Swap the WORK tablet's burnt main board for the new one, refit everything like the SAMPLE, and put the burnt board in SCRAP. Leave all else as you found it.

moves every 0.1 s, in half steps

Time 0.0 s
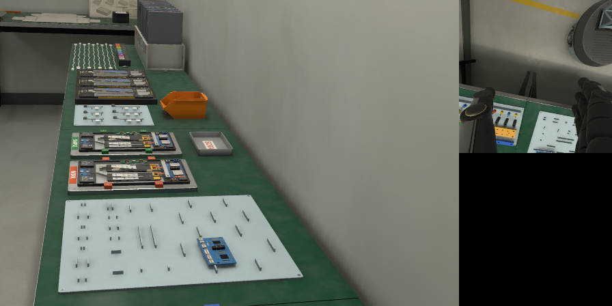C517 R401584442500600500461500592153t500408676i530590678m500590678r470590678e332426472

hold
Ri500503499r500503499
Ri500513494r500513494
Ri500521490r500521490
Ri500528482r500528482
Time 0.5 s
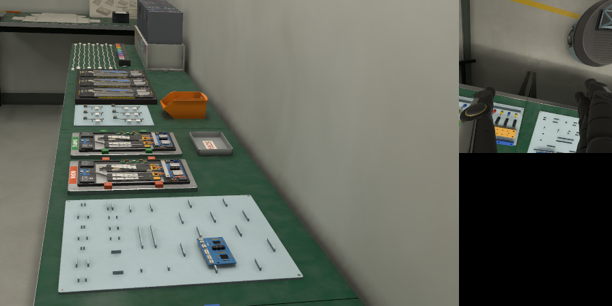C517 R401584442500600500461500592153t500408676i530601674m500590678r470601674e332426472

Ri500521485r500521485
Ri500512490r500512490
hold
Ri500508494r500508494
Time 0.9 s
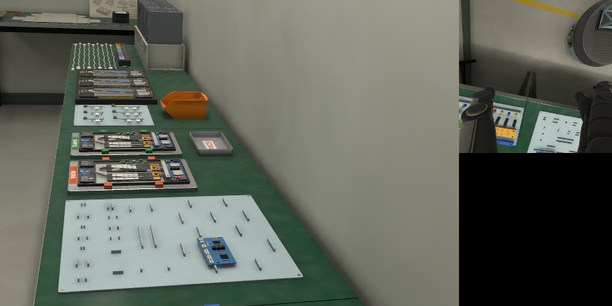C517 R401584442500600500461500592153t500407676i530618663m500590678r470618663e332426472

Ri500507494r500507494
R505498512500504500500t500504500m500497500
R511494529500510500500t500507500m500493500
R522490551500516500500t500510500m500490500
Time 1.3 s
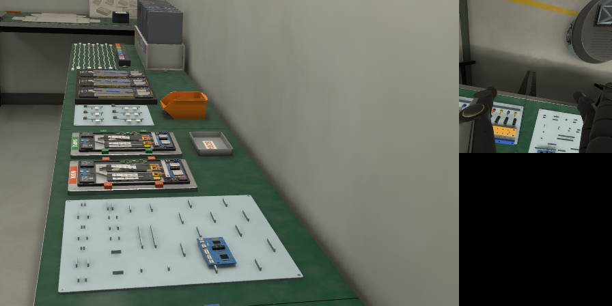C517 R402584445500600500464500593153t500411676i530625657m500587679r470625657e334425473

R528486569500520500500t500511500m500489500
R534484583500524500500t500510499m500489499
R538480592500528500500t500508499m500489499
R540480596500530500500t500507499m500490499
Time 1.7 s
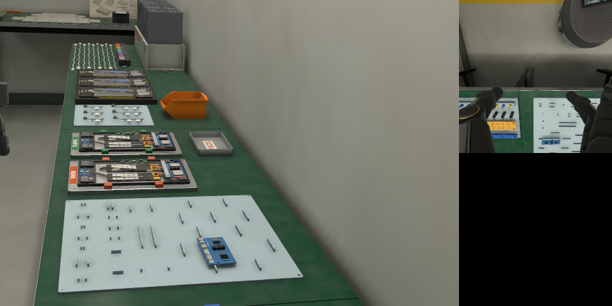C517 R409581462500600500482500598127t500423676i530625657m500572678r470625657e345417483

R540480596500528500500t500506500m500490500
R538482595502528501500t500507500m500489500
R538482595502530501500t500508500m500488500
R538482595502530501500t500508500m500488500
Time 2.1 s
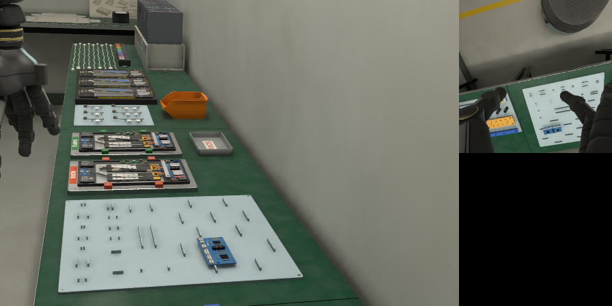C517 R419576486500600500508500600104t500431676i530625657m500558678r470625657e357409497

R539482598500528500500t500509500m500488500
R540480596500528500500t500509500m500488498
R538482595502528501500t500509500m500488492
R538482595502528501500t500509500m500488488
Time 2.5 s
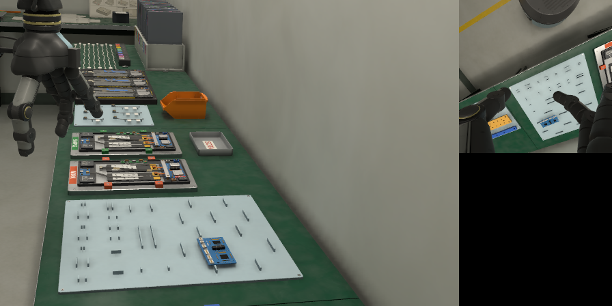C517 R427572506500600500530500595079t500440676i530625657m500543673r470625657e367404512

R538482595500528500500t500509500m500489485
R540482596500530500500t500509500m500490489
R540480596500530500500t500510497m500490494
R538480595500528500500t500511492m500490498
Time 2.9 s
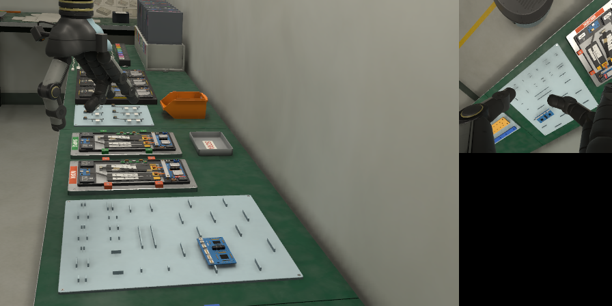C517 R436568527500600500551500586056t500451675i530625657m500530660r470625657e375400529

R538482595500528500500t500512487m500490500
R538482595500528500500t500511484m500489500
R538482595502528501500t500510488m500489500
R538482595502528501500t500509493m500494499
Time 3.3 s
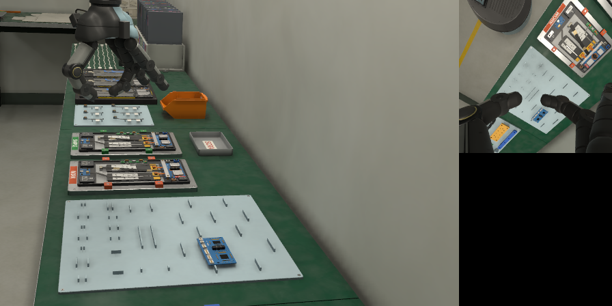C517 R445564548500600500569500573029t500465658i530625657m500518660r470625657e381398546

R538482595500530500500t500507498m500495500
R538482595500530500500t500506501m500498500
R539480598501528498500t500505501
R538480595501528498500t500507501
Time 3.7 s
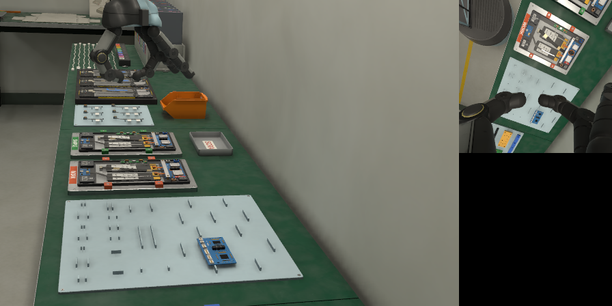C517 R453560566500600500582500557021t500471658i530625657m500515660r470625657e385397562

R538482595500528500500t500509500
R540482596500528500500t500506500
R538482595500530500500t500506499
R536482587500528500500t500505500
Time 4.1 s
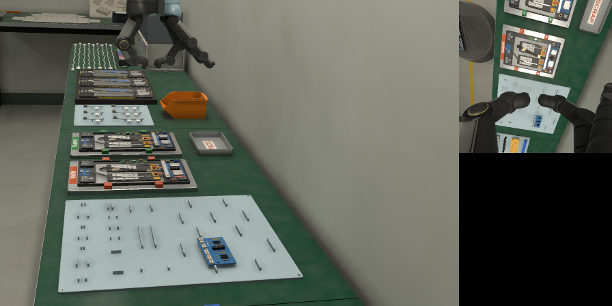C517 R462556590500600500594500535013t500479658i530625657m500515660r470625657e387398579

R533484580500524500500t500500499
R525488565500518500500t500502499i500499501m500495498r500499501
R517492547501514498500t500501500i500500499m500500499r500500499
R510494526501508498500t500502499i500499500m500497498r500499500
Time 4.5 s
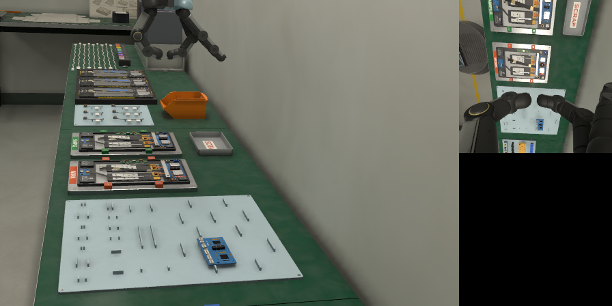C517 R467554602500600500597500523009t500481658i530624658m500512659r470624658e388400589

Rt500502500i500501499m500502501r500501499
R502500501t500502500i500505496r500505496
Ri500505496r500505496
hold
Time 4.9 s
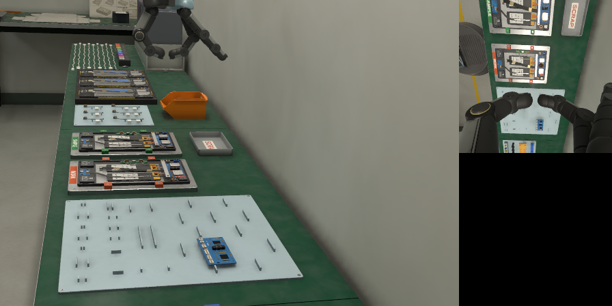C517 R468553603500600500598500522008t500483658i530625657m500514660r470625657e388401590

hold
hold
R500506500
R500514500e501514494
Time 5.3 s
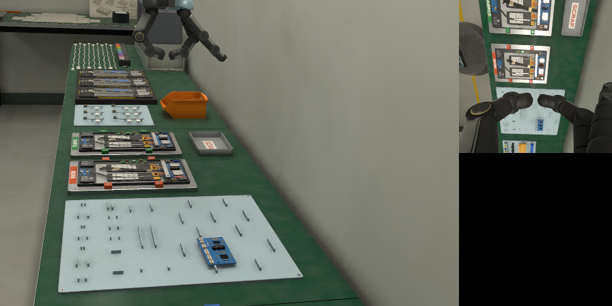C517 R468554603500600500598500522008t500483658i530624658m500514660r470624658e388401590

R500524500e499526493
R500532500e497534496
R500538500e500540500
R500546500e502544501
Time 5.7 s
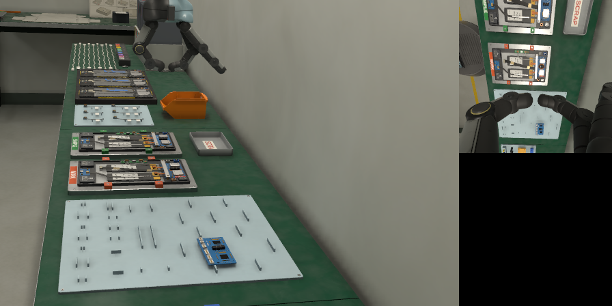C517 R468562603500600500598500522008t500483658i530623658m500514660r470623658e388408589

R500552500e504548500
R500550500e503546499
R500542500e500542500
R498540499e500540500
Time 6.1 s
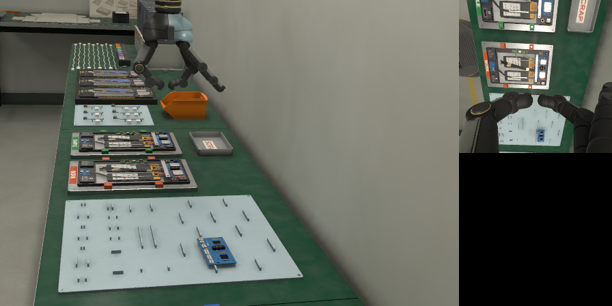C517 R468573603500600500598500522008t500483658i530623658m500514660r470623658e389418589

R498538499e500538500
R500536500e500538500
R500538500e500540500
R500538500e500540500
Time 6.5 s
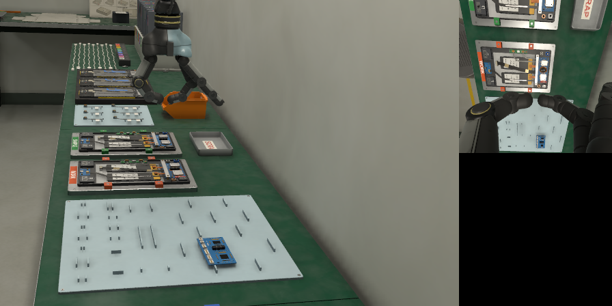C517 R468582603500600500598500522008t500483658i530623658m500514660r470623658e389427589

R500538500e500538500
R500536500e500538500
R500540500e500540500
R500540500e500540500
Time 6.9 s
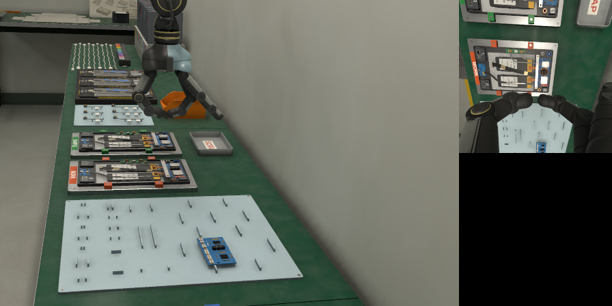C517 R468590603500600500598500522008t500483658i530623658m500514660r470623658e389436589

R500536500e498538499
R500538500e498540499
R500544500e500544500
R500546500e502544501
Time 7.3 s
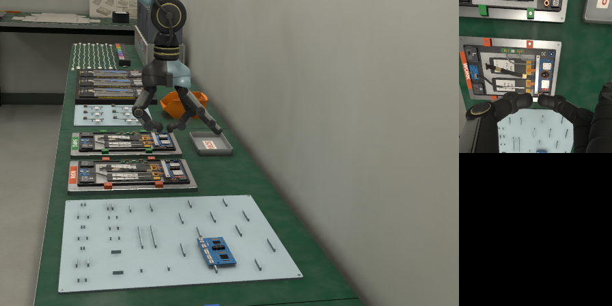C517 R468599603500600500598500522008t500483658i530623658m500514660r470623658e389445589

R500542500e500540500
R500536500e498538499
R500538500e498540499
R500540500e500542500
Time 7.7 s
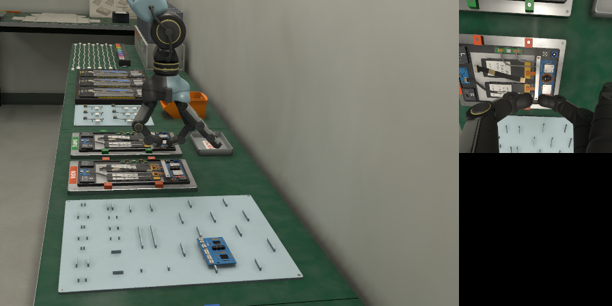C517 R468608603500600500598500522008t500483658i530623658m500514660r470623658e389454589

R500542500e500542500
R500536500e497538501
R500528500e496532500
R500518500e496522500
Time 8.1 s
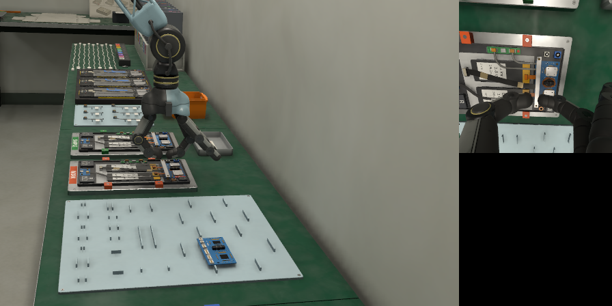C517 R468615603500600500598500522008t500483658i530623658m500514660r470623658e388462589

hold
hold
hold
hold
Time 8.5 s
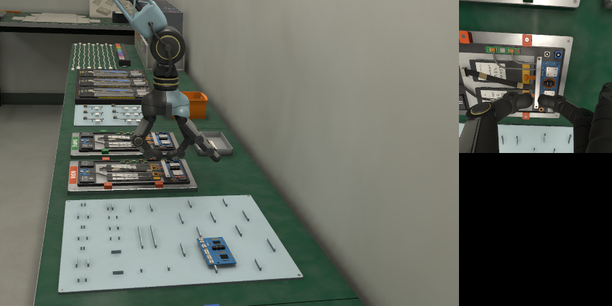C517 R468616603500600500598500522008t500483658i530623658m500514660r470623658e388463589

hold
R498504512
R496506523
R498514520
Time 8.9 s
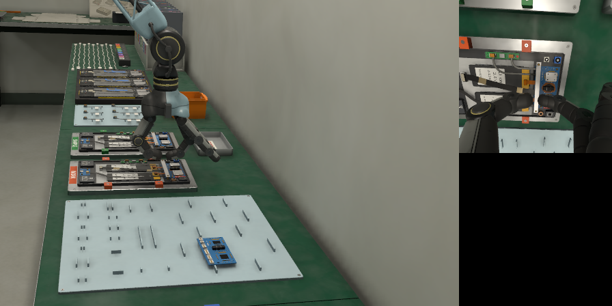C517 R467616605500600500598500522008t500483658i530623658m500514660r470623658e388463591

R500520509
R500518500
R500510500
R498504499
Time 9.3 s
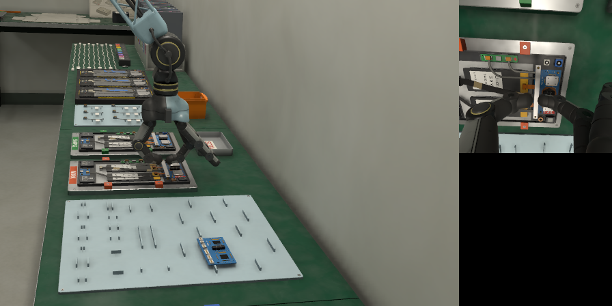C517 R467620606500600500598500522008t500483658i530623658m500514660r470623658e390466592

hold
hold
R500500500
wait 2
R503506495
R508510491
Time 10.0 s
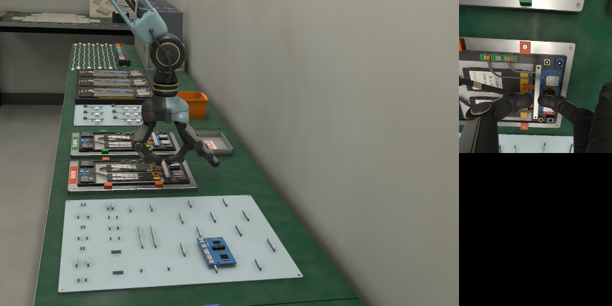C517 R467620606500600500598500522008t500483658i530623658m500514660r470623658e390466591

R509514489
R504512493
R502508497
hold
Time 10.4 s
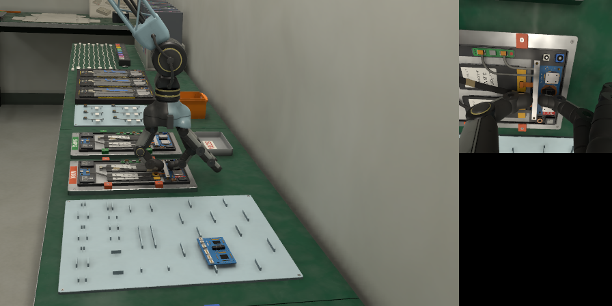C517 R469623604500600500598500522008t500483658i530623658m500514660r470623658e391468590

R500500500
hold
Rm500501500
hold
Rt500502500m500499500
Rt500505500m500495500
hold
Rt500504500m500495500
Rt500499500m500498500
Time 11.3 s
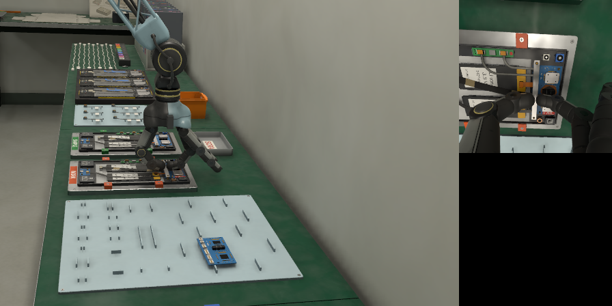C517 R469623604500600500598500522001t500487658i530623658m500511660r470623658e391468590

R500500500t500501499i500500499m500497498r500500499
R500498500t500502498i500496503m500496497r500496503
Ri500494505r500494505
R500496500t500503498i500495504m500495497r500495504
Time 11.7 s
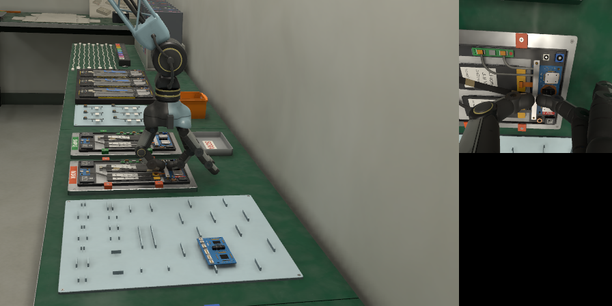C517 R469623604500600500598500522001t500486658i530617664m500510660r470617664e391468590

R500494500i500497502r500497502
R500492500i500498501r500498501
hold
R498496499i500502498r500502498
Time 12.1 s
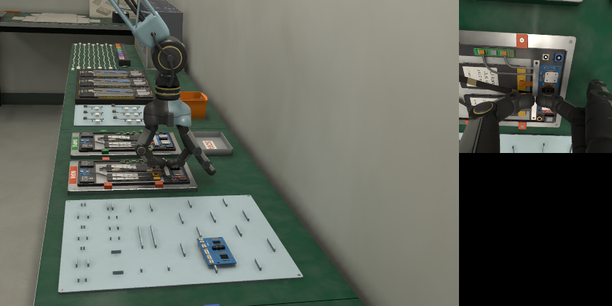C517 R469622604500600500598500522000t500487658i530607671m500510660r470607671e391467590

R500498500
R500496500
R500496500
hold
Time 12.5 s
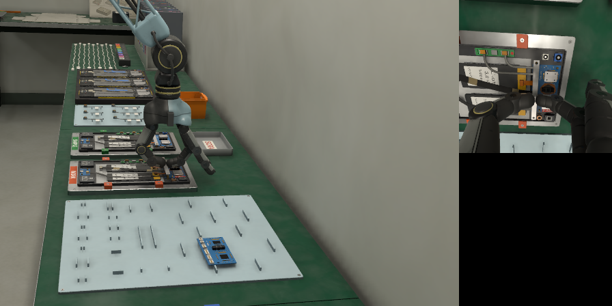C517 R469621604500600500598500522000t500487658i530606671m500510660r470606671e391467590

R500496500
hold
hold
hold
hold
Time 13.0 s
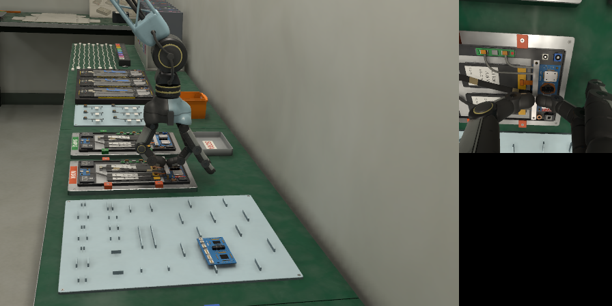C517 R469620604500600500598500522000t500487658i530606671m500510660r470606671e390467590

R499488493500508500500t500503499i500505496m500496498r500505496
R502480485500518500500i500506496r500506496
R504482477500528500500t500502499i500507495m500497498r500507495
R506490473500534500500i500508495r500508495
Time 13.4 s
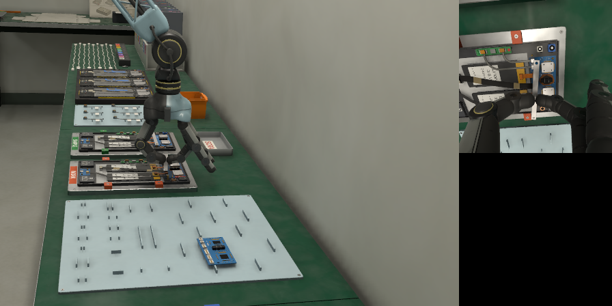C517 R469617600500600500600500506000t500487658i530609670m500510660r470609670e389465590

R508494470500536500500i500507495m500497499r500507495
R506494469500536500500
R506496469500536500500i500504497r500504497
R506498469499536497500
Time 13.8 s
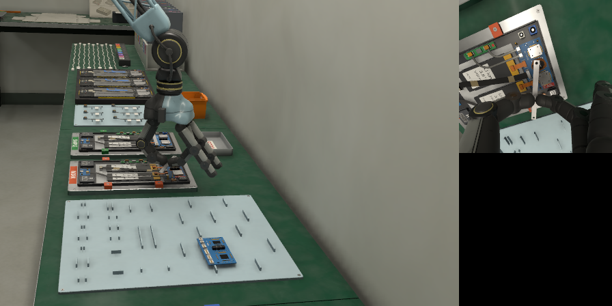C517 R471616594501600500598499478000t500487658i530615665m500510660r470615665e389465590

R506498469499536497500i500502498r500502498
R506498469498536499500
R506498469500536500500
R506500469500536500500t500501499i500503497r500503497
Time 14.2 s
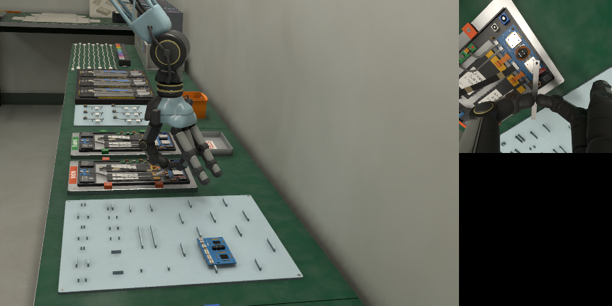C517 R472616587501600499588499452000t500487658i530612667m500510660r470612667e389465591

R506500469498536499500i500505496r500505496
R508500470498536499500
R507500472498536499500
R506502469498538499500
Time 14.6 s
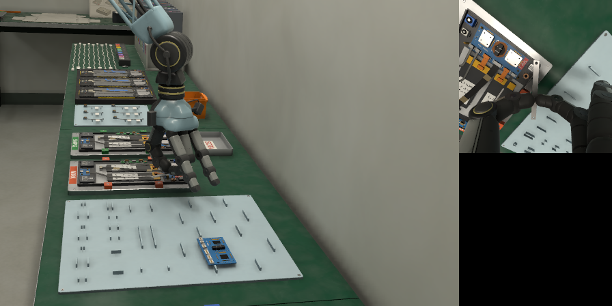C517 R474616581501600498573498432000t500486658i530614666m500510660r470614666e390466592

R506502469498536499500
R507502472498536499500
R506504469499536497500
R505506471498536499500
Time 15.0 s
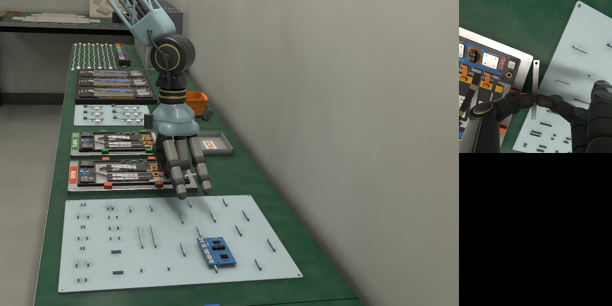C517 R475617573502600497548496413000t500486658i530614666m500510660r470614666e391468593

R507508472500536500500
R508514474498536499500
R505520480498530499500
R502524488498522499500
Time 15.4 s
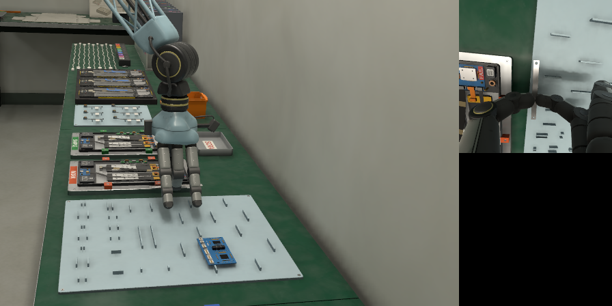C517 R476620568501600496525496403000t500486658i530614666m500510660r470614666e393472594

R499522493500512500500
R499516497500504500500
hold
hold
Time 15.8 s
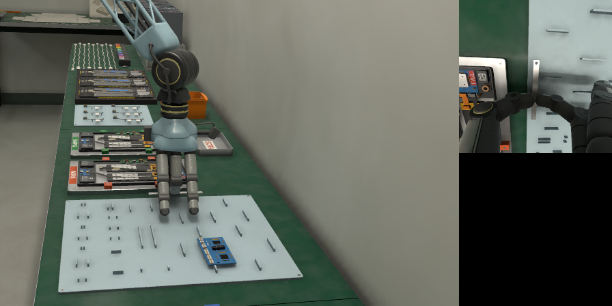C517 R476623568501600495522495403000t500486658i530614666m500510660r470614666e395475595

R500500500
hold
hold
R500510500
R500518500
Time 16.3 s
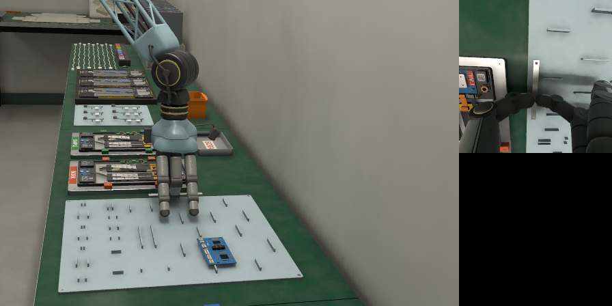C517 R476625568501600495522495403000t500486658i530614666m500510660r470614666e395475595

R502518501
R501512503
hold
Ri500503498m500498499r500503498
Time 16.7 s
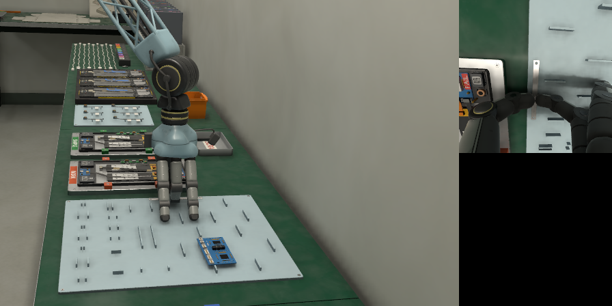C517 R476627568501600495522495403000t500486658i530614666m500510660r470614666e396477595

R500500500498500508500t500501500i500501499m500499500r500501499
R503500499497500517500t500499500i500499500m500501500r500499500
R503500499497502521500i500499501r500499501
R501500498495500520500t500498500i500504497m500502500
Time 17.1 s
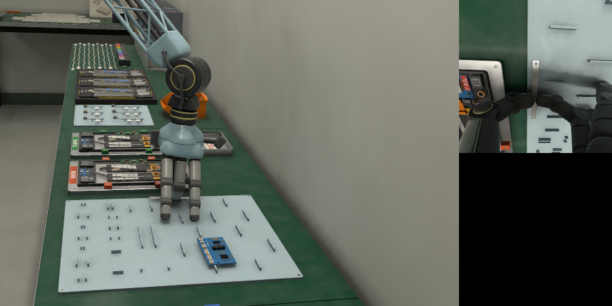C517 R477626568489599493522496402000t500486657i530615665m500510660r470614666e398482596

R502502501495500520500i500505496
R502502501498500520500t500495501i500501499m500505501
R501502498499500513500t500493501m500508501r500503498
Rt500492500i500501499m500506500r500507495
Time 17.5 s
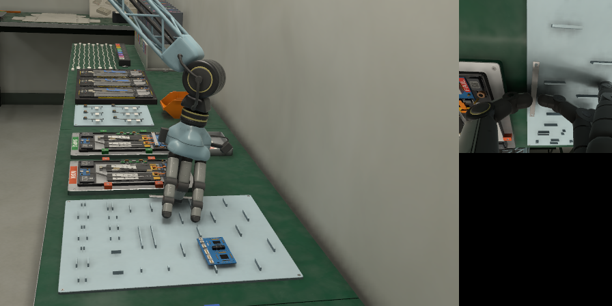C517 R477626568479597491522496403011t500482658i530618662m500515661r470616665e401489597

Ri500505496r500507494
Rt500498500i500506495r500506495
Rt500502500i500506494r500505495
Ri500503498
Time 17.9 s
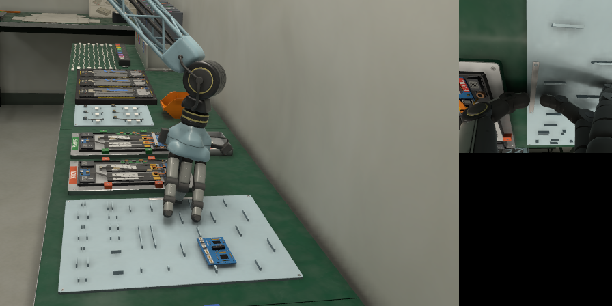C517 R477627568478597492522497403016t500479658i530624658m500518660r470622659e402490597

Ri500501499r500501498
R500500500503502502500m500499500r500503497
R500498500507502499500t500501500r500503497
R499496497507500492500r500503497
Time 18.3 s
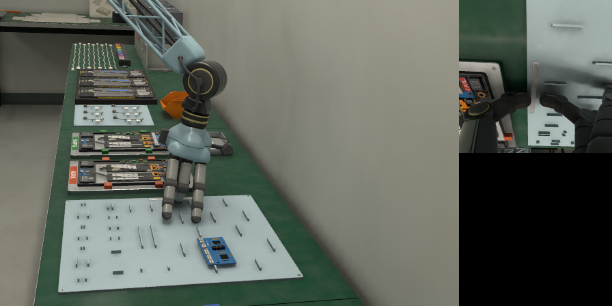C517 R477626568479598495522499402014t500480658i530625657m500517660r470619662e402490595

R497494498506500485500
R497494501504500481500r500503497
R498494499505500480500r500503497
R497494501505500480500r500504497
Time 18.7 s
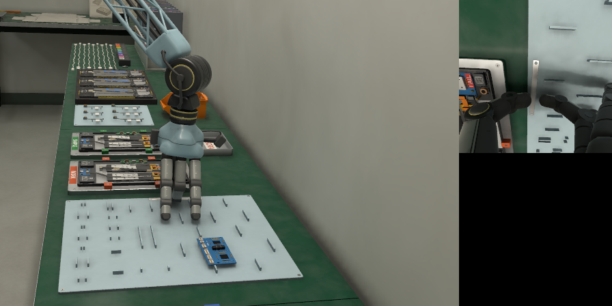C517 R476626568493600498522500402013t500481658i530625657m500517660r470616664e398481593

R497494498504500481500r500505496
R498494499
R498498499502500497500r500505496
R500500500r500505496
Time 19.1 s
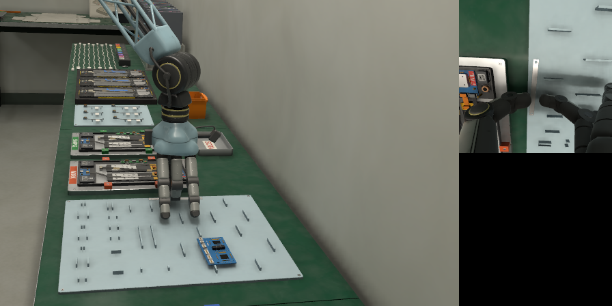C517 R476625568499600500522500402013t500481658i530625657m500517660r470621660e396476591

hold
hold
hold
R499482502t500502500m500498500
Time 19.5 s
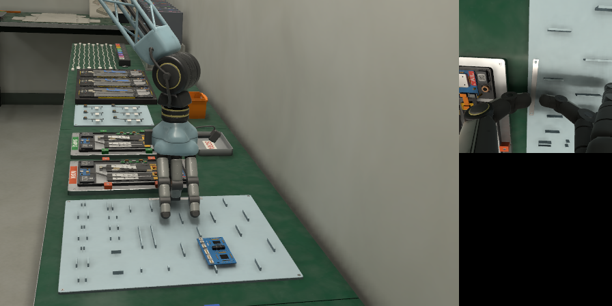C517 R476624568499600500522500402013t500481658i530625657m500517660r470624657e396476591

R498466503500496500500t500501500i500499500m500499500
R495468509499482502500i500497503m500497499r500497503
R494480515499470502500t500501500i500500499m500499500r500500499
R492488518499464502500i500501500r500500499
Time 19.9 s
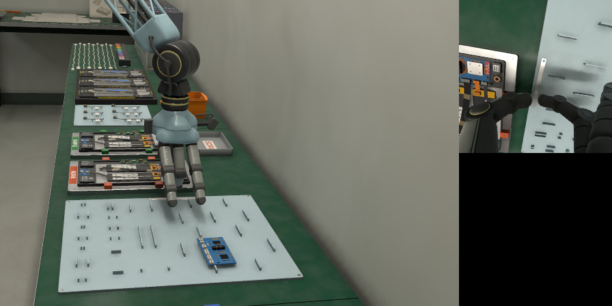C517 R475619570499600499537500407010t500482658i530624658m500515660r470623659e393471591

R491490520497464501500t500501499i500498502m500498499r500498501
R491492520496464503500t500502500i500502498m500499500r500502499
R490494522498464503500t500501499i500499500m500498499r500500501
R490496522499464502500i500498502r500496504
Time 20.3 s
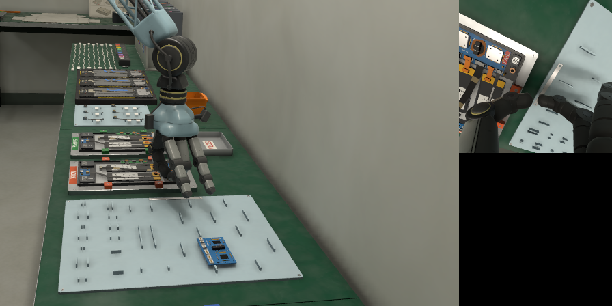C517 R473617575498600497561499421007t500483657i530621660m500513659r470624657e392469592

R489496519499464502500t500500501i500502498m500500501r500499500
R490496522499464502500t500501500i500503498m500499500r500499500
R490496522497464501500i500501499r500498501
R490496522497464501500i500503497r500503498
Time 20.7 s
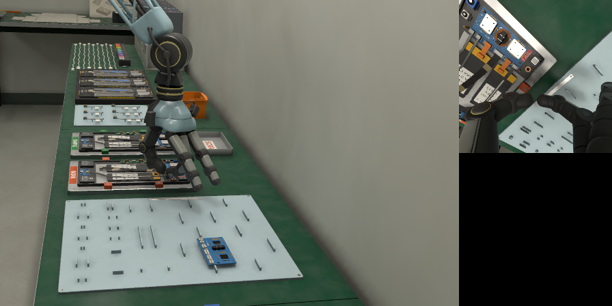C517 R471616579498600495581498441006t500484657i530621660m500513660r470621659e390466593

R490496522497466501500t500501500i500503497m500501500r500503498
R491498520497466501500
R490498522497464501500
R489498524497464501500
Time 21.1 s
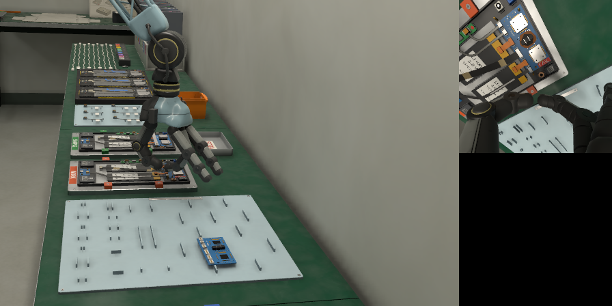C517 R469616584499600493592498462006t500484657i530624657m500513660r470623658e388464594

R488498521497464501500r500502498
R490498522498464499500
R490498522498464499500
R488500521497464501500
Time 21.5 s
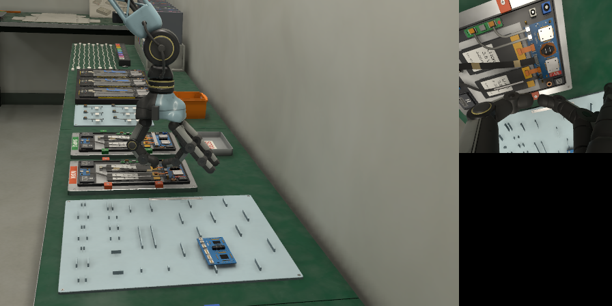C517 R467615588502600491599497489006t500484657i530625657m500514660r470623659e386462594

R490500522497466501500
R490500522498466499500
R488498521498464499500
R488498521498464499500
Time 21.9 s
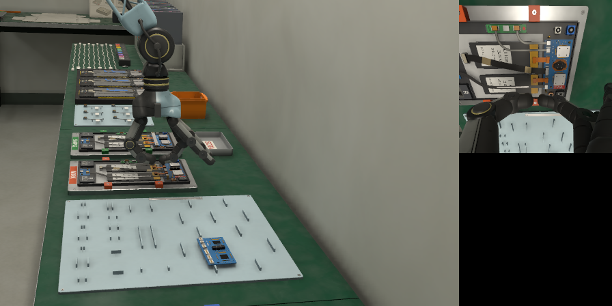C517 R464615594505599490598497520006t500484657i530625657m500514660r470623659e385460594

R488500521498464499500
R490500522498464499500
R491500520498466499500
R489500519499466497500
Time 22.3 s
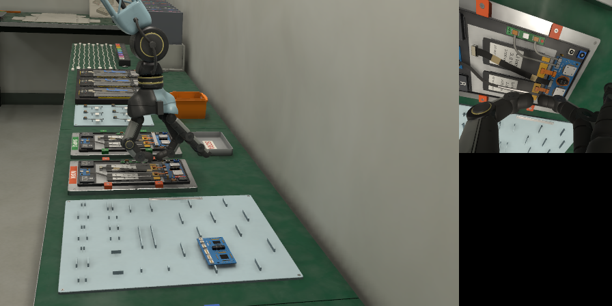C517 R462615598508599491589497546006t500484657i530625657m500514660r470623659e383458594

R489500519499464497500
R488500521498464499500
R490502522498464499500
R489502519499464497500
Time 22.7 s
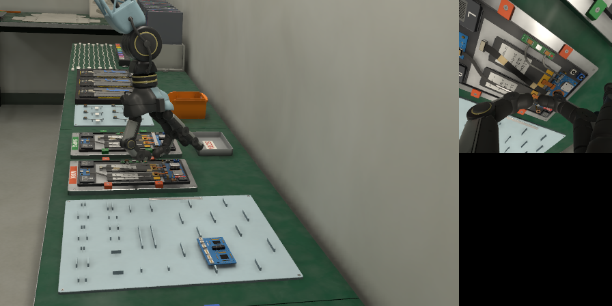C517 R460616603512599493573496569006t500484657i530625657m500514660r470623659e382456593

R488502521499464497500
R490500522499466497500
R490502522499466497500
R490502517501464498500
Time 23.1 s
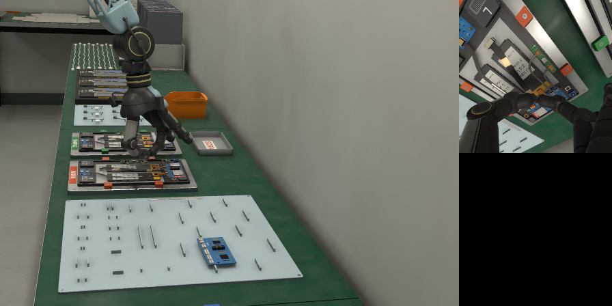C517 R458616608516599496551495586006t500484657i530625657m500514660r470623659e381454591

R489502519501464498500
R489502519501464498500
R488502521499464497500
R491502520499464497500
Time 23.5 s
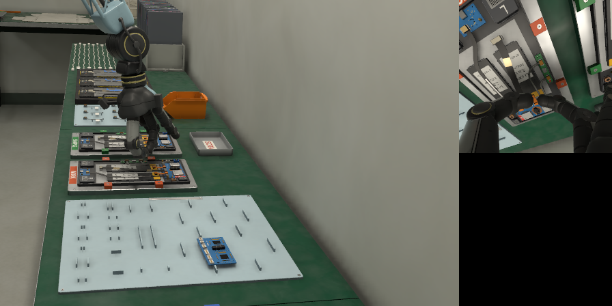C517 R456617612518598500525495597006t500484657i530625657m500514660r470623659e381454587

R489504519501464498500
R489504519502466497500
R492504518502466497500
R491504520501464498500
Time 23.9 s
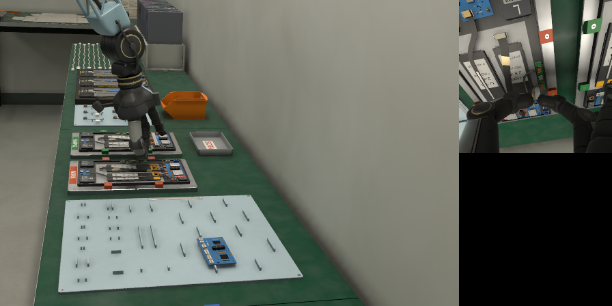C517 R454617617519598506498494600006t500484657i530625657m500514660r470623659e382454582

R490506517503464499500
R492510514503470499500
R493514512501476498500
R495514509501486498500
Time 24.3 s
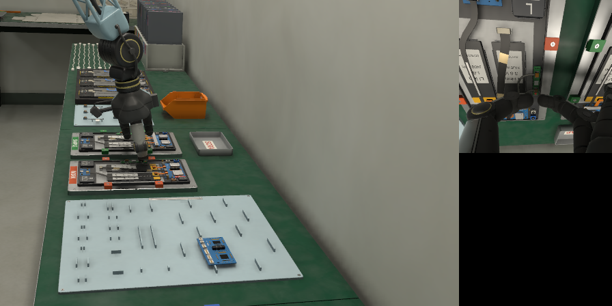C517 R452620620518598511477494597006t500484657i530625657m500514660r470623659e384457576

R499510502
R501504498
hold
hold
hold
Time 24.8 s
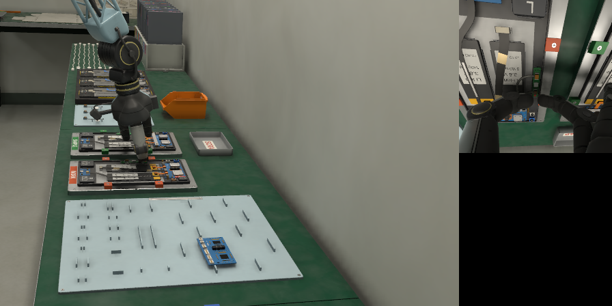C517 R452621620518598511477493597006t500484657i530625657m500514660r470623659e384457576

R500500500
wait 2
R499508502
R499514502
hold
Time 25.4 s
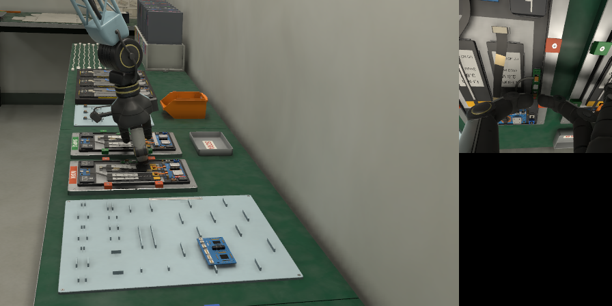C517 R452623620518598511477493597006t500484657i530625657m500514660r470623659e385458577

R500502500
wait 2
Rt500501500m500499500r500502498
Rt500504500m500495500
hold
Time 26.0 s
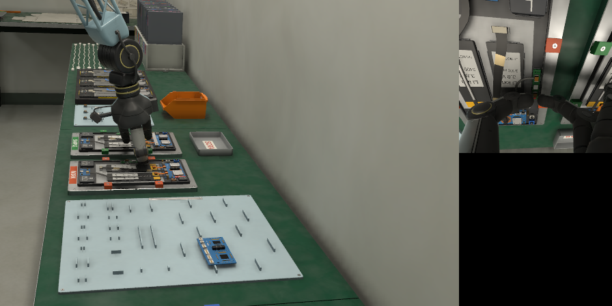C517 R452623620518598511477493597005t500485657i530625657m500513660r470623659e385459577

Rt500504500m500495500
Rt500504500m500496500
R500500500500500504500t500500499i500498502m500498498r500501499
R502498501498500508500i500494505r500499501
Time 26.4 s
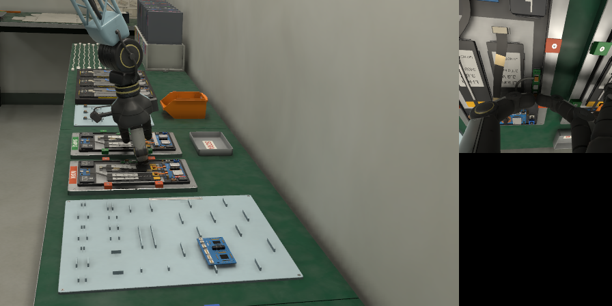C517 R452623620518598511477493597000t500487658i530625657m500510661r470622659e386459576

R503496499497500510500i500493506r500498502
R502494501498500508500t500501499i500493506m500497499r500498502
R502494501500500509500i500494505
R500496500499500511500
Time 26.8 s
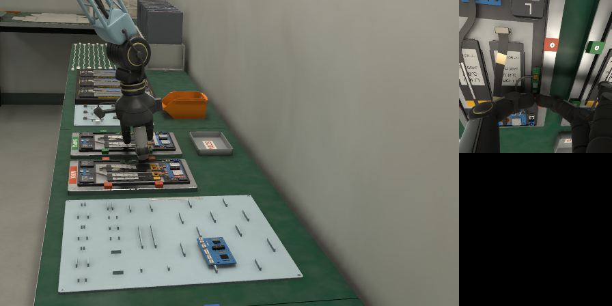C517 R452622620511599510477493597000t500486658i530617664m500510660r470619662e387461573

R503496499497500510500
R502496501498500508500i500499500r500499500
R502496501500500509500
R503496499499500506500i500499500
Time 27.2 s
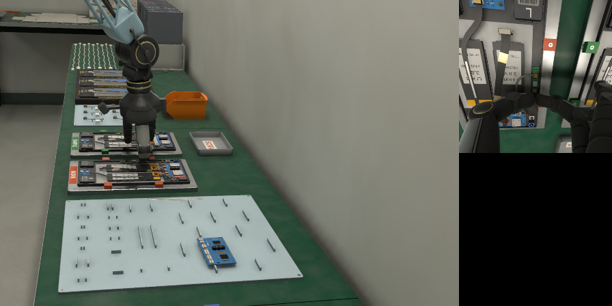C517 R452621620504600508478493597000t500486658i530614666m500510660r470615665e389463570

R501494498500500496500
R496494500503500483500
R496492500506500478500
R496494500505500480500
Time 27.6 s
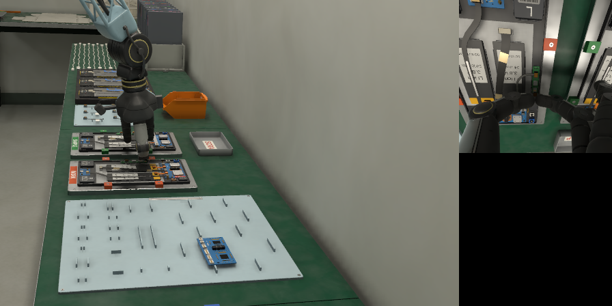C517 R452620620513599510477493597000t500486658i530613666m500510660r470612667e386459573

R498496499502500488500
hold
hold
R500484491
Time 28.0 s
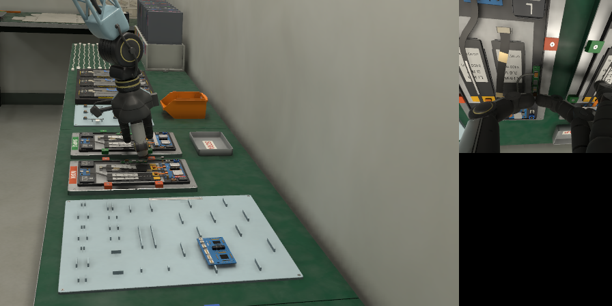C517 R452619620518598511477493597000t500486658i530613666m500510660r470612667e384457575

R499470481
R500472454
R501484429
R503492410
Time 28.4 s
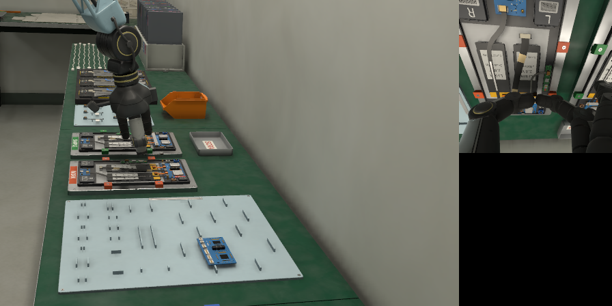C517 R452614611518598511477493597000t500486658i530613666m500510660r470612667e380453567

R502494402
R501498400
R502498398
R501500400
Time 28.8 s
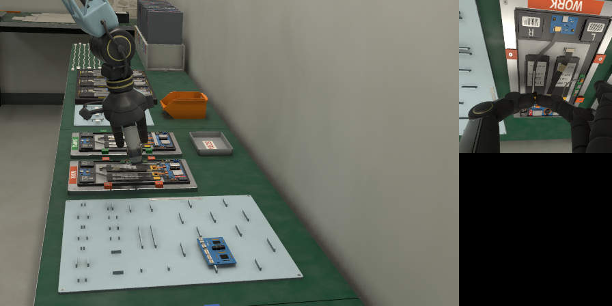C517 R452613589518598511477493597000t500486658i530613666m500510660r470612667e377453551

R501502400
R503504401e480516418
R504506399e479518419
R502508398
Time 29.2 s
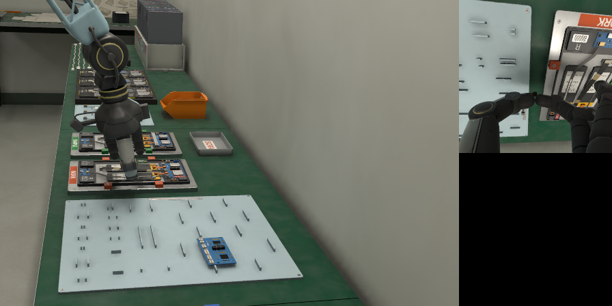C517 R453614567518598511477493597000t500486658i530613666m500510660r470612667e372456533

R500510402
R501512409
R502518419
R501524441
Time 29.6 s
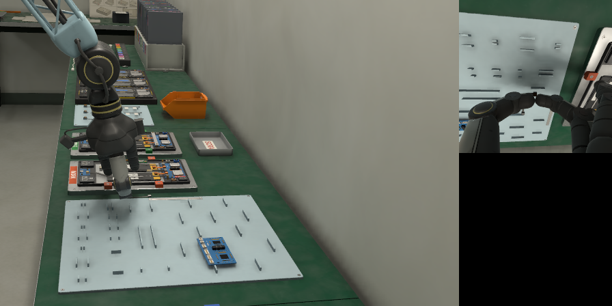C517 R453616549518598512476493597000t500486658i530613666m500510660r470612667e368461519

R501526466
R499522486
R499514497
R500506500
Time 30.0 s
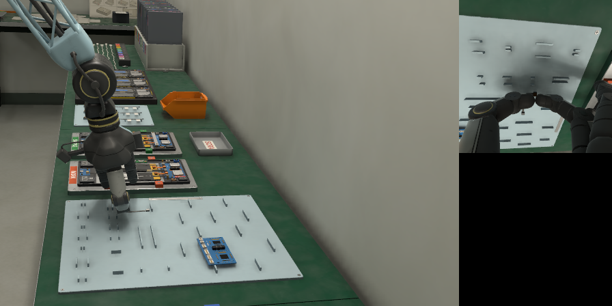C517 R453621542518598512477493597000t500486658i530613666m500510660r470612667e369464516

hold
hold
hold
R502514501501500498500
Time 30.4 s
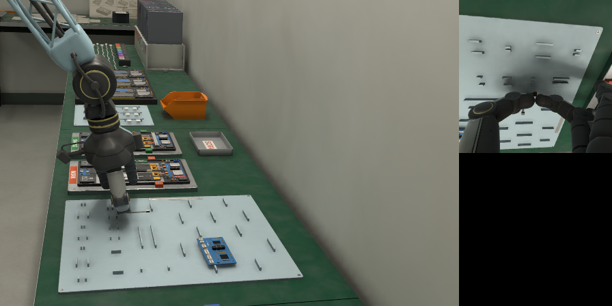C517 R453622542518598511477493597000t500486658i530613666m500510660r470612667e369464516

R503524502
R502524501
R502514501
hold
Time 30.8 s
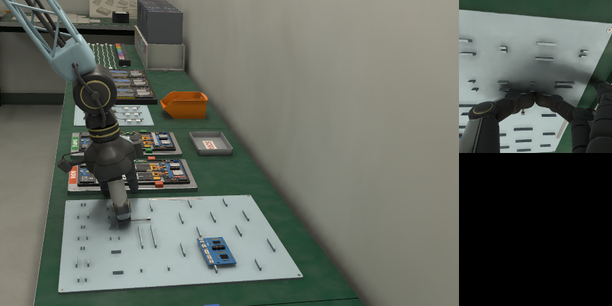C517 R454626542519598512477493597000t500486658i530613666m500510660r470612667e371467516

Rt500501500r500505496
Rm500499500r500502499
R498498499t500499500m500501500r500501500
hold
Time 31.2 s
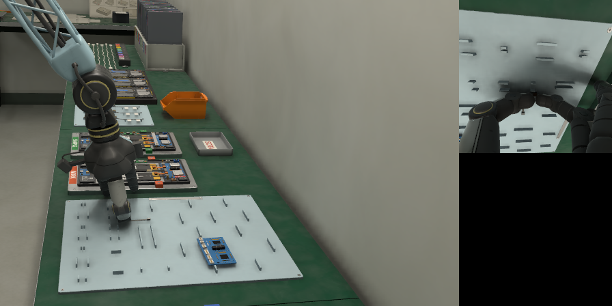C517 R453626542519598512477493597000t500486658i530613666m500510661r470613667e371467516

R500498500t500498500m500502500
Rt500496500i500505497m500505500r500505496
Rt500498500i500508494r500507494
Ri500509493r500510492
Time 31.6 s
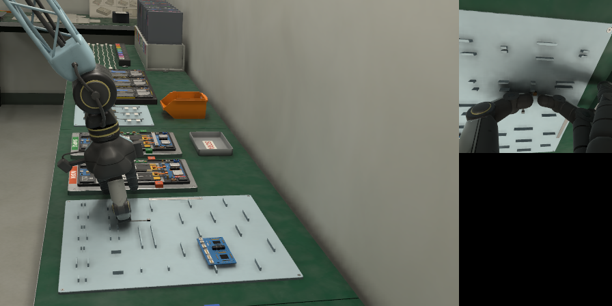C517 R454626542519598512477493597008t500484658i530619662m500514660r470614666e371467516

Ri500506495m500501500r500509492
R499496502t500501500i500504496m500499500r500509493
R499480502r500505496
R498464508i500502499r500505496
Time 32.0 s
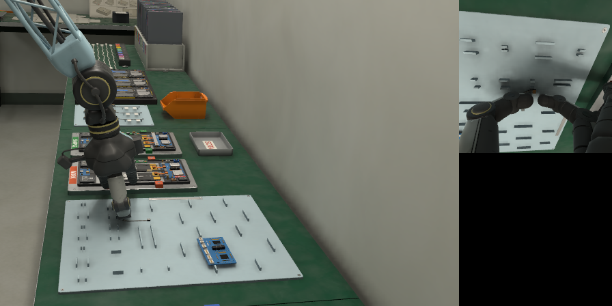C517 R453623543519598512477493597007t500484658i530623658m500514660r470622659e370466516

R495458534r500503497
R492462564
R490474586
R486486598
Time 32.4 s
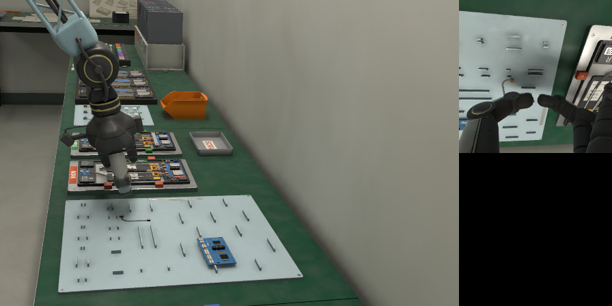C517 R452616557519597512477493597006t500484658i530625657m500514660r470624657e370459525

R486492602
R483494603
R485494604
R486498602
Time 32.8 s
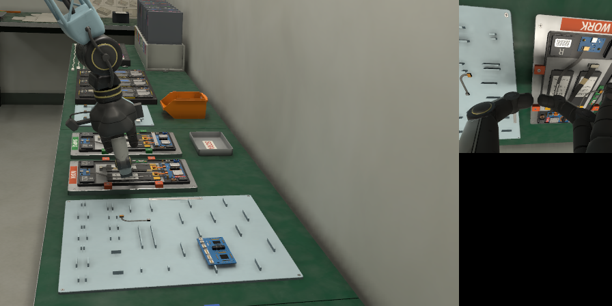C517 R448615580519598512477493597006t500484658i530625657m500514660r470625657e374453542

R486502602
R483504603
R485504604
R487506601
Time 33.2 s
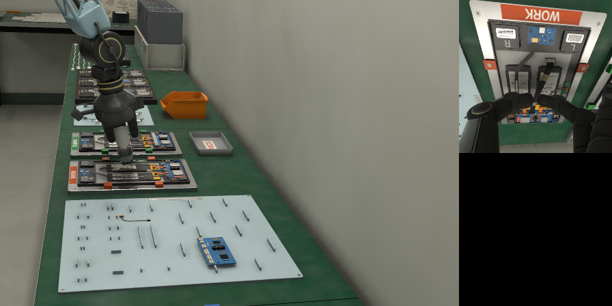C517 R446616600519598512477493597006t500484658i530625657m500514660r470625657e377451561

R487508592
R490510579
R493514553
R496516532
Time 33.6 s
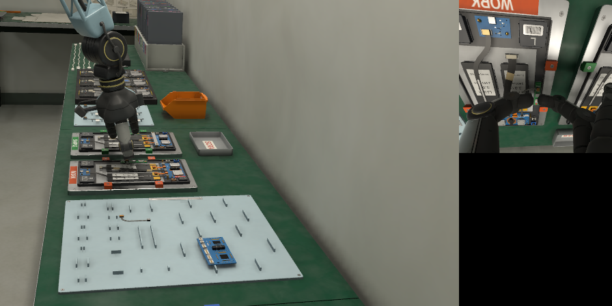C517 R443619617519598511477493597006t500484658i530625657m500514660r470625657e380452576

R498514512
R498510503
hold
R500502500
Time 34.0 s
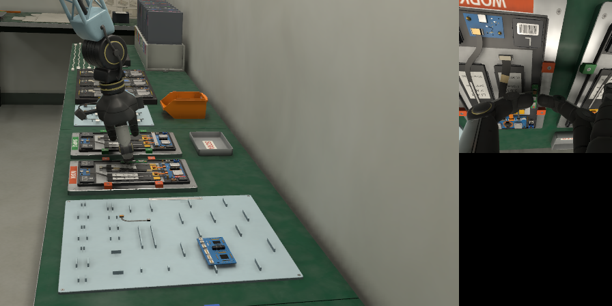C517 R443621618519598512477493597006t500484658i530625657m500514660r470625657e381453578

hold
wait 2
R498508499
R498514499
R500510500
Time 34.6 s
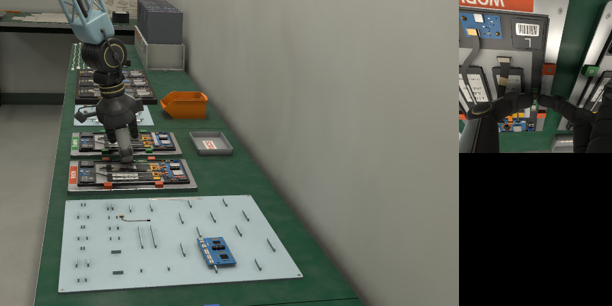C517 R443623618519598512477493597006t500484658i530625657m500514660r470625657e382454579

R501502498
hold
hold
hold
Rt500501501m500498500
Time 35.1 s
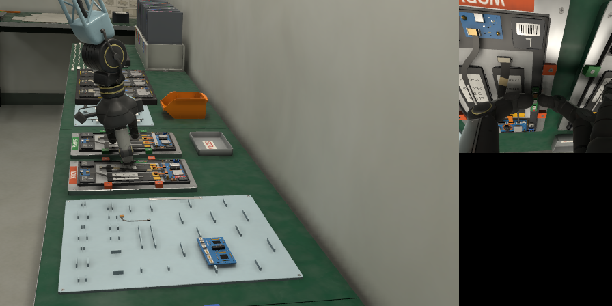C517 R443623618519598512477493597006t500485658i530625657m500514660r470625657e382454579

Rt500504501m500495500
Rt500505500m500495500
Rm500495500
Rt500500499m500499499
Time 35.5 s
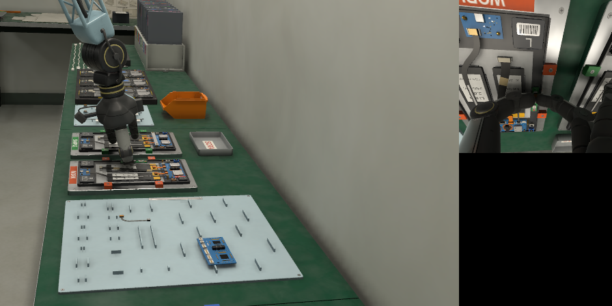C517 R443623618519598512477493597000t500488658i530625657m500510661r470625657e382454579

R500498500498498503500t500500499i500497503m500497498r500496503
R502496501498498508500i500495504r500493506
R503494499498500508500t500502499i500495504m500496498r500493506
R502494501500500509500i500496503r500494505
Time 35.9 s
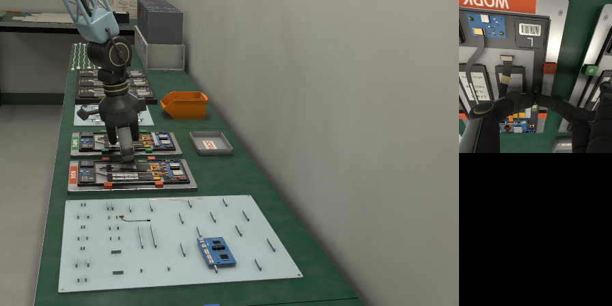C517 R443622618514599510476493597000t500487658i530620661m500510660r470618662e383455576

R501492503500500509500i500495504r500495504
R500494500498500508500i500494504r500496503
R502494501498500508500
R502494501498500508500
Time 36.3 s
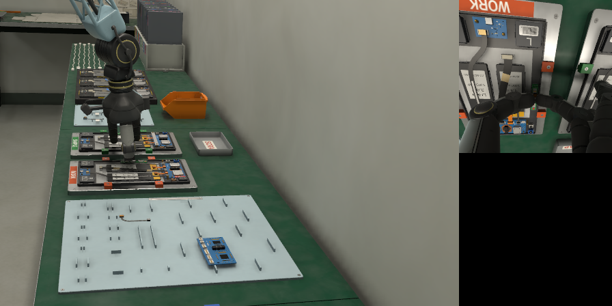C517 R443620618508599509477493597000t500487658i530613665m500510661r470614665e384457572

R503494499498500508500
R502492501499500506500
R500492500502500497500
R498494499503500486500
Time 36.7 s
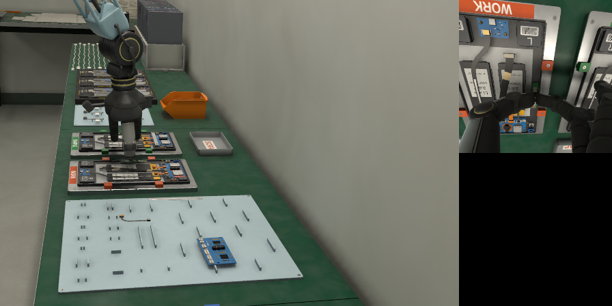C517 R444619618506599509477493597000t500487658i530613666m500510661r470614666e384457571

R496494500505500480500
R496494500505500480500
hold
hold
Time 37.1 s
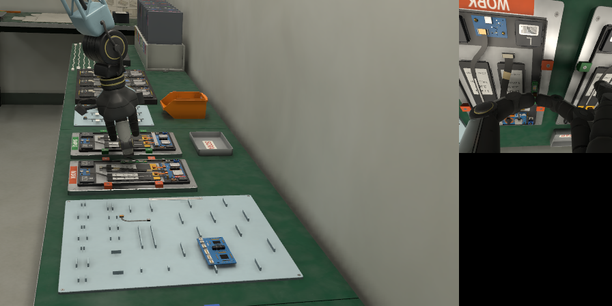C517 R443618618518598511476493597000t500487658i530613666m500510661r470614666e380452576

R500500500
hold
hold
hold
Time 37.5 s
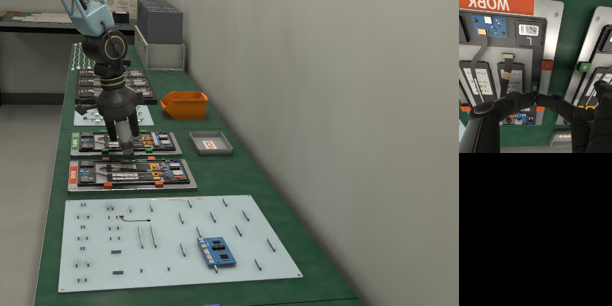C517 R443618618518598511476493597000t500487658i530613666m500510661r470614666e380452576

R499482493501504498500
R499468486501508498500
R494468469500520500500
R493482455499530502500
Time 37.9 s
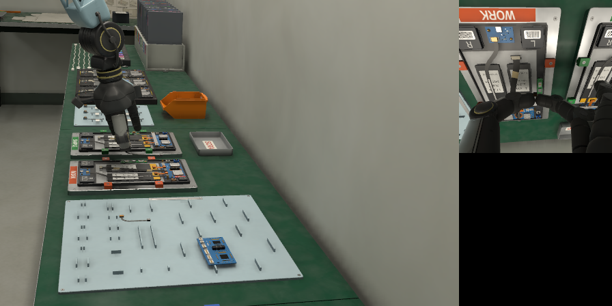C517 R442612613520598509487493599000t500487658i530613666m500510661r470614666e376448575

R493490448500534500500
R493494443500536500500
R491498442500538500500
R492500445500536500500
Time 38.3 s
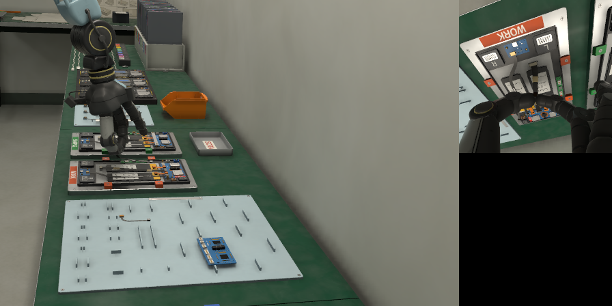C517 R441612601522598504514492599000t500487658i530613666m500510661r470614666e372444578

R492500445500536500500
R493500443499536502500
R492500445497536501500
R492502445497536501500
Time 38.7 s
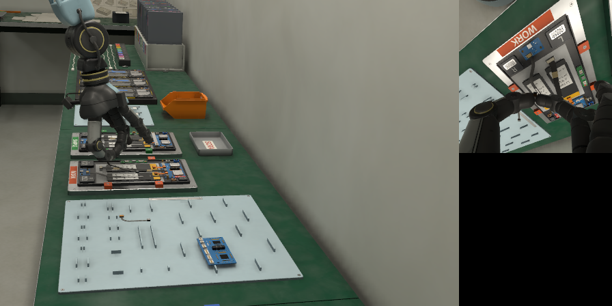C517 R439612588522598498541493591000t500487658i530613666m500510661r470614666e370442580

R493502443500536500500
R493504443500536500500
R493504443498536499500
R494506446497534501500
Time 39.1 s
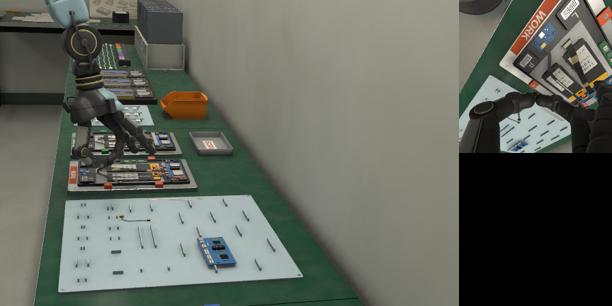C517 R438612577521598493562493578000t500487658i530613666m500510661r470614666e370442582

R492506445499534502500
R493506443500536500500
R492508445500536500500
R494508446498536499500
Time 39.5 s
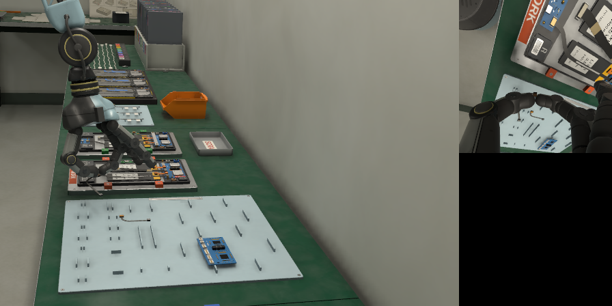C517 R436614564517598487583493556000t500487658i530613666m500510661r470614666e371443581

R495512444498536499500
R494514446500536500500
R494524449499536502500
R495532456499534502500
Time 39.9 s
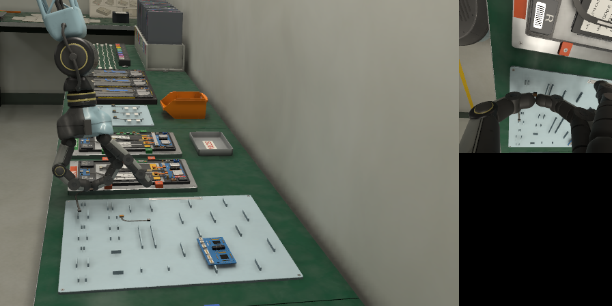C517 R434618552512598483595493531000t500487658i530613666m500510661r470614666e375447581

R497540477500522500500
R497540489498510499500
R499530497498504499500
R502518501
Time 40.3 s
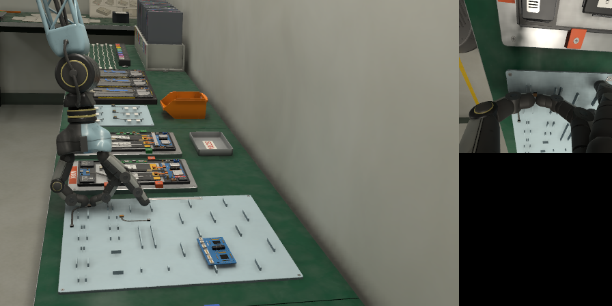C517 R434626550511598481597493523000t500487658i530613666m500510661r470614666e380453582

hold
R500502500
hold
hold
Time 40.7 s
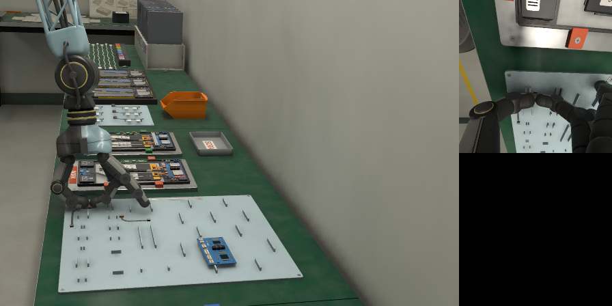C517 R434626550512598481597493523000t500487658i530614665m500510661r470614666e381454582

Rm500497498
R500498500t500501500m500499500
Rt500499500m500501500
hold
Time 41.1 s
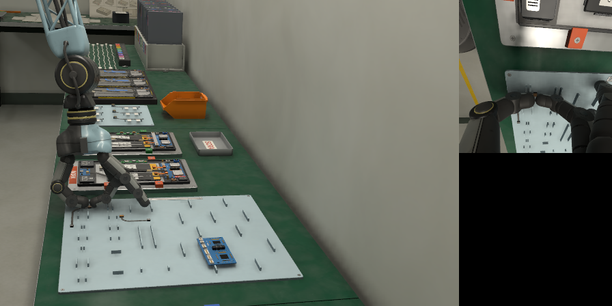C517 R434626550511598481597493523000t500487658i530613665m500510661r470614666e381454582

Rt500498500m500502500
Rt500497500i500501499m500503500r500501499
Rt500496500m500504500
Rt500498500
R500496500t500500499i500505497m500501500r500505496
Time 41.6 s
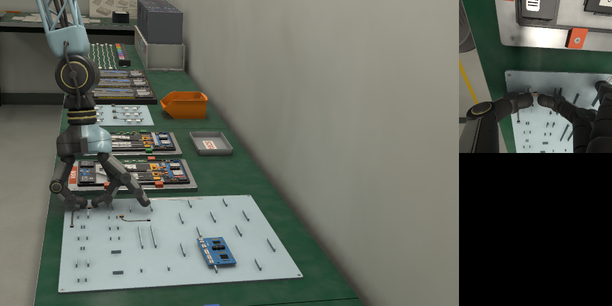C517 R434626550511598481597493524007t500483658i530614665m500514661r470615665e381454583

R499480502t500501500i500506496r500507494
R502464508i500507495r500508494
R513458530503500502500i500506495m500499499r500506495
R526462556505500503500r500504497
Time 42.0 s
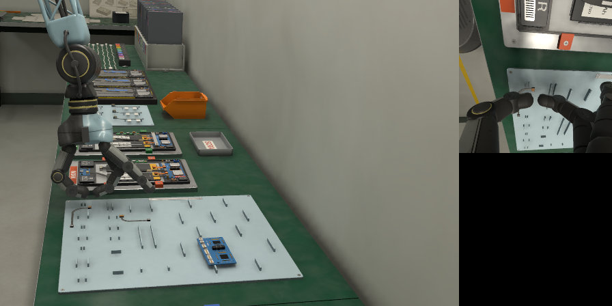C517 R435620552511598482597493524007t500484658i530621660m500514661r470623658e377449583

R537472576508500502500
R541484590510500503500
R543492591510500503500i500501499
R545496592510500503500
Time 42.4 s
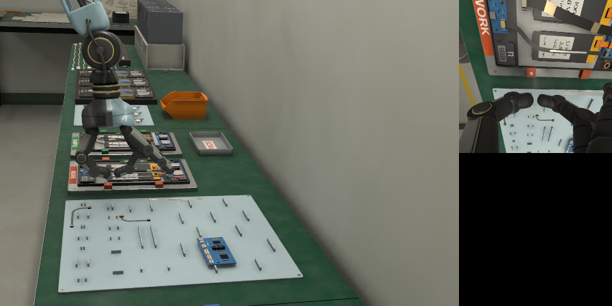C517 R444616571509599488597494523006t500484658i530624657m500513660r470625657e376449587

R544498593510500503500
R542502592510500503500
R542506592510500503500
R543506591511500501500
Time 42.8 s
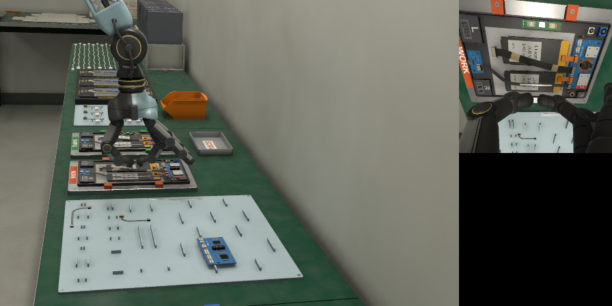C517 R453616591506600495597495523006t500484658i530624657m500513660r470625657e380454592

R539510582511500501500
R534512570508500502500
R523516549506500501500
R512518527
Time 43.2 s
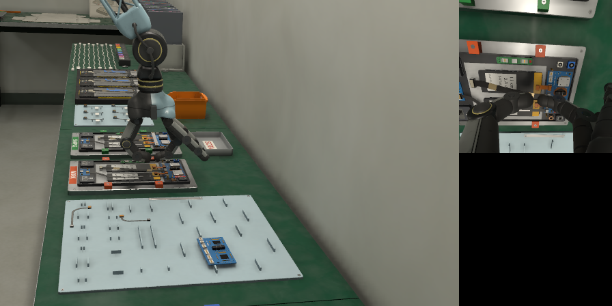C517 R461619607504600500597496522006t500484658i530624657m500513660r470625657e385460596

R504516509
R501510503
R500504500
hold
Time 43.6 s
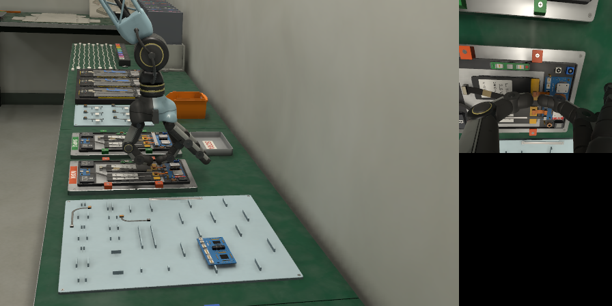C517 R461621608505600501597495522006t500484658i530624657m500513660r470625657e386462596

hold
hold
R500500500
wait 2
R498508499
R498514499
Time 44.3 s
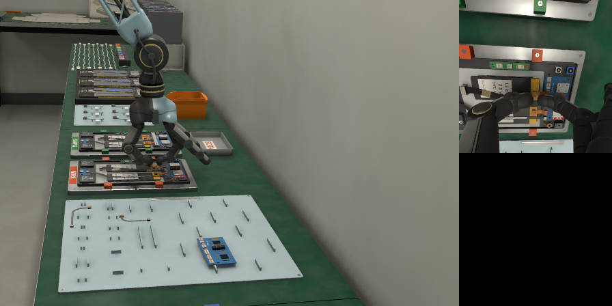C517 R461622608505600501597495522006t500484658i530624657m500513660r470625657e386462596

hold
hold
hold
R500502500
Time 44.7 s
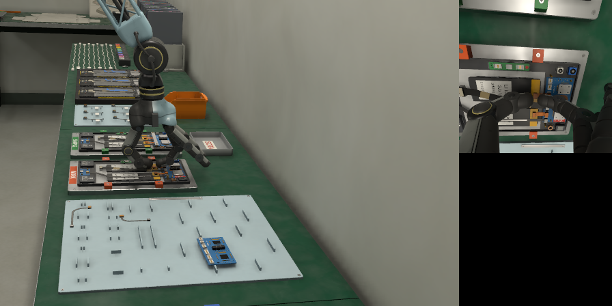C517 R461623608505600501597495522006t500484658i530624657m500513660r470625657e387463596

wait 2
Rt500502500m500498500
Rt500505500m500495500
hold
Rt500505500m500495500
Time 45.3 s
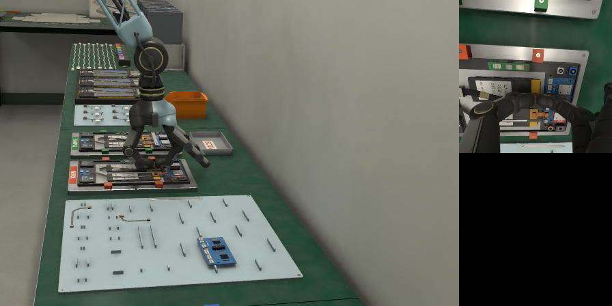C517 R461623608505600501597495522000t500487658i530624657m500510660r470625657e387463596

Rt500501499m500498499
R500500500t500504496i500495504m500493495r500497502
R500498500t500507495i500493506m500488492r500493506
Rt500508494i500492506m500486491r500493506
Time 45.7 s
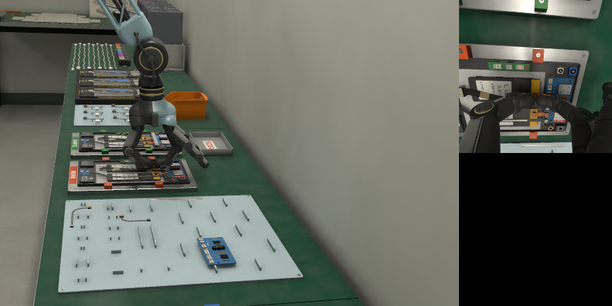C517 R461623608505600501597495522000t500487658i530621660m500510660r470622659e387463596

R500496500t500509494i500492506m500485491r500492506
R500494500i500492506r500492506
R500492500i500492505r500492506
Ri500492505r500492505
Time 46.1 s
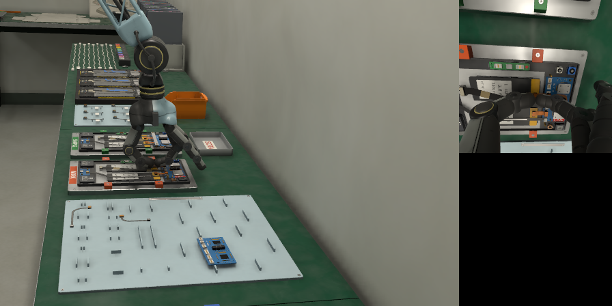C517 R461622608505600501597495522000t500487658i530612667m500510660r470613667e386462596

R499498502i500492505r500492505
R500498500i500492505r500492505
R500496500i500492504r500492505
R500496500i500492504r500493504
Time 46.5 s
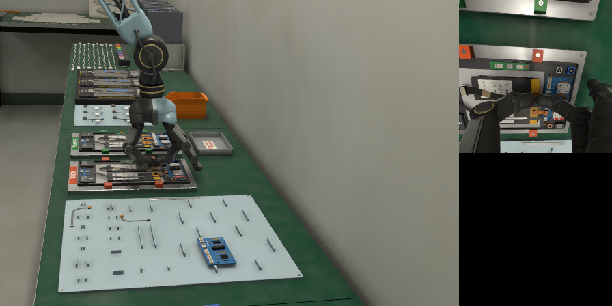C517 R461622608505600501597495522000t500487658i530602672m500510660r470603673e386462596

R500496500i500493504r500496502
R500496500
R500496500i500496502r500499500
hold
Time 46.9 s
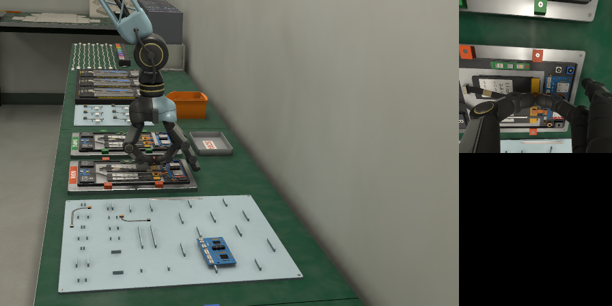C517 R461621608505600501597495522000t500487658i530596676m500510660r470599675e386461596

Rr500498501
Rr500497501
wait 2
R509488492501494498500
R521476480501488498500
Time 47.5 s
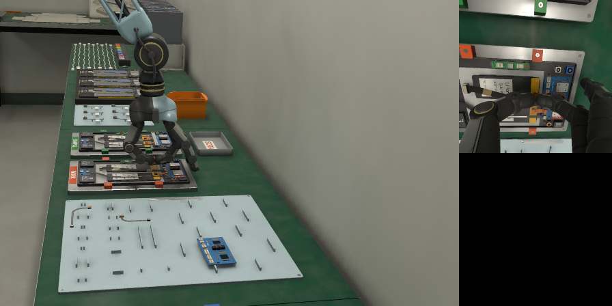C517 R462620608505600501597495524000t500487658i530594676m500510660r470595676e386461595

R538476462501478498500
R553486450501470498500
R561492445501466498500
R562494443501464498500
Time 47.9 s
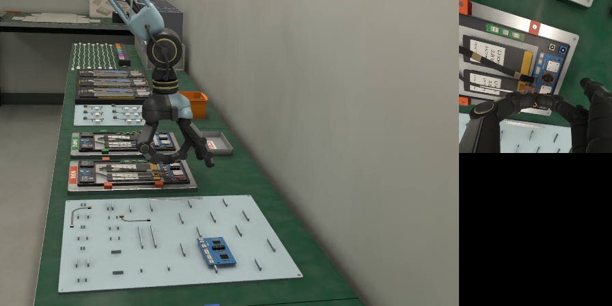C517 R472616598506600503590493543000t500487658i530594676m500510660r470595676e389463584

R562496443501462498500
R563496441501464498500
R563498441502464497500
R562500443502464497500
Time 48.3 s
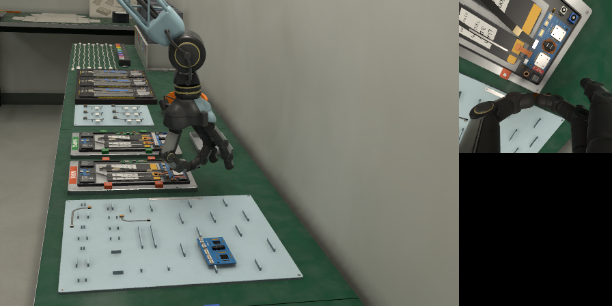C517 R486615585506600505574492567000t500487658i530594676m500510660r470595676e394472570

R563502441501464498500
R562504443501464498500
R562506443504464497500
R564510444504464497500
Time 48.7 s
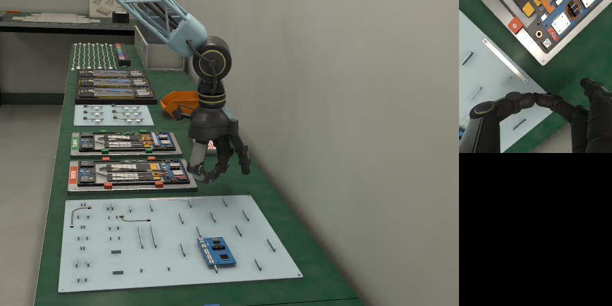C517 R498616574505600508555491583000t500487658i530594676m500510660r470595676e399485559

R561520445501466498500
R554528452501468498500
R536538468501476498500
R516542484501486498500
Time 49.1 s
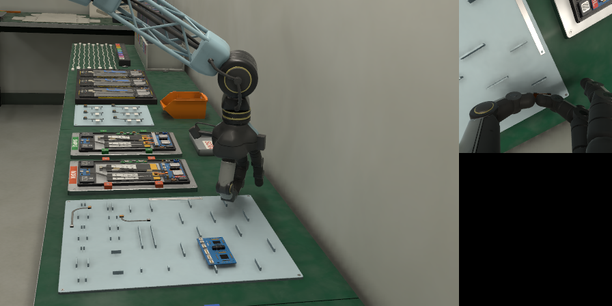C517 R510621563503599511532489594000t500487658i530594676m500510660r470595676e405503552

R505532498
R503518499
R500508500
hold
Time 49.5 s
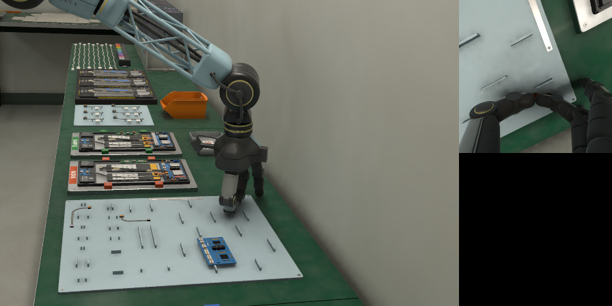C517 R512627562503599511529489595000t500487658i530594676m500510660r470595676e406507552

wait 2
R500500500t500505498m500492496
Rt500500501m500499500
Rt500499500m500501500
R500500500
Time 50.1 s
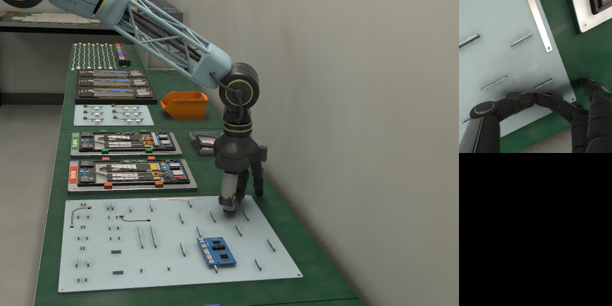C517 R512627562503599511529489595000t500487659i530594676m500510661r470595676e406507552

Rt500498500m500502500
Rt500497500m500502500
Rt500495500m500504500
Rt500494500
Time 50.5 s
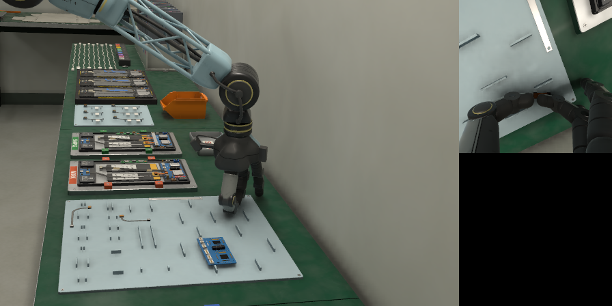C517 R512627562503599511529489595006t500484658i530594676m500513661r470595676e406507552

R500496500t500496500m500501500
R497478501
R491460504500502500500t500501500i500509496r500508496
R468454516498512499500t500502500i500519489r500518490
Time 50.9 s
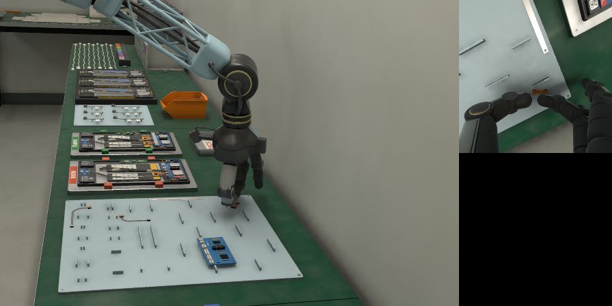C517 R511622562503599511529489595009t500482658i530595676m500514661r470596675e404503552

R439462530498524499500i500520489r500520488
R417472541500530500500t500502500i500519488r500518488
R407484544499534502500i500514490r500513490
R405492547498534503500i500509493r500509493
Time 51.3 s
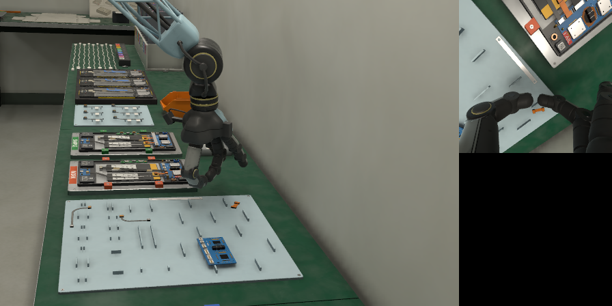C517 R495616570506599509549489586007t500484658i530620662m500514661r470618662e396480556

R404494549498534503500i500505496r500506495
R403494546499534502500i500504496
R405496547501534503500i500502498
R404498549500534504500r500501499
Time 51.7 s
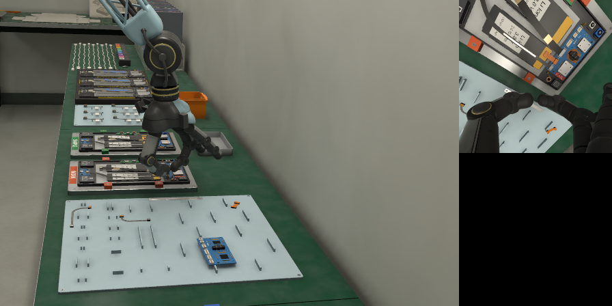C517 R471615582507600506573490568007t500484658i530624657m500513661r470624657e388463566

R404500549498534503500
R404502549499534502500
R405504547499534502500
R406506546500534504500
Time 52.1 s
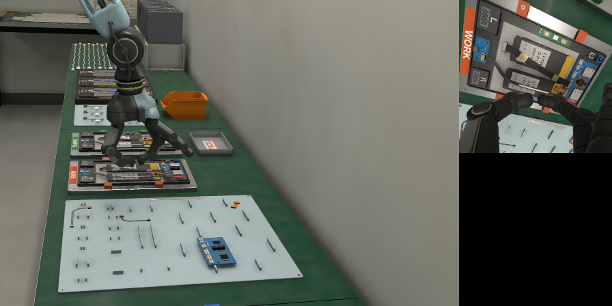C517 R450616592508600504588491547006t500484658i530624657m500513661r470624657e380452579

R405506547500534504500
R411508544499530502500
R424510537499526502500
R446516527498520503500
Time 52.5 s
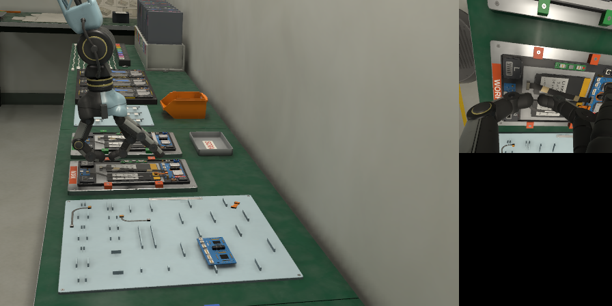C517 R432618601507600502596492526006t500484658i530624657m500513661r470624657e374446591

R471518516501512503500
R486516508
R496512500
R499506502500500500500
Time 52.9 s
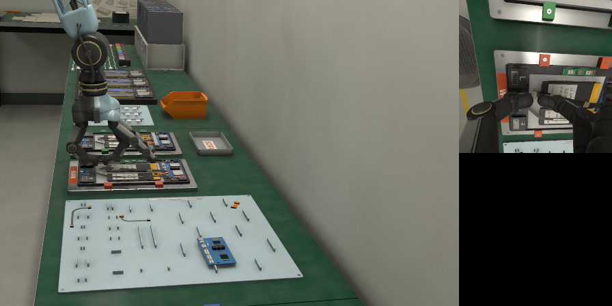C517 R429621602507600502597493522006t500484658i530624657m500513661r470624657e374447594

hold
R500500500
hold
hold
hold
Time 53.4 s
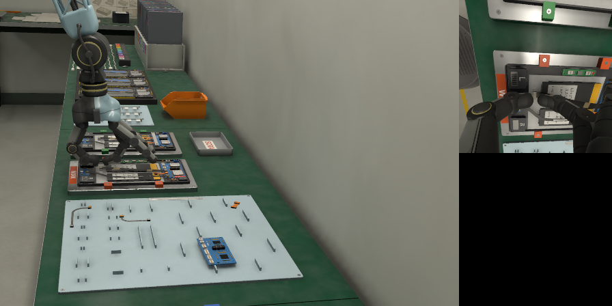C517 R429621603507600502597493522006t500484658i530624657m500513661r470624657e374448594

R500506500499500502500
R499514497
R501512498498500499500
hold
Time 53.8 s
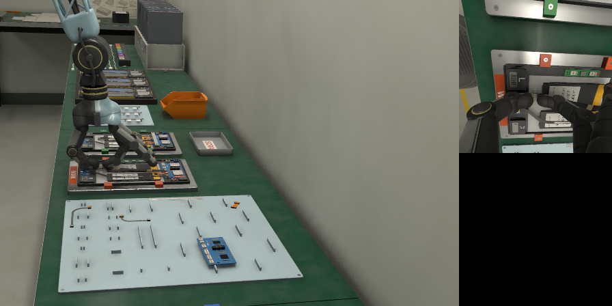C517 R429623602506600501597494522006t500484658i530624657m500513660r470624657e376449595

Rm500501500
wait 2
Rt500504500m500496500
Rt500505500m500495500
Rt500505500m500495500
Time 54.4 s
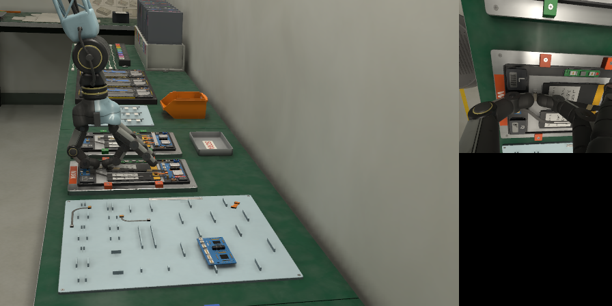C517 R429623602507600501597493522002t500486658i530624657m500511660r470624657e375449595

Rt500505500m500495500
R500498500499500502500t500501498i500498501m500498498r500498502
R500494500500500504500i500495505r500495505
R502492501499500506500t500500498i500493506r500493506
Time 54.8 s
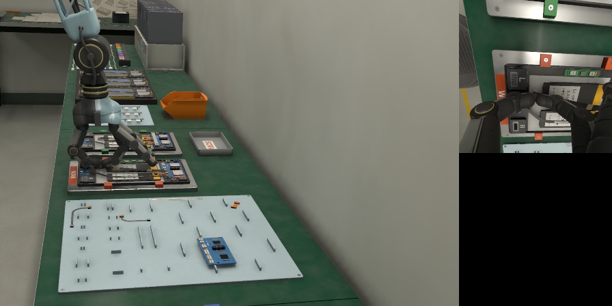C517 R429622602505600500597495522000t500487658i530622659m500510660r470623658e375449595

R502490501499500506500i500494505r500493505
R502492501499500506500i500495504m500498499r500497502
R500492500499500506500i500496503r500496503
R500490500499500506500
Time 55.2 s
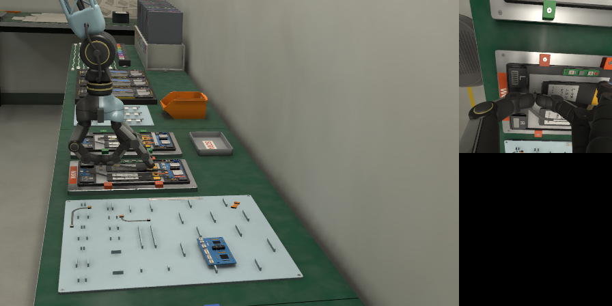C517 R429621602500600500597500522000t500487658i530616664m500510660r470617663e375449596

R502490501499500506500i500497502r500496503
R503492499499500506500
R503492499499500506500
R500492500499500502500
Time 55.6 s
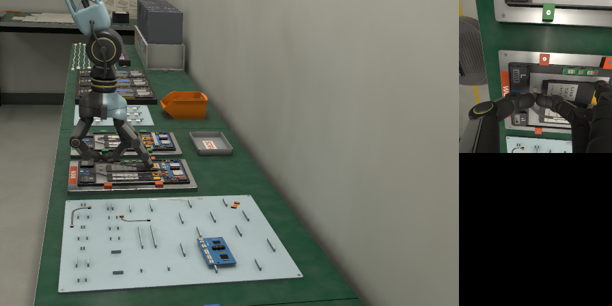C517 R430619602496600499597504522000t500487658i530613666m500510660r470613666e375449596

R497492501501500494500
R497492501503500486500
R497492498504500484500
R497494498502500488500
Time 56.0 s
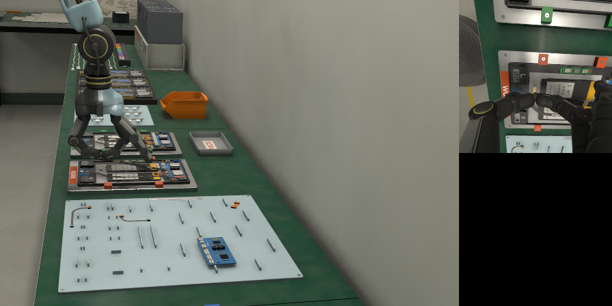C517 R429617602504600500597496522000t500487658i530613666m500510660r470613666e372446595

hold
hold
hold
R501482498
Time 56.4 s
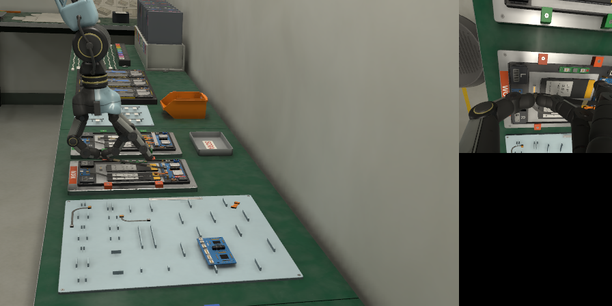C517 R429617602506600501597494522000t500487658i530613666m500510660r470613666e371445595

R506464494500496500500
R523460472500486500500
R545470449500474500500
R557486436500466500500
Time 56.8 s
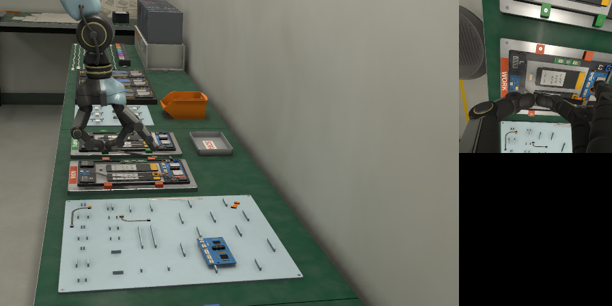C517 R434609597506600501594493532000t500487658i530613666m500510660r470613666e369442588

R562496431500464500500
R563500430500464500500
R564500428502466501500
R564502428503466499500
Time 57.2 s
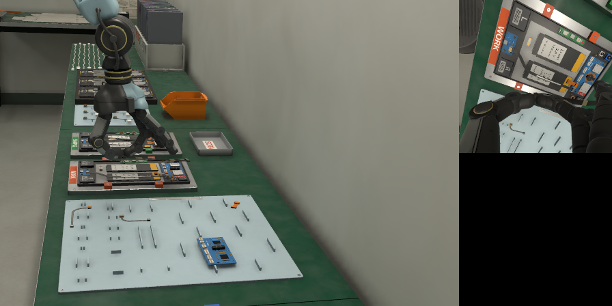C517 R448609581505600503582494557000t500487658i530613666m500510660r470613666e375447572

R564504428501464498500
R564506428499464497500
R564506428500466500500
R563508430500466500500
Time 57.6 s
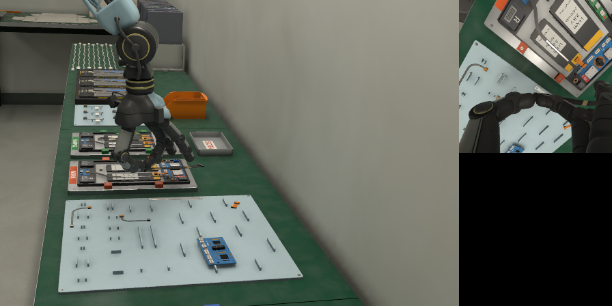C517 R462610565504600505564494577000t500487658i530613666m500510660r470613666e380455557

R563510430501464498500
R563510430501464498500
R563512430499466497500
R563516432499466497500
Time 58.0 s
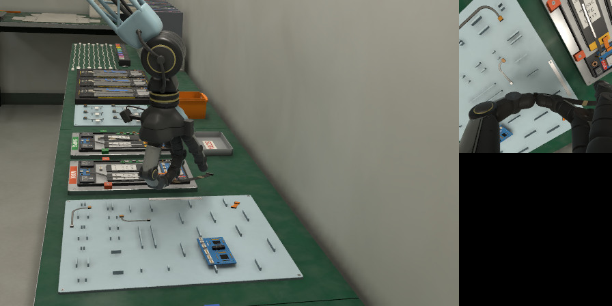C517 R474612552503600506543493590000t500487658i530613666m500510660r470613666e386467544

R561518433500464500500
R553532438500466500500
R545546449499470497500
R527550472499480497500
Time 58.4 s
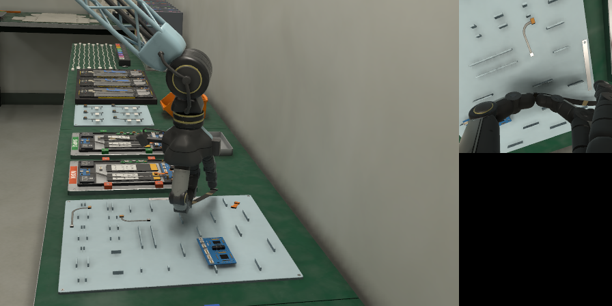C517 R486618538500600507518493598000t500487658i530613666m500510660r470613666e392484534

R509544492
R500532500
R499518502
hold
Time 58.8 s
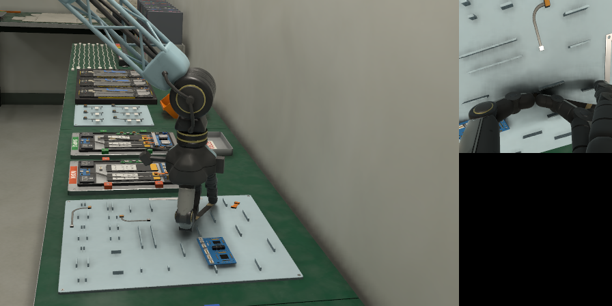C517 R488627535501600507512493599000t500487658i530613666m500510660r470613666e394489533

hold
hold
Rm500499500
R500498500t500500501m500499500
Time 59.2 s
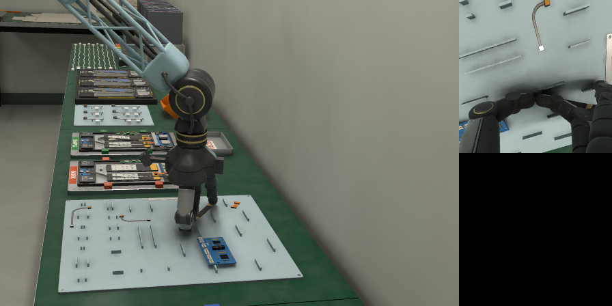C517 R488627535501600507512493599000t500487658i530613666m500510660r470613666e394489533

Rt500499500m500501500
hold
Rt500498500i500501499m500503500r500501499
Rt500497500m500503500
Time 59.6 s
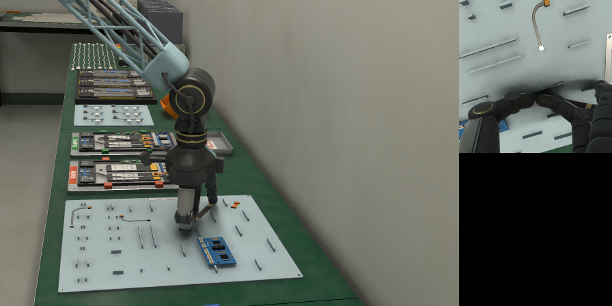C517 R488626535501600507512493599003t500485658i530613666m500512660r470613666e394489533

Rm500503500
Ri500503498r500503498
R500496500t500501500i500507495r500507495
R499480502t500501500i500508494r500508494
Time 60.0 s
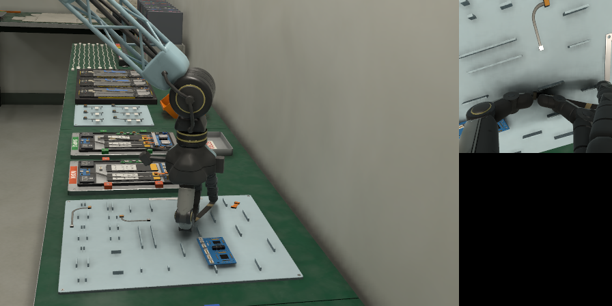C517 R488626535501600507512493599007t500484658i530616664m500514660r470616664e394489534

R497464505i500507494r500507494
R492458523500512500500i500505496r500505496
R484464541500526500500
R479474554499532502500r500502498
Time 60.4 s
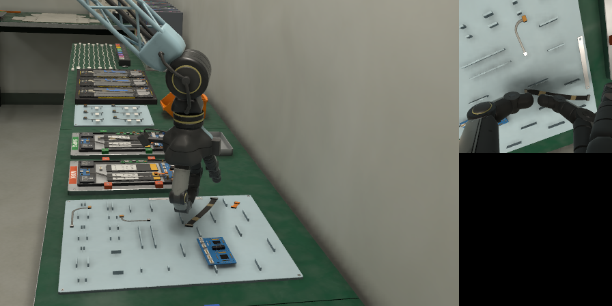C517 R487619540502600507522493597006t500484658i530624657m500514660r470624657e391481537

R474482559499534502500
R474490563500536500500
R474494563500536500500
R475496561499534502500
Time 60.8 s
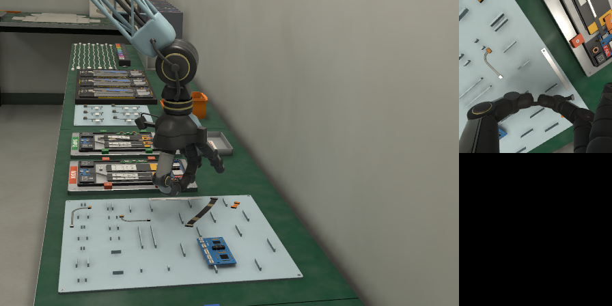C517 R480616555504600505550493586006t500484658i530624657m500514660r470624657e390472548

R476496562499534502500i500500499
R476496562500534500500
R474498563500534500500i500501499
R474500563499534502500i500505496
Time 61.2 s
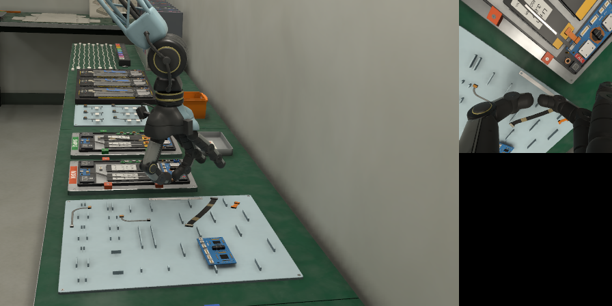C517 R475615569505600504571494570006t500484658i530621660m500514660r470624657e389466560

R474502563499534502500i500505496
R474504563500534500500i500503497
R474504563500534500500
R474504563501534503500
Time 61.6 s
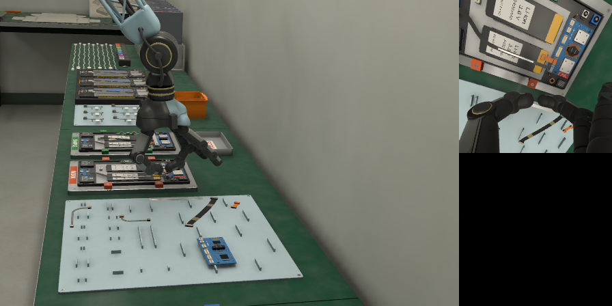C517 R469616583505600502587494549006t500484658i530623659m500514660r470624657e388462573

R476506562499532502500i500503498
R476508560500532500500
R477510558500532500500i500502498
R484514541500524500500
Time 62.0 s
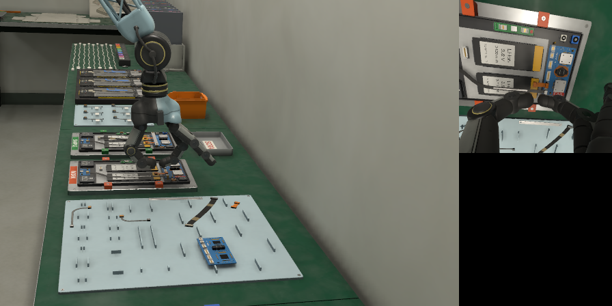C517 R464618595505600501596495526006t500484658i530625657m500514660r470624657e386460586

R491518525500514500500
R495516509
R499510502
R500504500500500500500
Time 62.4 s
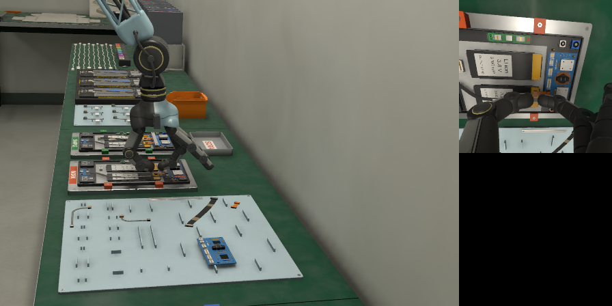C517 R464621597505600501597495522006t500484658i530625657m500514660r470624657e387462590

R500502500
hold
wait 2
R500506500
R500514500
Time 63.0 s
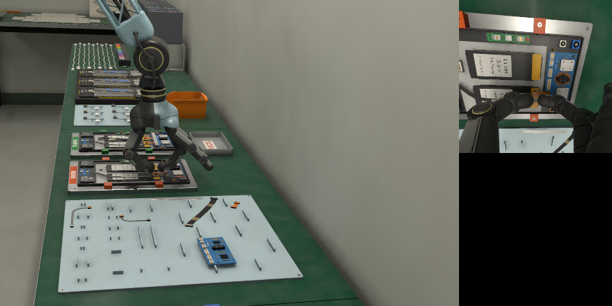C517 R464622597505600501597495522006t500484658i530625657m500514660r470624657e387462590

hold
hold
hold
hold
Rt500502500m500498500
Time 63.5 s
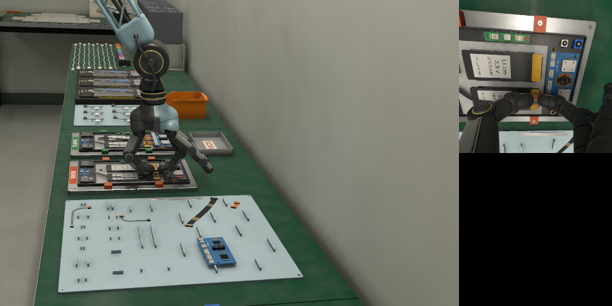C517 R464623597505600501597495522006t500485658i530625657m500514660r470624657e388463590

Rt500505500m500495500
hold
Rt500505500m500495500
Rt500500499m500499499
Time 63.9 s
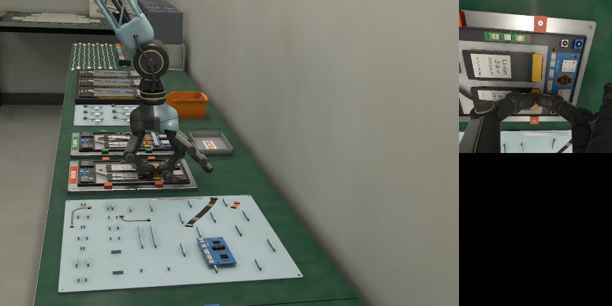C517 R464623597505600501597495522000t500488659i530625657m500511661r470624657e388463590

Rt500503497i500496503m500494496r500497503
R502500501t500506495i500493506m500489492r500494505
R500496500t500508494i500493506m500487491r500493506
Ri500492506r500492506
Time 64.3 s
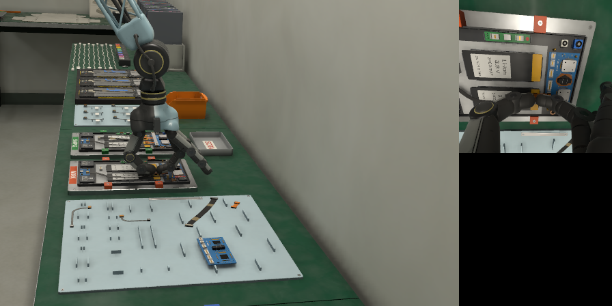C517 R464623597505600501597495522000t500487658i530620661m500510660r470621660e388463590

R500494500t500509495i500492506m500486492r500492506
R500496500i500492506r500492506
Ri500492505r500492505
R500496500i500492505r500492505
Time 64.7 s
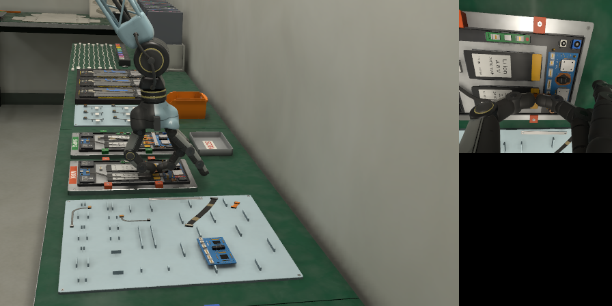C517 R464622597505600501597495522000t500487658i530610668m500510660r470611667e388463590

Rt500509494i500492505r500492505
R500496500i500492505r500492505
Ri500492504r500492505
R500496500i500495502r500492504
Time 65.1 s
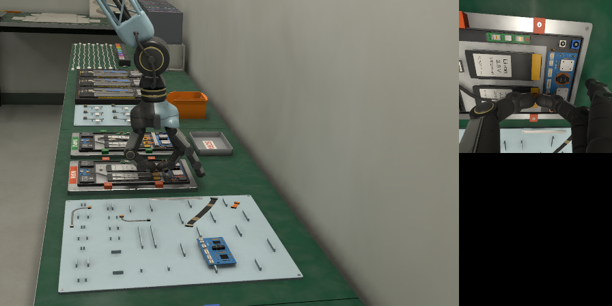C517 R464621597505600501597495522000t500487658i530601674m500510660r470601673e387462590

hold
R500496500i500496501
Rr500497501
hold
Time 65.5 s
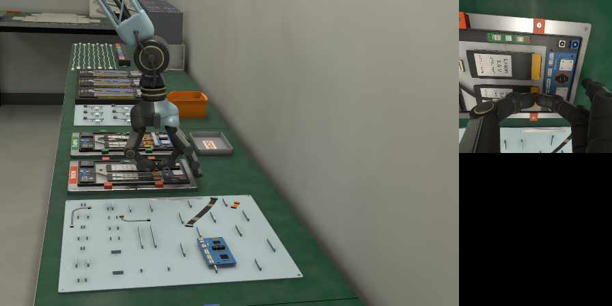C517 R464621597505600501597495522000t500487658i530596675m500510660r470596676e387462590

hold
R508488491500498500500
R517476478500494500500
R533476454500488500500
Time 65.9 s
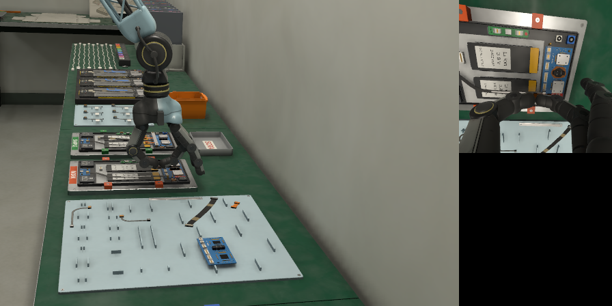C517 R466618595505600501597495524000t500487658i530594676m500510660r470594676e387461588

R547486432501484498500
R559492420501480498500
R561492415501478498500
R562494413502478497500
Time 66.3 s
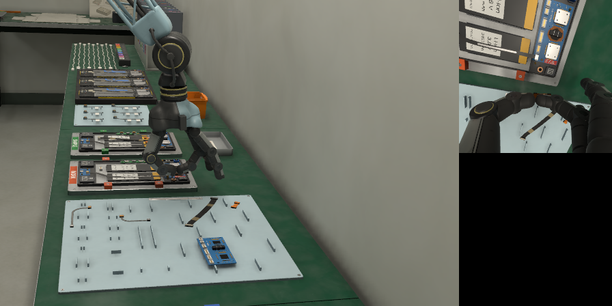C517 R479615577506600502591494540000t500487658i530594676m500510660r470594676e390465575

R564498414502478497500
R562502413502478497500
R564504414502478497500
R562504413502478497500
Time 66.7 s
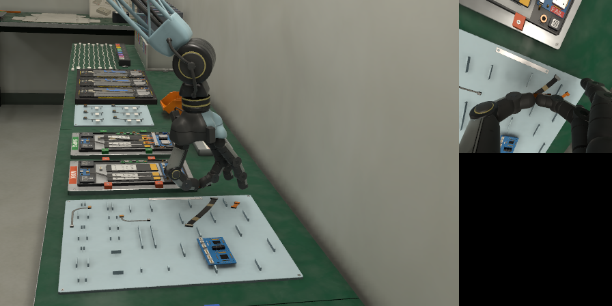C517 R491616560507600505584492553000t500487658i530594676m500510660r470594676e395476560

R561508415502478497500
R559518420502480497500
R552530428502482497500
R534540455499488497500
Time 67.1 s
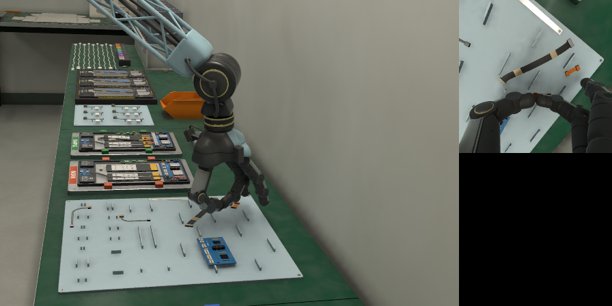C517 R504620542507599508575489566000t500487658i530594676m500510660r470594676e399492547

R515542481499494497500
R504532497
R501518498
R500508500
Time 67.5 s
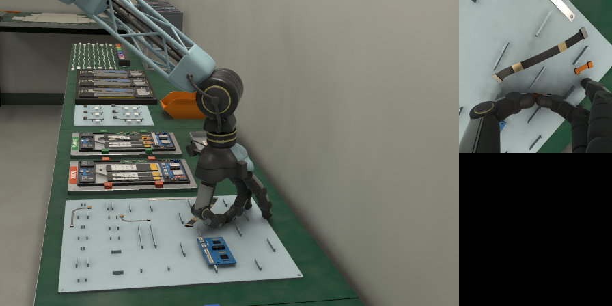C517 R506626540508599508572488568000t500487658i530595676m500510660r470595676e401498545

hold
hold
R499502502499500502500
hold
Rt500507496m500489494
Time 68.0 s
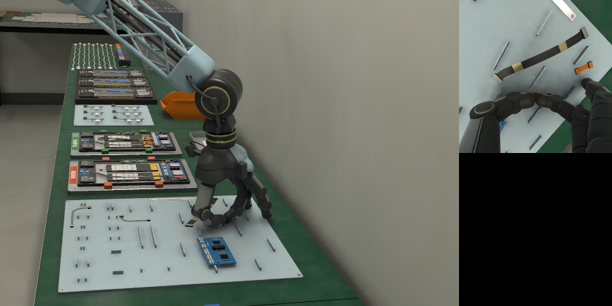C517 R506627540509599508572488568000t500487658i530595676m500510660r470595676e401498545

Rt500502498m500496498r500499500
R499500502t500499500m500501500r500499500
Rr500500501
Rt500499500m500502500r500500501
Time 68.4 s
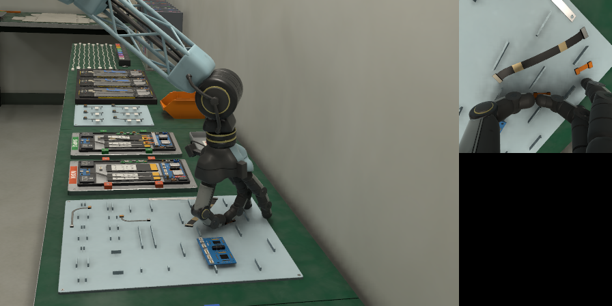C517 R506626540509599508572488568000t500487658i530595676m500511660r470596676e401498545

Rt500498500
Rt500496500i500504498m500504500r500503498
R499502502i500505498
Ri500505498
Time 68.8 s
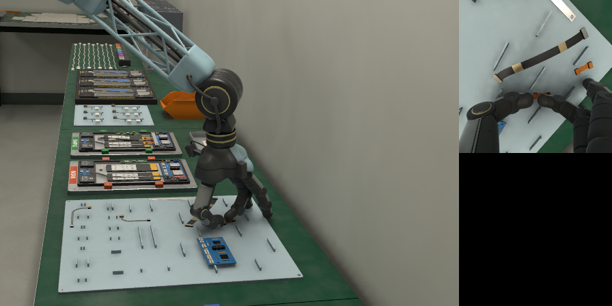C517 R506627540508599508572489568007t500484658i530598674m500514660r470598675e401498545

Ri500502499r500502499
hold
R500488500t500500501i500499500m500499500
R499470502r500499500
R482458511500502500500t500501500i500510495r500510494
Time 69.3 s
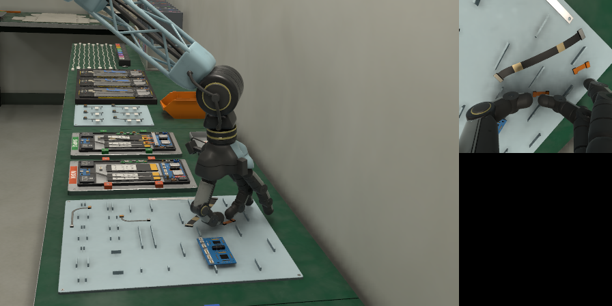C517 R506624540508599508572489568008t500483659i530599674m500514660r470599674e401496546

R458458525501508503500i500517490r500517489
R438464541503512504500i500516490r500520488
R423478551504514505500i500513491r500516489
R415490553506516506500i500509493r500509493
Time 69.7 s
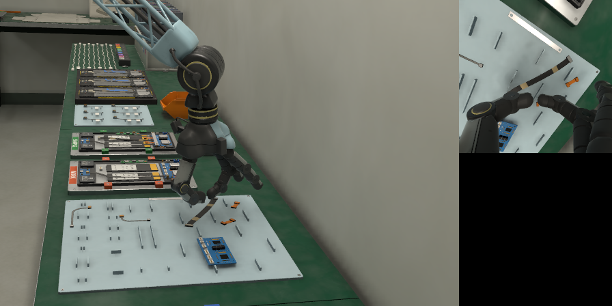C517 R493617548507599509578489562007t500484658i530615664m500514660r470620661e395480549

R412494554506516506500i500507495r500504496
R414494555506516506500i500506496r500505496
R414494555506516506500i500504497r500505496
R414496555506514506500i500502498
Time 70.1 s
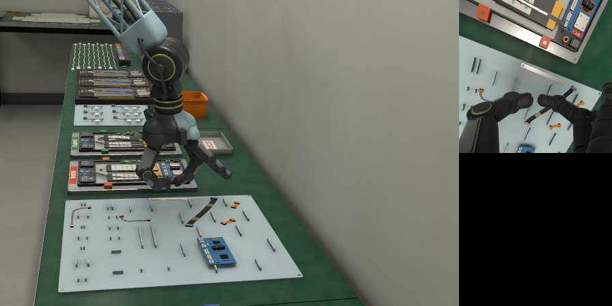C517 R477616559506599512584489552007t500484658i530623658m500514660r470620661e387466553

R413498557504514505500r500504496
R413500557504516505500r500502498
R414500555506516506500
R414502555506514506500
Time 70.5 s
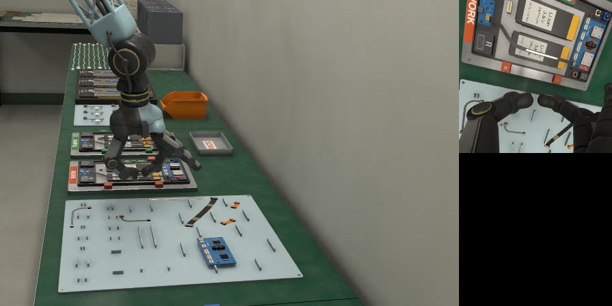C517 R455615573505599515591490540007t500484658i530624657m500514660r470624657e381456558

R414504555506514506500
R413506557506516506500
R414506555507516504500
R418506552507514504500
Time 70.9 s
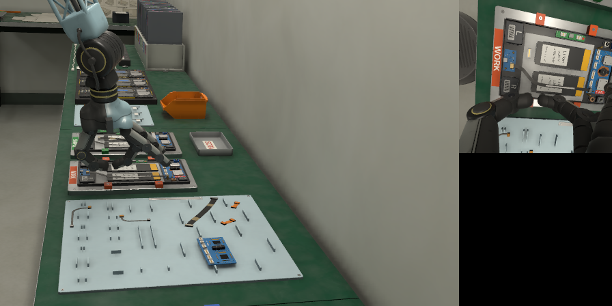C517 R439616584504598518595491530007t500484658i530624657m500514660r470625657e375449561

R426508546505512503500
R443512537505510503500
R463516525
R482516511501502503500
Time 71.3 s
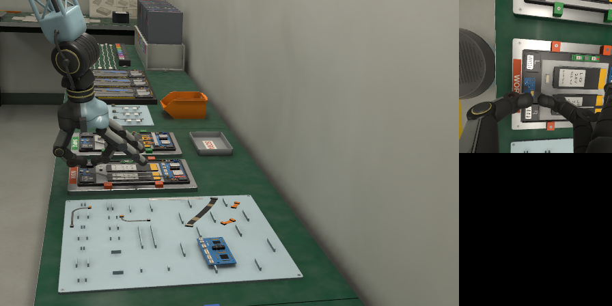C517 R424618593504598521597491521007t500484658i530624657m500514660r470625657e373447562

R495512504
R499508502
hold
hold
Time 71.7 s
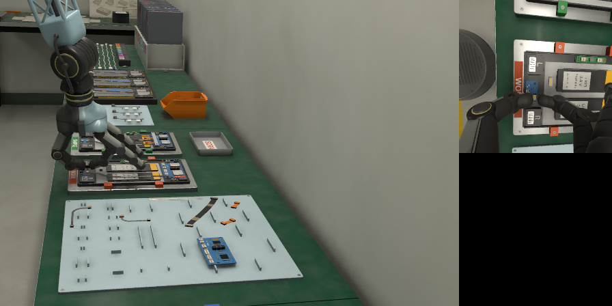C517 R423621594503598521598492521007t500484658i530624657m500514660r470625657e375448563

hold
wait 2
R498508499503502499500
R498514499
hold
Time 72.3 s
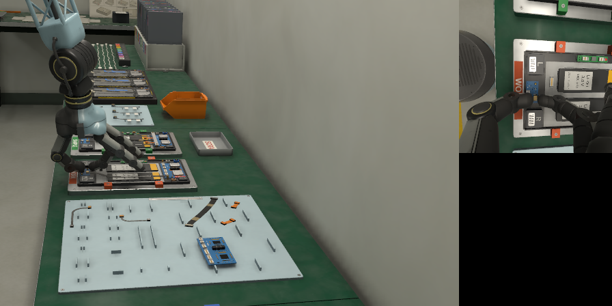C517 R423622594504597522598492520007t500484658i530624657m500514660r470625657e375449561

hold
hold
hold
Rt500502500m500498500
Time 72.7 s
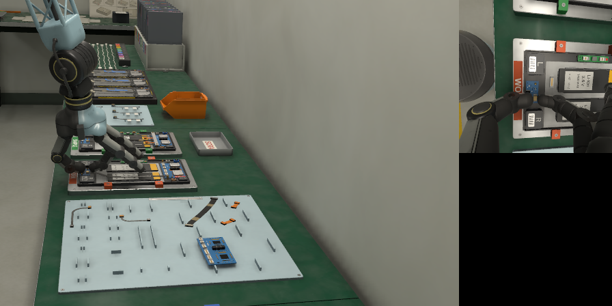C517 R423623594504597522598492520007t500484658i530624657m500514660r470625657e376449561

Rt500505500m500495500
Rm500495500
Rt500505500m500495500
Rt500500499m500499499
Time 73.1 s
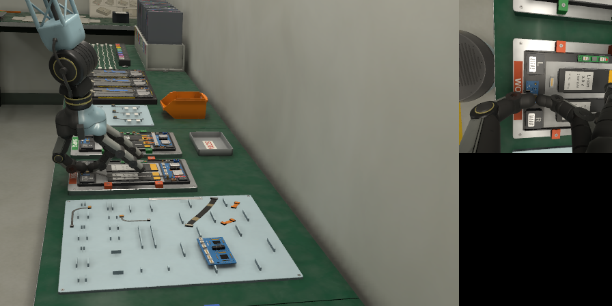C517 R423622594504597522598492520000t500488659i530624657m500510661r470625657e376449561

R500496500499500502500t500501499i500497503m500497498r500497503
R500494500498500503500i500496504r500494505
R502490501499500506500i500495505m500496498
R502490501499500506500i500492506
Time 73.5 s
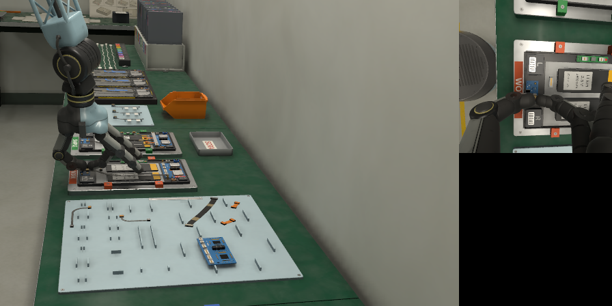C517 R423621594501598522598495520000t500487658i530621660m500510661r470619662e375449563

R502490501499500506500i500495504r500495504
R500490500499500506500t500502499i500498502r500495504
R500490500499500506500i500497502
R502490501499500506500
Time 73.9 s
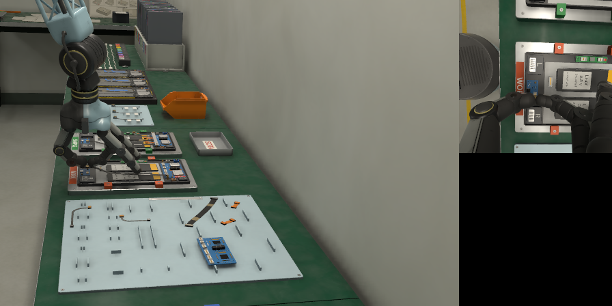C517 R423619594496598521598499520000t500487658i530615665m500510661r470615665e375448565

R502490501499500506500i500499501
R502490501i500499501
R500492500499500497500
R498494499501500489500i500501499
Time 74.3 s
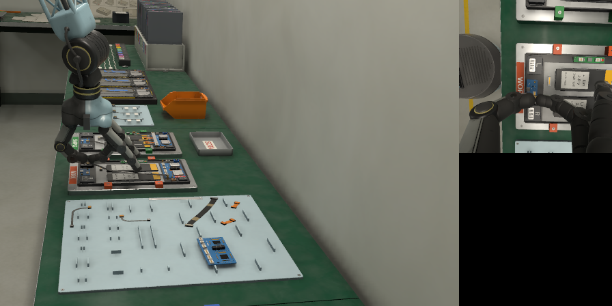C517 R423617594496598520598500520000t500487658i530614666m500510661r470614666e374447567

R497494498503500486500
R497492498503500486500i500501499
hold
Ri500498501
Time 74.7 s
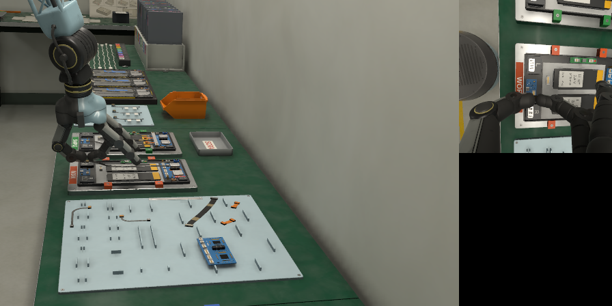C517 R423616594504597522598491520000t500487658i530615665m500510661r470614666e371444563

hold
R498500499
hold
hold
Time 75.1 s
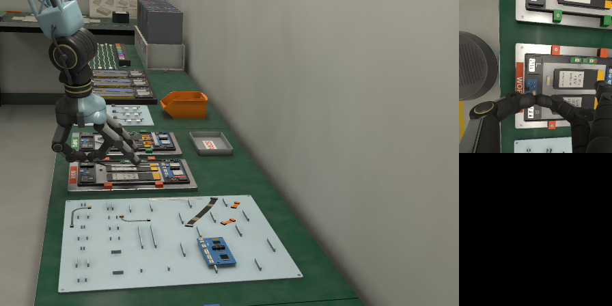C517 R423616594504597522598492520000t500487658i530614666m500510661r470614666e371444562

R501480498
R502462497500502500500
R505460482501514498500
R510470469500528500500
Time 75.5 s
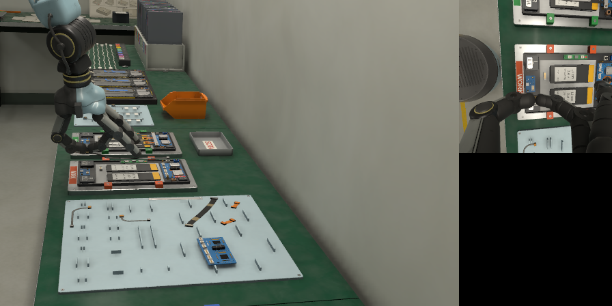C517 R424609591506597522599491513000t500487658i530614666m500510661r470614666e366440562

R516482459500534500500
R517492457500536500500
R517500454500536500500
R518502455500536500500
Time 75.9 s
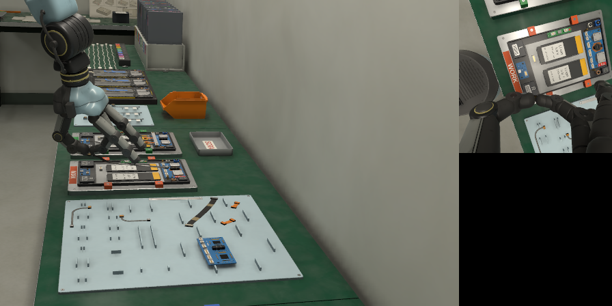C517 R427607583511597520599491489000t500487658i530614666m500510661r470614666e364438562

R517504457500536500500
R517506454500536500500
R517506454498536499500
R517506454498536499500
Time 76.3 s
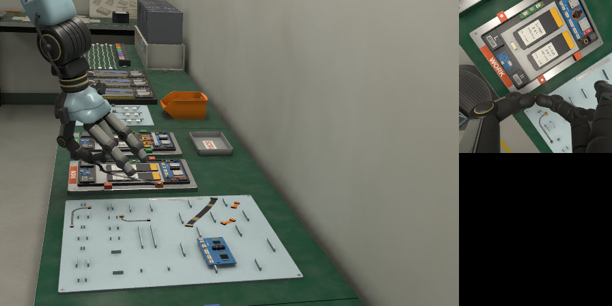C517 R431609571516597516591491459000t500487658i530614666m500510661r470614666e365439561

R516508459500534500500
R517508457500536500500
R517510457498536499500
R517510457498536499500
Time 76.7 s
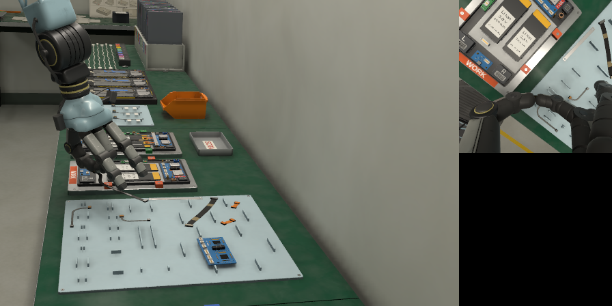C517 R435611562520597511576491436000t500487658i530614666m500510661r470614666e367441561

R517512454499536502500
R517514457499536502500
R517518461498536499500
R514522462498536499500
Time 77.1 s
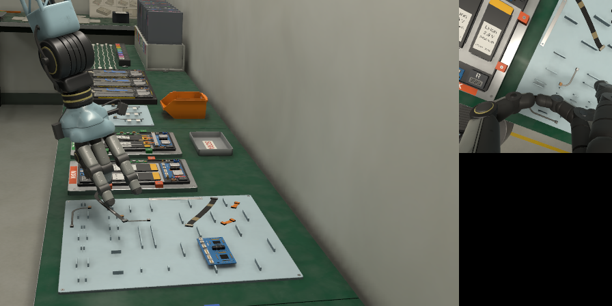C517 R439614552521598505555492417000t500487658i530614666m500510661r470614666e371444564

R511530467500536500500
R509538475500532500500
R507542488498520499500
R502542497498510499500
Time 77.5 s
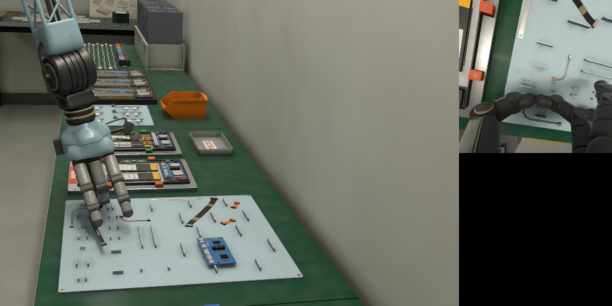C517 R441623548522598500538492408000t500487658i530614666m500510661r470614666e377450565

R500530500
R498518499
hold
R500502500
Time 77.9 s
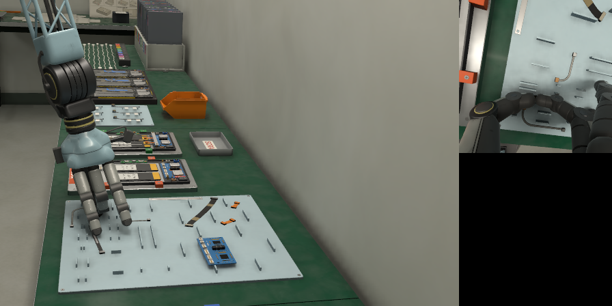C517 R440626548522598500537492408000t500487658i530614666m500510661r470614666e379453562

hold
hold
Rt500501499m500497499
R500498500m500499500
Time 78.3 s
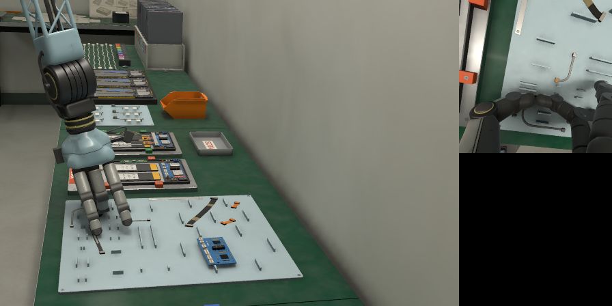C517 R441626548522598500537491408000t500487658i530614666m500510661r470614666e379453563

Rt500499500m500501500
hold
Rt500498500m500502500
Rt500496500i500504497m500504500r500504497
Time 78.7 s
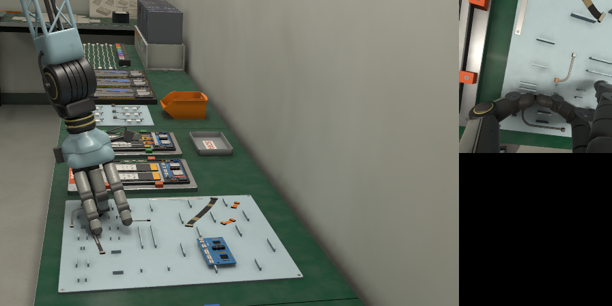C517 R441626548522598500537491408002t500486658i530614666m500511661r470614666e379453563

Rt500497500i500508494r500507494
Ri500509493r500509493
R500496500i500507494r500507494
R500480500t500497499m500504499
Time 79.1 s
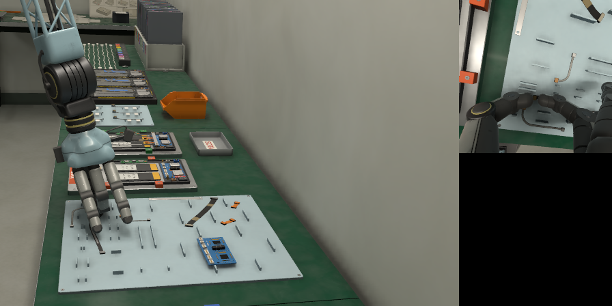C517 R441625548522598500537492408008t500484658i530622659m500514661r470623658e379453563

R502462505500496500500t500493499i500503498m500507499r500501498
R512460520499484502500t500493500r500504497
R523468533500472504500r500503497
R530478540499466506500r500505496
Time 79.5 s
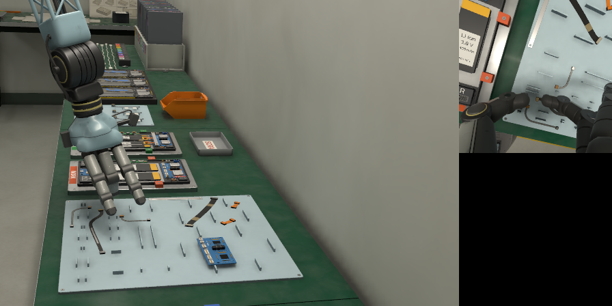C517 R444618553520598503550492414021t500477658i530625657m500521660r470623658e376449568

R533484544499466506500r500502498
R533492548499466506500
R533496548497466505500
R533496548497464505500
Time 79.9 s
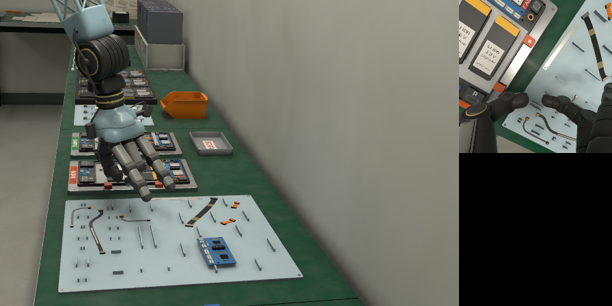C517 R450616562515599505569493428022t500476658i530625657m500521660r470625657e378451575

R533496548497464505500
R534496546498466503500
R533498548498466503500
R531500547497466505500
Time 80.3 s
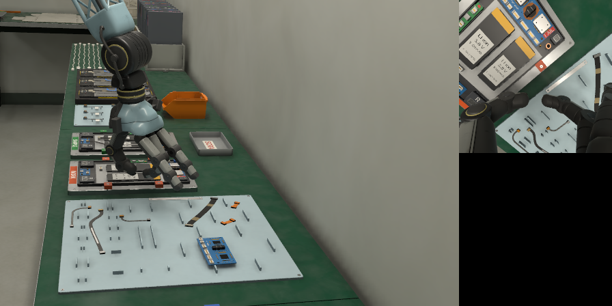C517 R458615573509599507588495452022t500476658i530625657m500521660r470625657e382454580

R533500548495466504500
R533500548496466503500
R531502547496466503500
R531504547496466503500
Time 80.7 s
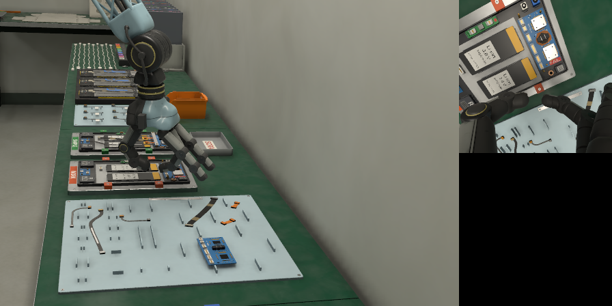C517 R465616584505600505597497477022t500476658i530625657m500521660r470625657e385459586

R533504548496466503500
R533504548496466503500
R533504548495464502500
R531508547495464502500
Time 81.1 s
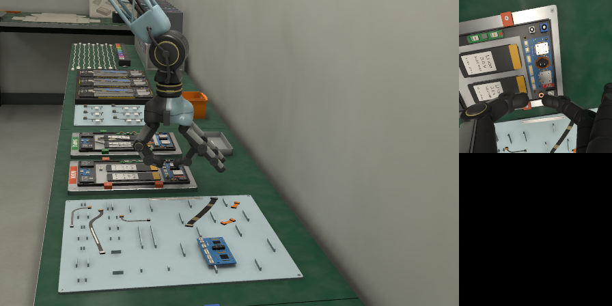C517 R472617594501600502600499505022t500476658i530625657m500521660r470625657e389465591

R530510544495468502500
R523516536496474500500
R516518525498482499500
R508516511498490499500
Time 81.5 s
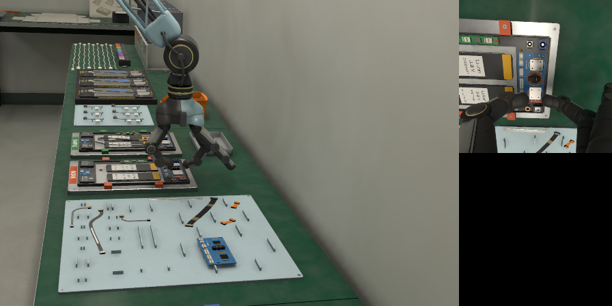C517 R477620601500600500598500522022t500476658i530625657m500521660r470625657e392471595

R502510501
R500504500
hold
hold
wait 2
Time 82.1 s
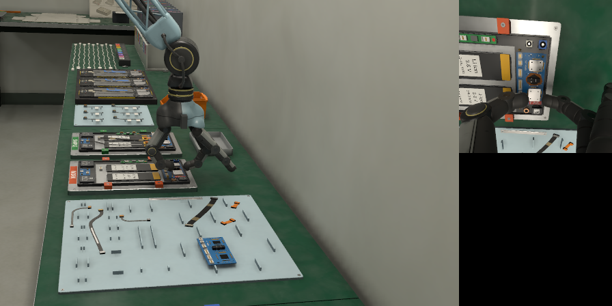C517 R477621601501600500597500523022t500476658i530625657m500521660r470625657e393472595

R498508499
R497514501500502500500
R498510499
hold
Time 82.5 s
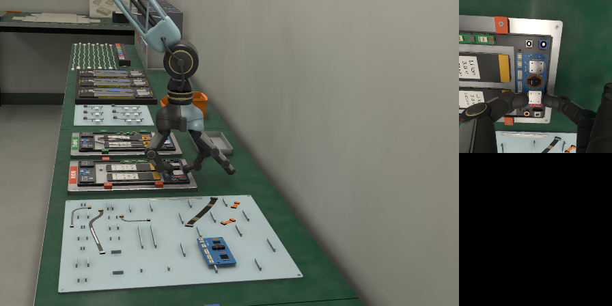C517 R477623601500600500598500522022t500476658i530625657m500521660r470625657e394473595

R500500500
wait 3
Rt500504500m500497500
Rt500506500m500495500
hold
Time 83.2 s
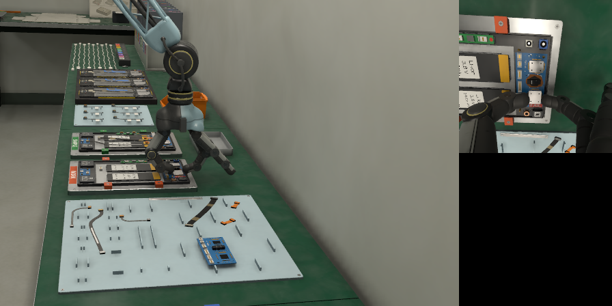C517 R477623601501600500598500522018t500478658i530625657m500519660r470625657e394473595

Rt500499500m500495500
Rt500502498m500495498r500499501
Rt500509494i500496503m500485491r500494505
Rt500516490i500493506m500477484r500493506
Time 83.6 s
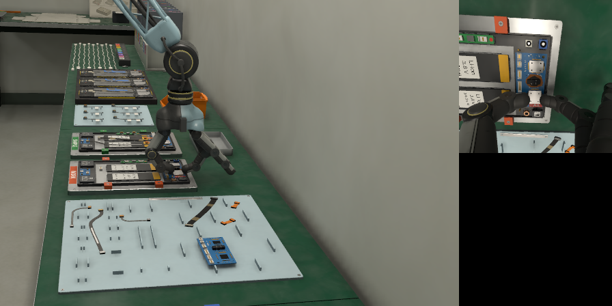C517 R477623601501600500598499522016t500478658i530624658m500517660r470624658e394473595

Rt500518489i500493506m500474482r500493506
Rt500519489i500492506m500473482r500492506
Ri500492506r500492506
R498498499i500492506r500492506
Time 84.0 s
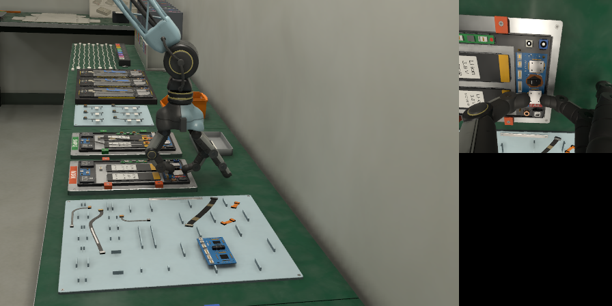C517 R477623601500600500598500522016t500479658i530616664m500518660r470616664e394473595

R500496500i500492505m500472482r500492505
R500494500i500492505r500492505
R500492500i500492505m500472481r500492505
R500490500i500492504r500492505
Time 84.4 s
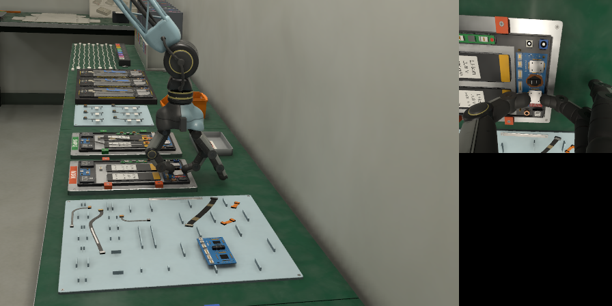C517 R477623601500600500598500522016t500479659i530605671m500518661r470605671e393473595

R500488500
R498492499
R500496500i500495502r500499500
R500496500
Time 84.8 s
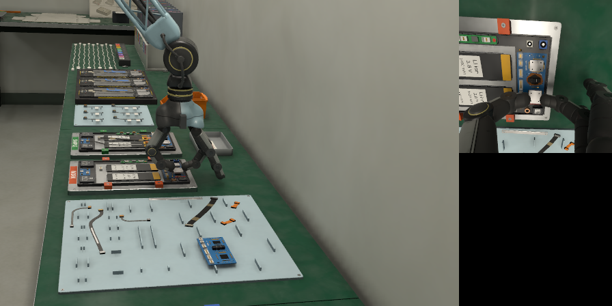C517 R477621601501600500598500522016t500479659i530599674m500518661r470599675e393472595

hold
Ri500498501r500498501
hold
hold
R500486488501496498500
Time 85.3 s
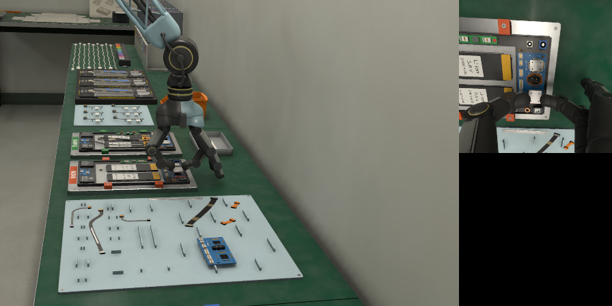C517 R477621601501600500598499522016t500479659i530595676m500518661r470597676e393471595

R500476472501490498500
R499476444502484497500
R498486421502476497500
R498492405502470497500
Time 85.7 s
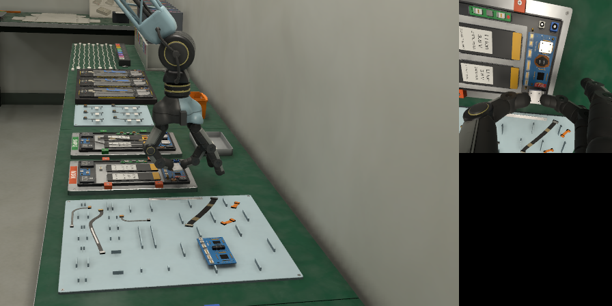C517 R477617590503600501594497534016t500479659i530595676m500518661r470597676e391467586

R499494396502468497500
R500500394503468495500
R497506395503468495500
R498514402504470497500
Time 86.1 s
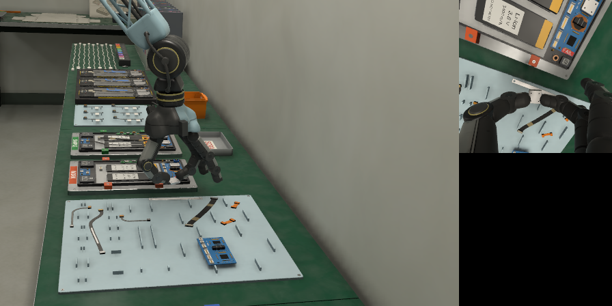C517 R476616567506600504583493556016t500479659i530595676m500518661r470597676e390466567

R500526415504474497500
R499538444502482497500
R500540475501490498500
R498530495
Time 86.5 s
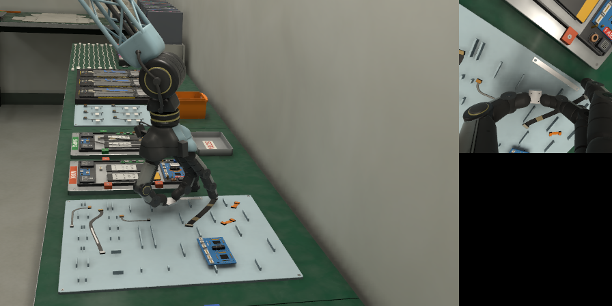C517 R476624555506600507573491567016t500479659i530595676m500518661r470597676e391471554

R500518500498498499500
R500508500
hold
hold
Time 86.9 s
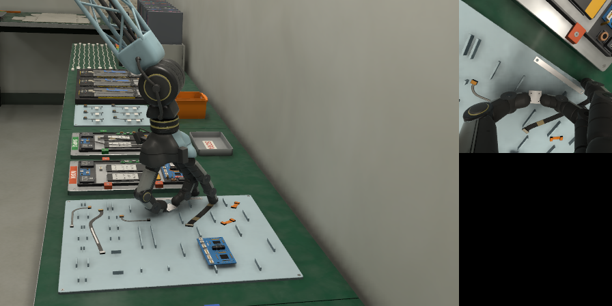C517 R476626554507600506573490568016t500479659i530595676m500518661r470598675e392472554

hold
Rt500514491m500478486
Rt500505497m500492496r500499500
Rt500499500m500500501r500499500
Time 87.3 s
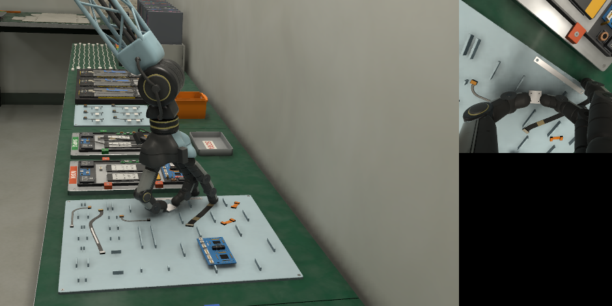C517 R476626554507600506573490568016t500479659i530595676m500518661r470598675e392472554

Rm500501500r500500501
Rt500499500r500500501
Rt500498500m500502499
Rt500496500m500504500r500498500
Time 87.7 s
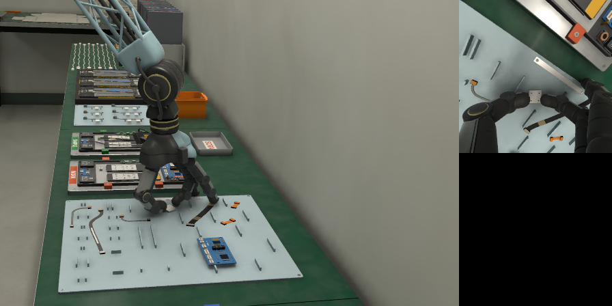C517 R476626554507600506573490568018t500478659i530595676m500519661r470600675e392472554

Rt500495500i500509496m500505500r500502498
Rt500497499i500515492r500512492
Rt500499499i500526484m500502499r500523484
Rm500500499r500520486
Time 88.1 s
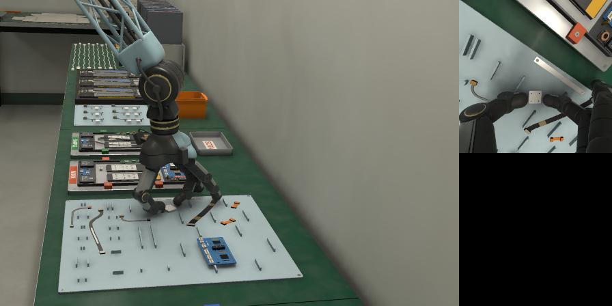C517 R476626554507600506573491568026t500475658i530614666m500523661r470614665e392473554

Ri500514489r500515489
Ri500506495
Ri500505496
Rt500501500
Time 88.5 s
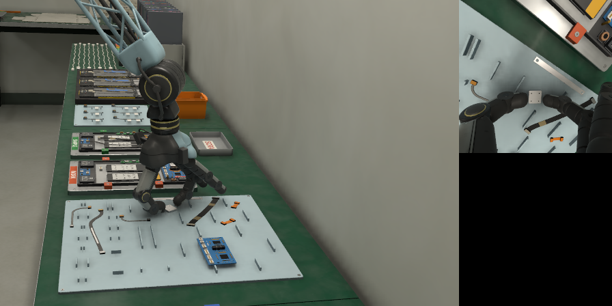C517 R476626554507600506573491568025t500475658i530622660m500523660r470625657e392473554

R500496500t500502500i500503497m500499500
R499480502t500502499i500500499m500496498r500499501
R499464506500502500500t500501500i500500499m500499500r500500499
R499458530500508500500r500500499
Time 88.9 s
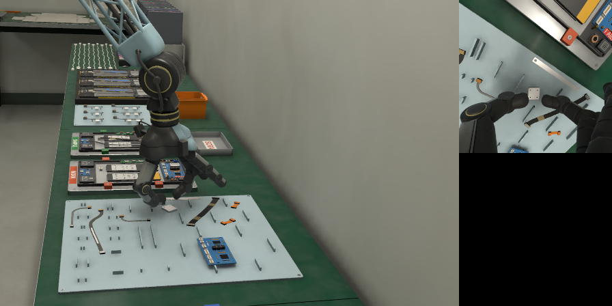C517 R476621556507600506574491567022t500476658i530623657m500521659r470624658e390470555

R497460558499516502500r500501499
R495472582498520503500i500500501
R495482594498522503500
R495492598497524505500i500500501r500499501
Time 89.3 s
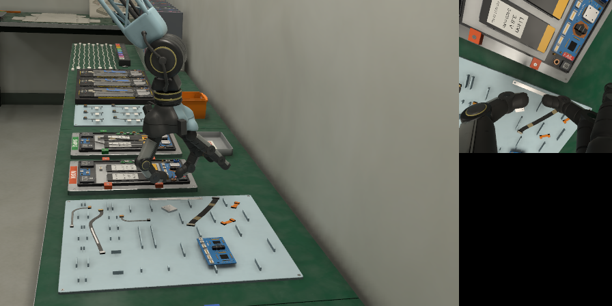C517 R475616571506600504582492556022t500476658i530625657m500521660r470625656e389465568

R497496599497524505500
R496498601498524503500
R497502599498524503500
R497504599498524503500
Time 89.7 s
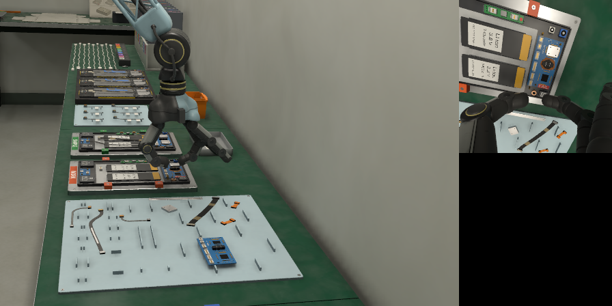C517 R475616595503600501592497538022t500476658i530624658m500521660r470625657e390465586

R496508597498522503500i500501499
R495512587498520503500
R497514571499518502500
R498516549499512502500
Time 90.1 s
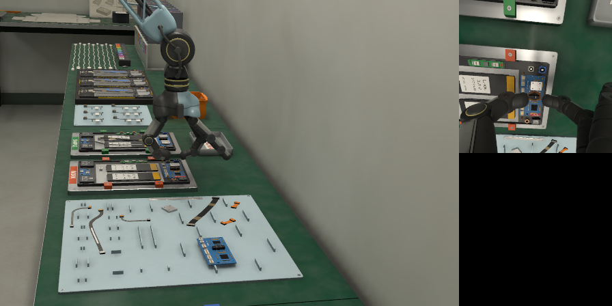C517 R474618612501600500597499525022t500476658i530623658m500521660r470625657e390468601

R497518526
R500516509502502501500
R501508503
R501502498
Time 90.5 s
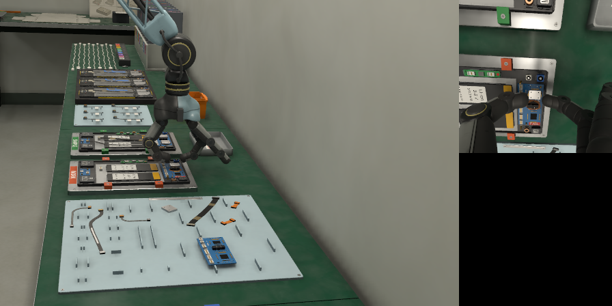C517 R474621615500600500598500522022t500476658i530623658m500521660r470625657e391471603

hold
hold
R500500500
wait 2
R500508500498500499500
R500514500
hold
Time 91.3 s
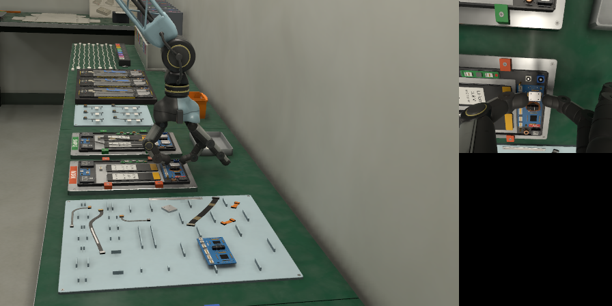C517 R474623615501600499598499522022t500476658i530623658m500521660r470625657e391472604

hold
hold
R498502499
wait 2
Rt500501500m500498500
Rt500505500m500495500
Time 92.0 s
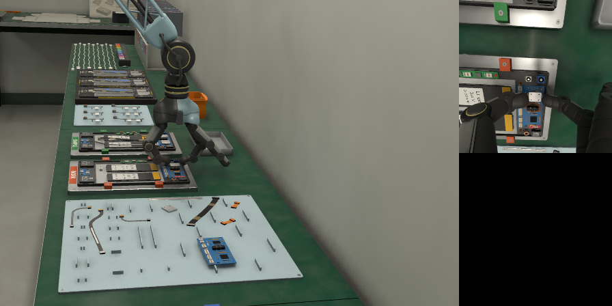C517 R473623615501600499598500522021t500477658i530623658m500521660r470625657e391472604

hold
Rm500495500
R502500501t500499500m500499499
Rt500505497i500499500m500489494r500497503
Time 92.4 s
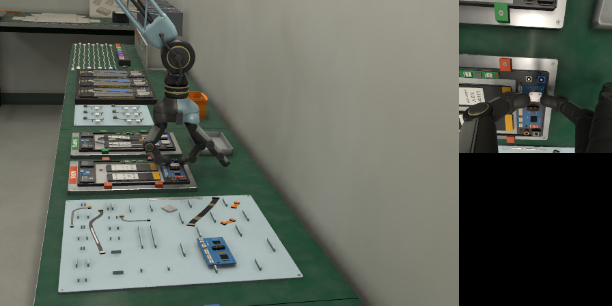C517 R473623615501600499598500522017t500478658i530623658m500518660r470624657e391472604

Rt500512493i500496503m500480487r500493506
Rt500517490i500492506m500473483
Ri500493506r500492506
Rt500518490i500495504r500492506
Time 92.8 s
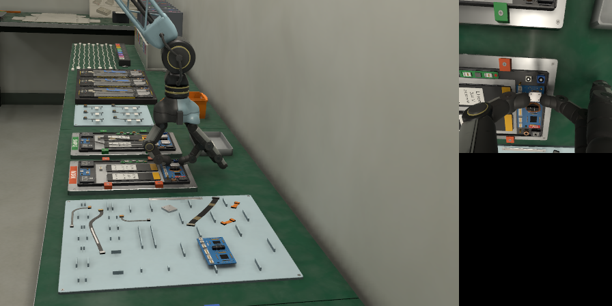C517 R474623615501600499598500522016t500478658i530612668m500518660r470617664e392472604

Ri500497502m500472482r500492506
R500498500r500492505
R500496500t500518489r500492505
R500494500i500498501r500492505
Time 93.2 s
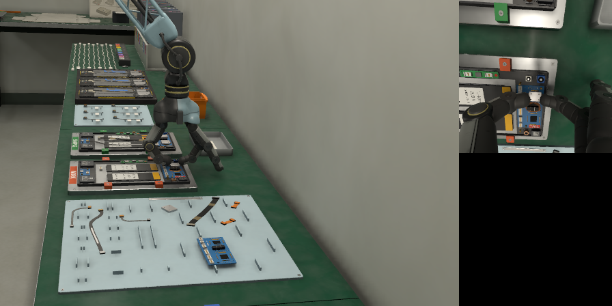C517 R474623615500600499598500522016t500479659i530609670m500518661r470607670e391472603

R500492500i500497502r500492505
R500490500i500496502r500492504
R500488500
R500486500
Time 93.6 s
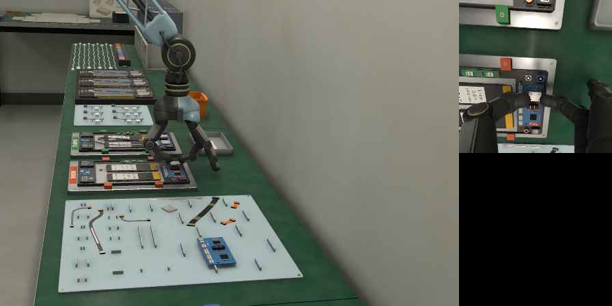C517 R474621615501600499598499522016t500479659i530604672m500518661r470598675e391471603

Ri500496502r500496501
R500498500i500495503
hold
hold
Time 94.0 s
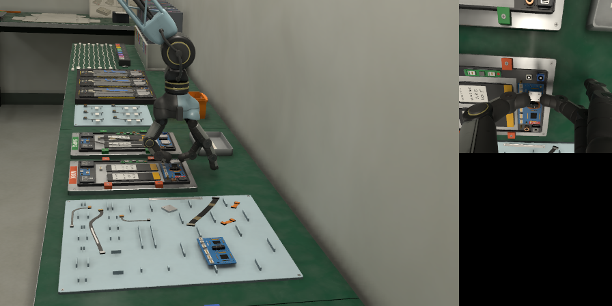C517 R474620615501600499598499522016t500479659i530600674m500518661r470594676e391471603

hold
R495488488501500498500
R490478474
R482476451501500498500
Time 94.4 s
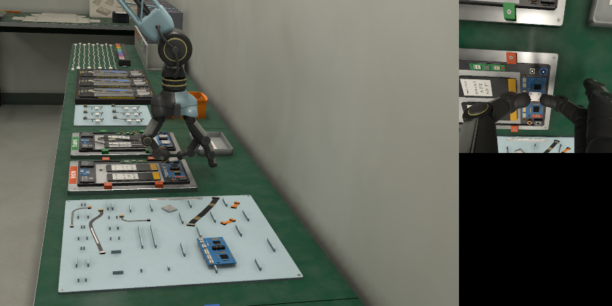C517 R472618611502600500597498522016t500479659i530599675m500518661r470594676e389468601

R473486430501500498500
R468490411502500497500
R464492404502500497500
R464496404500500496500
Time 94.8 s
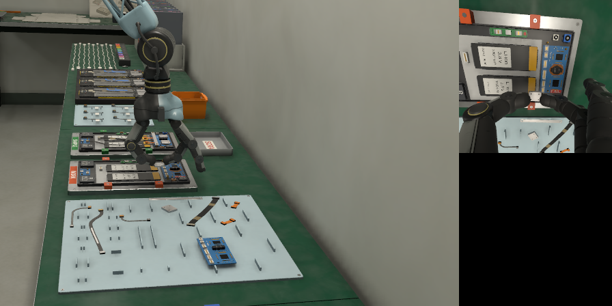C517 R465615592505600501597495522016t500479659i530599675m500518661r470594676e386460590

R464500404
R464504402501500498500
R465508402502500497500
R468518411500502496500
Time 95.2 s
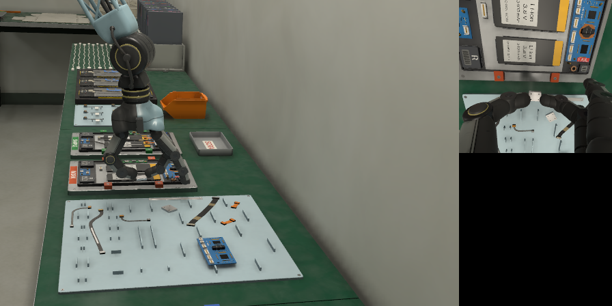C517 R458616573507600502597492522016t500479659i530599675m500518661r470594676e383455576

R471526424
R482536451501500498500
R490540476
R497532494
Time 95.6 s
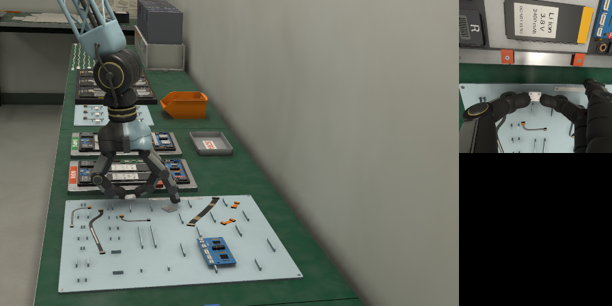C517 R454625562509600502597491522016t500479659i530599675m500518661r470594676e384458567

R499518502
R500506500
hold
hold
Rt500514491m500478486
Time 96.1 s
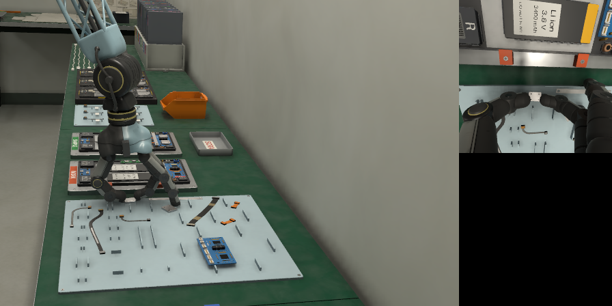C517 R454626562509600502597490522016t500479659i530599675m500518661r470595676e385459567

Rt500505497m500492496
Rt500499500m500500501
Rm500501500
Rt500498500
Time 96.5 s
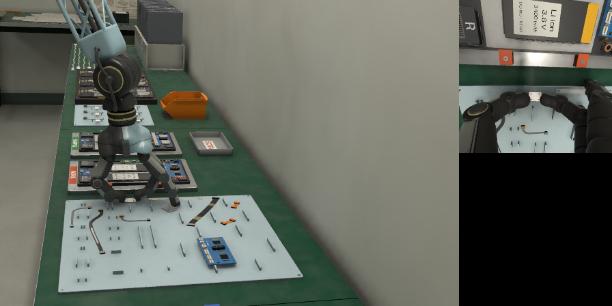C517 R454626562510600502597490522016t500479658i530599675m500518662r470595675e385459567

Rm500502499
Rt500496500i500502499m500504500r500502499
Rt500496500i500509494m500505500r500510495
Rt500498499i500514491m500504499r500522487
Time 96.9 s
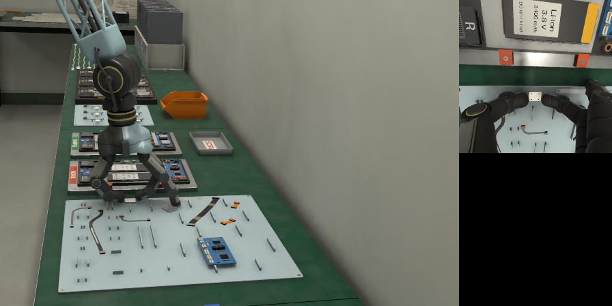C517 R454626562510600502597490522023t500476659i530601674m500521661r470597674e385459567

Ri500515490m500502499r500523486
Ri500516489m500500499r500519487
Ri500512491r500511492
Ri500509493
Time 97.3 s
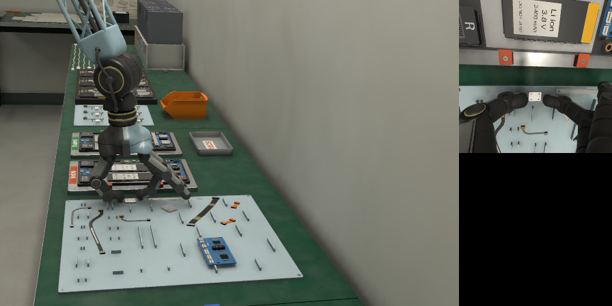C517 R454626562509600502597491522025t500475657i530620661m500523660r470622659e385459567

Rr500503498
Ri500502498
hold
Ri500502498
R500496500t500502501i500502498m500498500r500501499
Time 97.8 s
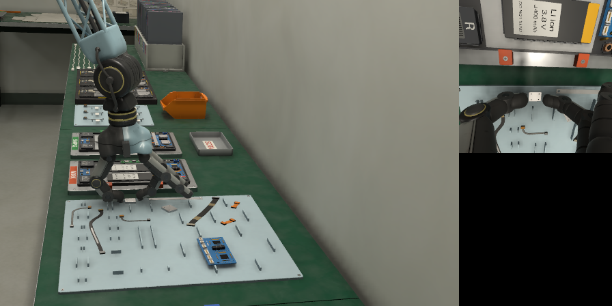C517 R454626562509600502597491522025t500475657i530622659m500523660r470624658e385459567

R502480501t500505501m500495500
R503464504500498500500t500505500m500495500
R504462514500486500500t500505500m500495500
R510468524499472502500m500495500
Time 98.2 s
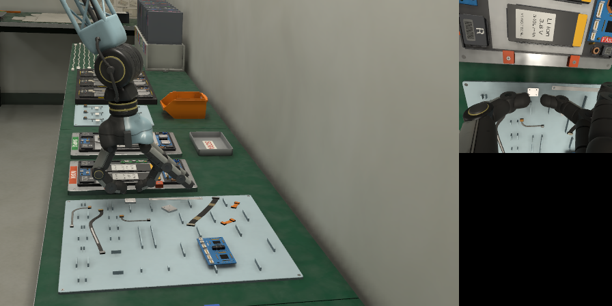C517 R454620563509600502596490526016t500479658i530622660m500518660r470623658e382456567

R515480531499466502500t500503500
R514486536499464502500t500500499m500499500
R516490537500464500500t500503498i500502498m500493497r500499500
R518492538500464500500t500501500i500503497m500499500r500501499
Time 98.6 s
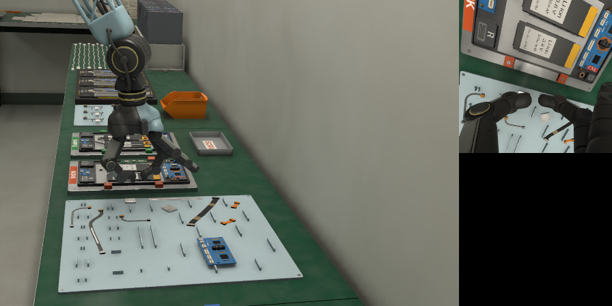C517 R458616571507600504586492551010t500481658i530622660m500514660r470623659e382455567

R518496538499464502500t500501500m500497499
R516498537499466502500t500501501i500505496m500503501r500503497
R515498538500466500500r500505496
R515498538500464500500t500501500
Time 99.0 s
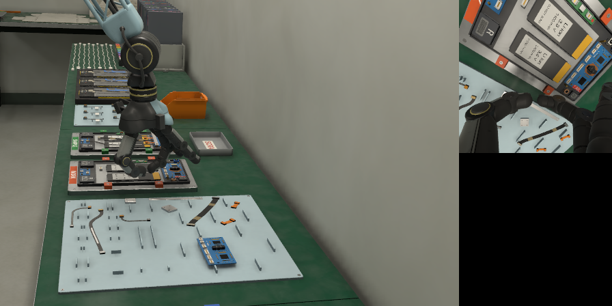C517 R461616579505600505569493572008t500482658i530624658m500514660r470621660e384457567

R517498539500464500500i500501499
R517500539499466502500
R516500537499466502500r500502498
R515502538500464500500
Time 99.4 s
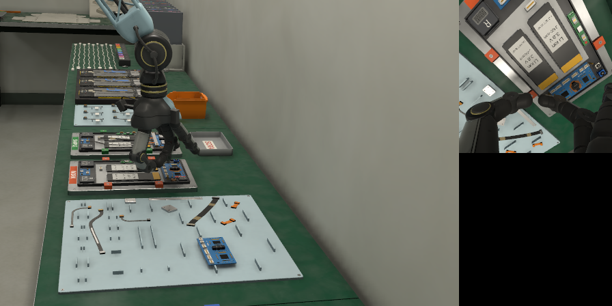C517 R465616587503600506547494588009t500483658i530625657m500515660r470624658e386461568

R518500538500464500500
R518500538500464500500
R515504538500466500500
R515504538498466499500
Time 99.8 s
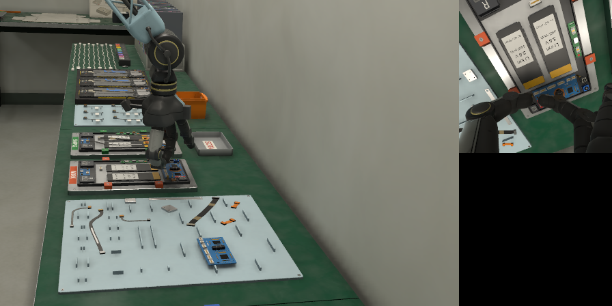C517 R468616596501600506521494598009t500483658i530625657m500515660r470623659e389465569

R517504539498464499500
R517504539500464500500
R516506537500466500500
R514508536498466499500
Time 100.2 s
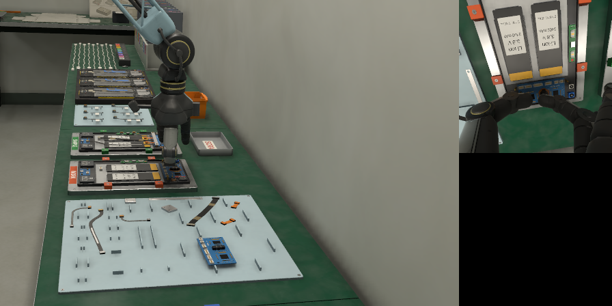C517 R472617604500600505494495600009t500483658i530625657m500515660r470623659e392469570

R511516529498472499500
R509518521500480500500
R504516509500490500500
R502510501
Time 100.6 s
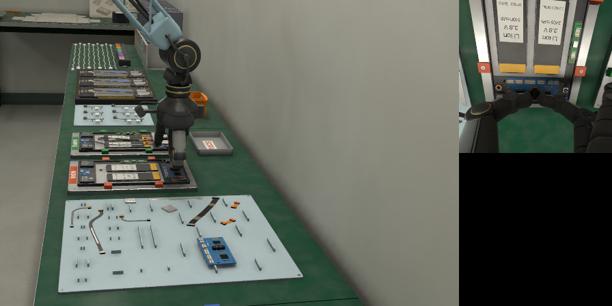C517 R474620609499600504478496597009t500483658i530625657m500515660r470623659e395474572

hold
hold
R500500500
hold
hold
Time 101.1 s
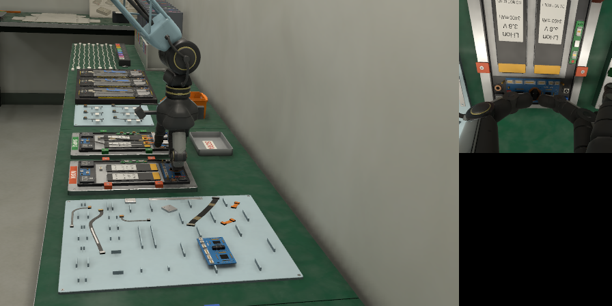C517 R474621609499600504478496597009t500483658i530625657m500515660r470623659e395474572

hold
R500508500
R500514500500498500500
R500512500
hold
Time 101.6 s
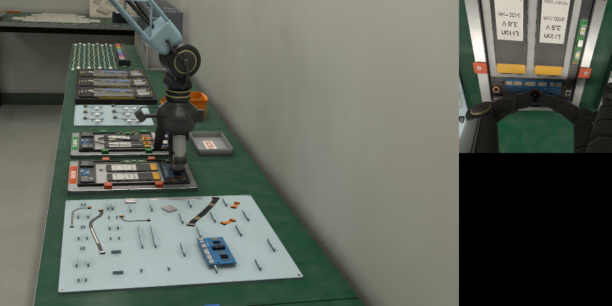C517 R474623609499600504477496597009t500483658i530625657m500515660r470623659e396476572

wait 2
Rt500503500m500497500r500502498
Rt500505500m500495500
hold
Rt500504500m500495500
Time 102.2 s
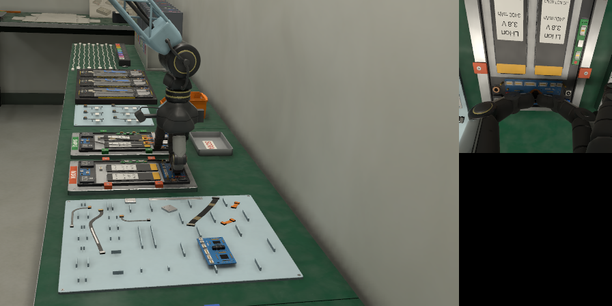C517 R474623609499600504477496597003t500486658i530625657m500512660r470622660e396476572

Rt500499500m500499500
Rt500501499i500498502m500496498r500502498
Rt500503497i500494505m500493495r500498502
Rt500505497i500493506m500492495r500494505
Ri500493506r500492507
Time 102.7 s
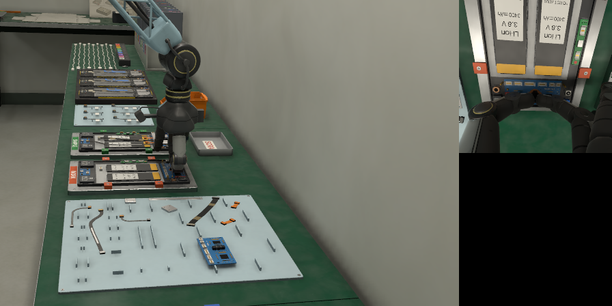C517 R474623609499600504477496597001t500486658i530620661m500510660r470619662e396476572

Ri500492506r500491506
Ri500492506r500493505
Ri500492506m500492496r500493505
Ri500492505r500492505
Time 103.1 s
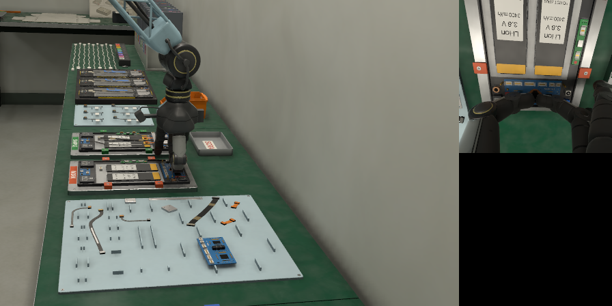C517 R474623609499600504477496597001t500486658i530613667m500510660r470611668e396476572

Ri500493505r500495503
R500498500i500496502r500499500
R500492500i500496502r500498501
R500488500i500501499r500496502
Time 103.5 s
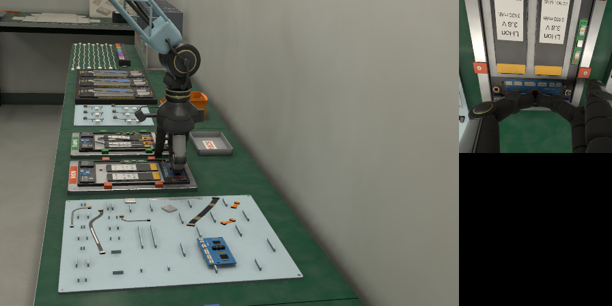C517 R474623609499600504477496597001t500486658i530606672m500510660r470605672e396475572

R500488500
R500492500
Rr500497501
hold
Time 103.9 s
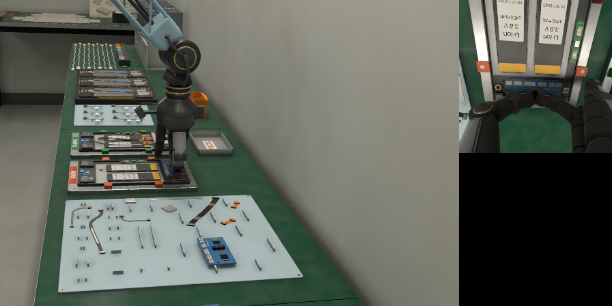C517 R474621609499600504477496597001t500486658i530603673m500510660r470601674e395474572

R500498500r500497501
Rr500496502
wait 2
R497480496
R499462486
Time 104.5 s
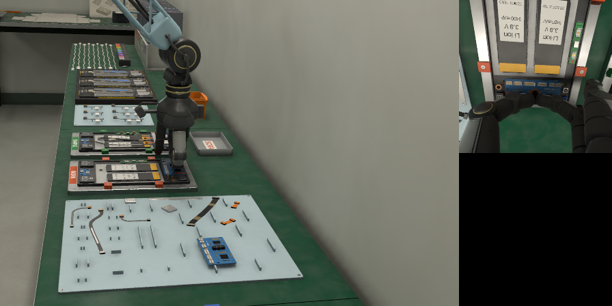C517 R474619608499600504477496597001t500486658i530603673m500510660r470595676e395473572

R499460456
R498474426
R497486404
R494494396
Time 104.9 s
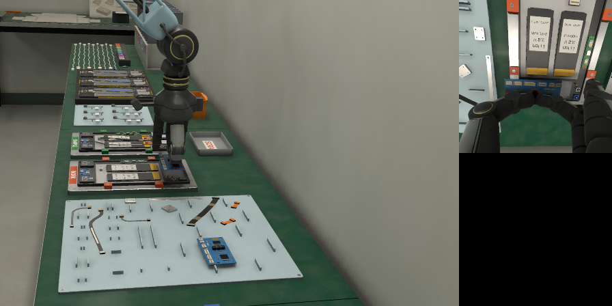C517 R474613594499600504477496597001t500486658i530603673m500510660r470595676e391468563

R495500394
R496500392
R496500392
R496502392
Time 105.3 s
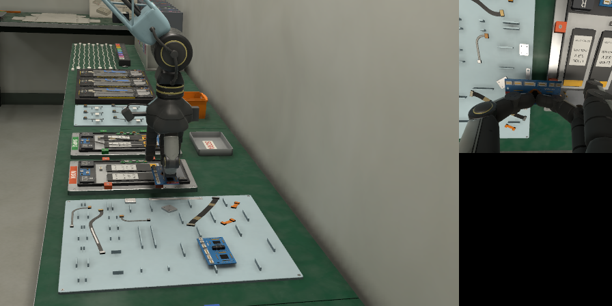C517 R473613570499600504477495597001t500486658i530603673m500510660r470595676e388468549

R496506392
R494508393500502500500
R495510394
R495510394
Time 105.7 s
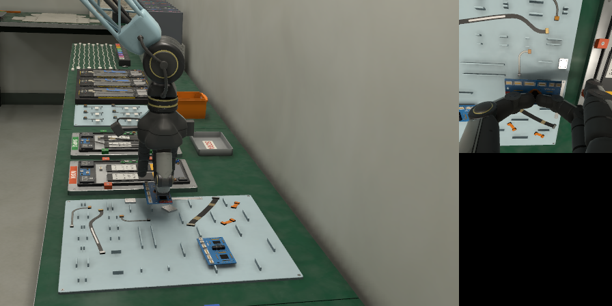C517 R471615547499600505478495597001t500486658i530603673m500510660r470595676e384470536

R496512397
R497512404
R498516426
R497518448
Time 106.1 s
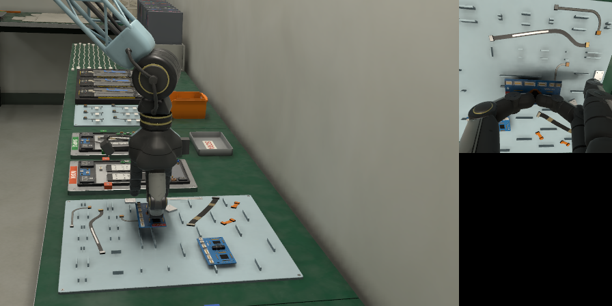C517 R471618527499600505478495597001t500486658i530603673m500510660r470595676e382474526

R500516472
R499514493
R499508502
hold
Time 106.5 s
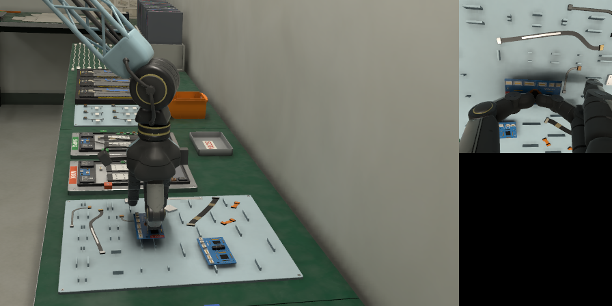C517 R470621523499600505478495597001t500486658i530603673m500510660r470595676e383476524

R500498500
hold
hold
hold
R500510500m500494497r500499500
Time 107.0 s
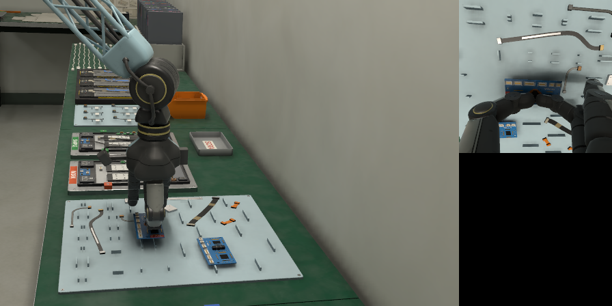C517 R470621523499600505478495597001t500486658i530603673m500510660r470595676e383476524

R500520500t500504497m500495498
R500520500t500503498m500496499r500501499
R500510500i500507495m500497499r500505498
R500504500i500508494r500507496
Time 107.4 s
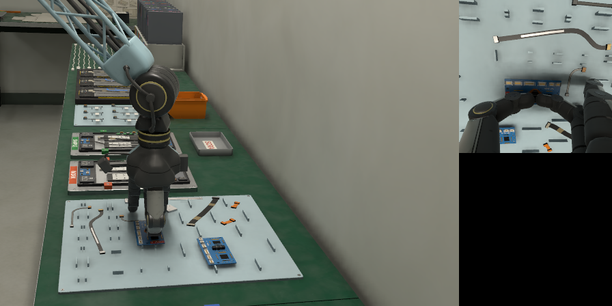C517 R470624523499600505478495597001t500486658i530604673m500510661r470597675e384479524

Rt500502499i500507496m500498499r500505497
Rt500501500i500502499m500499500r500499500
Rt500499500i500499501m500501500r500495502
Ri500498501r500495503
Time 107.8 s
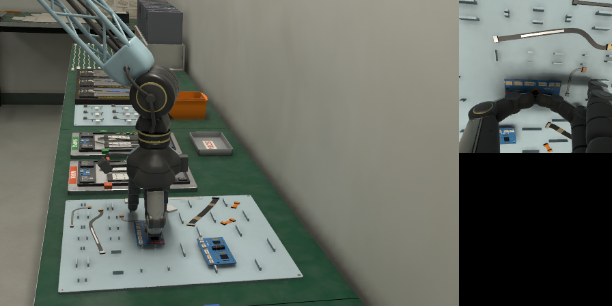C517 R471624523499600505478495597001t500486658i530606672m500510661r470597675e384479524

Rt500498500i500498501
Rt500498500i500501499m500502500
Rt500496500i500503498m500504500r500503499
Rt500497500i500504498m500504500
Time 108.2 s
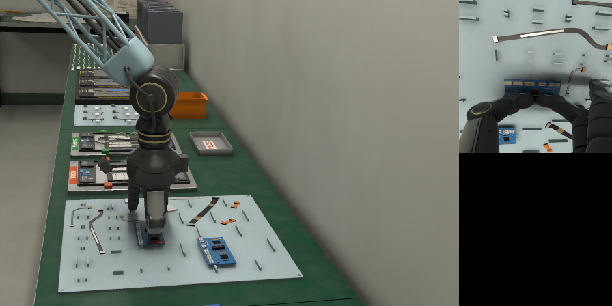C517 R471624523499600505478495597007t500483658i530607670m500513661r470596676e384479524

Rt500498500i500504497
Ri500497502m500502500
Ri500497502r500502498
hold
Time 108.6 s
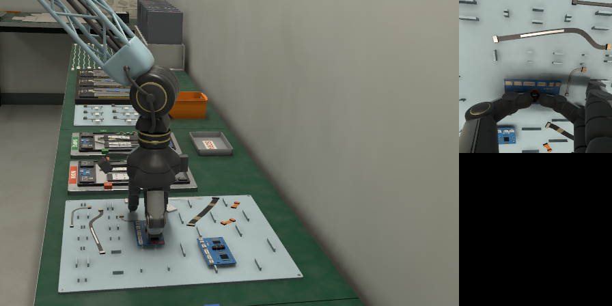C517 R471624523499600505478495597010t500482658i530606672m500515661r470598675e384479524

Rr500502499
Ri500502499
hold
R500498500i500517487m500499499r500524483
R500484500t500501500r500520486
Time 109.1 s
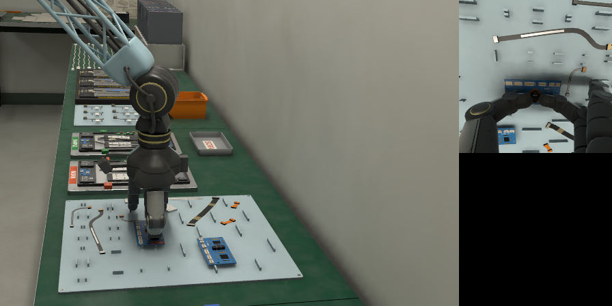C517 R471624523499600505478495597010t500482658i530610669m500516661r470604672e384479524

R505468498i500513490r500516489
R527462488500498500500i500506494r500508494
R552468477i500504497
R570482469500496500500r500504497
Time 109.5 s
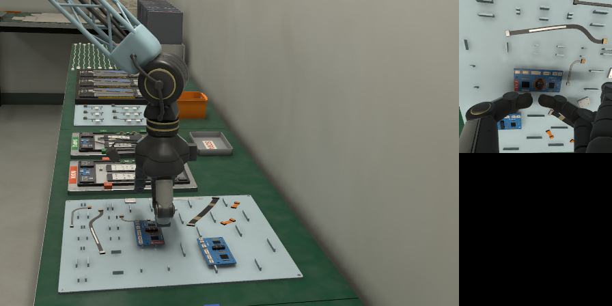C517 R476617520499600505477495597009t500483658i530623659m500515660r470623658e384479524

R582492464
R586500461500498500500
R583506462498498499500
R571510467498498499500
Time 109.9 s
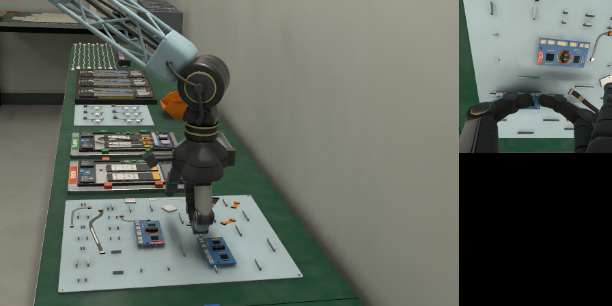C517 R494617512498600505475495597009t500483658i530624657m500515660r470625657e392497524

R560512474498498499500
R539516483
R520518493
R506514497
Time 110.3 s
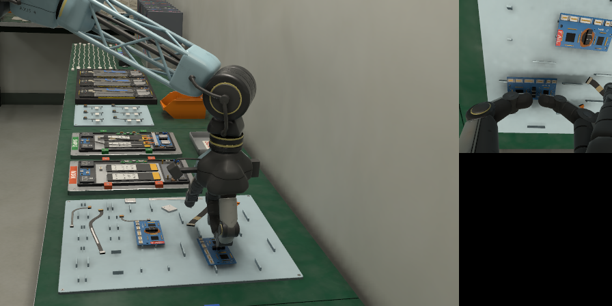C517 R503620508498600505474495596009t500483658i530624657m500515660r470625657e398512527

R501510498
hold
hold
hold
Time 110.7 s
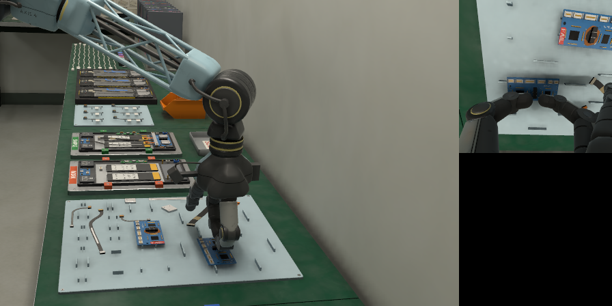C517 R504621508498600504474495596009t500483658i530624657m500515660r470625657e398512527

R500508500
R499516502500498500500
R499518502
R500512500
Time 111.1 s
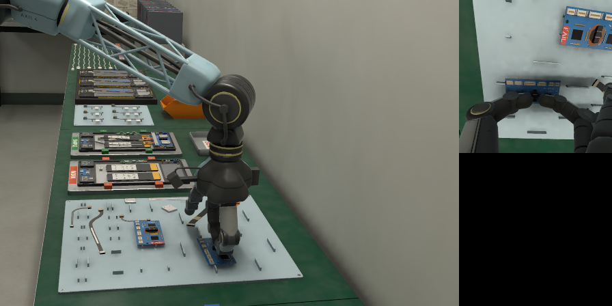C517 R504624508498600504473495596009t500483658i530624657m500515660r470625657e398514527

R500506500
hold
Rt500501500m500498500
Rt500504500m500495500
hold
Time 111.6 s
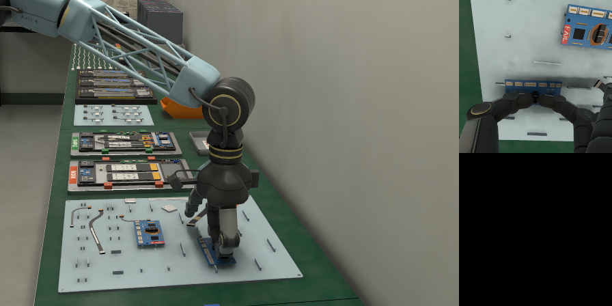C517 R504625508498600504473496596006t500484657i530624657m500513660r470625657e399514527

Rt500504500m500495500
Rt500504500m500501500
Rt500499500m500499499
Rt500501498i500497503m500495497r500497503
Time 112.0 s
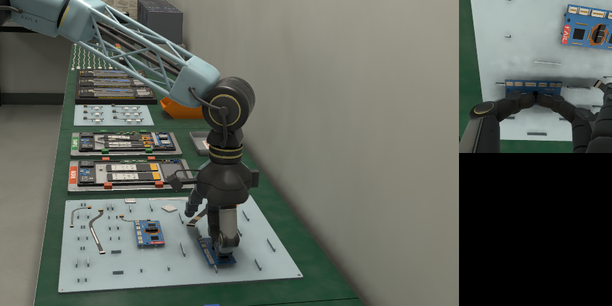C517 R504625508498600504473496596002t500487658i530624657m500512660r470625657e399514527

Rt500501498i500493506m500493497r500493506
Rm500495498r500493506
Rt500503499i500492506m500495498r500494505
Rt500504498i500492506m500494497r500493506
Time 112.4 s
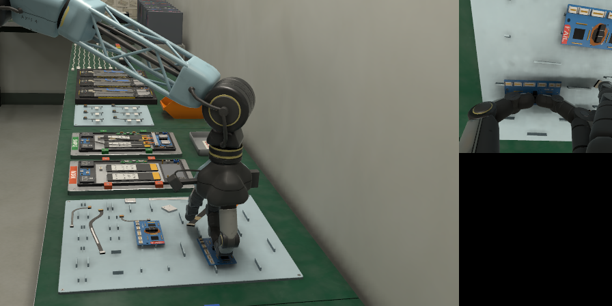C517 R504625508498600504473495596001t500486657i530618663m500510660r470618663e399514527

Ri500492506m500493497r500492506
R500498500t500505497i500492505m500492496r500493505
R500490500i500492505r500495504
R500482500i500492505r500495503
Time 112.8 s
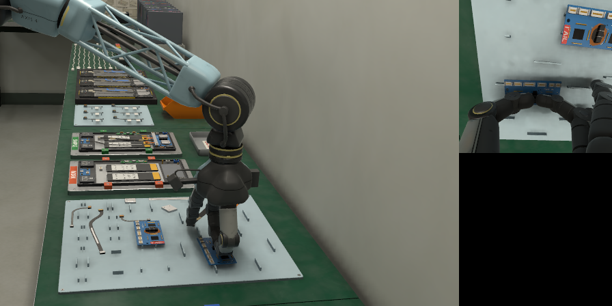C517 R504624508498600504473495596001t500486658i530609669m500510660r470611668e398514527

R500480500i500492505r500495503
R500484500i500492504
Rr500495502
hold
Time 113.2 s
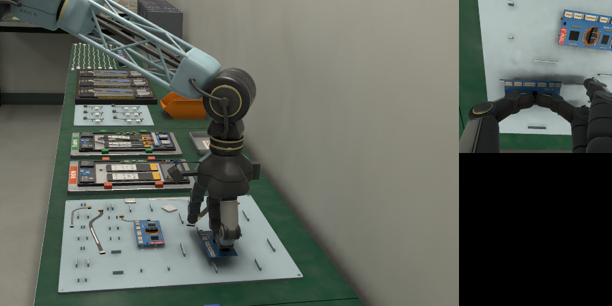C517 R504621508499600504473496596001t500486658i530599675m500510660r470605672e398512527

Ri500496502r500495503
Rt500506497r500493503
R498496503
R496486511
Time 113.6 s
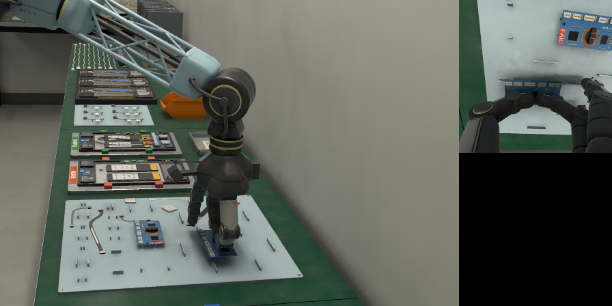C517 R504621508498600504473495596001t500486658i530595676m500510660r470597675e398512527

R491476525
R485476551
R478484575500502500500
R473490593
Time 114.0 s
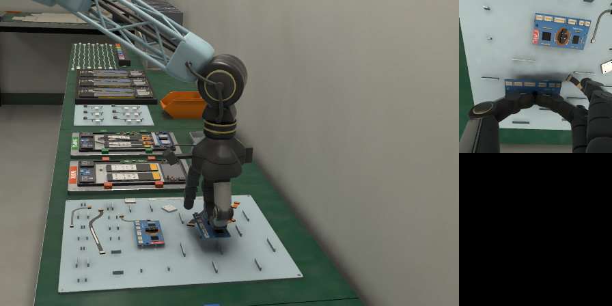C517 R500616521499600504474496597001t500486658i530595677m500510660r470595676e396501529

R470492598
R469492600
R470492602500502500500
R470494602
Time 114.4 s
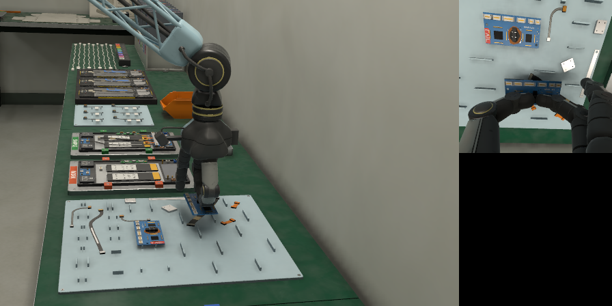C517 R493615543499600503475497597001t500486658i530595677m500510660r470595676e395487538

R468494601
R469496600
R471498601502502501500
R471500601
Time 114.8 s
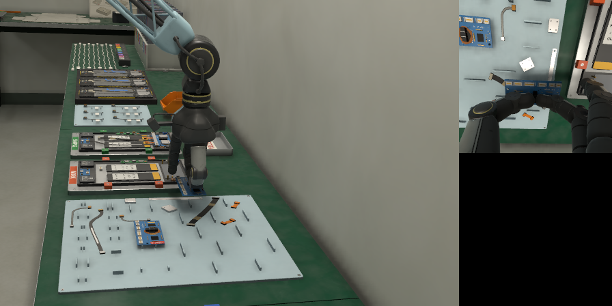C517 R487614565499600504476496597001t500486658i530595677m500510660r470595676e394479548

R469502600
R469502600
R471502601500502500500
R471504601
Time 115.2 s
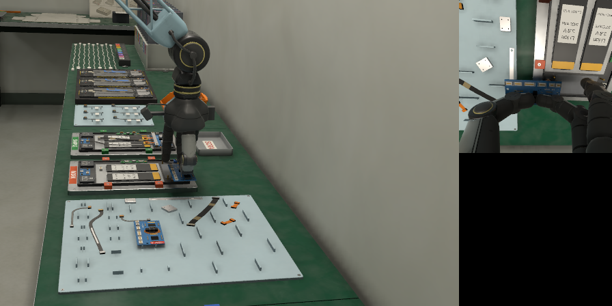C517 R480615587499600504477496597001t500486658i530595677m500510660r470595676e394474560

R470504598
R472506590
R476508579502500501500
R482512556
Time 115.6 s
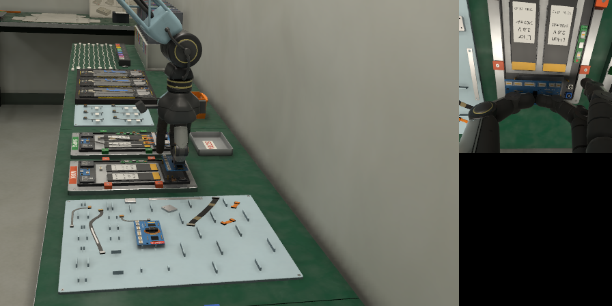C517 R475617606499600504477496597001t500486658i530595677m500510660r470595676e394471571

R490514534
R497514514
R500510504
hold
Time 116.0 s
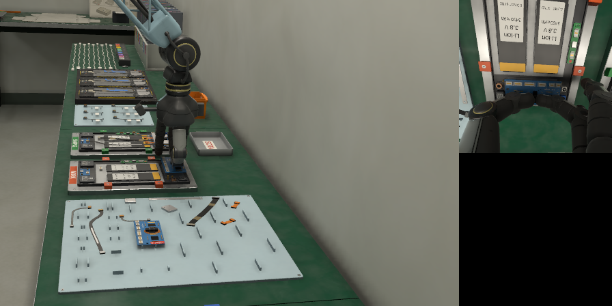C517 R474619609499600504477496597001t500486658i530595677m500510660r470595676e395473573

R500500500
R500500500500502500500
hold
hold
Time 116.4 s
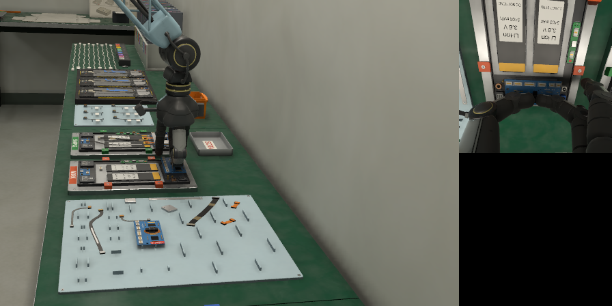C517 R474620609499600504478496597001t500486658i530595677m500510660r470595676e395473573

R498510499498500499500
R499520497497500498500
R498516499
hold
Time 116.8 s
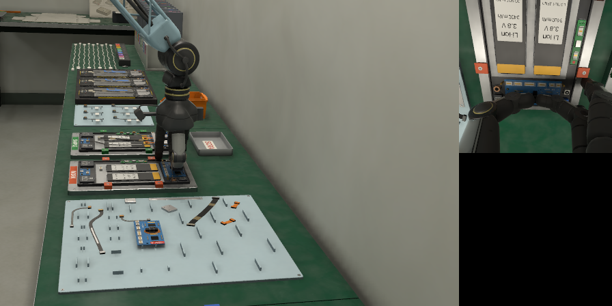C517 R474622609500600503478497597001t500486658i530595676m500510660r470595676e395474575

hold
hold
R500504500t500505497m500493497r500499501
R501506498t500504497m500495498
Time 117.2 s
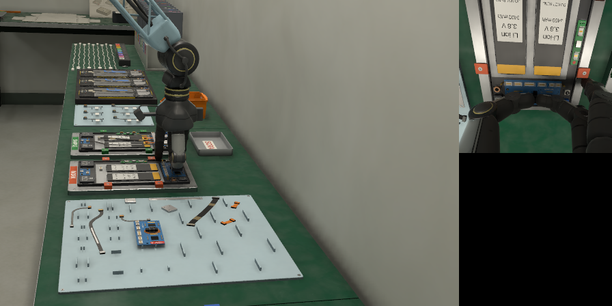C517 R474623609500600503478497597001t500486658i530596676m500510660r470596676e396474574

R500506500m500496498
Rt500503498i500502499r500502499
Ri500504498m500497499r500504498
Rt500502498i500507496r500507496
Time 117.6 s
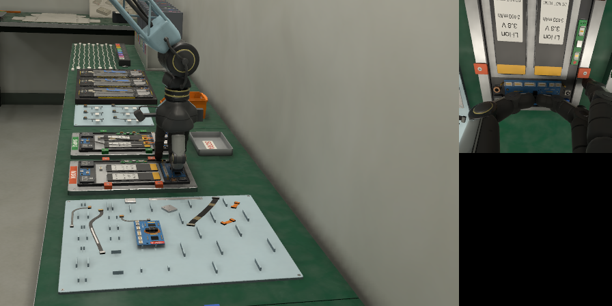C517 R474623609500600504478496597001t500486658i530598675m500510660r470598675e396474574

Ri500508496r500508496
Ri500508496m500498499r500508496
Rt500502499i500504498r500504498
Rt500501500i500498501m500499500r500498501
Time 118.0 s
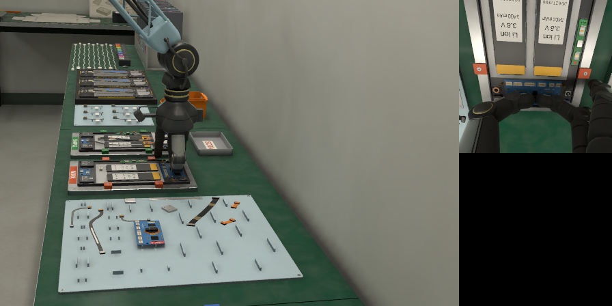C517 R474623609500600503478497598001t500486658i530606671m500510660r470606671e396474575

Rt500499500i500495502m500501500r500495502
hold
Rm500502500
Rt500498500m500502500
Rt500497500i500499501m500503500
Rt500498500
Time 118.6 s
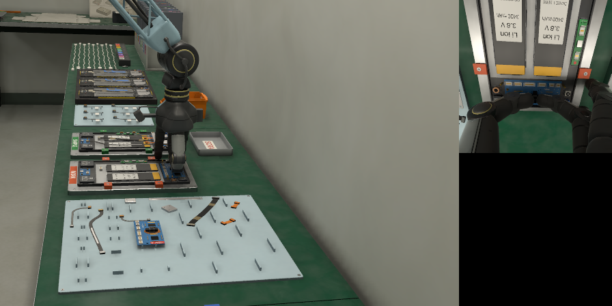C517 R474623609500600503478497598005t500484658i530601673m500512660r470601673e396474575

hold
hold
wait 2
R500484496498504499500t500497500i500502499m500504500r500503499
R496468491498508499500t500494500i500513492m500507500r500511494
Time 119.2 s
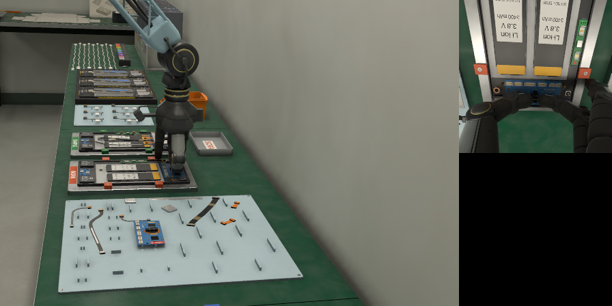C517 R474622608500600502479498598008t500483658i530601673m500514660r470601673e395474575

R490468481500520500500t500493500i500517489m500508500r500514491
R485480469499530502500i500516489r500516489
R486490464499534502500i500512491r500513490
R484492463500536500500i500508494r500509493
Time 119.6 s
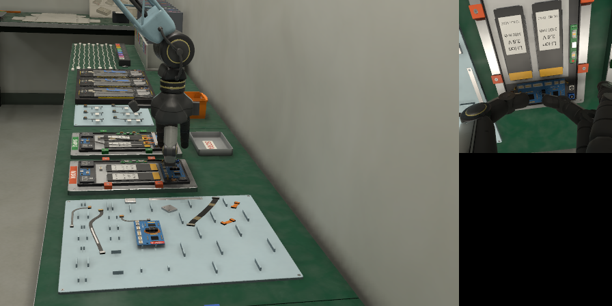C517 R471617603500600502499498600022t500477657i530619662m500522660r470618662e392468574

R483494461500536500500i500505496r500506495
R485494462500536500500i500503498
R484496463500536500500
R485496462500534500500
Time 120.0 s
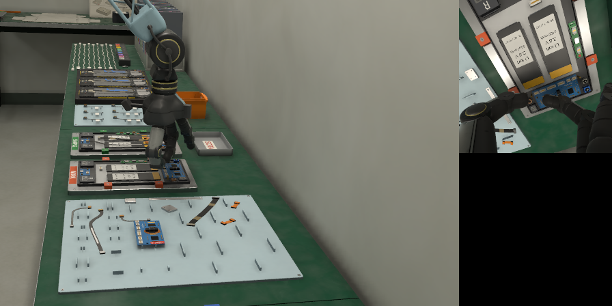C517 R468616594501600502527498596023t500476658i530624658m500522660r470624657e389463573

R482498462500534500500i500501499
R482500462499536502500
R484500463499536502500
R485498462500534500500
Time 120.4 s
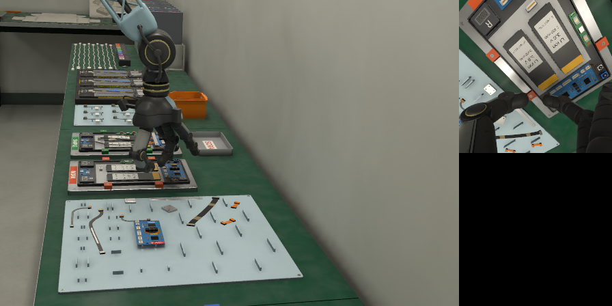C517 R464616586501600501552498586023t500476658i530623658m500522660r470624657e386460573

R483500461500534500500
R482502462500536500500
R484502463500534500500
R485502462500534500500
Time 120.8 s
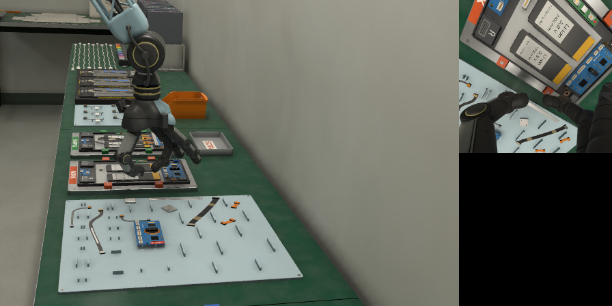C517 R461616579502600501570498571023t500476658i530623658m500522660r470624657e384458572

R485502462499536502500
R484504463499536502500
R484504463500534500500
R485506462500534500500
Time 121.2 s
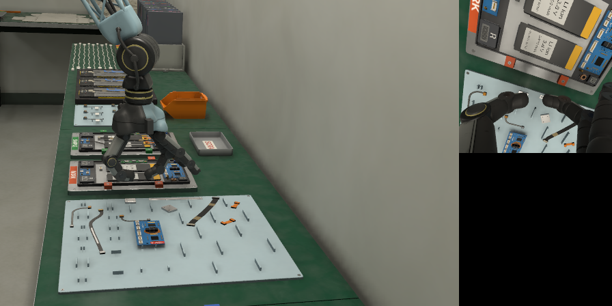C517 R457617569502600501588498547023t500476658i530623658m500522660r470624657e383457571

R485510462500536500500
R485516469500534500500
R489522478500524500500
R494524490500514500500
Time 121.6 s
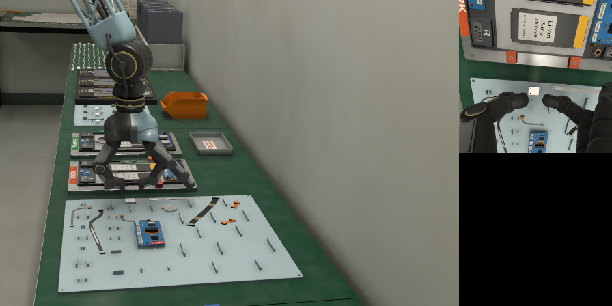C517 R454620562502600501597498524023t500476658i530623658m500522660r470624657e384458570

R497520496
R498510499
R501504498
hold
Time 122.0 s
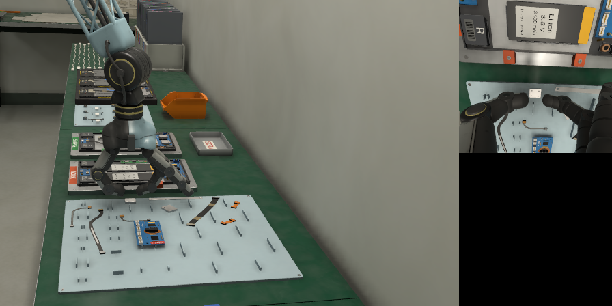C517 R454623562502600500598498522023t500476658i530623658m500522660r470624657e385459570

R500500500
hold
hold
R499508502
R499516502499500502500
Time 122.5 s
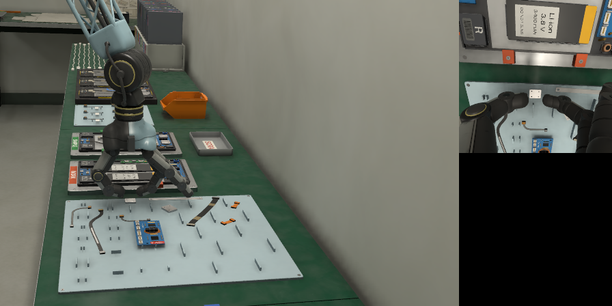C517 R454624562502600500598498522023t500476658i530623658m500522660r470624657e386460570

R500518500
R500512500
R498506499
hold
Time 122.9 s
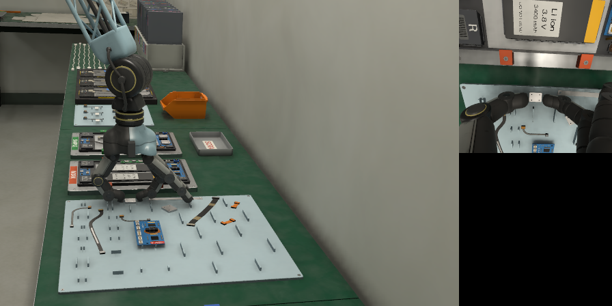C517 R454627562501600500598499522023t500476658i530623658m500522660r470624657e387462571

hold
Rt500502500m500498499
Rt500505500m500494499
Rm500495500
Rm500495500
Rt500499500m500499500
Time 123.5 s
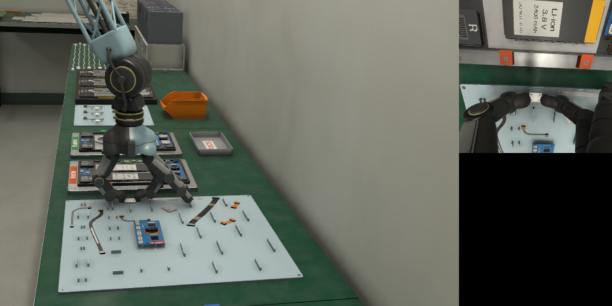C517 R453626562501600500598499522017t500479658i530623658m500519661r470624657e387462571

Rt500500499i500499500m500497498r500497503
R500498500i500497502r500495505
R500488500t500502499i500496503m500496498r500493506
R500480500i500498501m500497499r500493506
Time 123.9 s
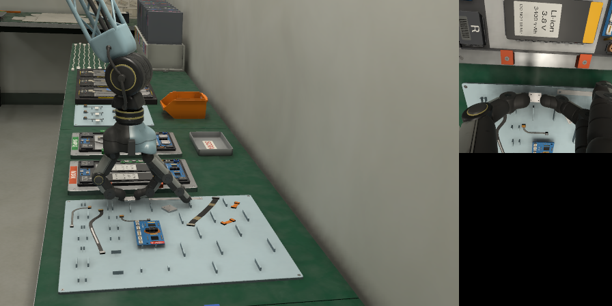C517 R453625562501600500598499522017t500478658i530615665m500518660r470619662e387461571

R500484500i500501499r500497503
Rr500497502
Ri500504497r500499500
hold
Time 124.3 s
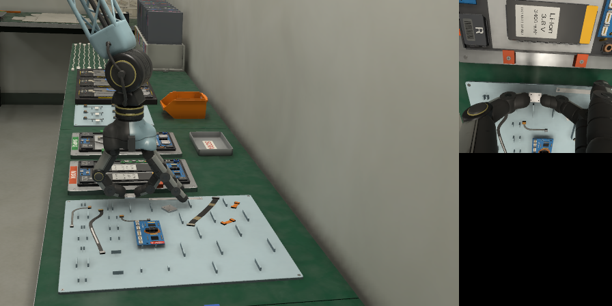C517 R453624562501600500598499522017t500478658i530613667m500518660r470612668e386460571

R500498500
R502482505
R506466515
R516464541
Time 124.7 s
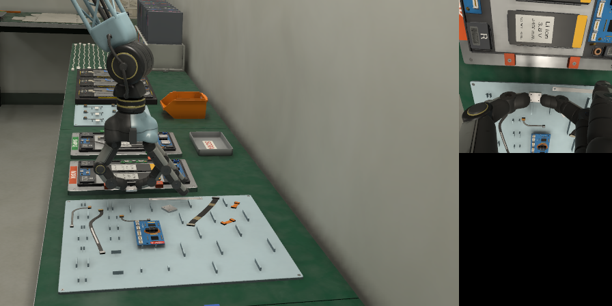C517 R454620563501600500598499522017t500478658i530615665m500518660r470611668e384458572

R525472569502498501500
R532484589
R534490595502500501500
R535496600503500499500
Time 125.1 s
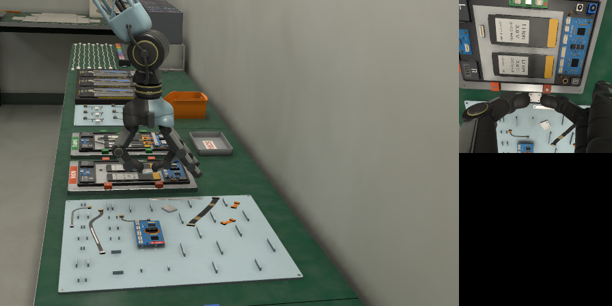C517 R462615584501600501597499522017t500478658i530615665m500518660r470611668e385458582

R538498599503498499500
R536502598
R535508598503500499500
R531512591504500500500
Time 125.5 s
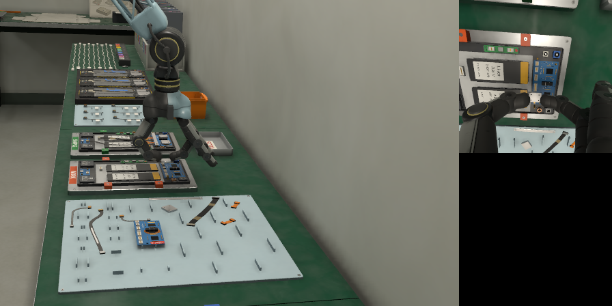C517 R469616603501600502597499523017t500478658i530615665m500518660r470611668e388464593

R528516577
R520520550
R511522529
R504518509
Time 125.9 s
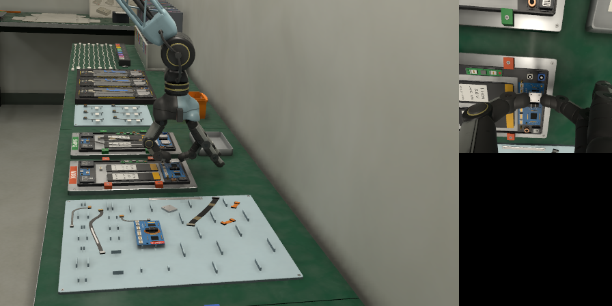C517 R473621615500600504597499523017t500478658i530615665m500518660r470611668e391470599

R501512503
R500504500
hold
hold
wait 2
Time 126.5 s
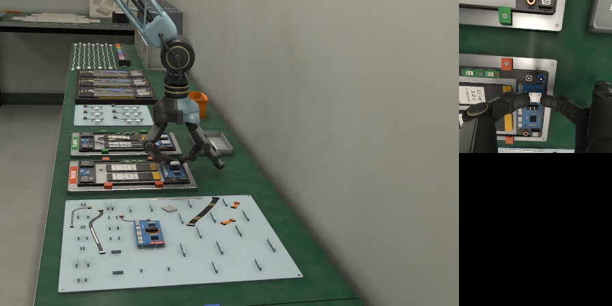C517 R473622615500600504597499523017t500478658i530615665m500518660r470611668e392471599

R499504502497498498500
R499506502494498499500
hold
hold
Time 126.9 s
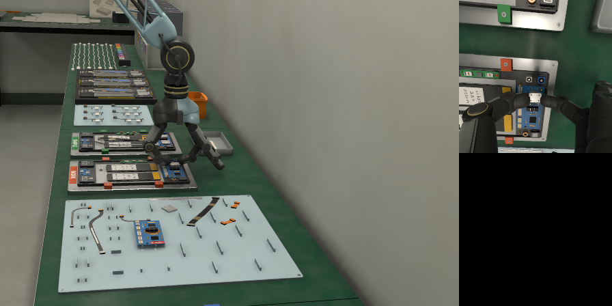C517 R473623615501600501597499524017t500479658i530615665m500518660r470611668e392472601

R498500499498500499500
hold
R500500500
hold
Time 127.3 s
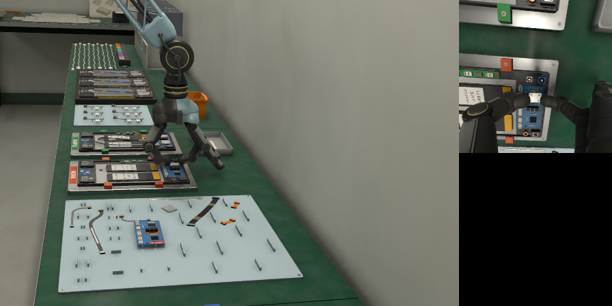C517 R473623615501600500597499524017t500479658i530615665m500518660r470611668e391472602

Rt500501499i500501499m500497499r500505496
Rt500501500m500499500r500502499
Rt500499500i500501500m500501500r500501500
hold
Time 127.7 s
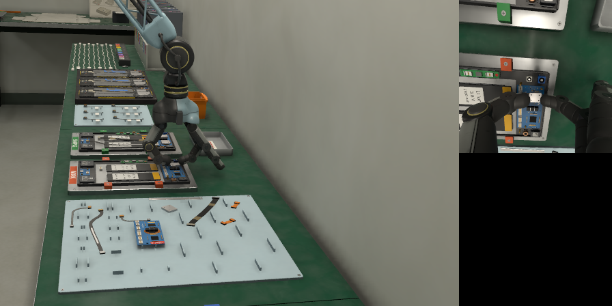C517 R473623615501600500597499524017t500478658i530614666m500518660r470611668e391472602

Rt500498500m500502500
Rt500496500i500505496m500504500r500505496
Rt500497500i500507494m500504500r500507494
Ri500507494r500506495
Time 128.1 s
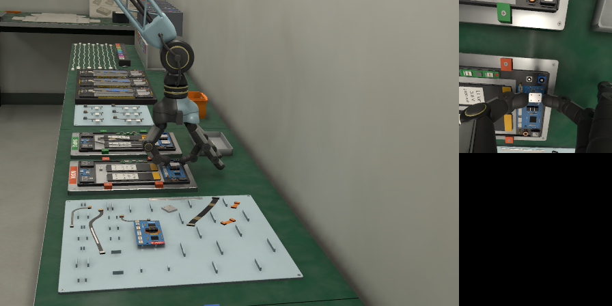C517 R473623615501600500597499524024t500476658i530619662m500522660r470612667e391472602

Ri500505496
Rr500505496
Ri500502499
R500496500r500513489
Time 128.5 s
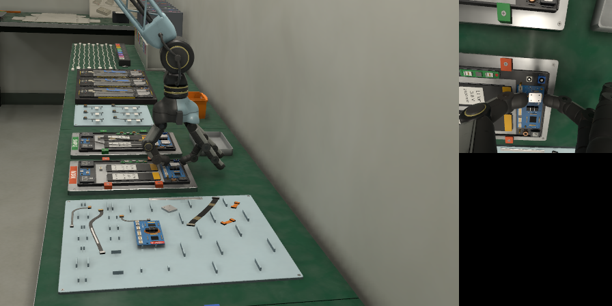C517 R473623615501600500597499524025t500475658i530623658m500523660r470612667e391472602

R502492501
R511494501500502504500i500502498r500511491
R520498505498502508500
R523502504497502510500
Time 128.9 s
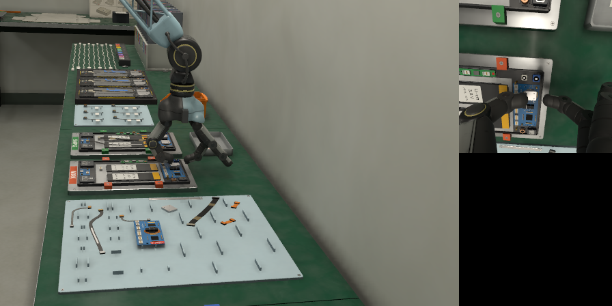C517 R476622616498600500597502523025t500475658i530622659m500523660r470622660e393474603

R519502504498502508500i500503497
hold
Rr500501499
R500498500i500504496
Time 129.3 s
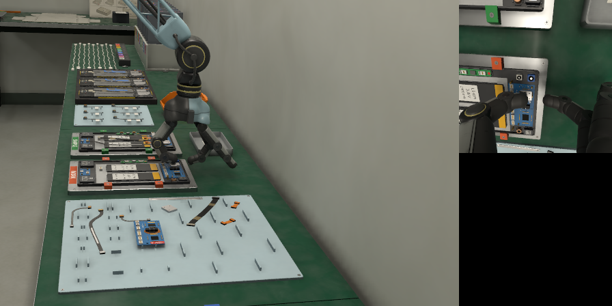C517 R478622616495600499597506522025t500475658i530622660m500523660r470624657e395478603

hold
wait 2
R500504500
R500510500
R498514499
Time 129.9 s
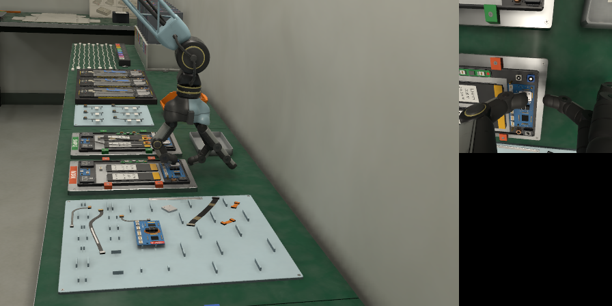C517 R478623616495600499597505522025t500475657i530622659m500523660r470623658e395478603

R498514499498500499500
hold
hold
Rt500499503
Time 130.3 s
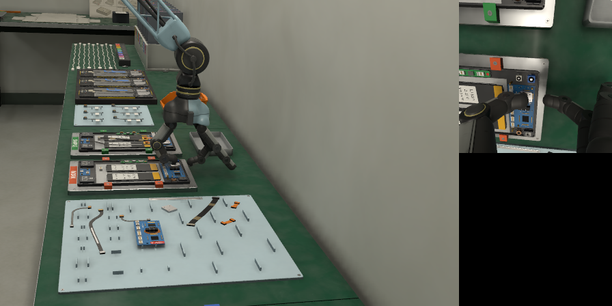C517 R478623616495600498597505522024t500476656i530622659m500523660r470623658e395478604

R500510500500500500500
Rt500498504
hold
R500512500t500498505
R498516499t500497505
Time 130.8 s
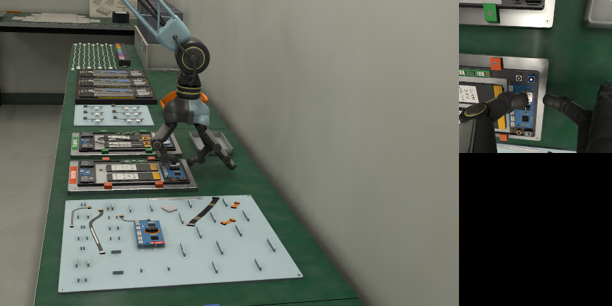C517 R478623616495600498597506522024t500476656i530622659m500523660r470623658e395478604

R497520501
R497522501
hold
Rt500496506
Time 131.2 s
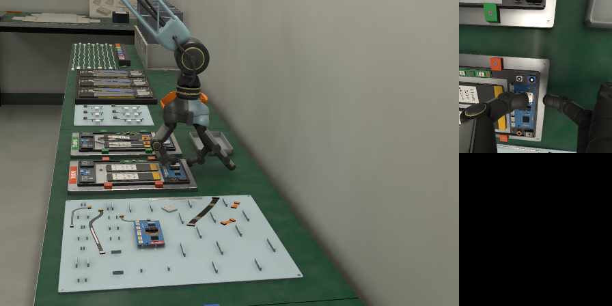C517 R477623616494600498597506522024t500476656i530622659m500523660r470623658e395479604

hold
Rt500495507
hold
R498516499t500497505i500503497m500499500
R498502499t500498502i500502498m500497499r500501499
R498484492501498498500t500499500i500499500m500496498r500498502
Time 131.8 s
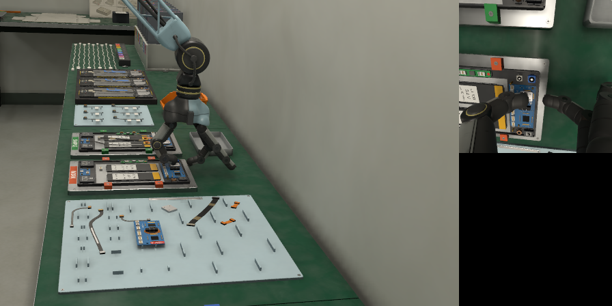C517 R478623616494600498597506522023t500476657i530622660m500523660r470623658e395478604

R498468467501492498500t500499500i500505496m500499500r500502498
R499460437500484496500i500503497m500501501
R497474416502480497500i500503497m500502501r500503497
R498484405501478498500i500505496
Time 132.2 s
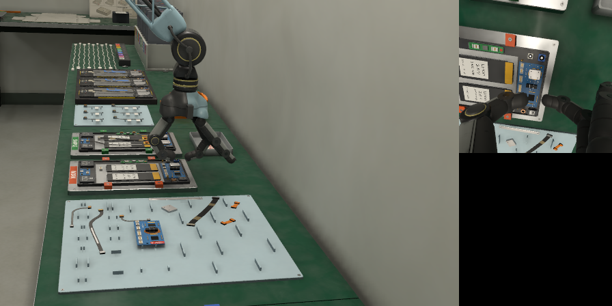C517 R477616604497600498594504533023t500475658i530620661m500521660r470623659e392471596

R500492399501476498500i500503497r500503497
R498496398502476497500i500503497
R496500397502476497500i500505496
R498502398501476498500i500505496
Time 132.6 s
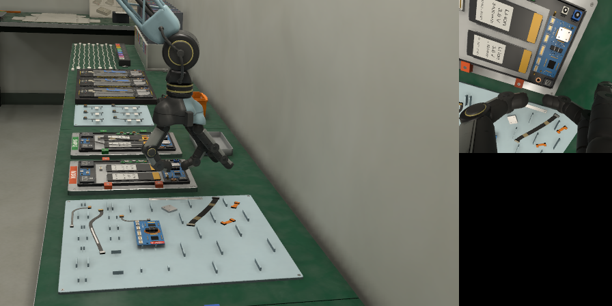C517 R477615582499600499587501550024t500475658i530619662m500522660r470622659e392468580

R498504398501476498500i500508493
R499508401501478498500i500504496
R500514410501480498500
R500520427501482498500
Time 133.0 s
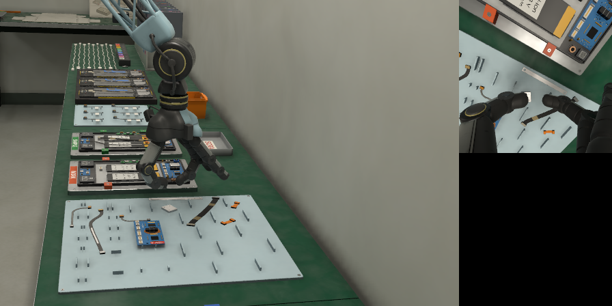C517 R476617561500600500577500564024t500475658i530624657m500522660r470622659e391469565

R499526453501488498500
R497526480
R500520496500498500500
R501510498
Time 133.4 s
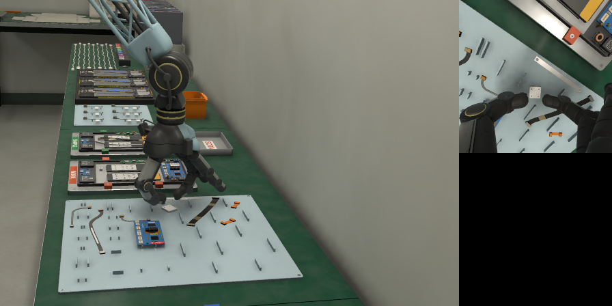C517 R476622554501600501573499569024t500475658i530625657m500522660r470622659e393472559

R500506500
R499502502
hold
hold
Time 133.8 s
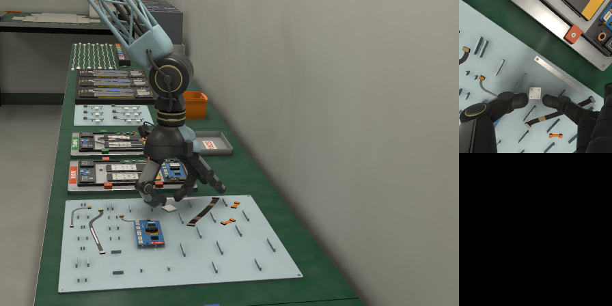C517 R476623554501600501573499568024t500475658i530625657m500522660r470622659e393472559

hold
R500508500
R500516500
R500518500
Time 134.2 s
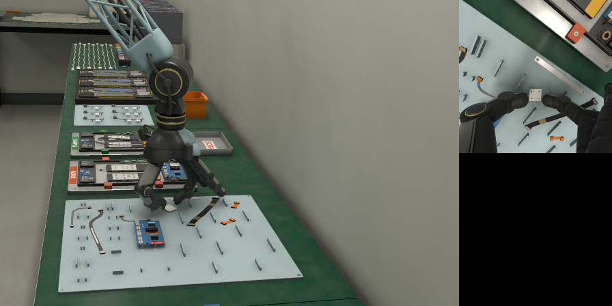C517 R476625554501600501573499568024t500475658i530625657m500522660r470622659e394474559

R500512500
R498506499501500498500
hold
R500500500
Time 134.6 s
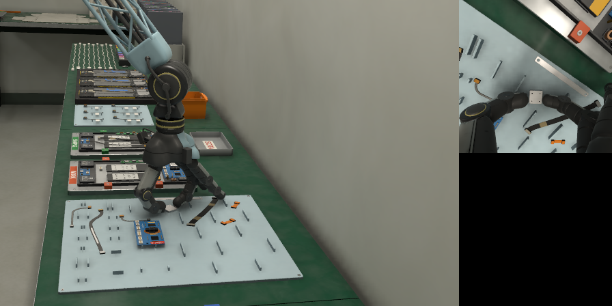C517 R476627554501600501573498568024t500475658i530625657m500522660r470622659e394474559

hold
Rt500504500m500496500r500503497
Rt500505500m500495500
Rm500495500
Rt500504500m500495500r500503497
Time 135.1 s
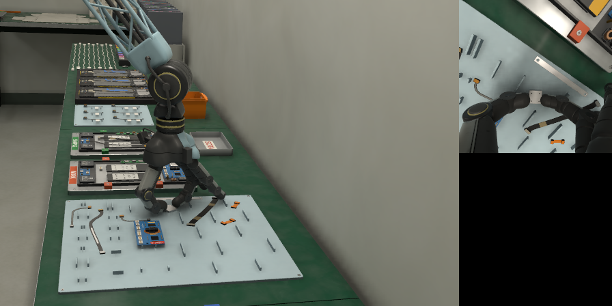C517 R476627554502600501573498568017t500479658i530625657m500519661r470622660e394474559

Rt500499500m500498499
Rt500500499i500495504m500496498r500501499
R500494500i500493506r500499501
R500482500t500502499i500493506r500498502
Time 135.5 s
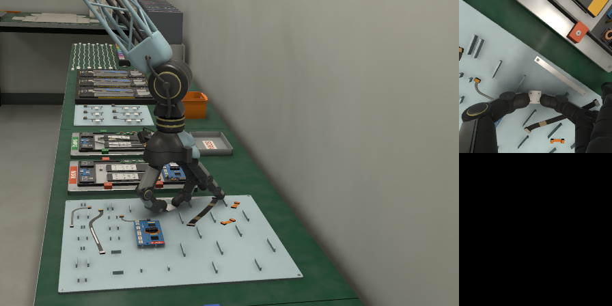C517 R476626554501600501573498568017t500478658i530620660m500517660r470620661e394474559

R500480500i500494505r500498502
Ri500493505r500498502
Ri500493505
hold
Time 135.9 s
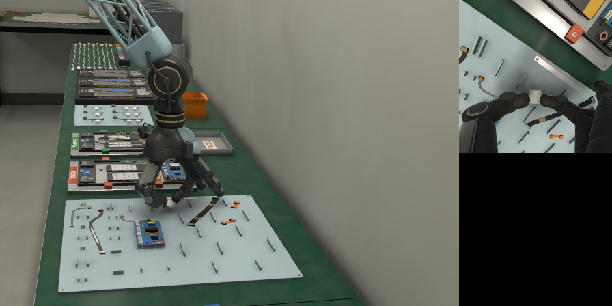C517 R476624554502600501573498568017t500478658i530613666m500517660r470617664e393473559

hold
R499480506500502500500
R500462516500506500500
R500462546499516502500
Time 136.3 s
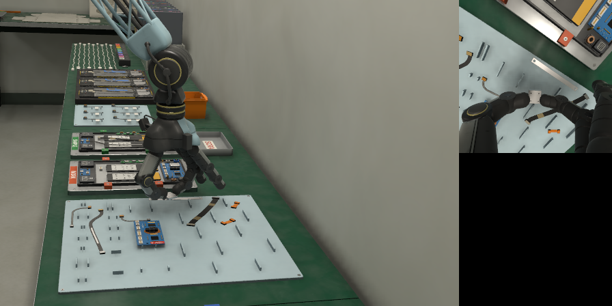C517 R476620556502600501574498567017t500478658i530611667m500517660r470617663e392470560

R501474576499524502500
R503486600499530502500
R502492607499534502500
R500498610499534502500
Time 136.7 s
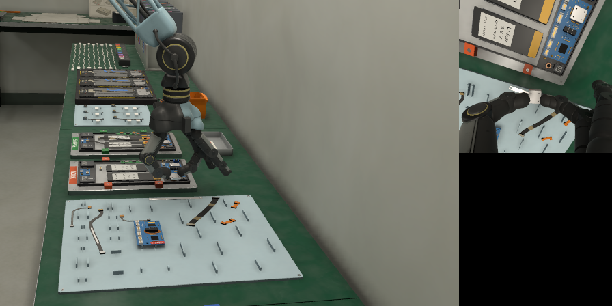C517 R477616578501600500589499546017t500478658i530611667m500517660r470617663e391467575

R499504607497534501500
R501508599499532502500
R502514586499526502500
R502522558500518500500
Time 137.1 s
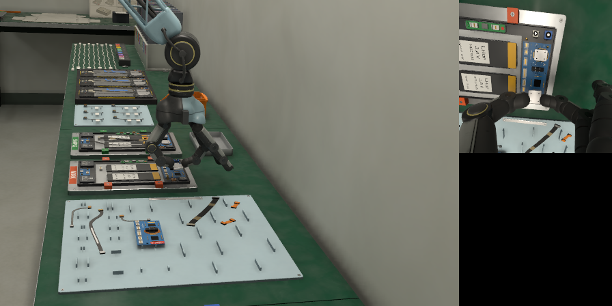C517 R477618597499600499596501527017t500478658i530611667m500517660r470617663e392470592

R499526534500510500500
R500518512
R500512500500502500500
hold
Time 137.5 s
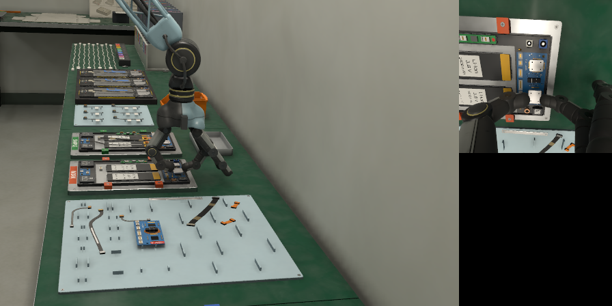C517 R477622601499600499598501521017t500478658i530611667m500517660r470617663e393473595

R500502500
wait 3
R500502500
R498504499
R498504499
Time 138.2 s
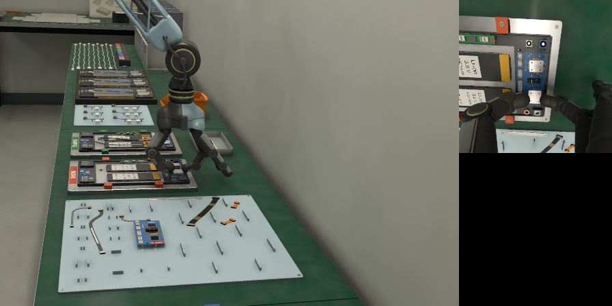C517 R477623601499600499598501522017t500478658i530611667m500517660r470617663e394473595

hold
R500500500
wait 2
Rt500501499m500498499
Rt500499500m500499500
Rm500501500
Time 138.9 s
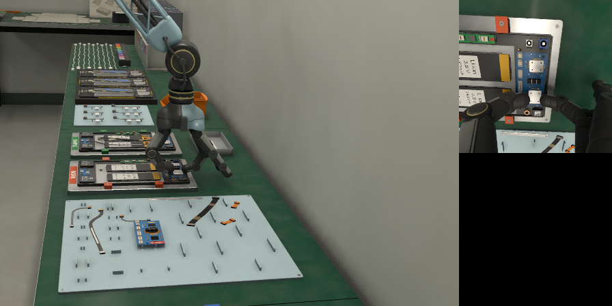C517 R477623601499600499598501522017t500478658i530611667m500518660r470617663e394473595

Rt500499500
Rt500498500m500502500
Rt500496500i500506496m500505500r500503497
Rt500497500i500509493r500505496
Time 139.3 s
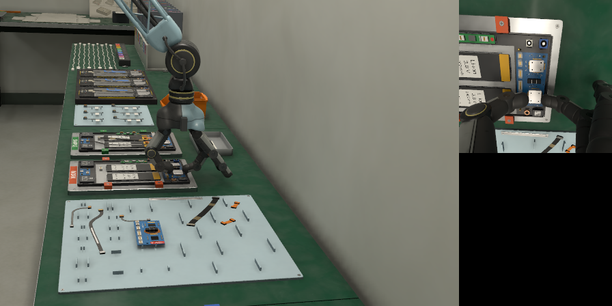C517 R477623601499600499598501522022t500475658i530613666m500521660r470618663e394473595

Ri500511492r500506495
Ri500508493r500505496
Ri500505496
R500498500i500502498r500501499
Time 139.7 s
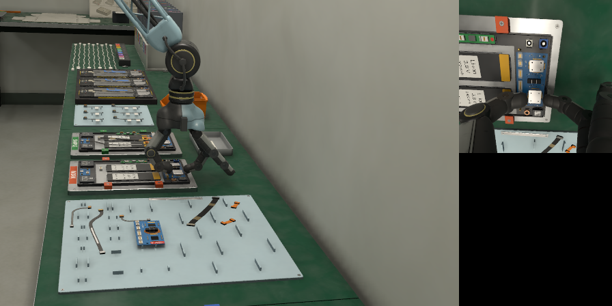C517 R477623601499600499598501522026t500474658i530621660m500523660r470624658e394473595

R500494500r500501499
R505492503t500501500i500505496
R514496503500500504500r500502498
R520502505499498506500i500503497
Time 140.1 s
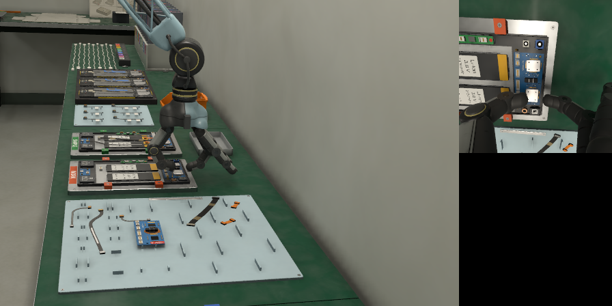C517 R479622601497600499598503522025t500475658i530624657m500523660r470623659e394474595

R520502505500498504500
R514500503501500503500
hold
hold
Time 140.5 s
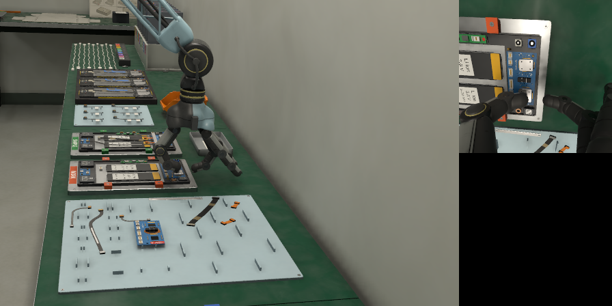C517 R481622602495600499597505522025t500475658i530625657m500523660r470623659e396478595

R500498500500500500500
hold
hold
hold
R498504499
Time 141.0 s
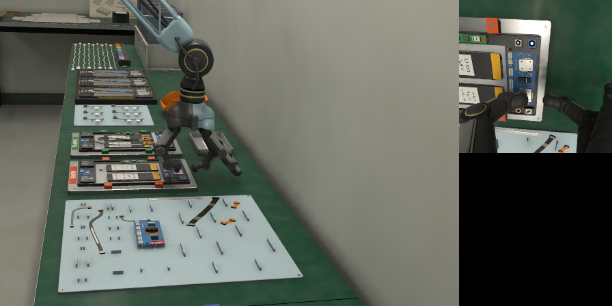C517 R481622602495600499597505522025t500475658i530625657m500523660r470623659e396478595

R498510499
R498514499499500502500
R497514501
Rt500499501
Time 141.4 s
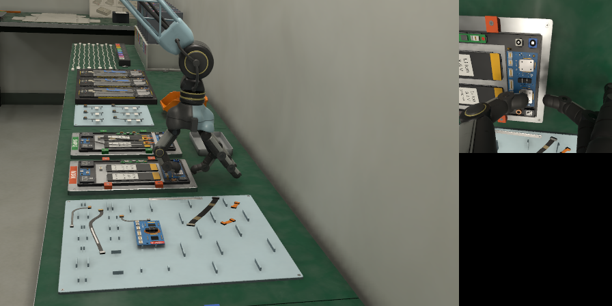C517 R481623602495600498597506522024t500476656i530625657m500523660r470623659e397479596

hold
Rt500498503
R500510500
Rt500497504
hold
Rt500497505
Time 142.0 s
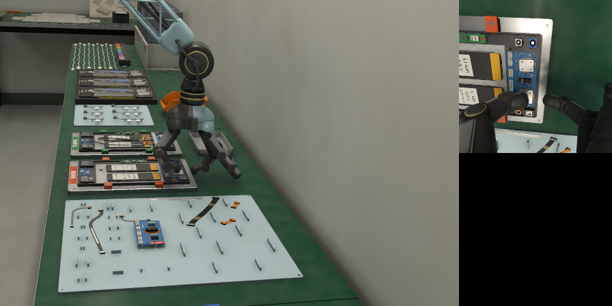C517 R481623602494600498597506522024t500476656i530625657m500523660r470623659e397479596

R497516501t500496505
R497520501
R497520501t500496505
hold
Rt500495506
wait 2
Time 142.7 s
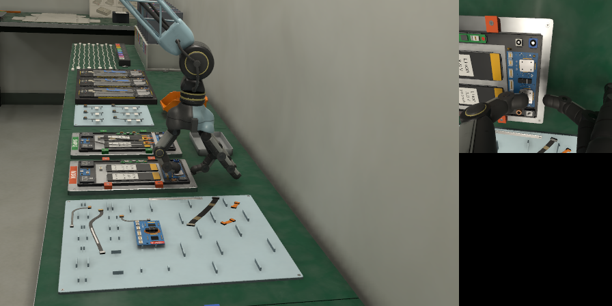C517 R481623602494600498597506522024t500476656i530625657m500523660r470623659e397480596

R498500499t500500503m500496500r500502498
R496480491t500504502m500495500
R490468465499500497500m500495500
R486460435500500496500t500505499m500495500
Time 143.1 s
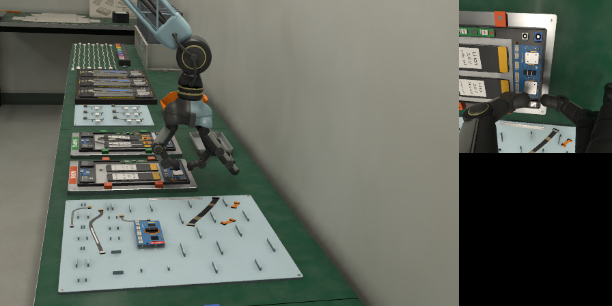C517 R479619597495600498597505522017t500479659i530625657m500518660r470622660e395476594

R483472412502500497500t500504499m500495500
R480486401502500497500t500504500
R477494398500500496500t500503500
R477494398t500500499i500499501m500498499
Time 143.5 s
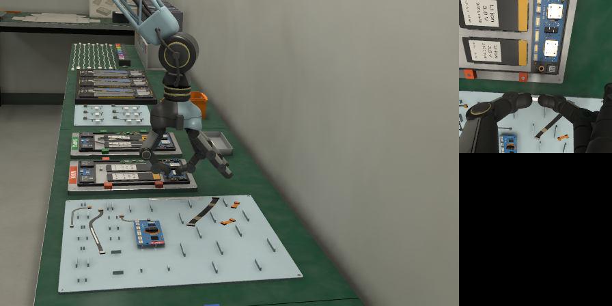C517 R475616575498600499597502522009t500482659i530625657m500514660r470622660e392468582

R477498398501500498500t500501498i500495505m500496498r500500499
R479502399502500497500t500500499i500500501m500499500r500503497
R479506399t500502499i500498502m500498499r500502498
R478508400499500497500i500498502r500501499
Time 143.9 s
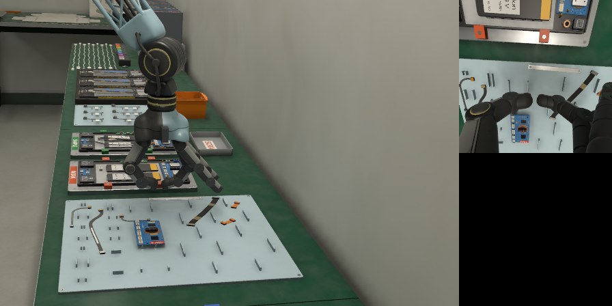C517 R470616553500600500597500523006t500483657i530623659m500512659r470620661e389465568

R480514409499500497500t500500501i500501499m500501501r500505496
R483520424499500497500t500501501i500502498
R491526451r500505496
R495528476m500501500r500504496
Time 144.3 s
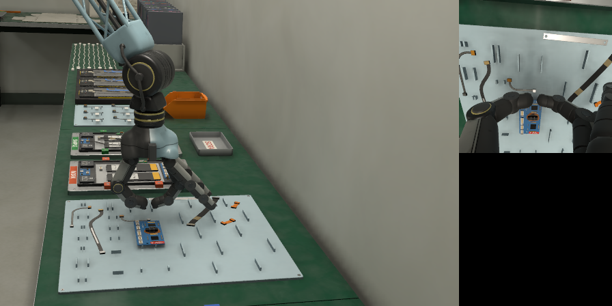C517 R467621539502600500597498523006t500484658i530624658m500513660r470623659e389466558

R498522495
R498512499501500498500
R500504500
hold
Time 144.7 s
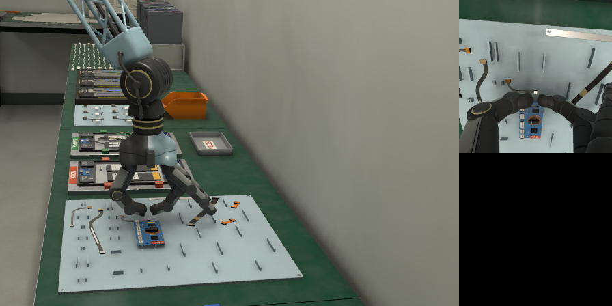C517 R467623538503600500597497523006t500484658i530624657m500513660r470625657e390468557

hold
hold
hold
R499508502
R499516502
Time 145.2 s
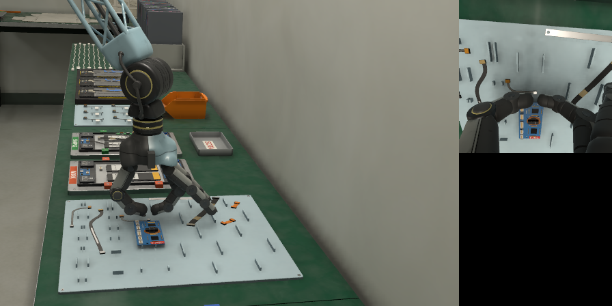C517 R467624539503600500597497523006t500484658i530624657m500513660r470625657e390468557

R500518500
R500514500
hold
hold
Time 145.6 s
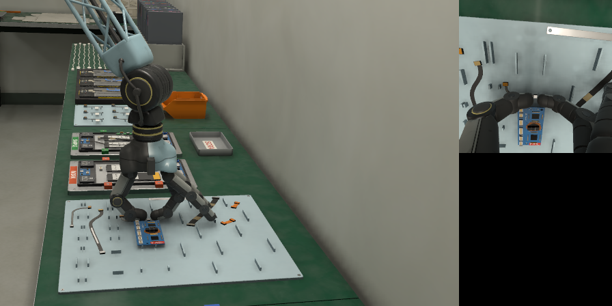C517 R467627539503600500597497523006t500484658i530624657m500513660r470625657e391470557

Rt500501500m500498500
Rt500505500m500495500
hold
Rm500495500
Rt500499500m500499500
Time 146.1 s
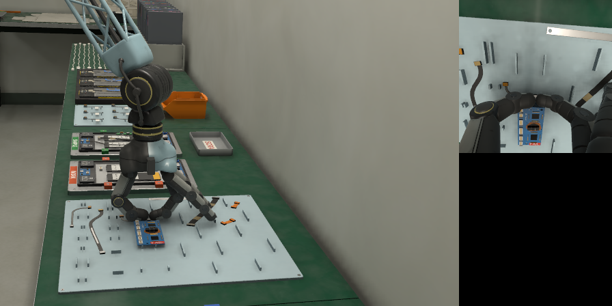C517 R467627539503600500597497523000t500487658i530624657m500511661r470625657e391470557

Rt500501499i500498502m500496498r500498502
R500500500t500501498i500493506m500495497r500493506
R500492500t500503498
R500484500i500493506r500492506
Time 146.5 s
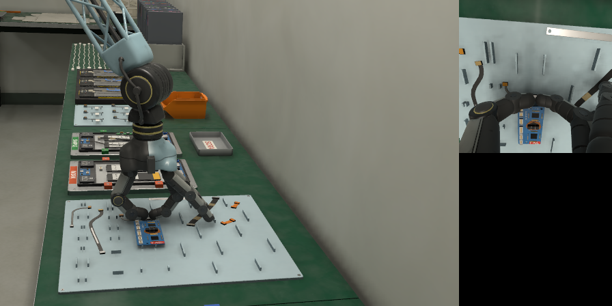C517 R467626539503600500597497523000t500487658i530619662m500510661r470619662e391470557

R500480500i500493505r500492506
R500484500r500492506
Ri500497502r500492505
Ri500496503r500492505
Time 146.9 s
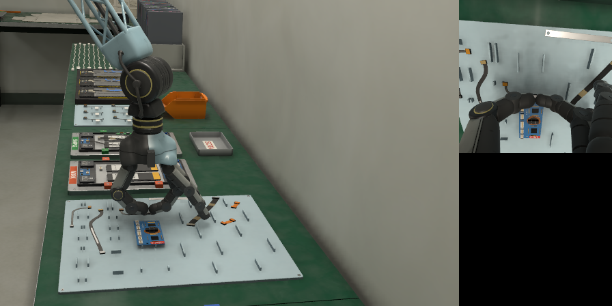C517 R467623539503600500597497523000t500487658i530613666m500510661r470610668e389468557

R500498500i500495503
hold
hold
Ri500497502
R501490503
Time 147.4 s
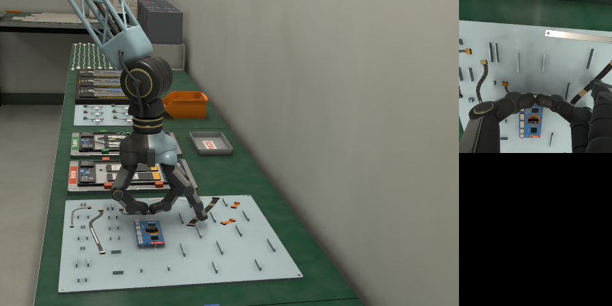C517 R467623539503600500597497523000t500487658i530607670m500510661r470606671e389468557

R501472507
R499464527
R497470558499500502500
R499480584
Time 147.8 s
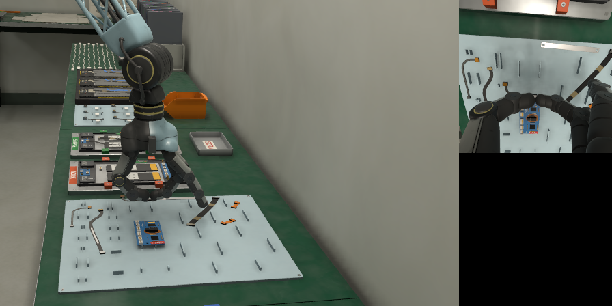C517 R467617545502600500597498523000t500487658i530605671m500510661r470606671e387463562

R500486598
R498492602
R498494605
R498496605
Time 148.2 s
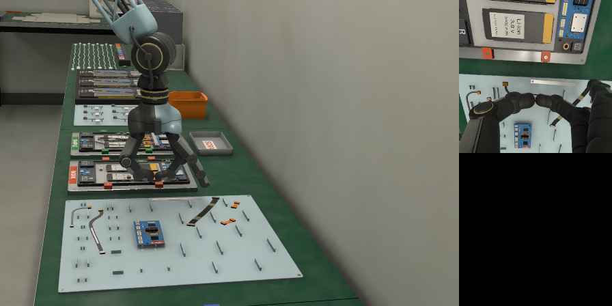C517 R467615567502600500597498523000t500487658i530605671m500510661r470606671e386460575

R497498604
R497502604
R498504605
R498504605502502501500
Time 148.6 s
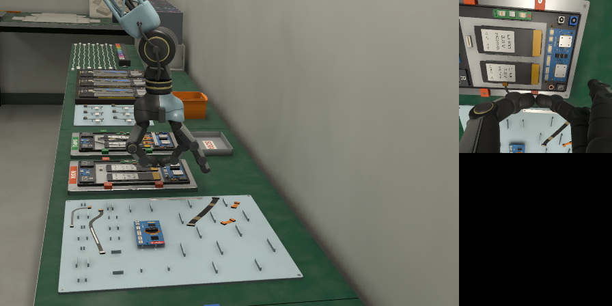C517 R466615590502600499597498523000t500487658i530605671m500510661r470606671e386460588

R498506605
R498508598
R497512588
R498516565
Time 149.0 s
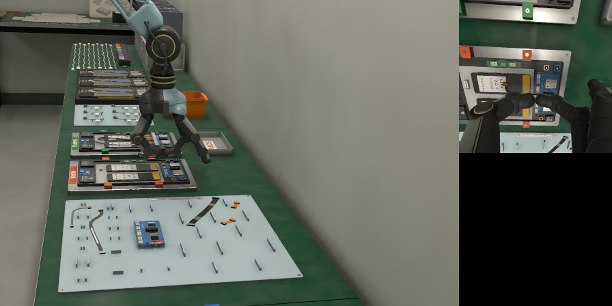C517 R466616612502600500598498522000t500487658i530605671m500510661r470606671e386463601

R499522538
R500522516500500500500
R500514504
R500508500500500500500
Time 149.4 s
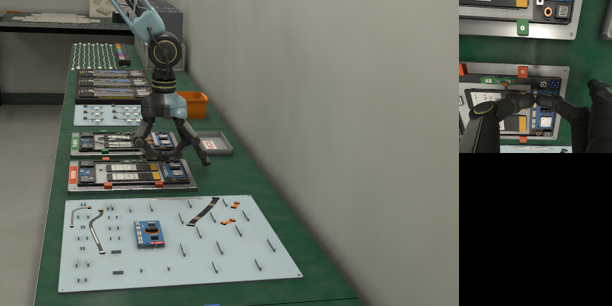C517 R466621617501600500598499522000t500487658i530605671m500510661r470606671e387466604

hold
hold
hold
hold
hold
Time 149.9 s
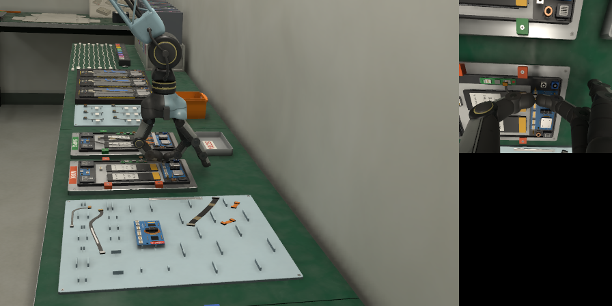C517 R466621617501600500598499522000t500487658i530605671m500510661r470606671e388466604

R500502500502500497500
R500504500501500494500
hold
R499502502501500498500
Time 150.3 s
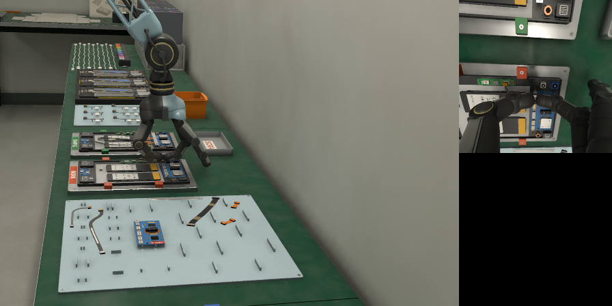C517 R466622617504600500598496522000t500487658i530605671m500510661r470606671e387466604

R500502500
R498502499
R500504500
hold
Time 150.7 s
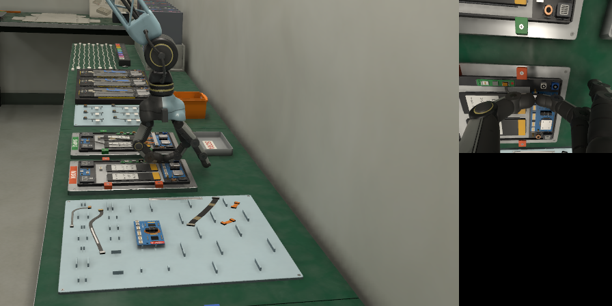C517 R466622617504600501598496522000t500487658i530605671m500510661r470606671e387466604

hold
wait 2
Rt500501499m500497498
Rt500499500m500499500
Rm500501500
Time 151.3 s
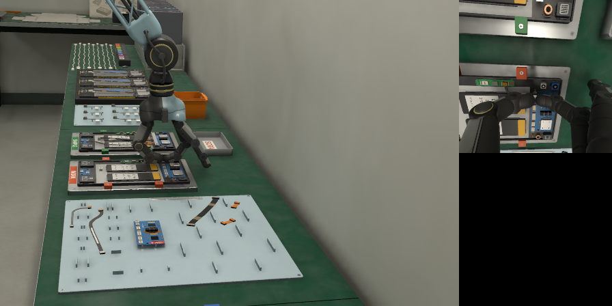C517 R466622617504600501598496522000t500487658i530605671m500510661r470606671e387466604

Rt500499500
Rt500498500i500502499m500503500r500502499
Ri500511493m500503500r500510493
Rt500499500i500514490r500514491
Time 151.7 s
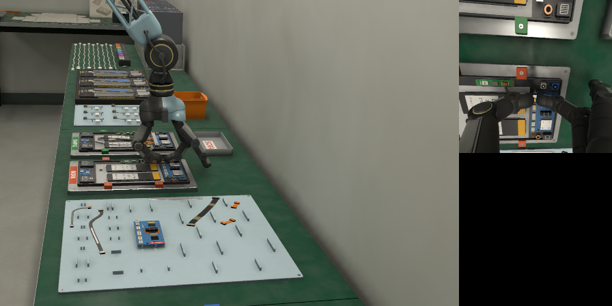C517 R466622617504600501598496522004t500485658i530608670m500512661r470608669e387466604

Rr500514490
R500498500i500509492r500510492
R500494500i500509492r500505496
R503492502r500505496
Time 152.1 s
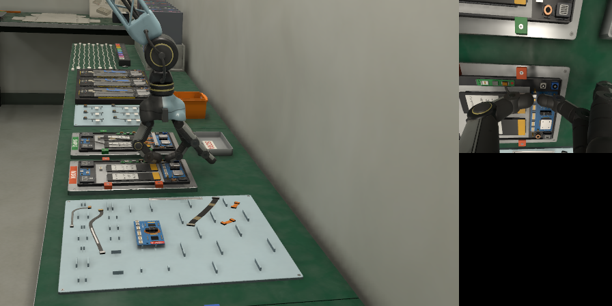C517 R466622617504600501598496522005t500485658i530618663m500513661r470619662e387466604

R512496502500498496500i500508493m500500499
R514500503i500505496
Ri500504496
Ri500501499
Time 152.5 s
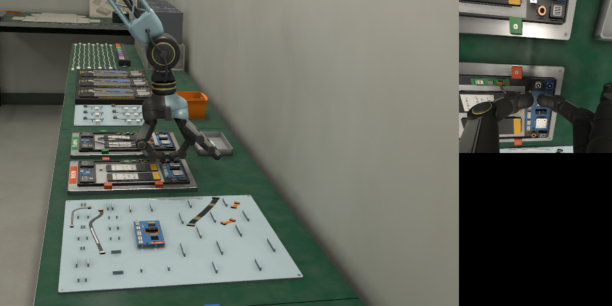C517 R468621617506600501597494522005t500485658i530624658m500513660r470624657e387466604

hold
hold
R500506500501500498500
R500510500
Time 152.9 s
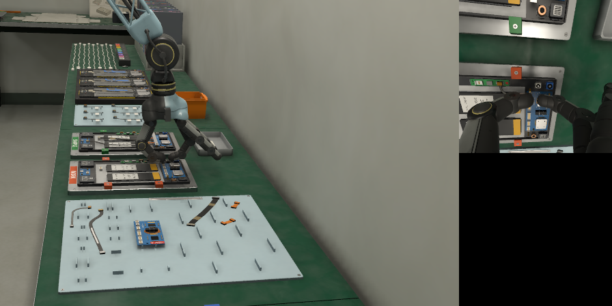C517 R468622618507600501597493522005t500485658i530625657m500513660r470625657e387466604

R500512500
R500514500
hold
Rt500499502
R503510499t500499503
hold
Rt500498504m500500501
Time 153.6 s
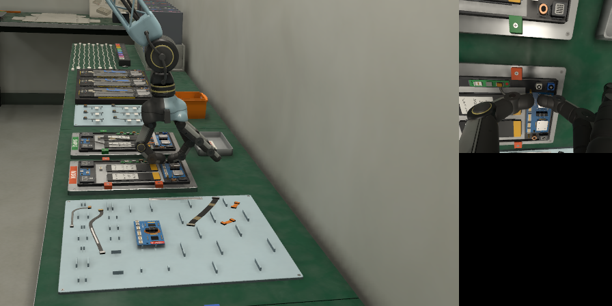C517 R468623617507600501597493522004t500486656i530625657m500513660r470625657e388467604

hold
hold
R500492496500502500500t500497504m500501500
R495476488500506500500
R486468464500518500500t500498502
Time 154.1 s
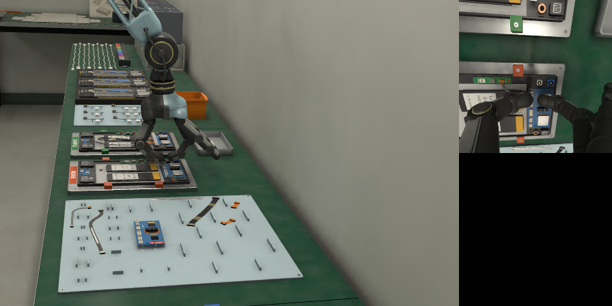C517 R468621616507600501598493520007t500484659i530625657m500513660r470625657e387465603

R476470441500530500500t500500499
R471482429500536500500t500501498
R469492428500536500500
R469494428499536502500
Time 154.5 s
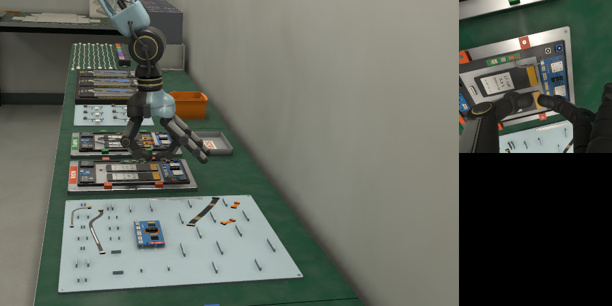C517 R461616600507600499599493492006t500484658i530625657m500513660r470625657e383458600

R469494425501536503500
R469496425501536503500
R469496425499536502500
R470496426499536502500
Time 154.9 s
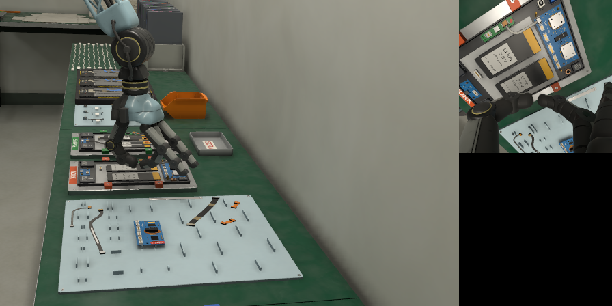C517 R454615584505600498593494465006t500484658i530625657m500513660r470625657e380454595

R470496426499536502500
R467500424499536502500
R468500427499536502500
R468500427501536503500
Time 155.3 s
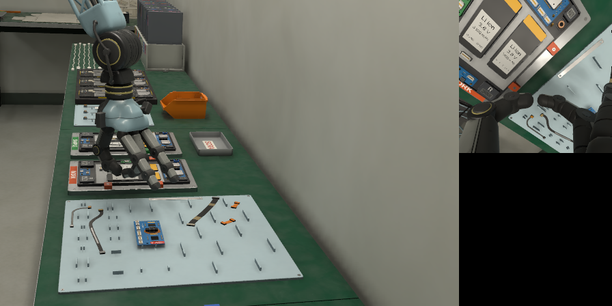C517 R447615567504600496580495440006t500484658i530625657m500513660r470625657e379452590

R470502423502536501500
R469504425500536500500
R470502426500536500500
R470502426501536503500
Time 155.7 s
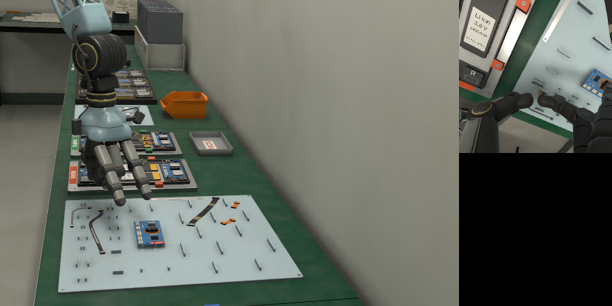C517 R440615551502600497560496420006t500484658i530625657m500513660r470625657e379451583

R469504425501536503500
R469506425500536500500
R469506425500536500500
R469512428500534500500
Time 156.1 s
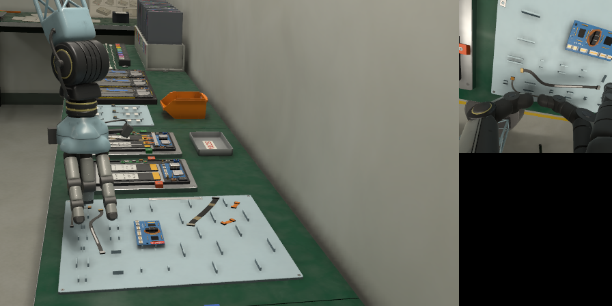C517 R434616536501600497539497408006t500484658i530625657m500513660r470625657e379452576

R473518434500532500500
R481524457500522500500
R490528481500512500500
R498522495
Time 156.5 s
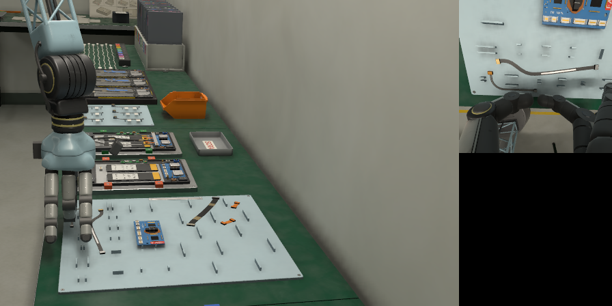C517 R429622526500600497522497403006t500484658i530625657m500513660r470625657e382455570

R500512500
hold
hold
hold
R500510500
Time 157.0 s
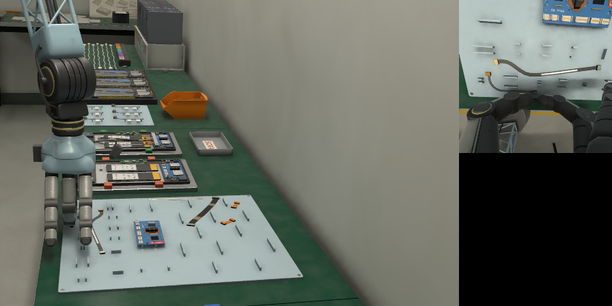C517 R429623526500600497522497403006t500484658i530625657m500513660r470625657e383456570

R500518500499500502500
R500518500
R502514501
hold
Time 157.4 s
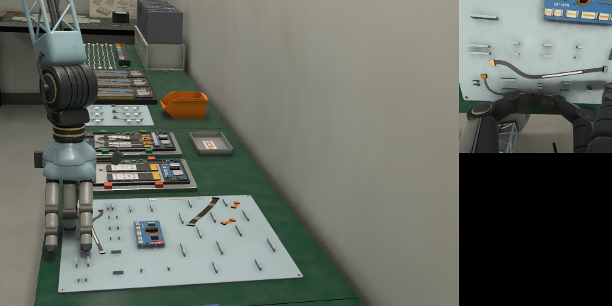C517 R430627527499600497522497403006t500484658i530625657m500513660r470625657e385459570

hold
Rt500501501m500498500
Rt500504501m500495500
hold
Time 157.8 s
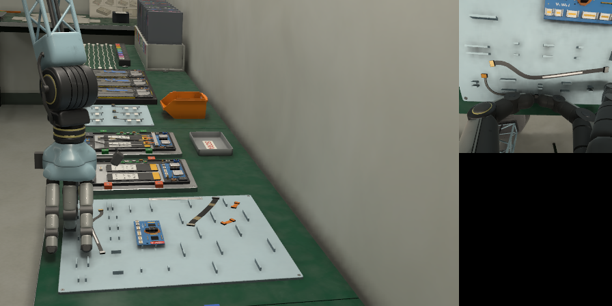C517 R430627527500600497522497403003t500486657i530625657m500512660r470625657e385459569

Rt500504501m500500499
Rt500504500m500501499
Rt500500499i500499501m500496498r500499501
R500500500i500495504m500493497r500495504
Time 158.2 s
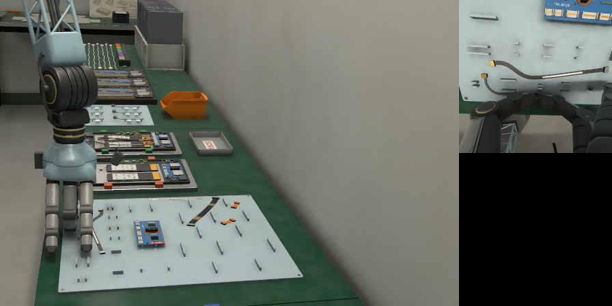C517 R430627527500600497522497403000t500489658i530625657m500513660r470625657e385459569

R498492499i500493506r500493506
R500480500t500501499i500493506m500495498r500493506
R500476500i500492506r500492506
R500480500i500493505r500493505
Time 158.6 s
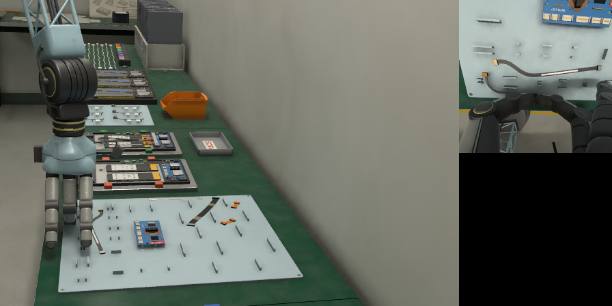C517 R430623526500600496522497403000t500487658i530615665m500510660r470615665e383457570

hold
Ri500495503r500495503
R500500500i500495503r500495503
Ri500495503r500494503
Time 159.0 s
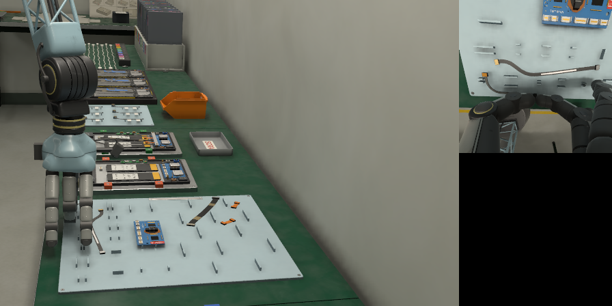C517 R430622526500600497522497403000t500487658i530610668m500510660r470610668e383456571

R499496502i500495503r500495503
R502482505500498500500
R505466512502494501500
R514466533502482501500
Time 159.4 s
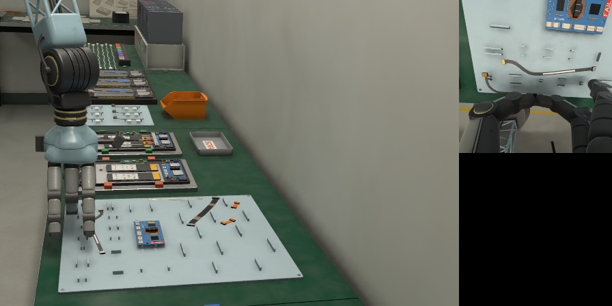C517 R430617528500600497526497403000t500487658i530605671m500510660r470605671e381453572

R524476555502470501500
R528486569500464500500
R529492571500464500500
R529494571502464501500
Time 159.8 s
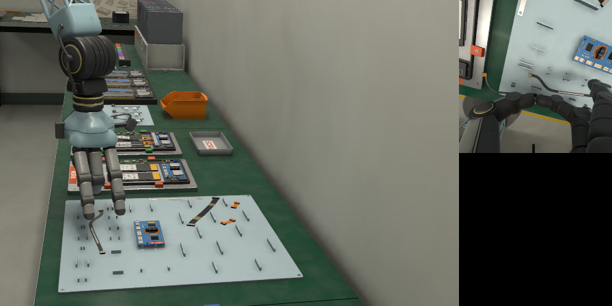C517 R437615543500600498551498414000t500487658i530605671m500510660r470605671e379451578

R531496570501464503500
R531496570502464501500
R530496570502464501500
R530496570502464501500
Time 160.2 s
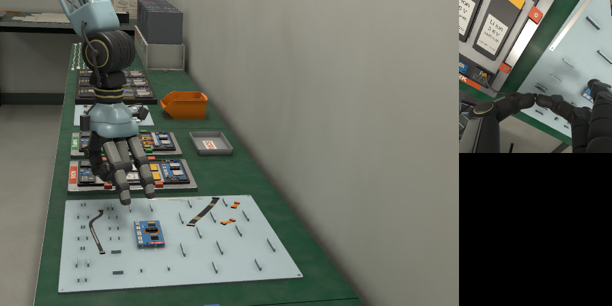C517 R443614557499600498570499429000t500487658i530605671m500510660r470605671e379451584

R529498571502466501500
R529498571502466501500t500503498m500497499
R528500569502464501500
R530502570502464501500
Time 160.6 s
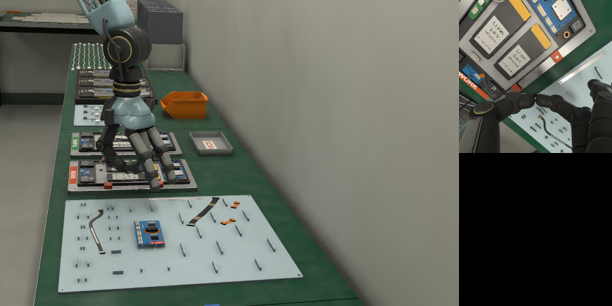C517 R450614574499600499588501453000t500487658i530605671m500510660r470605671e380453589

R529502571499464502500
R529502571499464502500
R529504571502464501500
R530504570502466501500
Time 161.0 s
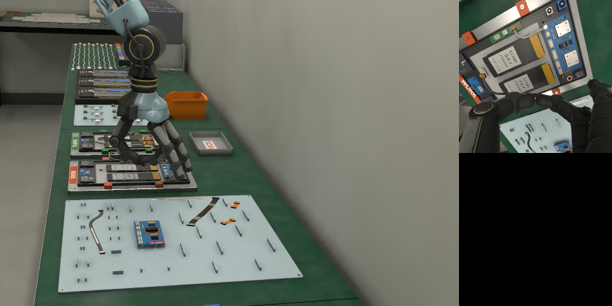C517 R456614588497600498597502476000t500487658i530605671m500510660r470605671e382457595

R530504570500466500500
R530504570500464500500
R529506571500464500500
R529508567499466502500
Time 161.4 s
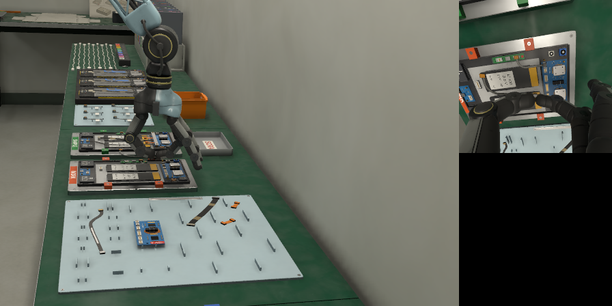C517 R463616605497600497600503506000t500487658i530605671m500510660r470605671e385461600

R526512563499468502500
R518518545500476500500
R510522524501486498500
R503518511501494498500
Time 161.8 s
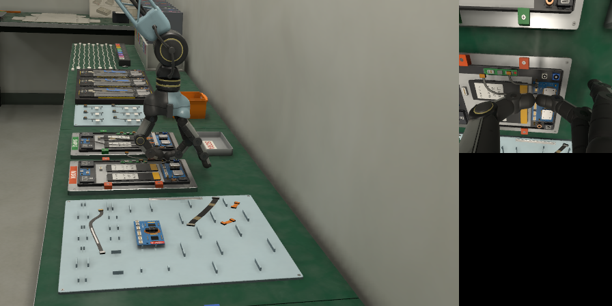C517 R467620613497600496598504522000t500487658i530605671m500510660r470605671e388467604

R501510503
R500504500500500500500
hold
hold
hold
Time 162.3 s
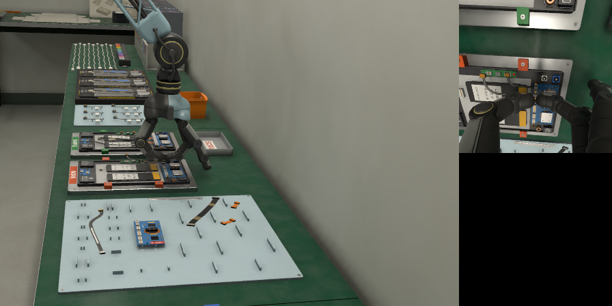C517 R467621614497600496597504522000t500487658i530605671m500510660r470605671e389468604

hold
R498502499503498490500
R498506499505498482500
R497502496503500486500
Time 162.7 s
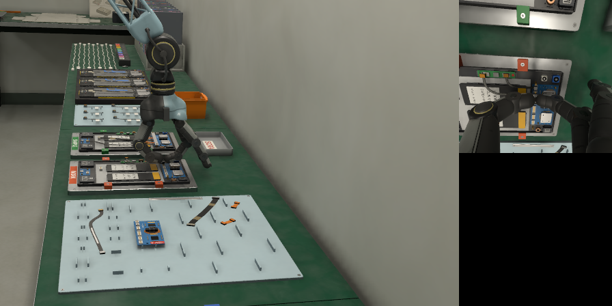C517 R466621613505600499597495523000t500487658i530605671m500510660r470605671e387466603

R499502497
R502504501
R500504500
R500504500
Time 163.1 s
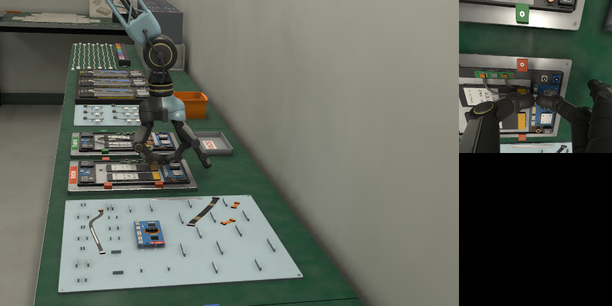C517 R467622613506600499597494523000t500487658i530605671m500510660r470605671e387465603

R500504500
hold
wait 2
Rt500501499m500499499
Rt500501500m500499500
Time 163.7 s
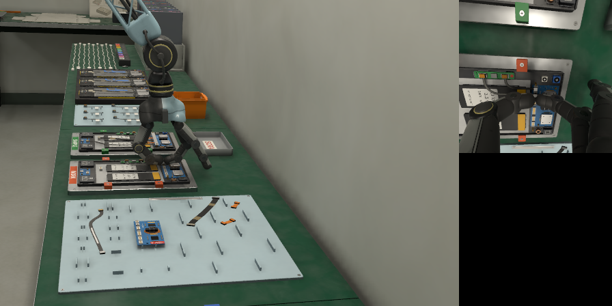C517 R467622613506600499597494523000t500487657i530605671m500510660r470605671e387466603

Rt500499500m500501500
hold
Rt500498500m500502500
Ri500508495m500503500r500508495
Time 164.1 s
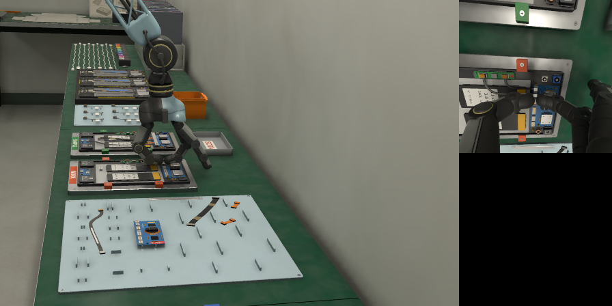C517 R467622613506600499597494523002t500486658i530605671m500511660r470605671e387466603

Ri500513491m500502500r500514491
Ri500515490r500515490
R500498500i500512491r500512491
R500494500i500508494r500507494
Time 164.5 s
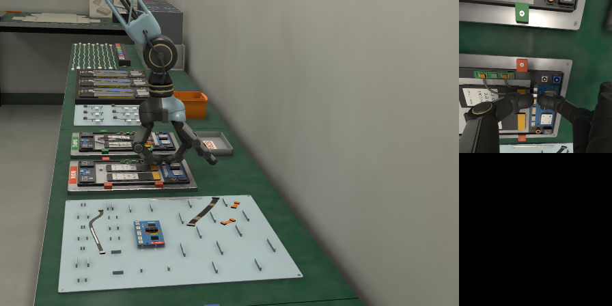C517 R467622613506600499597494523005t500485658i530622660m500513660r470621660e387466603

R503492502503500499500
R512496507505500498500i500503497
R515500506r500502498
Rr500503497
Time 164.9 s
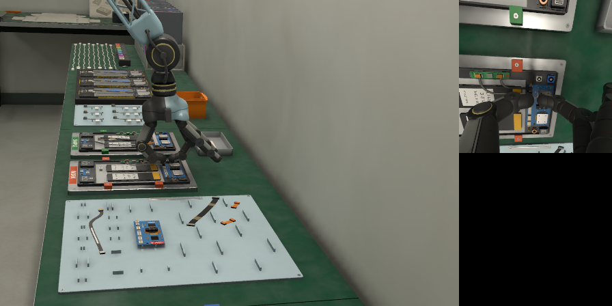C517 R469622614507600501597493522005t500485657i530624657m500513660r470622659e388466602

hold
hold
hold
R499504502
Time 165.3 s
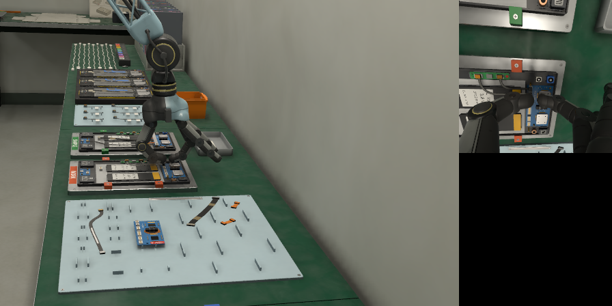C517 R469622615507600501597493522005t500485657i530625657m500513660r470622659e388466602

R499510502
R499514502
R499512502t500499501
R501512503
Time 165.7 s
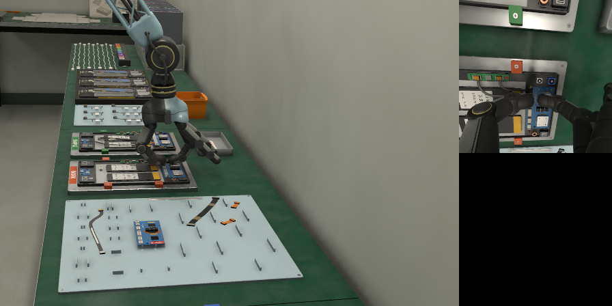C517 R469623615507600501597493522005t500485656i530625657m500513660r470622659e388467602

R502510501502500501500t500499502
Rt500499503
hold
hold
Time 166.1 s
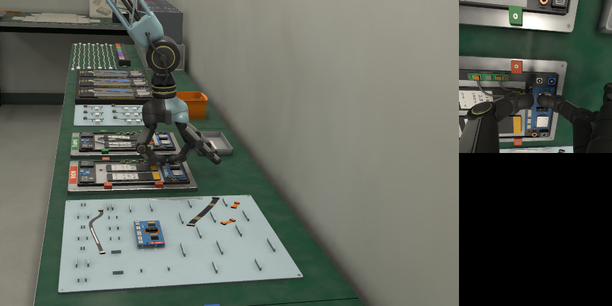C517 R469623615506600502597494522005t500485656i530625657m500513660r470622659e389467601

R504492497500498500500t500498503m500501500
R510474490500494500500t500498504
R528466467500482500500t500498502
R543470444500470500500t500500499
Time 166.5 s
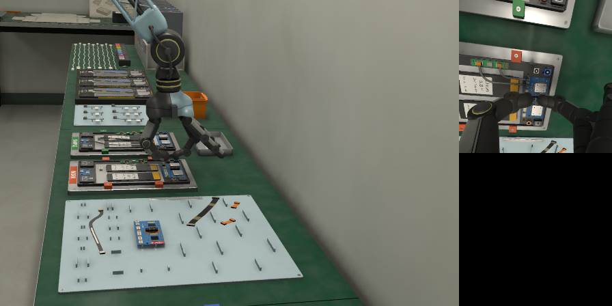C517 R471618612506600502596494529007t500484660i530625657m500514660r470622659e388465598

R553482434500464500500
R554490432499462502500
R553494434499462502500
R554496432500462500500
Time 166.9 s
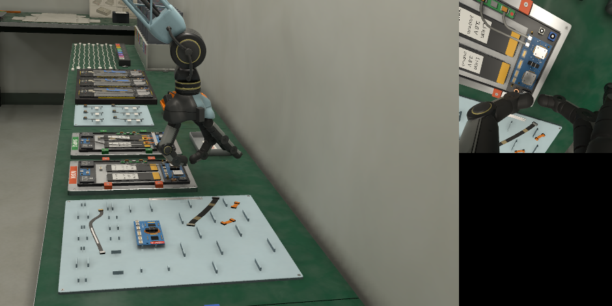C517 R484616595504600503581495558007t500484658i530625657m500514660r470622659e393470584

R554498432500464500500
R554498432498464499500
R553502434497462501500
R553504434499462502500
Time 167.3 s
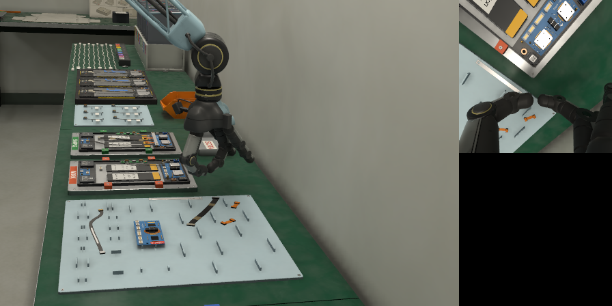C517 R496615581502600503561497579007t500484658i530625657m500514660r470622659e398480572

R554506432500464500500
R554508432498464499500
R551512437498464499500
R547520441498466499500
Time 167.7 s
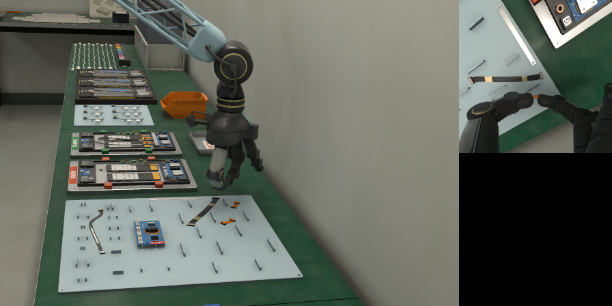C517 R506617568501600503540497592007t500484658i530625657m500514660r470622659e403494562

R532526459498476499500
R516530479498488499500
R506522497499496497500
R502514501
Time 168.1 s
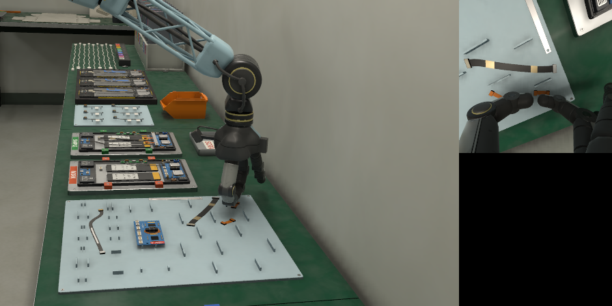C517 R511623562501600502529497596007t500484658i530625657m500514660r470622659e406504559

hold
R499500502500500500500
hold
R500500500
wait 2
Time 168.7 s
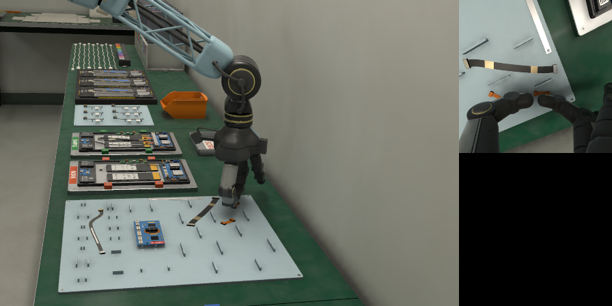C517 R511624562501600502529497596007t500484658i530625657m500514660r470622659e406504559

R502508501
R502516501
R502518501
R502514501
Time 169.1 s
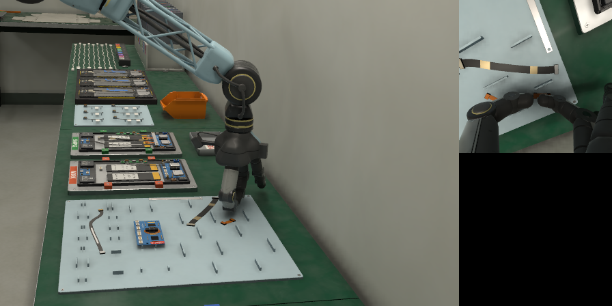C517 R511627562501600502529497596007t500484658i530625657m500514660r470622659e407506559

hold
R500502500
Rt500501500m500499500r500502498
Rt500505500m500496500
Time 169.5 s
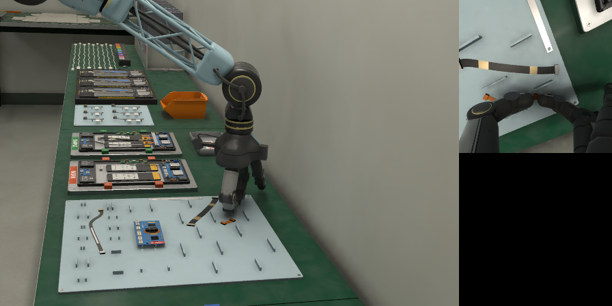C517 R511627562501600502529497596006t500485658i530625657m500514660r470622659e407507560

hold
Rm500496500r500503497
R500498500t500504500m500496500
R500488500t500500499i500498502m500497499r500502498
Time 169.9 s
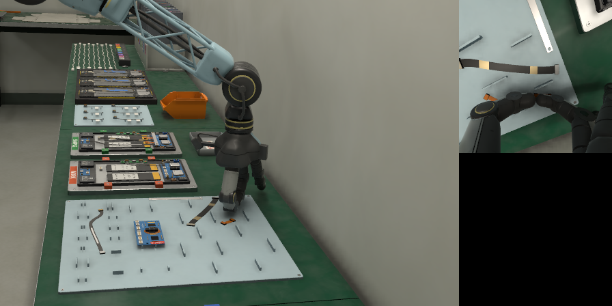C517 R511627562501600502529497596000t500488658i530625657m500511660r470621660e407507560

R499480502i500493506m500497498r500499500
R499482502t500500498r500498501
Rt500503499i500493506m500496498r500499501
Rt500503499i500494505r500501499
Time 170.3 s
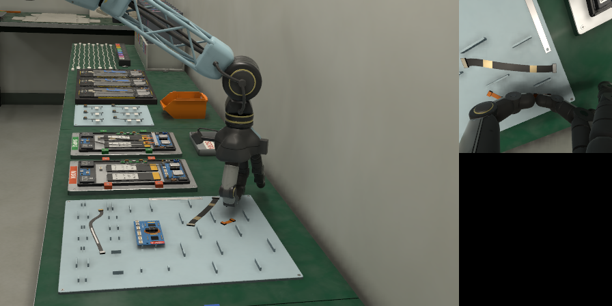C517 R511624562501600502529497596000t500487658i530618663m500510660r470615665e406504560

hold
R500496500
R496482503500502500500i500499500r500498501
R490466510500506500500i500501499r500496503
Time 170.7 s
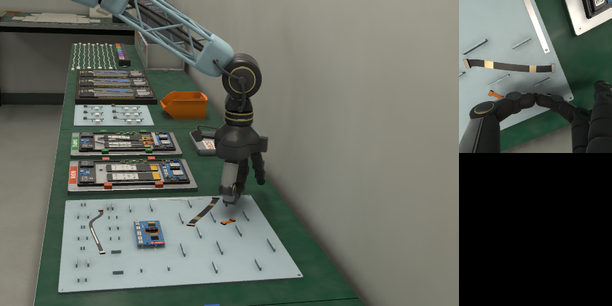C517 R511622562501600502530497595000t500487658i530613666m500510660r470616664e406503560

R471462527500518500500i500500499r500495503
R449472545500530500500i500497502r500495503
R437482554500536500500
R435488558499538502500
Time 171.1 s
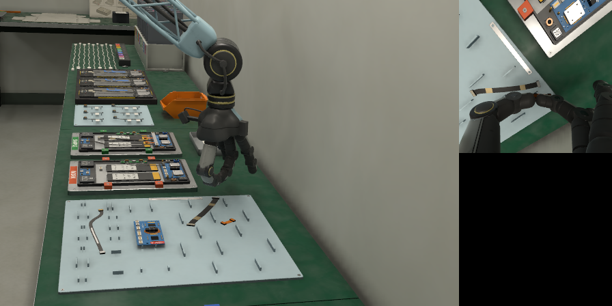C517 R500616572502600502551497586000t500487658i530612667m500510660r470610668e401487564

R437492559499538502500
R437494559500538500500
R435496558502536501500
R435498558501536503500
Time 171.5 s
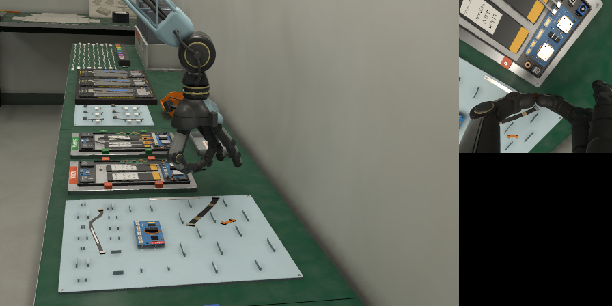C517 R486615585503600501573497568000t500487658i530611668m500510660r470610668e395474574

R435502558499538502500
R436502560500538500500
R437504559502536501500
R438506557501536503500
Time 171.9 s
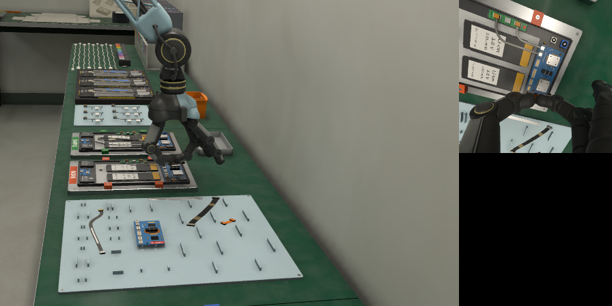C517 R472616598503600501590497544000t500487658i530611668m500510660r470610668e390465586

R438510557499536502500
R443514553500532500500
R459520536500524500500
R478524520499514502500
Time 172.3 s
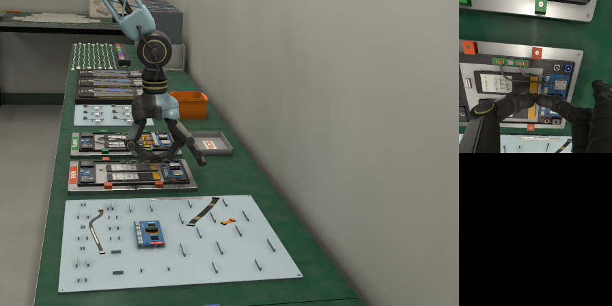C517 R462620608503600500597497524000t500487658i530611668m500510660r470610668e386461597

R491520508501506503500
R497512501
R501504498
hold
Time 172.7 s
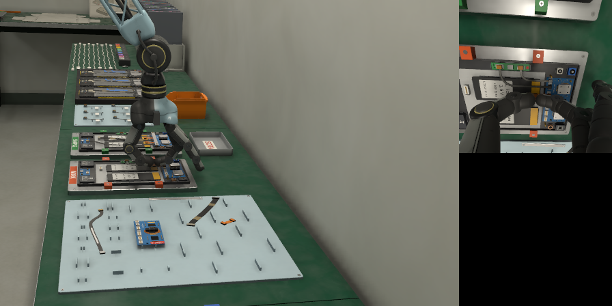C517 R461622608502600500597498522000t500487658i530611668m500510660r470610668e387463598

hold
hold
hold
hold
R498500499497500496500
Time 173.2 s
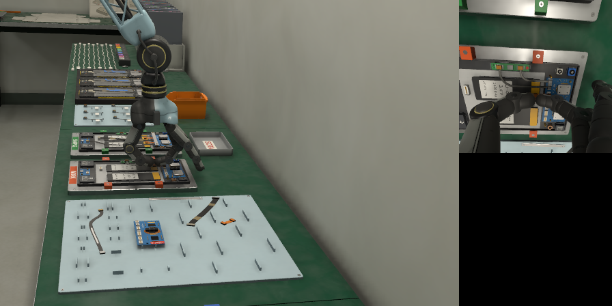C517 R461622608502600500597498522000t500487658i530611668m500510660r470610668e387463598

R499502497497498494500
R498504499
R500504500498500499500
R500504500498500499500
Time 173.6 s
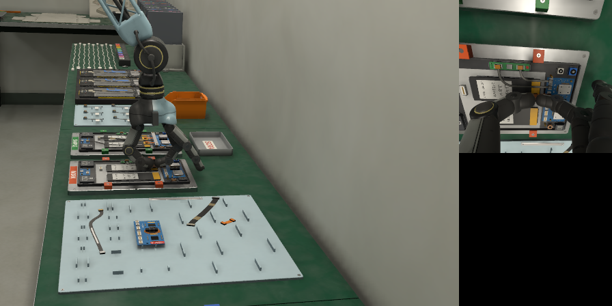C517 R461623608505600499597496523000t500487658i530611668m500510660r470610668e386463600

hold
hold
R500502500499500506500
R500504500500502512500
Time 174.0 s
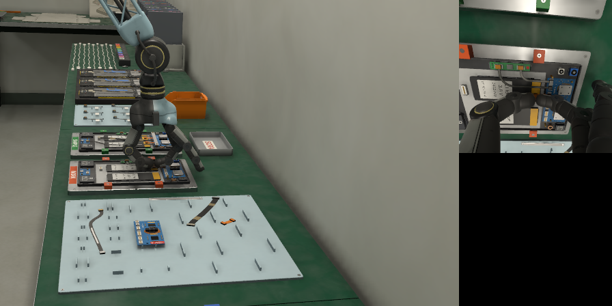C517 R461623608504600498597497523000t500487658i530611668m500510660r470610668e386463600

R502508501499502513500
R503510499500502512500
R502510501501500507500
hold
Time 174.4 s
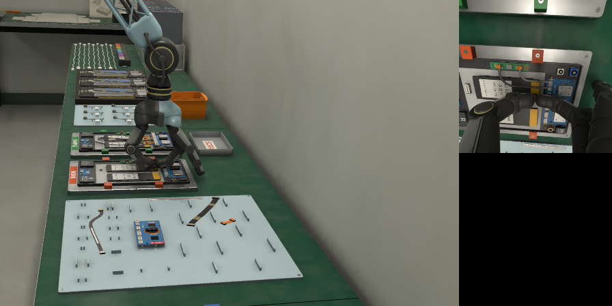C517 R461623608496600498597504522000t500487658i530611668m500510659r470610668e389466599

hold
R498514499
R498516499
R498516499
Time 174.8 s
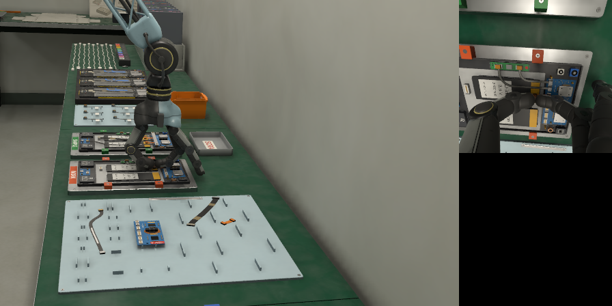C517 R461623608497600498597504522000t500487658i530611668m500510659r470610668e389466599

hold
hold
R498520499
R498522499
R498522499
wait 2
R498526499
R498530499
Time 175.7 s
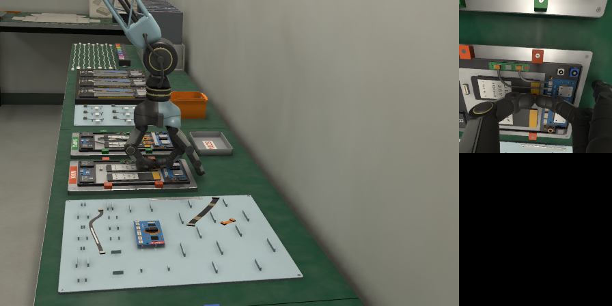C517 R461624608497600499597503523000t500486657i530611668m500510658r470610668e389467599

hold
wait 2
R498520499
R498512499
R498504499
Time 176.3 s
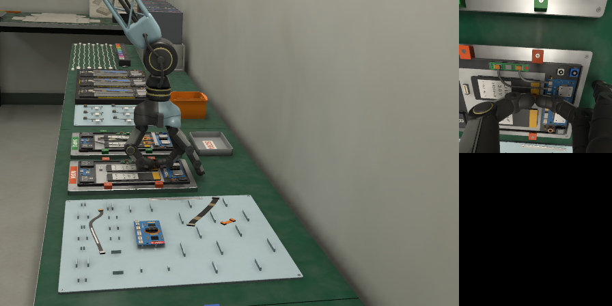C517 R461624608497600499597503522000t500486658i530611668m500510658r470610668e389466599

R498498499t500503499m500498500
R498498499t500500499m500499499
Rt500499499m500500499
R500498500t500498499m500501499
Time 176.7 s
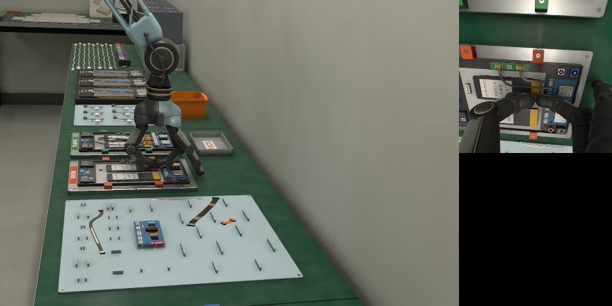C517 R461623608496600498597504522000t500487658i530611668m500510659r470610668e389466599

hold
Rm500500499
Rt500499500i500507495m500501501r500507495
Ri500510492m500502501r500510493
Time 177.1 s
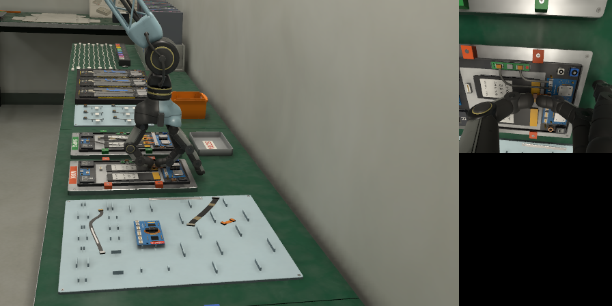C517 R461623608496600498597505522003t500485658i530614666m500511658r470613666e389466599

Ri500511491m500502502r500511492
Ri500508493r500508494
Ri500505496m500501501r500505496
R501498498i500503498r500503497
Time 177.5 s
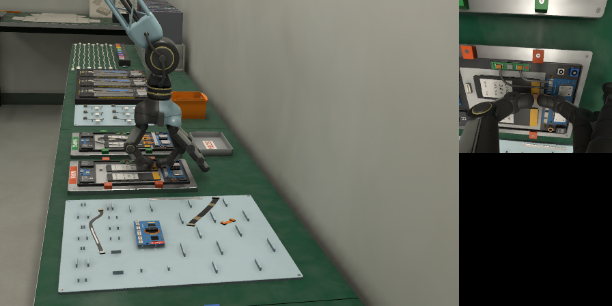C517 R461623608496600498597505522004t500485657i530623658m500512660r470623658e389466599

R505484496500496500500m500501501
R510468490500490500500
R523470479500478500500m500501500r500501499
R536480468501468498500
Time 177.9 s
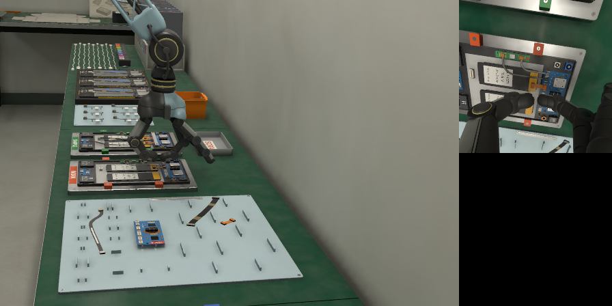C517 R465618605496600498594504534005t500485657i530624657m500513660r470624657e388464596

R544490463501464498500
R541492464501464498500
R541496464501464498500
R544498463501464498500
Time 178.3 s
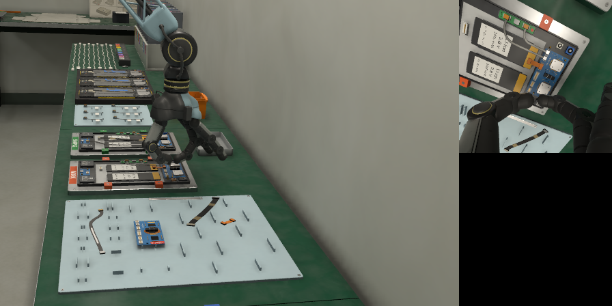C517 R474616597498600498581503559006t500485657i530624657m500514660r470624657e391467588

R545498461501464498500
R544498463502462497500
R542500462502462497500
R542500462501464498500
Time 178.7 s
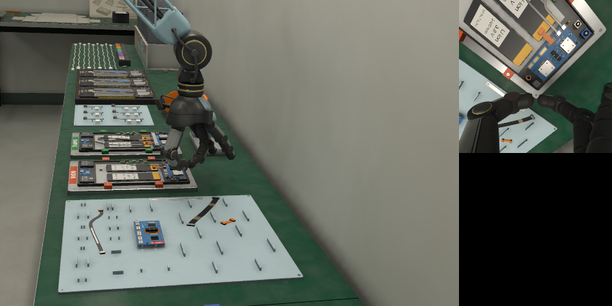C517 R484616588500600499560501580006t500485657i530624657m500514660r470624657e395472578

R543502464503464499500
R544504463503464499500
R543506460502464497500
R543506464502464497500
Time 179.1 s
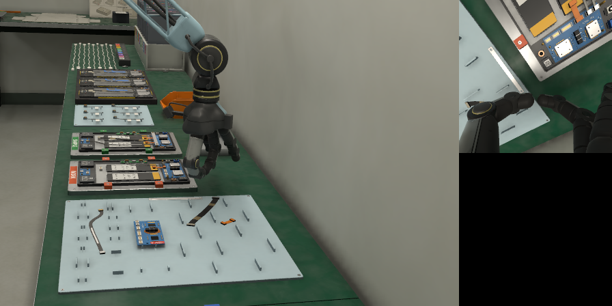C517 R494617580501600500536499593006t500485657i530624657m500514660r470624657e398480569

R543512464503464499500
R539516467503466499500
R528526475501474498500
R514528487501484498500
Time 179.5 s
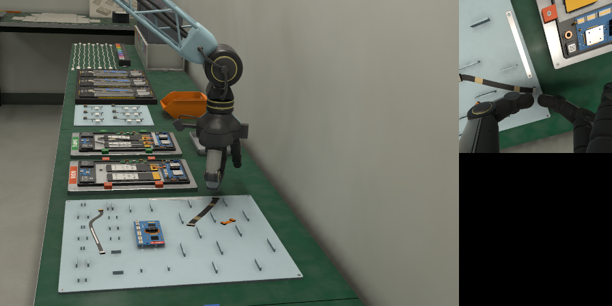C517 R501620574500600502515498599006t500485657i530624657m500514660r470624657e402490562

R505524496
R501512498
R499504502
hold
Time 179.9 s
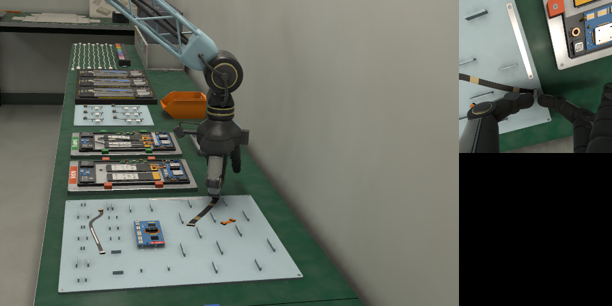C517 R501624574501600502512497599006t500485657i530624657m500514660r470624657e403493562

hold
hold
R500506500
R500516500
R500518500
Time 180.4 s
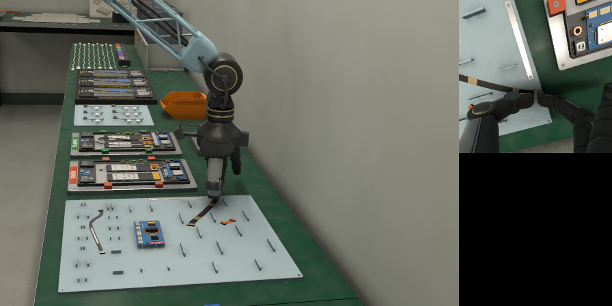C517 R501625574501600502513498599006t500485657i530624657m500514660r470624657e403494562

R500512500
R500506500
hold
Rt500501500m500499500
Rt500504500m500495500
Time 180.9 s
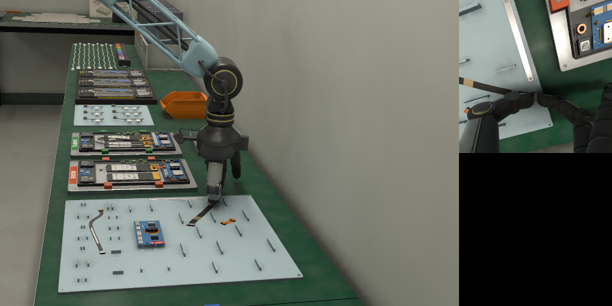C517 R501627574501600502513498599005t500485657i530624657m500514660r470624657e404495562

hold
Rt500504501m500495500
R500498500t500499501m500499500
R500486500t500500499i500499501m500497498r500498502
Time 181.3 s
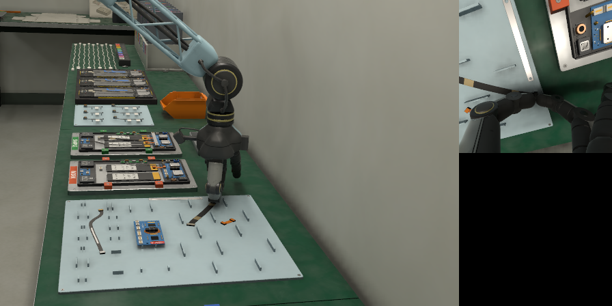C517 R501627574501600502513498599000t500488658i530624657m500511661r470624657e404495562

R500474500t500501499i500495504m500496497r500495504
R500470500t500502498i500493506m500495497r500493506
R500476500i500493506m500496498r500492506
R500486500i500492506r500493505
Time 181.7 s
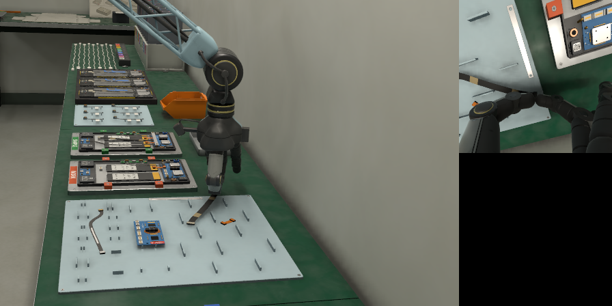C517 R501622574501600502513498599000t500487658i530619662m500510660r470618662e402491562

Rr500492505
Ri500497502r500494504
Ri500496503
R500496500t500503498i500495503r500497503
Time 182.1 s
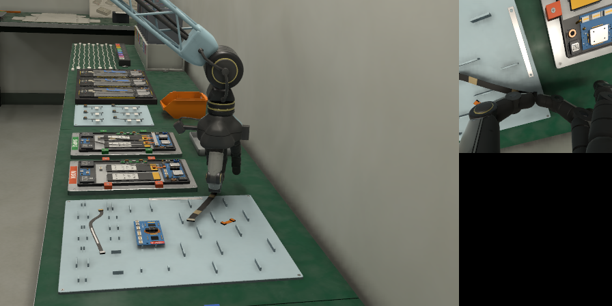C517 R501621574501600502513498599000t500487658i530613667m500510660r470610667e402491562

R498482503500504500500i500496503r500497503
R491468508500508500500i500498501r500495503
R480470519497520501500i500498501
R472480525497532501500i500499500
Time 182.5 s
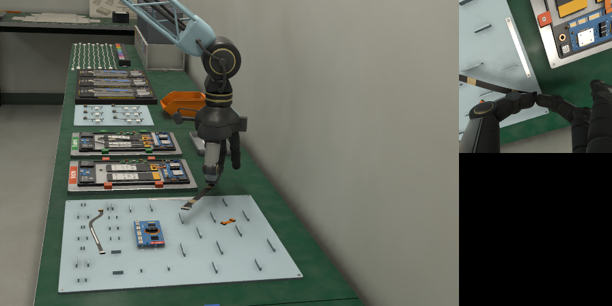C517 R500616575501600502518498598000t500487658i530609669m500510660r470607670e400486564

R468488532497536501500i500498501
R465490533496536503500
R464494531498536503500
R465498533499536502500
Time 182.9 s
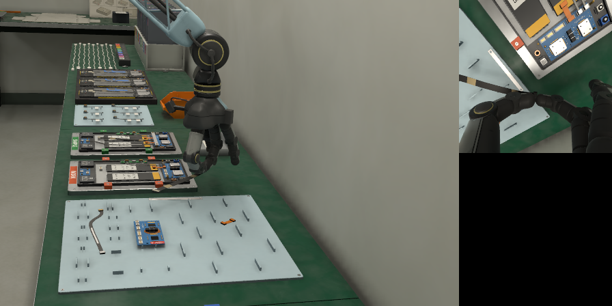C517 R492614583500600500547500588000t500487658i530607670m500510660r470605671e397478572

R464498531497536501500
R465498533496536503500
R464500535498536503500
R466500531499536502500
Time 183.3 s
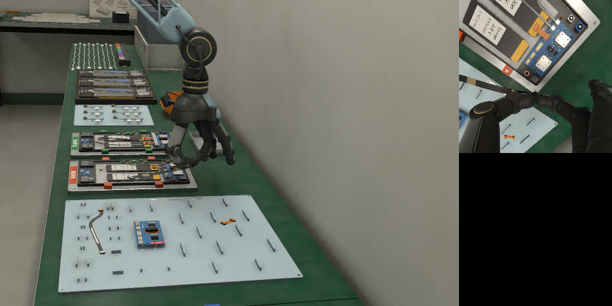C517 R485614589499600498567502574000t500487658i530606670m500510660r470605671e395472580

R466500531499536502500
R465502533498536503500
R465502533498536503500
R466504531498536503500
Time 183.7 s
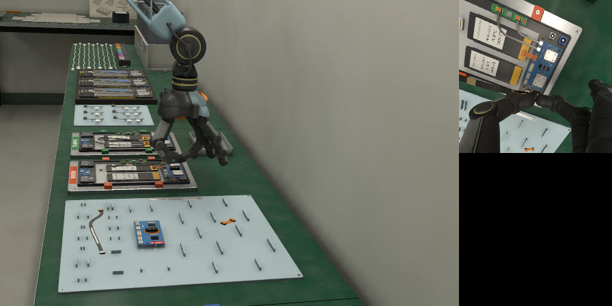C517 R477614597497600497587504550000t500487658i530606670m500510660r470605671e392469588

R464508531501536503500
R467512530501534503500
R476516523498528503500
R485522514499520502500
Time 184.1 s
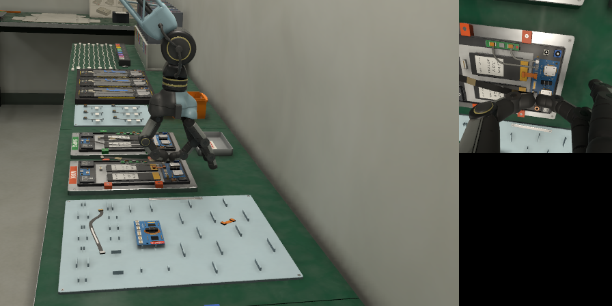C517 R470616603494600498596506526000t500487658i530606670m500510660r470605671e390468594

R493520505
R497512501500502500500
hold
hold
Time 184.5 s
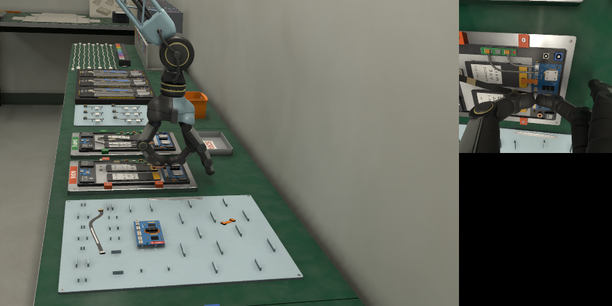C517 R469620604494600498597506522000t500487658i530606670m500510660r470605671e391469596

hold
hold
hold
R498506499501500494500
R497512498502500488500
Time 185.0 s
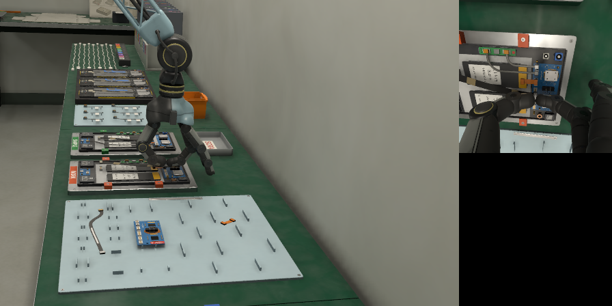C517 R469621604497600498597503522000t500487658i530606670m500510660r470605671e391468596

hold
hold
R502502501
R500504500
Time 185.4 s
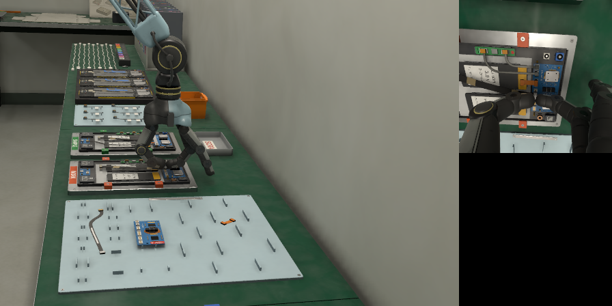C517 R469622604499600499597501522000t500487658i530606670m500510660r470605671e390468595

R500506500i500499501m500497499
hold
R500504500
hold
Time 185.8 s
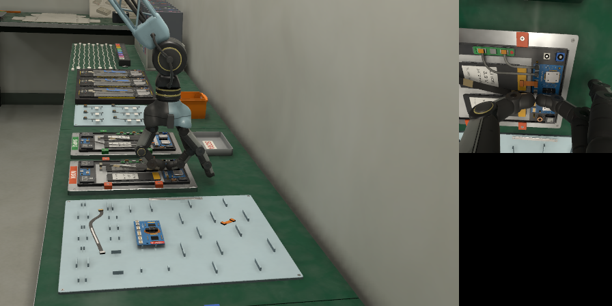C517 R469623604499600499597501522000t500487658i530606671m500510660r470605671e391468595

R500502500
Rt500503498i500501499
hold
hold
Rt500502499i500499500m500498499
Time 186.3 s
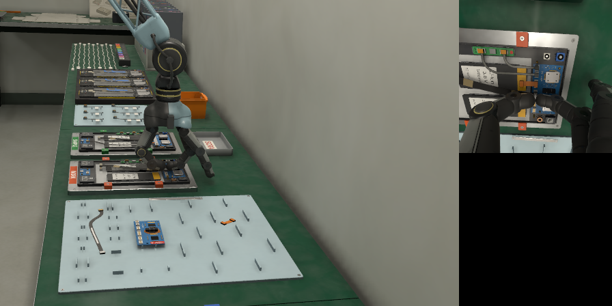C517 R469623604499600499597501522000t500487658i530606671m500510660r470605671e391468595

Rt500500501i500499501m500499500
Rt500499500m500501500
hold
Rt500498500m500502500
Ri500508494m500503500r500509495
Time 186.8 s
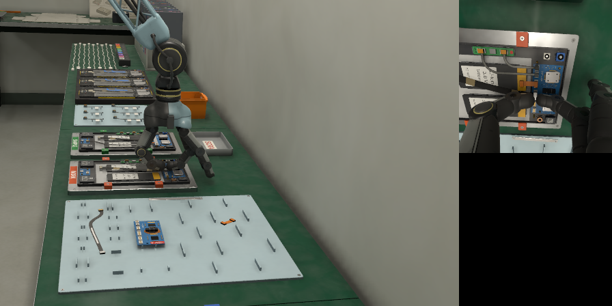C517 R469623604499600499597501522001t500487658i530605671m500511660r470605671e391468595

Ri500513491m500502500r500514491
Ri500514490r500515489
R500498500i500511492r500510492
R500492500
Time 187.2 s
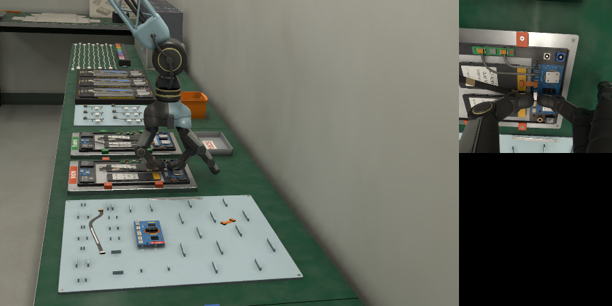C517 R469623604499600499597501522004t500485658i530619662m500513660r470620661e391468595

R503492502501500494500i500503497r500503498
R511496504504500489500i500502498r500502498
R513500505504500489500i500502498r500502498
Ri500503497
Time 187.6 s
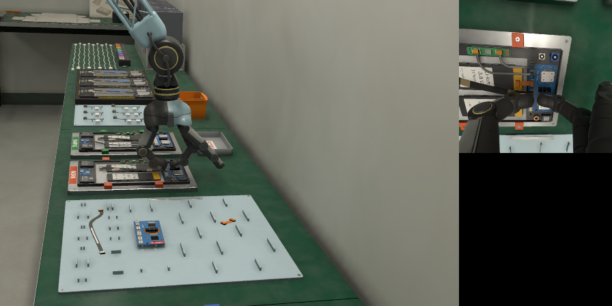C517 R471622604506600501597494522005t500485658i530620661m500513660r470623658e390467594

Ri500505496r500502499
hold
hold
R500504500i500504496
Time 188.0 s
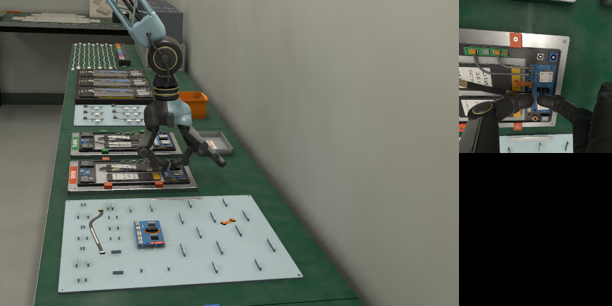C517 R471622605506600501597494522005t500485658i530622659m500513660r470625657e390466594

R500508500501500498500
R499512502
R499514502i500504496
hold
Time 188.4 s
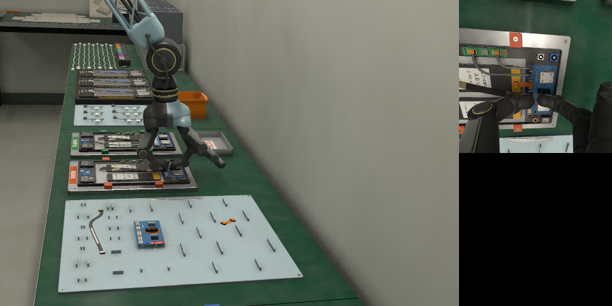C517 R471623605507600501597493522004t500486656i530621660m500513660r470625657e390467594

Rt500498503
hold
Rt500498503
hold
Rt500498504
R500508500t500497504m500501500
R502492497
R506476490500498500500t500496504
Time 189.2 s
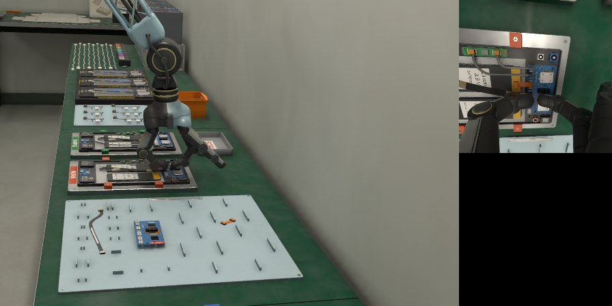C517 R471622605507600501597493522006t500485658i530622660m500513660r470625657e390466594

R519470467500490500500t500498502
R532472442500484500500t500500499
R542482421499482502500t500501498
R546488414499482502500
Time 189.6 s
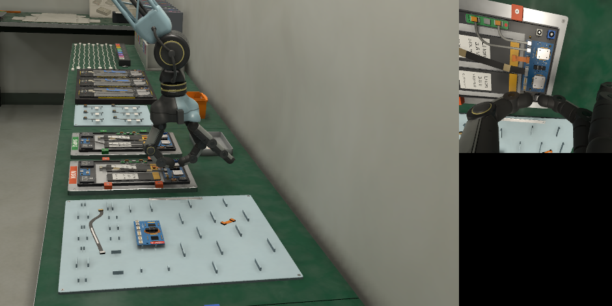C517 R477617593506600501595494532007t500483659i530622660m500514660r470625657e390466585

R547492412499480502500t500501499
R548494410499480502500
R548498410499480502500
R549500413499480502500
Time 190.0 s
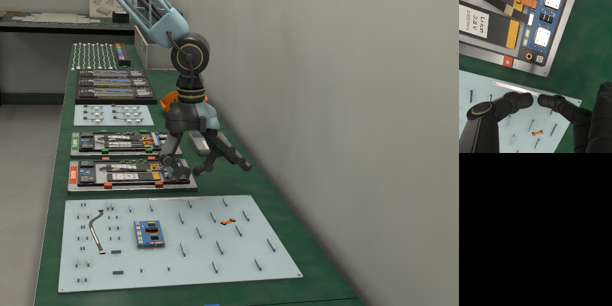C517 R486615576504600502589495544007t500484658i530622660m500514660r470625657e395473572

R547504412499480502500
R547504412500480500500
R547506412500480500500
R546510414498482499500
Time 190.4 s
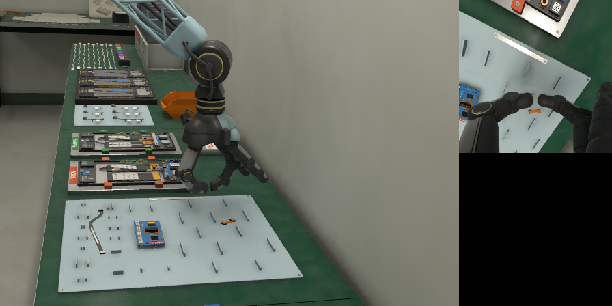C517 R498616554502600502580497560007t500484658i530622660m500514660r470625657e399484559

R541516422498484499500
R534520436497484501500
R522526462
R509528484498496499500
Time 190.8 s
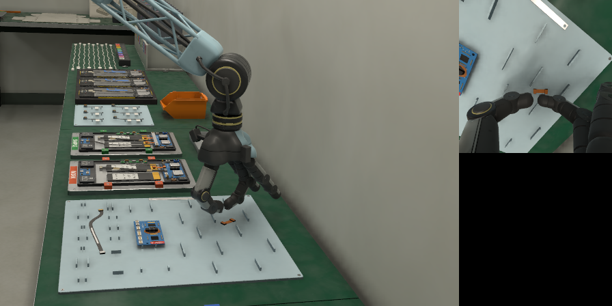C517 R505620541501600501574498568007t500484658i530622660m500514660r470625657e403497552

R502520497
R500510500
hold
R499500502
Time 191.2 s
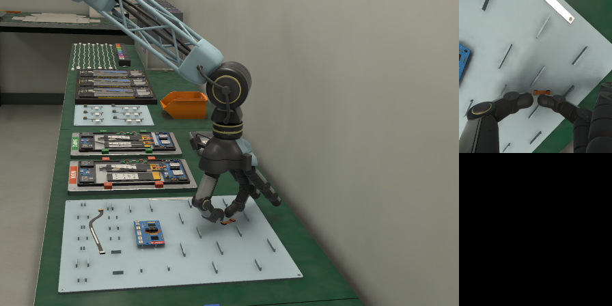C517 R506624540502600501573498568007t500484658i530622660m500514660r470625657e403499552

hold
hold
R502508501
R502516501503498499500
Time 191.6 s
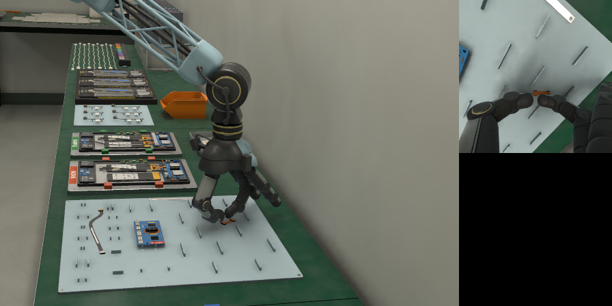C517 R506624540502600501573498568007t500484658i530622660m500514660r470625657e403500552

R500520500
R500514500500500500500
hold
hold
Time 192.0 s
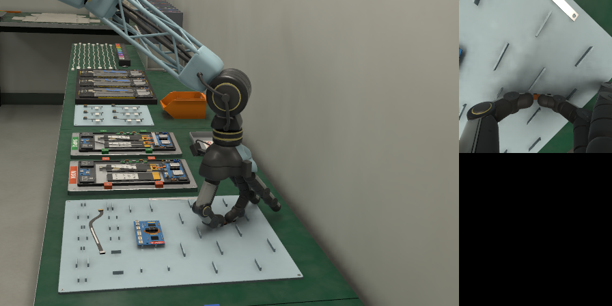C517 R506627540502600502573498569006t500484658i530622660m500514660r470625657e404502551

Rt500502500i500503497m500498500
Rt500505500m500495500
hold
Rt500504500m500495500
Rt500500499m500499499
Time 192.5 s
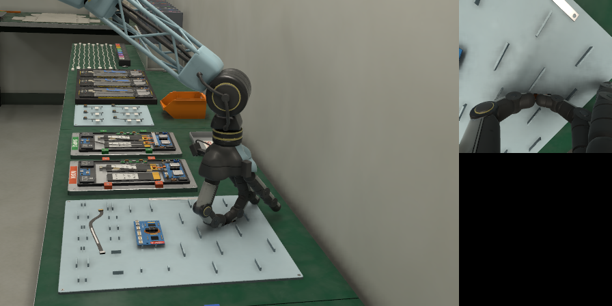C517 R506627540502600502573497569000t500487659i530621661m500510661r470625657e404502551

Rt500500498i500501499m500498498r500497503
R500500500i500499501r500495504
R500488500t500502499i500498502m500496499r500494505
R500478500i500498501r500495504
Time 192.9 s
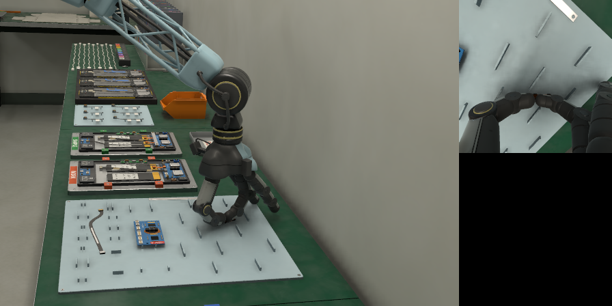C517 R506626540502600502573497569000t500487658i530619662m500510660r470619661e404501551

R500482500i500498501m500497499r500494505
hold
Ri500495503m500497498
Ri500494504r500499500
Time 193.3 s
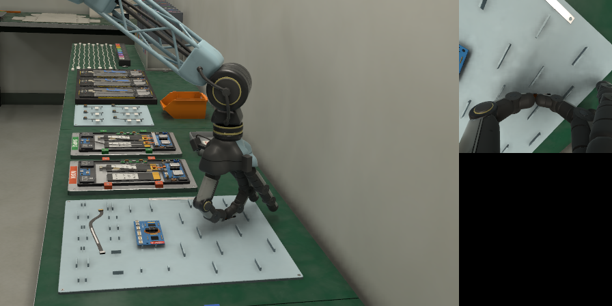C517 R506624540502600502573497569000t500487658i530616664m500510660r470615666e403500551

R497496501r500501499
R495480504
R490464513500504500500r500497502
R472462537500510500500
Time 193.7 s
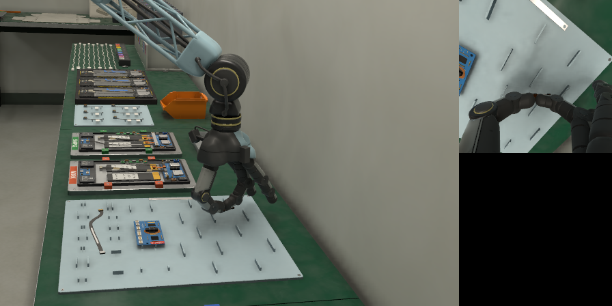C517 R505620541502600502573497568000t500487658i530611667m500510660r470615665e402496552

R453472563500516500500
R441482580500520500500
R437488584500524500500
R435494587501524503500
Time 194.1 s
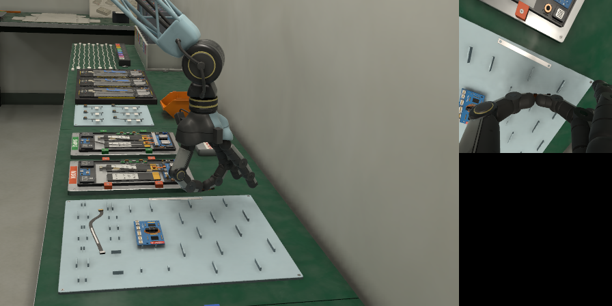C517 R493616557503600501583497556000t500487658i530611667m500510660r470611667e397479562

R435494587501522503500
R435498587499522502500
R435502587500522500500
R434504589500522500500
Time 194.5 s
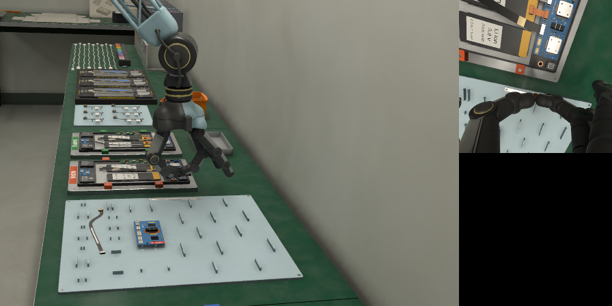C517 R479616576503600501591497541000t500487658i530611667m500510660r470611667e392468575

R435506587501522503500
R441510581501522503500
R449516570501520503500
R464520548500512500500
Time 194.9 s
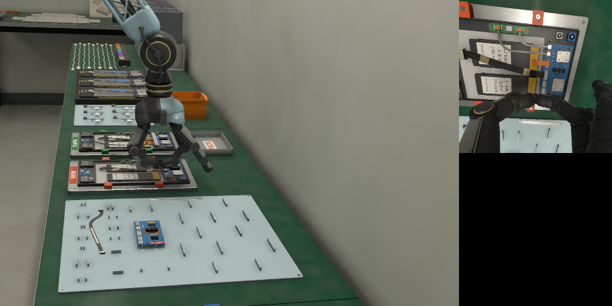C517 R465618595503600500597497524000t500487658i530611667m500510660r470611667e387462588

R480524528500506500500
R491518511
R499512502
R500506500
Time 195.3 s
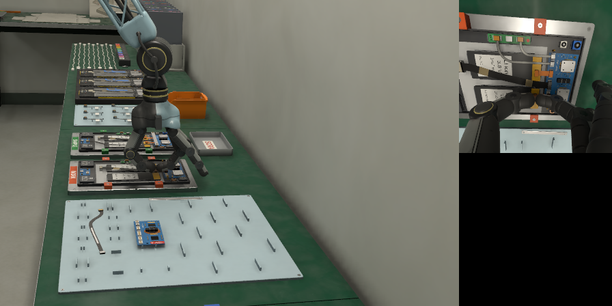C517 R464622597503600500597497523000t500487658i530611667m500510660r470611667e388463591

hold
hold
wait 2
R500502500501500498500
R498504499500500496500
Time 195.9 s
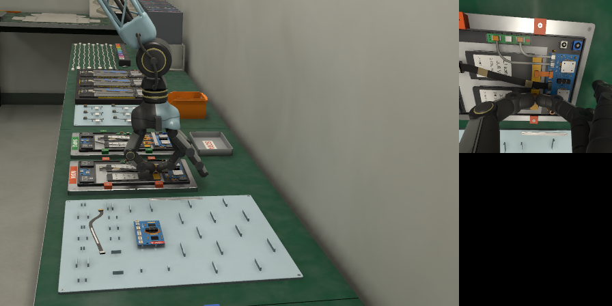C517 R464622598504600501597496523000t500487658i530611667m500510660r470611667e388463590

R498504499500500496500
R500500500
hold
hold
hold
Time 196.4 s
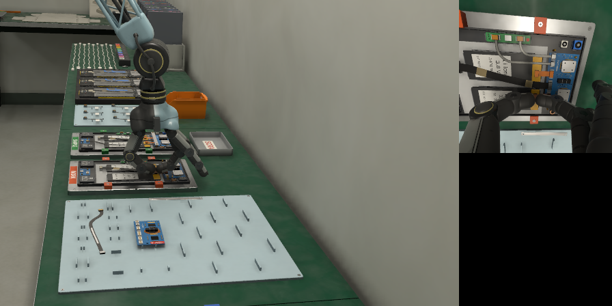C517 R463623597505600501597495523000t500487658i530611667m500510660r470611667e388463590

R500504500499500506500
R502506501498502512500
R503508502497502514500
R502508501498500512500
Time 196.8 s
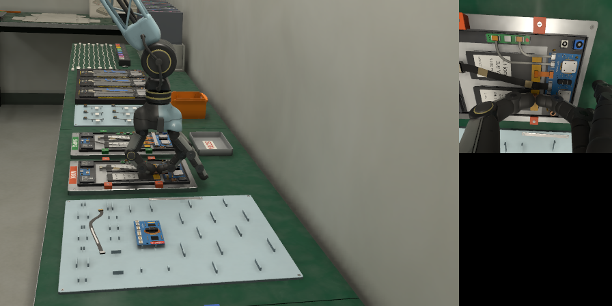C517 R464623598498600499598502522000t500487658i530611667m500510660r470611667e390466591

R500510500498500508500
hold
hold
R498512499
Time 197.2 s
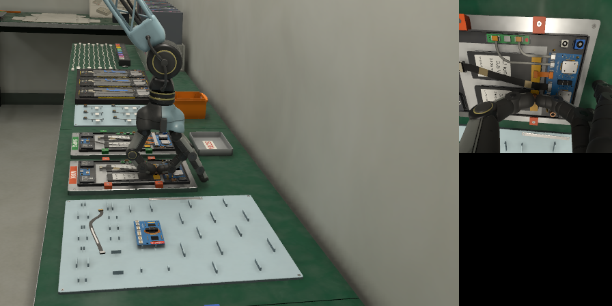C517 R464623598496600498597505522000t500486658i530611667m500509659r470611667e391467592

R498514499
R498514499
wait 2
R498506499
R498498499m500499500
R498496499t500501500
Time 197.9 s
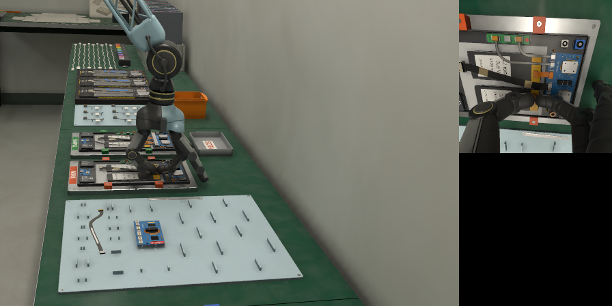C517 R464623598495600498597505522000t500486658i530611667m500510659r470611667e390467592

Rt500499500m500500499
Rt500498500m500500499
Rm500501499
Rt500498500
Ri500503498m500502500r500503498
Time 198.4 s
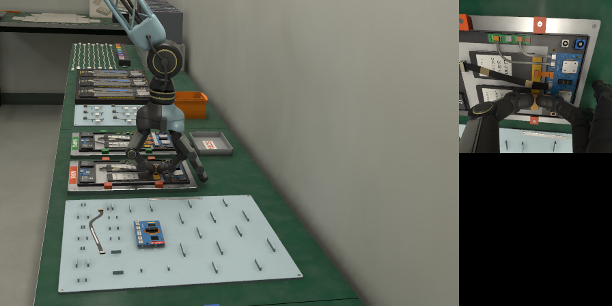C517 R464623597495600498597505522002t500485658i530611667m500511659r470611667e390467592

Ri500508494m500502501r500508494
Ri500511492m500502501r500510492
Ri500510493r500509492
Ri500507495m500501501r500507495
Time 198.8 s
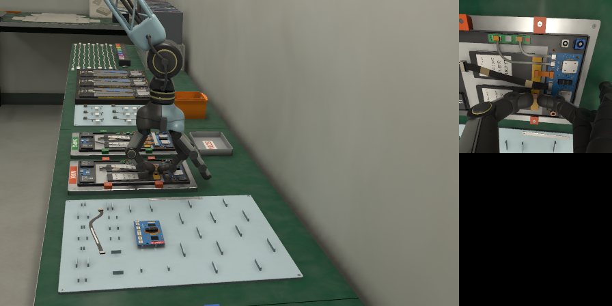C517 R464623597495600498597505522005t500484658i530621660m500512659r470620661e390467592

R500498500
R499484493500502500500i500501499r500503498
R496470482500508500500
R493470455501518498500i500502498
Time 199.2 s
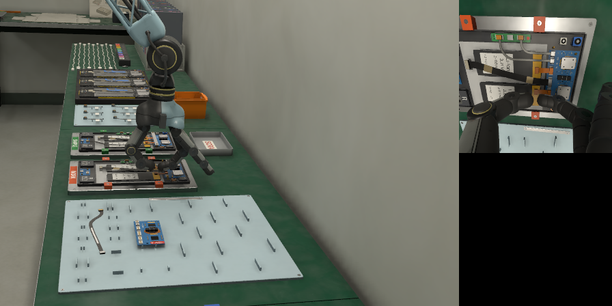C517 R463619596495600498598505519006t500484658i530622659m500513660r470625657e389465591

R491480431501528498500
R490488416501534498500
R488494415500536500500
R487496413498536499500
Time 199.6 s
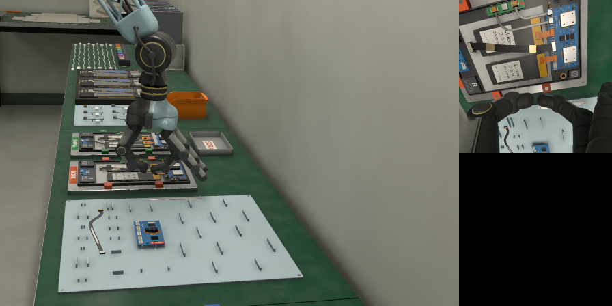C517 R461616579496600500600504495006t500484658i530622659m500513660r470625657e387461584

R487496413499536497500
R488494411499536497500
R490494412498534499500
R489498413498534499500
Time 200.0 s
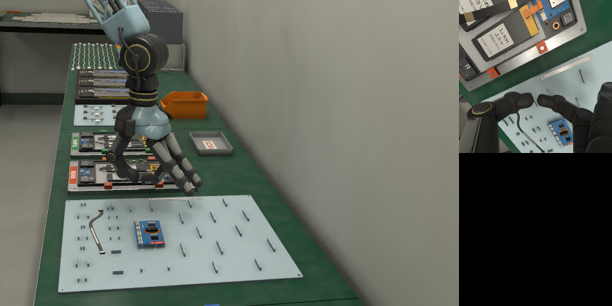C517 R459615560498600500595502468006t500484658i530622659m500513660r470625657e385459576

R487500413499536497500
R487500413499536497500
R487500413498536499500
R488502415498534499500
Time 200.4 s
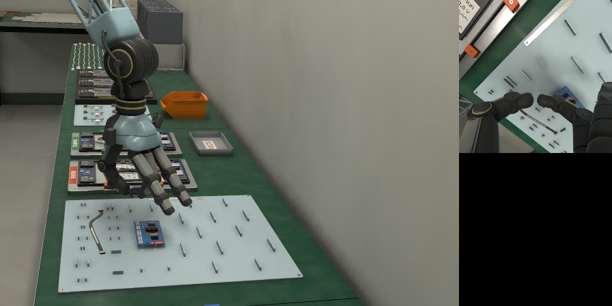C517 R456615541499600500583501444006t500484658i530622659m500513660r470625657e385459569

R487504413498534499500
R487504413498536499500
R487504413497536498500
R489504413497534498500
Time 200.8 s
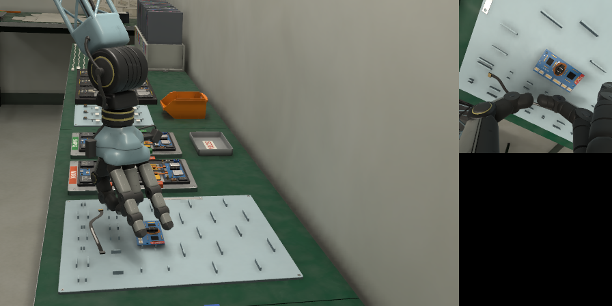C517 R453616524499600499567500426006t500484658i530622659m500513660r470625657e386461562

R489506413498534499500
R489512418498534499500
R490518428497532498500
R493524455498520499500
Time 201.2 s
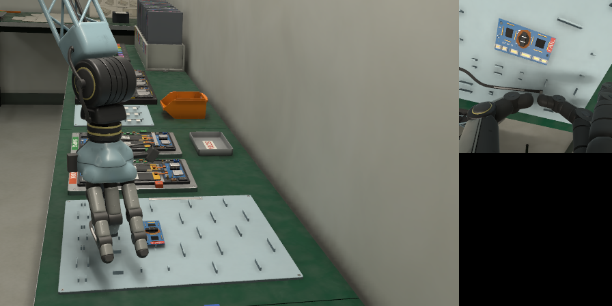C517 R451618505500600498545498411006t500484658i530622659m500513660r470625657e388466555

R496528479498510499500
R499520493
R500512500
hold
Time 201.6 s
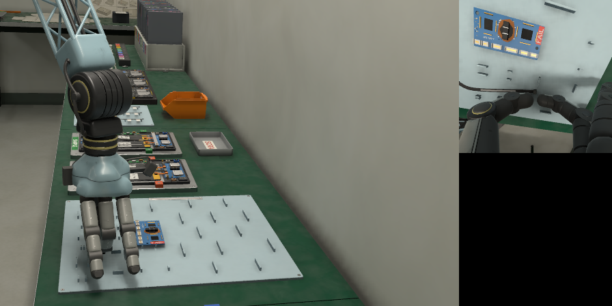C517 R450623501500600497539497408006t500484658i530622659m500513660r470625657e390469553

hold
hold
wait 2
R499508502
R501514503
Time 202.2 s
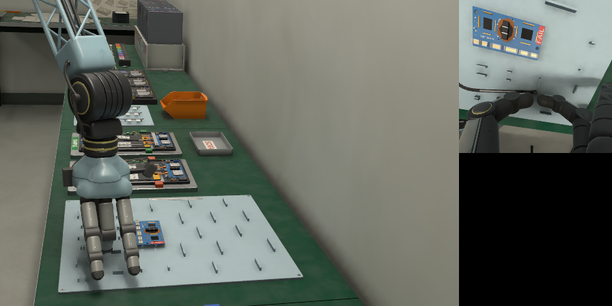C517 R450624501500600497539497408006t500484658i530622659m500513660r470625657e390469553

R502516501502500501500
R500512500
hold
hold
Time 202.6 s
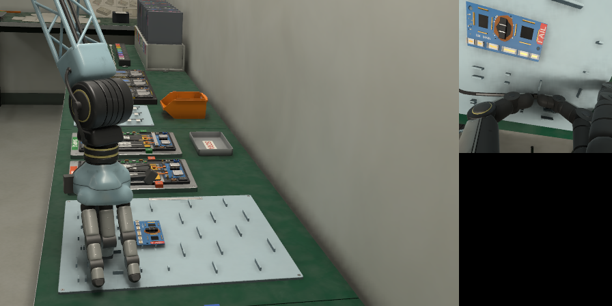C517 R450627501500600497539498408005t500484658i530622659m500513660r470625657e391471552

Rt500502500m500498500
Rt500505500m500495500
hold
Rt500505500m500495500
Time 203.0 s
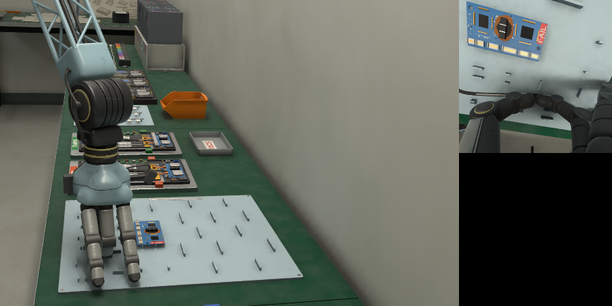C517 R450627501500600497539498408000t500487658i530622659m500510661r470625657e391471552

Rt500500499i500502498m500498499
Rt500501498i500499500m500495497r500497503
R500500500i500496503r500494505
R500486500t500503498i500495504m500495497r500492507
R500470500i500497502r500493506
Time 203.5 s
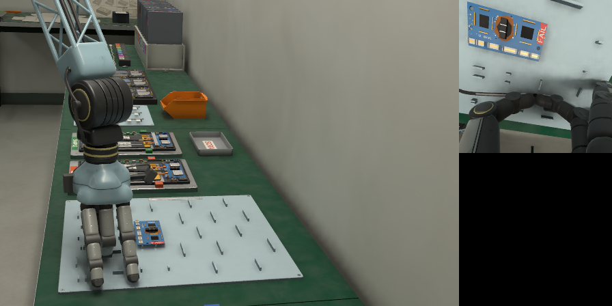C517 R450626501500600497539498408000t500487658i530615665m500510660r470620661e390470553

R500466500r500493505
R500472500i500501499r500496503
R500486500
R500494500r500496502
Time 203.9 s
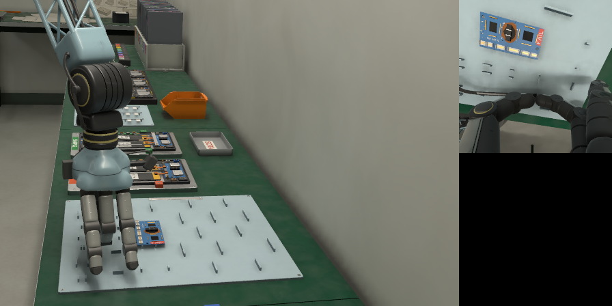C517 R450620501500600497539498408000t500487658i530610669m500510660r470614666e388467554

hold
hold
R502482508500498500500i500504497r500495503
R504468518500492500500
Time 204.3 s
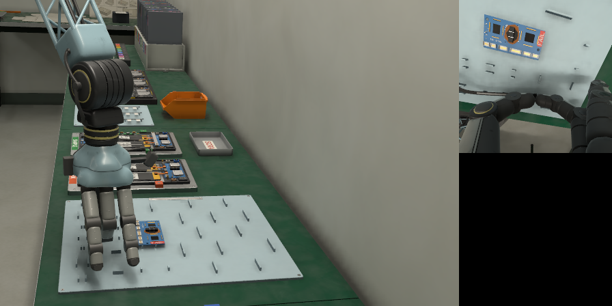C517 R451617502500600497540498408000t500487658i530610669m500510660r470608669e388466554

R509468542500482500500
R514480565500472500500
R518488579500466500500
R517492583502464501500
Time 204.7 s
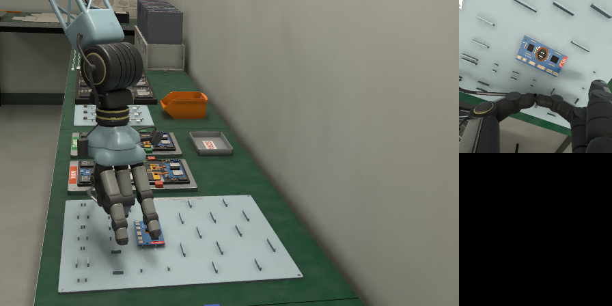C517 R454613516501600498559498419000t500487658i530610669m500510660r470606671e385461560

R516494585502466501500
R516496585502466501500
R518496586502464501500
R519496584502464501500
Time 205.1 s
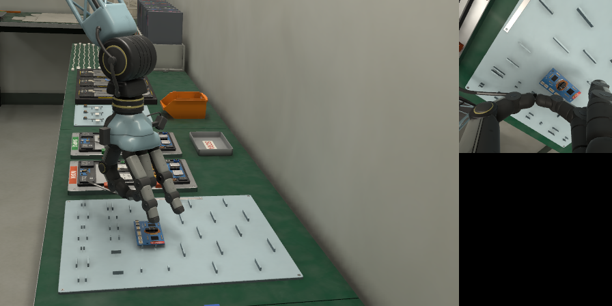C517 R458612535501600499579499438000t500487658i530610669m500510660r470606671e385459567

R517498583502466501500
R517498583500466500500
R519498584500464500500
R518500586502464501500
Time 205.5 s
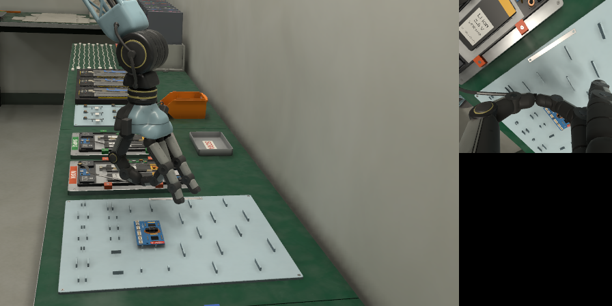C517 R462612553500600499592499462000t500487658i530610669m500510660r470606671e385458574

R516502585502464501500
R517504583502466501500
R519504584502466501500
R519506584500464500500
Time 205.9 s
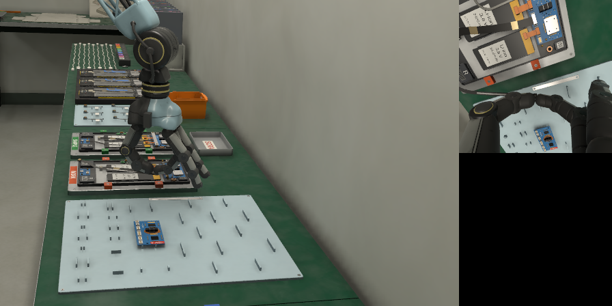C517 R466613572500600500599500488000t500487658i530610669m500510660r470606671e386460580

R516506585500464500500
R517506583500466500500
R518508579503468499500
R514512570502470501500
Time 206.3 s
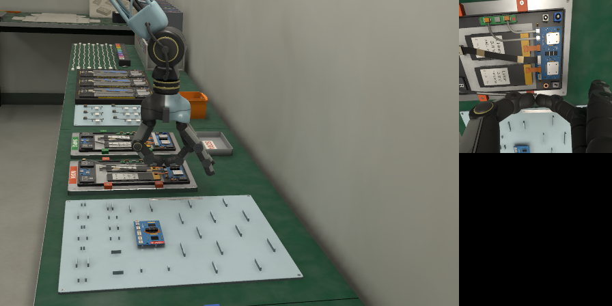C517 R470615590499600500599501514000t500487658i530610669m500510660r470606671e388463586

R509518549500478500500
R506522526500488500500
R504516509
R502510501501498498500
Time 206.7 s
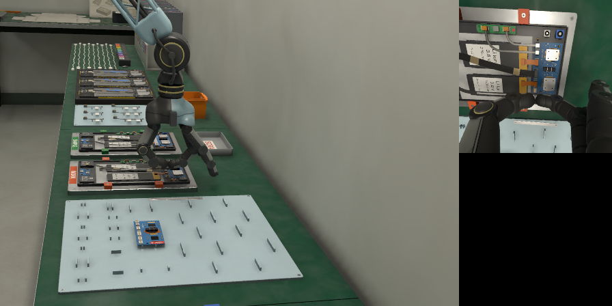C517 R471618595499600500598501522000t500487658i530610669m500510660r470606671e390466589

R500506500
R498502499500500500500
hold
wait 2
R499506502499502497500
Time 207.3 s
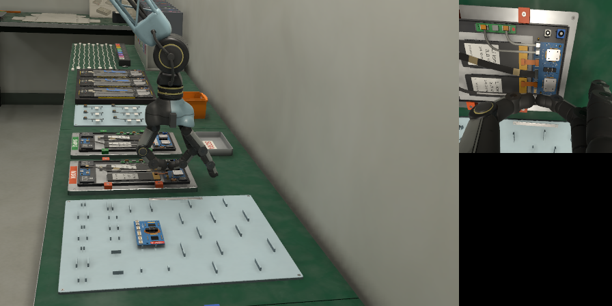C517 R471619595499600500597501522000t500487658i530610669m500510660r470606671e391467589

R499512502497502494500
hold
R499502502
R499504497
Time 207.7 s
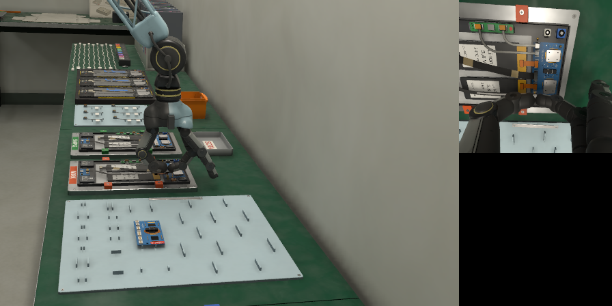C517 R471621595502600499598498522000t500487658i530610669m500510660r470606671e390467591

R498506499
R500506500
R500506500
R500506500
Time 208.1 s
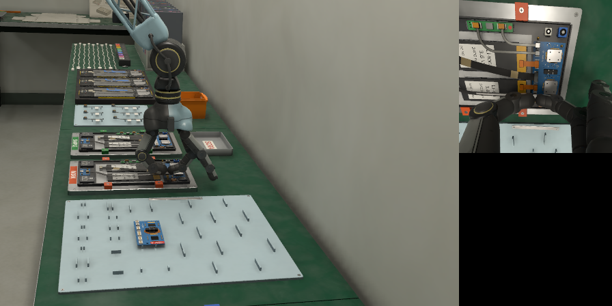C517 R471622595502600499598498522000t500487658i530610669m500510661r470606671e391467591

hold
hold
R500500500
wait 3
Rt500502500i500502499m500498499
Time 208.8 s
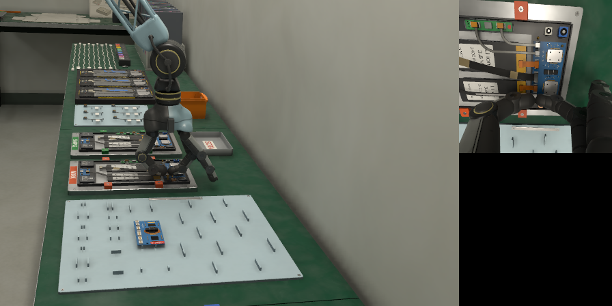C517 R471623595502600499598498522000t500487658i530610669m500510661r470606671e391468591

Rt500499500i500501500m500499500
Rm500501500
hold
Rt500498500m500502500
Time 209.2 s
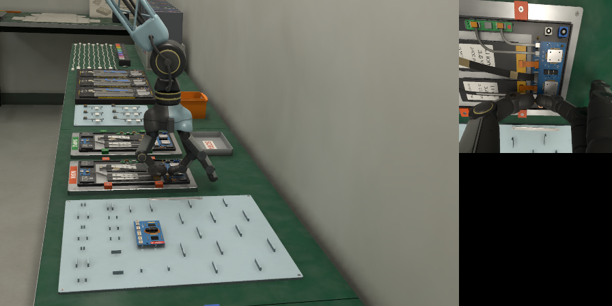C517 R471623595502600499598498522001t500486658i530610669m500510661r470606671e391468591

Ri500506496m500503500r500508495
Ri500510492r500513491
Ri500510492r500514490
R500498500i500508493r500511491
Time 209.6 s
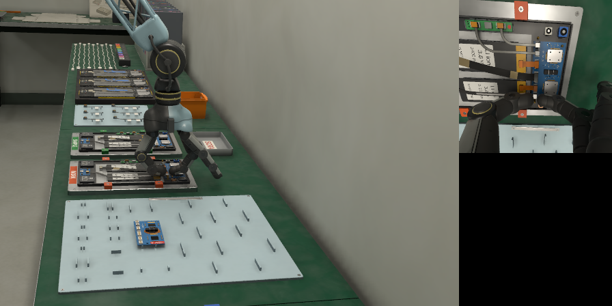C517 R471623595502600499598498522005t500485658i530619662m500513661r470618662e391468591

R500494500i500506494r500508494
R504492500501500498500i500505496
R511496504504500493500r500503498
R513500505505498491500
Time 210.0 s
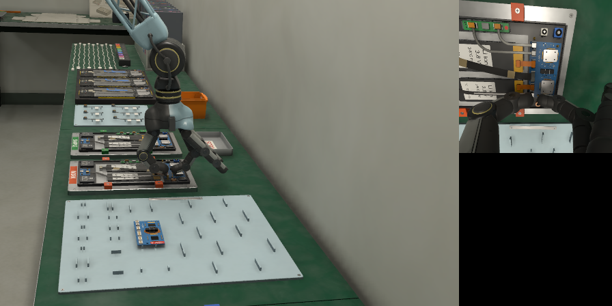C517 R472622595505600500598495522005t500485658i530625657m500513661r470625657e391467590

hold
hold
hold
hold
R502504501
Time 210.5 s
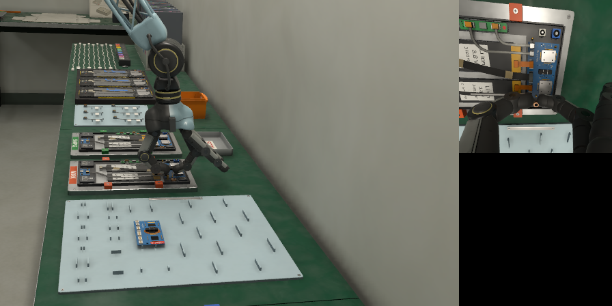C517 R473622596506600501597493522005t500485658i530624658m500513661r470625657e391467589

R502510501
R500512500
R500514500m500500499
hold
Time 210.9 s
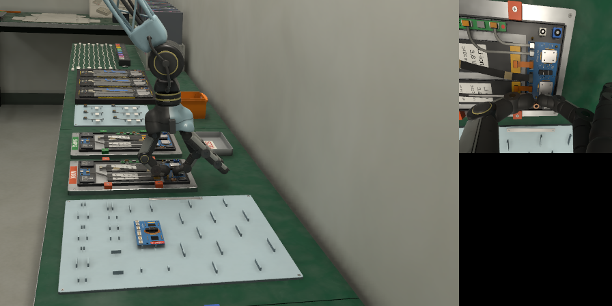C517 R473623596506600501597494522004t500485656i530624658m500513660r470625657e391468589

hold
hold
R503492499501504498500t500496503m500503501
R503478495501508498500t500495503m500504500
R502474488500518500500i500501499m500503500
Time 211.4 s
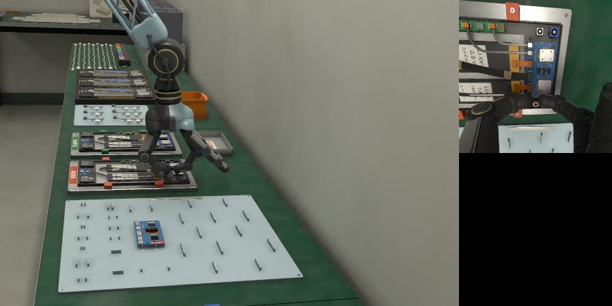C517 R473621595507600501598493519009t500483658i530624658m500515660r470625657e390466589

R503482483499530502500t500499500m500501500
R502490480499536502500
R502494480499536502500t500501499
R501494478500536500500
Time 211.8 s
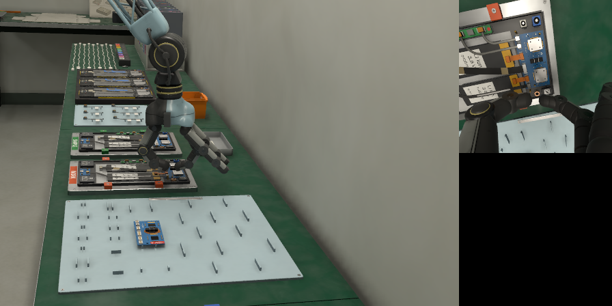C517 R474618591506600499600494494011t500482658i530623658m500516660r470625657e389465592

R503496479500536500500i500502498
R503498479501536503500
R501498478501536503500
R502500476499536502500
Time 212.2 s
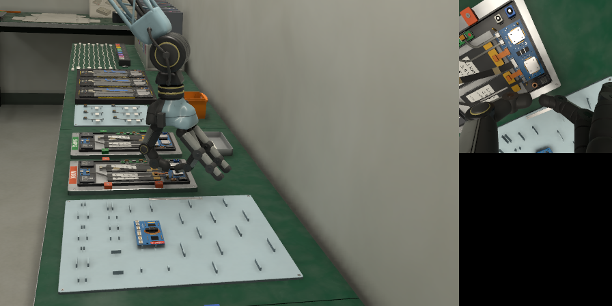C517 R474617587504600498595495470011t500482658i530623659m500516660r470625657e389466593

R504498477500536500500
R505500480500536500500e502508517
R503500479500536500500
R503500479500536500500
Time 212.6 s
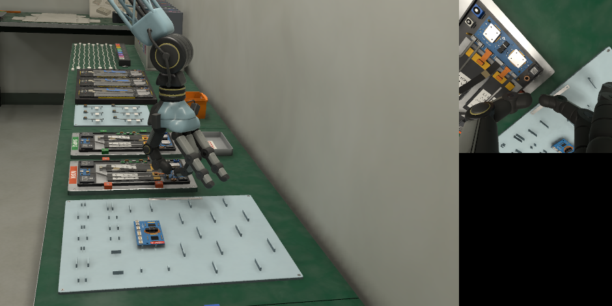C517 R475617582503600497581496442011t500482658i530623659m500516660r470625657e390468596

R502500476501536503500
R501502478501536503500
R503502479500536500500
R503502479500536500500
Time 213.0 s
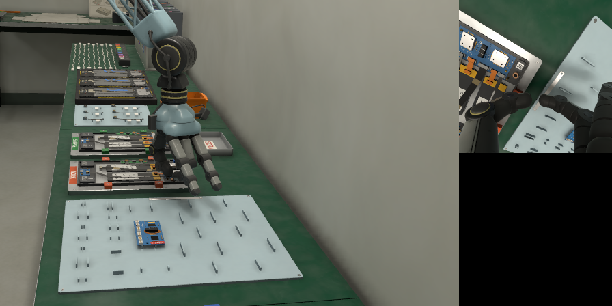C517 R475617577501600497562497422011t500482658i530623659m500516660r470625657e391470598

R502502476502536501500
R504504477502536501500
R504506477500536500500
R502510480500536500500
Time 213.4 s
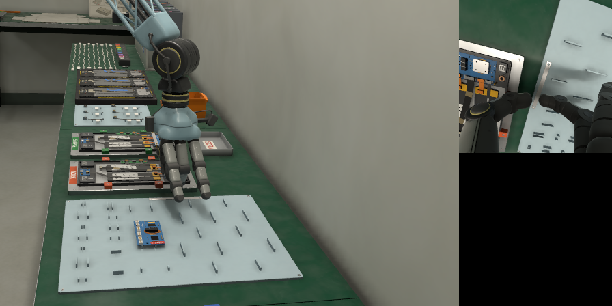C517 R476618572500600498538498408011t500482658i530623659m500516660r470625657e393472598

R501512482500534500500
R502516488501524498500
R501522494500514500500
R499520497500506500500
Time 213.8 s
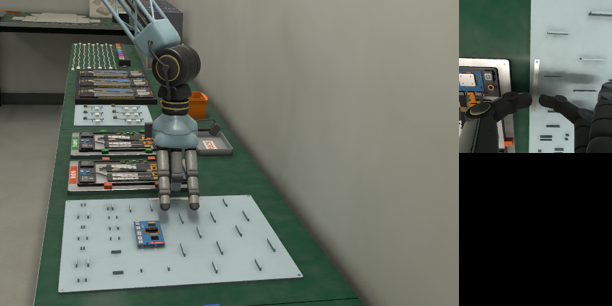C517 R476622569500600498519498402011t500482658i530623659m500516660r470625657e395476598

R500512500
R498504499
R500502500500500500500
R500500500
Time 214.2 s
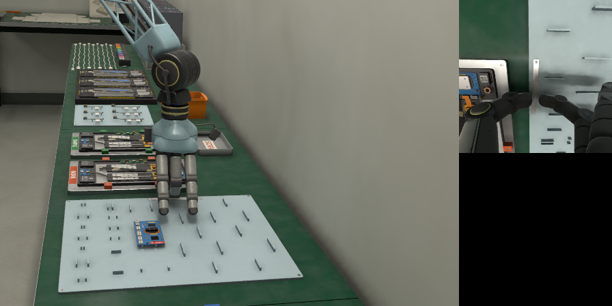C517 R476624569500600498519498402011t500482658i530623659m500516660r470625657e395477598

hold
hold
hold
R500508500
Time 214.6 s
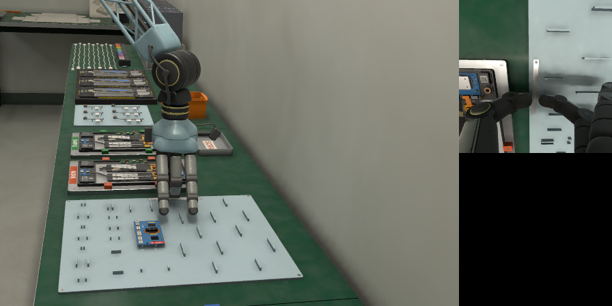C517 R476624569500600498519498402011t500482658i530623659m500516660r470625657e395477598

R499514502
R499516502
R499512502
hold
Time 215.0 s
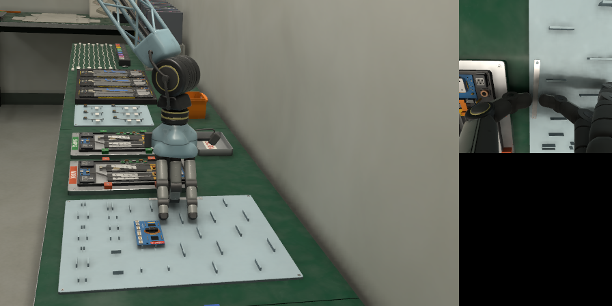C517 R476627569500600498519498402011t500482658i530623659m500516660r470625657e396479598

R500502500
Rt500502500i500502498m500498500
Rt500505500m500495500
hold
Rt500504500m500495500
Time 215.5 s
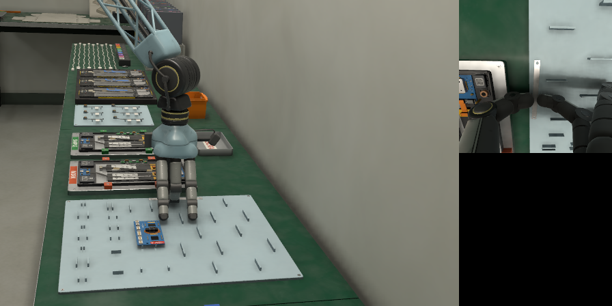C517 R476627569500600498519498402003t500486658i530622659m500512660r470625657e396479598

Rt500504500m500495500
Rt500500499i500502498m500498499
R500500500t500501498i500499500m500497497r500497503
R500492500i500498502m500497497r500495504
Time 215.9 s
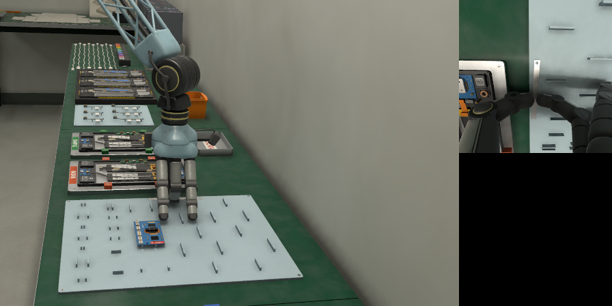C517 R476627569500600498519498402003t500485658i530619662m500511660r470623658e396479598

R500482500t500503499i500498502m500496498r500494505
R500480500i500499500
R500484500i500499500r500494504
hold
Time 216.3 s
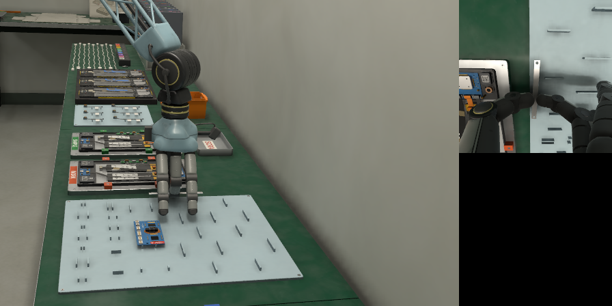C517 R476623569500600498519498402003t500486659i530617663m500512660r470616664e395476599

Ri500494504r500494504
Rr500496503
hold
R500496500
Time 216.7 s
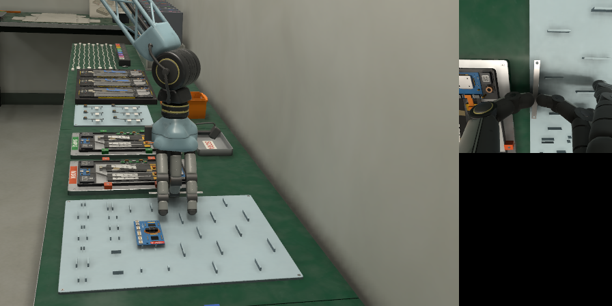C517 R476623569500600498519498402003t500486659i530611667m500512661r470611667e395476599

R499482502500496500500
R497470505500490500500
R497472514500480500500
R497482521500470500500
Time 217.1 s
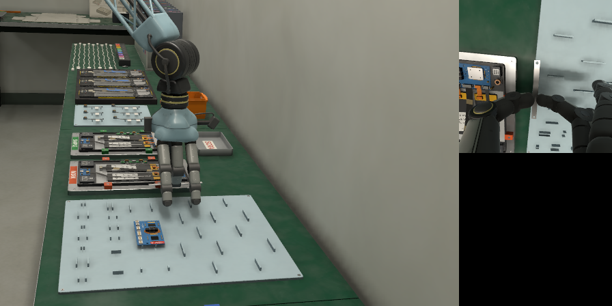C517 R476618570500600498527498404003t500486659i530611667m500512661r470611668e393473598

R495488525499466502500
R492492526501466503500
R493494528501464503500
R495496529499464502500
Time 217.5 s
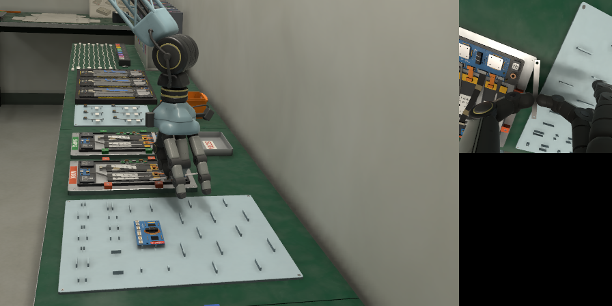C517 R475616577499600498554499416003t500486659i530611667m500512661r470611668e391470598

R493496528499466502500
R493498528500466500500
R494498527500466500500
R493498528499464502500
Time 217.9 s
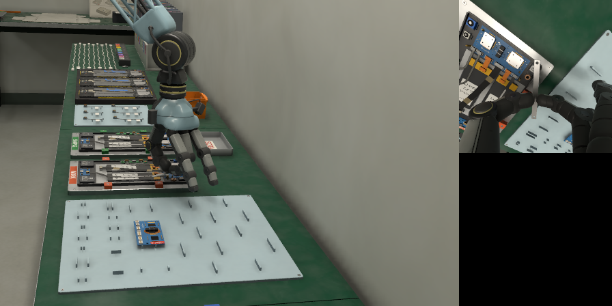C517 R473616583500600497575498433003t500486659i530611667m500512661r470611668e390468599

R495500529499464502500
R494500527500466500500
R493500528500466500500
R493500528499466502500
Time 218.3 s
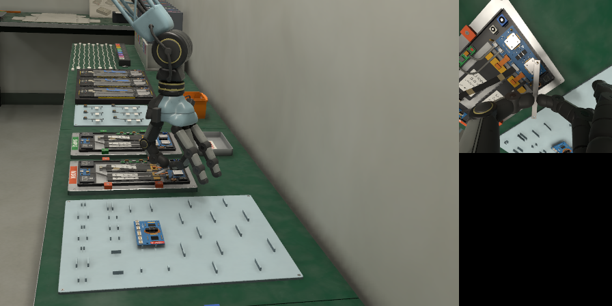C517 R472616589500600496590499456003t500486659i530611667m500512661r470611668e389466599

R493500528497466501500
R494500527498464499500
R493502528500464500500
R493504528500466500500
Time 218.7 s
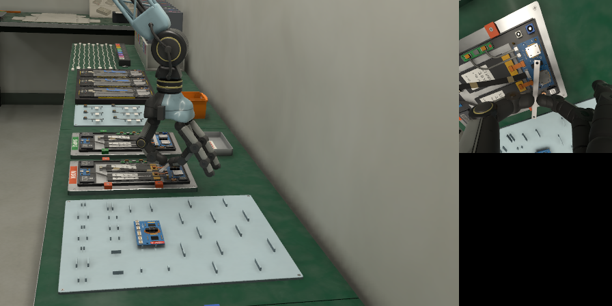C517 R471616595501600496598498482003t500486659i530611667m500512661r470611668e388465600

R493504528500466500500
R493502528497464501500
R494506527497464501500
R494510527500466500500
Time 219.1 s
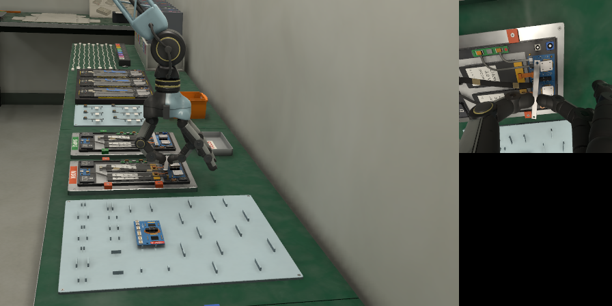C517 R470617601502600495600499506003t500486659i530611667m500512661r470611668e387465600

R495514518500472500500
R498516512500480500500
R499514506500490500500
R499510502
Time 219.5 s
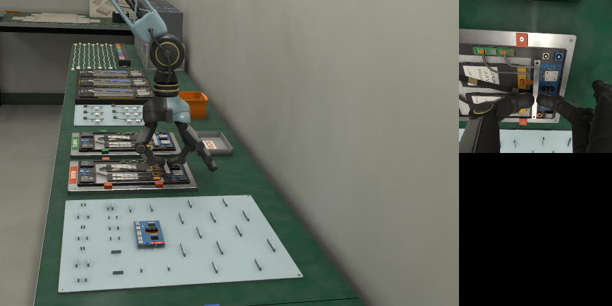C517 R469621604503600495598499522003t500486659i530611667m500512661r470611668e388466600

hold
hold
R500500500
hold
hold
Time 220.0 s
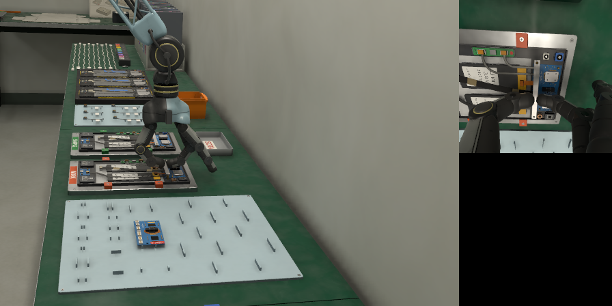C517 R469621604503600495598499522003t500486659i530611667m500512661r470611668e389467600

R500504500503498499500
R500508500504498500500
R501506498
hold
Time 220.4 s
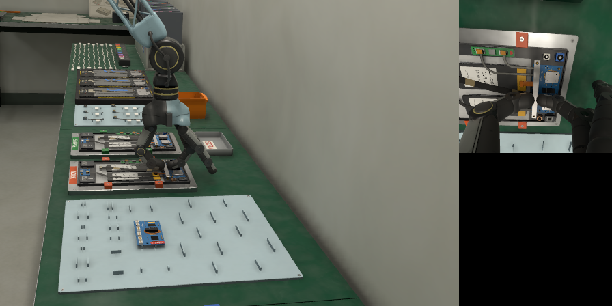C517 R469622604503600497597498522003t500486658i530611667m500512661r470611668e389467598

R500502500
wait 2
Rt500501499m500498499
Rt500500501m500499500
Rt500499500m500501500
hold
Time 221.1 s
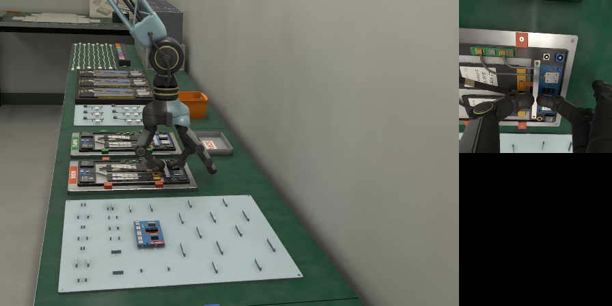C517 R469622604503600497597498522003t500486659i530611667m500512661r470611668e389467598

Rt500497500i500504497m500504500r500504497
Rt500496500m500504500
Ri500508494r500508494
Rt500498499i500509494r500509493
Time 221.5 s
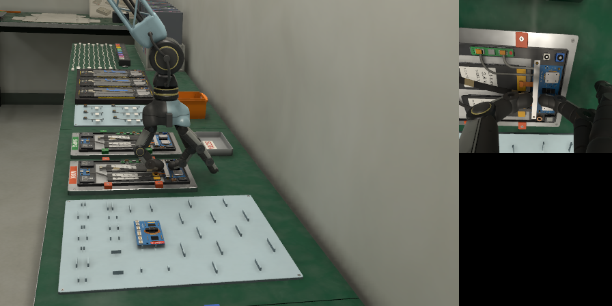C517 R469622604503600497597498522010t500483659i530615664m500515661r470615665e390467598

Rt500500499i500508494r500508493
Ri500506495r500506495
R500496500
R500492500
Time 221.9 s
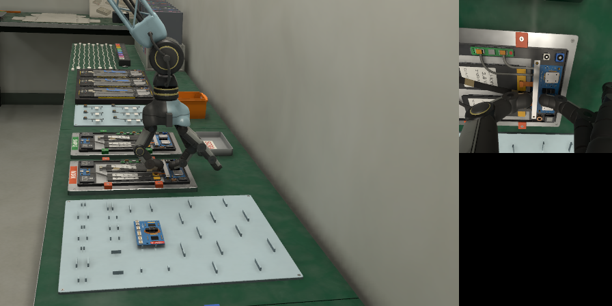C517 R469622604503600497597498522011t500482658i530623658m500516661r470623658e389467598

R498492503502500501500t500504500m500496499r500501499
R497498510504500505500t500505500i500501499m500494499
R499500511504500505500
Rt500504500m500495500
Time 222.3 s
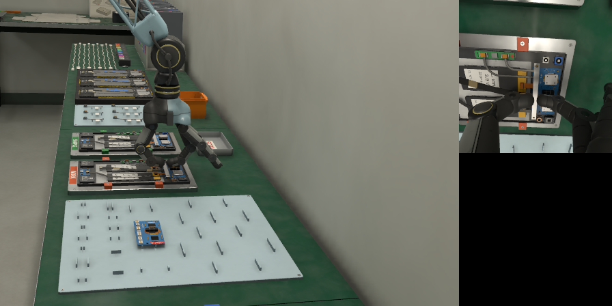C517 R469621606500600499597500522002t500486658i530624657m500511660r470624657e390467597

R499500502t500504500m500495500
Rt500504500
Rt500500499m500499499
Rt500501499i500496504m500496498r500496503
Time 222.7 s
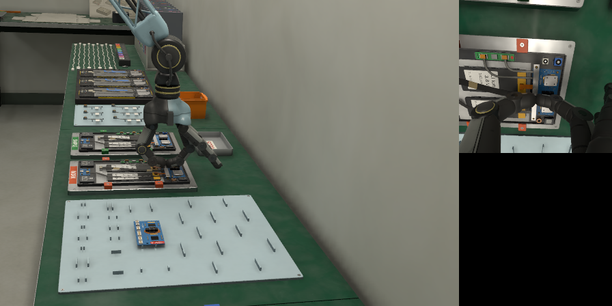C517 R469621606500600499597500522000t500489658i530625657m500509661r470625657e390467597

Rt500502499i500494505r500495505
R500502500t500502499i500493506r500494505
R498508499i500493506r500494505
R497512501i500492506r500494505
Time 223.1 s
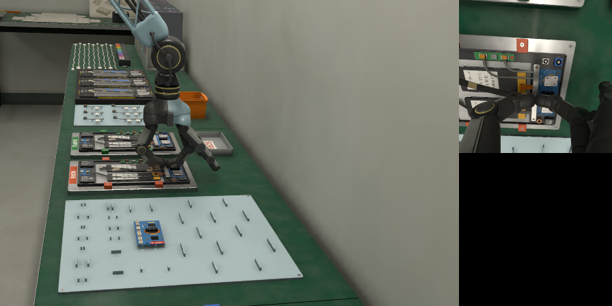C517 R468622606500600499597500522000t500488658i530618662m500508660r470618662e390468597

R499512502i500494504r500493505
R499514502i500498501
Ri500498501r500497502
Ri500498501r500498501
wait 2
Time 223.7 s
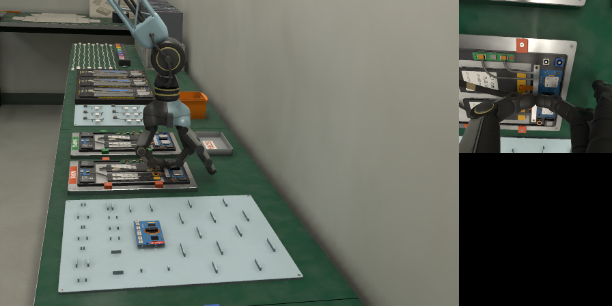C517 R468623606500600499597500522000t500488657i530611667m500508659r470611668e390468597

R498492495500498500500i500501500m500498500r500501499
R498476487500492500500t500499501i500507496m500502501r500507495
R501470466500482500500t500496500i500511492m500505500r500511492
R502474448500470500500t500495500i500512490m500506500r500511492
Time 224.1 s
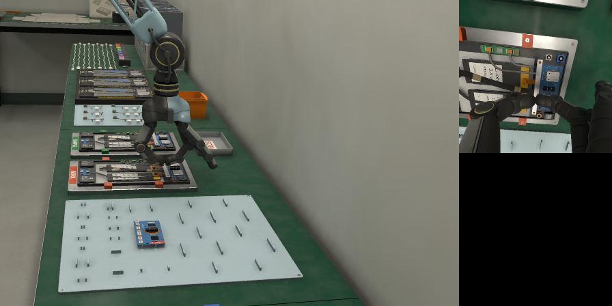C517 R468619603501600499596500529000t500487658i530617663m500510660r470616664e389465594

R502484435500466500500i500506495r500509493
R503490433501464498500i500505496
R502494435503464499500i500505496
R501496434502466501500
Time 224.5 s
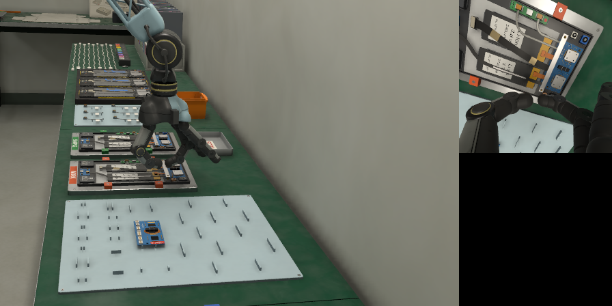C517 R469616590501600500586499551007t500484658i530622660m500514660r470625657e388463580

R502496432500466500500
R501496434500464500500
R502498432500466500500
R503498433501466498500
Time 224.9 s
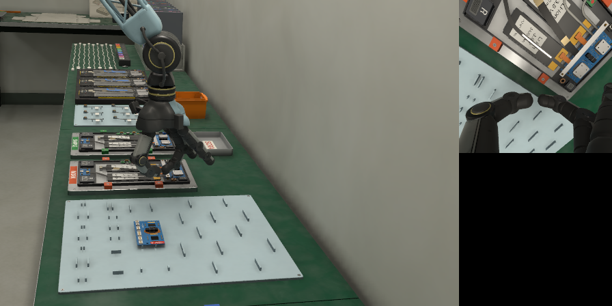C517 R469615574501600501567499574008t500483657i530625657m500514660r470625657e388463567

R502498435501464498500
R501498434500464500500
R502502432500466500500
R503502433501466498500
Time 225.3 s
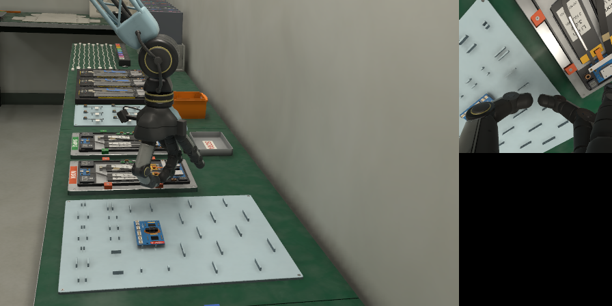C517 R469615561501600502547498588008t500483657i530625657m500514660r470625657e386464554

R502502435501466498500
R501502434500466500500
R501504434502466501500
R503504433502464501500
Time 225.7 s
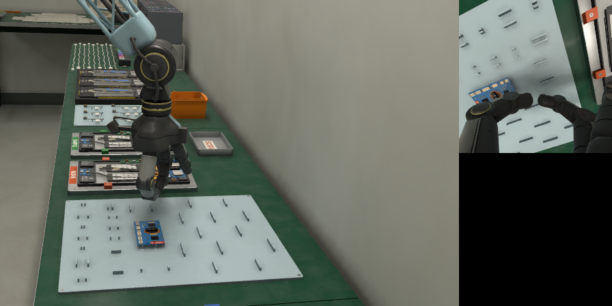C517 R470616545501600503519497598008t500483657i530625657m500514660r470625657e385467541

R504504431500464500500
R502506435501466498500
R500508436500466500500
R501508436500468500500
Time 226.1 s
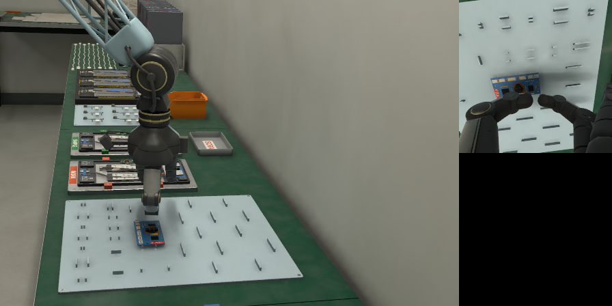C517 R470617530500600504491496600008t500483657i530625657m500514660r470625657e383472529

R503514454500476500500
R500518472500484500500
R501514489
R501510498500498500500
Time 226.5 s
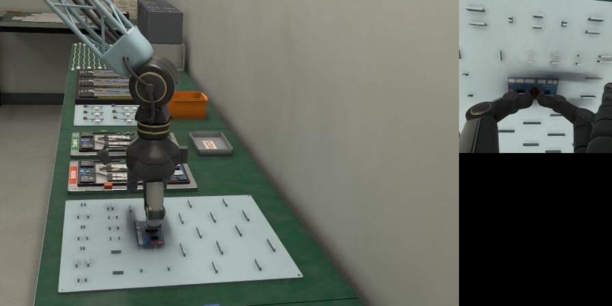C517 R470620523499600504478496597008t500483657i530625657m500514660r470625657e382476524

hold
hold
hold
hold
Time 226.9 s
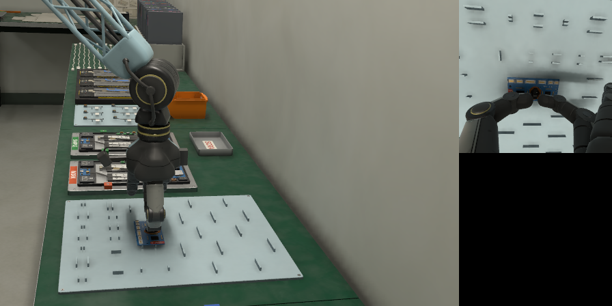C517 R470621523499600504478496597008t500483657i530625657m500514660r470625657e383477524

hold
R500508500
R499516502
R501518503
R500512500
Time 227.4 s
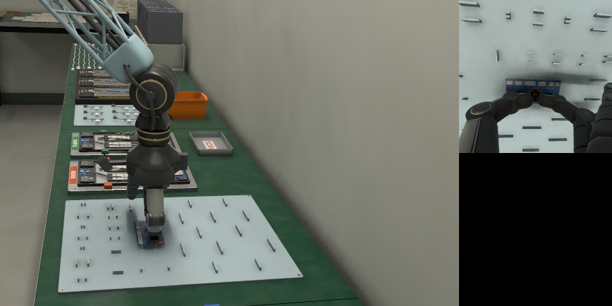C517 R470623523499600504478496597008t500483657i530625657m500514660r470625657e383478524

R500506500
hold
Rt500502500m500498500
Rt500505500m500495500
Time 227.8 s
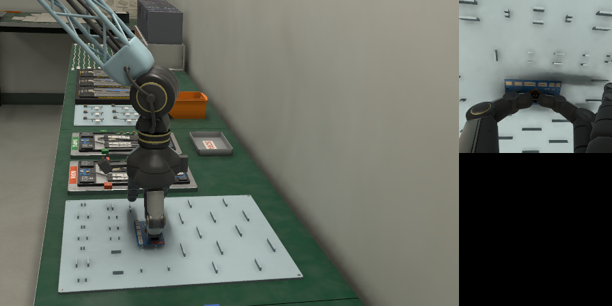C517 R470624523499600504478496597008t500484657i530625657m500514660r470625657e384479524

hold
Rt500504500m500495500
Rt500499500m500499500
Rt500501499i500498501m500496498r500499501
Rt500503498i500495505m500493496r500495504
Rt500505497i500493506m500492495r500492507
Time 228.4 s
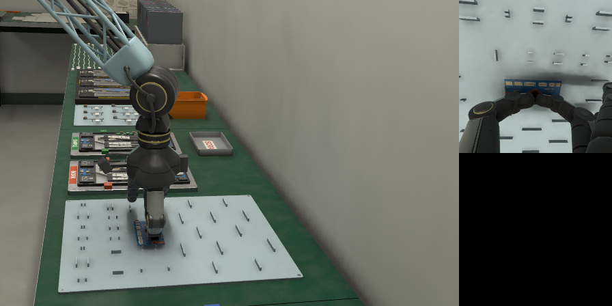C517 R470624523499600504478496597001t500486658i530623659m500510660r470624658e384479524

Ri500492506r500492507
R500492500i500492506m500491495r500492506
R500482500i500492506r500492506
R500480500i500492505r500492505
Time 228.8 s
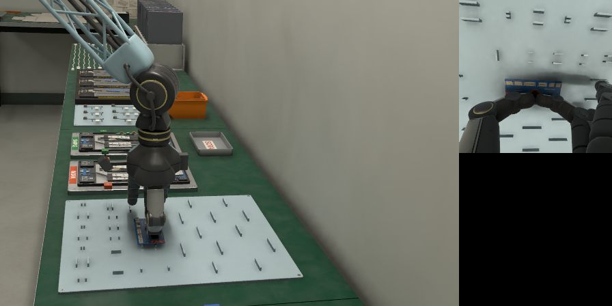C517 R470623523499600504478496597001t500486658i530614666m500510660r470613666e383478524

R500484500t500506497i500492505r500492505
R500490500i500492505r500492505
Ri500492505r500492505
Ri500492505r500493504
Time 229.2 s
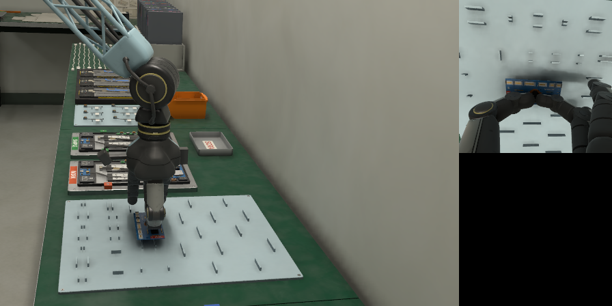C517 R470620523499600504478496597001t500486658i530604672m500510660r470605672e382476524

hold
R499496502
R500480504i500498501r500497501
R502464513
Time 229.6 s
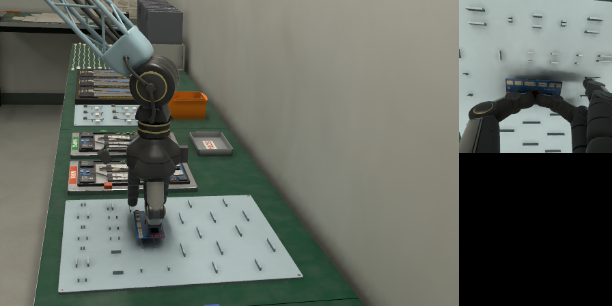C517 R470619523499600504478496597000t500486658i530599675m500510660r470600674e382475524

R506464538
R510472568i500499500r500497501
R514482590
R513490599
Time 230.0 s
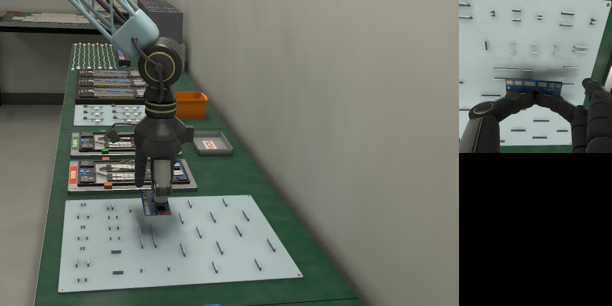C517 R473612536499600504478496597000t500486658i530597676m500510660r470596676e383471532

R516496603i500498501
R516496603
R516496603
R516496603
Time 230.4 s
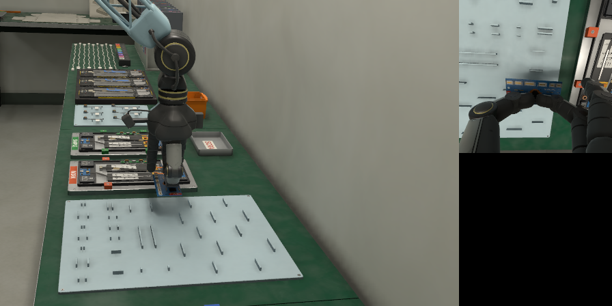C517 R476612559499600504478496597000t500486658i530595676m500510660r470595676e387470544

R516496603
R516496603
R516496603
R516496603
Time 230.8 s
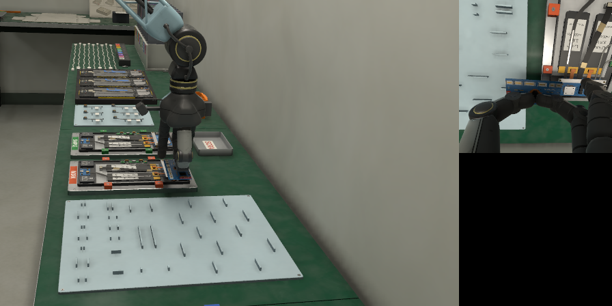C517 R480611581499600504478496597000t500486658i530595676m500510660r470595676e391471556

R516498603
R516498603
R513500604
R516502603
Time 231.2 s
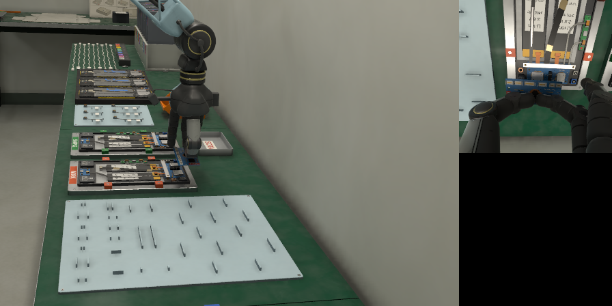C517 R483611604499600504478496597000t500486658i530595676m500510660r470595676e395474570

R516502603
R516502603
R516502603501500498500
R516504603
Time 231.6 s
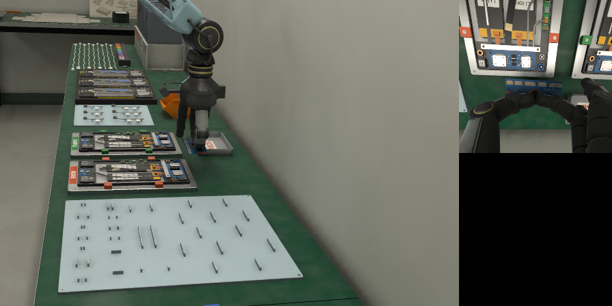C517 R487611627499600504478496597000t500486658i530595676m500510660r470595676e398480583

R514504602
R517502601
R517502601
R516504603
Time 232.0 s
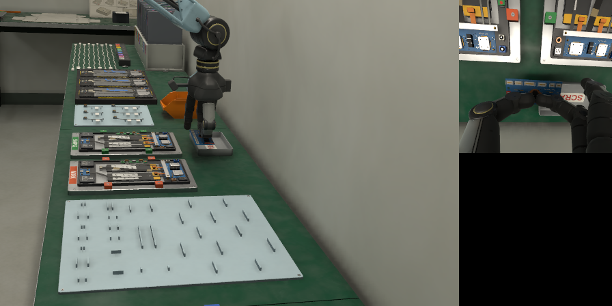C517 R490612649499600504478496597000t500486658i530595676m500510660r470595676e401488598

R516506603
R515506600
R512510589
R509518574
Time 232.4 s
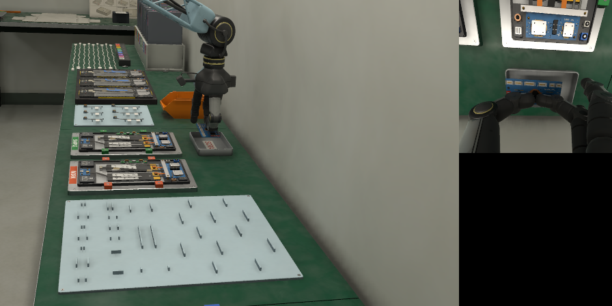C517 R494613671499600504478496597000t500486658i530595676m500510660r470595676e402501613

R507526545
R504528518
R502516501
R500504500
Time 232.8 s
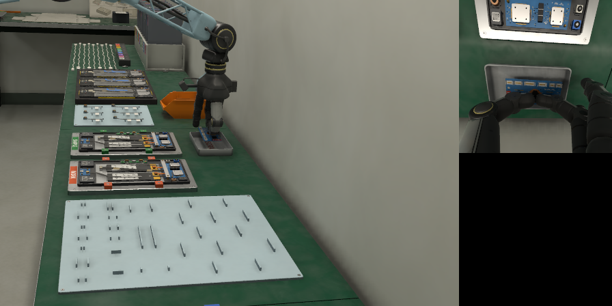C517 R495618677499600504478496597000t500486658i530595676m500510660r470595676e402509618

hold
hold
hold
R500514500
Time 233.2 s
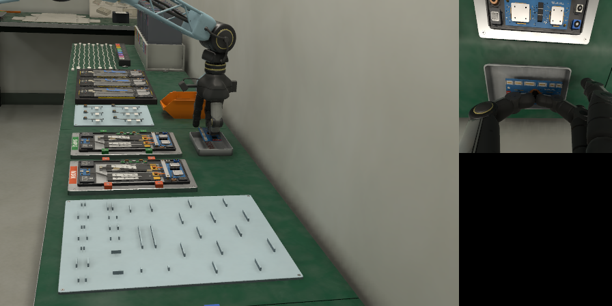C517 R495618677499600504478496597000t500486658i530595676m500510660r470595676e402509618

R500530500
R500534500
R500526500
R500518500
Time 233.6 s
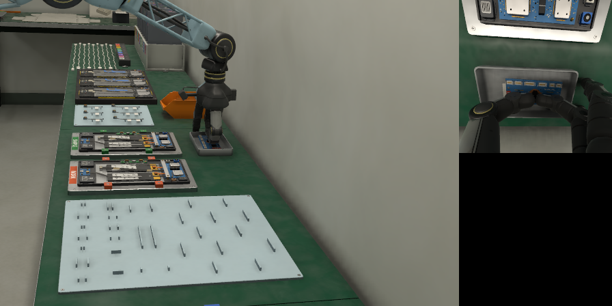C517 R495625677499600504478496597000t500486658i530595676m500510660r470595676e403513618

R500512500
R500504500
R500504500500500500500
hold
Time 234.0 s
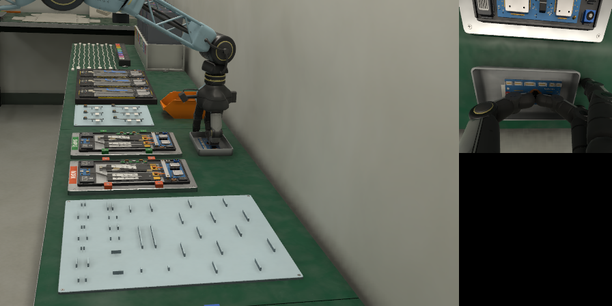C517 R495626677499600505478495597000t500487658i530596676m500510661r470595676e403514618

hold
Rt500504497m500494497
Rt500501499m500498499
Rt500499500m500501500
hold
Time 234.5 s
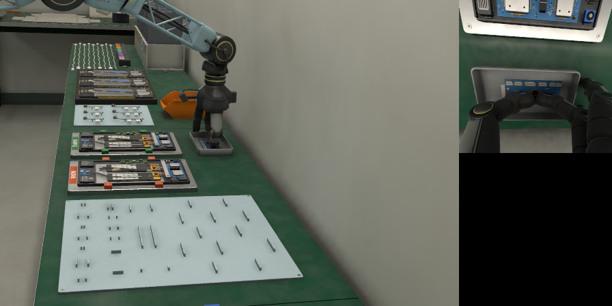C517 R495626677499600505478495597001t500486658i530596676m500511661r470595676e403514618

Rt500498500m500502500
Rm500502500
Rt500496500m500504500
Rm500504500
hold
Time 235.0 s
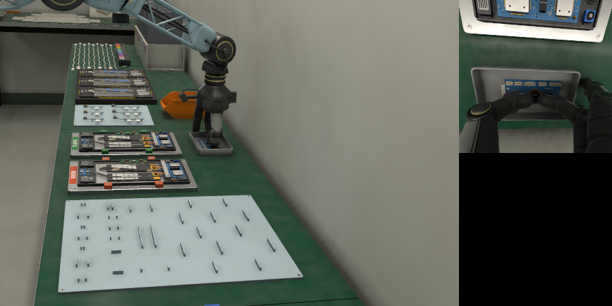C517 R495626677499600505478495597009t500483658i530596676m500515661r470595676e403514618

hold
hold
hold
R500482500
R497458501t500499500i500502499m500501500r500502499
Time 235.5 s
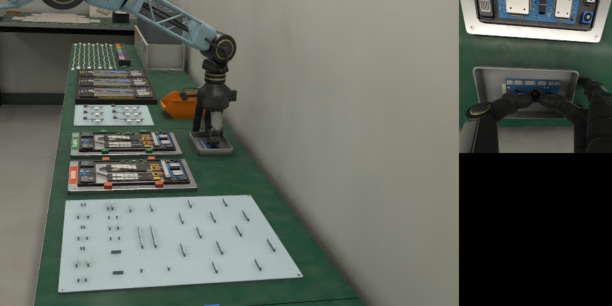C517 R495624677499600505478495597011t500482658i530595676m500516661r470595676e403513618

R491432500t500496500i500516491m500505500r500515492
R481420494t500492500i500517490m500508500r500520489
R460416489t500489500i500516490m500510499r500520488e485408466
R442420486t500488501i500516489m500511499r500516489e476394457
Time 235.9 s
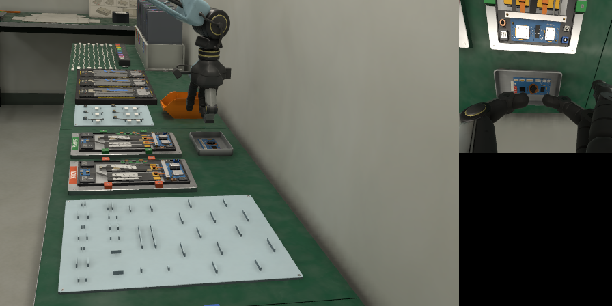C517 R488607676500600505478496597026t500474658i530612667m500524660r470615665e400497614

R427426482t500488500i500513490m500512499r500510492
R420434483t500488504i500510492m500512504r500507494
R422444484t500487509m500512510
R433452485t500488514m500511514r500503497
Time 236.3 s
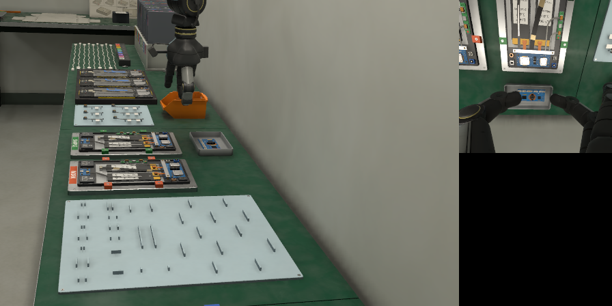C517 R472593672500600505478496597055t500461663i530624658m500539667r470623659e391473606

R449464489t500489514m500510514
R465476492t500489510m500511509r500502498
R481490496t500489505m500511504r500504497
Rt500489501m500511501
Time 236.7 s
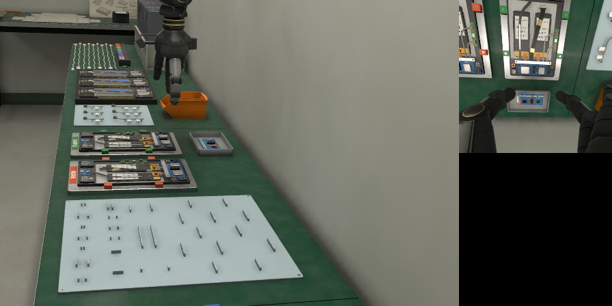C517 R465589671500600505478495597082t500447676i530624657m500552678r470623658e386464603

R500500500t500489500m500511500r500502498
Rt500487499m500512500
Rt500487500m500512500
Rt500487500m500512500
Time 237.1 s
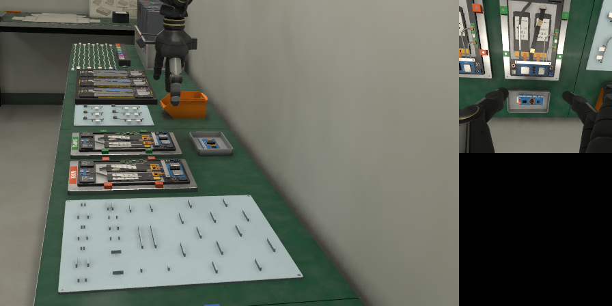C517 R465589671499600505478495597107t500434676i530624657m500564678r470625657e386464603

Rt500487500m500512500
Rt500487500m500512500
Rt500487500m500512500
Rt500488500m500511500
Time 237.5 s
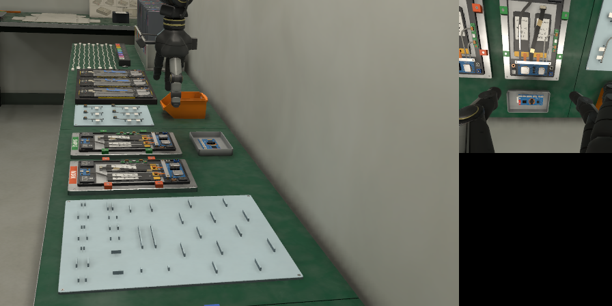C517 R465589671499600504478495597140t500418676i530624657m500581678r470625657e386464603

Rt500488500m500511500
Rm500508500
hold
hold
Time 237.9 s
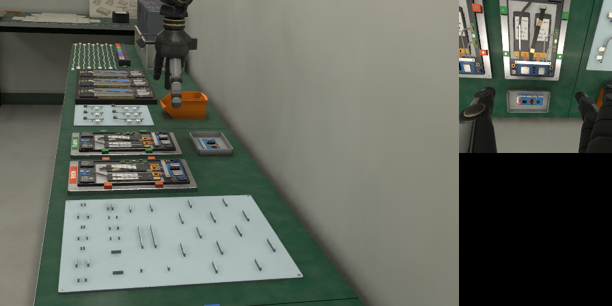C517 R465589671499600504478495597153t500408676i530624657m500591678r470625657e386464603

hold
hold
hold
hold
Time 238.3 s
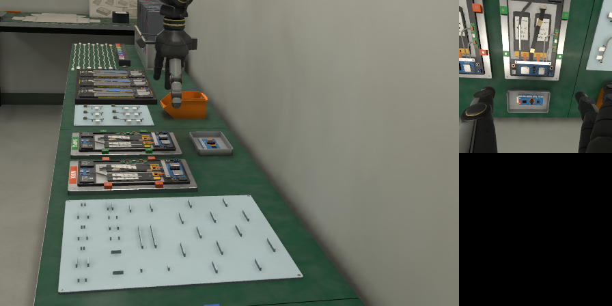C517 R465589671499600504478495597153t500407676i530624657m500591678r470625657e386464603

hold
hold
hold
hold
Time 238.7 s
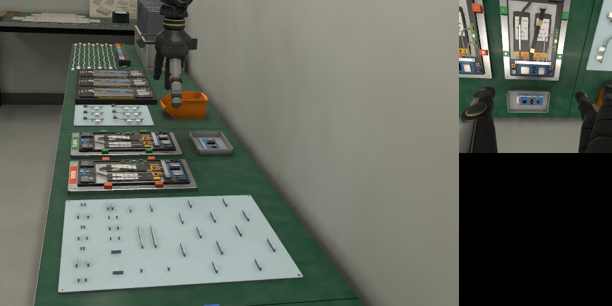C517 R465589671499600504478495597153t500407676i530624657m500591678r470625657e386464603

done
